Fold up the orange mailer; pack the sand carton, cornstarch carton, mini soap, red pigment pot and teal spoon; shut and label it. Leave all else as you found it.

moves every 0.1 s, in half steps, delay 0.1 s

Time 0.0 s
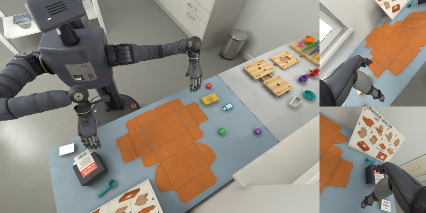C561 R435673308500600500517500402096t515488623i521606624m504606625r487607622l472604602e354615307 L555676392500600500483500598096t515512623i521394624m504394625r487393622l472396602e510676459

hold
R500496500 L500496500
R500486500e500486500 L500486500e500486500
R500474500e500472500 L500474500e497472501
R498462499e500462500 L499462502e497462501
R497452501e499456502 L499452502e503456499
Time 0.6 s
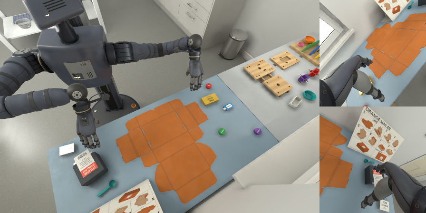C561 R435669308500600500517500402096t515488623i521606624m504606625r487607622l472604602e354611307 L555672392500600500483500598096t515512623i521394624m504394625r487393622l472396602e510673459

R500446500e499452502 L498446499e507454499
R500456500e500458500 L498454499e503458499
R500458500e500460500 L500458500e500458500
R500458500e500458500 L500458500e500458500
R500458500e500458500 L500458500e500458500
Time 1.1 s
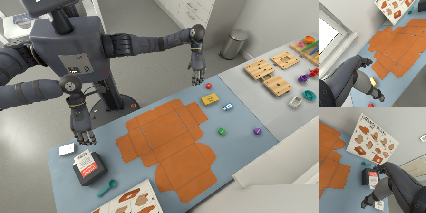C561 R435656308500600500517500401096t515488623i521606624m504606625r487607622l472604602e354600307 L555659392500600500483500598096t515512623i521394624m504394625r487393622l472396602e511661459

R500460500e500458500 L500460500e500460500
R500464500e500462500 L500464500e498462499
R498462499e500462500 L500460500e500460500
R498458499e500460500 L500458500e500460500
R500458500e500460500 L498460499e500460500
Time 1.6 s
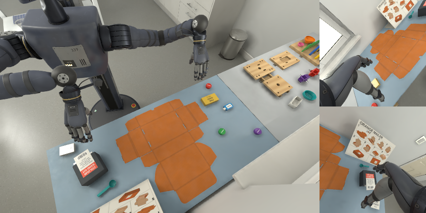C561 R435645308500600500517500401096t515488623i521606624m504606625r487607622l472604602e354588307 L555647392500600500483500598096t515512623i521394624m504394625r487393622l472396602e511650459

R500460500e500460500 L498462499e500460500
R500464500e500462500 L500462500e497462501
R500470500e501464498 L500470500e495464502
R499484502e501476498 L500484500e493476501
L499494502
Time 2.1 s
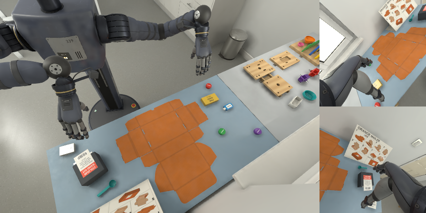C561 R435635308500600500517500402096t515488623i521606624m504606625r487607622l472604602e354578307 L555638392500600500483500598096t515512623i521394624m504394625r487393622l472396602e510639459

hold
hold
hold
hold
B498500503
B490500514
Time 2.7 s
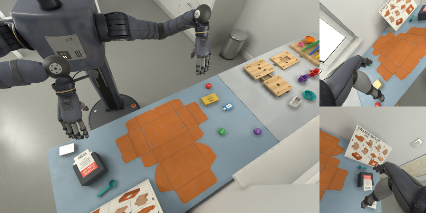C561 R435635308500600500517500402096t515488623i521606624m504606625r487607622l472604602e354577307 L555638392500600500483500598096t515512623i521394624m504394625r487393622l472396602e510638459

B478499530
B466499546
R501494513 L500498515 B457498556
R500494511 L499498513 B451497565
B448497570
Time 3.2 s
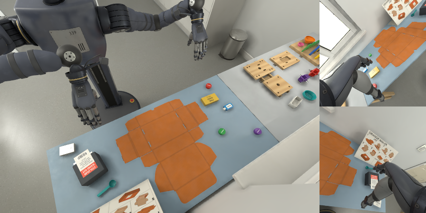C561 R445635326500600500529500404096t515488623i521606624m504606625r487607622l472604602e364577315 L553638424500600500470500596096t515512623i521394624m504394625r487393622l472396602e500638485

B448497567
R499500497 L496498498 B452497562
R499500497 B459498555
B468498543
B478499528
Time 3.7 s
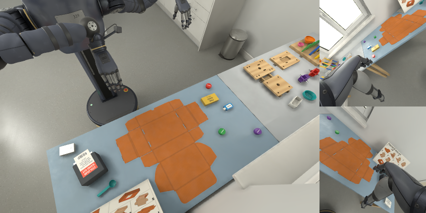C561 R457635366500600500552500415096t515488623i521606624m504606625r487607622l472604602e382577334 L538638488500600499448500585096t515512623i521394624m504394625r487393622l472396602e471639533

R499502491 L503500488 B491499512
B504500508
R502504490 L505498489 B515500520
R505504493 L504500495 B525500537
B534501552
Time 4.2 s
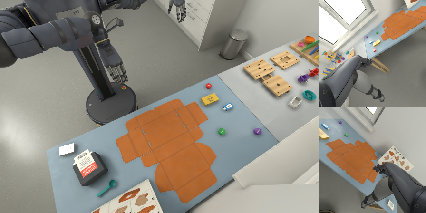C561 R461635373500600500558500419096t515488623i521606624m504606625r487607622l472604602e389577337 L533638500500600500442500581096t515512623i521394624m504394625r487393622l472396602e464638541

R506500502 B541502564
L501502503 B545503570
B547503571
R500500500 B546503569
B542503563
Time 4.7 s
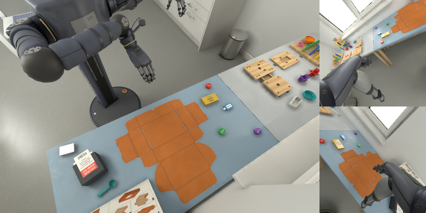C561 R493635376500600500575500434096t515488623i521606624m504606625r487607622l472604602e431577324 L533638516500600500425500566096t515512623i521394624m504394625r487393622l472396602e456639540

B536502554
B528501541
R496498500 L498498499 B518501526
B508501510
R493498497 L496498498 B509500493
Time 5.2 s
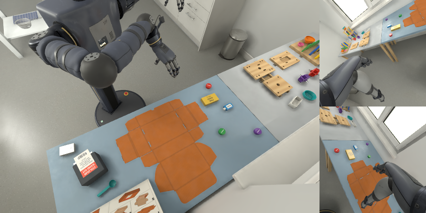C561 R517635383500600500586500449096t515488623i521606624m504606625r487607622l472604602e465577321 L531638529500600500414500551096t515512623i521394624m504394625r487393622l472396602e451639538

B521500478
B537499466
L515502489 B549499457
B556498450
B557498448
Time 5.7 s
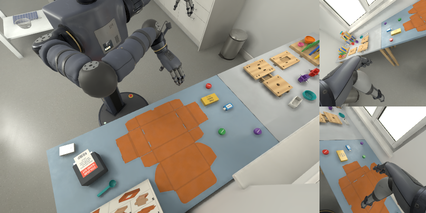C561 R524635367500600500581500442096t515488623i521606624m504606625r487607622l472604602e468577309 L551638511500600499419501558096t515512623i521394624m504394625r487393622l472396602e473639527

R494496500 L494496500 B553498451
B545498460
B533499470
B518500485
R496498509 L494500508
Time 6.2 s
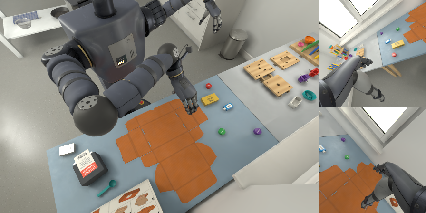C561 R535635333500600500571500429096t515488623i521606624m504606625r487607622l472604602e469577287 L586638470500600500429499571096t515512623i521394624m504394625r487393622l472396602e510638501

hold
hold
hold
R505502493
hold
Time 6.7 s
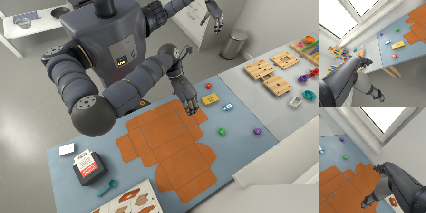C561 R535635333500600500570500429096t515488623i521606624m504606625r487607622l472604602e469577286 L586638470500600500430500571096t515512623i521394624m504394625r487393622l472396602e511638500

hold
hold
hold
hold
hold
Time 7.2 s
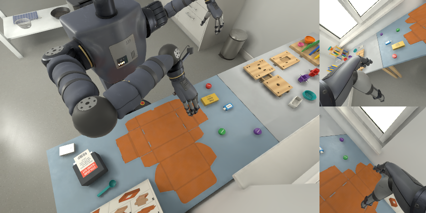C561 R535635333500600500570500429096t515488623i521606624m504606625r487607622l472604602e470577286 L586638470500600500430500571096t515512623i521394624m504394625r487393622l472396602e512638500

R497504503504500502500
R492508508507500503500
R490514513513500505500
R488520519518500508500
R483526525524500510500
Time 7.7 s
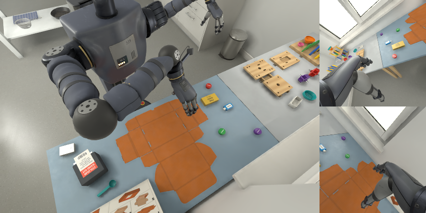C561 R534637335498600505570506429096t515488623i521606624m504606625r487607622l472604602e469578285 L586638470500600500430500571096t515512623i521394624m504394625r487393622l472396602e512638500

R476528531529500514500
R470528540534502516500
R468526545541502517500
R466524551547502517500
R462520554550504521500
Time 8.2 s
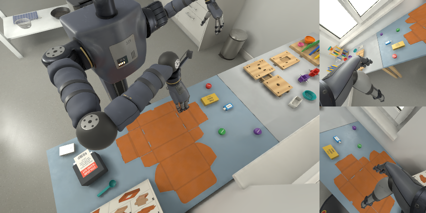C561 R527644345485593534567535434096t515488623i521606624m504606625r487607622l472604602e467589281 L587638470500600500430500571096t515512623i521394624m504394625r487393622l472396602e512638500

R459512557554506522500
R458504558560508523500
R459494561564510524500
R461482557567512526500
R464468550571514527500
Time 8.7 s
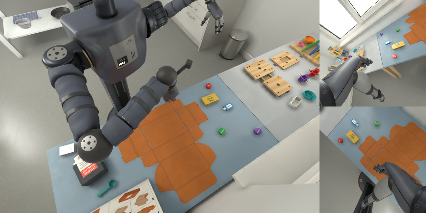C561 R516645363473558577552576461096t515488623i521606624m504606625r487607622l472604602e461607277 L587638470500600500430500571096t515512623i521394624m504394625r487393622l472396602e512638500

R469458543573516528500
R475448535575518529500
R483440521576520530500
R489436506578522532500
R498434490579524533500
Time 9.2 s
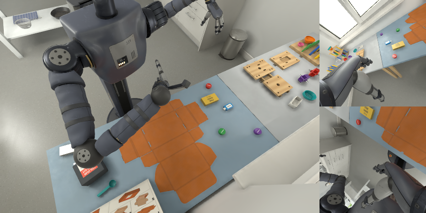C561 R509630375482488598526595517096t515488623i521606624m504606625r487607622l472604602e447630277 L587638470500600500430500571096t515512623i521394624m504394625r487393622l472396602e512638500

R505434472580526536500
R513438453580526536500e428574533
R520444437582530536500e428566537
R526452416583532539500e426564543
R531468396583534541500e425560551
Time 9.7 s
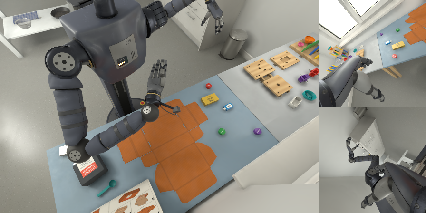C561 R512610364519424562510564576096t515488623i521606624m504606625r487607622l472604602e428651284 L587638470500600500430500571096t515512623i521394624m504394625r487393622l472396602e512638500

R531486379582534543500e425554555
R528510366583536545500e423546559
R520536363581534549500e423540561
R510562368579532550500e424532564
R497588377576528551500e423526565
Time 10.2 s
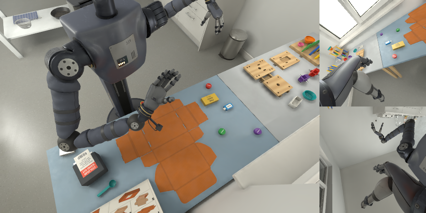C561 R521609328562423485526501597096t515488623i521606624m504606625r487607622l472604602e408664298 L587638470500600500430500571096t515512623i521394624m504394625r487393622l472396602e512638500

R484608394574522552500e425518566
R471620414571518553500e425510566
R458626439567512552500e427502565
R446628462564508548500
R438622483563504546500e432490560
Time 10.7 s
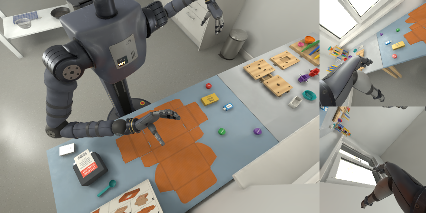C561 R516641300578488439553461575096t515488623i521606624m504606625r487607622l472604602e387666315 L587638470500600500430500571096t515512623i521394624m504394625r487393622l472396602e512638500

R434610503560500542500e436484556
R431598521557496539500e441478553
R428586533554494536500e444474550
R427570541550490532500e448472548
R428554548548490526500e452470543
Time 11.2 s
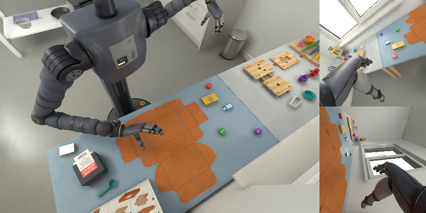C561 R498672302571551451570450551096t515488623i521606624m504606625r487607622l472604602e369661328 L586638470500600500430500571096t515512623i521394624m504394625r487393622l472396602e512638500

R433542552546490524500e456468538
R437530552542488520500e463468532
R442518552539488516500e465468527
R445508549536488513500e469468522
R451502545532490511500e473468519
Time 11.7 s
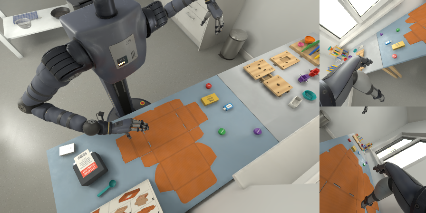C561 R479684317561578486576447538096t515488623i521606624m504606625r487607622l472604602e358652338 L586638470500600500430500571096t515512623i521394624m504394625r487393622l472396602e512639500

R457496541528490510500e477470514
R463494537526490506500
R470492531520492504500
R475492524516494504500
R481492520514494504500
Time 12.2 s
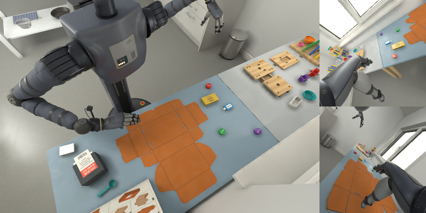C561 R468683329556582512577444531096t515488623i521606624m504606625r487607622l472604602e351644342 L586638470500600500430500571096t515512623i521394624m504394625r487393622l472396602e512638500

R486494514510496502500
R492496508506498500500
R497498503
hold
hold
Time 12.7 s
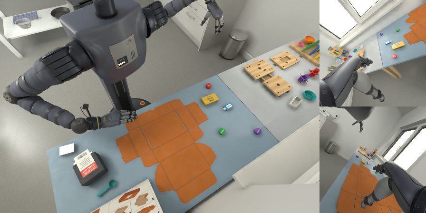C561 R464681333554582520577442528096t515488623i521606624m504606625r487607622l472604602e350641343 L586638470500600500430500571096t515512623i521394624m504394625r487393622l472396602e512638500

R500502500t500501500i500499500m500499500r500499500 L500502496500502500500t500499500i500501500m500501500r500501500
R500516500t500509501i500491501m500491500r500491500l500493504 L495510476497510497500t500491501i500509501m500509500r500509500l500507504
R500536500t500511501i500488501m500488500r500488500l500491505 L490520450493522495500t500489501i500513501m500512500r500512500l500509505
R500558500t500515501i500486501m500488500r500488500l501491504 L487528417490538492500t500485501i500514501m500512500r500512500l501509504
R500570500t500513500i500488500m500488500r500488500l501490504 L486532392487548490500t500487500i500512500m500512500r500512500l501510504
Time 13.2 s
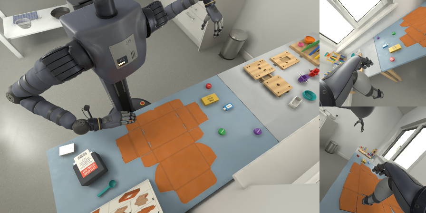C561 R464687333554582520577442528084t515497624i521595625m504597625r488597622l472597606e351643344 L585641462502600497439504579084t515503624i521405625m504403625r487403622l472403606e511641498

R500562500t500505500i500498500m500499500r500494500l500495502 L487532382482552490500t500495500i500502500m500501500r500507500l500505502
R500544500t501518500i500491500m500494500r500494500l500494502 L485530379481552494500t501482500i500509500m500506500r500506500l500506502
R500522500t500503500i500499500m500499500r500497500 L479534383481552494500t500497500i500501500m500501500r500503500
Rt500517499i500491500m500494500 L473542389480552496500t500483499i500509500m500506500
R500500500t499494500i500501500m500497500 L463554396479552498500t499506500i500499500m500503500
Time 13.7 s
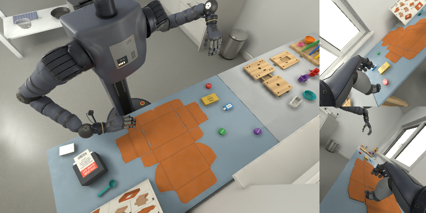C561 R464699333554582520577442528058t516513625i521585626m504589625r488587622l473588609e355649348 L580650430504598479483521596058t516487625i521416626m504412625r488413622l473412609e517648493

R500500500 L456562404480552500500
L448568411480552502500
L444572416479552504500
L441574417481552505500
L441574417482554506500
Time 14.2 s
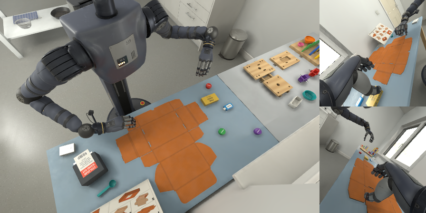C561 R464699333554582520577442528062t515508625i521585626m504586625r488586622l473588609e355649348 L566668404487592464529538588062t514492625i521415626m504414625r488414622l473412609e521656485

L443576418484552508500
L444576416485552511500
L445578419486552514500
L451578425486548512500
L468572452492532508500
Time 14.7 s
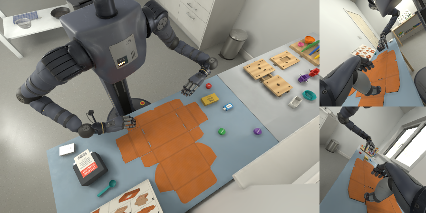C561 R464699333554582520577443528062t514508625i521585626m504586625r488586622l473588609e355649348 L550688381460584464562554557062t514492625i521415626m504414625r488414622l473412609e531665468

L486560481496516505500
L494536498
hold
hold
hold
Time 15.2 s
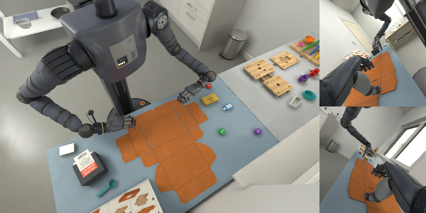C561 R464699333554582520577443528062t514508625i521585626m504586625r488586622l473588609e355649348 L546699377453582466566558548062t514492625i521415626m504414625r488414622l473412609e534669458

R498522499 L498522499
R496542498 L498542499
R496536498 L498536499
R498520499 L501520498
R500514500 L501512498
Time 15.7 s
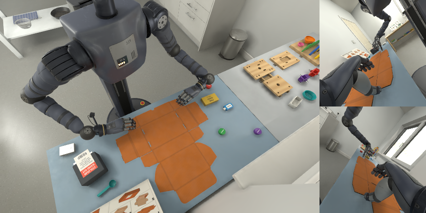C561 R464705333554582520577442528062t514508625i521585626m504586625r488586622l473588609e357652350 L546705377453582466566558548062t514492625i521415626m504414625r488414622l473412609e533670457

R500512500 L500510500
L500506500
hold
Rt501499500 Lt501501500
hold
R502502501t501498500 L496502498t501502500
R509500504 L489500495
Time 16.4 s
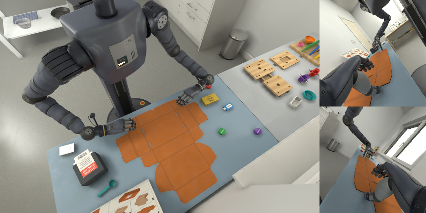C561 R464707333554582520577443528061t515509625i521585626m504586625r488586622l473588609e358653350 L546707377454582466566557548061t515491625i521415626m504414625r488414622l473412609e533670456

R518500508 L480500490
R518500510 L480500490
R514498508500500500500t500498500 L484500491500500500500
R510496506498500504500 L490498494503500497500
R507492503499500508500t501501500 L492494494504500495500t500498500
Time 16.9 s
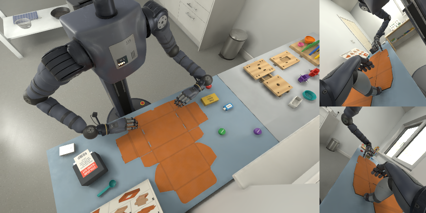C561 R467707334553582519577443529064t515506624i521585626m504586625r488586622l473588609e359654349 L543706375454582466566557549065t515495624i521415626m504414625r488414622l473412609e531671456

R509486504496500514500 L492486494509500489500
R513482505492500520500t501504500 L488482493514500482500t501495500
R518480510489498526500t501505500 L485480489516500476500t501494500
R520478510490498528500t501506500 L481480488519500475500t501493500
R523480512490500530500t502508500 L479482487520500474500t501492500
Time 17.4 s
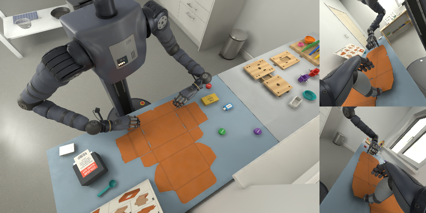C561 R469704336539591514585459532068t514503624i521585626m504586625r488586622l473588609e358652340 L541703373467591476574541554067t515497624i521415626m504414625r488414622l473412609e532669459

R526484511489502532500t502509500 L478484486520500474500t501491500
R526486511489502532500t502511500 L476486486520500474500t501490500
R524488510490502528500t502512500 L476490486518500477500
R517494507493500517500t502512500 L485496489510500487500t502489500
R507498503498500506500t501513500 L493500495t502488500
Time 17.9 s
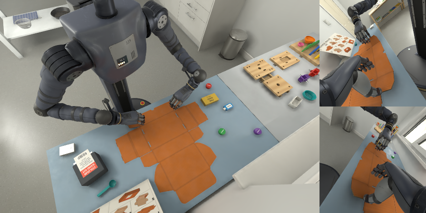C561 R474699338511599504593489534067t515503624i521585626m504586625r488586622l473588609e370664338 L536699371491599494580511559066t514496624i521415626m504414625r488414622l473412609e536668458

Rt501513500
Rt500514500 Lt502487500
Lt502486500
R494504498t500514500 L506502502
R477506488t500514500 L522504514t502485500
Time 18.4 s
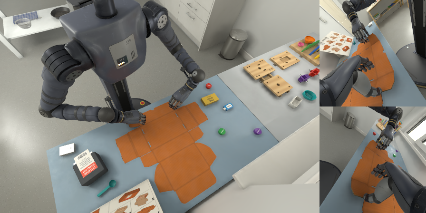C561 R474699338508600502594492534065t516505624i521585626m504586625r488586622l473588609e372665338 L536699370494600495580508559066t515496624i521415626m504414625r488414622l473412609e537668457

R466510482t500513500 L535510521t502486500
R464520483t500504500 L535520519t501495500
R473532487t499493500 L527530513t499507500
R485542494t499490500 L514540508t498510500
R496542498 L503542503t499509500
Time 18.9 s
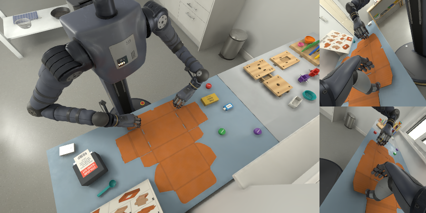C561 R467703334508600503593491534054t516517624i521585626m504586625r488586622l473588609e364658336 L543703374493600495580509559053t516483624i521415626m504414625r488414622l473412609e538666460

R507530505t500495500 L494530498t499505500
R514512508 L486512492
R520496510 L479496489
R525482513e525524513 L476482486
R526472515 L474474485
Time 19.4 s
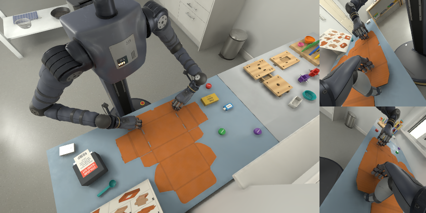C561 R469709335508600503593491535066t514505624i521585626m504586625r488586622l473588609e366660338 L541709373493600495580509559066t514496624i521415626m504414625r488414622l473412609e536667459

R530470517t501506501 L470472483t501493501e492510488
R532472518t501506501 L466472482t501493501
R535476519t501506501 L465476481t501493501
R537482520t501506500 L463482480t501494500
R537488520t500501500r500494500l500495500 L465490481t500497500i500501500m500501500r500506500l500505500
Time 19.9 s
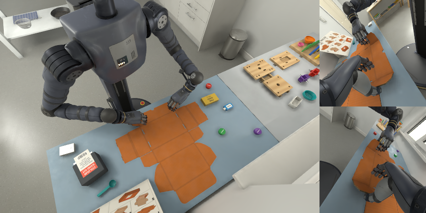C561 R477702339508600503593491535064t515507625i521585626m504586625r488586622l473588609e375668340 L533702369493600495580509559063t515493625i521415626m504414625r488414622l473412609e535669456

R532494518t500508500i500496500m500497500 L468494484t501487499i500507500m500504500
R526500515t501518498i500490499m500494499 L473498487t501477497i500513499m500507499
R522506514t502532494i500483498m500491498 L475504487t503465492i499518497m500510498
R522510514 L477510488t502477495i500511498m500506499
R521514513t502523493i499489498m500494499 L478516491t501486496i500506499m500503499
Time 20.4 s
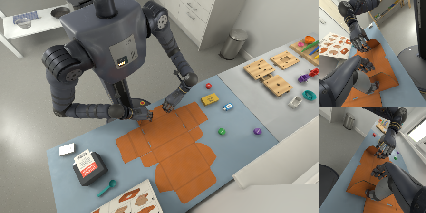C561 R485701344508600503593491535040t516523623i521576625m504580624r488581622l473583609e384673343 L524701365493600495580509559032t516472623i521427625m504421624r488419622l473417609e532671453

R517518511t500504499i500499500m500499500 L482520492t499504502i500497501m500499500
R515520511t500506499i500491499m500488500r500494500l500494500e513506516 L483520493t500499500i500507499m500510499r500509500l500509500
R514520508t499497502i500495500m500491500r500486500l500486500e511506515 L485520494t499504502i500504500m500509500r500514500l500514500
R512520507t500497502m500491500r500491500l500491500 L488520493t500503501r500509500l500509500
R511516505t498479505i500508502m500502501 L489518495t499515504i500494502m500500502r500503500
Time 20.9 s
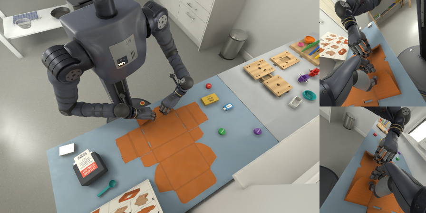C561 R490706347508600503593491535009t517541619i521563623m504568624r488575622l472577610e388675346 L519706362493600495580509559013t516462620i521436623m504430623r488427622l472425610e529673452

R506514502t498477505 L493512497t498517504
R497504501494500498500t498474504i500510502m500507502r500504500l500504500 L500504500493500495500t498521503i500492501m500495501r500496500l500496500
R487490501479498493500t499482502m500504501r500503500 L507490509482502486500t499516501e489492532
R479482498466496488500 L514482519474504478500t500511500e485484552
R475480498464496487500 L516480520469504476500e485478561
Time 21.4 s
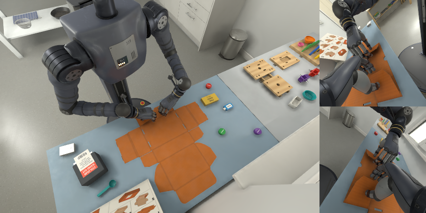C561 R491707347510599496593492536044t514513625i521572626m504572626r488573622l472575609e387675348 L519707362497599489581509558040t514483625i521428625m504428625r488427622l472426610e527673455

R473482497464496487500t501505499i500494500m500494500r500495500l500496500 L516482518469504476500t501498500i500504500m500505500r500505500l500504500e485476563
R474486496464496487500t501495499 L518484518471504477500m500505500e483472562
R473488493462496486500t501497499i500497500m500498500r500495500l500494500 L520488519471504477500i500504500r500505500l500504500e483468562
R473488493462496488500t501510499i500493499m500496499 L522490520469504476500t500494499i500501500m500501500l500503500e482466560
R473492491463496489500t502528496i500487496m500493498 L524492516470504474500t501482497i500506499m500503499e481464555
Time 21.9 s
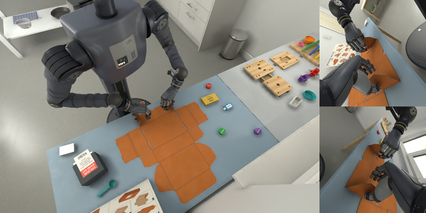C561 R484702345523590464591494542045t515508625i521568626m504568626r488569622l472572609e373667355 L524702366518590461585506553039t515486625i521431625m504432625r488431622l472429609e522666472

R476494486464496487500t500506500i500499500m500499500 L524494514470504474500t502468492i500514496m500507498e484464550
R475498483464496487500t500505500 L527498513471504477500t500496500i500501500m500501500e488464545
R475498483464496487500t499500501 L528498512471504477500t499505502e492464540
R481498488470496490500t500511500i500497500m500496500r500495500l500495500 L522498509475504481500t500501501i500500501m500501500r500506500l500506500e497472529
R493500497484498496500t500511498i500493498m500496499r500494500l500494500 L509500504487502490500t502480494i500511497m500507498
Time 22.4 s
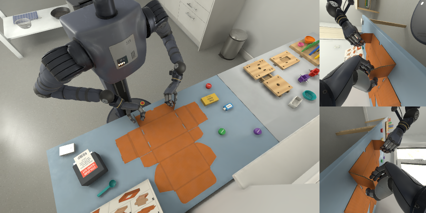C561 R477700340534570437588498547029t515522624i521566626m504567625r488568622l472569609e362655363 L532700369534570437588501548019t515470623i521436624m504435625r488432622l472431610e519656485

Rt500502500i500497500m500498500r500497500l500497500 L498500499t500498501i500503501m500504501
R504500500t500501500m500499500r500498500l500498500 L495500496t499503502i500499501m500502501
R504500502t501514496i500494498m500496499r500499500 Lt499501501i500499500m500499500r500503500l500503500
Rt500500501i500499500m500498500 L498500499t502479492i499512496m500506498r500501500l501500500
Rt500504499i500497499m500499500 Lt500501501i500499501m500500501
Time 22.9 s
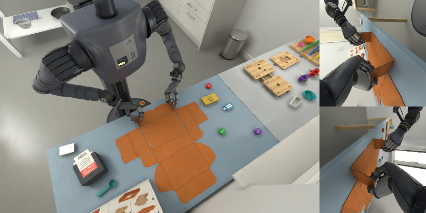C561 R477700340536564433588500547015t515532623i521561625m504562625r488562622l472564610e361654366 L533700369536564433588500548011t515466623i521440625m504439625r488439622l472437610e518655487

Rt501513496i500493498m500496499 Lt500499500i500500501m500501501r500499500l500499500
Rt502522492i500488496m500494498r500494500l501494500 Lt501489495i500507497m500503499r500504500l500504500
Rt504530485i499483493m500491496 Lt504469484i499518492m500510495r500506500l500507500
Rt504525486i499482492m500492497r500494500l500494500 Lt504470483i499517492m500510495
Rt504525486i499480492m501491497r500496500l500496500 Lt504474485i500517492
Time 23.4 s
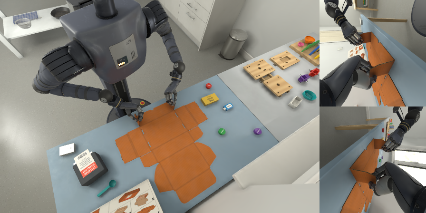C561 R477700340536565433588500547000t516543621i521556624m504558624r488558622l473560610e361654366 L533700369536564433588500548000t516456621i520444624m504443624r488442622l472440610e518655486

R500500494500496500500i500480491 L495500502500496500500i501518492
R499500482500488500500t504526486i499479491m501490496r500497500l500497500 L484500506500488500500i501519492m501509496r500501500
R496500472498482499500t505527485i501478490m500490496r500497500l500497500 L475500509500482500500l500501500
R497500471498480499500t505528484 L473500508501478498500m501510496
R500500470500480500500 L475502509501478498500
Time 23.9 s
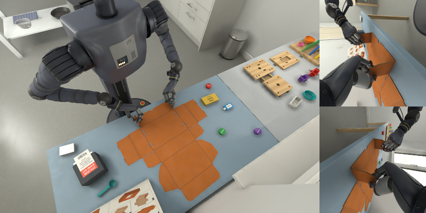C561 R477700337542564436584500554000t516543621i521555625m504556624r488553622l472554610e359654355 L530699370541564435584501554000t517456621i529445624m504443624r488446622l473444610e511655488

R503500471500480500500 L475502509500480500500
R503500471500480500500 L473500508500480500500
R503500471500480500500 L474500506500480500500t504473485i491517491
R504500474501484503500 L479500504502484501500
R504502484502492505500 L492500499505490504500
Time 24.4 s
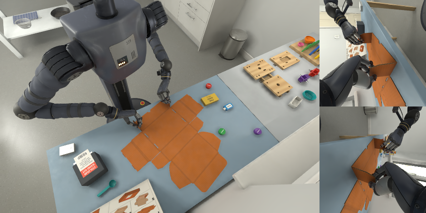C561 R478700329554564446571500571000t516543622i520554625m504555624r488551622l472553610e360649322 L523700373554564445571501571000t516455621i524444624m504442625r488446622l473444610e485655487

R508502492507498509500 L504500495510498508500t506473485i499520491m501513494r500502500l500501500
R510500491514500514500 L512498492514500514500e498534464
R514500486520500519500 L514498486519500521500e509546452
R517500481524500525500 L517496481522500524500e528552442
R517500481524500525500 L518496482523500523500t508472484
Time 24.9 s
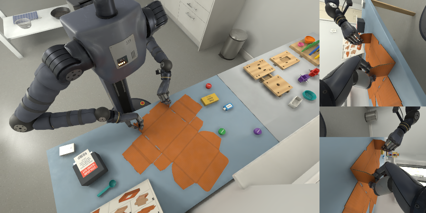C561 R480699327549574454569500572000t515543622i520554625m504555624r488551622l472553610e366648312 L523700372548575454569501572000t514456621i518444624m504443624r488447622l473445610e484661480

R515502485519500521500 L517498485520498519500
R513504490516500520500 L513500490516498518500
R511506489515500517500 L510502491515500517500
R512506488515502517500 L514502488515500515500
R512508486515502517500 L514504488515500515500
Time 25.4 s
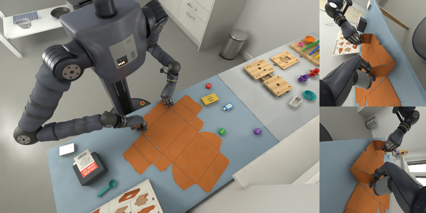C561 R483699324534589468569500573000t515543622i519554625m504555624r488551622l472553610e376648299 L526699369533589468569500572000t514456621i518444624m504443624r488448622l473445610e495671468

R512510488516500518500t504529484i500478489m501493497r500499500 L514506488515500515500e535522458
R512510488516500518500 L514506488515500515500e533520457
R512512488515500517500 L514508488517500516500e534516460
R511514489515500517500 L514510488517500516500
R511516489515500517500 L511510489515500517500
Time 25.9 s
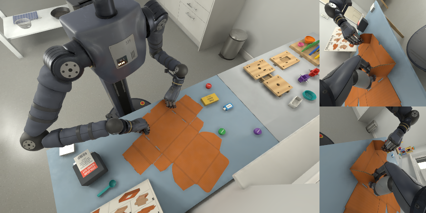C561 R486699321521596481569500573000t515543622i520554625m504555624r488551622l472553610e384649294 L529699366520596480569500572000t514456621i518444624m504443624r488448622l473445610e505677457

R509516489516500518500 L511512489515498517500
R508516490516500520500 L511512489515498515500
R508518492514500519500 L510514491517500516500t509472485r500499500
R508520492515500517500 L510514491517500516500
R508520492516500518500 L510516491515500515500
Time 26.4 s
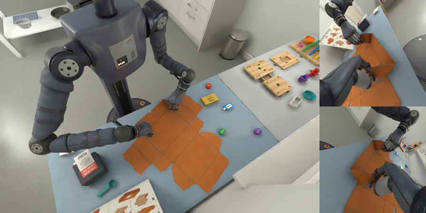C561 R488700319507600494569500572000t515543622i520554625m504555624r488550622l472553610e392651291 L531700364506600494569500572000t513456621i518445624m504443624r487447622l473445610e513679447

R505520493516500520500 L509516493515500515500
R504522495514500519500 L509518495517500516500e536496480
R504522495515500517500 L507518494515500517500e547492491
R503522497515498517500 L507518494515500515500e548488494
R503518497511498515500 L506514496512500512500e539488495
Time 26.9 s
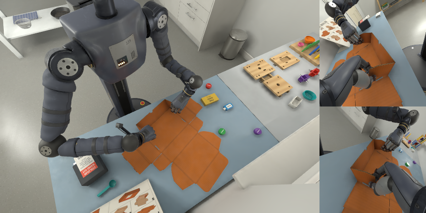C561 R490702317493599508569499572000t515543622i520554625m504555624r488550622l472553610e401653289 L533702362492599507569500572000t514456621i518444624m504443625r487446622l473445610e523678440

R500514500507500509500 L503512499506500507500
Rt504528485i499477488
Lt510472484r500501500
hold
L497508501502500501500
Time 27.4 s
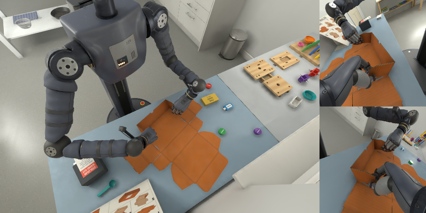C561 R491703316487598514569499572000t516543622i521554625m504555624r488550622l472553610e404654289 L534703361486598513569500572000t514456621i518444624m504443625r487446622l473445610e528677439

R500514500504498506500 L501510498507500505500e516494498
R503518497510498513500 L504514495511500511500e535488495
R506520496513500516500 L508516492514500514500e542484492
R507520494515500517500 L509516493515500515500e540482486
R505522493519500521500 L509520493518500518500e532486474
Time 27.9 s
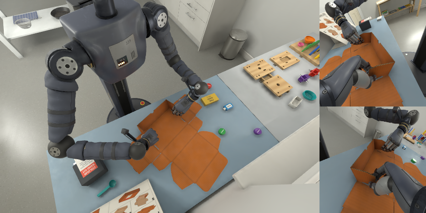C561 R492704315480596520569500572000t516543622i521554625m504555624r488550622l472553610e409655289 L535704361479596520569500572000t514456621i518444624m504443625r487447622l473445610e534675437

R508526492522498524500 L508522490522500524500e531488463
R508528492523498527500 L509524489524500525500e534484460
R508526492522500524500 L510524491521500522500e534482466
R503518497514500514500 L506516496514498514500e521488481
Le508494497
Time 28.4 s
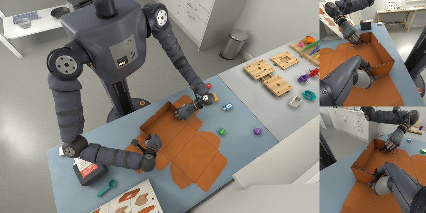C561 R493708313461584538570500572000t516543622i521554625m504555624r488550622l472553610e422657290 L537708359461584538570500572000t515456621i518444624m504443625r487447622l473445610e543670427

R496502505495498496500 L498500504494500493500e508496516
R494496508489498491500 L496494505488500486500
R492494510484500487500 L493492506485500485500t509473485
R490492509485500485500 L493490506485500483500
R490492509484500482500 L491488507484500482500
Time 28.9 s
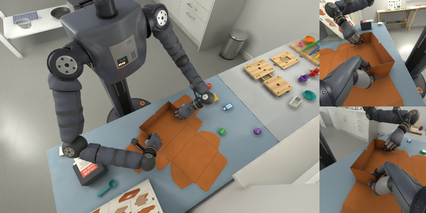C561 R493707314464587534569500572000t516543622i521554625m504555624r488550622l472553610e419657289 L537707359464587534569500572000t515456621i518444624m504443625r487447622l473445610e545669431

R489492511482500482500 L490488509482498482500
R489492511482498482500 L490488509482500482500
R488492512482498482500 L492488510482500480500
R489494511484500482500 L490490509484500482500
R489494511484500482500 L490492509484500482500
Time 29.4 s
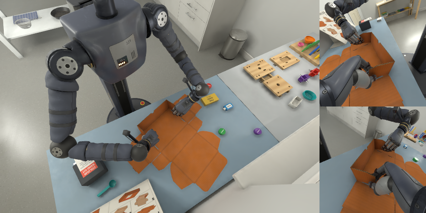C561 R491704315480596519569500572000t516543622i521554625m504555624r488550622l472553610e408655289 L535704361480596519569500572000t515456621i518444624m504443625r487447622l473445610e543669442

R489496511484500482500 L490492509484500482500
R488496512484500482500 L490492509484500482500
R486494514480500481500 L486490512481500479500
R483492515477500477500t502522489i499480490m500494497 L486488514480500476500t507478489i502517492m501510495
R489496511484500482500t501509497i499492497m500498499 L489492511485500485500t503491497i501506498m500504499
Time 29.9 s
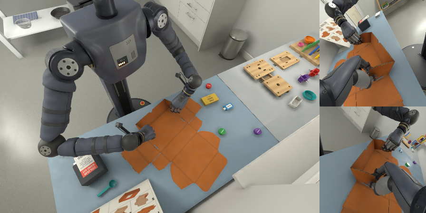C561 R489701318496600504569500572000t516543622i521554625m504555624r488550622l472553610e398652290 L533702363497600503569500572000t515456621i518444624m504443625r487447622l473445610e539668453

R496500505t500499500i500501500m500501500r500501500l500501500 Lt500501500i499499500m500499500r500499500l500499500
Rt500498500i501502500m500502500r500502500l500502500 Lt498502500i496498500m500498500r500498500l500498500
Rt500497500i501503500m500503500r500504500l500504500 Lt499503500i498497500m500496500r500496500l500496500
Rt500497500i501504500m500504500r500505500l500505500 Lt500503500i499496500m500496500r500495500l500495500
Rt500487501i500512500m500511500r500513500l500514500 Lt500514501i499489500m500490500r500485500l500486500
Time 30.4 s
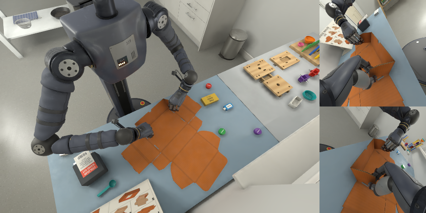C561 R488701318504600497569500572002t516540622i521557625m504557625r488552622l472555610e393651290 L532701364503600496569500572002t515459622i519442625m504441625r487446622l473444610e538667457

Rt500487501 Lt500514502i501491501
Rt500489502m500508501r500509499l500508500 Lr500491500l500490500
Rr500507500l500506499 Lt500506501i502498500r500496500
hold
Rt500499500 Li501499500
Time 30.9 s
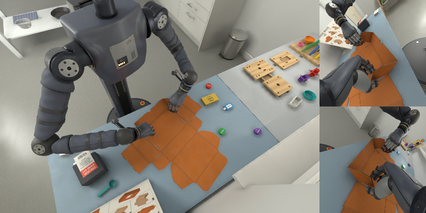C561 R488701319504600497569500572028t515526624i521568625m504569625r488566621l472568610e393651291 L532701364503600496569500572026t514473624i520432626m504431625r487431622l472429610e538667457

hold
hold
hold
R520504474508504490500t500496500i500504501m500504500r500504500l501503500 L527502481490494509500t501504500i500497500m500496500r500497500l500496500
R539506447518510482500t500488500i500512501m500512500r500512500l501512500 L557506463480488518500t501513500i500488500m500488500r500489500l500488500
R542508431523512477500t500484500i500516500m500516499r500513500l500516500 L571508460476486520500t500517500i500484500m500484500r500484500l500484500
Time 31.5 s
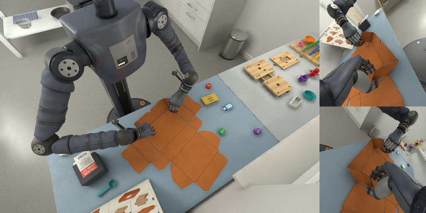C561 R490701317507600499570496571030t515524624i521569625m504569626r488570622l472572609e393651290 L533701362501600493568504573029t515475624i521430626m504431625r487430622l472428610e538667457

R537508427523512475500m500513500r500513500 L575508466474488520500
R530506424521514476500l500506500 L576506473474488520500
R525506424521514476500 L578504480474486520500e496510474
R523506425523512477500 L577506482476486520500
R523508425523512477500 L578508480476488520500
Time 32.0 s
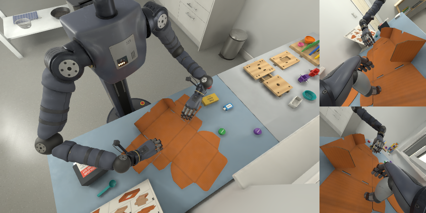C561 R500702297529594517574466558062t515509624i521585625m504586626r487586622l472588609e395654293 L553702353484594470555534576062t515492624i521415626m504415625r487414622l472412610e538669452

R523508423521512476500 L579508481476488520500
R523508429520512478500 L572508482477488519500
R513514458512508488500 L541514489485492511500
R505518487 L512520496
R503516503 L497516497
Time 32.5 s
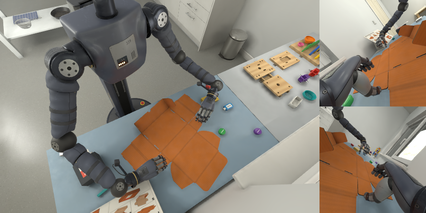C561 R506705280549582530570443543062t515509624i521585625m504586626r487586622l473588609e405661296 L571704347472582449539558572062t515492624i521415626m504415625r487414622l472412610e540671441

R503510508500500500500 L493510495
R507506509 L492506492
R510502508 L490502492
R511500511 L489500491
R509498510 L490500492502500501500
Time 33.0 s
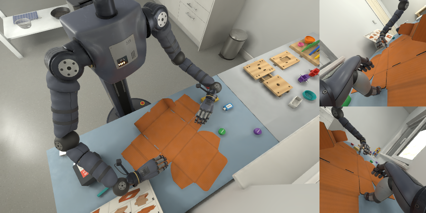C561 R508707281549582530570443542062t515509624i521585625m504586626r487586622l473588609e407662297 L570707346473582449539558572062t514492624i521415626m504415625r487414622l472412610e539671439

R505496509498500504500 L492496492504500500500t501499501
R507492505495500507500 L495492491508500497500t502498501
R508486506490500513500 L493486491514500493500t503496501
R511482509487500521500t501504501 L492480488520500489500t503494501
R514478512486500524500t501506501 L489480485525500487500
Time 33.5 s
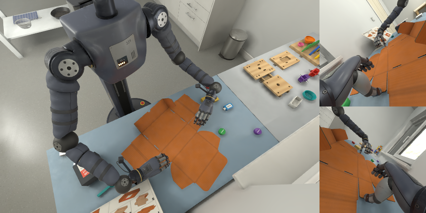C561 R510705283544586526573449545066t514504624i521585625m504586626r487586622l473588609e406661295 L568705344475586455541551576066t514496624i521415626m504415625r487414622l472412610e540671440

R518478514485500526500t502507501 L486480481528500486500t503493500
R520482515484500528500t502508500 L485482479528500484500t503492500
R521484517483500530500t503509500 L483484478530500484500t503491500
R522486520483500530500t503510500 L483486478530500484500t503489500
R521490517485500526500t503511500 L483490478525500487500t503488500
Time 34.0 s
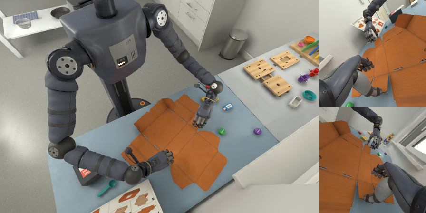C561 R513701286520597512583477551067t514504624i521585625m504586626r487586622l473588609e410653287 L565701340489597480547523585067t515497624i521415626m504415625r487414622l472412610e547667438

R512496512489500515500t503512500 L488494486515500491500
R506500507t503512500 L494500493505500498500t502487499
Rt502512500
R503502503t503513500 Lt502487499
Lt502487500
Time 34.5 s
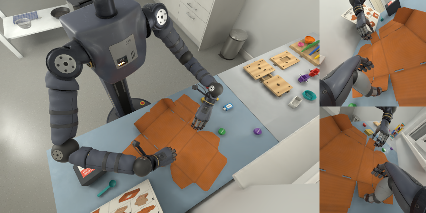C561 R515699288507600503585492552065t514505624i521585625m504586626r487586622l473588609e415650284 L564699338497600493548508587065t515495624i521415626m504415625r487414622l472412610e551665433

R495504496t503513500 L504504506t502486500
R482506482t503514500 L518506520
R473512471 L525512528t501488500
R471520471t501506499 L527520529t500495500
R478530480t499494500 L520530524t498507500
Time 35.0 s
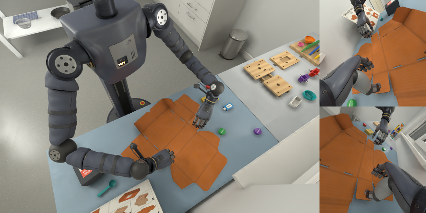C561 R512700284507600504585492552053t517517624i521585625m504586626r487586622l473588609e413650284 L567700342496600493548508587053t517482624i521415626m504415625r487414622l472412610e551664436

R489542489t498490500 L510542513t498510500
R500542500 L502542501
R507530505e507506503 L494530493t499505500
R511510511 L489510489
R515492517 L483494484
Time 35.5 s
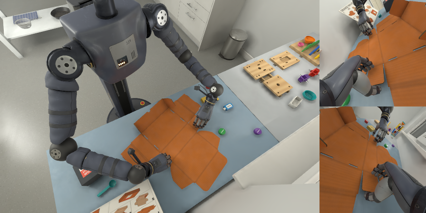C561 R510709282507600504585491552061t515509624i521585625m504586626r487586622l473588609e412652286 L569709344496600492548509587061t515491624i521415626m504415625r487414622l472412610e549666437

R519480521 L481480479
R522474524 L479472478
R523472527t501505501 L476470475t502494501
R525472528t501505501 L473472471t502494501
R529476529t501505501 L471478471t502494501
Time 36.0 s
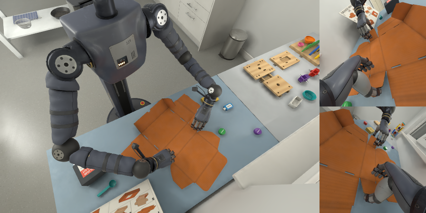C561 R514705287507600504585492552065t514506624i521585625m504586626r487586622l473588609e415652285 L564704339496600492548509587065t514495624i521415626m504415625r487414622l472412610e549666434

R530484532 L470482468
R528490531i500497500m500499499r500493500l500493500 L471490471t501496500i500501500m500501500r500506500l500506500
R522494524t501515499i500491500m500495499 L475496477t501485499i500508500m500504500
R519500523t502525496i500485499m500493499 L478500480t501475496i500514499m500507499l500504499
R517506522t503537491i500481497m500490498 L480506481t503463491i500519497m500510498
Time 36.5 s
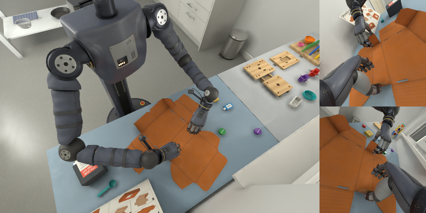C561 R522700295507600504585492552058t515510625i521582625m504584625r487581622l473582609e421653285 L557700331496600493548508587057t515489625i521416626m504416625r487418622l472417610e548667428

R518510520t502522495i500489499m500494500 L479510483t502478495i500511498m500506499
R516516520t501512497m500497500 L483514484t501488497
R511520515t499493502i500504501m500502500 L486518488t499507503i500496501m500498501
R509520515t499487504i500507501m500504500 L485520489t499513504i500493502m500496501
R508520512t499482504i500509501m500505500 L487522490t499518504i500490502m500495501
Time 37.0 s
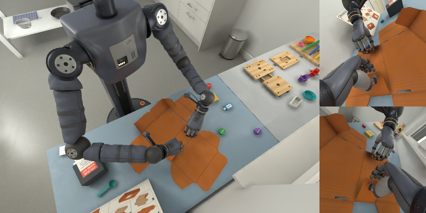C561 R526704300507600504585492552016t517540620i521567624m504576624r487579622l473581609e425655288 L552703327496600492548509587017t517460620i521432624m504424624r487420622l472418609e546669425

R509520510t500499501i500494500m500490500r500495500l500495500 L490522492t500501501i500506500m500510500r500505500l500505500
R508518508t500506499i500490499r500491500l500491500 L492518492t500494499i500510499r500510500l500510500
R506512507t500510498i500489499m500489500 L495512496t500489498i500512498m500512499
R493494495t499489502i500507501m500502501r500499500l500499500 L503494508t499512502i500495501m500498501r500502500l500502500
R472464478t499484502 L519466527t499517503m500495501
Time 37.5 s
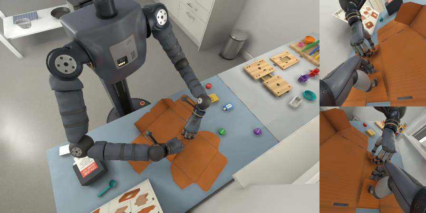C561 R528708303507600504585492552018t516533622i521563624m504568624r487572622l472574609e427657290 L549708325496600492548509587017t516466622i521435624m504432624r487428622l472426609e544670423

R452450476t499481503 L521450548t499519503
R437456491t500494501r500500499 L508454564t500506500i500497500
R424468505t500501500r500498499 L491468574t500499500r500502499e498496568
R418476514r500497499 L481476581
R416484515 L482484584r501503499
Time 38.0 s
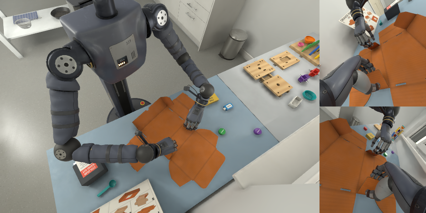C561 R515698300508600504585491552041t515518625i521573625m504574625r487575621l472576609e413652285 L551698337496600492548509587041t515482625i521427626m504425626r487424622l472425609e547668435

R416490510 L489490584r500501500
R422498494503500497500t500492500i500509500m500508500r500509500l501507500 L504498580497502503500t500507500i500492500m500492500r500492500l501494500
R432502472508498492500t500488500i500512500m500512500r500513501l500512500 L525504569493502506500t500512500i500488500m500488500r500487500l501490501
R441504460512496488500 L537504561487504510500r500488500
R446504458515494480500r500506500 L538502555479506513500e483484551
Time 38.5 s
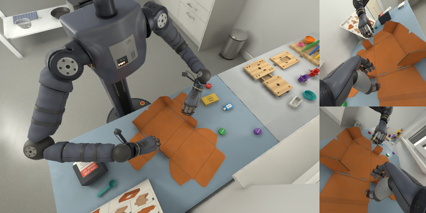C561 R494696300511599506584488552051t515514624i521580626m504580625r487580621l473582610e391644286 L551696359494599489548512587050t515485625i521421626m504420626r487420621l473419609e544663458

R450504460518492477500 L537502552476506516500l500497499e477492540
R450506460518492477500 L537506552474508515500
R453514461517494475500 L536514550474508515500
R457522463517494475500 L535522545476508516500
R460528466517492475500 L534528542476508516500
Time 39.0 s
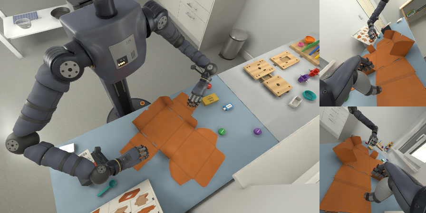C561 R480697289530593522576462553062t515508624i521585625m504585625r487586621l472588609e379640290 L561697373479593468550538578062t515492625i521415625m504415625r487414621l473412609e539660468

R463530465517492475500 L532532542475506518500
R472524473514494482500 L524524530479504513500
R488512488506498492500 L512512514
hold
R499500502
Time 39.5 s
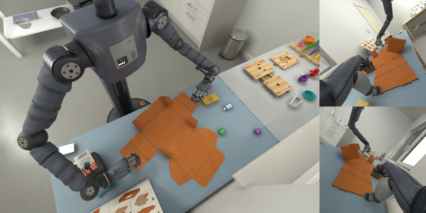C561 R473703282545582535564442550062t515508624i521585625m504585625r487586621l472588609e381648295 L567702381467582453547558566062t515492625i521415625m504415625r487414621l473412609e538663465

hold
R493508506e497494497 L491506507
R485520515 L474520522
R484524517 L469524522
R494516515 L479516509
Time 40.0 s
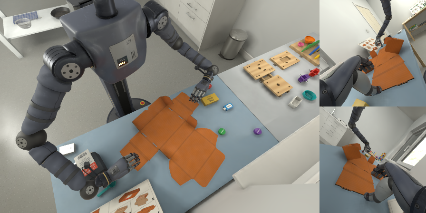C561 R471705284545582535565443551062t515508624i521585625m504585625r487586621l472588609e380647295 L565705383467582453548557567062t515492625i521415625m504415625r487414621l473412609e536663467

R503508508 L491508496
R510504508 L493504491
R511500509 L492502488
R509500510 L488502488t500500499
R507498509499498502500 L489498489500500500500
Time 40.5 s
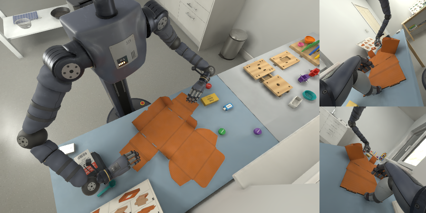C561 R472707287545582535564443551062t515508624i521585625m504585625r487586621l472588609e380648297 L561707383467582453548557567062t515492625i521415625m504415625r487414621l473412609e533664468

R508492508498496504500 L493494491503498497500
R508486508494498508500t501503500 L493488491509498495500t501496500
R510482508487500516500 L491482490517500490500t501494500
R512480514483500521500t502506501 L488480486523500486500t501493501
R515480515482500523500t502508501 L487478484524500484500t502492501
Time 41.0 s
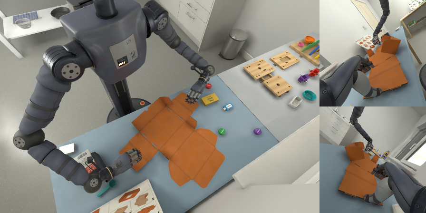C561 R473705288538587531568451555067t514503624i521585625m504585625r487586621l472588609e379645294 L559705381472587460550549571067t514497624i521415625m504415625r487414621l473412609e534662470

R519480517481500525500 L484480480525500482500t502491501
R522482520478500526500t502511500 L483482478527500481500t502489500
R522484520478500526500t502512500 L481484477527500481500t502488500
R521486522481500525500t502514500 L480486476527500481500t502486500
R523488523481500525500t502516500 L480490476527500483500t502485500
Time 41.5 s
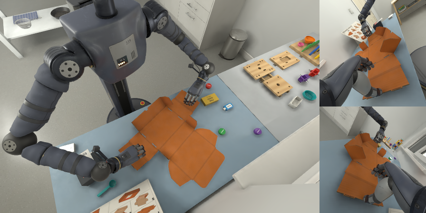C561 R477700292515598512576481562069t514501624i521585625m504585625r487586621l472588609e380637288 L557700377489598484556520580068t514498624i521415625m504415625r487414621l473412609e541657471

R524492525480500526500t503517500 L478494476527500481500t502484500
R524496525478500528500t503518500 L478496476527500481500t503483500
R523500523478500528500t503517500 L480498476529498482500t503483500
R519502517483502521500t503518499 L484500480523498486500t503483500
R511502511 L490502487509500493500t503483500
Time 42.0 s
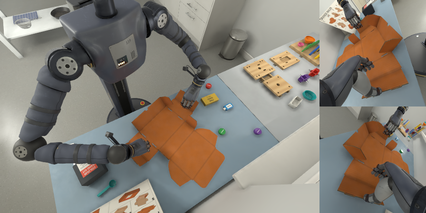C561 R481698296489599491576514563066t515504624i521585625m504585625r487586621l472588609e391640283 L552698373508599511557486581065t514495624i521415625m504415625r487414621l473412609e549657461

Rt502518499 Lt503483499
R502504505t502518499
Lt503483499
R502506501 L498506499t503483499
R482504486511500489500t502518499 L511504520489500511500t503483499
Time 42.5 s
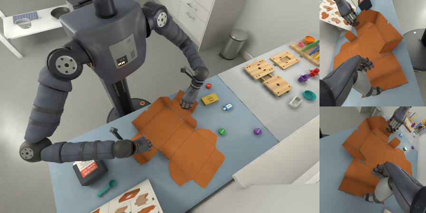C561 R482698297485598487576520562064t515506624i521585625m504585625r487586621l472588609e394641283 L552698372512598516556480580063t515493624i521415625m504415625r487414621l473412609e550658458

R457504467520498478500t502518499 L530504547475500518500t503483499
R448512459525500471500 L538512555469498522500t503485499
R454524459524502469500t501503500 L538524548469498522500t501498500
R471542466515502480500t499489501e471492512 L530540532479500513500t498511501
R488554482506500492500t498486501 L516554513491500505500t498514501
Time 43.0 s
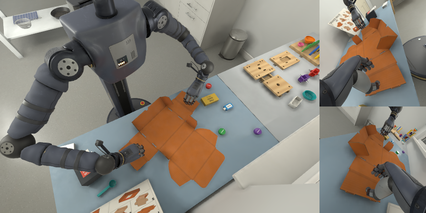C561 R473700290503600503577495563047t517523623i521585625m504585625r487586621l472588609e380634286 L558700381497600496557505582047t517477624i521415625m504415625r487414621l473412609e546652473

R502546496t499488501 L503546499
R506528507t499494500 L494528493
R509506515499500502500 L488506488t499502500
R516488520 L482486482
R521474522 L479474478
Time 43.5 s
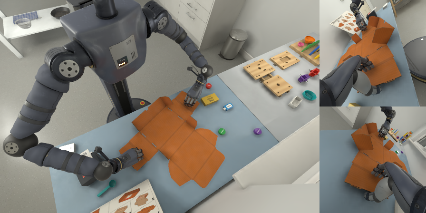C561 R473710289507600506577491563062t515508625i521585625m504585625r487586621l472588609e381638287 L559710381495600493557509582061t515491625i521415625m504415625r487414621l473412609e543655472

R522468524t500501500r500499500l500499500 L477470477t500499500r500501500l500501500
R523470527t500503500l501500500 L474470474t501493500i500502500m500501500r500506500l500506500
R526472530t501502500i500498500m500498500r500497500l500498500 L471472471t501487500i500506500m500503500
R528478531t501506500m500499500r500494500l500495500 L472478469t502480499i500509499m500505499
R527484529t501513500i500495500m500497500 L471486471t501480498i500508499m500505499
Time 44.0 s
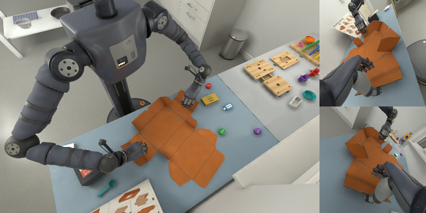C561 R480701296507600505577492563065t514504624i521584625m504585625r487584621l473586609e384638285 L552701374495600493557509582058t515491624i521419625m504416626r487419621l473418609e545656469

R525492528t502520500i500492500m500496500 L474492474t501485499
R522498524t501521499i500492499m500496499 L477496477t501493499i500501500m500501500
R519500523t501516499 L481498479
R516502520i500498500 L482502482t500503501i500501501m500502501r500502500l500503500
R511502511t501507499 L488502488m500504501r500505500l500505500
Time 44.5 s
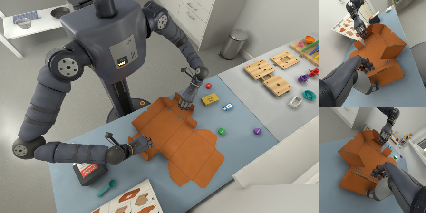C561 R485700302506600505577492563043t515520624i521575625m504580625r487580622l472582609e387641285 L547700368495600493557509582043t515480624i521424625m504420625r487420621l473418609e545659465

R504502506t501501500i500502501m500501501 L495502496m500504500
Rt501504499i500495499m500493500r500497500l500497500 L497502501t501495500m500499500r500506500l500505500
Rt500503500i500496500r500490500l500490500 Lt501488498i500503499m500500499
Rm500494500 Lt502480496i500507498m500502499
Rt500499501i500502501m500499501r500498500l500499500 Lt503475495i500509498m500504499
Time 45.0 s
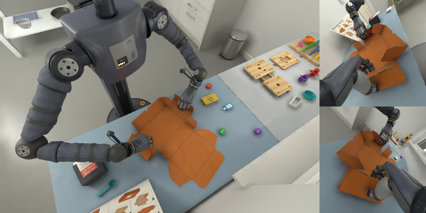C561 R486700304506600505577492563039t515520624i521572625m504575625r487577622l472578609e388642286 L545700367495600493557509582046t514485625i521426625m504422625r487427621l473425609e544660464

Rr500503500 Lt502480496
Rt501500500i501500500m500498500r500501500l500501500 L500500500t500506502i500496502m500501501
R492500492504498495500t501507499i500496500m500499500r500494500l500494500 L511496511t499510502m500502501
R481498483509494489500t502511498i500495499m500498499 L525492528t500508502i500497501m500501501r500502500l500503500e500484522
R477496477512494486500t501511498i500496499l500495500 L535500541i500501500m500505500r500503500
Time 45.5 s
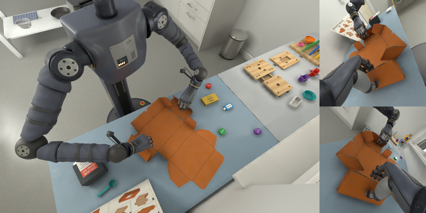C561 R485700303508599506577490563041t514516625i521572626m504573625r487572622l472574609e388641286 L546700368495600493557509582035t515478624i521429625m504426625r487427621l473425609e545659465

R475496477512494486500t501509499i500497500m500498500r500498500l500497500 L536512543t501493499i500503499m500500499r500505500l500505500
R477500477512494486500t500506499i500497500r500499500 L537522541t501487498i500505499m500501499
R477504477512494486500t500506499i500497500m500498500r500498500 L536524539t502481495i500508498m500501499
R477506477512492488500t500507499i500495499m500497500r500497500l500497500 L529490534t502481495i500509498m500503499
R477506477514492488500t500498501i500500501m500498500r500501500l500501500 L519448527t501487496i500507498m500504499r500501500l500501500
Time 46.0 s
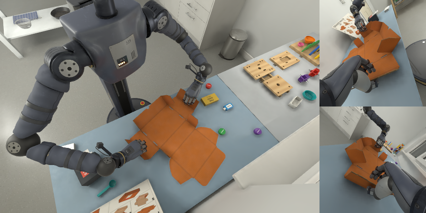C561 R480700298521596519570472565026t515528623i521566625m504571625r487567622l472569609e381639288 L556703379495600493557509582022t516469623i521434624m504428624r488433621l473431609e544654472

R469516470518492484500t500497501i500501500m499500500 L499428497506502496500t500494499i500504500m500504500r500503500l500503500
R460528460522492479500t500503500i500498500m500498500r501500500l501500500 L475430461512504492500t500496499i500503500
R469526470521494481500t501512497i500493498m500496499r500498500l500499500 L459456431514506488500t500495499i500505500m500504500
R487516490514498486500t500499500i500500501m500499500r500498500 L448492416514506488500r500504500l500504500e521548407
R497508503510500491500t500499500i500501500r500496500l500496500 L442518415515504491500t500500501i500502500m500502500e507560395
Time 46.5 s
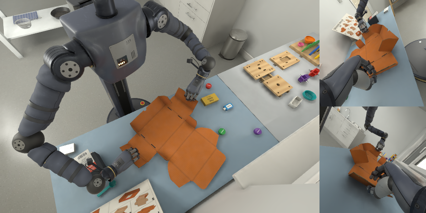C561 R472704290534587536559450563019t515532623i521563625m504568625r488566622l473568609e382644292 L553688374500600499559500580005t517458620i521441623m504434624r488435621l473433609e552650468

R498506506508500492500t500503500i500499500m500499500 L441532419513504490500t499504502i500500501r500504500l500504500e498554395
R498506506507498494500t501514497i500494498m500497499 L442540422513506490500t499505502i500499501m500500501r500503500l500503500e489546398
R499504502t502518495i500492498m500496499 L444546422513506490500t499504502i500498501l500501500
R500502500500500500500i500494498m500497499 L452562434513506490500t500509502i500493501m500500501r500497500l500495500
R502500501t501511496i499494498m500496499r500497500l500497500 L460576451511506489500t500509502i500493501m500499501r500493500l500493500
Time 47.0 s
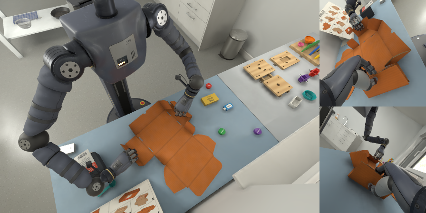C561 R471705291539582542556442560007t516540622i521558624m504565624r488562622l473564609e383648293 L538697353510599513563484576011t515465623i521442625m504436624r488440621l473438609e551664440

Rm500496500l500498500 L476560475508504492500t500509501
Ri500494499m500497500r500497500 L492526492r500496500l500498500
Ri500493498m500498500r500498500l500498500 Lt500500499
Rt501508497i500492498m500498499r500498500
Rt500507498i500493498m500498500r500498500 Lt500497500
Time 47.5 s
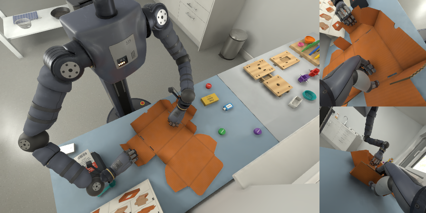C561 R471705291539582542556443560001t516543621i521557624m504560624r488559622l473562609e383648293 L533709346516597518564476573025t515475625i521435626m504435625r487433621l473432609e547668431

Rt500504499i500495499m500499500r500498500l500499500 L500500500
Rt500500501i500498499m500501501 L500504500t500499500
Rt499498501i500499500m500502501r500499500l500499500 L499510502
Rt499498501r500498500 L499514502
Rt499498501i500500501 L499516502
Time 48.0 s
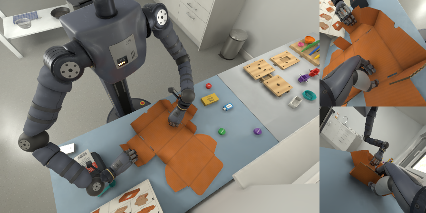C561 R471705291539582542556443560002t516541623i521556624m504560624r488556622l472560609e383648293 L533710346516597518564476573022t515472624i521435626m504435625r487433621l473432609e546668431

Rt500503499i500498500m500499500l500499500 L499516502
Rt501511496i499494498m500497499 L501514503i500497500m500499500
Rt502516493i499492496m500496498l500498499
Ri499492497m500497499 Li501494501m500497501
R504494502499500502500i500491497m500497500r500497499 Li501494502
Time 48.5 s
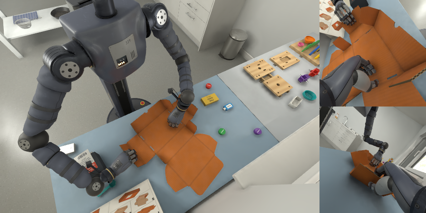C561 R471705291539582542556443560000t516541622i521555624m504558623r488555622l472558609e383648293 L532711346515597517564477573020t515472624i521438624m504436624r487433621l473432609e546668431

R507482505494500504500t501513495r500496498 Li501493502m500496501
R510472508490500509500i500490496 Li500492503m500496502
R512466512488500512500t501514495i499490496m500498499 Lm500495502
R515462515486500512500i499490496 Li500491503
R518456520486500514500 Li500490503
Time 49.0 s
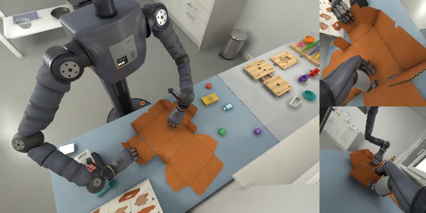C561 R473700293534587536559450564000t516542622i521555624m504556624r487554621l472557608e381643291 L533711346515597517564477573020t515472624i521438624m504435625r487433621l473432609e546668431

R522454524485500515500t501515494m500498499
R529456529482500516500i499489496 Li500489502m500495502
R534458534480500518500 Li500488502
R538460540479500519500
R542464544479500519500 Li501487502
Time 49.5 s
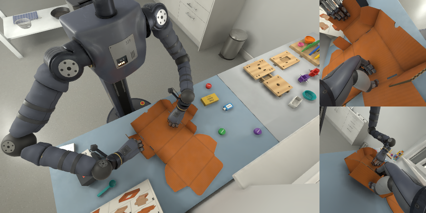C561 R479689299520596521565471570000t515542623i521555625m504556624r487554621l472557609e381636286 L533711346515597517564477573021t515472624i521437625m504434625r487433621l473432609e546668431

R545470547479500519500
R545478547481502520500 Li500486502
R545484549482502518500 Lm499496502
R538490540484502513500 Li500485503
R520494519
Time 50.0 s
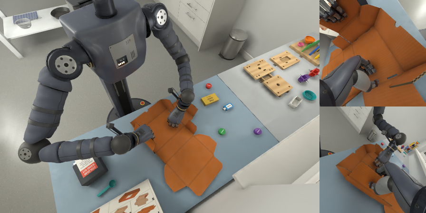C561 R489683311501600502568498573000t515542623i521555625m504556624r487554621l472558609e397640281 L532710346515597517564477573021t515472624i521437624m504434625r487433621l473432609e546668431

R507498505499500502500t501508497i500494498r500498499 Li500484503
R500500500t500501500i500499500m500499500r500499500
Rt500499500i500501500m500502500r500501500l500501500 Li500483502
R502498501t500498500i500503500m500503500r500503500l500503500 Li500483503m499497503
Rt500498499i500504500m500505500r500505500
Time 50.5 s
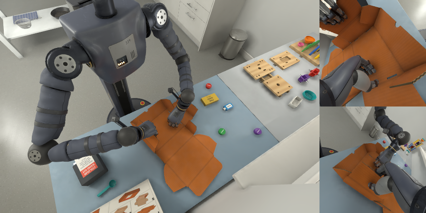C561 R492682313498600498568503573002t515539624i521556625m504556624r487555622l472558609e402642281 L533711346515597517564477573022t515472624i521436625m504433625r487433621l473432609e546668431

Rt500493500i500508500m500508501r500509500l500507500 Li501484502
R501502498t500487500i500511500m500509501r500512500l500509500 Li501484502
Rt500486500m500508501l500511500 Lm500498501
Rt500488500l501506500
Rt500492500
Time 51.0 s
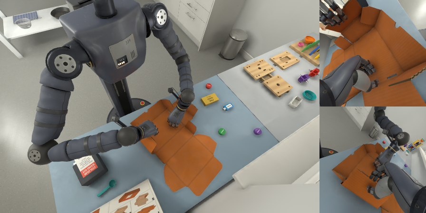C561 R492682314498600498568503573025t515526624i521567625m504566625r487567621l472569609e402642281 L533710346515597517564477573023t515472624i521434625m504434626r487433621l473432609e546668431

hold
R501498498
R501480498t500501500
R503444499t500503500 Lm500498500
R514438486505500504500t500505500i500498500m500498500r500498500l500498500 Lt500503500i500481501m500495500r500498500l500497500
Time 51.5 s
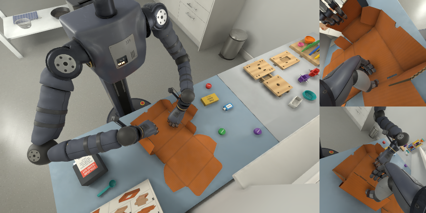C561 R492680313498600498568503573035t515518624i521569625m504568625r487569621l473571609e402641280 L533710346515597517564477573023t515472624i521434625m504434626r487433621l473432609e546668431

R535470463514500514500t500505500
R551504445519500521500t500504500 L504506502506498507500i500481501m500495500r500498500
R556520443523500523500t500504500 L504488500513496525500
R552532448524500521500 L506472500519496538500i500485501m500499500
R545544454522500520500t500503500i500498500 L512462507521498543500i500501500m500502500
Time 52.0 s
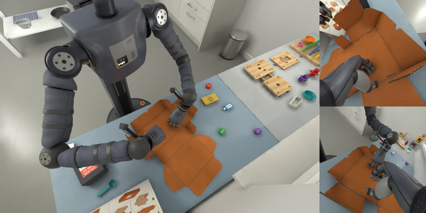C561 R500674304485598511568502573027t515524624i521567625m504567625r487567621l473570609e416641277 L533710347507597522565479573035t515475624i521420626m504429626r487431621l473429609e547668430

R540554460519500521500t500500501i500500501 L521466517520498545500i500513499m500503499
R541560465521502522500t500504499i500498499m500499500 L530478526518496544500i500515499m500503500
R532550474516502518500t499500500i500501500m500500501 L536488528518496544500i500511499
R514526486507500509500 L537494531518496544500
Rt500499501 L529496525515496537500
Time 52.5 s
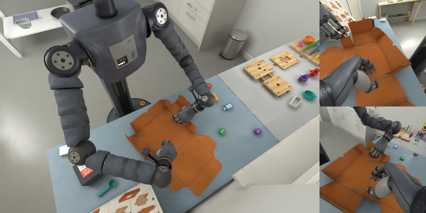C561 R511687295468589531568500573022t515528624i521565625m504566625r487567621l473570609e437644281 L538702352467586538569494572029t515475624i521430626m504431625r487431621l473429609e551665424

L514496514e511490494
R498500499 L500498504503500503500
hold
L500502500
hold
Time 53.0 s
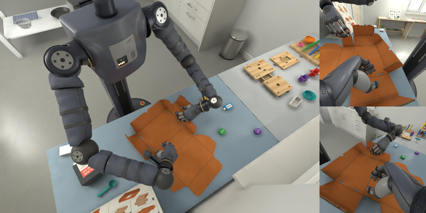C561 R511688294467589531568500573025t515527625i521567625m504567626r487567621l473570609e438643281 L541701356452577543568500574028t515475624i521431625m504432626r487431621l473429609e553663423

R498500499 L501500498
R488500488500504500500 L499500487500504500500
R475500477500508500500 L498502473500508500500
R469500470500510500500 L495502465500510500500
R470500472500510500500e466492488 L497500466501510498500
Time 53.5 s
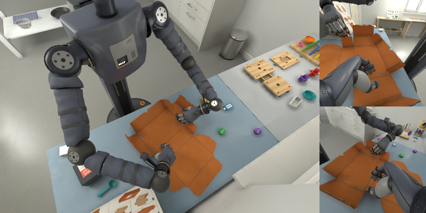C561 R507688290468589532571500570024t515527625i521567625m504567626r487567621l473570609e433643280 L541701351455576546571500570028t515475624i521431625m504432626r487431621l473429609e553662416

R481500483 L498498480
R494502493 L501500492500502500500t500498500i500502500m500501500r500501500l500502500
R502520501504500502500 L518504484t500495499i500503499m500502499
R504542500507500505500 L537506463t500499500i500501500m500501500
R502554501506500507500 L544508451t500494499i500503499m500502499r500501500
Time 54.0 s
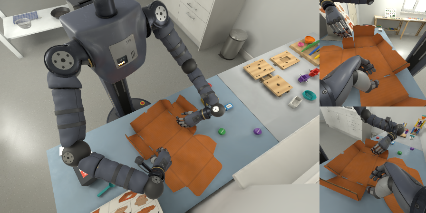C561 R505691288468588535573500568024t515527625i521567625m504567626r487567621l473570609e431643279 L543701346456576547573500568024t515472624i521434625m504433625r487432621l473431609e553661411

R501552503506500507500 L543512449t500501500i500499500m500500501
R498534504 L539514453m500499500e508452423
L537514459t500503501i500499501m500499500e506442418
R501500503t500505500i500495500m500495500r500495500l500495500 L526512468t500498501i500503501m500506500r500505500l500505500e498448428
R504500506 L507506479m500505500
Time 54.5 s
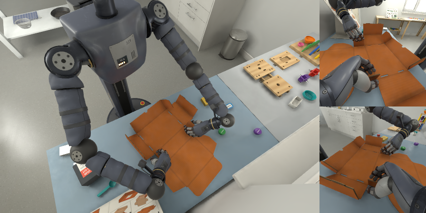C561 R505700289465586538573500568024t515527625i521567625m504567626r487567621l473569609e435646282 L554705333456576547573500568025t515473624i521433625m504433625r488433621l473431609e555648390

R508500508i500495500 L494504489t500495500i500505500m500505500r500505500l500505500
R511498511t500509498i500496499m500497499l500498500 L492502492t501491498i500505499m500502499
R510498508t500501500i500499500m500499500 L493500495t502481494i500511497m500505498
Lt502475490i499513495m500506497r500505500l500505500
R500500500 L498500499t499504502i500498501m500499501r500500501l500499500
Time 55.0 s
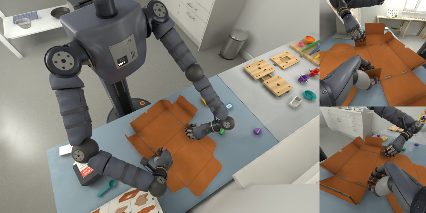C561 R507700291465586537573500568011t515535624i521560625m504561625r487562621l473564609e436646283 L553705330456577547573500568002t516460622i521443624m504441624r488438621l472437609e554645383

Lt498512504i500495502r500499500l500499500
Rt500505500i500495500m500494500r500495500l500496500 Lt500505502i500499501m500498501r500503500l500503500
Lt502483493i500510496m500506498r500506500l500507500
Rt500505500i500495500m500494500r500495500l500496500 Lt505466484i499519492m501511496r500507500
Rt500505500i500494500m500494500r500495500l500496500 Lt505466481i499519491m501511495
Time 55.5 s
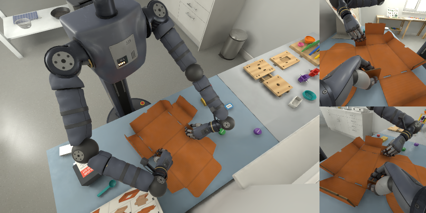C561 R507700291465586537573500568005t515537625i521557626m504556626r487558621l473561609e436646283 L553705330456577547573500568000t516458622i521444624m504443624r487444622l472442609e554645384

Rt500505500i500495500m500495500r500495500l500496500 Lt504472484i499518492m501508497r501507497
Rt500503500i500495500r500495500l500496500 Li500519492r501507497
Rt501514494i499494497m501496497r501493500l500492500 Ll500501500
Rt503528486i498487493m501492495 Lt504472484i500521490m500509496r501505498l500502500
Rt506540476i498481489m501489493r501494497 Li503522490
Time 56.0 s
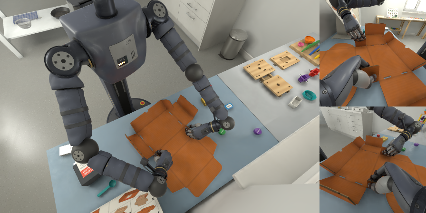C561 R507699291465586537573500568000t515539625i521552626m504553626r487552623l472553609e436646283 L553705330456576547573500568000t516455621i516444624m505445624r488447621l472444609e554645384

Rt505538478i499482490r501492496
R506500500500498500500i499481491m501489494l502497499 L504500506500498500500
R520500504500496500500r502493497 L513500516500494500500
R531500509499494502500r502493497 L520500524500492500500
R535498510499492502500l501498499 L523500527500490500500
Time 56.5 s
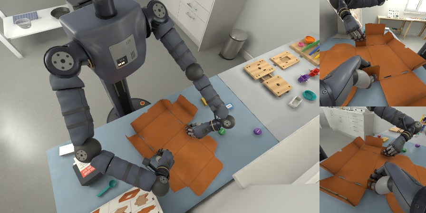C561 R509700291464586537571499570000t516540624i522552625m503552625r487552622l472551609e439646283 L554705332455576546571500570000t517456621i521444625m505445624r488446622l472446609e555646386

R528500510498494499500 L519500523499492497500
R512500507495498496500 L508500512496496494500t502472485
R496500505492500492500 L498498506493500491500
R487500505486502486500 L491494507487500484500
R483502510481502479500 L489492511482500480500
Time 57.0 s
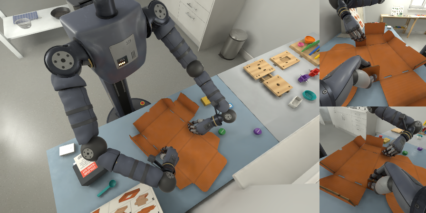C561 R513700293466589531568500574000t516541624i523552625m503552625r487552622l472551609e444646285 L557705336457581541569500573000t517456622i521444625m505445624r488446622l472446609e557650396

R480502516478502476500 L488492512478500476500
R480502518477502477500e427504489 L486494512477500477500
R483504515480502481500r501492496 L487496510480500481500
R485506511485502483500 L490496509484500482500
R487506510487502484500 L492498508485498483500m500509495l502502499
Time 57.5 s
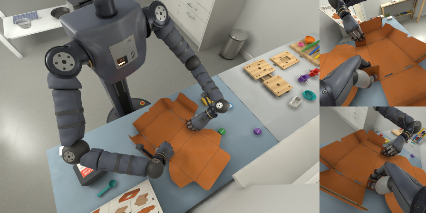C561 R510699296485598514568500573000t516541624i523552625m503552625r487552622l472552609e427647282 L554704338474594524569500573000t517456622i521444625m505445624r488446622l472446609e558657414

R487506510485502485500 L492498508486498486500e503504540
R487508510485502485500 L492498508486500486500
R485510509485500485500t504536479r502491496l502497499 L492500508486500486500
R485510509485500483500 L492500508485500485500
R487510510485502483500 L492500510485500483500
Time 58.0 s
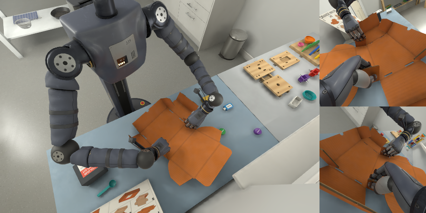C561 R508699299499600500568500574000t516541624i523552625m503552625r487552622l472552609e417648282 L553704340488599511568500573000t517456622i521444625m504445624r488446622l473446609e558659424

R487512510485502485500 L490500509485500483500t501473484l500501500
R488512508486502486500 L492502508486500486500
R488512508486502486500 L492502508486500486500
R488514508485502483500r502490495 L492502508485500483500
R488514508485502483500 L491502507485500483500
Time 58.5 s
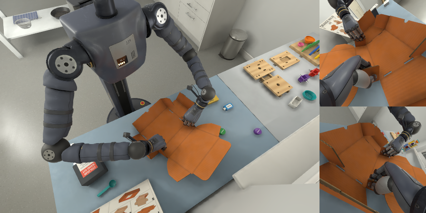C561 R506700301514598487568500574000t516540624i523552625m503552625r487552622l472551609e407648284 L551704341502600498569500573000t516456622i521444625m504445624r488446622l473446609e556660434

R489516506485502485500 L492502508486498486500
R489516506486502486500 L492504508486498486500
R489516506486502486500 L492504508485500485500
R490518504485502483500 L492504508485500485500
R490518504485502483500 L492504508487500484500
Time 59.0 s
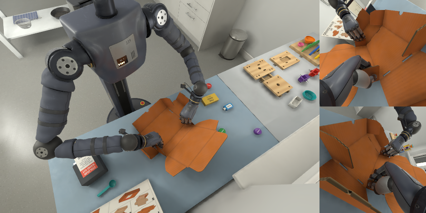C561 R504702303528593474568500574000t516540624i523552625m503552625r487551622l472551609e399649286 L549704343516597484568500573000t516456622i521444625m504445624r488446622l473446609e553661443

R490518504486502486500 L492506508487500484500
R492518503486502486500 L493506506486500486500
R492518503487502484500 L493506506486500486500t501473486i499522489m500510495r500504498l501501499
R492520503487502484500 L493506506485500485500
R491520501486502486500t504536480r503489494 L493506506485500485500
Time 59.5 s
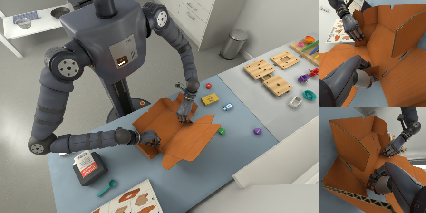C561 R502704305541583463568500574000t516540624i523552625m503552625r487551622l472551609e391650291 L548705345530591472569500573000t516456622i520444625m504445624r488447622l473446609e549662452

R490522502484502482500 L492508508484498482500
R491526505480502476500 L492512510480498476500t502473485i500523489m501509495l500499500
R491524505482502480500m501490495r501491495 L490510509481500479500
R493516501491502490500 L494506504489500489500
R500506496504502502500 L503500497503500503500
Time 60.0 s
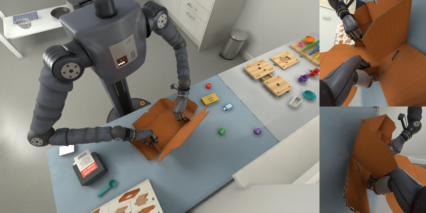C561 R500708306553569450568500574000t516540624i523552625m503552625r488551622l473551609e383655300 L546707346545579458569500573000t516456622i519444625m503445624r487447621l473445608e542663461

R506494490515502515500 L510494491515500515500
R511488485523502523500 L514490488523500523500
R512488486526502526500 L514492488524498525500
R507490488521502522500 L510494491518498520500
R501492492 L504496495509500510500
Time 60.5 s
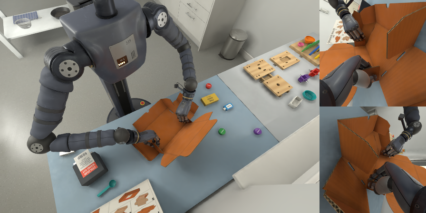C561 R502705304541582461568500574000t516540624i523552625m502552625r487551622l473551609e389651292 L548706344531591471568500573000t516456622i519444625m503445624r487447621l473445608e549661454

R496496494t502522491i498490495m502494497r501495497l500499499
Rt500502500i500499500m500499500r500499500l500499500
Rt500499500i500501500m500501500r500501500l500501500
Rt500498499i500503500m499503499r500502500l500502500 Lt501473485i500523488r500503499
Rt500498499i500504500m499504499r500504500l501503500
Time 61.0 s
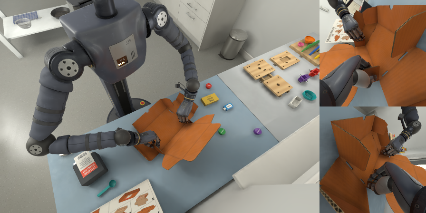C561 R501704304539585464568500573001t515537625i523552625m502553626r487553622l472552609e391649290 L548705344529592473569500573000t516456622i519444625m503445624r487447621l473445608e550661451

Rt500494499i500508500m500509500r500508500l500509500
Rt500487500i500514500m501514500r501512500l500514500
Rt500490500i499512500r501509499l500510500
Rr501508499l500508500
Rt500499500m501502500l500506500
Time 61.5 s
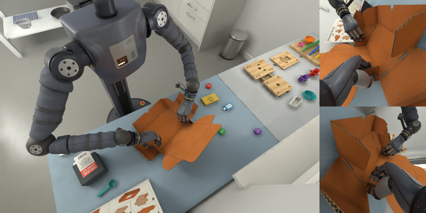C561 R501704304539585464568500573026t515526624i522566625m503567625r488565622l473565609e391649290 L548705344529592473568500573000t516456622i521445625m503446624r487446622l473445608e550661451

R498498499i499501500r500503500
R495494496
R486488503 L500502500500500500500
R467480523
R448478541498500499500
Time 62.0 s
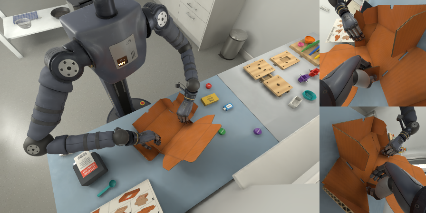C561 R499702304539585464568500573028t515526624i521568625m504568625r488568621l473570609e389648289 L548705344528592473568500573000t516456622i521445625m503446624r487446622l473445608e550661452

R445482549
R446490551499500497500
R446496551
R446498551498500499500
R446498551498500499500
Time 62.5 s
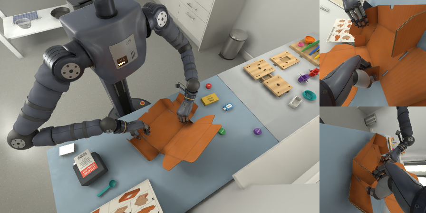C561 R484699318540584463568500573028t515526624i521568625m504568625r488568621l473570609e376643294 L548705344528592473568500573000t516457622i521445625m503446624r487446622l473445608e550661451

R456498542
R478500521
hold
R501502498500500500500 L500502500
hold
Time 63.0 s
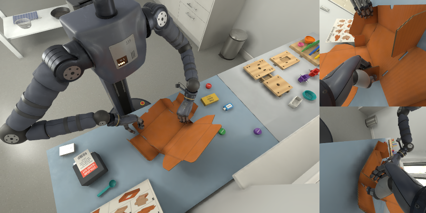C561 R477698325541583462568500573028t515526624i521568625m504568625r488568621l473570609e369640299 L548705344528592473568500573000t516457622i521445625m503446624r487446622l473445608e550661451

R500500500
R499500502t500504500i500496500m500496500r500496500l500495500 Lt499476488i498521489r501503499
R497500501 Lt499478489i498520490m502508495
R496500500t500504500m500496500r500496500l500495500 Lt498480490i498519490
R493500501t500503500i500496500m500496500r500496500l500497500 Lt498480490i498518491m501507496r500502499
Rt500503500l500498500 Lt497480491i497516492
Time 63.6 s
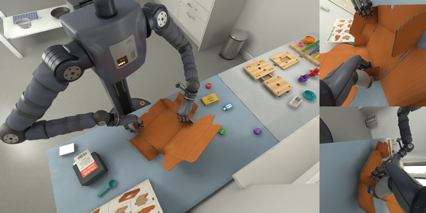C561 R476699325541583462568500573020t515529624i521564625m504564625r488564621l473566609e369640299 L548705344528592473568500573000t516458623i523446624m505446624r487447622l473445608e550661452

Rt500499500i500501500m500501500 Lt498481491m500506497
Rt500508498i500497499m500498499r500496500l500496500 Li502517492
Rt500503500i500496500m500496500r500496500l500495500 Lt499481492i497515493
Ri500497501m500496501r500496500l500494500 Li494513494m500505497r501501500
Rt500500501i500497501m500497501r500496500l500494500 Lt499478490i493510495m500504498
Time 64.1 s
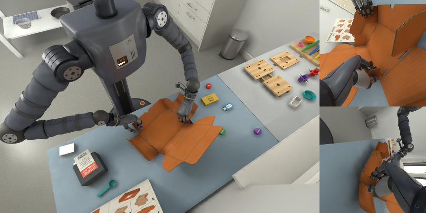C561 R476699325541583462568500573011t515535623i521561625m504561624r488559621l472561609e368639299 L548705344529592473568500573000t515460623i527448623m505447623r487447622l473445608e550661452

Rt500502501i500496500m500496500r500496500l500494500 Lt501479491i497513494
Rt500503501i500494500m500494500r500496500l500495500 Lt503480491r500503499
Rt500504500i500494500r500495500
Rt500505500i500494500m500495500
Ri500498500 Lt505480491i501514493
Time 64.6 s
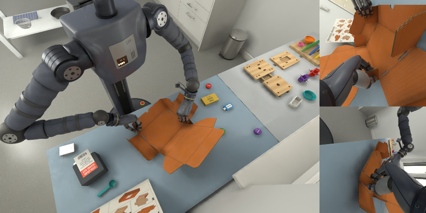C561 R476699325541583462568500573003t515537625i521555626m504554626r488553621l472553609e368639299 L548705344528592473568500573000t512459623i519447624m504446624r487446622l473445608e550661452

R504500495504500506500t501511496i499493497m501498498r500496500l500497500 L497502501498502499500
R508502490511500511500t502521491i499488494m501496497 L492504503496504500500
R514502486516500518500t503528486i499484492m501494496 L492504503496506500500
R518500484522500524500r501496498 L497502503496508500500
R519500480525500528500t503526488i498484493r501495498l500499500 L498502504496508500500
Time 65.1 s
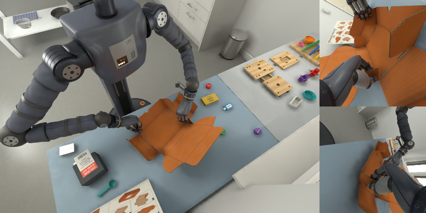C561 R477699324534588468568500573000t516540624i522553625m504551624r487549622l472550610e372639295 L547705345528591471570501571000t512459623i518446624m504446624r487447622l473445608e550661453

R519502480525500528500 L500502504496506500500t506480491
R518504482525500528500t502526488r500496498 L500502504496506500500
R518506482525500528500 L499502502496508500500
R520508482526500526500 L499502502496508500500
R520510482526500526500 L500504504496506500500
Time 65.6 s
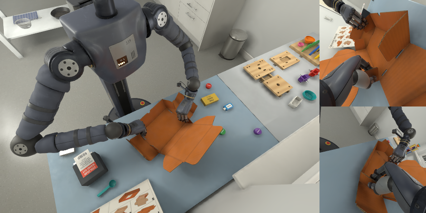C561 R481699320510599490568500573000t516540624i522553626m505551624r487548621l472549610e385641287 L547705346526590465575504566000t513459623i518446624m504446624r487447622l473445608e551659455

R520512482523500527500 L497506507490504492500
R518514484523500527500 L492510508485502483500t507480491r500501500e478504528
R518516484525500528500 L490514509481502479500e469508533
R517516485524500525500 L487516510479500478500
R512514492515500517500 L488516508479498478500
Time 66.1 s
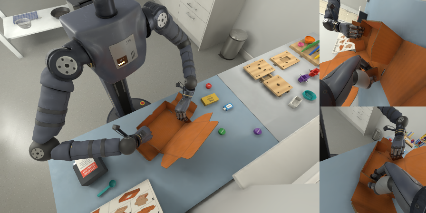C561 R485701316486598513568500573000t516540624i522553626m505551624r487548621l472549610e400646284 L546706347533583455577504563000t513459622i518446624m504446624r487447622l473445608e548659460

R503508497506500507500t502526488m500495498r502496498 L489516506481498477500r500499500
L488516504483492478500
Rt501521491i498487495m500496499r501496498 L487516501485486483500
R500506500t500508497i499495498m500499499r500499499 L487512499491484490500t508480491m500504498r501505498
R500500500t500499500i500501500m500501500r499501500 L492508499498484495500
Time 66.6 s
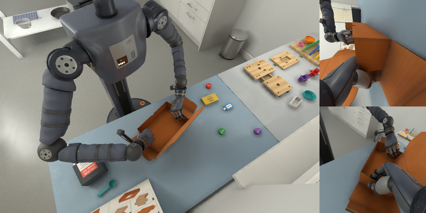C561 R486702315479596520568499573000t516540624i522553626m504551624r488548621l472549610e404648284 L544709348551566444574501568000t513459623i518446624m504446624r487446622l473445608e535663467

R503464499t500498500i500502500m500502500r499502500l500502500
R503418497t500497500i500503500m500503500r499503500l500504500 Lr501502499
R498396488t500497500i500503500m500504500r500504500l500505500 L499508502499498497500
R490400476t500490500i500511500m500511501r499517501l500516500
R477424456504502491500t499483500i500517500m500517501r500519501l500521500
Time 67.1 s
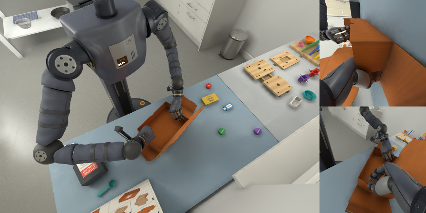C561 R486688314479596520568500573004t516536624i522556626m504554624r487551621l473553609e403643281 L543709347555565448568500573000t514459623i518446624m504446624r488447622l473445608e527667467

R463452437511504479500t499476500i499520500m500525501r500528500l500527500
R453476426513504473500t499479500i499521499r501521500l498522500
R451490421512504470500m500515500r501515499l500515499
R450508423513504469500t500494500r501507500 Lt508479491
R449524429515504469500i500503500l501503499
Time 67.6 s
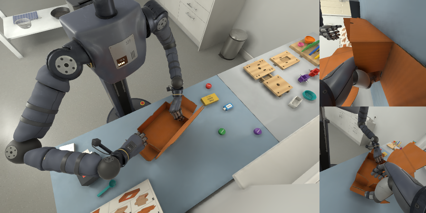C561 R477675298498596528568481570057t515510624i521583625m504581626r487583622l471585610e387633281 L543708347556565448568500573000t514459623i518446624m504446624r488447622l473445608e526667467

R449538435514504471500
R449550440512504470500l500501500
R457564452512504470500
R469576465512504470500e509542519
R485588483511504474500e525554519 Lt509479490r500503499
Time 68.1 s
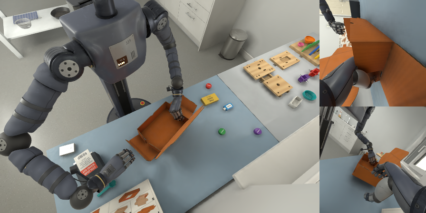C561 R465685281527588540562453563063t515508624i521586625m504585625r488586622l472588609e378634287 L543708347556565448568500573000t514459623i518446624m504446624r488447622l473445608e526667467

R498592499507502479500
R504562506503500488500
R503522503
hold
hold
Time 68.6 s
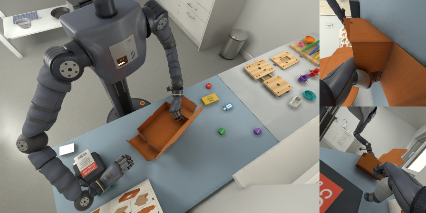C561 R463702279542580544554439558063t515508624i521586625m504585625r488586622l472588609e384646291 L543708347556565448568500573000t514458623i518446624m504446624r488448622l473445608e526667467

L498512504503500503500
L496514505507500509500t510471484i501520490m500506496
L496514505509500510500t510469483i501521490
L496514505509500510500t510468482m500507497r500504498
L496512505506500507500i499520490m501506498
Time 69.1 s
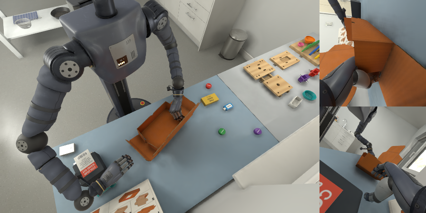C561 R463702280541580544554440559063t515508624i521586625m504585625r488586622l472588609e384645291 L543709348552570451568500573000t515458622i521446624m504447623r488448622l473445608e528667466

L496512505
hold
Lt510468482i500521489r501502499
hold
L496510505499500497500
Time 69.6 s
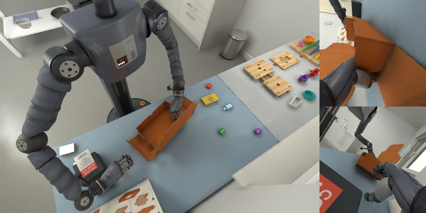C561 R463702280541580544554440559063t515508624i521586625m504585625r488586622l472588609e384645291 L543710348551572452568501573000t515458622i520445624m504446623r487448621l473445608e529667466

L496512505496500494500
L496512505494500493500
L496514505494500493500
L496516505496500494500t505468481i500519491m500508496r501505498
L498516506
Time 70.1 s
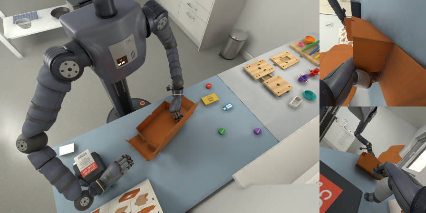C561 R463702280541580544554440559063t515508624i521586625m504585625r488586622l472588609e384645291 L542709348553568450568500573000t515458622i520445624m504446624r488448622l473445608e528667467

hold
hold
R496474505
R486448514
R467438538491502507500
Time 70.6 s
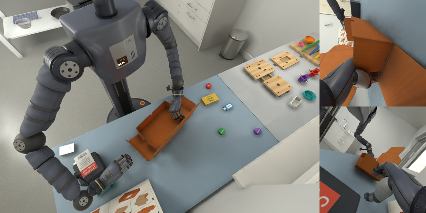C561 R463699280541580544554440559063t515508624i521586625m504585625r488586622l472588609e383644291 L542709348553569450569500573000t513457622i517445624m503446624r488448622l473445608e528667466

R450440568482502512500e407380500
R440454592479500515500e418342494
R443474604478498517500
R469502611477498519500
R497526611478498517500
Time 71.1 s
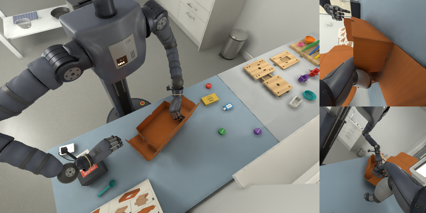C561 R449688301529591528561459568063t515508624i521586625m504585625r488586622l472588609e364611290 L542709348553569450569500573000t513457622i517445624m503446624r488448622l473445608e528667466

R514538597481500514500
R523538579484500513500
R534538570485500509500
R547548574490500504500
R556554573
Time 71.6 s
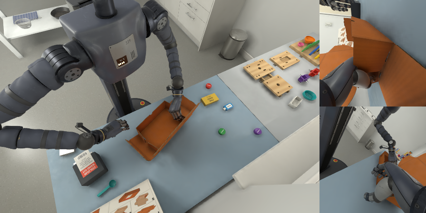C561 R454699325518597513564478573063t515508624i521586625m504585625r488586622l472588609e363616292 L542709348553569450569500573000t513457622i517445624m503446624r488448622l473445608e528667467

R555542545
R548526509
R534512490 L498516504494498493500
R521502487 L498516504492498492500
R514500486 L498516506491500490500
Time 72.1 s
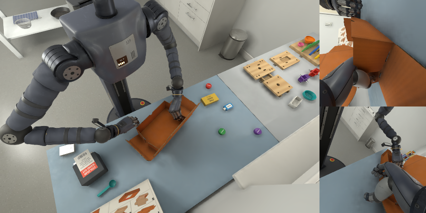C561 R466707332518598512564479574063t515508624i521586625m504585625r488586622l473588609e370640298 L542709348554568450568500573000t513457622i516445624m503446624r488448622l473445608e527667467

R514500488
hold
R500500500 L498518504
R482498512
R464490518l498500500
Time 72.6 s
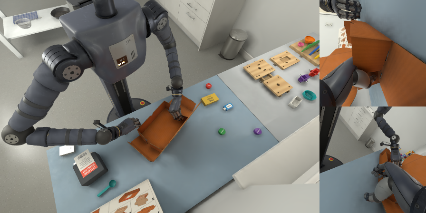C561 R467707330519598512564479574063t515508624i521586625m504585625r488586622l473588609e371641298 L542709348554567450568500573000t514456622i516444625m503446624r488449621l473445608e526667467

R447474491l499500500
R440458458502500501500
R442450432507500499500e473384471
R450450423512500492500l501500500e485392479
R459452422515500489500
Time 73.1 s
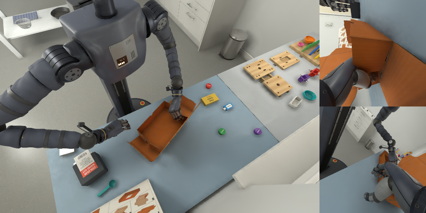C561 R453697322520597515564476573063t515508624i521586625m504585625r488586622l472588609e363620293 L542709348554567450568500573000t514456622i516444625m503446624r488449621l473445608e526667467

R465456423518498488500
R483464417518498488500
R508476404519500486500
R528492397520502484500
R543510403521500487500
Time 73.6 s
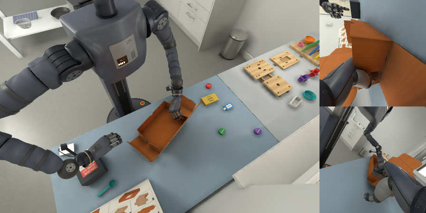C561 R450688296533589532559454566063t515508624i521586625m504585625r488586622l473588609e362617293 L542709348554567450568500573000t514456622i516444625m503446624r488449621l473445608e526667467

R558526414521498487500
R561546426518498488500 L500518504492500492500
R550560443515500491500
R533562468
R515550489 L500518504
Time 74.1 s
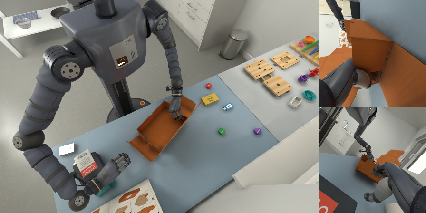C561 R462697279541579545553439559063t515508624i521586625m504585625r488586622l473588609e380645293 L542709348554567449568500573000t514456622i516444625m503446624r488449621l473445608e526667467

R505526498
hold
hold
R531486513500494500500
R558470526500490500500 Lt506471484i503519492m502507497
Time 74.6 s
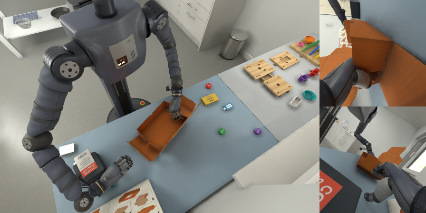C561 R463702279540580545553440559063t515508624i521586625m504585625r488586622l473588609e385649294 L542709348555567449568500573000t514456622i516444625m503446624r488449621l473445608e526667467

R557466535 Lt506472485
R539470536500498500500 Lt506473486i504518492
R530472536
R532474537e494496500 Lt505474486m500507497
R535480541 Li495517492
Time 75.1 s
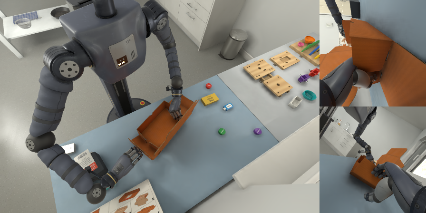C561 R476694289538580546551440562063t515508624i521586625m504585625r488586622l473588609e388651293 L542709348555566449568500573000t518457622i527444625m505447624r488450621l473445608e526667467

R535486541
R535490541 Lt501473486i493515493m500505497
R535494541
R536500543
R536506543
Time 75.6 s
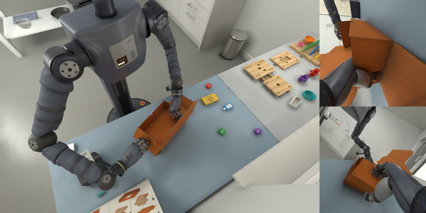C561 R485691300538580547551440562062t515508624i521586625m504585625r488586622l473588609e389652294 L542709348555566449568500573000t518456622i524443625m504447624r488450621l473445608e526667467

R534514542
R533520540 Lt502475487i496517492
R532524537 L498518504499500497500
R526526530497500501500t500501500i500499500r500499500l499499500e517514505 L500518504501500503500i497518492
R518520518491500501500t500506500i500497500m500498500 L501516503503500503500
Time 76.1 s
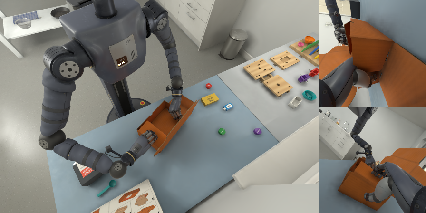C561 R494695311539580547550439562063t515508624i521586625m504585625r488586622l473588609e394658297 L542709348554568450568500573000t516456622i519443625m504446624r488450621l473445608e526667467

R510510508485500500500t500508500i500495500r500494500l500495500 L501512503503500503500
R506506502482502501500t500501500i500499500m500499500r500500499l500499500 L502510501504500506500
R506508500480502502500t500499500i500499500r500497500l500496500 L504510502506502507500
R506510500474502500500m500499500r500501500l500501500
R507510499470502498500t500501500m500496500r500497500l500498500 L502510501501500503500
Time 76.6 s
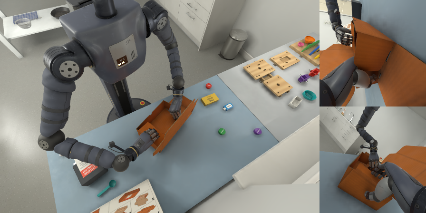C561 R496698312538587530552452571057t515512624i521583625m504584625r488583622l473583609e393657296 L542710348550573453568500573000t515456622i518443625m504446624r488449621l473445608e530667466

R505512498469504496500t500508500i500496500m500498500r500495500l500497500
R505512498469504496500l500496500
R503516497469506496500i500495500r500497500
R502520494469508496500
R503524493469508496500
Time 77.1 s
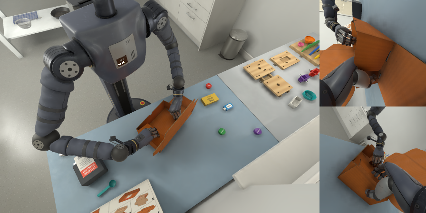C561 R497699311543590507552469579051t515519625i521586625m504583625r488578622l473580609e390655296 L542710348550573453568501573000t515456622i518443625m504446624r488449621l473445608e530667466

R504526491471508497500
R502526490480506500500
hold
R501526487493502506500
hold
Lt506476487r500503499
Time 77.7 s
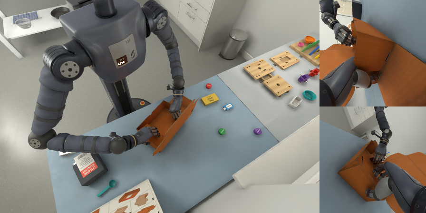C561 R498700311548587493554477581054t515519624i520590624m504585625r488578622l473580609e387654297 L542710349550573452568501573000t515456622i518443625m504446624r488449621l473445608e530667466

R498522488501500509500
R498518490512498512500
R497514492521496513500t500499500i501489501r500501500
R495508496528494512500t500496500i501491501r500503500l500502500
R494502498530494510500t500493500i501494500m500498500r500505500l500504500
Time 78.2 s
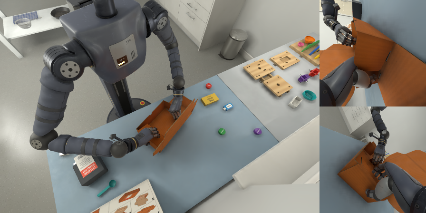C561 R498700311545589502553471580053t515519624i520589625m504585625r488578622l473580609e388654296 L542710348550573452568501573000t515456622i518443625m504446624r488449621l473445608e530667466

R494496500531494509500t500493500i501495500r500505500
R492492499532494507500t500492500i501499500m500502500r500506500l500504500 L503510499502498501500
R493488497533496503500 L504510502502496501500
R492486494534496501500 L504510502502494501500
R492486494532498500500i500499500l500502500 L504510502502494501500
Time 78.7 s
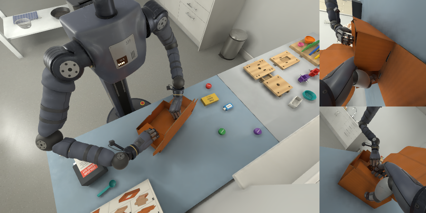C561 R496698312540586531551451571061t515509625i521586625m504585625r488585622l473586609e392657296 L542710348550573453568501574000t515456622i518443625m504446624r488449621l473445608e529667466

R484478480523498501500 L504510502502494501500t507476487
R466466458e481474483 L506510502502494501500
R452466439504500502500e470462479
R447478435e472466484 Le486506498
R451490436e479474489
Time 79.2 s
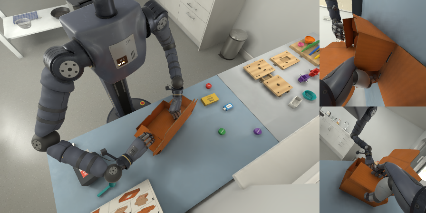C561 R488690304539580546551440562062t515508624i521585625m504586625r488586622l473588609e390653294 L542710349552573456565501576000t515455621i518443625m504445624r487449622l473445608e525668465

R454492440e483476489
R468480458489500506500t500508500i500491500m500492500r500492500l500491500
R487458490472502514500t500512500i500488500m500488500r500488500l500488500
R502442516460504518500i500488500m500488500r500488500l500489500
R508438527457504521500t500510500i500495500m500495500r500495500l500496500
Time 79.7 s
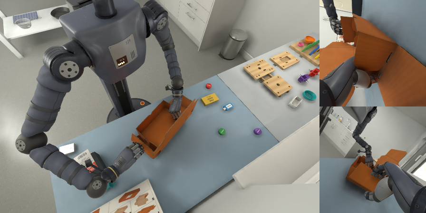C561 R478684292535585539554448566050t515514625i521578625m504579625r488580622l473580609e383643290 L542710348552573456565500576000t515455621i518443625m504445624r487449622l473445608e524669465

R512448538458504524500t500503500i500496500m500495500r500495500l500496500 L506510502502498501500
R516464550458504522500t500503500
R518482560459504520500m500498500
R521494565457504519500t501513497i500493499m500497499
R521500559465504516500t500505499i500498500m500498500
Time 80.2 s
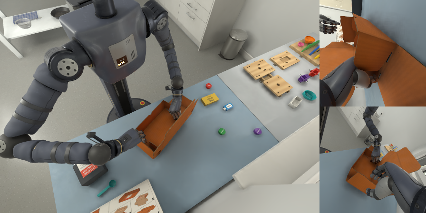C561 R480673302516599499563490577034t515522625i521571625m504571625r488571622l473573609e381632284 L542710349552573456564500577000t515455621i518443625m504445624r487448622l473445608e524669465

R519500549t500499500i500501500m500499500
R512502533497502503500t500494501
R506502516t500496501i500502500m500501500
Lt508476488r501505498
hold
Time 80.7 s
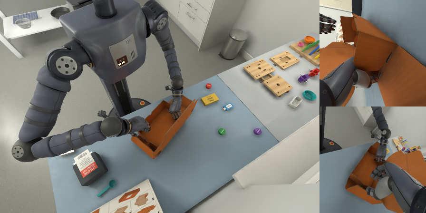C561 R483673312509598483565507576031t515524624i521570625m504570625r488571622l473573609e391638283 L542710349552573456564500577000t515455621i518443625m504445624r487448622l473445608e524669465

hold
hold
hold
R503502499
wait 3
R502526505498500499500t500503500m500499500r500498500l500497500
R502552510t501512497i500495499m500497499
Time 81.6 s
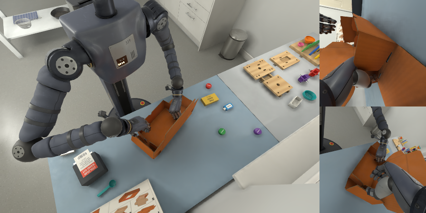C561 R483674312509598483565507576031t515524624i521570625m504570625r488571622l473573609e390638283 L542710349552573456564500577000t515455622i518443625m504445624r488449622l473445608e524669465

R502562510498500499500t500504499i500499500m500499500r500498500
R502560510t501513497i500493499m500496499
R501560509498500499500t501517495i500491498m500495499
R501560507496500498500t499495502i500502501m500501501
R502562505496500498500t499488503i500505501m500502501
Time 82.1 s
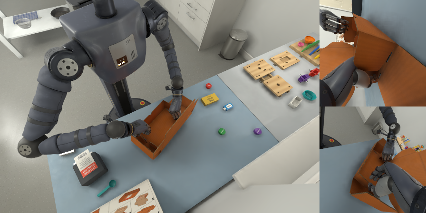C561 R483690315510598482565508576007t516541620i521561624m504565624r488569622l473570609e389644287 L542710349552573456564500577000t515455622i518443625m504445624r488449622l473445608e524669465

R500556504t499491504i500501502m500498501r500496500l500496500
R501536503m500495500r500495500l500495500
R504512502r500495500
Rt500505499i500497499m500499500r500496500l500496500
R503498503t501512497i500494498m500497499
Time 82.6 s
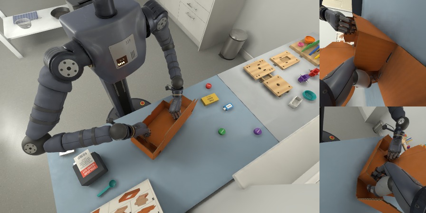C561 R484700316510597480565508576015t515533624i521562626m504563625r488563622l473565609e388647290 L542710349552573456564500577000t515455622i518443625m504445624r488449622l473445608e524669465

Rt500504500i500495500m500496500r500496500l500496500
Rt500502501m500495500r500495500l500495500
Rt499499502i500498501m500496501r500495500l500495500
Rt500503500i500495500m500495500r500494500l500495500
Rt500505500i500494500m500495500r500494500l500495500
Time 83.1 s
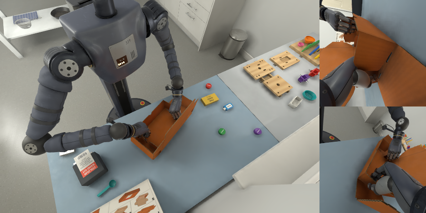C561 R484700316510598480565508576005t515538625i521557626m504558626r488557622l473559609e388647290 L542710349552573456564500577000t515455622i518443625m504445624r488449622l473445608e524669465

Rt500505500i500494500m500494500r500494500l500495500
Rt500506498i500496498m500499499r500494500l500494500
R501502498t502519492i499489495m500497498
Rt504530485i498484492m501494496
Rt504532483i498481491m501492496r501495498
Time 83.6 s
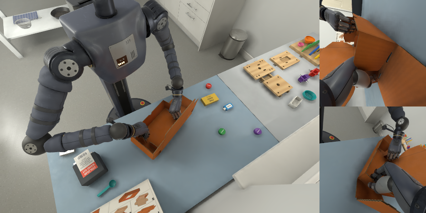C561 R484700316510597480565508576000t516541624i521555626m504553625r488550622l473552609e388647290 L542710349552573456564500577000t515455622i518443625m504445624r488449622l473445608e524669465

Ri499480491m501492496r501494497l500499500
R504502500501500503500 L506510502505498504500
R505504498502500505500 L506510502506498507500
R509506495508500508500 L504510500504498506500
R509508493511500511500 Lt509476487m500506497r501505497
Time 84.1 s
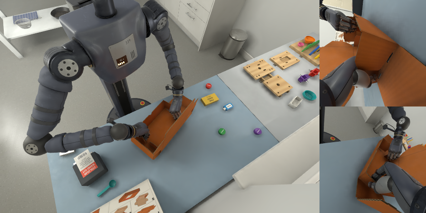C561 R484700316508598482564509576000t516541624i518554625m505552624r488548622l473550609e389648290 L542710349551575457564500577000t516455622i518443625m504446624r488449622l473445608e524669465

R512510492509500515500 L504510502
R512512492511500515500
R512512492512500514500 Lm501505498
R509512493510500513500
R509510493508502512500 L504510502499500497500
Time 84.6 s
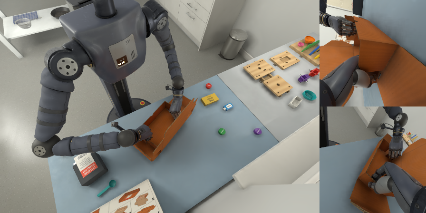C561 R486702314497600492563508577000t516541624i518554625m505552624r488548621l473550609e396650288 L542710349551575458564500577000t517455622i518443625m504446624r488449621l473445608e524669464

R509510495509502510500t503532483m500494497r501496498 L504510502496500494500
R506510496 L503510503495498491500t507477488i502519492m500506498r500504498
R503508497501500503500 L501510503493498491500
Ri501481491m500495498l497501500 L501510503492498492500t506477488i501518493
L501512503494500493500i498514494m501505497
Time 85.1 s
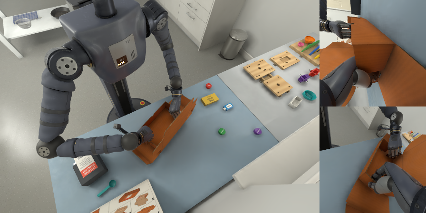C561 R486702314491600497562508578000t516541624i518554625m504552624r488548621l474550609e400651288 L542710349556569453564500577000t519456622i524443625m503446624r487449621l473445608e522669466

hold
L501512503501500498500
hold
Rt502532483i498482492r500497498l495501501
hold
L499512502497500497500
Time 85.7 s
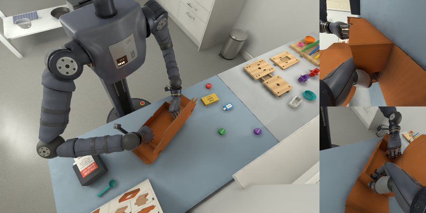C561 R487702314491600496563508578000t516541624i522554626m504552624r488548621l475550609e400651288 L543710349557567452564500577000t519455622i523443625m504445624r487448621l473445608e521669467

Rt500525489i495486494m500497499r501498499l496502501 L499514502496500494500
Rt499509497i497495498m500499500r501499500l497501500
Rt499499500i499501500m500501500r500501500l499501500 Lt503477488i497516494m500506497r501505497
Rt499498500i501502500m500502500r500502500l500502500
Rt499497500i501503500m500504500r500504500l499505501
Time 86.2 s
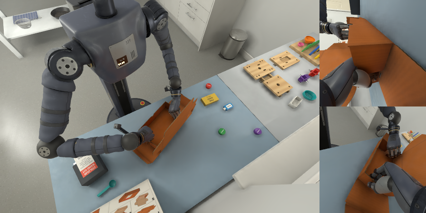C561 R487702314492600496563508577000t517540624i524555626m504552625r488549621l476549608e400651288 L542710349558566452564500577000t519455622i523443625m504445624r487449621l473445608e520669467

Rt500496500i500504500m500505500r500505500l499505500
Rt499488500i500512500m500513500r500513500l497519501 Lt503478488i498517492
Rt499487500i498517499m500514501r500517500l495523500
Ri498511499l498517500
Rt499494500i497504500r500509500l499507500
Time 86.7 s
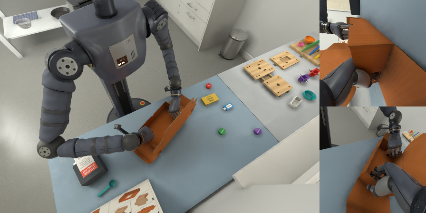C561 R487703314491600497563508577021t516529625i524567626m504564625r487561621l474566609e400651288 L542710348557566452564500577000t518455622i520443625m503445624r487449621l473445608e521669467

Ri498498500 Lt503478489i501518492
Rl500499500
R502492501t500497500i499501500m500503500r500503500l500501500
R503454499t500489500i500510500m500511500r500511500l500510500 Li498517493
R502414496t500485500i500515500m500516500r500514501l500515500
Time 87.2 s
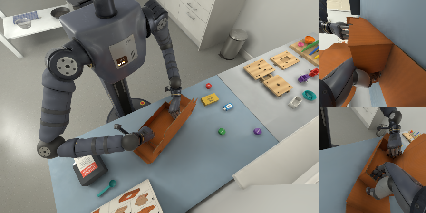C561 R487702314491600497563508577032t515523625i521570625m504570626r487571621l473573609e400651288 L542710348558566452564500577000t518455622i523443625m503446624r487449621l473445608e520669467

R498396488i500513500r500513500
R495400481503500499500r500507500
R486424462513500490500
R476450444520500482500
R468472430524502478500
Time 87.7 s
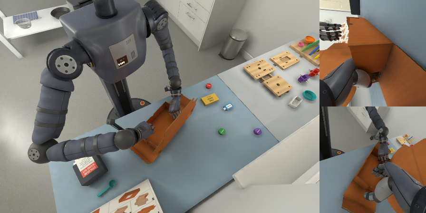C561 R486678309494600500563503578062t515509625i521585626m504586626r487586622l473588609e398642282 L543710349558566452564501577000t518455622i523443625m503446624r487449621l473445608e520669467

R465486423526502478500
R463500422524502478500 Lt501478488m501506497
R464514426524500478500
R461532432524500478500
R462548441524500478500
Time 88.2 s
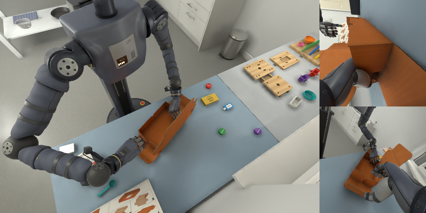C561 R477675291516596523561472574062t515509625i521585626m504586626r487586622l473588609e383635285 L542710349558566452564501577000t518455622i523443625m504446624r487449621l473445608e520669467

R469562455524500478500
R481572468524500478500
R493584486520500482500
R504584502515500485500
R506554507508500492500
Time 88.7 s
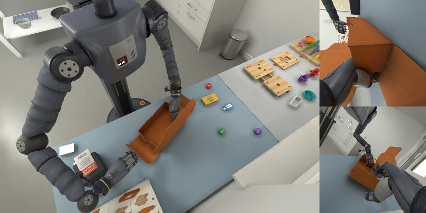C561 R470691280535583544552444564062t515509625i521585626m504586626r487586622l473588609e386646290 L542710348558566452564501577000t518456622i523443625m504446624r487449621l473445608e520669467

Li496518492m500507496r502506497
hold
hold
R500500500500500500500 Lt501478489r501505498
hold
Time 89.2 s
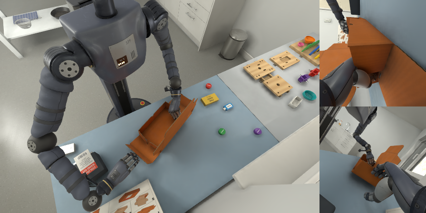C561 R471698281538580547550440562062t515509625i521585626m504586626r487586622l473588609e390651292 L542710348557567452564500577000t517455621i518443625m503446624r488449621l473445608e521669467

R502500501
R506502502
R508504506
R515492517
R523480529
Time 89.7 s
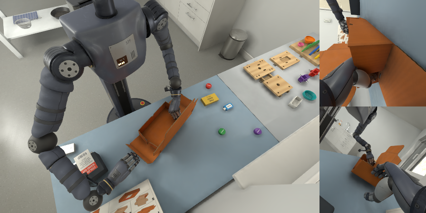C561 R471698282538580547550440562062t515509625i521585626m504586626r487586622l473588609e390651292 L542710348557567452564500577000t517455622i518443625m503446624r488448621l473445608e521669467

R530474536e489494500 L502512505
R533474540
R535478541
R534484542
R534490542
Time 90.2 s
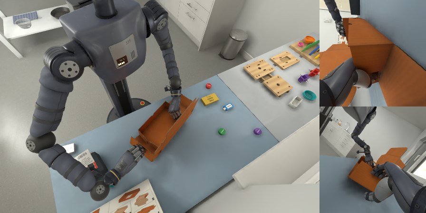C561 R479693291538580546550440562062t515509625i521585626m504586626r487586622l473588609e388651293 L542710349557567452564500577000t516455622i518443625m503446624r488448621l473445608e521669467

R535494541
R536498543
R536504543
R536514543
R533520540e518516508
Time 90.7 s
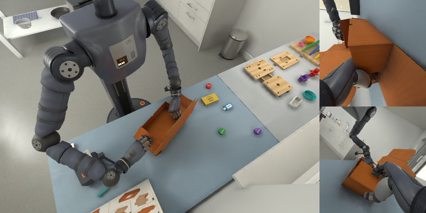C561 R489691303538580547550440562062t515509625i521585626m504586625r487586622l473588609e391655295 L542710349558566452564500577000t516455622i518443625m503446624r488448621l473445608e520669467

R530524536
R526526530t500501500i500499500m500498500r500499500l500499500
R519520521493500501500
R511512509484500502500
R506506502480502500500 Lt501479489
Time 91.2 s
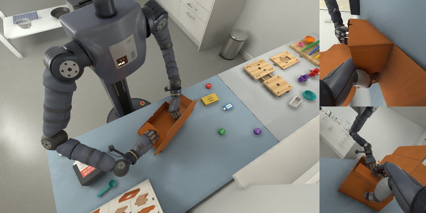C561 R496697312538581545550441563061t515509625i521585626m504585625r487586622l473587609e396659297 L542710349557566452564500577000t516455622i518443625m503446624r488448621l473445608e520669467

R506506502480502500500t500502500r500498500l499498500
R506508502477502499500t500507500i500497500m500498500r500494500l499494500
R507510499471502497500i500496500
R505510498468504498500t500507500i500495500m500497500r500495500l500496500
R505510498469506496500t500505500i499494500m500497500r500496500l500497500
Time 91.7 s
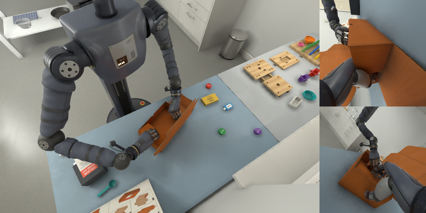C561 R497699312539588526551455574054t515514625i521584625m504583625r487581622l472582609e393657296 L542710349557566452564500577000t516455622i518443625m503446624r488448621l473445608e520669467

R503512497470506494500t500505499i499494499m500496499r500496500l500497500
R503512499470506494500t500504499i500494499m500496499r500496500l500496500
R503512497470506494500t500504499i500494500m500496500r500496500l500496500
R504512495470506494500t500504499m500497500l500496500
R504512495472508495500i500495500m500497500r500497500
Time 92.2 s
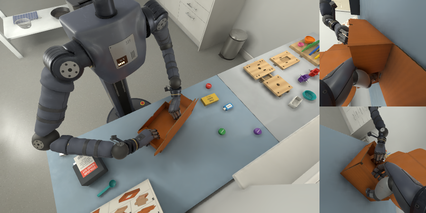C561 R498702310544590498553475581043t515521624i521578625m504578625r487575622l472577609e389655296 L542710349558566452564500577000t516455622i518443625m503446624r488448621l473445608e520669467

R502510494474508494500t500503500m500497500r500497500l500497500
R501510492474508494500i500495500
R501510492477508493500t500502500i500495500m500498500r500498500l500498500
R500508494480508492500t500502500i499494500m500498500r500498500l500498500
R500508494480508492500t500504500i499494500m500497500r500498500l500498500
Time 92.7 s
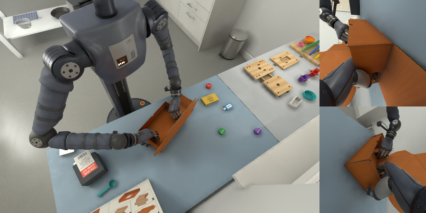C561 R499704308549583474558491581035t516525623i521576625m504574625r488571622l472573609e385655299 L542710349557566452564500577000t516455622i518443625m503446624r488448621l473445608e520669467

R501508492480508492500t500505499i499493499r500498500l500498500
R501508492482506490500t500506499i500493499m500497500r500498500l500497500
R499508491484504491500t500507499i500491499m500496500r500497500l500497500
R498508488489502491500t500506499i500491499m500496499
R502508490493502495500t500506499i500490499m500496499r500498500l500498500 Lt500479490i502519492m502508496
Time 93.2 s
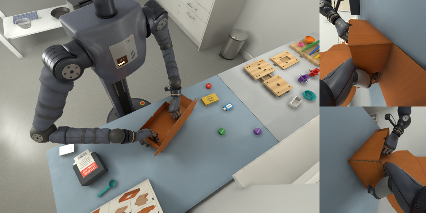C561 R499705306554573458563499578026t516531622i521573625m504571625r488568622l473569609e382658305 L542710349557566452564500577000t516455622i518443625m503446624r488448621l473445608e520669467

R503510493t500506499i500489498m500495499r500498500l500498500
R501512492t501506498i500488498m500494499r500497500l500497500
R499514493t501507498i500488498m500494499r500497500 Lt499478489i497516494r500504498
R499518491t501508498l500498500
R499524493t501509498i499489498m500495499r500497499l500498500
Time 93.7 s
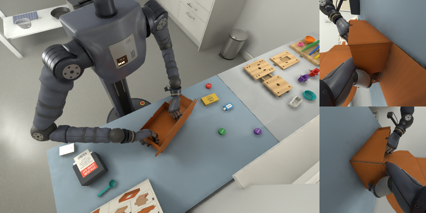C561 R499706306556570456563499578015t515537621i521569625m504567625r487564622l473566609e381658307 L542710349558565452563501577000t517456622i523444625m505446624r488449621l473445608e520669467

R499530493t502510497i499490498m500495499r500497499l500498500 Li499517492m500508495
R498536495t503511496i500490498m500495499l500497500
R496542494t503513495i500489497m501495499
R497548492t503514495i500490497m501495499l500498500
R496552494t504516494i500492497r500498500l500498500
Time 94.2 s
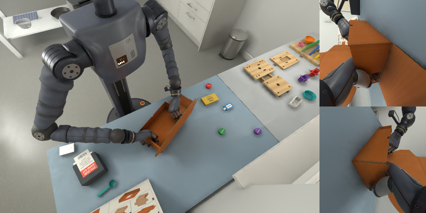C561 R499708305554571455564499577006t513539621i521560624m504561624r487562621l473563609e382659307 L542710349558566452564500577000t516456622i518444625m504446624r488448621l473445608e520669467

R496552494t505517493i500492497m500496499
Rt506519493i500491497m500496499l500498500
R497546492t506520492i500490497m500495499r500498499
Rt507521491
Rt507523490i499488496m500494498r501497499
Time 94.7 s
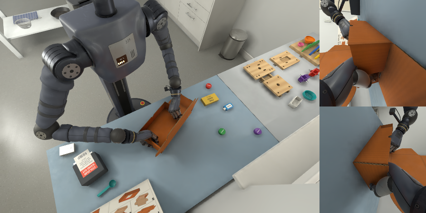C561 R499709305552572455565500576004t511539622i521558624m504559624r487561621l473561609e383660308 L542710349558566452564500577000t516456622i518443625m504446624r487448621l473445608e520669467

Rt507524490m500493498l500498500 L502504494502500501500
Rt507525489i499487495
Rm500493497 L505504493
hold
L502502494502500501500
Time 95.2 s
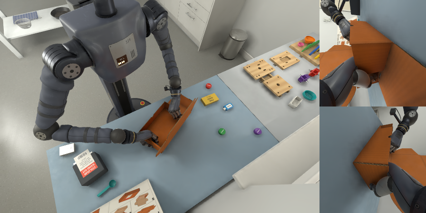C561 R500709305552573455565500576004t511539622i520557624m504559624r488560621l472560609e383660307 L542710349557568453563500577000t516456622i518443625m504446624r488449621l473445608e520669466

Rt508526488l501497499
hold
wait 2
R496542494t508524489m501494498l500498500 Lt500488495i501509497m500504498r500502499
R496538494 Lt499500500i500501500m500501500r500501500
R496534494t507523490i500489496 Lt500502500i500499500m500498500r500498500l500498500
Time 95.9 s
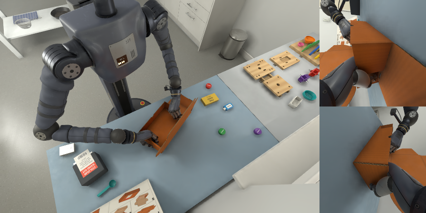C561 R500709305552573456565500576004t511539622i520557624m504559624r488560621l472559609e383660307 L542710349557568454563500577000t516456622i519443625m504446624r487449621l473445608e520670466

R496532494t507522491r500498500 L499498497497500497500t500500499m500500499r500499500l500499500
Rm500495498 L486474514492500492500t500501500i500499500m500499500r500498500l500498500
L471448527t500502500i499498500m500498500r500497500l500497500
L468436530502500505500t499510501i500493500m500491501r500492500l500492500
L472438525510500517500t499513502i502494500r500491500l500492501
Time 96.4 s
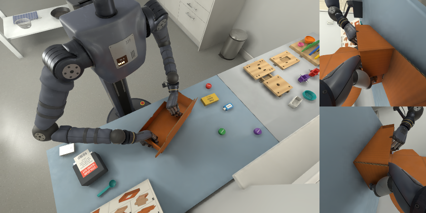C561 R499709305553572456564499577004t511539622i521558624m504559624r488560621l472559610e382659307 L538702354558565452564500577003t516460623i518441625m504443624r487445621l473442608e517667471

L477444523515500526500r500490500l500492501e523490507
L484448522516502528500t500505501i502499500r500494500e534490501
L496454526517502531500i501500500
L508460532517502531500
L526474537517500531500
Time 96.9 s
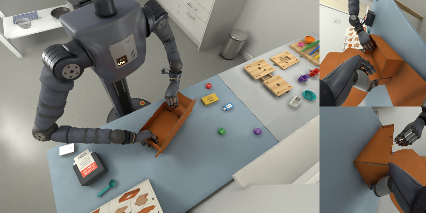C561 R499709305553572456564499577004t511539622i521558624m504559624r488560621l472559610e383659307 L532688362539584461564506577021t515471624i520436625m504435625r487434621l473433609e524663474

L542486539517500531500
L549492538517502531500e558446522
L548494535517502531500e546454515
L546504534517500531500
L545514532517500531500
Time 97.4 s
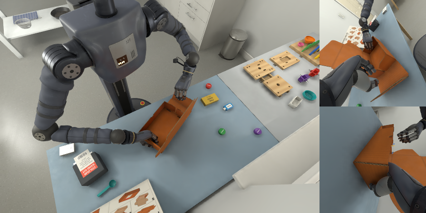C561 R499709305553572456564500577004t511539622i521558624m504559624r488560621l472559610e383659307 L543685376510597477562512578021t515471624i521436625m504435625r487434621l473433609e542648480

L542530524517502531500
L533546514516502528500
L513570499510500517500
L497582486
L495556487502500501500
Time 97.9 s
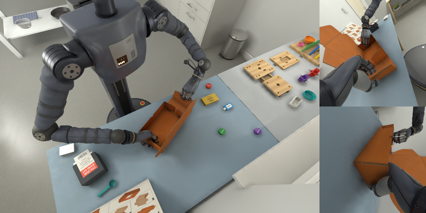C561 R499709305553572456564500577004t511539622i521558624m504559624r488560621l472559610e383659307 L549697379491599487560516579021t515471624i521436625m504435625r487434621l473433609e545649477

L499520493
hold
Lt500496500i500504500m500504500r500503500l500505500
Lt500495500i500505500m500505500r500504500
Li500505500r500504500l500505500
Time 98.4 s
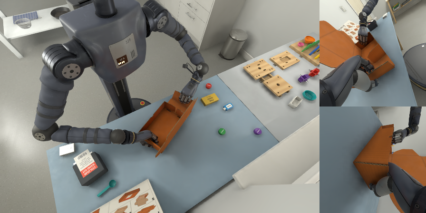C561 R499709305553572456564500577004t511539622i521558624m504559624r488560621l472559610e383659307 L548702379491599488560515579017t515470624i521437626m504437625r487435621l473435610e543652475

Lt500496500i500506500m500505500r500504500l500506500
Lt500496500i500506500m500505500r500504500l500506500
Lt500496500i500506500m500505500r500504500l500506500
Lt500496500i500506500m500505500r500504500l500505500
Lt500496500i500505500m500505500r500504500
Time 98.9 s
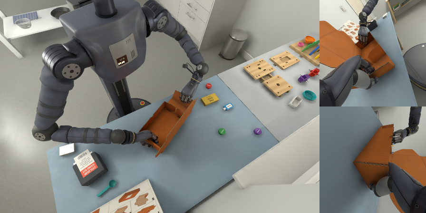C561 R499709305553572456564500577004t511539622i521558624m504559624r488560621l472559610e383659307 L548702379491599488560515579003t515463624i521445626m504445625r487442621l472444610e543652475

L502500494t500498500i500502499m500504500r500504500
L499494491503500499500t501490496i500507497m500501498r500509500l500504500
L496486488506500496500t502480491i499511495m500503497
L495480487509500495500t503471486i499513493m500505496
L492476484509500495500r501504498
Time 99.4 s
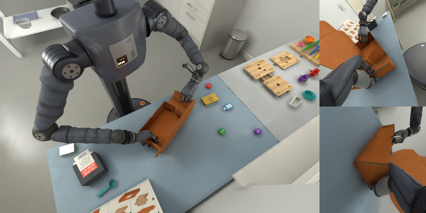C561 R499709305553572456564499577004t511539622i521558624m504559624r488560621l472559610e383659307 L547700378493599490560512579000t516463624i521450625m504448624r487450622l472449610e544652474

L491474481509500495500t503471487i499514493m501505498r502505498l500501499
L488472478509500493500t503473488l501502499
L484472472509498493500
L481472468511498494500
L477472462511498494500
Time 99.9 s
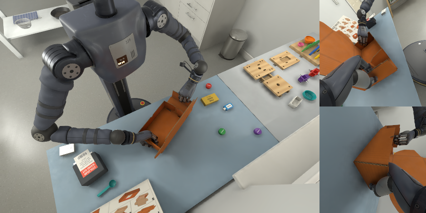C561 R499709305554572456563499577004t512539622i521558624m504559624r488559621l472558609e382658306 L544692373500600499561501579000t515462624i520449625m505449624r488449623l472448610e549652469

L474474459512498492500
L471478455512498492500
L470484453511498494500i500513495r501506497l502506498
L470488453509498493500
L473492456509498493500
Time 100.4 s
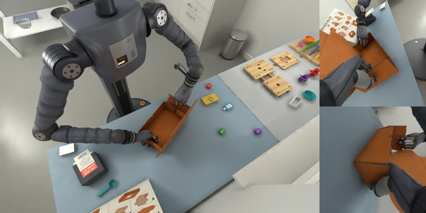C561 R500709305553572456564500577004t511539622i521557624m504559624r488560621l472559610e383659307 L537686364508599510560487579000t516462624i521450625m505449624r488449623l472447610e554658452

L482496471504498495500
L494502484501498498500t502479492i498510496m500504499r500504498l501504499
L499504493t500493498i499503499m500501500r500501499l500501500
L500502494t500501500i500499500m500499500r500499500l500499500
L500500494t500502500i500498500m500497500r500498500l500498500
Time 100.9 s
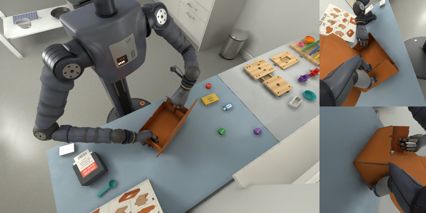C561 R500709305553572455564500577004t511539622i521557624m504559624r488560621l472559610e383659307 L534684360511598514560482578000t516463624i522449626m505449625r487449622l472447611e554660443

L500494494t500502500i500496500m500496500r500497500l500497499
L500462494t500502499i500495500m500495500r501495500l500496500e507498483
L504432500499500502500t500501499i500492500m500496500r501492500l501494499e517490479
L525446528493500506500t500511499i500486500m500488500r500487500l500488499e516478530
L547478559489500511500t499518500i500480500m500486500r500479500l499481499e503468597
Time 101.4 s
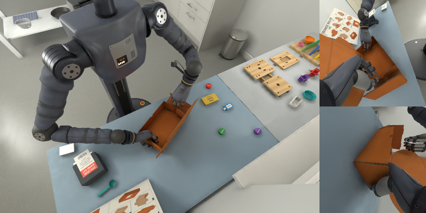C561 R499709305554572456564499577004t511539622i521558624m504559624r488560621l472559610e382659307 L534674360510599512560484579009t516467624i522443625m505443624r488442622l473441610e556659440

L552496572482500516500t499524501i499475500m500475501r500476499l499478500e485460628
L550502566477500519500t499517501i499481500m499480501r500482499l499480500e470458628
L549510559474500520500t500509500m499485500r500489499l501488499e456462616
L549520555474500522500l501494499e445474594
L545532553474500522500m500498500e437494569
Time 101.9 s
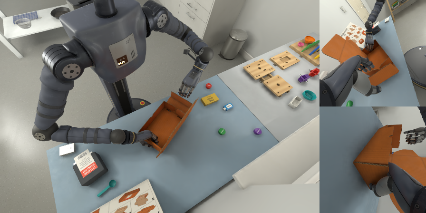C561 R499709305553572456564500577004t511539622i521558624m504559624r488560621l472559610e383659307 L547674378494599492560510579060t515491625i521415626m504416625r488415622l472413609e551649470

L544542551474500520500l500499500
L541550547473500519500
L536554543473500519500
L528564531474500520500
L520572519476502520500
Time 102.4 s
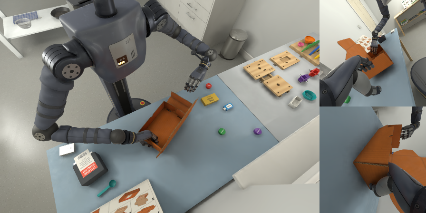C561 R499709305554572456564500577004t511539622i521558624m504559624r488560621l472559610e383659307 L557686391475591466555542572062t515492624i521415626m504415625r488414621l473412609e535652481

L509580504477502519500
L502578494481500514500
L499550493490500509500
L500518494
hold
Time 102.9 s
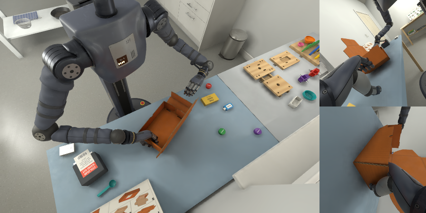C561 R499709305553572456564500577004t511539622i521558624m504559624r488560621l472559610e382659307 L558702392463579451548561563062t515492624i521415626m504415625r488414621l473412609e529662473

hold
hold
hold
L502502494
hold
L502502494
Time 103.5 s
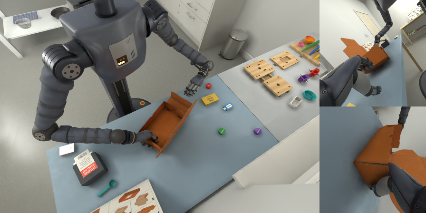C561 R499709305553572456564500577004t511539622i521558624m504559624r488560621l472559610e383659307 L558702392463580452548561563062t515492624i521415626m504415625r488414621l473412609e529662473

hold
hold
L479492472500498500500
L458482450500496500500
L459476448
L470474457
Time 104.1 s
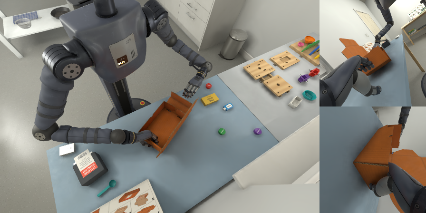C561 R499709305553572456564500577004t511539622i521558624m504559624r488560621l472559610e382659307 L553700387464580451547561564062t515492624i521415626m504415625r488414621l473412609e527663473

L476476460
L475478457
L473482456
L473488456
L473492456i500499500
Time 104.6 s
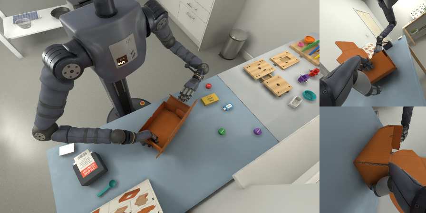C561 R499709305554572456564500577004t511539622i521558624m504559624r488560621l472559610e383659307 L545694376464580451547560564061t515492624i521415626m504415625r488414621l473412609e525665471

L473492456
L471496455
L470502453
L470510453
L472516454
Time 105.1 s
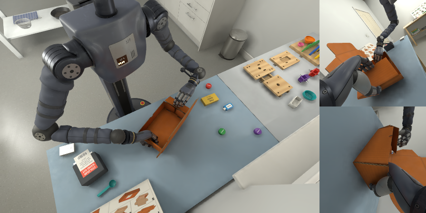C561 R499709305553572456564500577004t511539622i521558624m504559624r488560621l472559610e383659307 L537692365464580451547560564063t515492624i521415626m504415625r488414621l473412609e524669466

L474520459
L479522463501500498500t500498500r500502500l500503500
L487518473503500493500t500491500i500503500m500502500r500505500l500506500
L494512484506500485500t501485500i500506500m500504500
L498510488505500483500t500491500i500504500m500502500
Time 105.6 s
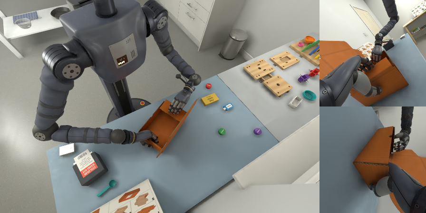C561 R500709305553572455564500577004t511539622i521558624m504559624r488560621l472559610e383659307 L530697356468582452550557565060t515491624i521415626m504415625r488417622l473416609e522672460

L500508489506498481500t499494500i500505500m500503500r500504500l500502500
L502510490506498476500t499496500m500503500r500504500l500503500
L502512490505498472500t498495500i500505500l500503500
L502512490504496469500t498494499m500503499r500503500l500503500
L504512491504496469500t498494499i500504499m500503499r500503500l499503500
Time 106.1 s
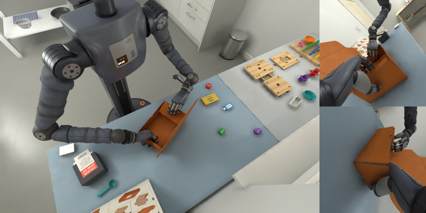C561 R500709305553572455564500577004t511539622i521558624m504559624r488560621l472559610e383659307 L531699355485589456559544568050t516485625i521420626m504419625r488422622l473420609e523671461

L506514492502494468500t498494499i500504499r500503500l499503500
L506514492502494470500t498495499i500504499m500503500r500503500l500503500
L505514493502494470500t499495500
L507512494502492470500i500503500m500502500r500502500l500502500
L507512494501492472500t500496500i500503500m500502500r500502500l500502500
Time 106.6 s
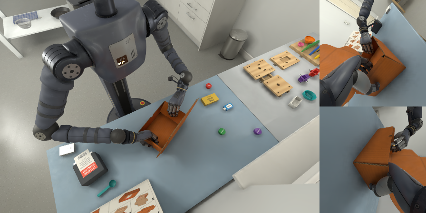C561 R500709305553572455564500576004t511539622i521558624m504559624r488560621l472559610e383659307 L533702354513590458565524572041t515480624i521424625m504423625r488426622l473424609e520671464

L506512496502492475500t500495499i500505500m500503500r499503500l500503500
L506512496502492475500t500494499i500505500m500503500
L508510497499492476500t500493499i499506500m500503500r500502500l500502500
L508510497498492478500t500493499i499507499m500503500r500502500l500502500
L507512499498492478500t501492499m500503500r500502500l500503500
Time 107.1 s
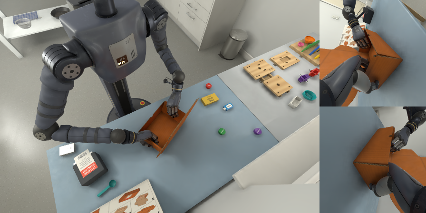C561 R499709305553572455564500576004t511539622i521558624m504559624r488560621l472559610e383659307 L535704354538583460563509577032t515474623i521427625m504427625r487430622l473428609e512672465

L507510499498494480500t501492499i500507499m500504500r500503500l500503500
L509508499495496481500t501492498i500507499m500504499r500503500l500503500
L509508499494496484500t500492498i500508499m500504499r500503500l500503500
L510508498495498487500t500492498i500510498m500504499r500503500l500503500
L509510495t500493498i499511498m500504500
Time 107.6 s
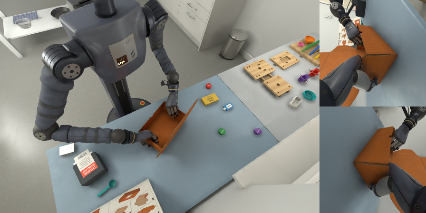C561 R500709305553572455565500576004t511539622i521558624m504559624r488560621l472559610e383660307 L537705355554573459560501580019t516466622i521430625m504432624r487434622l473432609e504671467

L508510492t500492498i499512498m500504500r500502500l500502500
L509510493500498500500t501490497i499513497m500505499r500502500l500502500
L509512495t501488496i500513497r500502500
L508518497t502487496i500514497m500505499r500502500l500502500
L507524499t502486495i500514496m500505498
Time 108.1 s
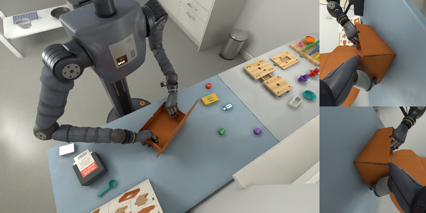C561 R499709305552572454565501576004t511539622i521557624m504559624r488560621l472559610e383660308 L537706354557570457559501581015t515464622i521433625m504435624r487437622l473435609e503671468

L505532498t504486495m500506498r500502500l500502500
L503536497t505485495i499512497m500506499r500502500
L503544499t505483493m500504499
L504550500t505481493m500503500r500502500l500502500
L504552500t506479491i500508497m500503499r500502500l499503500
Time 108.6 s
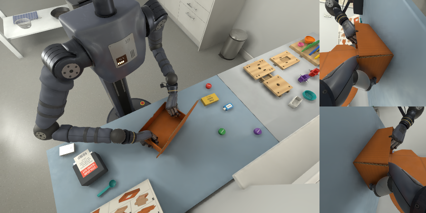C561 R499709305552572454565501576004t511539622i521557624m504559624r488560621l472559610e383660308 L538708354557571458558502581005t512462621i520443623m504441623r487439622l473437609e503671467

L505550498t507478491i500509497r500502500
L505548498500506496500t508476490i500510496m501505499r500502500l500502500
Lt508475489i500511496r501504498
Lt508474489r501505498
hold
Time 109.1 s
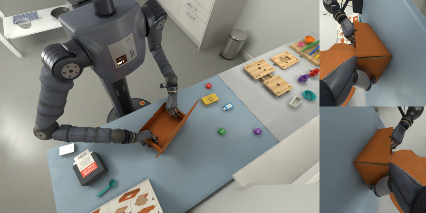C561 R499709305552572454566501576004t511539622i521557624m504559624r488560621l472559610e383660308 L537709354556572460557501582004t510462622i521444623m505442624r488442621l473440609e502672466

R498530499t506520492i499491496r500497499 L506542500t508476490i499509496r500503499e508496512
R498514499t506518493i499492497m500496498r500498499 L506522500t508480492i499507497m500503499
R496500498t506516494i500493497 L505502498t507483494i499506498m500502499
R490498494498498495500t506514495i500493498m500497499 L503498488496510494500t507485495i500506498r500503499
R479498489499504493500 L499498476495514496500t506487496i500506498m500502499
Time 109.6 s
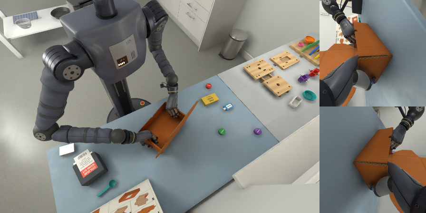C561 R499709304552572454565502576005t512539622i521558624m504559624r488560621l472559610e382660308 L538709354556573460558499581005t511461622i520442624m505441624r487441622l473440609e501673466

R465500485499510493500t504513496i499493498r500499500 L493500465494518498500t505488496
R456502482500516496500t503512496 L491502453496522498500i500506498
R454504481501518498500 L492504447498524499500t504487496i500507498m500504499l500502500
R456504482501518498500t503514495i500492497m500495498 L492504447497524501500t504488496e552508459
R466504484501516498500 L492504458497520501500e539506464
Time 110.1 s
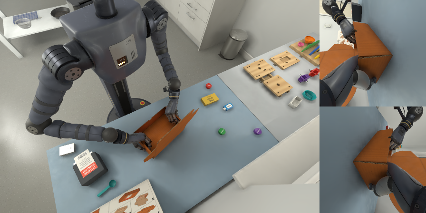C561 R489708300546571447576501565005t513538623i520558625m504559625r488560621l473559610e374658314 L535708342550571450571499570005t512461622i521442624m505441624r487441622l473441609e513675460

R474504489501510498500t502510497i500494498m500497499 L493504469499514502500t503491497i499505498m500503499r500502499l500501500e530502474
R485504494499504497500t501503499i500498500m500499500l500499500 L496504483t501497499i500502499m500501499r500501500l500500499
Rt500499500i499501500m500501500r500501500l500501500 Lt500501500i500499500m500499500r500499500l500499500
Rt500498500i499502500m500502500r500503500l500503500 Lt500502500i500497500m500497500r500498500l500497500
R498504499t500497500i499504500m500504500r500504500 Lt500503500i500496500m500496500r500496500l500496500
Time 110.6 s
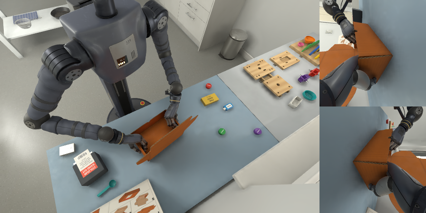C561 R484708298541571443580501559008t513537623i521559625m504560625r488560621l473559610e369657320 L534708336545571446576500564007t511463623i521441624m505440625r487440622l473440609e518676453

Rt500496500i500505500m500505500r500505500l500505500 Lt500504500i500495500m500495500r500495500l500495500
Rt501491501i501508500m500507500r500507500l500511500 L502502501498502499500t502508501i500493501m500494501r500492500l500491500
Rt502491501i501506500l500508500 Lt503508502i500495501l500492500
Rl500506500 Lt503507501
Lt502504501i500499500m500498500
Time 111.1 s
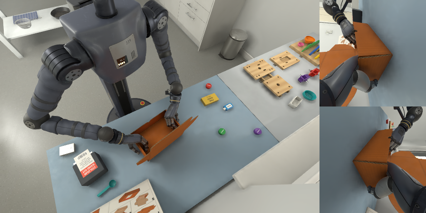C561 R484708297542571443580501560025t514528624i521568625m504568625r488568621l473570610e369657320 L534708336546571446577499564023t513471624i521433625m505433625r487431622l473430609e518676453

Li500499500
hold
hold
Rt501499500
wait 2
R498484499 L500484500
R497464501t500495500i500505500m500505500r500505500l500505500 L500464500t500504500i500496500m500496500r500497500l500496500
R498448504t500487500i500513500m500514500r500513500l500511500 L499448502t500513500i500488500m500488500r500488500l500490500
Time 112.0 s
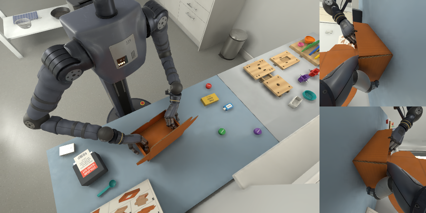C561 R484707297542571443580501560028t515525624i521568625m504568625r488569621l473571610e369656320 L534707336546571446577499564027t515474624i521432625m504431625r487431622l473429609e518676453

R495440502502498501500t500479500i500521500m500518500r500521500l500521499e490482487 L499438502499498502500t500521500i500480500m500482500r501483500l500483500
R479426498501488513500t500479500i500520500m500519500r500519500l499519497e485448442 L508416501506486507500t500524500i500476500m500480501r500477500l500481498
R458422491502474527500m500513500r500513500e482396393 L520402504514472514500m500483500l500486498
R433444483504466538500m500508500e484352378 L545434527518460520500r500490499
R414470477505462545500l500502500e494332396 L566480554519452523500l499496498
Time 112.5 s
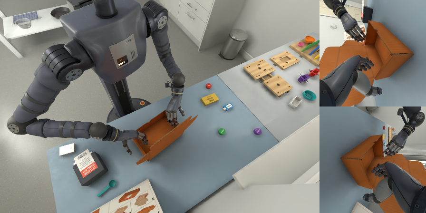C561 R479689297540575448574507567074t515502624i521592625m504590625r488592622l472593607e365643307 L536687338547575454570501572076t515499625i521406626m504409626r487407622l473407608e519677447

R405482478508460549500e499336424 L575514575518448525500e480500518
R401484478512460548500 L576530584514448528500e476498527
R395484476515460547500 L578534584512450529500e482496527
R390486473518460544500 L582530580510450528500e492496520
R384490477522458540500 L590522575507450529500e505496509
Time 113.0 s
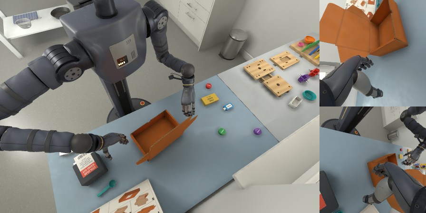C561 R453684292520592466536525590078t515500624i521593625m504593625r488594622l472595607e365603288 L555690358539591487530501595083t515502625i521404625m504404626r488404621l473407608e515677450

R379492484525454534500 L598516571505450530500e516498498
R375492487526452526500 L605508565500450530500e529498488
R374496491525452519500 L607506560498450530500e537496483
R373506497521454511500 L607510555495450528500e537496479
R374518506518458508500 L596518551494452526500
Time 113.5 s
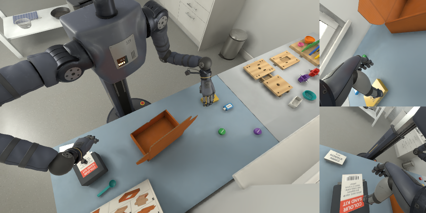C561 R420682289503600491489509599078t515500624i521593625m504593625r488594622l472595607e369580287 L581694377513599502483500598083t515502625i521404625m504404626r488404621l473407608e521676449

R379532519511474505500 L558536533496470516500
R387548531 L521548511498488506500
R395562539 L502534501
R409570536 L498512499
R445570523 L498502499
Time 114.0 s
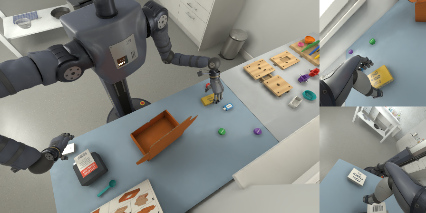C561 R389692296501600500470500595078t515500624i521593625m504593625r488594622l472595607e370574289 L595702384499600499460500591083t515502625i521404625m504404626r488404621l473407608e523676447

R481560509
R499534502
R502510501
R500500500
hold
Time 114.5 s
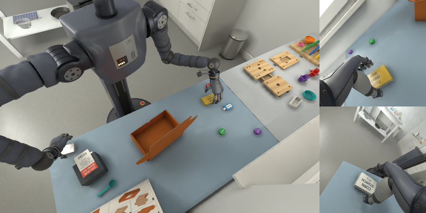C561 R382704299500600500470500595078t515500624i521593625m504593625r488594622l472595607e367583288 L594703384499600500460500592083t515502625i521404625m504404626r488404621l473407608e523676447

hold
hold
L499498502
hold
R498498499
hold
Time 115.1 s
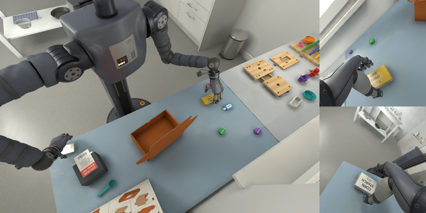C561 R382704299500600500470500595078t515500624i521593625m504593625r488594622l472595607e367583288 L594702384499600500460500592083t515502625i521404625m504404626r488404621l473407608e523676447

R500500500
hold
L502502501
L507506503501498498500
L509516504
L504532502
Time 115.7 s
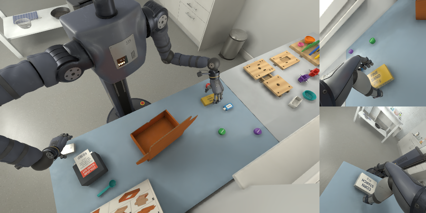C561 R381704299500600500470500595078t515500624i521593625m504593625r488594622l472595607e367583288 L595703385500600500459500591083t515502625i521404625m504404626r488404621l473407608e523676447

L500536500i500501500r500504500l500499500
L500528500t500495501i500503501m500501500
L499518502t500497500i500504500m500503500l500503501
L499514502t500497500i500505500m500505500r500505500
hold
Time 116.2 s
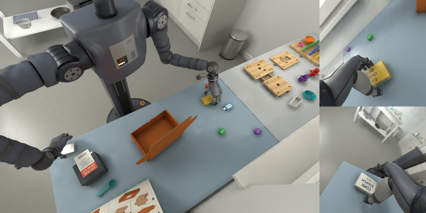C561 R381704299500600500470500595078t515500624i521593625m504593625r488594622l472595607e367583288 L596711385500600500459500591077t515499625i521408626m504406626r488408621l473408608e521677447

Lt500497500i500504500m500505500
L500500500i500505500m500505500r500505500l500504501
Lt500497500m500505500r500506500l500506501
Lt500497500i500504500m500505500l500506500
Li500505500m500505500r500505500l499504500
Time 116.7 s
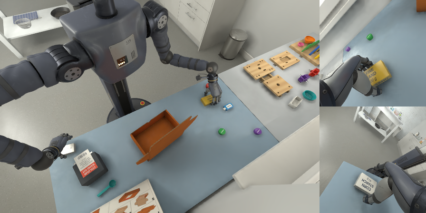C561 R381704299500600500470500595078t515500624i521593625m504593625r488594622l472595607e367583288 L596711385500600500459500591067t515496625i521414625m504413626r488415621l473414610e521677447

Lt500497500i500505500m500505500r500499500l499503500
Lt500497500i500505500m500505500r500499500l500505500
Lt500497500i500501500m499505500
Lt500497500i500499500m499505500l500504500
Lt500496500m500502500l500504500
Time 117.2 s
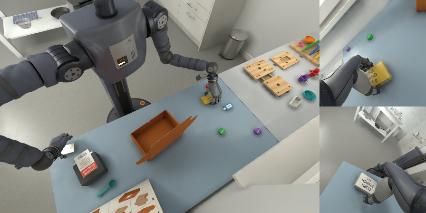C561 R381704299500600500470500595078t515500624i521593625m504593625r488594622l472595607e367583288 L596711385500600500459500591057t515492625i521419626m504420626r488416621l473421609e521677447

Lt500501500i500501500l500502500
Lt500496500i500504500m500502499r500501500
Lt500491500i500506500m500503499
Lt500488499i500506499r500502500
Lm500503499
Lt500488499i500507499m500506499l500503500
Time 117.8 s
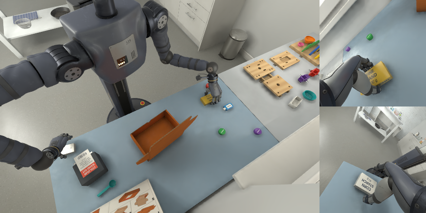C561 R381704299500600500470500595078t515500624i521593625m504593625r488594622l472595607e367583288 L596711385500600500459500591054t515490625i521421625m504421625r488417621l473423609e521677447

Lr500501500l500501500
Lr500501500
L500498500
L500488500
L498470499500502500500
L489438495500506500500e513496499
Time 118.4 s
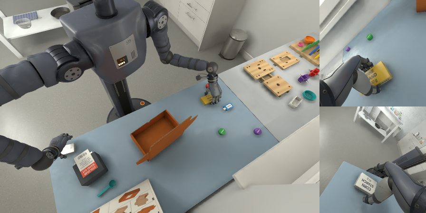C561 R381704299500600500470500595078t515500624i521593625m504593625r488594622l472595607e367583288 L595711385500600500459500591053t515490625i521421625m504422625r488418621l473424609e521677447

L472412488500514500500e520494500
L442418474500522500500
L414440462500530500500
L402452459501534503500
L401454457499534502500
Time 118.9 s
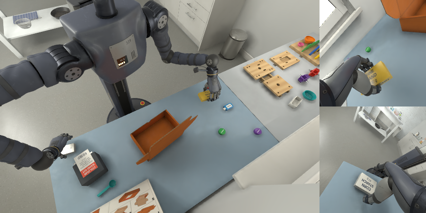C561 R381704299500600500470500595078t515500624i521593625m504593625r488594622l472595607e367583288 L584693380501600500474500597053t515490625i521421625m504422625r488418621l473424609e523676448

L402458455499534502500e495506485
L402460455499534502500e497506475
L402466448500532500500e502506468
L404474440500532500500e505506461
L407486433501534503500e505508452
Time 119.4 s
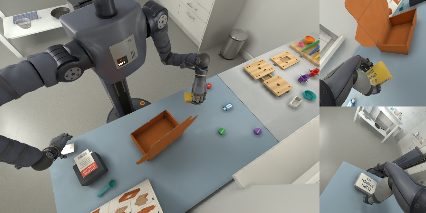C561 R381704299500600500470500595078t515500624i521593625m504593625r488594622l472595607e367583288 L557682367501600500505500600053t515490625i521421625m504422625r488418621l473424609e523677444

L411494428499534502500e502508444
L414502425499532502500
L416506422499534502500e519498449
L416508420499534502500e524494447
L418510422500532500500e531488446
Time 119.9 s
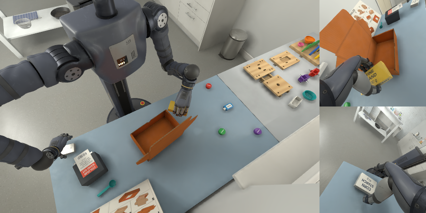C561 R381704299500600500470500595078t515500624i521593625m504593625r488594622l472595607e367583288 L532681348500600501537499593053t515490625i521421625m504422625r488418621l473424609e525678429

L418510422497532501500e542482442
L418510420497532501500e547476435
L416508420499532502500e552466426
L418510420499534502500e551456419
L425528425499532502500e519468423
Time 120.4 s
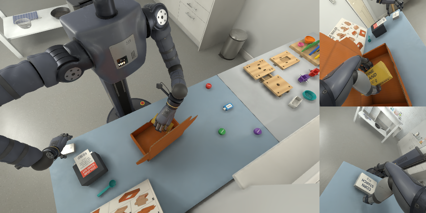C561 R381704299500600500470500595078t515500624i521593625m504593625r488594622l472595607e367583288 L509684326501600501563499577053t515490625i521421625m504422625r488418621l473424609e536672411

L436548434497530501500
L462576456497520503500
L490596478
L502584494
L503558499498500499500
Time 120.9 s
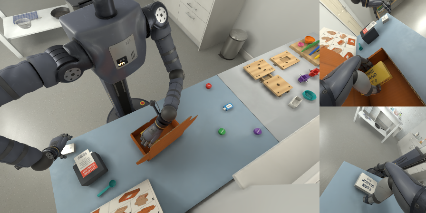C561 R381704298500600500470500595078t515500624i521593625m504593625r488594622l472595607e367583288 L496700312500600501579499562053t515490625i521421625m504422625r488418621l473424609e535669399

L502534501
L500520500
L500512500
L500506500t499492499i499505499m501504499r500501500
Lt500497500i500502500m500501500
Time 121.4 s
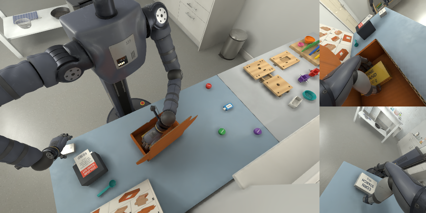C561 R381704299500600500470500595078t515500624i521593625m504593625r488594622l472595607e367583288 L496710312501600500579499561053t515490625i521421625m504422625r488418621l473424609e533671401

Lt500501500i500499500m500499500r500499500l500499500
L500500500t500502500i500497500m500497500r500497500l500498500
Lt500503500i500496500m500496500r500495500l500497500
Lt500504500i500495500m500495500r500495500l500495500
Lt500504500i500493500m500493500r500495500l500491500
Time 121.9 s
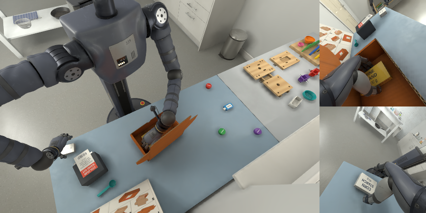C561 R381704299500600500470500595078t515500624i521593625m504593625r488594622l472595607e367583288 L496710312501600500579500562058t515493625i521419625m504419626r488416621l473422609e533671401

Lt500501500i500495500l500492500
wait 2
Lt500499500
Ll500499500
hold
Ll500499500
Ll500498500
R498500499 L500496500
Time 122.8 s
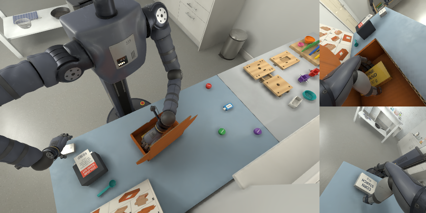C561 R381704299500600500470500595078t515500624i521593625m504593625r488594622l472595607e367583288 L496710312501600500579500562067t515494625i521413625m504412625r488412621l473411609e533671401

R492504494 L500482500
R488508488500502500500 L500466500i500501500r500502500l500501500
R492518492 L499452502t500495500i500503500m500501500
R496526498t500504500i500496500m500496500r500496500l500498501 L499440508500498500500t500498500i500501500
R500526500t500506500i500497500m500499500l500497501 L508420523502492501500t500496500i500503500m500502500
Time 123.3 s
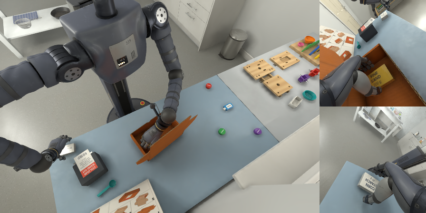C561 R380707297500600501471500596078t515500624i521593625m504593625r488593622l472595607e367585288 L496702312501600500579500562064t515492625i521414625m504413625r488413621l474414610e534670400

R500522500t500505500i500496500m500497500r500497500l500499500 L520408541502482501500t500501500i500499500m500501500l498495499
R501514503t500505500i500495500m500495500r500495500l500497501 L542428565500474500500
R499508502t500506500i500494500r500495500l500491501 L562456584500468500500e544500588
Rt500506500i500494500m500495500 L571470595500466500500
Rt500505500i500495500m500495500r500495500l500493501 L575474596502466501500
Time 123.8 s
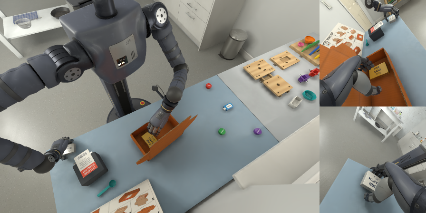C561 R379712297500600500471500596063t515508624i521585625m504587625r488586622l472587609e365591288 L506684328500600500563500577063t515492625i521414625m504414626r488413621l472411609e542669411

Rt500505500i500495500m500495500r500495500l500495500 L580482590502466501500
Rt500504500i500495500m500495500r500495500l500495500 L587492582502466501500
Rt500504500i500495500m500495500r500495500 L596504571502466501500e514476608
Rt500504500i500495500m500495500r500495500l500495500 L603516560500466500500e506472600
Rt500504500i500495500m500495500r500495500l500495500 L609528545501466498500e504472584
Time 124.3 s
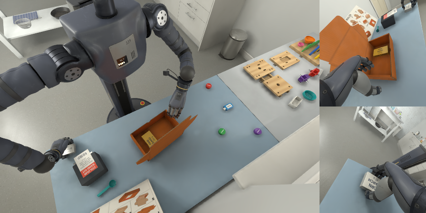C561 R379712297500600500471500596049t515514624i521578625m504580625r488579622l473579609e365591288 L530681350499600500535501594063t515492625i521414625m504414626r488413621l472411609e550664442

Rt500499500i500501500m500495500r500498500l500495500 L611534535503466499500e502474564
Ri500501500m500495500r500501500l500495500 L613534530501466498500e500478548
Rt500504500i500498500m500500499r500499500l500499500 L615530526501466498500e500482537
Rt500510499i500495499m500500499 L617524525500466500500e503484525
Rt500512499i500494499 L617520525500466500500e506486516
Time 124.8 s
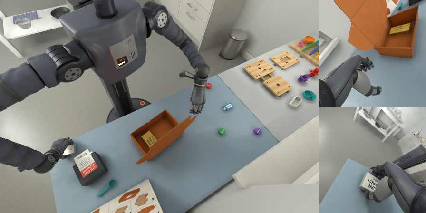C561 R379711297500600500471500596048t516514624i521576625m504576625r488577622l473573609e365591288 L561690359500600500504500600063t515492625i521414625m504414626r488413621l472411609e550658459

Rt500510499m500498500 L618514523501466498500e508490506
Rm500497500r500498499 L618510523501466498500e510492498
Rl500499500 L619508521501466498500e513494490
L619508521501466498500e515496485
Rr500499500 L619508521501466498500
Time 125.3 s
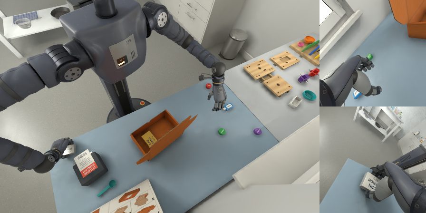C561 R379712297500600500471500596046t516515624i521576625m504577625r488577621l473573609e365591288 L594693365499600500472500596063t515492625i521414625m504414626r488413621l472411609e553655459

L618510523501468498500
L614518522498480499500
L603526519498490499500
L564542512501496498500
L523550503
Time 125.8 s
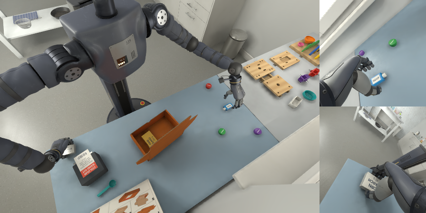C561 R379712297500600500471500596046t516515624i521576625m504577625r488577622l473573609e365591288 L624698371499600500453500588063t515492625i521414625m504414626r488413621l472411609e559653451

R500500500 L502534501
L497512501
L498502499
hold
R500498500
R500488500
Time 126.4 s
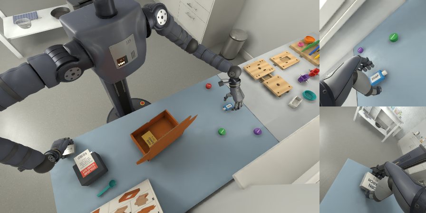C561 R379712297500600500471500596046t516515624i521576625m504577625r488577622l473573609e365591288 L625704371500600500453500588063t515492625i521414625m504414626r488413621l472411609e558655448

R502472501
R512442507500506500500
R527420518500510500500e523416503
R555430534500516500500e520434504
R579456550500522500500e513468501
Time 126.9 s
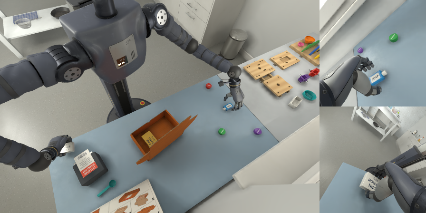C561 R382700299500600500474500597046t516515624i521576625m504577625r488577622l473573609e368579288 L625704371500600500453500588063t515492625i521414625m504414626r488413621l472411609e558655448

R591470553500526500500e504492500
R594474550500526500500e501506498
R599476543501526498500e497518497
R601476538501526498500e496530494
R606478527501526498500e492548492
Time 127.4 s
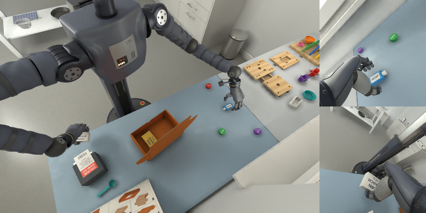C561 R407691312500600500497500600046t516515624i521576625m504577625r488577622l473573609e370576288 L625704371500600500453500588063t515492625i521414625m504414626r488413621l472411609e558655448

R610482518500526500500
R610484511500524500500
R610484507501526498500
R609484504501528498500
R611484505500526500500e528684522
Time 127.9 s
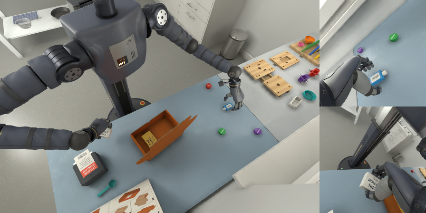C561 R436685316500600500520500598046t516515624i521576625m504577625r488577622l473573609e365603288 L625704371500600500453500588063t515492625i521414625m504414626r488413621l472411609e558655448

R612484506500526500500e563656509
R614484507500526500500
R612486508500526500500
R609486509500526500500t499509499
R608492511501526498500
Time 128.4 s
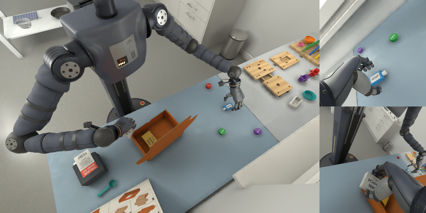C561 R467681318500600500544500590046t516515624i521576625m504577625r488577622l473573609e382643290 L625704371500600500453500588063t515492625i521414625m504414626r488413621l472411609e558655448

R611498514501524498500
R610504516500524500500
R609510519498526499500
R608516521499526497500
R604522522501526498500
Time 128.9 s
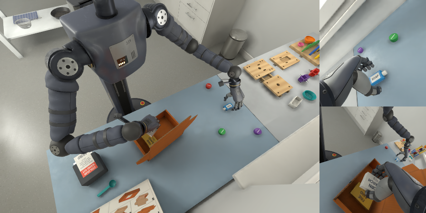C561 R497682321499600500563501577046t515515624i521576625m504577625r487577622l473573609e410658291 L625704371500600500453500588063t515492625i521414625m504414626r488413621l472411609e558655448

R594538520501526498500
R581558514499524497500
R552584506499516497500
R520600498
R502588496
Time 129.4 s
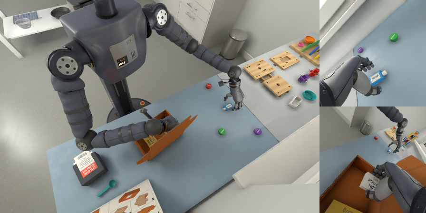C561 R520694325499600500578500562046t515515624i521576625m504577625r487577622l473573609e427665299 L625704371500600500453500588063t515492625i521414625m504414626r488413621l472411609e558655448

R497560497e487516521
R498538499
R497524501
R498514499
Rt500507500i500496500
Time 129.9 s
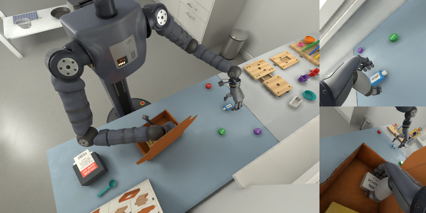C561 R521710325500600500579500562046t515515624i521576625m504577625r487577622l473573609e425669304 L625704371500600500453500588063t515492625i521414625m504414626r488413621l472411609e558655448

R498502499t500502500i500499500m500499500r500499500
Rt500499500i500501500m500501500r500501500l500501500
Rt500498500i500502500m500503500r500503500l500503500
Rt500497500i500504500m500504500r500504500l500504500
Rt500496500i500505500m500505500r500505500l500505500
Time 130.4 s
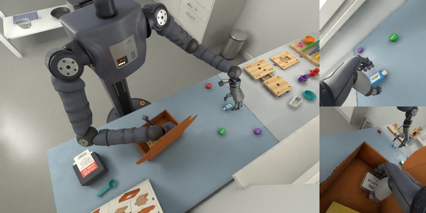C561 R521711325500600500579500562049t515514624i521577625m504578625r487578622l473573609e425669304 L625704371500600500453500588063t515492625i521414625m504414626r488413621l472411609e559655448

Rt500495500i500507500m500506500r500506500l500513500
Rr500505500l500511500
hold
Rm500503500l500502500
hold
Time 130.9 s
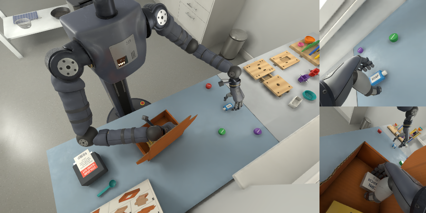C561 R521711325500600500579500562062t515508625i521585625m504585625r487586622l473588609e425669304 L625704371500600500453500588063t515492625i521414625m504414626r488413621l472411609e559655448

hold
Rm501502500
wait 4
Rm500500499
R499500502
hold
Rm499501500
hold
R500496500
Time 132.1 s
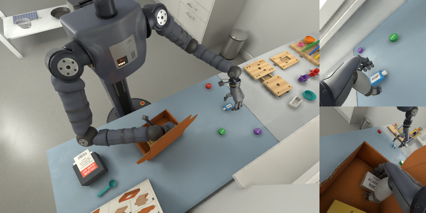C561 R521711325500600500579500562062t515508625i521585625m504586625r487586622l473588609e425669304 L625704371500600500453500588063t515492625i521414625m504414626r488413621l472411609e559655448

R500482500 L503504499500496500500
R500464500t500504500i500495500m500496500r500496500l500496500 L506508496500494500500
R499450502t500511500i500489500m500489500r500489500l500489500 L505516498500496500500
R494440504t500504500i500498500m500499500r500494500l500494500 L503524499t500496500i500504500m500504500r500504500l500503500
R475424498500502500500t500509499i500496500m500498500r500495500l500495500 L500526500i500503500m500501500l500505500
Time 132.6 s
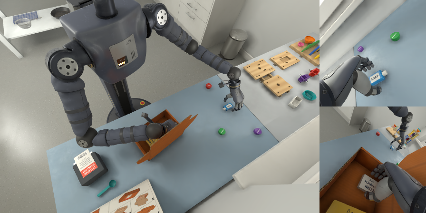C561 R520702325501600500579500562050t515514625i521578625m504580625r487579622l473580610e426667302 L626707371500600500450500587063t515492625i521414625m504414626r488413621l472411609e558655447

R450416490500506500500t500503500i500497500m500496500r500497500l500498500 L500520500t500498500i500503500m500503500l500501500
R419440475502522501500m500495500 L497512501t500496500i500505500m500505500r500505500l500499499
R395474461502538501500t500502500m500495500 L498506499t500496500i500505500r500505500l499497498
R385492454501544503500m501500500e358476508 L498502499i500505500m500505500r500505500l499497498
R384496456499546502500t500507499i500497500m500499500e355462515 L500500500t500496500i500505500m500506500r500505500l499497498
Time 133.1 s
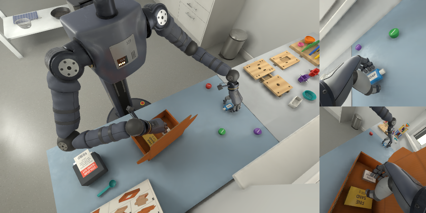C561 R501687319501600500589499545042t515519624i521575625m504576625r487575622l473577610e409663297 L626711370500600500451500587051t515487625i521421625m504420626r488421621l473418611e557657446

R387496455500546500500t500501500i500499500e354444517 Lt500496500i500505500r500505500l499496498
R388494451500544500500t500505500i500497500m500498500e356422518 Lt500496500i500505500m500506500r500505500l499492498
R395492441499544502500t500497500i500501500 Lt500496500i500505500m500506500r500505500
R404492428499546502500e391380507 Lt500496500i500505500m500506500r500505500
R429488412499546502500i500502500e425392499 Lt500495500i500505500m500506500r500505500
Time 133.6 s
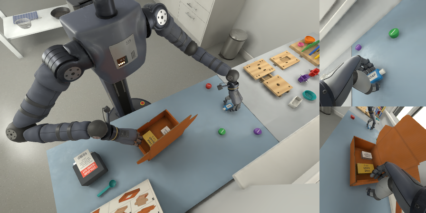C561 R471685305501600500600499503037t515522624i521573625m504574625r487575622l473577610e370645302 L626711371500600500451500587038t515481625i521428625m504429626r488428621l472411609e557657446

R453484396499544502500e461432501 Lt500495500i500505500m500506500r500505500
R473484383500544500500 Lt499500500i500505500m500501500r500505500
R484486378500546500500 Lt500497499i500501500m500501499r500505500
R477498380499546502500 Lt500492498i500501499m500502498r500501500
R465514388499546502500 Lt501488498i500502499m500503499
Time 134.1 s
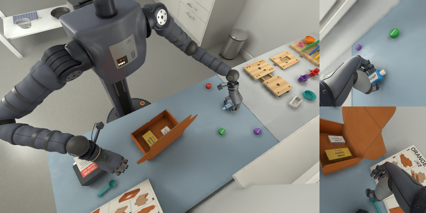C561 R461681275501600500592499461040t515519624i521574625m504574625r487575622l473577610e359629302 L626711371500600500451500587033t515481625i521432626m504432626r488434622l472410609e557657446

R447536404500546500500 Lt500489498r500501500
R434556420500546500500
R427574435499546502500 Li500504499
R434582446499542502500 Lt499491499r500502499
R458578470499526502500
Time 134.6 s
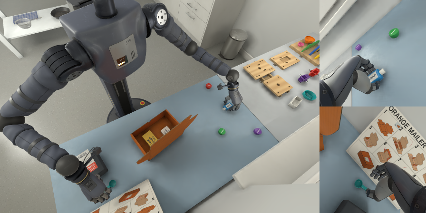C561 R444695252501600501568500426040t515519624i521574625m504574625r487575622l473577610e359637309 L626711371500600500451500587032t516479624i521431625m504432626r487433622l472410609e557657446

R486566492497510501500
R499538502
R501512503500500500500
hold
R500500500
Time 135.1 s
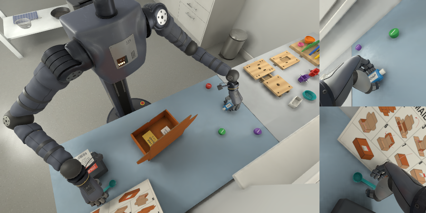C561 R441706250500600500561500421040t515519624i521574625m504574625r487575622l473577610e361645315 L626711371500600500451500587032t516479625i521432625m504432626r487433622l472410609e557657446

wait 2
L500488500
L496472500
L484442498
L463420495
L430432492
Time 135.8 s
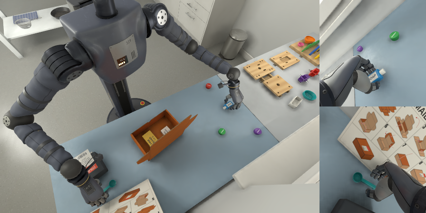C561 R441706250500600500562500421040t515519624i521574625m504574625r487575622l473577610e361645314 L624705370500600500451500587032t516479625i521432625m504432626r487433622l472410609e558655448

L399460488
L384476486499510502500
L382478486499522502500
L384480486500538500500t498491498
L384480486500552500500e494492524
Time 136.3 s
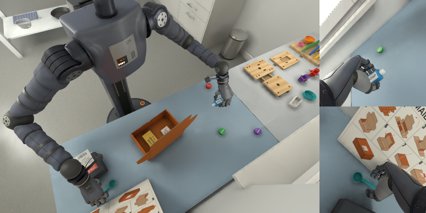C561 R441706250500600500562500421040t515519624i521574625m504574625r487575622l473577610e361645314 L598693368500600500457500590032t516479625i521432625m504432626r487433622l472410609e553655460

L384478486501560503500e500490515
L384478486501560503500
L384478486499560502500
L383480484499560502500
L386480476501560503500
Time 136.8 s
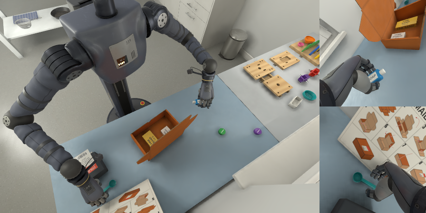C561 R441706250500600500562500421040t515519624i521574625m504574625r487575622l473577610e361645314 L567687364501600500508500600032t515479624i521432625m504432626r487433622l472410609e553652464

L389482465499560502500
L397490446499560502500
L406496430499558502500
L419502414499558502500e503536367
L429506405500554500500e496528360
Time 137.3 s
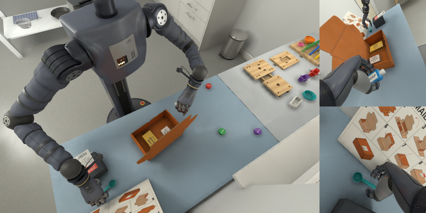C561 R441706250500600500562500421040t515519624i521574625m504574625r487575622l473577610e361645314 L538683353500600500559500581032t515479624i521432625m504432626r487433622l472410609e556658446

L435510401500534500500
L440518406
L460552429
L483582458
L497580481
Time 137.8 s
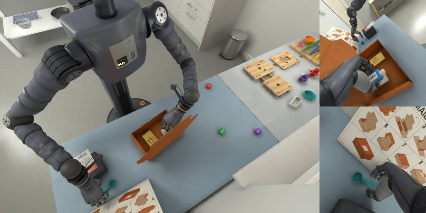C561 R441706249500600500562500421040t515519624i521574625m504574625r487575622l473577610e361645314 L521690329501600501578499562032t515479624i521432625m504432626r487433622l472410609e551664416

L502560496
L502536501
L499522502
L499512502
L502508501t499493499i500502500r500501500
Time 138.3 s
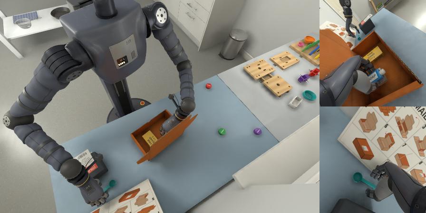C561 R441706250500600500562500421040t515519624i521574625m504574625r487575622l473577610e361645314 L520704326500600500578500563032t515479624i521432625m504432626r487433622l472410609e547667416

Lt500498500i500501500m500501500
Lt500501500i500499500m500499500r500499500l500499500
Lt500502500i500498500m500498500r500498500l500498499
Lt500503500i500496500m500496500r500496500l500496499
Lt500504500i500495500m500495500r500495500l500495498
Lt500505500i500493500m500491500r500490500l500494498
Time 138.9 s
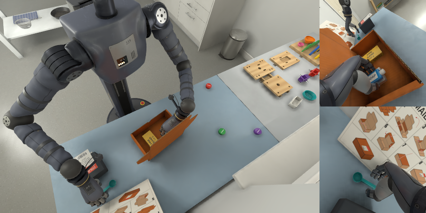C561 R441706250500600500562500421040t515519624i521574625m504574625r487575622l473577610e361645314 L521705326500600500578500563036t515481625i521429625m504430626r487431622l472410609e547667417

Lt500503500l500498499
Lt500501500l500502501
Li500498500l500504502
Ll500503501
Ll500503501
Ll499503500
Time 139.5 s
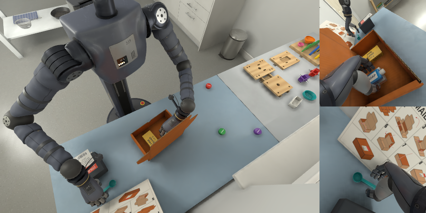C561 R441706250500600500562500421040t515519624i521574625m504574625r487575622l473577610e361645314 L521705326500600500578500563048t515485625i521422625m504421626r487421622l472410609e547667417

Ll499505500
Ll500507500
L500496500l501506500
L500482500
L499464502t500504500i500496500m500496500r500496500l500498500
L497450503t500510500i500490500m500490500r500490500l500493500
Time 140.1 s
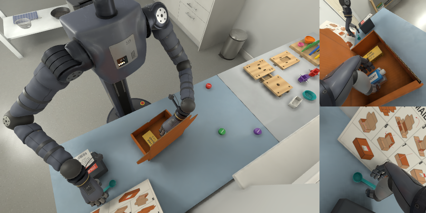C561 R441706250500600500562500421040t515519624i521574625m504574625r487575622l473577610e361645314 L521703326500600500578500563048t515485625i521422625m504421626r487421622l473418609e547667416

L496442514498502499500
L509440545489508495500
L525444580480512490500
L538462607475516487500e525480627
L548480618474518485500e518466648
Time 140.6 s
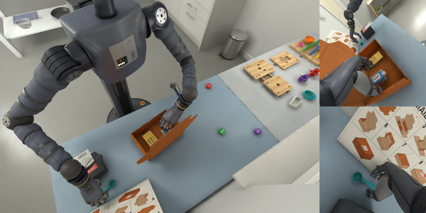C561 R441706249500600500562500421040t515519624i521574625m504574625r487575622l473577610e361645314 L523688335504600492581501559068t515495625i521412625m504411626r487411622l472411609e553663425

L560492616478516486500e517446652
L570498607481516488500e513428644
L578506598488516488500e510416626
L585512592491516490500e507412603
L592516586497514492500
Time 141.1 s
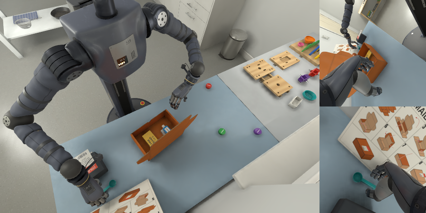C561 R441706250500600500562500421040t515519624i521574625m504574625r487575622l473577610e361645314 L540686364513595471589501545068t515495625i521412625m504411626r487411622l473411609e557647464

L595516583500514494500
L597516579506514496500
L597516579512514498500
L597516579516512502500
L595516579520512504500
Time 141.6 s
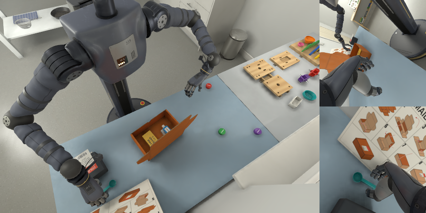C561 R441706250500600500562500421040t515519624i521574625m504574625r487575622l473577610e361645314 L566690387513595471594497533068t515495625i521412625m504411626r487411622l473411609e559629478

L595516579524512506500
L596516577527512509500
L595524574530512510500
L586534569530512510500
L552546541523508507500
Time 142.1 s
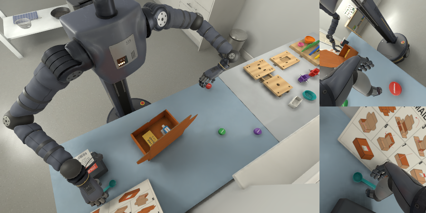C561 R441706250500600500562500421040t515519624i521574625m504574625r487575622l473577610e361645314 L592695409504599490598498521068t515495625i521412625m504411626r487411622l473411609e564631471

L518552514512504503500
L502536501
L498512499
hold
hold
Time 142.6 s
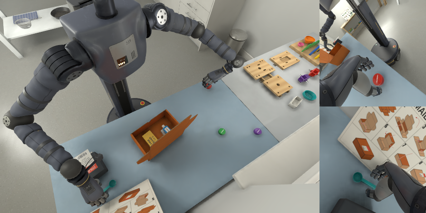C561 R441706250500600500562500421040t515519624i521574625m504574625r487575622l473577610e361645314 L599704415500600500598500518068t515495625i521412625m504411626r487411622l473411609e566637463

L504518502
L505532504t500497500i500503500m500504500r500503500l500501500
L501532503m500501499
L500524500t500493500i500504500m500502499r500506500l500504500
L500514500t500496500i500505500m500505500l500504500
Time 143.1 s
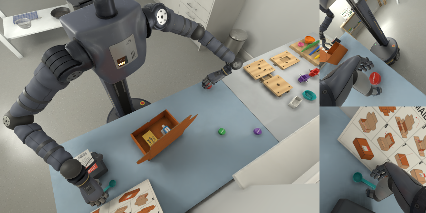C561 R441706250500600500562500421040t515519624i521574625m504574625r487575622l473577610e361645314 L599709415500600500598500518064t515493625i521414625m504414626r487413622l473412609e565639461

L500508500t500496500r500504500
Lt500498500
Lt500496500i500502500m500499500
Lt500498500i500503500m500503500r500503500l500504500
Lt500496500i500505500m500505500r500505500l500506500
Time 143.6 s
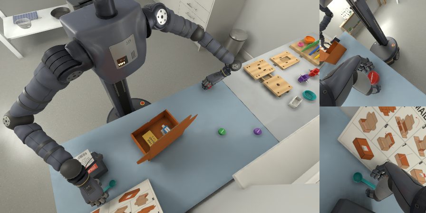C561 R441706250500600500562500421040t515519624i521574625m504574625r487575622l473577610e361645314 L599711415500600500598500518053t515487625i521419625m504418625r487418622l473416609e565640460

Lt500496500i500505500r500505500
Lt500496500i500505500m500505500r500505500l500505500
Lt500496500i500505500m500505500r500505500l500505500
Lt500496500i500505500m500505500r500505500l500505500
Lt500496500i500505500m500505500r500506500l500505500
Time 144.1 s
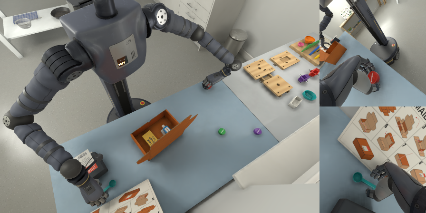C561 R441706250500600500562500421040t515519624i521574625m504574625r487575622l473577610e361645314 L599711415500600500598500518041t515482625i521427625m504426625r487426622l473425609e565640460

Lt500495500i500505500m500505500r500506500l500505500
Lt499500500i500505500m500501500r500506500l500505500
Li500505500r500506500l500505500
Lt500496499i500501500m500502499
Lt501489498i500501499m500504499
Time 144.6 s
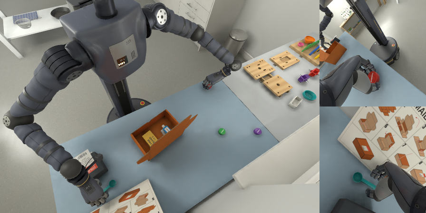C561 R441706250500600500562500421040t515519624i521574625m504574625r487575622l473577610e361645314 L599711415500600500598500518036t515481625i521433626m504428626r487435622l472432609e565640460

Lt501490498m500503499
Lt501492499i500502499l500501500
Li499503499m500504499
hold
hold
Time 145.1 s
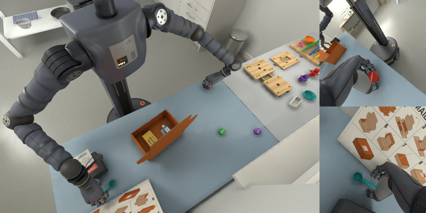C561 R441706250500600500562500421040t515519624i521574625m504574625r487575622l473577610e361645314 L599711415500600500598500518034t516479624i521431625m504428626r487436622l472434609e565640460

L500488500i500504500
L496472498t500492499
L484442496499496497500
L464420492497492497500
L431436484494488493500i500504499
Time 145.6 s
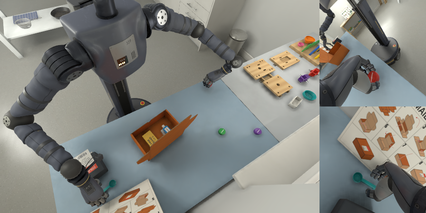C561 R441706250500600500562500421040t515519624i521574625m504574625r487575622l473577610e361645314 L597702415502600499598499520033t516479625i521431626m503429626r487436622l472434609e565637464

L402464474492484492500t500491498m501505499e480434574
L389476465492482494500
L392476457492482494500
L397476446492482494500
L405474437493482495500
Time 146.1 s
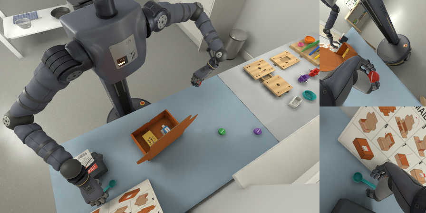C561 R441706250500600500562500421040t515519624i521574625m504574625r487575622l473577610e361645314 L571692406509599494594493534033t516478624i521432625m504429626r487436622l472434609e561620481

L413472429493484497500
L418470422492484499500
L419470419496486500500
L422470418497488501500
L422472418497488501500
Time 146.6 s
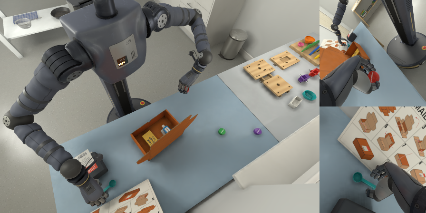C561 R441706250500600500562500421040t515519624i521574625m504574625r487575622l473577610e361645314 L547684386513599491588493547033t516478624i521432625m504429626r487436622l472434609e560627478

L422476418498488504500
L422484416500488504500
L423492414502490505500
L424502412503492508500
L427510411503492508500
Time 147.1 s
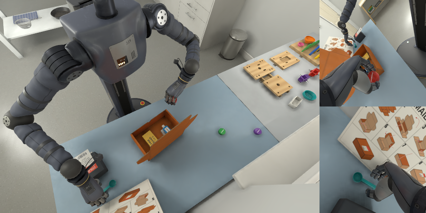C561 R441706250500600500562500421040t515519624i521574625m504574625r487575622l473577610e361645314 L526680363510599493583495556033t516478624i521432625m504429626r487436622l472434609e560651453

L427516409505492509500
L430522412504492510500e456548397
L437536417504494510500e450540416
L446556428505494509500
L470584453504496506500
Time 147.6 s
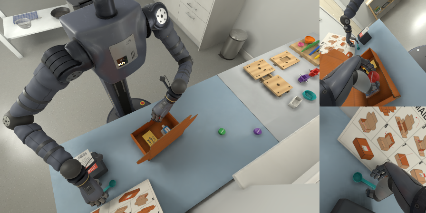C561 R441706249500600500562500421040t515519624i521574625m504574625r487575622l473577610e361645314 L507687339502600499579499561033t516478624i521432625m504429626r487436622l472434609e550666424

L493602480
L503586497
L504558502
L501538503
L502524501
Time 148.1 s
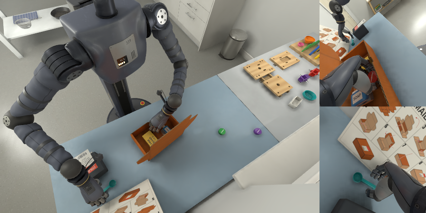C561 R441706250500600500562500421040t515519624i521574625m504574625r487575622l473577610e361645314 L505708334500600501578499562033t516478624i521432625m504429626r487436622l472434609e543670422

L502512501
L502506501t500493499m500504499
Lt500498500i500501500m500501500
Lt500501500i500499500m500499500r500499500l500499500
Lt500502500i500497500m500498500r500497500l500497500
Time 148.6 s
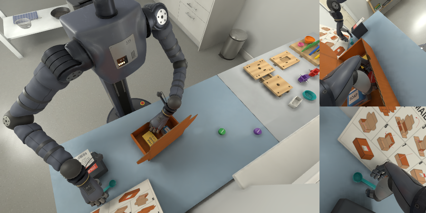C561 R441706250500600500562500421040t515519624i521574625m504574625r487575622l473577610e361645314 L505710334500600500578500562034t515479625i521431626m504428626r487436622l472434609e542671423

Lt500503500i500496500m500496500r500496500l500496500
Lt500504500i500495500m500495500r500495500l500495500
Lt500508500i500490500m500490500r500488500l501488500
Lt500506500m500490499r500488500
Lm500491499r500489500l500491500
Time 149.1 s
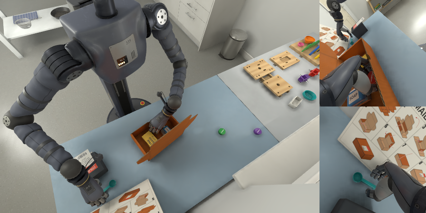C561 R441706250500600500562500421040t515519624i521574625m504574625r487575622l473577610e361645314 L505710334500600500578500562048t515486625i521423626m504421626r487427622l473425609e542671423

Lt500501500l499494500
hold
Lm500499500l500498500
Lt500499500
Lm500501500
hold
R500502500 L500498500m500502500
R501512498500498500500 L499484502m500502500
R503522497500496500500t500503500i500496500m500496500r500496500l500498500 L499466502m500502500
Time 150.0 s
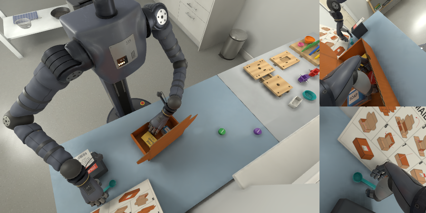C561 R441706250500600500562500421040t515519624i521574625m504574625r487575622l473577610e361645314 L505710334500600500578500562054t515487625i521419625m504416625r487419622l473417609e542671423

R503524499i500498500m500499500l500495500 L499450502m500502500
R500520500t500506500i500497500m500499500r500494500l500494500 L500436504499498502500
R500514500t500503500i500495500m500496500r500495500l500497500 L514416512500492511500
R500508500t500503500r500495500l500496500 L536402522500484522500e525486523
Rt500503500i500495500r500495500l500496500 L571414532498476532500e525484554
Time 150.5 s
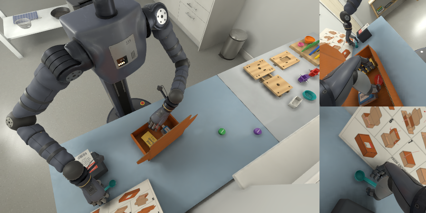C561 R441711249500600500563500422032t515524624i521570625m504572625r487569622l473572610e363647314 L506695336497600500577503564053t515487625i521419625m504419625r487419622l473417609e546668423

Ri500495500m500496500r500495500l500496500 L599436539495472537500
Rt500503500i500495500m500496500r500495500l500495500 L614452543493470538500
Rt500503500i500495500m500496500r500495500l500495500 L617462547490468539500
Rt500503500i500495500m500496500r500495500l500495500 L611492555488468538500
Rt500503500i500495500m500496500r500495500l500494500 L601522564487470536500e469494591
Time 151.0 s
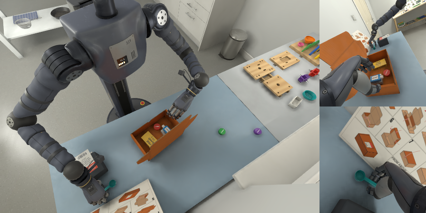C561 R441712249500600500563500422021t515528624i521562625m504565625r487562622l473566610e363647315 L530677346466593489553528580053t515487625i521419625m504419625r487419622l473417609e552662443

Rt500504500i500495500m500496500r500494500l500494500 L579536559490474530500e461502568
Ri500494500m500496500r500494500l500494500 L555534545492482520500
R500502500t500504500i500494500m500496500r500494500l500494500 L528522522496490509500
Rt500499500i500497500m500496500l500494500 L508510508
Ri500500499m500495500r500499499 L500502500500500500500
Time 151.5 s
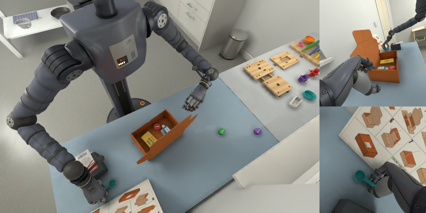C561 R441712249500600500563500422011t515531624i521556626m504559625r487554622l473557610e363647315 L547682358449581473527546585053t515487625i521419625m504419625r487419622l473417609e544662459

Rm500495500
R500500500m500495500
R500488500t500503500i500499500m500501500l500499500
R502470501500498500500t500507498i499496499m500500499
R508438508500490500500t500511498i499494499m500500499
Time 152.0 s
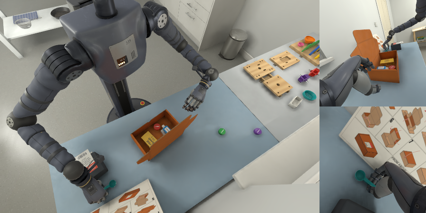C561 R441711249500600500563500422010t516529624i521556625m504553626r487553621l473553610e362647314 L547683358449581473527546585053t515487625i521419625m504419625r487419622l473417609e544662459

R521412517500478500500
R546414536500464500500i500494498m500498499r500499500l500499500
R566430556500454500500i500493497m500497499
R573440563500448500500
R571444569500448500500r501498499
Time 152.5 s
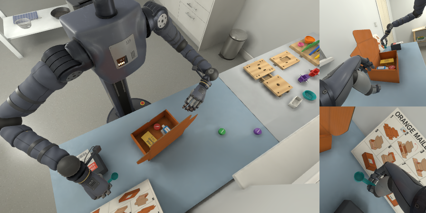C561 R450692257500600500580500440008t516532625i521555626m504554625r487553622l473552610e359634306 L547683358449581473528546585053t515487625i521419625m504419625r487419622l473417609e544662459

R558450580500448500500
R541460595501448498500
R523474607503448499500
R515488608502450501500
R526500589500456500500e518530494
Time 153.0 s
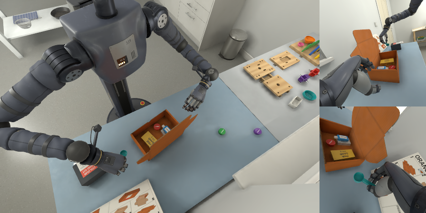C561 R464680280500600500599500485008t515531625i521554625m504554625r488553621l473551610e362623296 L547683358449581473528546585053t515487625i521419625m504419625r487419622l473417609e544662459

R541506567501460498500e537576500
R556510558503462499500e558594496
R575516553503458499500e589602489
R595518553500450500500
R604520552500448500500
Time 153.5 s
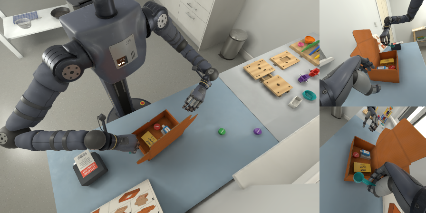C561 R476682300500600500597500525008t516531625i521554625m504554625r488553621l473551610e375641294 L547683358449582473528546585053t515487625i521419625m504419625r487419622l473417609e544662459

R597528547500452500500
R572554530501460498500
R547576513501472498500
R521570502
R504552500
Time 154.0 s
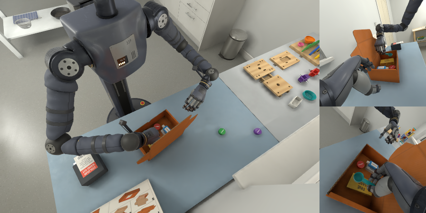C561 R498694309499600500579500561008t516531625i521554625m504554625r488553621l473551610e403657293 L548683358449581473527546585053t515487625i521419625m504419625r487419622l473417609e544662459

R498534499498500499500i500495498m500499499r499500500 L500500500
R500520500
R500512500
Rt500507498i499497499m500499500r500499500
Rt500502500i500499500r501499500
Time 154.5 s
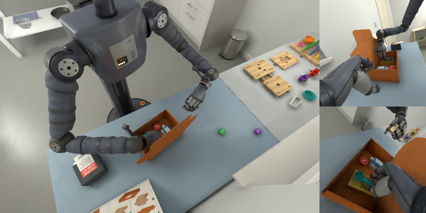C561 R499703309500600500578500562008t515531625i522554625m504554625r487553622l473551610e404660295 L548683358449581473527546585053t515487625i521419625m504419625r487419622l473417609e544662459

Rt500499500i500501500m500501500r501500500l500501500
Rt500497500i500502500m500502500r500502500l500503500
R500500500t500497500i500504500m500504500r500504500l500504500
Rt500496500i500506500m500506500r500506500l500506500
Rt500496500i500509500m500510500r500508499l500512500
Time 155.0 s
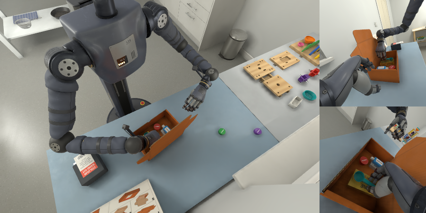C561 R499703309500600500578500562013t515529625i521557625m504556625r487555622l473554610e404660295 L548683358449581473527546585053t515487625i521419625m504419625r487419622l473417609e544662459

Rt500499500r500509500l500509500
Rr500508500
Ri500502500l499506500
hold
hold
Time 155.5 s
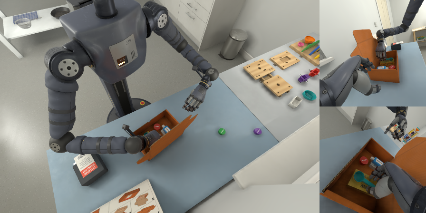C561 R499703309500600500578500562025t515526625i521566625m504566625r487566622l473565610e404660295 L548683358449581473527546585053t515487625i521419625m504419625r487419622l473417609e544662459

R500498500
R500484500
R500466500
R497454503
R491446505503502499500
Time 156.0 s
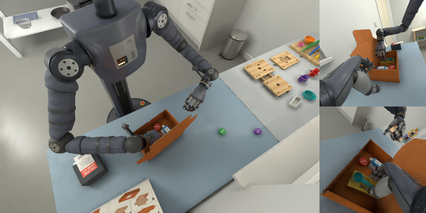C561 R499700309500600500578500562025t515527625i521566625m504566625r487567622l472569610e404659294 L548683358449581473527546585053t515487625i521419625m504419625r487419622l473417609e544662459

R477428499514510497500
R460414492524516495500
R443412485530520491500e425464497
R435416479532524490500
R435418473532524490500
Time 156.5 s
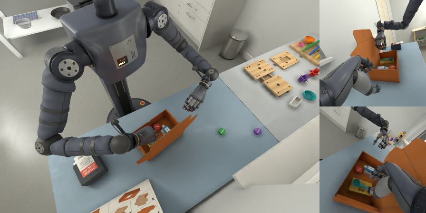C561 R491680309505599514584488553025t515527625i521566625m504566625r487567622l472569610e393652291 L548683358449581473527546585053t515487625i521419625m504419625r487419622l473417609e544662459

R438418466533524488500
R446422452532524485500
R454426438530524484500e442466526
R465432423528522484500
R474440418526520485500
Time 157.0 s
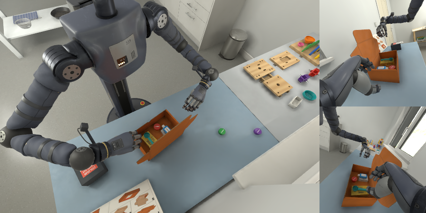C561 R475655297526588540590463523025t515527625i521566625m504566625r487567622l472569610e370638297 L548683358449581473527546585053t515487625i521419625m504419625r487419622l473417609e544662459

R482452430517514490500
R488466450
R496482474
R499494493
hold
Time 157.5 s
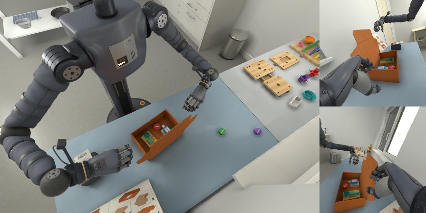C561 R472646283535581547589455512025t515527625i521566625m504566625r487567622l472569610e370637296 L548683358449581473527546585053t515487625i521419625m504419625r487419622l473417609e544662459

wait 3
R500502500
hold
R501502498
hold
R500500500
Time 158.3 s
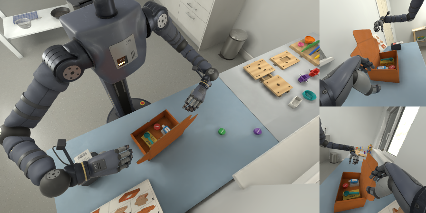C561 R472646283534582547589456512025t515527625i521566625m504566625r487567622l472569610e370637296 L547683358449581473528546585053t515487625i521419625m504419625r487419622l473417609e544662459

hold
B496500498
B484500492
B468500484
B456501480
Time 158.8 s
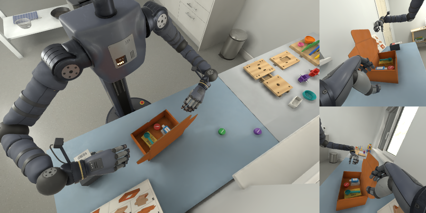C561 R467647285535582546589456510025t515527625i521566625m504566625r487567622l472569610e367637299 L544683358448581474529545584053t515487625i521419625m504419625r487419622l473417609e543662459

B450501478
B452500478
B461500482
B475500487
hold
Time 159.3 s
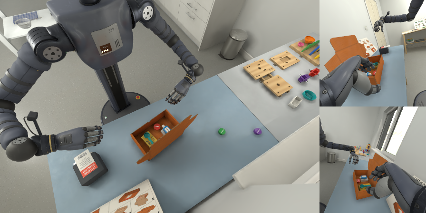C561 R440645303539582542589455503025t515527625i521566625m504566625r487567622l472569610e342637324 L523682369446581478536546581053t515487625i521419625m504419625r487419622l473417609e532662469

hold
hold
hold
hold
hold
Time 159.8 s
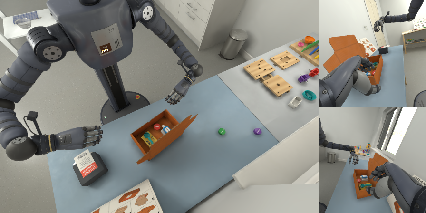C561 R441646303539582543590456503025t515527625i521566625m504566625r487567622l472569610e341637326 L523683369446581478536546581053t515487625i521419625m504419625r487419622l473417609e531662470

hold
hold
hold
hold
R524506506t500497499i500504500m500504500r500503500l500504499 L517480501500494506500t500494500i500506500m500505500r500506500l500506500
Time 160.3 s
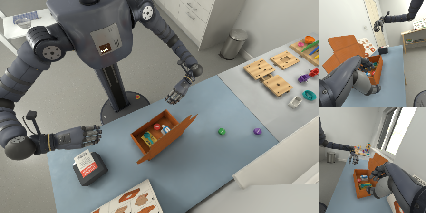C561 R440646303539582543590456502025t515527625i521566625m504566625r487567622l472569610e340637327 L523683369446581478536546581053t515487625i521419625m504419625r487419622l473417609e531662470

R553516509503502499500 L538458498501488513500t500497500i500505500
R584526511510508496500m500503500r500503500 L562434498500482520500t500495499i500503499m500501500
R606532510518514492500t500499500l500501500 L574418498500476526500t500498500i500503500m500502500r500503500l500502500
R613526493529522488500 L578410496499474528500t500496500i500505500m500504500r500505500l500505500
R609516472535528484500 L578410485497472529500i500504500
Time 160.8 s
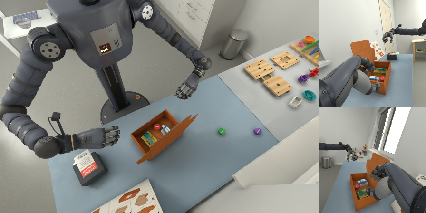C561 R460652305545575548588453492031t515524624i521570625m504570625r487570622l472573609e350644323 L537667368437572469515550585043t515482624i521425625m504423625r487425622l473423609e534659470

R594500442536530480500 L567418459495472528500t500496500i500504500m500504500l500504500
R578486416537532479500 L554434432495474528500t500499500i500501500m500499500
R567476402536532476500 L534456404493474527500t500495499i500503500m500501500
R559474405532530474500 L517474388493472527500t499498500i500501500m500503500
R552480444524524480500 L505486383491472527500t500497500i500501500m500501500
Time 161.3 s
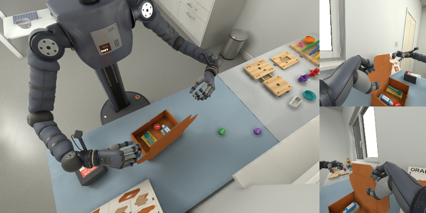C561 R484648286571547553570447452031t515524624i521570625m504570625r487570622l472573609e372658321 L551648350431552450480553582034t516477624i521430625m504427625r487429622l473427609e539659459

R544490484514514488500 L498490386488474523500t499500500m500502500
R525496502e513504501 L483494411490480518500t500497500i500502500m499500500e479520446
R508498501501504498500 L472498443496488509500t500501500i499500500m500501500
L477502473498494504500t500501500i500499500
L490500492i500499500
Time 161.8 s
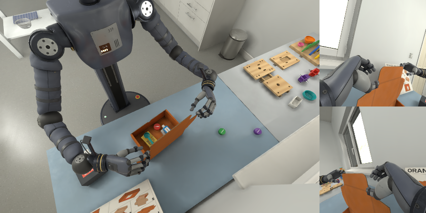C561 R492645282579536550561446442031t515524624i521570625m504570625r487570622l472573609e381661321 L548645327433537435458553574030t515475624i521431625m504429625r487429622l473427609e535664443

hold
hold
hold
hold
R497500501
hold
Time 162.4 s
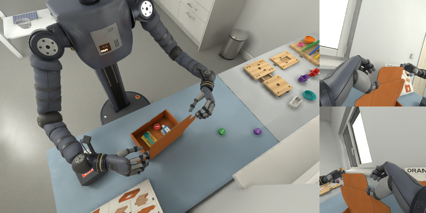C561 R492645282579536549561446442031t515524624i521570625m504570625r487570622l472573609e381661321 L548645326433536435457553573032t515477624i521430625m504429625r487429622l473427609e535664442

R498498499
hold
hold
R500500500
R510500508t500503500i500499500m500499500r500498500l500498500 L490500494t500498500i500501500r500503500l500502500
R526500522t500509498i499495499m500498499 L474500480t501491499i500504500m500502500
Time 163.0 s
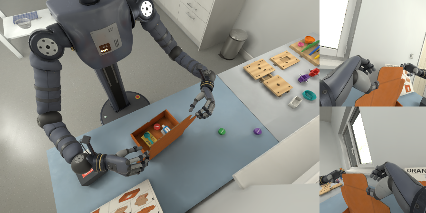C561 R492645282579536549561446442031t515524624i521570625m504570625r487570622l472573609e381661321 L548645326433536435457553573032t515477624i521430625m504429625r487429622l473427609e535665442

R536500532t500504500i500498500m500499500 L462500471t500497500i500501500m500501500
R538500533t501510498i500495499m500497499 L458500470t501490498i500505499m500503500
R530500526t500501501i500497500m500496500r500495500l500495500 L467498475t499498500i500505500m500504500r500506500l500505500
R514498512t500501501 Li500504500
Rt499499502i500498501m500497501r500495500l500495500 L496500498t499500501i500503500m500504500r500506500l500505500
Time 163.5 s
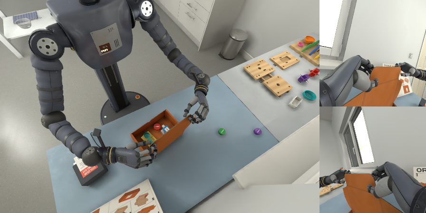C561 R500645289579536550561446442018t516533623i521565625m504567624r487568622l472570609e384662322 L539645320433536435457553573019t516468623i521435625m504432625r487433622l472430609e533666439

Rt499502501i500497501m500496501r500495500l500495500 Lt500499501i500504500m500504500r500506500l500505500
R500500500t500504500i500496500m500496500r500495500l500495500 Lm500504500r500506500l500505500
Rt500506500i500494500m500495500r500495500l500495500 Lt500497500i500504500m500504500r500506500l500505500
Rt500506500i500494500m500495500r500495500l500495500 Lt500496500i500505500m500504500r500506499l500506500
Rt500505500i500495500m500495500r500495500l500495500 Lt500496500m500504500r500506500l500506500
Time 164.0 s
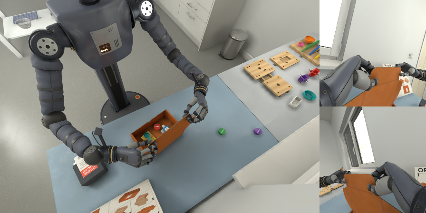C561 R500645289579536549561446442011t515535625i521561625m504561625r487559622l472562609e385662322 L539645319433536435457553573013t515468624i521440625m504438625r487443622l472438609e533666438

Rt500501500i500499500m500495500r500495500l500495500 Lt500496500i500505500m500504500l500506500
Rm500495500r500495500l500495500 Lt500496500i500499500m500504500l500505500
Rm500495500r500496500l500496500 Lt500501500m500504500
Rt500507498i500496499m500499499r500497500l500497500 L500500500m500505500
Rt501515495i500491497m500499498l500498500 Lm500505500
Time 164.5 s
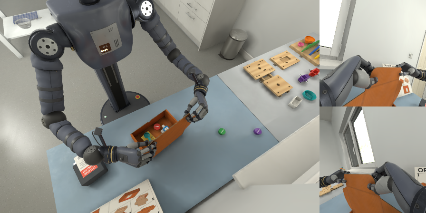C561 R500645289579536549561446442005t515536625i521559626m504553626r487552622l472554609e385662322 L539645320433536435457553573006t515464625i521441626m504444625r487449622l472447609e533666438

Rt502522492i499487496m501498498 Lt500495499i500503499m500500499
Rt502523491i499486495m501497498 Lt501486496i499508498m500500499
Lt502479493i499511496m500502498
Ri499484494m500498499r500499500 Lt502479492i499512496
Li500513495
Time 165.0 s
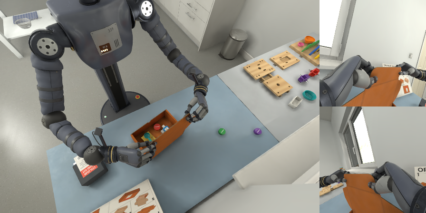C561 R501646289579536549561447442000t516541624i521558626m505551623r487551622l472552609e385662322 L539646319433536435457553573001t515461624i521442625m504448624r487449622l472447609e533666438

R499498502498498499500t501519492 L499498502497500497500m500503499r500501500l500501500
R499500502493496495500 L499498502494502493500i499514495
R497500503490496494500 L498500504490504492500
R493500506488494493500 L495500507489506491500
R492500510485492489500 L494500510488508488500
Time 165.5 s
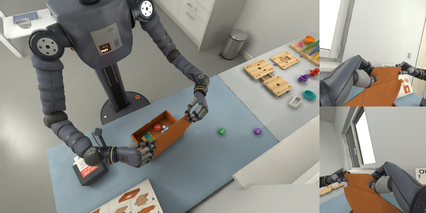C561 R500645290579536549561443445000t516541624i521558626m504551623r487550622l472552609e386663323 L538646320434536434460557572000t516459624i520442626m504450624r487450622l472448609e531667438

R491502511483492489500 L491502511486508486500
R491504511481492488500 L491504511485508485500
R490506513479490487500 L490506513484510482500
R490508513476488486500 L490508513481512479500t500482492i500515494
R490512513474488485500 L490512513479512478500
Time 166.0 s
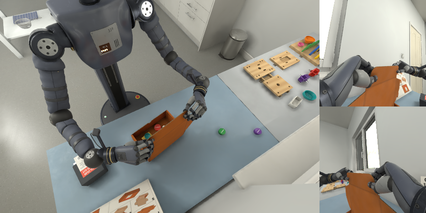C561 R498646292579536549557429460000t517541624i521558626m504550623r487550622l472552609e389667327 L536646323434536434474571565000t516459624i520442626m504450623r487450622l472448609e527669436

R491516511474488485500t498519492 L491516511479512478500
R493520512472486484500 L492520510477512477500t498483493i500517493r500501500
R494524508472486484500t496517493i499482493 L492524508478514476500
R498528506472486484500 L496526505480514476500t495486494
R500530504472488484500 L497530501480514476500
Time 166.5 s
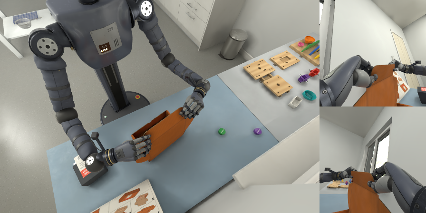C561 R495649296579535550548413486000t519543624i521560627m504550623r487550622l472552609e395669329 L533649327434535434497587549000t519456623i520440626m504450623r487450622l472448609e524671432

R501530503472488484500t495514493i499481492m500496498 L497532501480514476500
R502530501471486486500e522488483 L498532499480514476500t495487494m501506497
R503528499471486486500i500484494m500493497e523484477 L501530498478514476500
R503528497473486487500t496517493i501487495r500498499 L502528496480514476500t496485494i500514495m501509496r501502498
R504528495473486487500 L502528494483514478500
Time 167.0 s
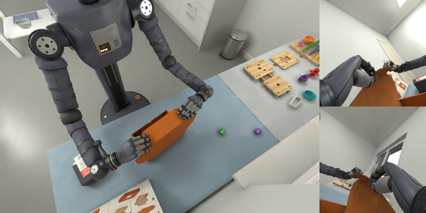C561 R494654297580535549532406515000t517541624i520556625m504553624r487550622l472552609e401667327 L532654328434535433522594527000t517458623i520443625m504446625r487450622l472448609e525669425

R505524493480490492500 L502526494488510482500t496484493i500512495r501504498
R506518496492494499500t496519492i498490496r501496498
R503510497504500506500t498510496i499495498m501496498r501498499 L501512498507500503500t498491497i500506498m500505498r500502499
R503504497515504515500t500501500i500501500m500499500r500499500 L501504498519496512500t501500500i500499500m500501500r500501500
R503498497520506519500t500499500i501502500m500501500r500501500l500502500 L501500498522494516500t500501500i500498500m500499500r500499500l500498500
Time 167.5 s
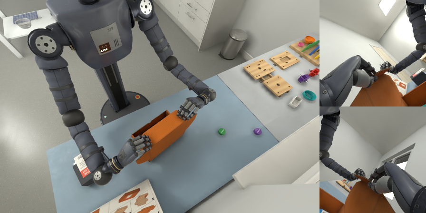C561 R494657297580534549522407529000t517540624i521555625m503554624r487551622l472552609e405665324 L533656327434534433533593515000t516459624i520445625m504446625r487448622l472448609e526666421

R503496499519508517500t500497500i501503500m500503500r500502500l500503500 L499498497520494515500t500502500i500497500m500497500r500498500l500497500e499508523
R503494499518508514500t500497500i500504500m500504500r500504500l500505500 L499496497518494514500t500504500i500497500m500496500r500496500l500495500
R503492499518506514500t499491500i500508500m500509501r499510500l499511500 L499494497517494516500t500509500i500492500m500492500r500489500l499490500
R503492499519506512500t499484500i500517500m500518501r500520500l499518500 L499492497517492516500t499516500i500483500m500482500r499477500l500485500
R503490499517508511500i499518499m500514501r501514499l500516500 L499490497515492515500t499514500i500482499m501484500r501484499l500486500
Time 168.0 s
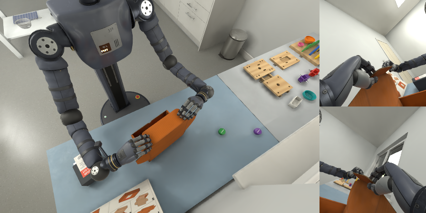C561 R494655297579536550535407512009t517536625i522561625m503559624r487556622l472558609e401667327 L533655327434536434519593531009t516464624i520439625m503441625r487443622l472443609e525669426

R501488498517508511500i499515499r501510500 L501488498515492515500t499510500i501485499m501491500l500490500
R501488498517508511500t499496500i499505500r501504500l501505500 L503488497515492515500i501497500r501499500l501493500
R486488486515508511500i500497501m501500500 L518490510512492512500i501504500m500502500
R459490463510508508500i500494501e462490488 L545490532510492506500i500507501
R448496454510516513500i500495500 L557494541516486504500
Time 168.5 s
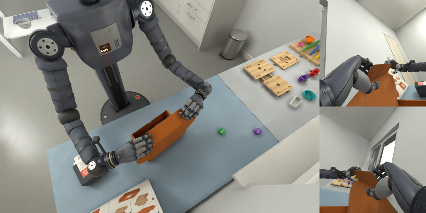C561 R494652295579537550545411494039t515521625i521578625m503572625r488573622l473575609e396668328 L534652327434536434504589545038t515478624i521423625m504427625r488427622l472426610e525670431

R459500463514528523500i500497500 L544498534527474507500
R472502473517534531500 L531502524535464510500
R478504476518536534500 L527506518537462511500
R480510474518538534500 L530512512537462511500
R486514472518538534500 L532514507536462513500
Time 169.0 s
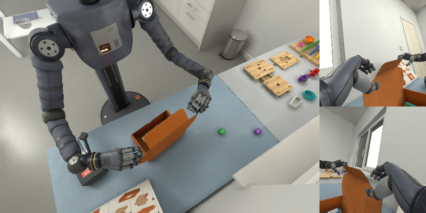C561 R484652285580549536560426470036t515521625i521573625m504572625r488573622l473575609e378665328 L546652335448550431484574565036t515479624i521428626m504428625r488427622l473426610e529668447

R489516474518538534500 L528516505536462513500
R488516476519538532500 L526516504535464510500
R488514476520536530500e467454471 L526514504535464510500
R492516473519536532500e498484484 L527516503537464511500
R493518471518538534500 L530518502537462511500
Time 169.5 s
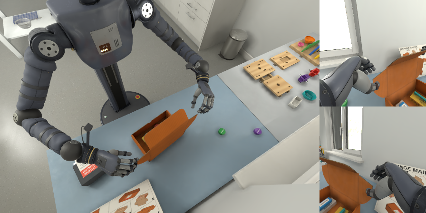C561 R480657278571568519562453437036t515521625i521572626m504572625r488573622l473575609e362652320 L555657337466568435453547575036t515479624i521428626m504428625r488427622l473426610e538660459

R492518468518540534500 L534518501537460511500
R492514473516534528500 L527514503530466510500
R495506485 L514506502
L504502502504496500500
hold
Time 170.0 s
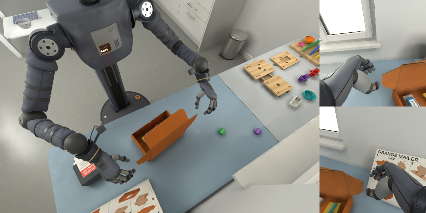C561 R477661271557582512550478416036t515521625i521572626m504572625r488573622l473575609e368653318 L562661338476581447429522567036t515479624i521428626m504428625r488427622l473426610e539661452

L498500499500500500500
R507502505t500506500i500495500m500495500r500495500l500495500 L493502495t500495500i500506500m500505500r500506500l500504500
R518508514498502499500 L482508486
R528510522t500506500i500494500r500495500 L472510478498500499500i500506500r500506500
R530512526498500499500t500503499i500498500m500499500r500497500l500497500 L471510477497500497500t500501500i500502500m499500500l500503500
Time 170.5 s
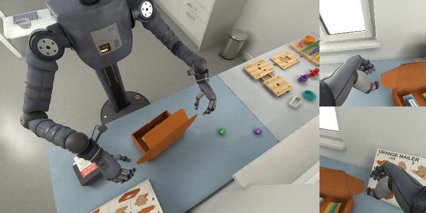C561 R479662272557582511549477416029t515525625i521569626m504569625r488570622l473572609e370654319 L560662337476582448429522567029t515476624i521432626m504431625r488431622l473428610e538662450

R529510523497500497500t501510497i500494498m500498499 L471512477t500494499i500504499m500501500
R529512523t500503499i500498499m500499500 L470512474498500499500t500499500i500501500m500502500
R525510519t500508498i500495499m500498499r500495500l500494500 L476510479498500499500t500496500i500506500m500505500r500506500l500505500
R513504510t499499502i500499501m500497501r500495500l500495500 Lt500497500m500505500l500505500
Rt500500501i500498501m500496500r500494500l500495500 Li500506500m500505500r500506500l500506500
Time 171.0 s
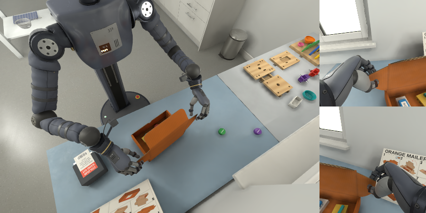C561 R487665278558581510548475416017t515532623i521564624m504566625r488566622l473568609e376660322 L553665330477581446430525567022t515472624i521436626m504434625r488434622l473432610e533666445

Rt500499502i500498501r500494500l500495500 Lt500497500i500506500m500505500r500506500l500506500
Rt500503500i500496500m500495500r500494500l500495500 Lt500497500i500506499m500505500r500506500l500506500
Rt500504500i500495500r500494500l500495500 Li500506499m500505500r500506500l500506500
Rt500505500i500495500m500496500r500494500l500495500 Lt500497500i500503500m500505500r500506499l500506500
Rt500504500i500495500m500495500r500494500l500495500 Lt500496500i500500501m500505500l500506500
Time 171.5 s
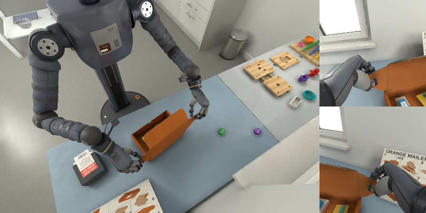C561 R487665278558581510549475416010t515535624i521559625m504560625r488557622l473559609e376660322 L553665330477581446430525566009t515467624i521445625m504442625r488445622l472441610e533666445

Rt500504500i500495500l500495500 Li500499500m500505500
Rt500505500i500494500m500496500r500499499 Lt500496500m500505500r500502500
Rt500500499m500495500 Lt500496500m500503500
Rt500500499i500499499m500495500 L498500499t500498501m500501500
Rt500508498i499494498m500499500r500499500l500496500 Lt500491497i500506498m500503498r500504500l500503500
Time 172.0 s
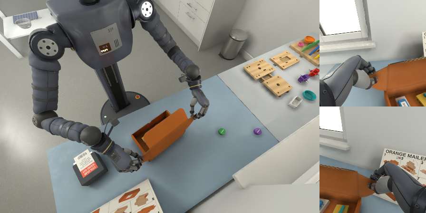C561 R487665278558581510549475416001t515538625i521553626m504554625r487553622l473553609e376660322 L553665330477581446430525567002t515463624i521445625m504448626r487448622l472447610e533666445

Rt502519494i499491496m500499498r500499499 Lt502482493i499510496m501506497r501503499
Rt503528489i499486494m500497497r500497499 Lt503476489i499513495m501508496r501505498
Rt503527488i499484493m500495496 Lr501505497
R498500504498504499500i498483493m500494497r501497499 L497500501500496500500t502477490i499512496m500509496l500501499
R496498509498514499500t502525489r501497499 L493500506500484500500i499512495
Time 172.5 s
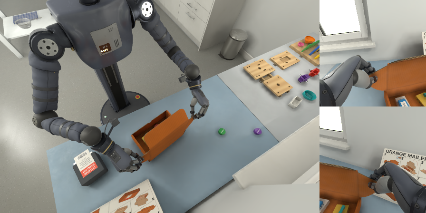C561 R487665278558581510549475416000t516541624i524553626m504554625r487552621l473549609e376660322 L552665330477581446430525567000t516461624i521448625m504449625r488450622l472450610e533666445

R496498516501526498500 L487500510498472499500m501508496r501504498
R496498520501536498500i492484493 L485502511497464501500
R495498522503542499500 L483502510500458504500
R496498524508544501500i492484492m501492496 L478500510505454509500
R497500527516546502500 L475500509508454516500
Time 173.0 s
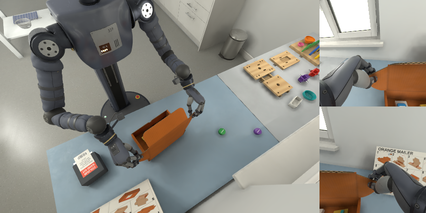C561 R485665281558581495525476406000t516540625i528551626m504555625r488552621l473549609e382668331 L550665332491581442415524546000t515461624i521449625m505448626r487449622l472451609e521673442

R501498529525546502500 L474500506509454525500e464508442
R503500529530544500500t504525489i501485494r501495498 L472500504507454531500e490496446
R506500528534544497500e574508520 L473500502504454532500e504490450
R507502529534544492500e560498506 L472500499501454533500e507488451
R510502528533546488500e548492494 L473500497497456533500e506486455
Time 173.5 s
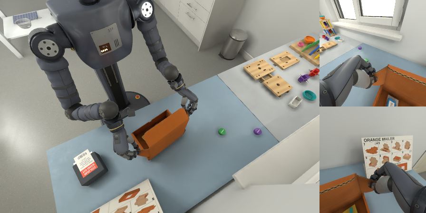C561 R484665287554583490484498401000t515541624i522552626m504555625r487552622l473549609e401674339 L544666334497583444400501507000t516461624i521448625m505449625r488451621l472451609e514675428

R513502527530546484500i496484493m500493497e539490490 L474502496493456532500e493492460
R513504525526544480500e531494498 L472504495488456530500e469500461
R510506528522542474500e525506523 L469506496480458526500e448510474
R507510531515540469500t503527488i500486494m500495498r501497499e514520549 L465510501474460522500i499510496r500501500e437518495
R502514531505532467500 L467514506471468512500
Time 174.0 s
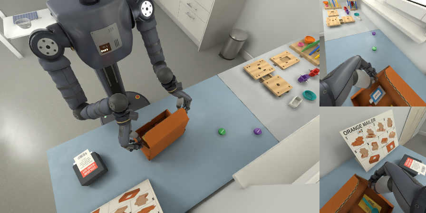C561 R487666294563577487449527418000t515539625i519551626m504553624r487551621l473549609e410673340 L537666334499576435409473469000t516462624i521449624m505449625r488452621l472451609e508674419

R497518529494520474500 L472516510474482500500
R491520527484510476500e452526564 L474520515474492489500e476522568
R486526529475502472500 L474528522468498482500e487520599
R481532531471500471500 L474534526465502479500t503474489i499509496r501503498e483518612
R480534533471498471500 L474536526465502479500e481510609
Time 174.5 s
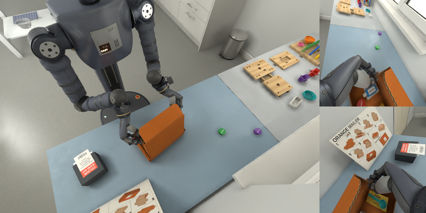C561 R485670301575558468443532425000t516538625i524551626m504554625r488552621l473549609e400679356 L531670337514558420413468461000t515464625i521449625m505447625r487450622l472451609e499680432

R483532530476496475500 L474536522472504484500
R487530525487496484500 L478534517482504492500
R491530522495496491500 L480534516
R494530519t501528487i496485493m501493496 L484534513495504502500
R495530517 L485534511
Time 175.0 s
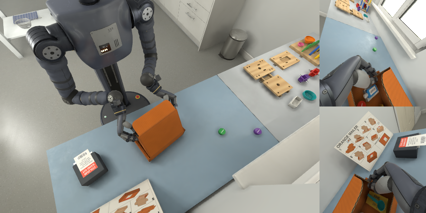C561 R480678307582540459447526419000t516538625i524552626m504555626r488552622l473549609e382680367 L526678343521539411409474467000t515463624i521449624m505447626r488449621l472451609e494681452

R496528514 L487534510
R500522511t501516495i495490496m500495498r499500500 L489528506t506474488m500511494r500502499
R503512508t500501500i498498500m499499500r500503501 L492518503
Rt500498500i499501500m499501500r500505501l500502500
Rt501497500i500502500m500503500r500505501l500503500
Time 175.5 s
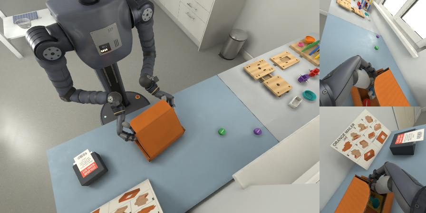C561 R478684309583538459448527419001t515538625i526552626m505555626r488550621l473549609e378680370 L524683345521537410409474468000t514462624i521448625m505446626r488450621l472451609e492680457

Rt501497500i500504500m500504500r500505501l500504500
Rt500495499i501510500m500507500r500509500l500511500
Rt500488499i498520498m500512500r500511500l498518500 Lt507475489m500513493
Rt500490499i496520496m500509500l500516500
Rt500494500i496519496m500506500r499509500l500510500
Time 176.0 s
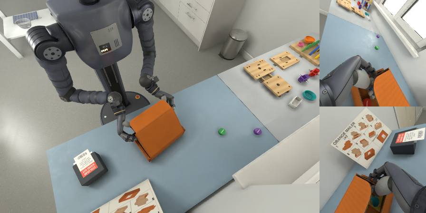C561 R479684310583539461449527418017t515530625i526561627m504563626r488561621l473560609e378680370 L524683345521538410409473468000t514462624i521448625m505446626r488451620l472451609e492680457

Ri497504500l501505500
R497496501i499496502l500502500
R496492505i499492502r500501500
R488490514e488498504
R474492530e472494516
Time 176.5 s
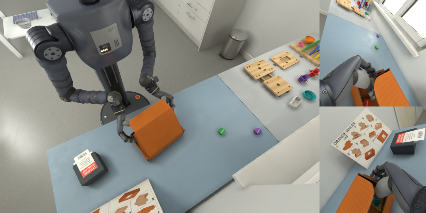C561 R478683310583539461449527418030t516524625i521570625m504569626r487569621l473571609e377679371 L524684345521538410409473468000t515462624i521448625m506446626r488451620l472451609e492680457

R465496533501492503500t499493500i500507500m500507500r500507500l500507500e449486507
R462498514501472509500t499485500i500515500m500516500r500516500l500516500e424472464
R468498489500456515500t500477499i500523500m500518500r500518501l500521498e411456413 Lt507475489i499509497m499514493
R477500467502448520500t500475499i500521500m500524499r500523500l500520495e421440374
R487500453502444527500i500516500r500517500e437424355
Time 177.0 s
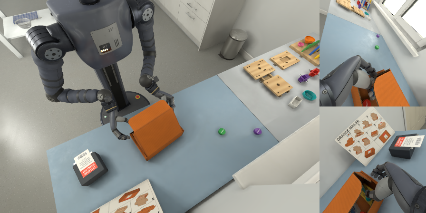C561 R471682315586544476463525410056t515511625i521583626m504582626r487583622l472586610e362674363 L524684345520538410409473468000t515462624i521449625m507446626r488451620l472451609e492680457

R496498448500444530500t500491500m500511500e457412354 Lm497515492
R502496449500446532500i500504500l500504499e481408364
R509490452501448535500
R517484455500450537500 Li499508496m496517490
R527480461499452539500
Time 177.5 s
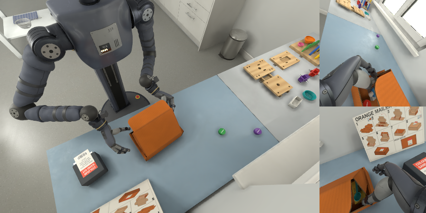C561 R469682304571567518505521402090t515494624i521600626m504599626r487600622l472600605e353652327 L524684345520538410409473468000t517462624i521449625m509446626r488451620l472451609e492680457

R535476469498452540500 Lt506475489m497516491
R541474474500452541500 Lt507474489m500513494
R544474477500452541500
R543472479498452540500
R544472477498450540500
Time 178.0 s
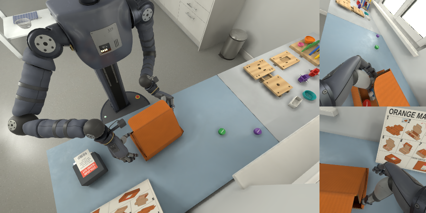C561 R477677296528587541539529412090t515494625i521600626m504599626r487600622l472600605e374642307 L524684345520538410409473468000t516463624i520449624m504446626r488451620l472451609e492680457

R546474478499450539500
R550476480498450536500
R554480484497448533500
R558488490498446532500
R560498497499444528500
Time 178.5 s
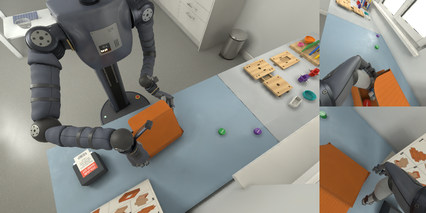C561 R487670290476588541562547437090t515494625i521600626m504599626r487600622l472600605e406632299 L524684345520538410409473468000t516463624i520449624m504446626r488451620l472451609e492680457

R559506505497444523500
R557514513498442516500
R559522520497444512500 Li500507497
R565530527496450505500
R558538526497464501500
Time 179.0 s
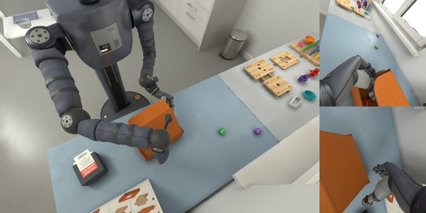C561 R502672291442580518575560474090t515494625i521600626m504599626r487600622l472600605e434624305 L524684345520538410409473468000t516463624i520449624m504446626r488451620l472451609e492680457

R541546521498482499500
R522542514
R508522506
hold
hold
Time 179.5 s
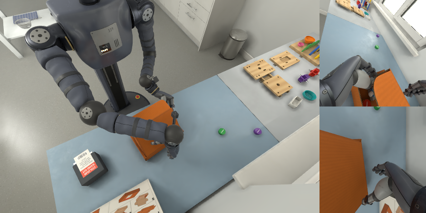C561 R512681296440580506578560486090t515494625i521600626m504599626r487600622l472600605e445625313 L524684345520538410409473468000t516462624i521449625m504446626r488451620l472451609e492680457

R478526510501504503500 Lt505475489m500514493
R459548520501506507500
R465540516
R485518509 Li500506498m504510495
R495510507e491502496
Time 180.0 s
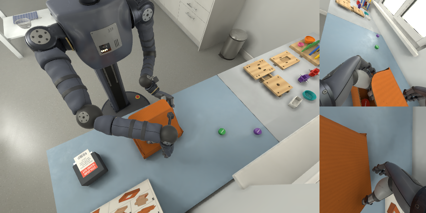C561 R506688299438578508576563484090t515494625i521600626m504599626r487600622l472600605e440631311 L524684345520538410409473468000t516462624i521448625m500446626r488452620l472451609e492680457

R497508507e493500495 Lt503481493i499505498m503508496
Lt500494498i499502499m500503499e509498499
L501500498t499501500i499500500m498500500r500499500l500499500
R500500500 Lt500503500i500498500m499498500r500498500l500497500
Lt500503500i500497500m499497500r500496500l500496500
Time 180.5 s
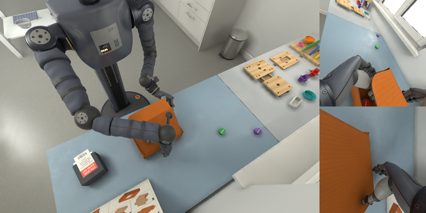C561 R505690300438578508576563484090t515494625i521600626m504599626r487600622l472600605e438631311 L524684345520538410409473469001t516463624i521447625m502446627r488452620l472451609e493680457

Lt500504500i500496500m499496500r500495500l499495500
Lt499511500i500486500m500486499r498482502l499486500
Li500486500m500486498r499484502l500483501
Lt499507500i500489500m503486498r500489501
Lm503494499r501494500l500493500
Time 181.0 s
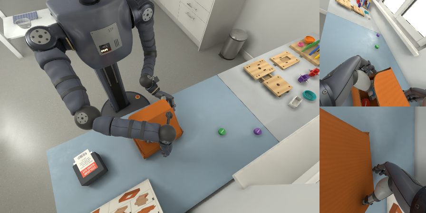C561 R505690300438578508576563484090t514494624i521600626m504599626r487600622l472600605e438631311 L524684345519538410409472469023t516473624i521435625m501433626r487436622l471437609e493680457

Rt501500500 Lm503500500l501496500
Lm501504500
L499498502
L498494506
L494490510
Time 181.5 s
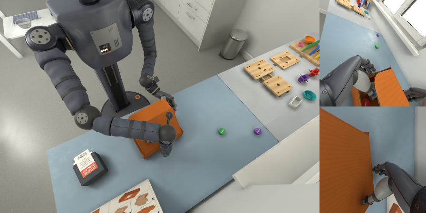C561 R505690300438578508576563484091t515494624i521600626m504599626r487600622l472600605e439631311 L524684345519538410409472469029t515475624i521431625m504431625r488431622l473429609e493680458

L480490526
L474492541503502499500t500496500i500503500m500503500r500505500l499504500
Rt501500500 L506482542515512491500i500504500m500504500e531488539
L547468533527522483500t500496500r500505500l500505500e583480530
L583462515532530474500t500496500i500504500m500504500r500505500l500506500e617470516
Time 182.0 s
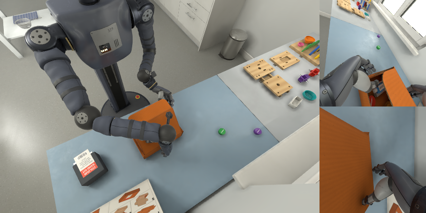C561 R505690300438578508576563484090t515494624i521600626m504599626r487600622l472600605e439631311 L521681353517542411407476471024t515473624i521433625m504433625r488434622l472431609e494679464

Rt502500500 L600458499536534470500t500496500i500504500m500504500e633458503
R500502500499502497500 L591448484535536467500i500504500m500504500e629452487
R497500501500504496500 L560438471532536464500t500498499i500501500m501500500e610452470
R497500501500504496500 L495442459531536461500t500490497i500505498m500502499
R497502501500504496500 L436450452530534460500t500497499i500501500m500501500
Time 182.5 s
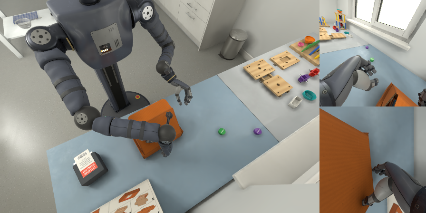C561 R505690300439579509577562483092t514493624i521600626m504599626r487600622l472600605e438631310 L543669352507565425400510499014t516468624i521438625m504438625r488439622l472437609e526668463

Rt503503501 L404458449524534458500t501489497i500506498m500503499e509508415
L396464452522536457500t502484494i499508497m500505498e502506416
Rt503504501 L396472459518536456500t502481492i499510496m500505498e496504422
Rt503504501 L394480464517536455500t499506502i500497501m500499501e490504431
Rt503505501 L390494478513536453500t499510504i500496502e485504448
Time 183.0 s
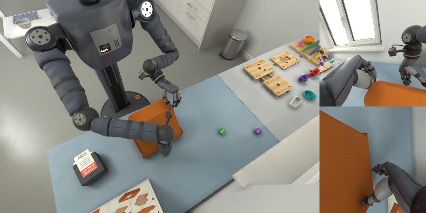C561 R505690300440580510578561482092t514492624i521600626m504599626r487600622l472600605e437632310 L520659340514577438417544536000t516454620i521444623m504443623r488439622l472437609e530668441

L387508490509536452500t499513505i501496502m500496502e483506467
L386522502507536453500e484508482
Rt503506502 L395532508503534456500i500499501e486506492
L427542509502526468500e494504504
Rt503505501 L464550504501516483500t500496500i500503500m500503500r500505500l500505500e503502514
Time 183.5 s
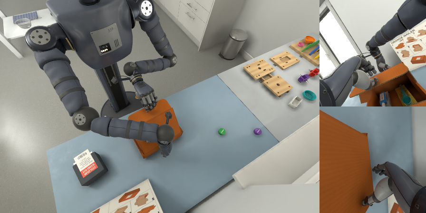C561 R505690300440579510577561482091t515494624i521600626m504599626r487600622l472600605e437632310 L490661338529573438459568561011t515465624i521440625m504439625r488439622l472437609e525670433

L493552497500506494500t500496500i500506499m500504500l500506500e506500518
L506548492501502498500t501496500i500506499m500504500r500506500l500506500
Rt502501500 L508538490t501497500i500505500m500504500r500506500l500506500
Rt501500500 L508530492t500498500i500503500m500504500r500505500
L506524490t500498501i500504501m500504501
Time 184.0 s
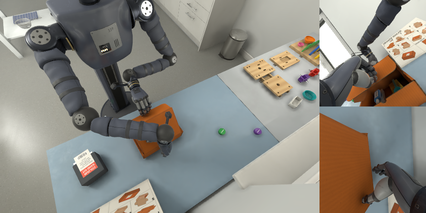C561 R505690300440580510578560482088t516497625i521600626m504599626r487600622l472600605e436632310 L486673337531571436470571564000t515459624i521446625m504444625r488445622l472444610e526670436

Rt500499500 L509522489m500505500
Rt499498500 L510520487t501496499i500504499m500501500
Rt498498500 L511518485t502484494i499510496m500504498
L511514485t502480492i499511495m500504498
L512514486t503476490i499511495m500505498
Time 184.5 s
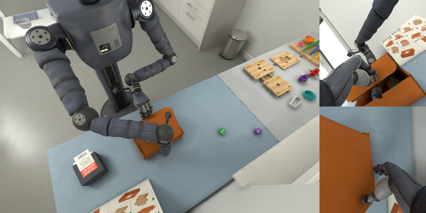C561 R505690300441580510578560482090t516495625i520600626m504599626r487600622l472600605e436632310 L488679334530571436470571564000t514459625i521450625m504450624r488449622l472447610e526670436

Ri501499500 L512512486t503482493i499507497m500503499
L513510484t503487496i499504498m500502500e508494490
Ri501498500 L515506480t503491497i499503499m501501500e510492487
R500502500498500499500t500499500i501499501r500498500 L516504478t502491497
R496504505498504490500t500505501i501495502m500499500r500495500l500496502 L509514489t501497498i500501499m501500500
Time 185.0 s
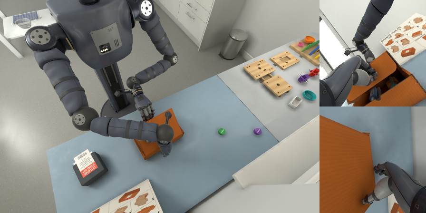C561 R505690300441580510578560481091t515495625i520602625m504599626r487600622l472600605e436632310 L491681331530571436470571564000t514457624i521449626m504450625r488449622l472447610e527669434

R491508507498510484500t501507502i501494502 L502524501t501498499i500501499m500499501
R490510504498510484500i501494501 L498528504m499498501
R491510505499508487500 L499524502
R493510506499506487500t502505501 L500522500
R494510504497504486500 L503520499t500496498
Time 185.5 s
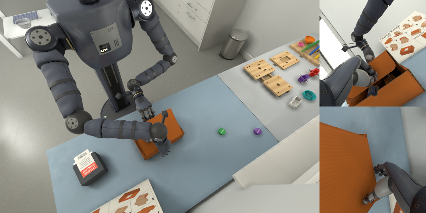C561 R504691301451586511582551474089t513496625i520602625m504599626r487595622l473596606e429635307 L491686331530571436470571564000t514460625i521451625m504453624r488449622l472447610e526670436

R494512504497504486500 L503518497
R491512505497504486500 L503518497
R491514505497502486500 L503518497t501494498m500497501
R493514506499502487500 L503512499
L497484512507500503500i501499500e509496499
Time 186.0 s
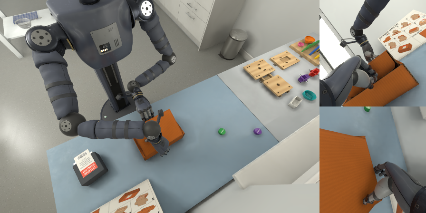C561 R504692301461591510586540469089t512496625i519601625m504598626r487595622l473596606e422638306 L490691332530570436470571564000t514460624i521451625m504453623r488450621l472447610e524671437

R494512504500500494500 L494456526514500508500t501490497i500501499m500498501e514492502
Rt503508502i502494502m500499500 L502434527516500509500t502481493i499507497m500501500e519488501
Rt502509502m500498500 L514430519517500507500t504473488i498511494m500505498e522486494
Rt502510502i501493502 L526446494517500507500t504476490i499510495m500505498e526482480
Rt502511501 L537468468516500509500t504483494i499507497m501503499e524480469
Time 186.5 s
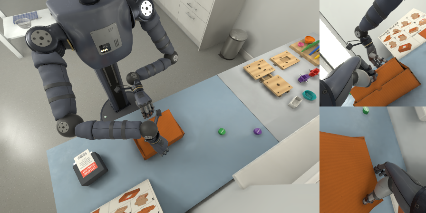C561 R504692302464593510587537469088t513496625i520600626m504598626r487595622l473596606e419639305 L490680338527579444466562571000t513457623i521452625m504451625r488449622l472447610e528669437

Rt502512501i501492501m500499500 L534506460514500508500t504487496i499505498m501502499e516486472
Rt502512502 L525540465515500506500t503485494i497508496m501504498
R498500499t502506501i501495501m500501500r500502500l500501499 L514548482509500504500t502490496i498506497m500503498
R501492498t502498500i501501501m500505500r500506500l500504498 L504542495t501497499i499503499m500501500
R500480494t501487498i501504500m500507500r500509500l499506497 L499538502t501501500i500502500
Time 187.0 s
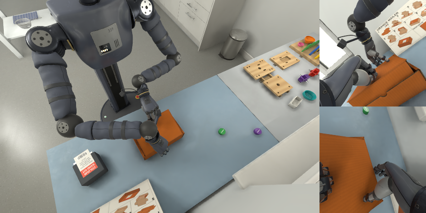C561 R504692301465593510588537469079t514503626i520598626m504596626r487595622l473596606e419639305 L498683330522587455463550578000t513454623i521448626m504449625r488449622l472447610e531666432

R499470491i501505499l499506497 L499532502
R498468490 L500528500t501501499i500502499m500501499
R496470490 L500526500
R498470490 L500520500
R499470491t500499500l500499501 L500512500t501498500i500501500m500501500e503498499
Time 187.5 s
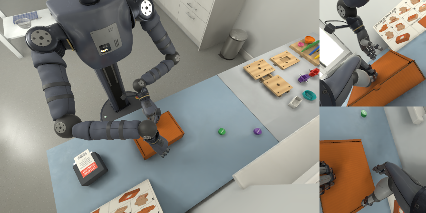C561 R503685299465593510588536469096t515491624i521603625m504603626r487604622l472603603e419636304 L498692330522587455463550578000t513457623i522450626m503449625r488449622l472447610e530668434

R498480495 L500506500t501498500
Rl501500500 Li501500500
R500502500 Lt502490496i500505498m501503499
Lt502483492i499509496m501505497
Li499508496
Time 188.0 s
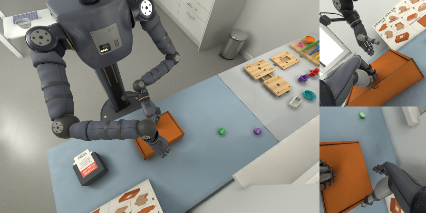C561 R503681298465593510588536469096t515490624i521603625m504603626r487604622l473602604e419635303 L497693330522587455463550578000t513456623i522450626m503449626r488449622l472447610e530667434

Rl499501500 Lt502488495i499504498m500504498
L500500500t501496498i500499500m500502499
R502500501 Lt500501500i500496501m500501500
Lt500501500
hold
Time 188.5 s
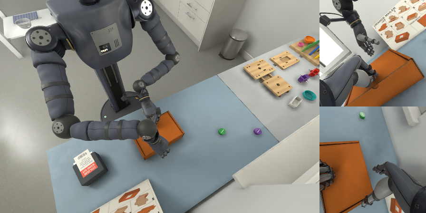C561 R503681298465593510588536469096t515490624i521603625m504603626r487604622l472603603e419635303 L498693330522587455463550578000t513455622i523451625m503449626r488449622l472447610e530667434

Lm500501500
hold
R490500498502498494500t500510501i500493500m500493500r500493500l500496502 L499488502t500500499
R471502497507496483500t500513501i500490500m500489500r500489500l500493503 L500462500m500501499
R443504496513494469500t500512500i500489500m500489500r500489500 L518438503i501497501
R418506494519494454500t500509500i500490500m500489500r500489500l500495502 L547430513i501497501e547466513
R402508491525496445500t500510500i500488500m500488500r500489500l501491503 L578450526t500499500e566452540
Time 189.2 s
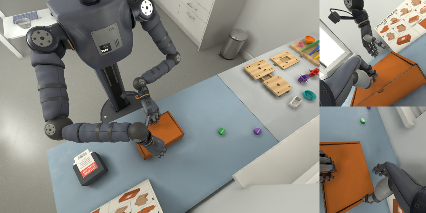C561 R496682298481597516594523474074t515503625i521592625m504592626r487593622l472596606e398640302 L500684331521587455463550578000t512457622i523451625m503449625r488449622l472447610e535664435

R396508494528498444500t500513500i500489500m500488500r500489500l501484503 L602482541e567446573
R394508495525504445500t500511500i500489500m500488500r500489500l500481502 L606506557e558444596
R389510495524510447500t500509500i500488500m500488500r500488500l500486501 L594516572i500499500e545442605
R390510493520514452500t500509500i500495500m500494500r500489500l500495500e365474559 L574518576e531442602
R403510494511518463500t500502500i500494500m500494500r500494500l500496500e393468553 L558514568e520446586
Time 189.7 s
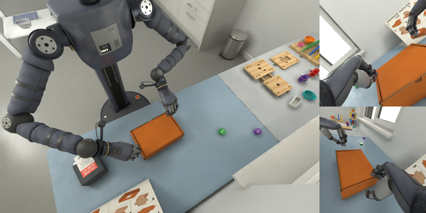C561 R472684297525590535595483474044t515517625i521576626m504576626r487578622l472576609e361641312 L524681343521587455463550578000t513457622i523450626m503449625r488449622l472447610e548651454

R416510498505520472500t500504500r500497500 L551512560e514450571
R424512501506520476500t500502499i500496499m500498499 L549510555m501501500e511450563
R427512504500522478500t501511498i500493499m500496499 L554504548e510448554
R430512508494526482500t500502500i500499500m499500500 L556498543e510446548
R429514509494526484500i500501500 L557496541t500498499e508444542
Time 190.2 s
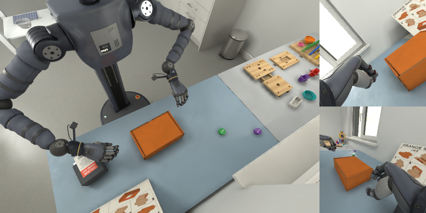C561 R450686297555577531581460456030t515524624i521569625m504570625r487571622l473573609e338636329 L539684359521587455463550578000t512457622i523451625m504449626r488449622l472447610e552637473

R426514512489530485500m500501500 L558496537
R415514517478538486500 L556496532
R405516519470546490500 L547494528
R405516521464548492500 L525496517
R411516521459546494500e576566707 L508500506
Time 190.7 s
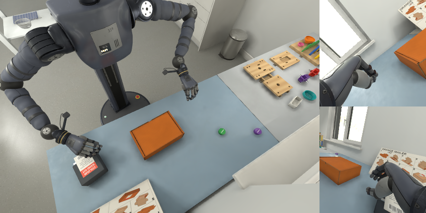C561 R428689299570571498557442442030t515524625i521570625m504570625r487571622l473572609e329647368 L554683369521587455463550578000t513457622i523451625m504449626r488449622l472447610e553623483

R420518521457542495500e607558679 Lm500502499
R427518519456540497500e628550645
R430520516452540500500e641546609
R447522508455534499500e618538560
R483526489470520498500e564530507
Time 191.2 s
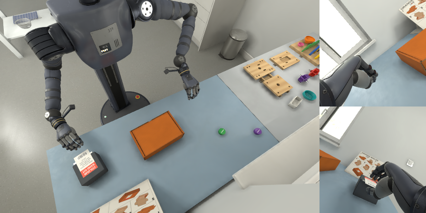C561 R405692302560556444533418454031t515524625i521570625m504570625r487571622l473572609e357661412 L555683369522587455463550578000t513457622i523451625m504450625r488449622l472447610e553623483

R510526472485510500500e524526478
R511516479
hold
R502500501
hold
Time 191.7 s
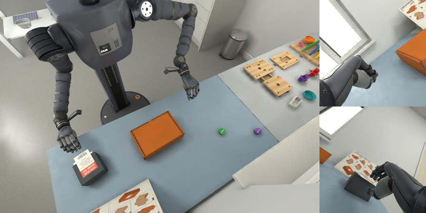C561 R403696298554547430529412463031t515524625i521570625m504570625r487571622l473572609e366666412 L555683369522587455463550578000t513458622i523451625m504450625r488449622l472447610e553623483

R503500497
R508500486
R516500478500498500500t500502499i500501500r500498500l500498500
R523500471t500508499i500498500m500499500
R524500469t500505500i500496500m500496500r500495500l500495500
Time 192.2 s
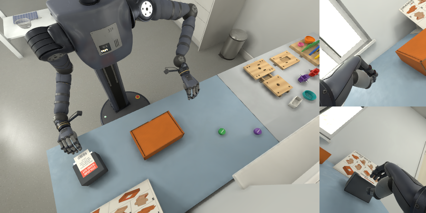C561 R406696295554547430529412463030t515525624i521570625m504570625r487570622l473572609e366669408 L555683369522587455463550578000t513458622i523451625m504450625r488449622l472447610e553623483

R519500475
R513500484t500498500i500499500m500499500
Rt500506499i500498500m500499500
Rt500499500i500501500m500501500
Rt501507499i500497500m500498500r500496500l500496500
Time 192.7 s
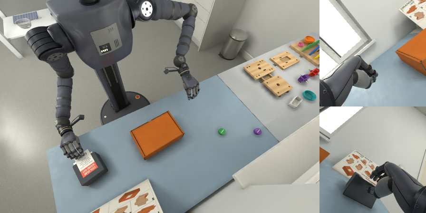C561 R410696290555547430529412463022t515529624i521566625m504567625r487565622l473567609e368670405 L555683369522587455463550578000t513458622i523451625m504450625r488449622l472447610e553623483

Rt500502500i500496500m500496500r500494500l500495500
Rr500494500l500495500
Rt499502501i500496500m500495500r500494499l500495500
Ri500496500m500496500r500494500l500495500
Rt500503500i500496500m500495500r500494500l500495500
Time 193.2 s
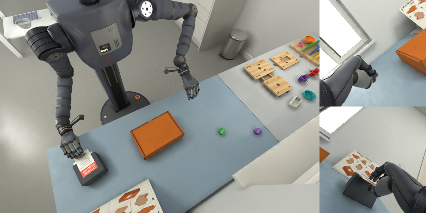C561 R410696290554547430529412463013t515534624i521562625m504562625r487559622l473562609e368670405 L555683369522587455463550578000t513458622i523451625m504450625r488449622l472447610e553623483

Rt500505500i500496500m500495500r500495500l500495500
Rt500505500i500496500m500495500r500496500l500495500
Rt500504500i500496500m500495500l500496500
Rt500505500i500495500m500495500
Rt500501500i500495500m500495500
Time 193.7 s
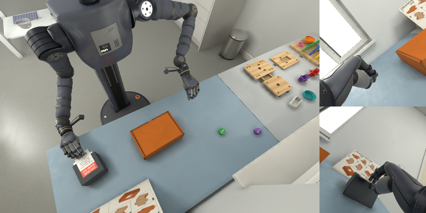C561 R410696291554547430529412463002t515539625i521556625m504555625r487552622l472554609e368670405 L555683369522587455463550578000t513458622i523451625m504450625r488449622l472447610e553623483

Rt500504499i500498500m500499500r500498499l500498500
Rt501512495i500497498m500498498r501497499
Rt502520492i499494496m500497497r501497499
Rt503522491i499491496m500495497
R501494498t502520492m500494497r500496498e490496498
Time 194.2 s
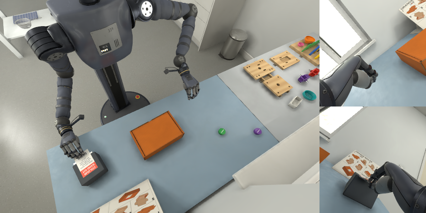C561 R410696290554547430529412464000t515541624i521554625m504554625r488552622l473552609e368670405 L555683369522587455463550578000t513458622i523451625m504450625r488449622l472447610e553623483

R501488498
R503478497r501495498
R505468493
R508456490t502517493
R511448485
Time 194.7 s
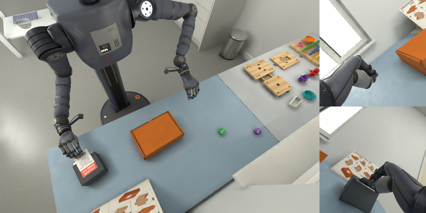C561 R410691290554547430529412463000t515543624i521553625m504553625r488550621l473551609e365669405 L555683369522587455463550578000t513458622i523451625m504450625r488449622l472447610e553623483

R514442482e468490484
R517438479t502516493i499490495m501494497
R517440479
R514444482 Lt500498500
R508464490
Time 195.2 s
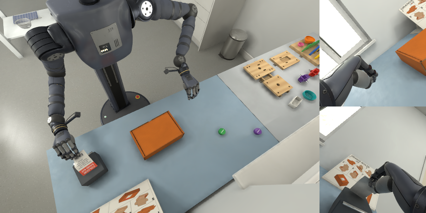C561 R414676285555547431529412463000t516544623i520554625m504553625r488547620l473551609e357667400 L555683369522587455463550578000t513457622i523451625m504450625r488449622l472447610e553623483

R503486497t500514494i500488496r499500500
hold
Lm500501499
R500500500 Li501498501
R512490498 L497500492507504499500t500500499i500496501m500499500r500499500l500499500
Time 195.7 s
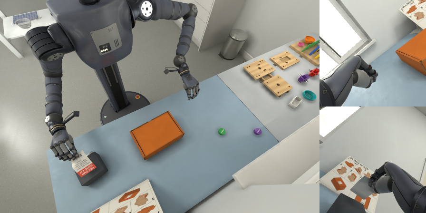C561 R416671283554547430529412463000t516544623i520554625m504553625r487547620l473551609e355666398 L555683369522587455463550578000t513457623i523451625m504450625r488449622l472447610e553623483

R531476498 L491498481519508497500t499506500i501492501m500495500r500495500l500495500
R552464494 L483498467532512496500t499512501i501489502m500491501r500492500l500493500
R570452492t499515494i500489495 L479500457545514497500t499512501i500490500m500491500r500492500l499492500
R582442491499502502500 L474500448550518499500t500508501m500495500r500494500l500494500
R588438491500508506500 L471500445553522503500t501503501i498498499
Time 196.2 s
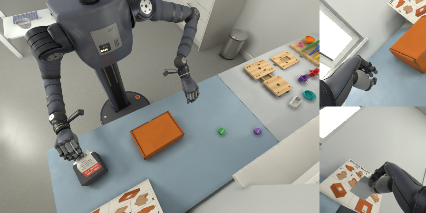C561 R426664282554547430529412463000t516544623i520554625m504553625r487547620l473551609e352667392 L552683364521594473470532590010t512466623i524440627m504442626r488442622l472440610e557625474

R590438498500518511500 L467500443552524506500t502500501
R586444506499528517500e519512376 L467500443548526509500
R584448511499534523500e575538393 L467502443544528514500
R588452522500534526500t498514494e631556420 L467502439536534522500t501499500i499501500
R593452532501532524500e670558450 L464502435528540527500t501499500
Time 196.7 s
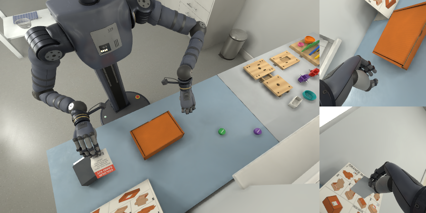C561 R449648282534552421532415458000t516544624i520554625m504553625r487547620l473551609e355670362 L543683350514598514492487599014t513469624i522438626m504440625r488439622l472437610e562627443

R596452540502526522500e682544474 L463500437516544528500i500501499
R596456546501520518500e664516471 L466500442503548529500t501499500i500501499m500499500
R591462551501512513500e631492451 L468500448492550529500
R588476554499506508500e599478439 L471500451487550527500
R582502558498500504500e567474443 L471502455483552521500
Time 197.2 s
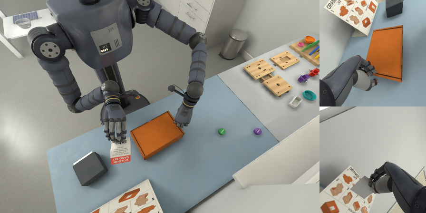C561 R476635295505556417538422450000t516544623i520554625m504553625r487547620l473551609e404677347 L532684332496597523543481588013t515467624i521440625m504439625r488439622l472437610e557629418

R572530562499492502500e533478453 L474500459478548517500
R554558562499484497500e495492476 L480500470480538511500
R541576558499478491500e466506503 L486500481486526507500
R533586557498472488500e447516528 L492500492492512503500
R529588555497468486500t497514494e438514524
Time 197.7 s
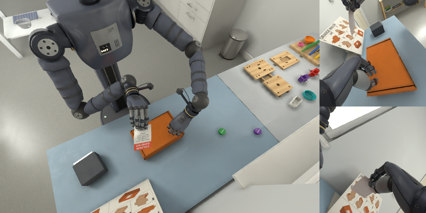C561 R492646309513554417541420455000t516544623i520554625m504553625r487547620l473551609e405675341 L527684323490599511572499570013t515467624i521440625m504439626r488439622l472437610e553632411

R528588553496464483500
R525584545496464483500
R514572528498476488500 L501500498
R506554511500488494500
R501526503502494496500
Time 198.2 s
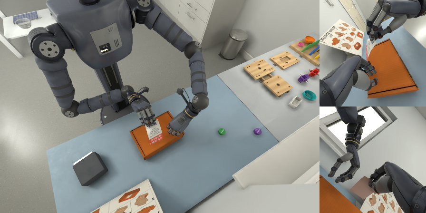C561 R500668322543547423541414470000t515544623i520554625m504553625r487547620l473551609e391676344 L527684323490599510573500569013t515467624i521440625m504439626r488439622l472437610e552633411

R499506502
R500498500500500500500
R500500500
hold
R501502498505502493500t496513494m500493496
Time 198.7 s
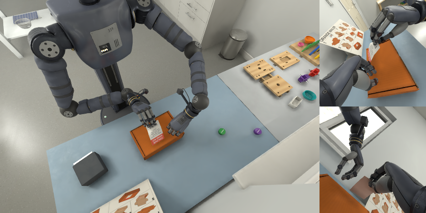C561 R500671322546547424540413471000t515544623i520554625m504553625r487547620l473551609e390676344 L527684323490599510572500569013t515467624i521440625m504439626r488439622l472437610e552633411

R501506498507506488500
R501508498507506488500
R503508499506504490500
R501510498
R500514500
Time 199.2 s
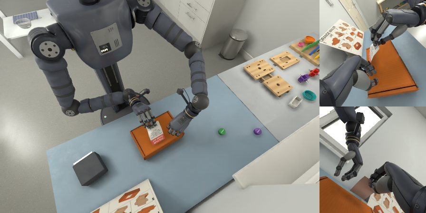C561 R501673322547547425532412465000t515543623i520554625m504553625r487547620l473551609e391677346 L527684323490599510572500569013t515467624i521440625m504439626r488439622l472437610e552633411

R499514502
R498514506502500501500
R494516510504500502500
R492520514506500502500
R489522515507500505500
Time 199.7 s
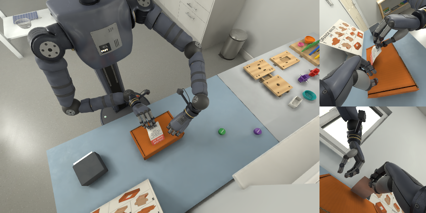C561 R500677323547548426531412463000t515543623i520554625m504553625r487547620l473551609e390677348 L527684323490599510572500569013t515467624i521440625m504439626r488439622l472437610e552633411

R489526515507500505500
R492528514507500505500e496502505
R493530512507500503500
R494530508507500503500
R495528507507500505500
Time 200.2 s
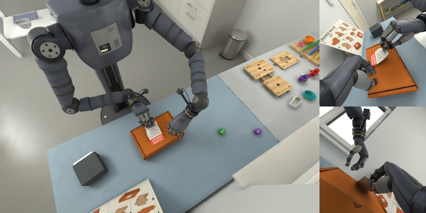C561 R497685327545555430535417457000t515543623i520554625m504553625r487547620l473551609e388678351 L527684323490599510573500569013t515467624i521440625m504439626r488439622l472437610e553633411

R498514504
hold
hold
L474502489500502500500
L451504477
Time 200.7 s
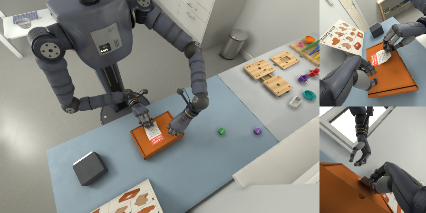C561 R497688328544557431536418455000t515543623i520554625m504553625r487547620l473551609e388678351 L527684323490599510572500569013t515467624i521440625m504439626r488439622l472437610e553633411

L440504473
L442504472
L442504472
L444506474
Rt496513495i500488495 L451516477500502500500
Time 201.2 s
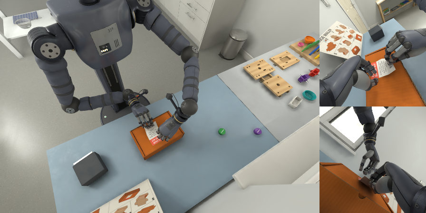C561 R497688328544557431536418455000t515543623i520554625m504553625r487547620l473551609e388678351 L512685316490599510573500568013t515467624i521440625m504439626r488439622l472437610e547635404

L462526482
L478532491e486508488
L493534497
L502528501
L501522503
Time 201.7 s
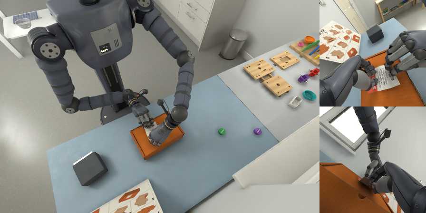C561 R497688328544557431536418455000t514543624i522553625m504553624r487547620l473551609e388678351 L503692312490599510574500568013t515467624i521440625m504439625r488439622l472437610e542637399

L503520503
Rt498511496i499492497m501496498 Lm500499501
R503496499t499504499i500497499m500499500 Lt500497500i500501500
R503494497t500499500i500501500m500501500r500501500l500501500 Lt501492498i500504499m500501500
R503492497t500498500i500502500m500502500r500502500l500502500 Lt501487496i499506498m500502500
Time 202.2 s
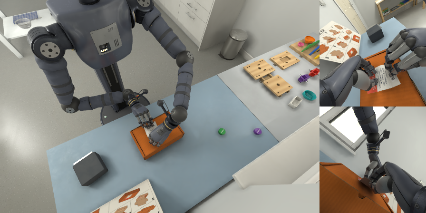C561 R497688328544557431536418455000t514542624i522553625m504553625r487547620l473551609e388678351 L503692312490599509574501567012t515467624i521440625m504440624r488439621l472437610e542638398

R500492500t500497500i500504500m500504500r500504500l500504500
R498496506t500496500i500505500m500505500r500505500l500505500 Lt500496499i500502500
R493498512t500491499i500507500m500507500r500508500l499510500 Lt499510503i501494502m500497502
R489496521t500491499m500506500r500509500l499510500 Li501493502m500496503r499497501
R483492530t501493499m500504501r500510501l500507500 Lm500494504r499496502
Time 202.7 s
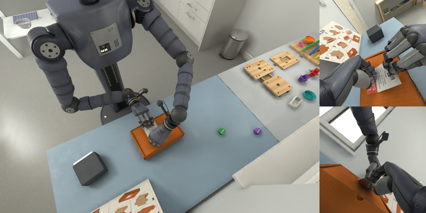C561 R496687328544557431536418455009t514535625i522559625m504558624r487553620l473557609e388678352 L503693312490599509574501567000t515459622i521444624m504444623r488442620l472437610e542638399

R477490540i499501501l500504500 Lm500493504r499495502
R474488546t502495499i499505500m500505500r500508501l500505500 Lt499504501m499492504
R476486542t502486499i499513500m500513500r500514500l500511500e487502516 Lm499492504
R477482534t501476498i500521500m500519500r500521500l500517500 L504514502t498506501i500498500m499489504r500493502l500498500
R471478523t501467497i500525500m500522500r500525500l499523499 L504498502t499504501i500499500m499488504
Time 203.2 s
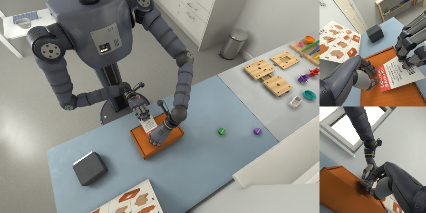C561 R491684339544557431536418456028t516524624i521566625m504567625r487567621l472569609e384679356 L503692312491599509574501568011t516467624i521438626m504443624r487440621l472437610e542638399

R458470517t500467496i500522500m500520501r500520500l500521497 L500482506t499504501m499487504r500493502
R446466504t502475496m500516500r500514500 L481478529t499500500r500497501
R440464488t502486497l501506497 L470486552t500498500m500501500r500502499
R440466484t500496499 L476508542m501506498r500504499
R444468483t499500501e448474474 L492524514m501507498
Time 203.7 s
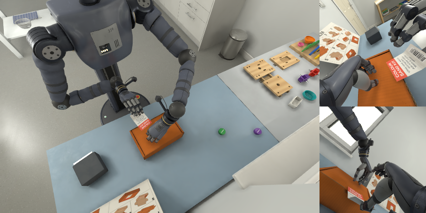C561 R479676341544557431536418455096t518482620i521595625m504595626r487596622l473594608e373676356 L500689318491599510574500568021t514470625i521437626m503430628r487434623l472435610e545638404

R455476483t499504502e458476476 L500528500
R467482486t499507503 L501522498t500500499m500502499
R483490493t499511502
Rt498512502 L506514502t500501499i500499500m499497501r500497500l500498500
L506496502m499496502r500496500
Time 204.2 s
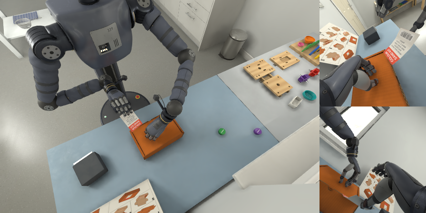C561 R467669338544557431536418455093t516488622i521595625m504596625r487596622l473594607e363671351 L498693320490599509574501567016t515469624i521437626m504439624r487438621l472435610e545640405

Rt498505501 L501480507
R500500500 L483476530m500497501
Rt499501500 L469488554m501500500r500500501e522496535
Rt500501500 L475508544r500501500
Rt500501500 L491524516
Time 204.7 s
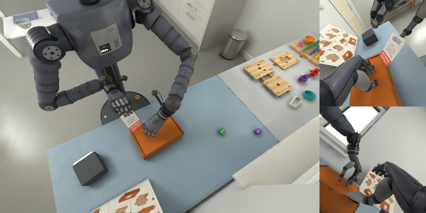C561 R468669338544557431536418455083t514497624i521595625m504596625r487596622l473594607e363671351 L495689326491599510574500568020t515470624i521436626m504434626r487434622l472433610e548639409

Rt501501501 L500528500
Rt501501501 L499520497
L502514501m499499501
L504510502t500505501i500495500m499493502r500494501l500496500
L504496502t500514501i500487500m499486502r501488501l500488500
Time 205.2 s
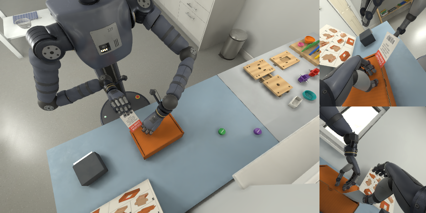C561 R468669338544557431536418455082t515499624i521595625m504596625r487596622l473594607e363671351 L494693328490599509574501567018t515470624i521436626m504438624r487436621l472433610e548640411

L506476500t501521500i500479500m499476501r500479501l499480500
L517450501t501526500i500475500m499468500r501474500l499479499
L533432505t500521500i500480500m500476499r500482500l501484497
L547434511m501488500r500487499
Rt500499500 L558440511m501498500l501494498
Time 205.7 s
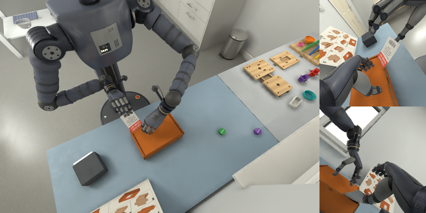C561 R468669338544557431536418455082t515499625i521595625m504596625r487596622l473594607e363671351 L498684329491599510574500568074t515497625i522409626m503406625r488409622l472409609e551636412

L563444511
L560446512
L548458509e519470517
Rt501499500 L534470508
L518484503
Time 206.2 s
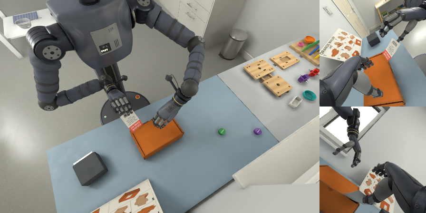C561 R468669338544557431536418455083t515498624i521595625m504596625r487596622l473594607e363671351 L513669332490599510574500568083t515503625i522405626m504404625r488404621l473405607e557628417

hold
hold
hold
R499502502i500498500m500497500r500498500l499501500 L509508493t500499500i499502500m500503500r500504500l499503501
R499504502t500504501m500499500r500494500l499498501 L519518486t500490500i499510500m500512500r500512500l500511502
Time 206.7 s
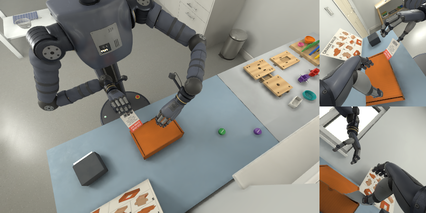C561 R468669338544557431536418455084t516497624i521595625m504596625r487596622l473594607e363671351 L515667332490599510574500567083t515503625i522405626m504404625r488404621l473405607e558627418

R497506501t500509501i500496501m500498500 L522522483i500510500m500512500r500513500l500512502
R497506503t500510501i500496501 L522522483t500491500i500510500m500512500r500512500l500512501
R497506503t500512501i500495501m500498500 L521522485t500492500i500510500m500512500r500512500l499511500
R498504504t500505500i500498500m500499500 L521520485t500491500i500510500m500512500r500512500l499511500
R498504504t500505500i500498500m500499500 L521520485t500492500i500511500m500512500r500512500l500511500
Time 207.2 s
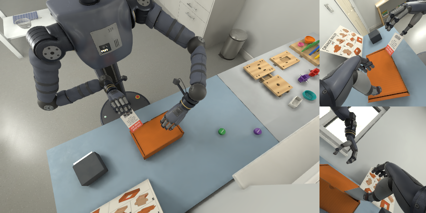C561 R467671338544557431536418455070t516507626i521590626m504594625r487591622l472592608e362671351 L521673328490599510574500568058t515492625i521418626m504419625r488420621l473421610e556629415

R497504501t499499500i500501500 L521520485t500491500i500513500m500512500r500512500l500511500
R497506501t500502500i500499500m500499500 L513512490t500490500i500514500m500512500r500511500l500505500
R497506503t500498500i500501500m501500500 Lt500488500i500507500m500505500r500505500l500506500
R498504504t500502500i500498500m500499500 Lt500487499i500507499m500505499r500504500
R498504504t500498500i500501500m500501500 Lt501496499i500504499
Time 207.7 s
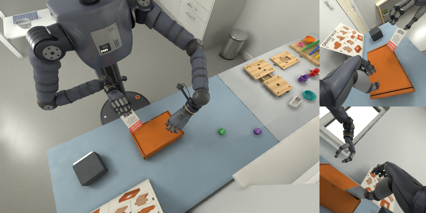C561 R467672339544557431536418455066t516510626i521589626m504593625r487591622l472592608e361671352 L525676325490599510574500567024t515475625i521436626m504437625r488437621l472435610e554630413

R497504503t500502500i500499500m500499500 Lt501494498i500507498m500505499
R497504501t500498500i500501500m500501500 Lt500500499i500501500m500499500
R497504501t500502500i500499500m500499500 L500500500t500494499i500501500m500499500
R498506504t500498500i500501500m500501500 Lt500490498i500503499m500500499
R498506504t500502500i500499500m500499500 Lt501487497i500505498m500503499
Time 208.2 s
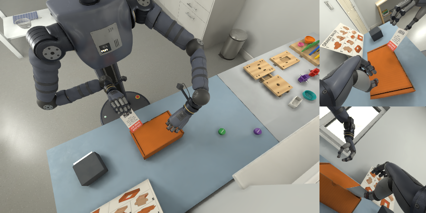C561 R466673340544557431536418455066t515510626i521589626m504593625r487591622l472592608e361671352 L525676325490599510574500568014t515469623i521441625m504439625r488439622l472437610e554630413

R498504504t500498500i500501500m500501500 Lt500504501i500499500m500499500
R497504503t500502500i500499500m500499500 Lt500502501i500499501m500500501
R497506503t500498500i500501500m500501500 Lt499508503i500495502m500497502
R497506503t500502500i500499500m500499500 Lt500498500i500499500m500500501
R497504503t500498500i500501500m500501500 Lt501492498i500503499m500502499
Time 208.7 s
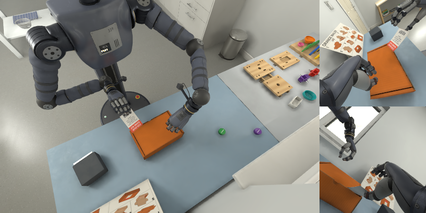C561 R466675341544557431536418455065t516511626i521589626m504593625r487591622l472592608e360671353 L525676325490599510574500568010t515465623i521442625m504439625r488439622l472437610e554630413

R498504504t500502500i500499500m500499500 Lt500501501i500499501m500501500
R499504502t500498500i500501500m500501500 Li500498501
R499504502t500502500i500499500m500499500 Lt499506502
R497504503t500498500i500501500m500501500
R497506503t500502500i500499500m500499500
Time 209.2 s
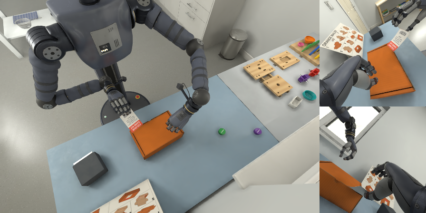C561 R465676341544557431536418455066t515510626i521589626m504593625r487591622l472592608e360671353 L525676325490599510574500568011t515466625i521440626m504439625r488439622l472437610e554630413

R498506504t500498500i500501500m500501500
R498504504t500502500i500499500m500499500
R497504503t500503500i500499500
R497506501t500506499i500495500m500496500r500498500l500498501
R499506502t500506499i500495500m500496500r500496500l500497501
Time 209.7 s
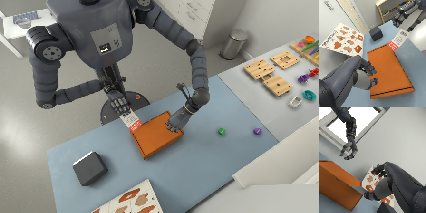C561 R464677342544557431536418455063t516512626i521588626m504592625r487590622l472592608e359670354 L525676325490599510574500568012t515467625i521440626m504439625r488439622l472437610e554630413

R499502502t500506499i500494500m500495500r500495500l500496501
Rt500508498i500492499m500492499r500491500l500492500
Rt500508498i500492498m500491499r500491500l500492500
Rt500509498i500491498m500491499r500491500l500491500
Rt500508499i500492499m500492500r500492500l500492500
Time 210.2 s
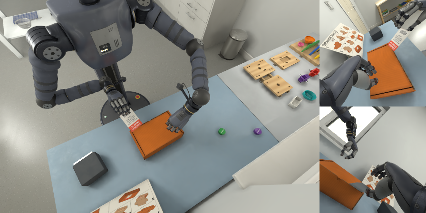C561 R464678342544557431536418455044t516522624i521578625m504583625r487581622l472583609e359670354 L525676325490599510574500568012t515467625i521440626m504439625r488439622l472437610e554630413

Rt500507499i500493500m500493500r500493500l500493500
Rt500506499i500494500m500494500r500494500l500494500
Rt500506499i500494500m500494500r500494500l500495500
Rt500505499i500495499m500495500r500494500l500495500
Rt500505499i500495499m500495499r500495500l500495500
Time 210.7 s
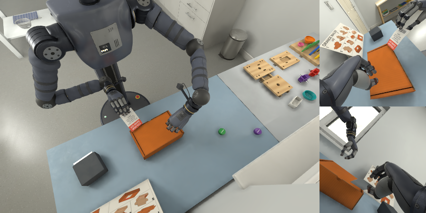C561 R464678342544557431536418455023t516532622i521568624m504572625r487571622l472573609e359670354 L525676325490599510574500568012t515467625i521440626m504439625r488439622l472437610e554630413

Rt500505499i500496499m500495499r500495500l500495500
Ri500497500m500496500l500496500
Rt500503500i500497500r500497500l500497500
Rt500503500i500497500m500498500r500497500l500497500
Rt500503500i500497500m500497500r500497500l500497500
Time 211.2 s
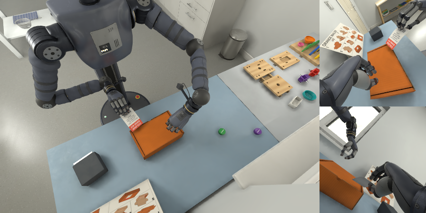C561 R464678342544557431536418455010t516538621i521562624m504565624r487564622l473566609e359670354 L525676325490599510574500568012t515467625i521440626m504439625r488439622l472437610e554630413

Rt500503500i500497500m500497500r500497500l500497500
Rt500503500i500497500m500497500r500497500l500497500
Rt500503499i500497499m500497499r500497500l500497500
Rt500503499i500497499m500497499r500497500l500497500
R503498499m500497500
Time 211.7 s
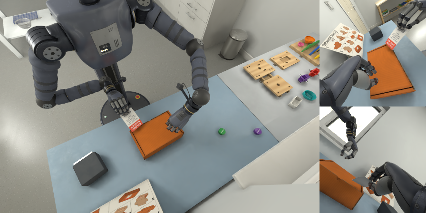C561 R464678342544557431536418455002t516542621i521557624m504562624r487559622l473561609e359670354 L525676325490599510574500568012t515467625i521440626m504439625r488439622l472437610e554630413

R509486495500502500500t500498501i500500501m500499501r500501500l500501500
R519476491500506500500t499492503i500504502m500502502r500504500l500504500
R537476483500508500500t499488503i500506502m500503501r500505500l500505500
R554480475499508502500t499489503m500503501r500504500l500504500e562526502
R564488470501508503500t500491502
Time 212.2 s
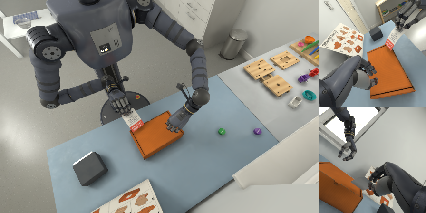C561 R468674340541557429534418454008t515537623i521559625m504561625r487561622l473563609e364673355 L525676325491599510574500568012t515467625i521440626m504439625r488439622l472437610e554630413

R567494469501508503500t500494501
R566498471500510500500t500496501
R564498470500510500500
R564500470499508502500t500500501
R562504472499508502500t500501500
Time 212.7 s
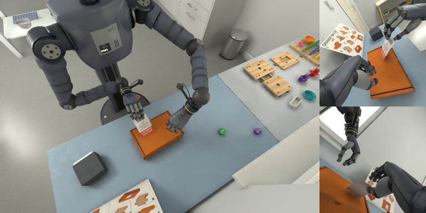C561 R486672332534558426531419451020t515527625i521562625m504563625r487563622l473565609e385679357 L525676325491599510574500568012t515467625i521440626m504439625r488439622l472437610e554630413

R549508477500506500500t500502499e555502497
R533508483500504500500t500503499e537500494
R516504492500502500500e519498497
hold
R497500501t500502500
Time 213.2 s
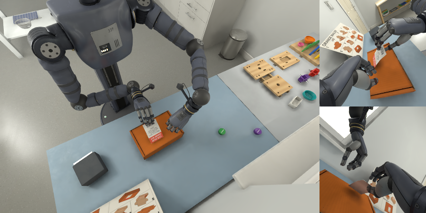C561 R497674326530558424530419450018t515530625i521562625m504563625r487563622l473565609e397680357 L525676325490599510574500568012t515467625i521440626m504439625r488439622l472437610e554630413

hold
hold
R500500500t500501499
hold
Rt500500499
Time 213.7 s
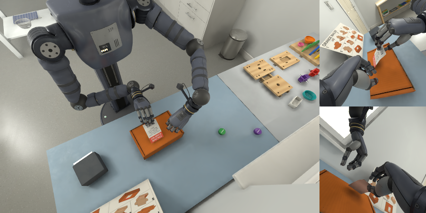C561 R497674326530558424530419450016t515532624i521562625m504563625r487563622l473565609e397680357 L525676325490599510574500568012t515467625i521440626m504439625r488439622l472437610e554630413

hold
Rt500499500
hold
Rt500499501
hold
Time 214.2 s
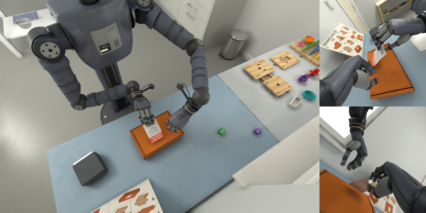C561 R497674326530558424530419450016t515532624i521562625m504563625r487563622l473565609e397680357 L525676325490599510574500568012t515467625i521440626m504439625r488439622l472437610e554630413

hold
hold
hold
hold
hold
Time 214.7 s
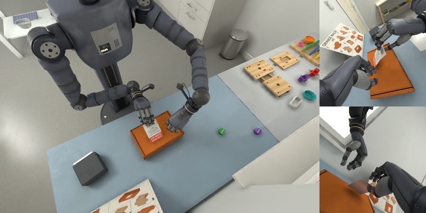C561 R497674326530558424530419450017t515531625i521562625m504563625r487563622l473565609e397680357 L525676325490599510574500568012t515467625i521440626m504439625r488439622l472437610e554630413

hold
R506500496499498502500
R510500491498498504500
R514500488498498504500
R513500490498498504500t499500500
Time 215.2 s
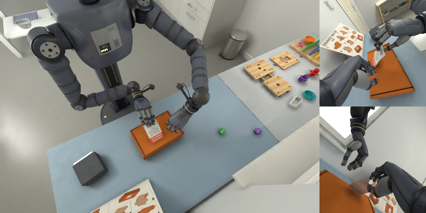C561 R498674325530558424531419450017t515531625i521562625m504563625r487563622l473565609e398680356 L525676325490599510574500568012t515467625i521440626m504439625r488439622l472437610e554630413

R507504494
R503506499
R499508502
R498512504
R496516505t501500500
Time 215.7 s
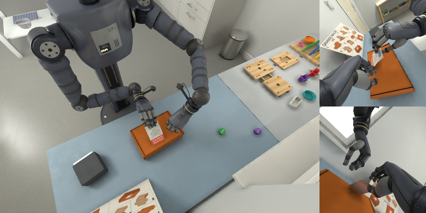C561 R500675324529558424533419451017t514531624i521562625m504563625r487563622l473565609e399679355 L525676325490599510574500568012t515467625i521440626m504439625r488439622l472437610e554630413

R494518508
R494520510
R494522510
R494522510t500501500
R494524508
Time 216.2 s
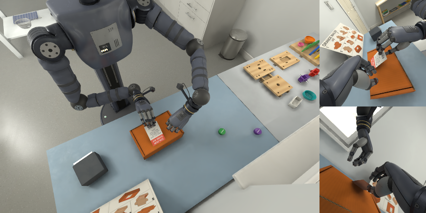C561 R499680326529558424533419451017t515531625i521562625m504563625r487563622l473565609e397680357 L525676325490599510574500568012t515467625i521440626m504439625r488439622l472437610e554630413

R495524507
R496524505
hold
R499504502
Rt500499500
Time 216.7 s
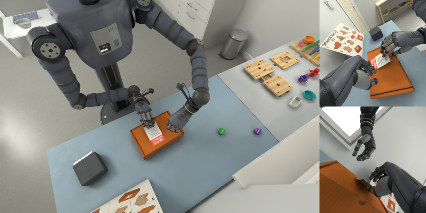C561 R498686328529558424533419451016t515532625i521562625m504563625r487563622l473565609e396680358 L525676325490599510574500568012t515467625i521440626m504439625r488439622l472437610e554630413

hold
L496502498
R499500502 L478508486
R498500506 L454516474
R496502505 L444520468
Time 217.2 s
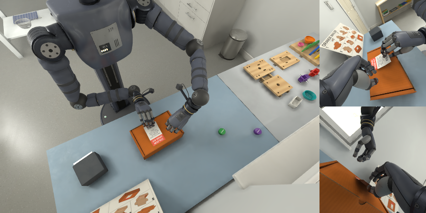C561 R498686328529558424533419451017t515531625i521562625m504563625r487563622l473565609e396680358 L523677324490599510574500567012t515467625i521440626m504439625r488439622l472437610e554630411

R496500505 L442522467
R497500503 L442520467
Rt500500499 L446522469e475506466
L458532476
L470544483498498499500
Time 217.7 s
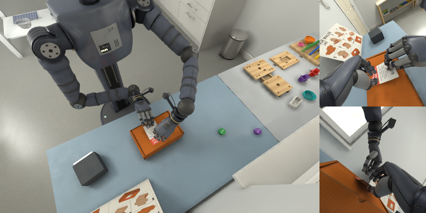C561 R497686329529558424533419451017t515531624i521562625m504563625r487563622l473565609e395680359 L508683315490599511574500568012t515467625i521439626m504439625r488439622l472437610e547633402

L484546491
L496538498
Rt500501501 L500528500500500500500
L500522500
hold
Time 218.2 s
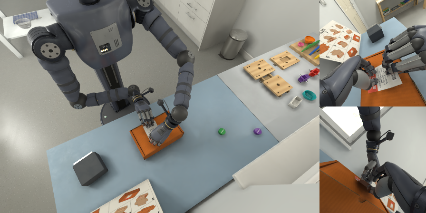C561 R497686329529558424533419451017t515530624i521562625m504563625r487563622l473565609e395680359 L504692313490599510573500568013t515468625i521439626m504440625r488439622l472437610e542637399

Lt500498499
Lm499497502
hold
L503518503t500497499
Lm499496503
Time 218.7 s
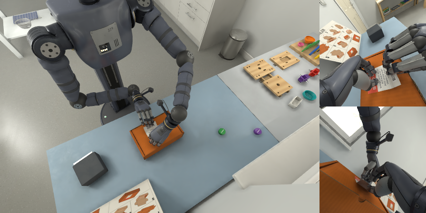C561 R497686329529558424533419451016t515531625i521562625m504563625r487563622l473565609e395680359 L503692312491599509573501568013t515469624i521439626m504442624r488440621l472437610e542638399

Lt500496500m499495503r499499501
Lr499498501
hold
Lt500496499m500494503
R502502496 Lt500496499
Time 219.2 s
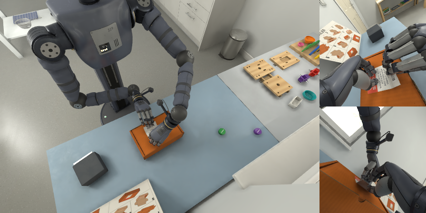C561 R497686329529558424533419451016t515531625i521562625m504563625r487563622l473565609e395680359 L503692313491599509573501568012t515468625i521439626m504441624r487439621l472437610e542638399

R502502494 Lm500494504
Lt500495499m500493504
Lr500498501
Lm500492504
Lt500495498
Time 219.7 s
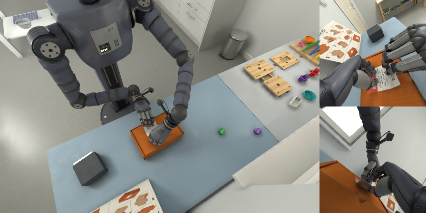C561 R497686329529558424533419451016t515531625i521562625m504563625r487563622l473565609e395680359 L503692312491599509573501568012t515468625i521439626m504441624r487439622l472437610e542638399

R500502500 L504520502t500498499r500498501
R498504504e498498495 L503522503t500502501m499491505
R494506508 Lt500504501m499490505
R494506510 Lr500497501
R492506514 Lm499489505
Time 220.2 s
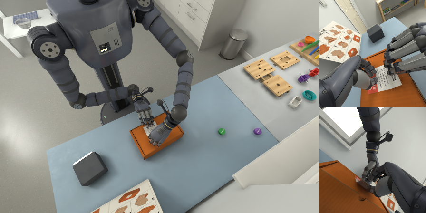C561 R496687330529558424533419452016t515531625i521562625m504563625r487563622l473565609e395680359 L503692312491599508573501568009t515465624i521439626m504442624r487440621l472437610e542638399

R491504516 Lm499488506
R488502519 Lt500502501
R486498522 Lm499487506r500497501
R489498517 Lr500497501
R495500507 Lt500502500m499486506r500497501
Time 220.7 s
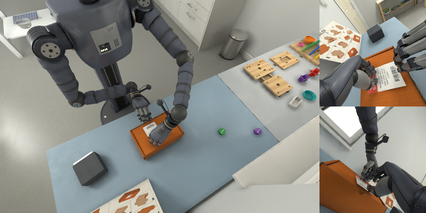C561 R493687336529558424533419451016t515531625i521562625m504563625r487563622l473565609e392681362 L503692312491599508573501568010t515466624i521439626m504442624r488439621l472437610e542638399

Lt500503500m499486506
Lm499485506
hold
R498496504t500492500i500508500m500508500r500508500l500508500 L504512502t500503500i500498500m499482506r499495501l500498500
R490482513t500484500i500516500m500515500r500514500l500513500 L504490502t500503500m499481506
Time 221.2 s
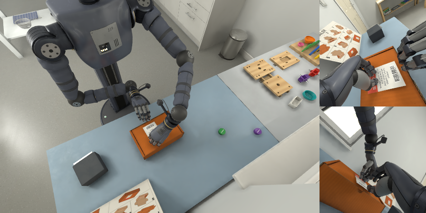C561 R492687337529558424533419451016t515531625i521562625m504563625r487563622l473565609e392681362 L503692312491599508573501568012t515468624i521439626m504441624r488438622l472437610e542638400

R482464508t500476500i500524500m500517500r500521500l498523500 L492480518t500501500m499481506
R474448485t500473500i500526500m500521501r500525500l499524497e478496480 L471484549t500499500r500501500
R468438463i500519500m500520500r500520500l500518496 L466498555m501508497r501503499
R469436450m500515499 L481516531m501514495
R472438443m500508499 L495528507m501513495
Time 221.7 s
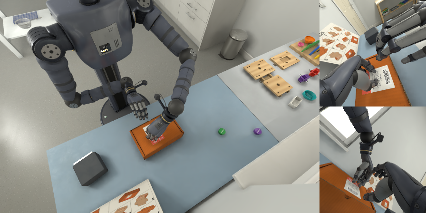C561 R487676335529558424533419451074t515502625i521593626m504588626r487592622l472593608e387680360 L499690320491599510573500568024t515469624i521438626m503424630r487435622l473435610e546638405

R473440441 L502528496m500507498e496504498
R476446449 L504524500m500503500
R481458462
R491476475 L507508503t500501500i500498500m499498502r499497501l500498500
R499492487 L507488503t500502500
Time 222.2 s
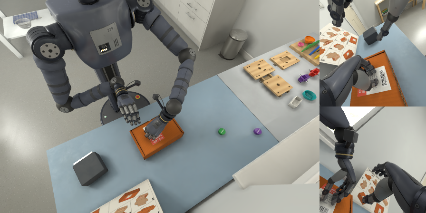C561 R479661322529558424533419451083t515498625i521596626m504596625r487596622l473595607e382677351 L498693321490599509573501568016t515469624i521438626m504438624r488438621l473435610e546639406

R502498496 L497478518m499498502
L474480546t500501500m500499500
L470498552
L483516530
L495528507
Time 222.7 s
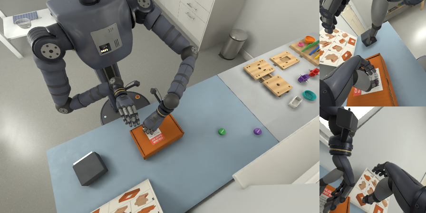C561 R479659320529558424533419451083t515498625i521596626m504596625r487596622l473595607e381677350 L495690328491599510573500568020t515471624i521436626m504435626r487435622l473433610e549639411

L499530497
L501522498
Lr500498500
L504510502t500509500i500492500m500487502r501493500l500492500
L504492502t501520500i500483500m500481502r500484500l500487500
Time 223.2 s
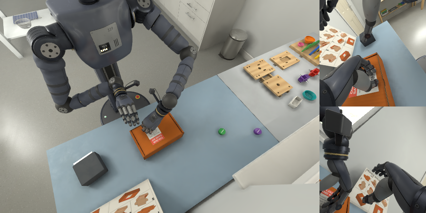C561 R479659320529558424533419451083t515498625i521596626m504596625r487596622l473595607e381677350 L493693329491599509573501568019t515471624i521436626m504438624r487437621l473433610e548640412

L507466509t501532499i500476500m500471501r500473500l499479500
L512438522t500528499i500476500m500469499r500472500l500479498
L520428541t500515499m500481499r500481500e534462532
L527438555t499504500m500493500l501491497
L531446561l500495498
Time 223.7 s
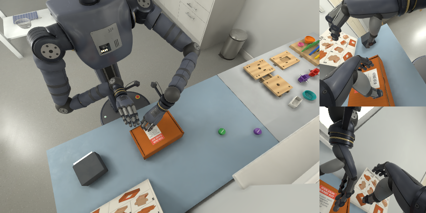C561 R479659320529558424533419451083t515498625i521596626m504596625r487596622l473595607e381677350 L496682334491599510573500568083t515503624i521407626m504403625r488405621l472408608e553635416

L531448561
L527452555m500501500
L521464543
L513478527
L504490510
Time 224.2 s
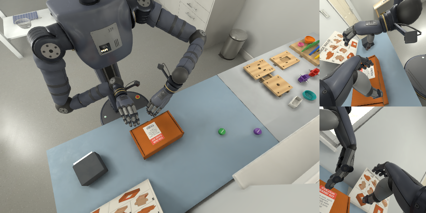C561 R479659320529558424533419451083t515498625i521596626m504596625r487596622l473595607e381677350 L504669349491599509573500568083t515502624i521405626m504404625r487403621l472403606e560628430

hold
hold
hold
hold
hold
R499500502
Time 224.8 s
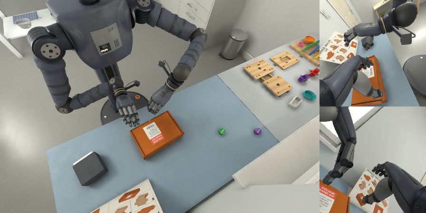C561 R479659320529558424533419451083t515498625i521596626m504596625r487596622l473595607e381677350 L504668350491599510573500568083t515502624i521405626m504404625r487403621l472403606e561627432

R498500504
hold
hold
hold
hold
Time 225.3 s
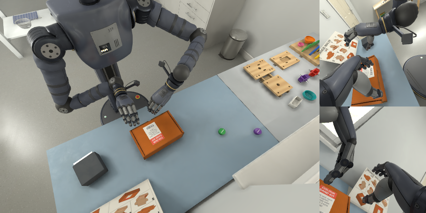C561 R479659321529558424533419451083t515498625i521596626m504596625r487596622l473595607e381677350 L505668350491599510573500568083t515502624i521405626m504404625r487403621l472403606e561627432

hold
hold
hold
hold
hold
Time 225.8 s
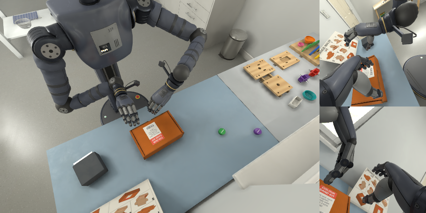C561 R479659320529558424533419451083t515498625i521596626m504596625r487596622l473595607e381677350 L504668350491599510573500568083t515502624i521405626m504404625r487403621l472403606e561627432

done
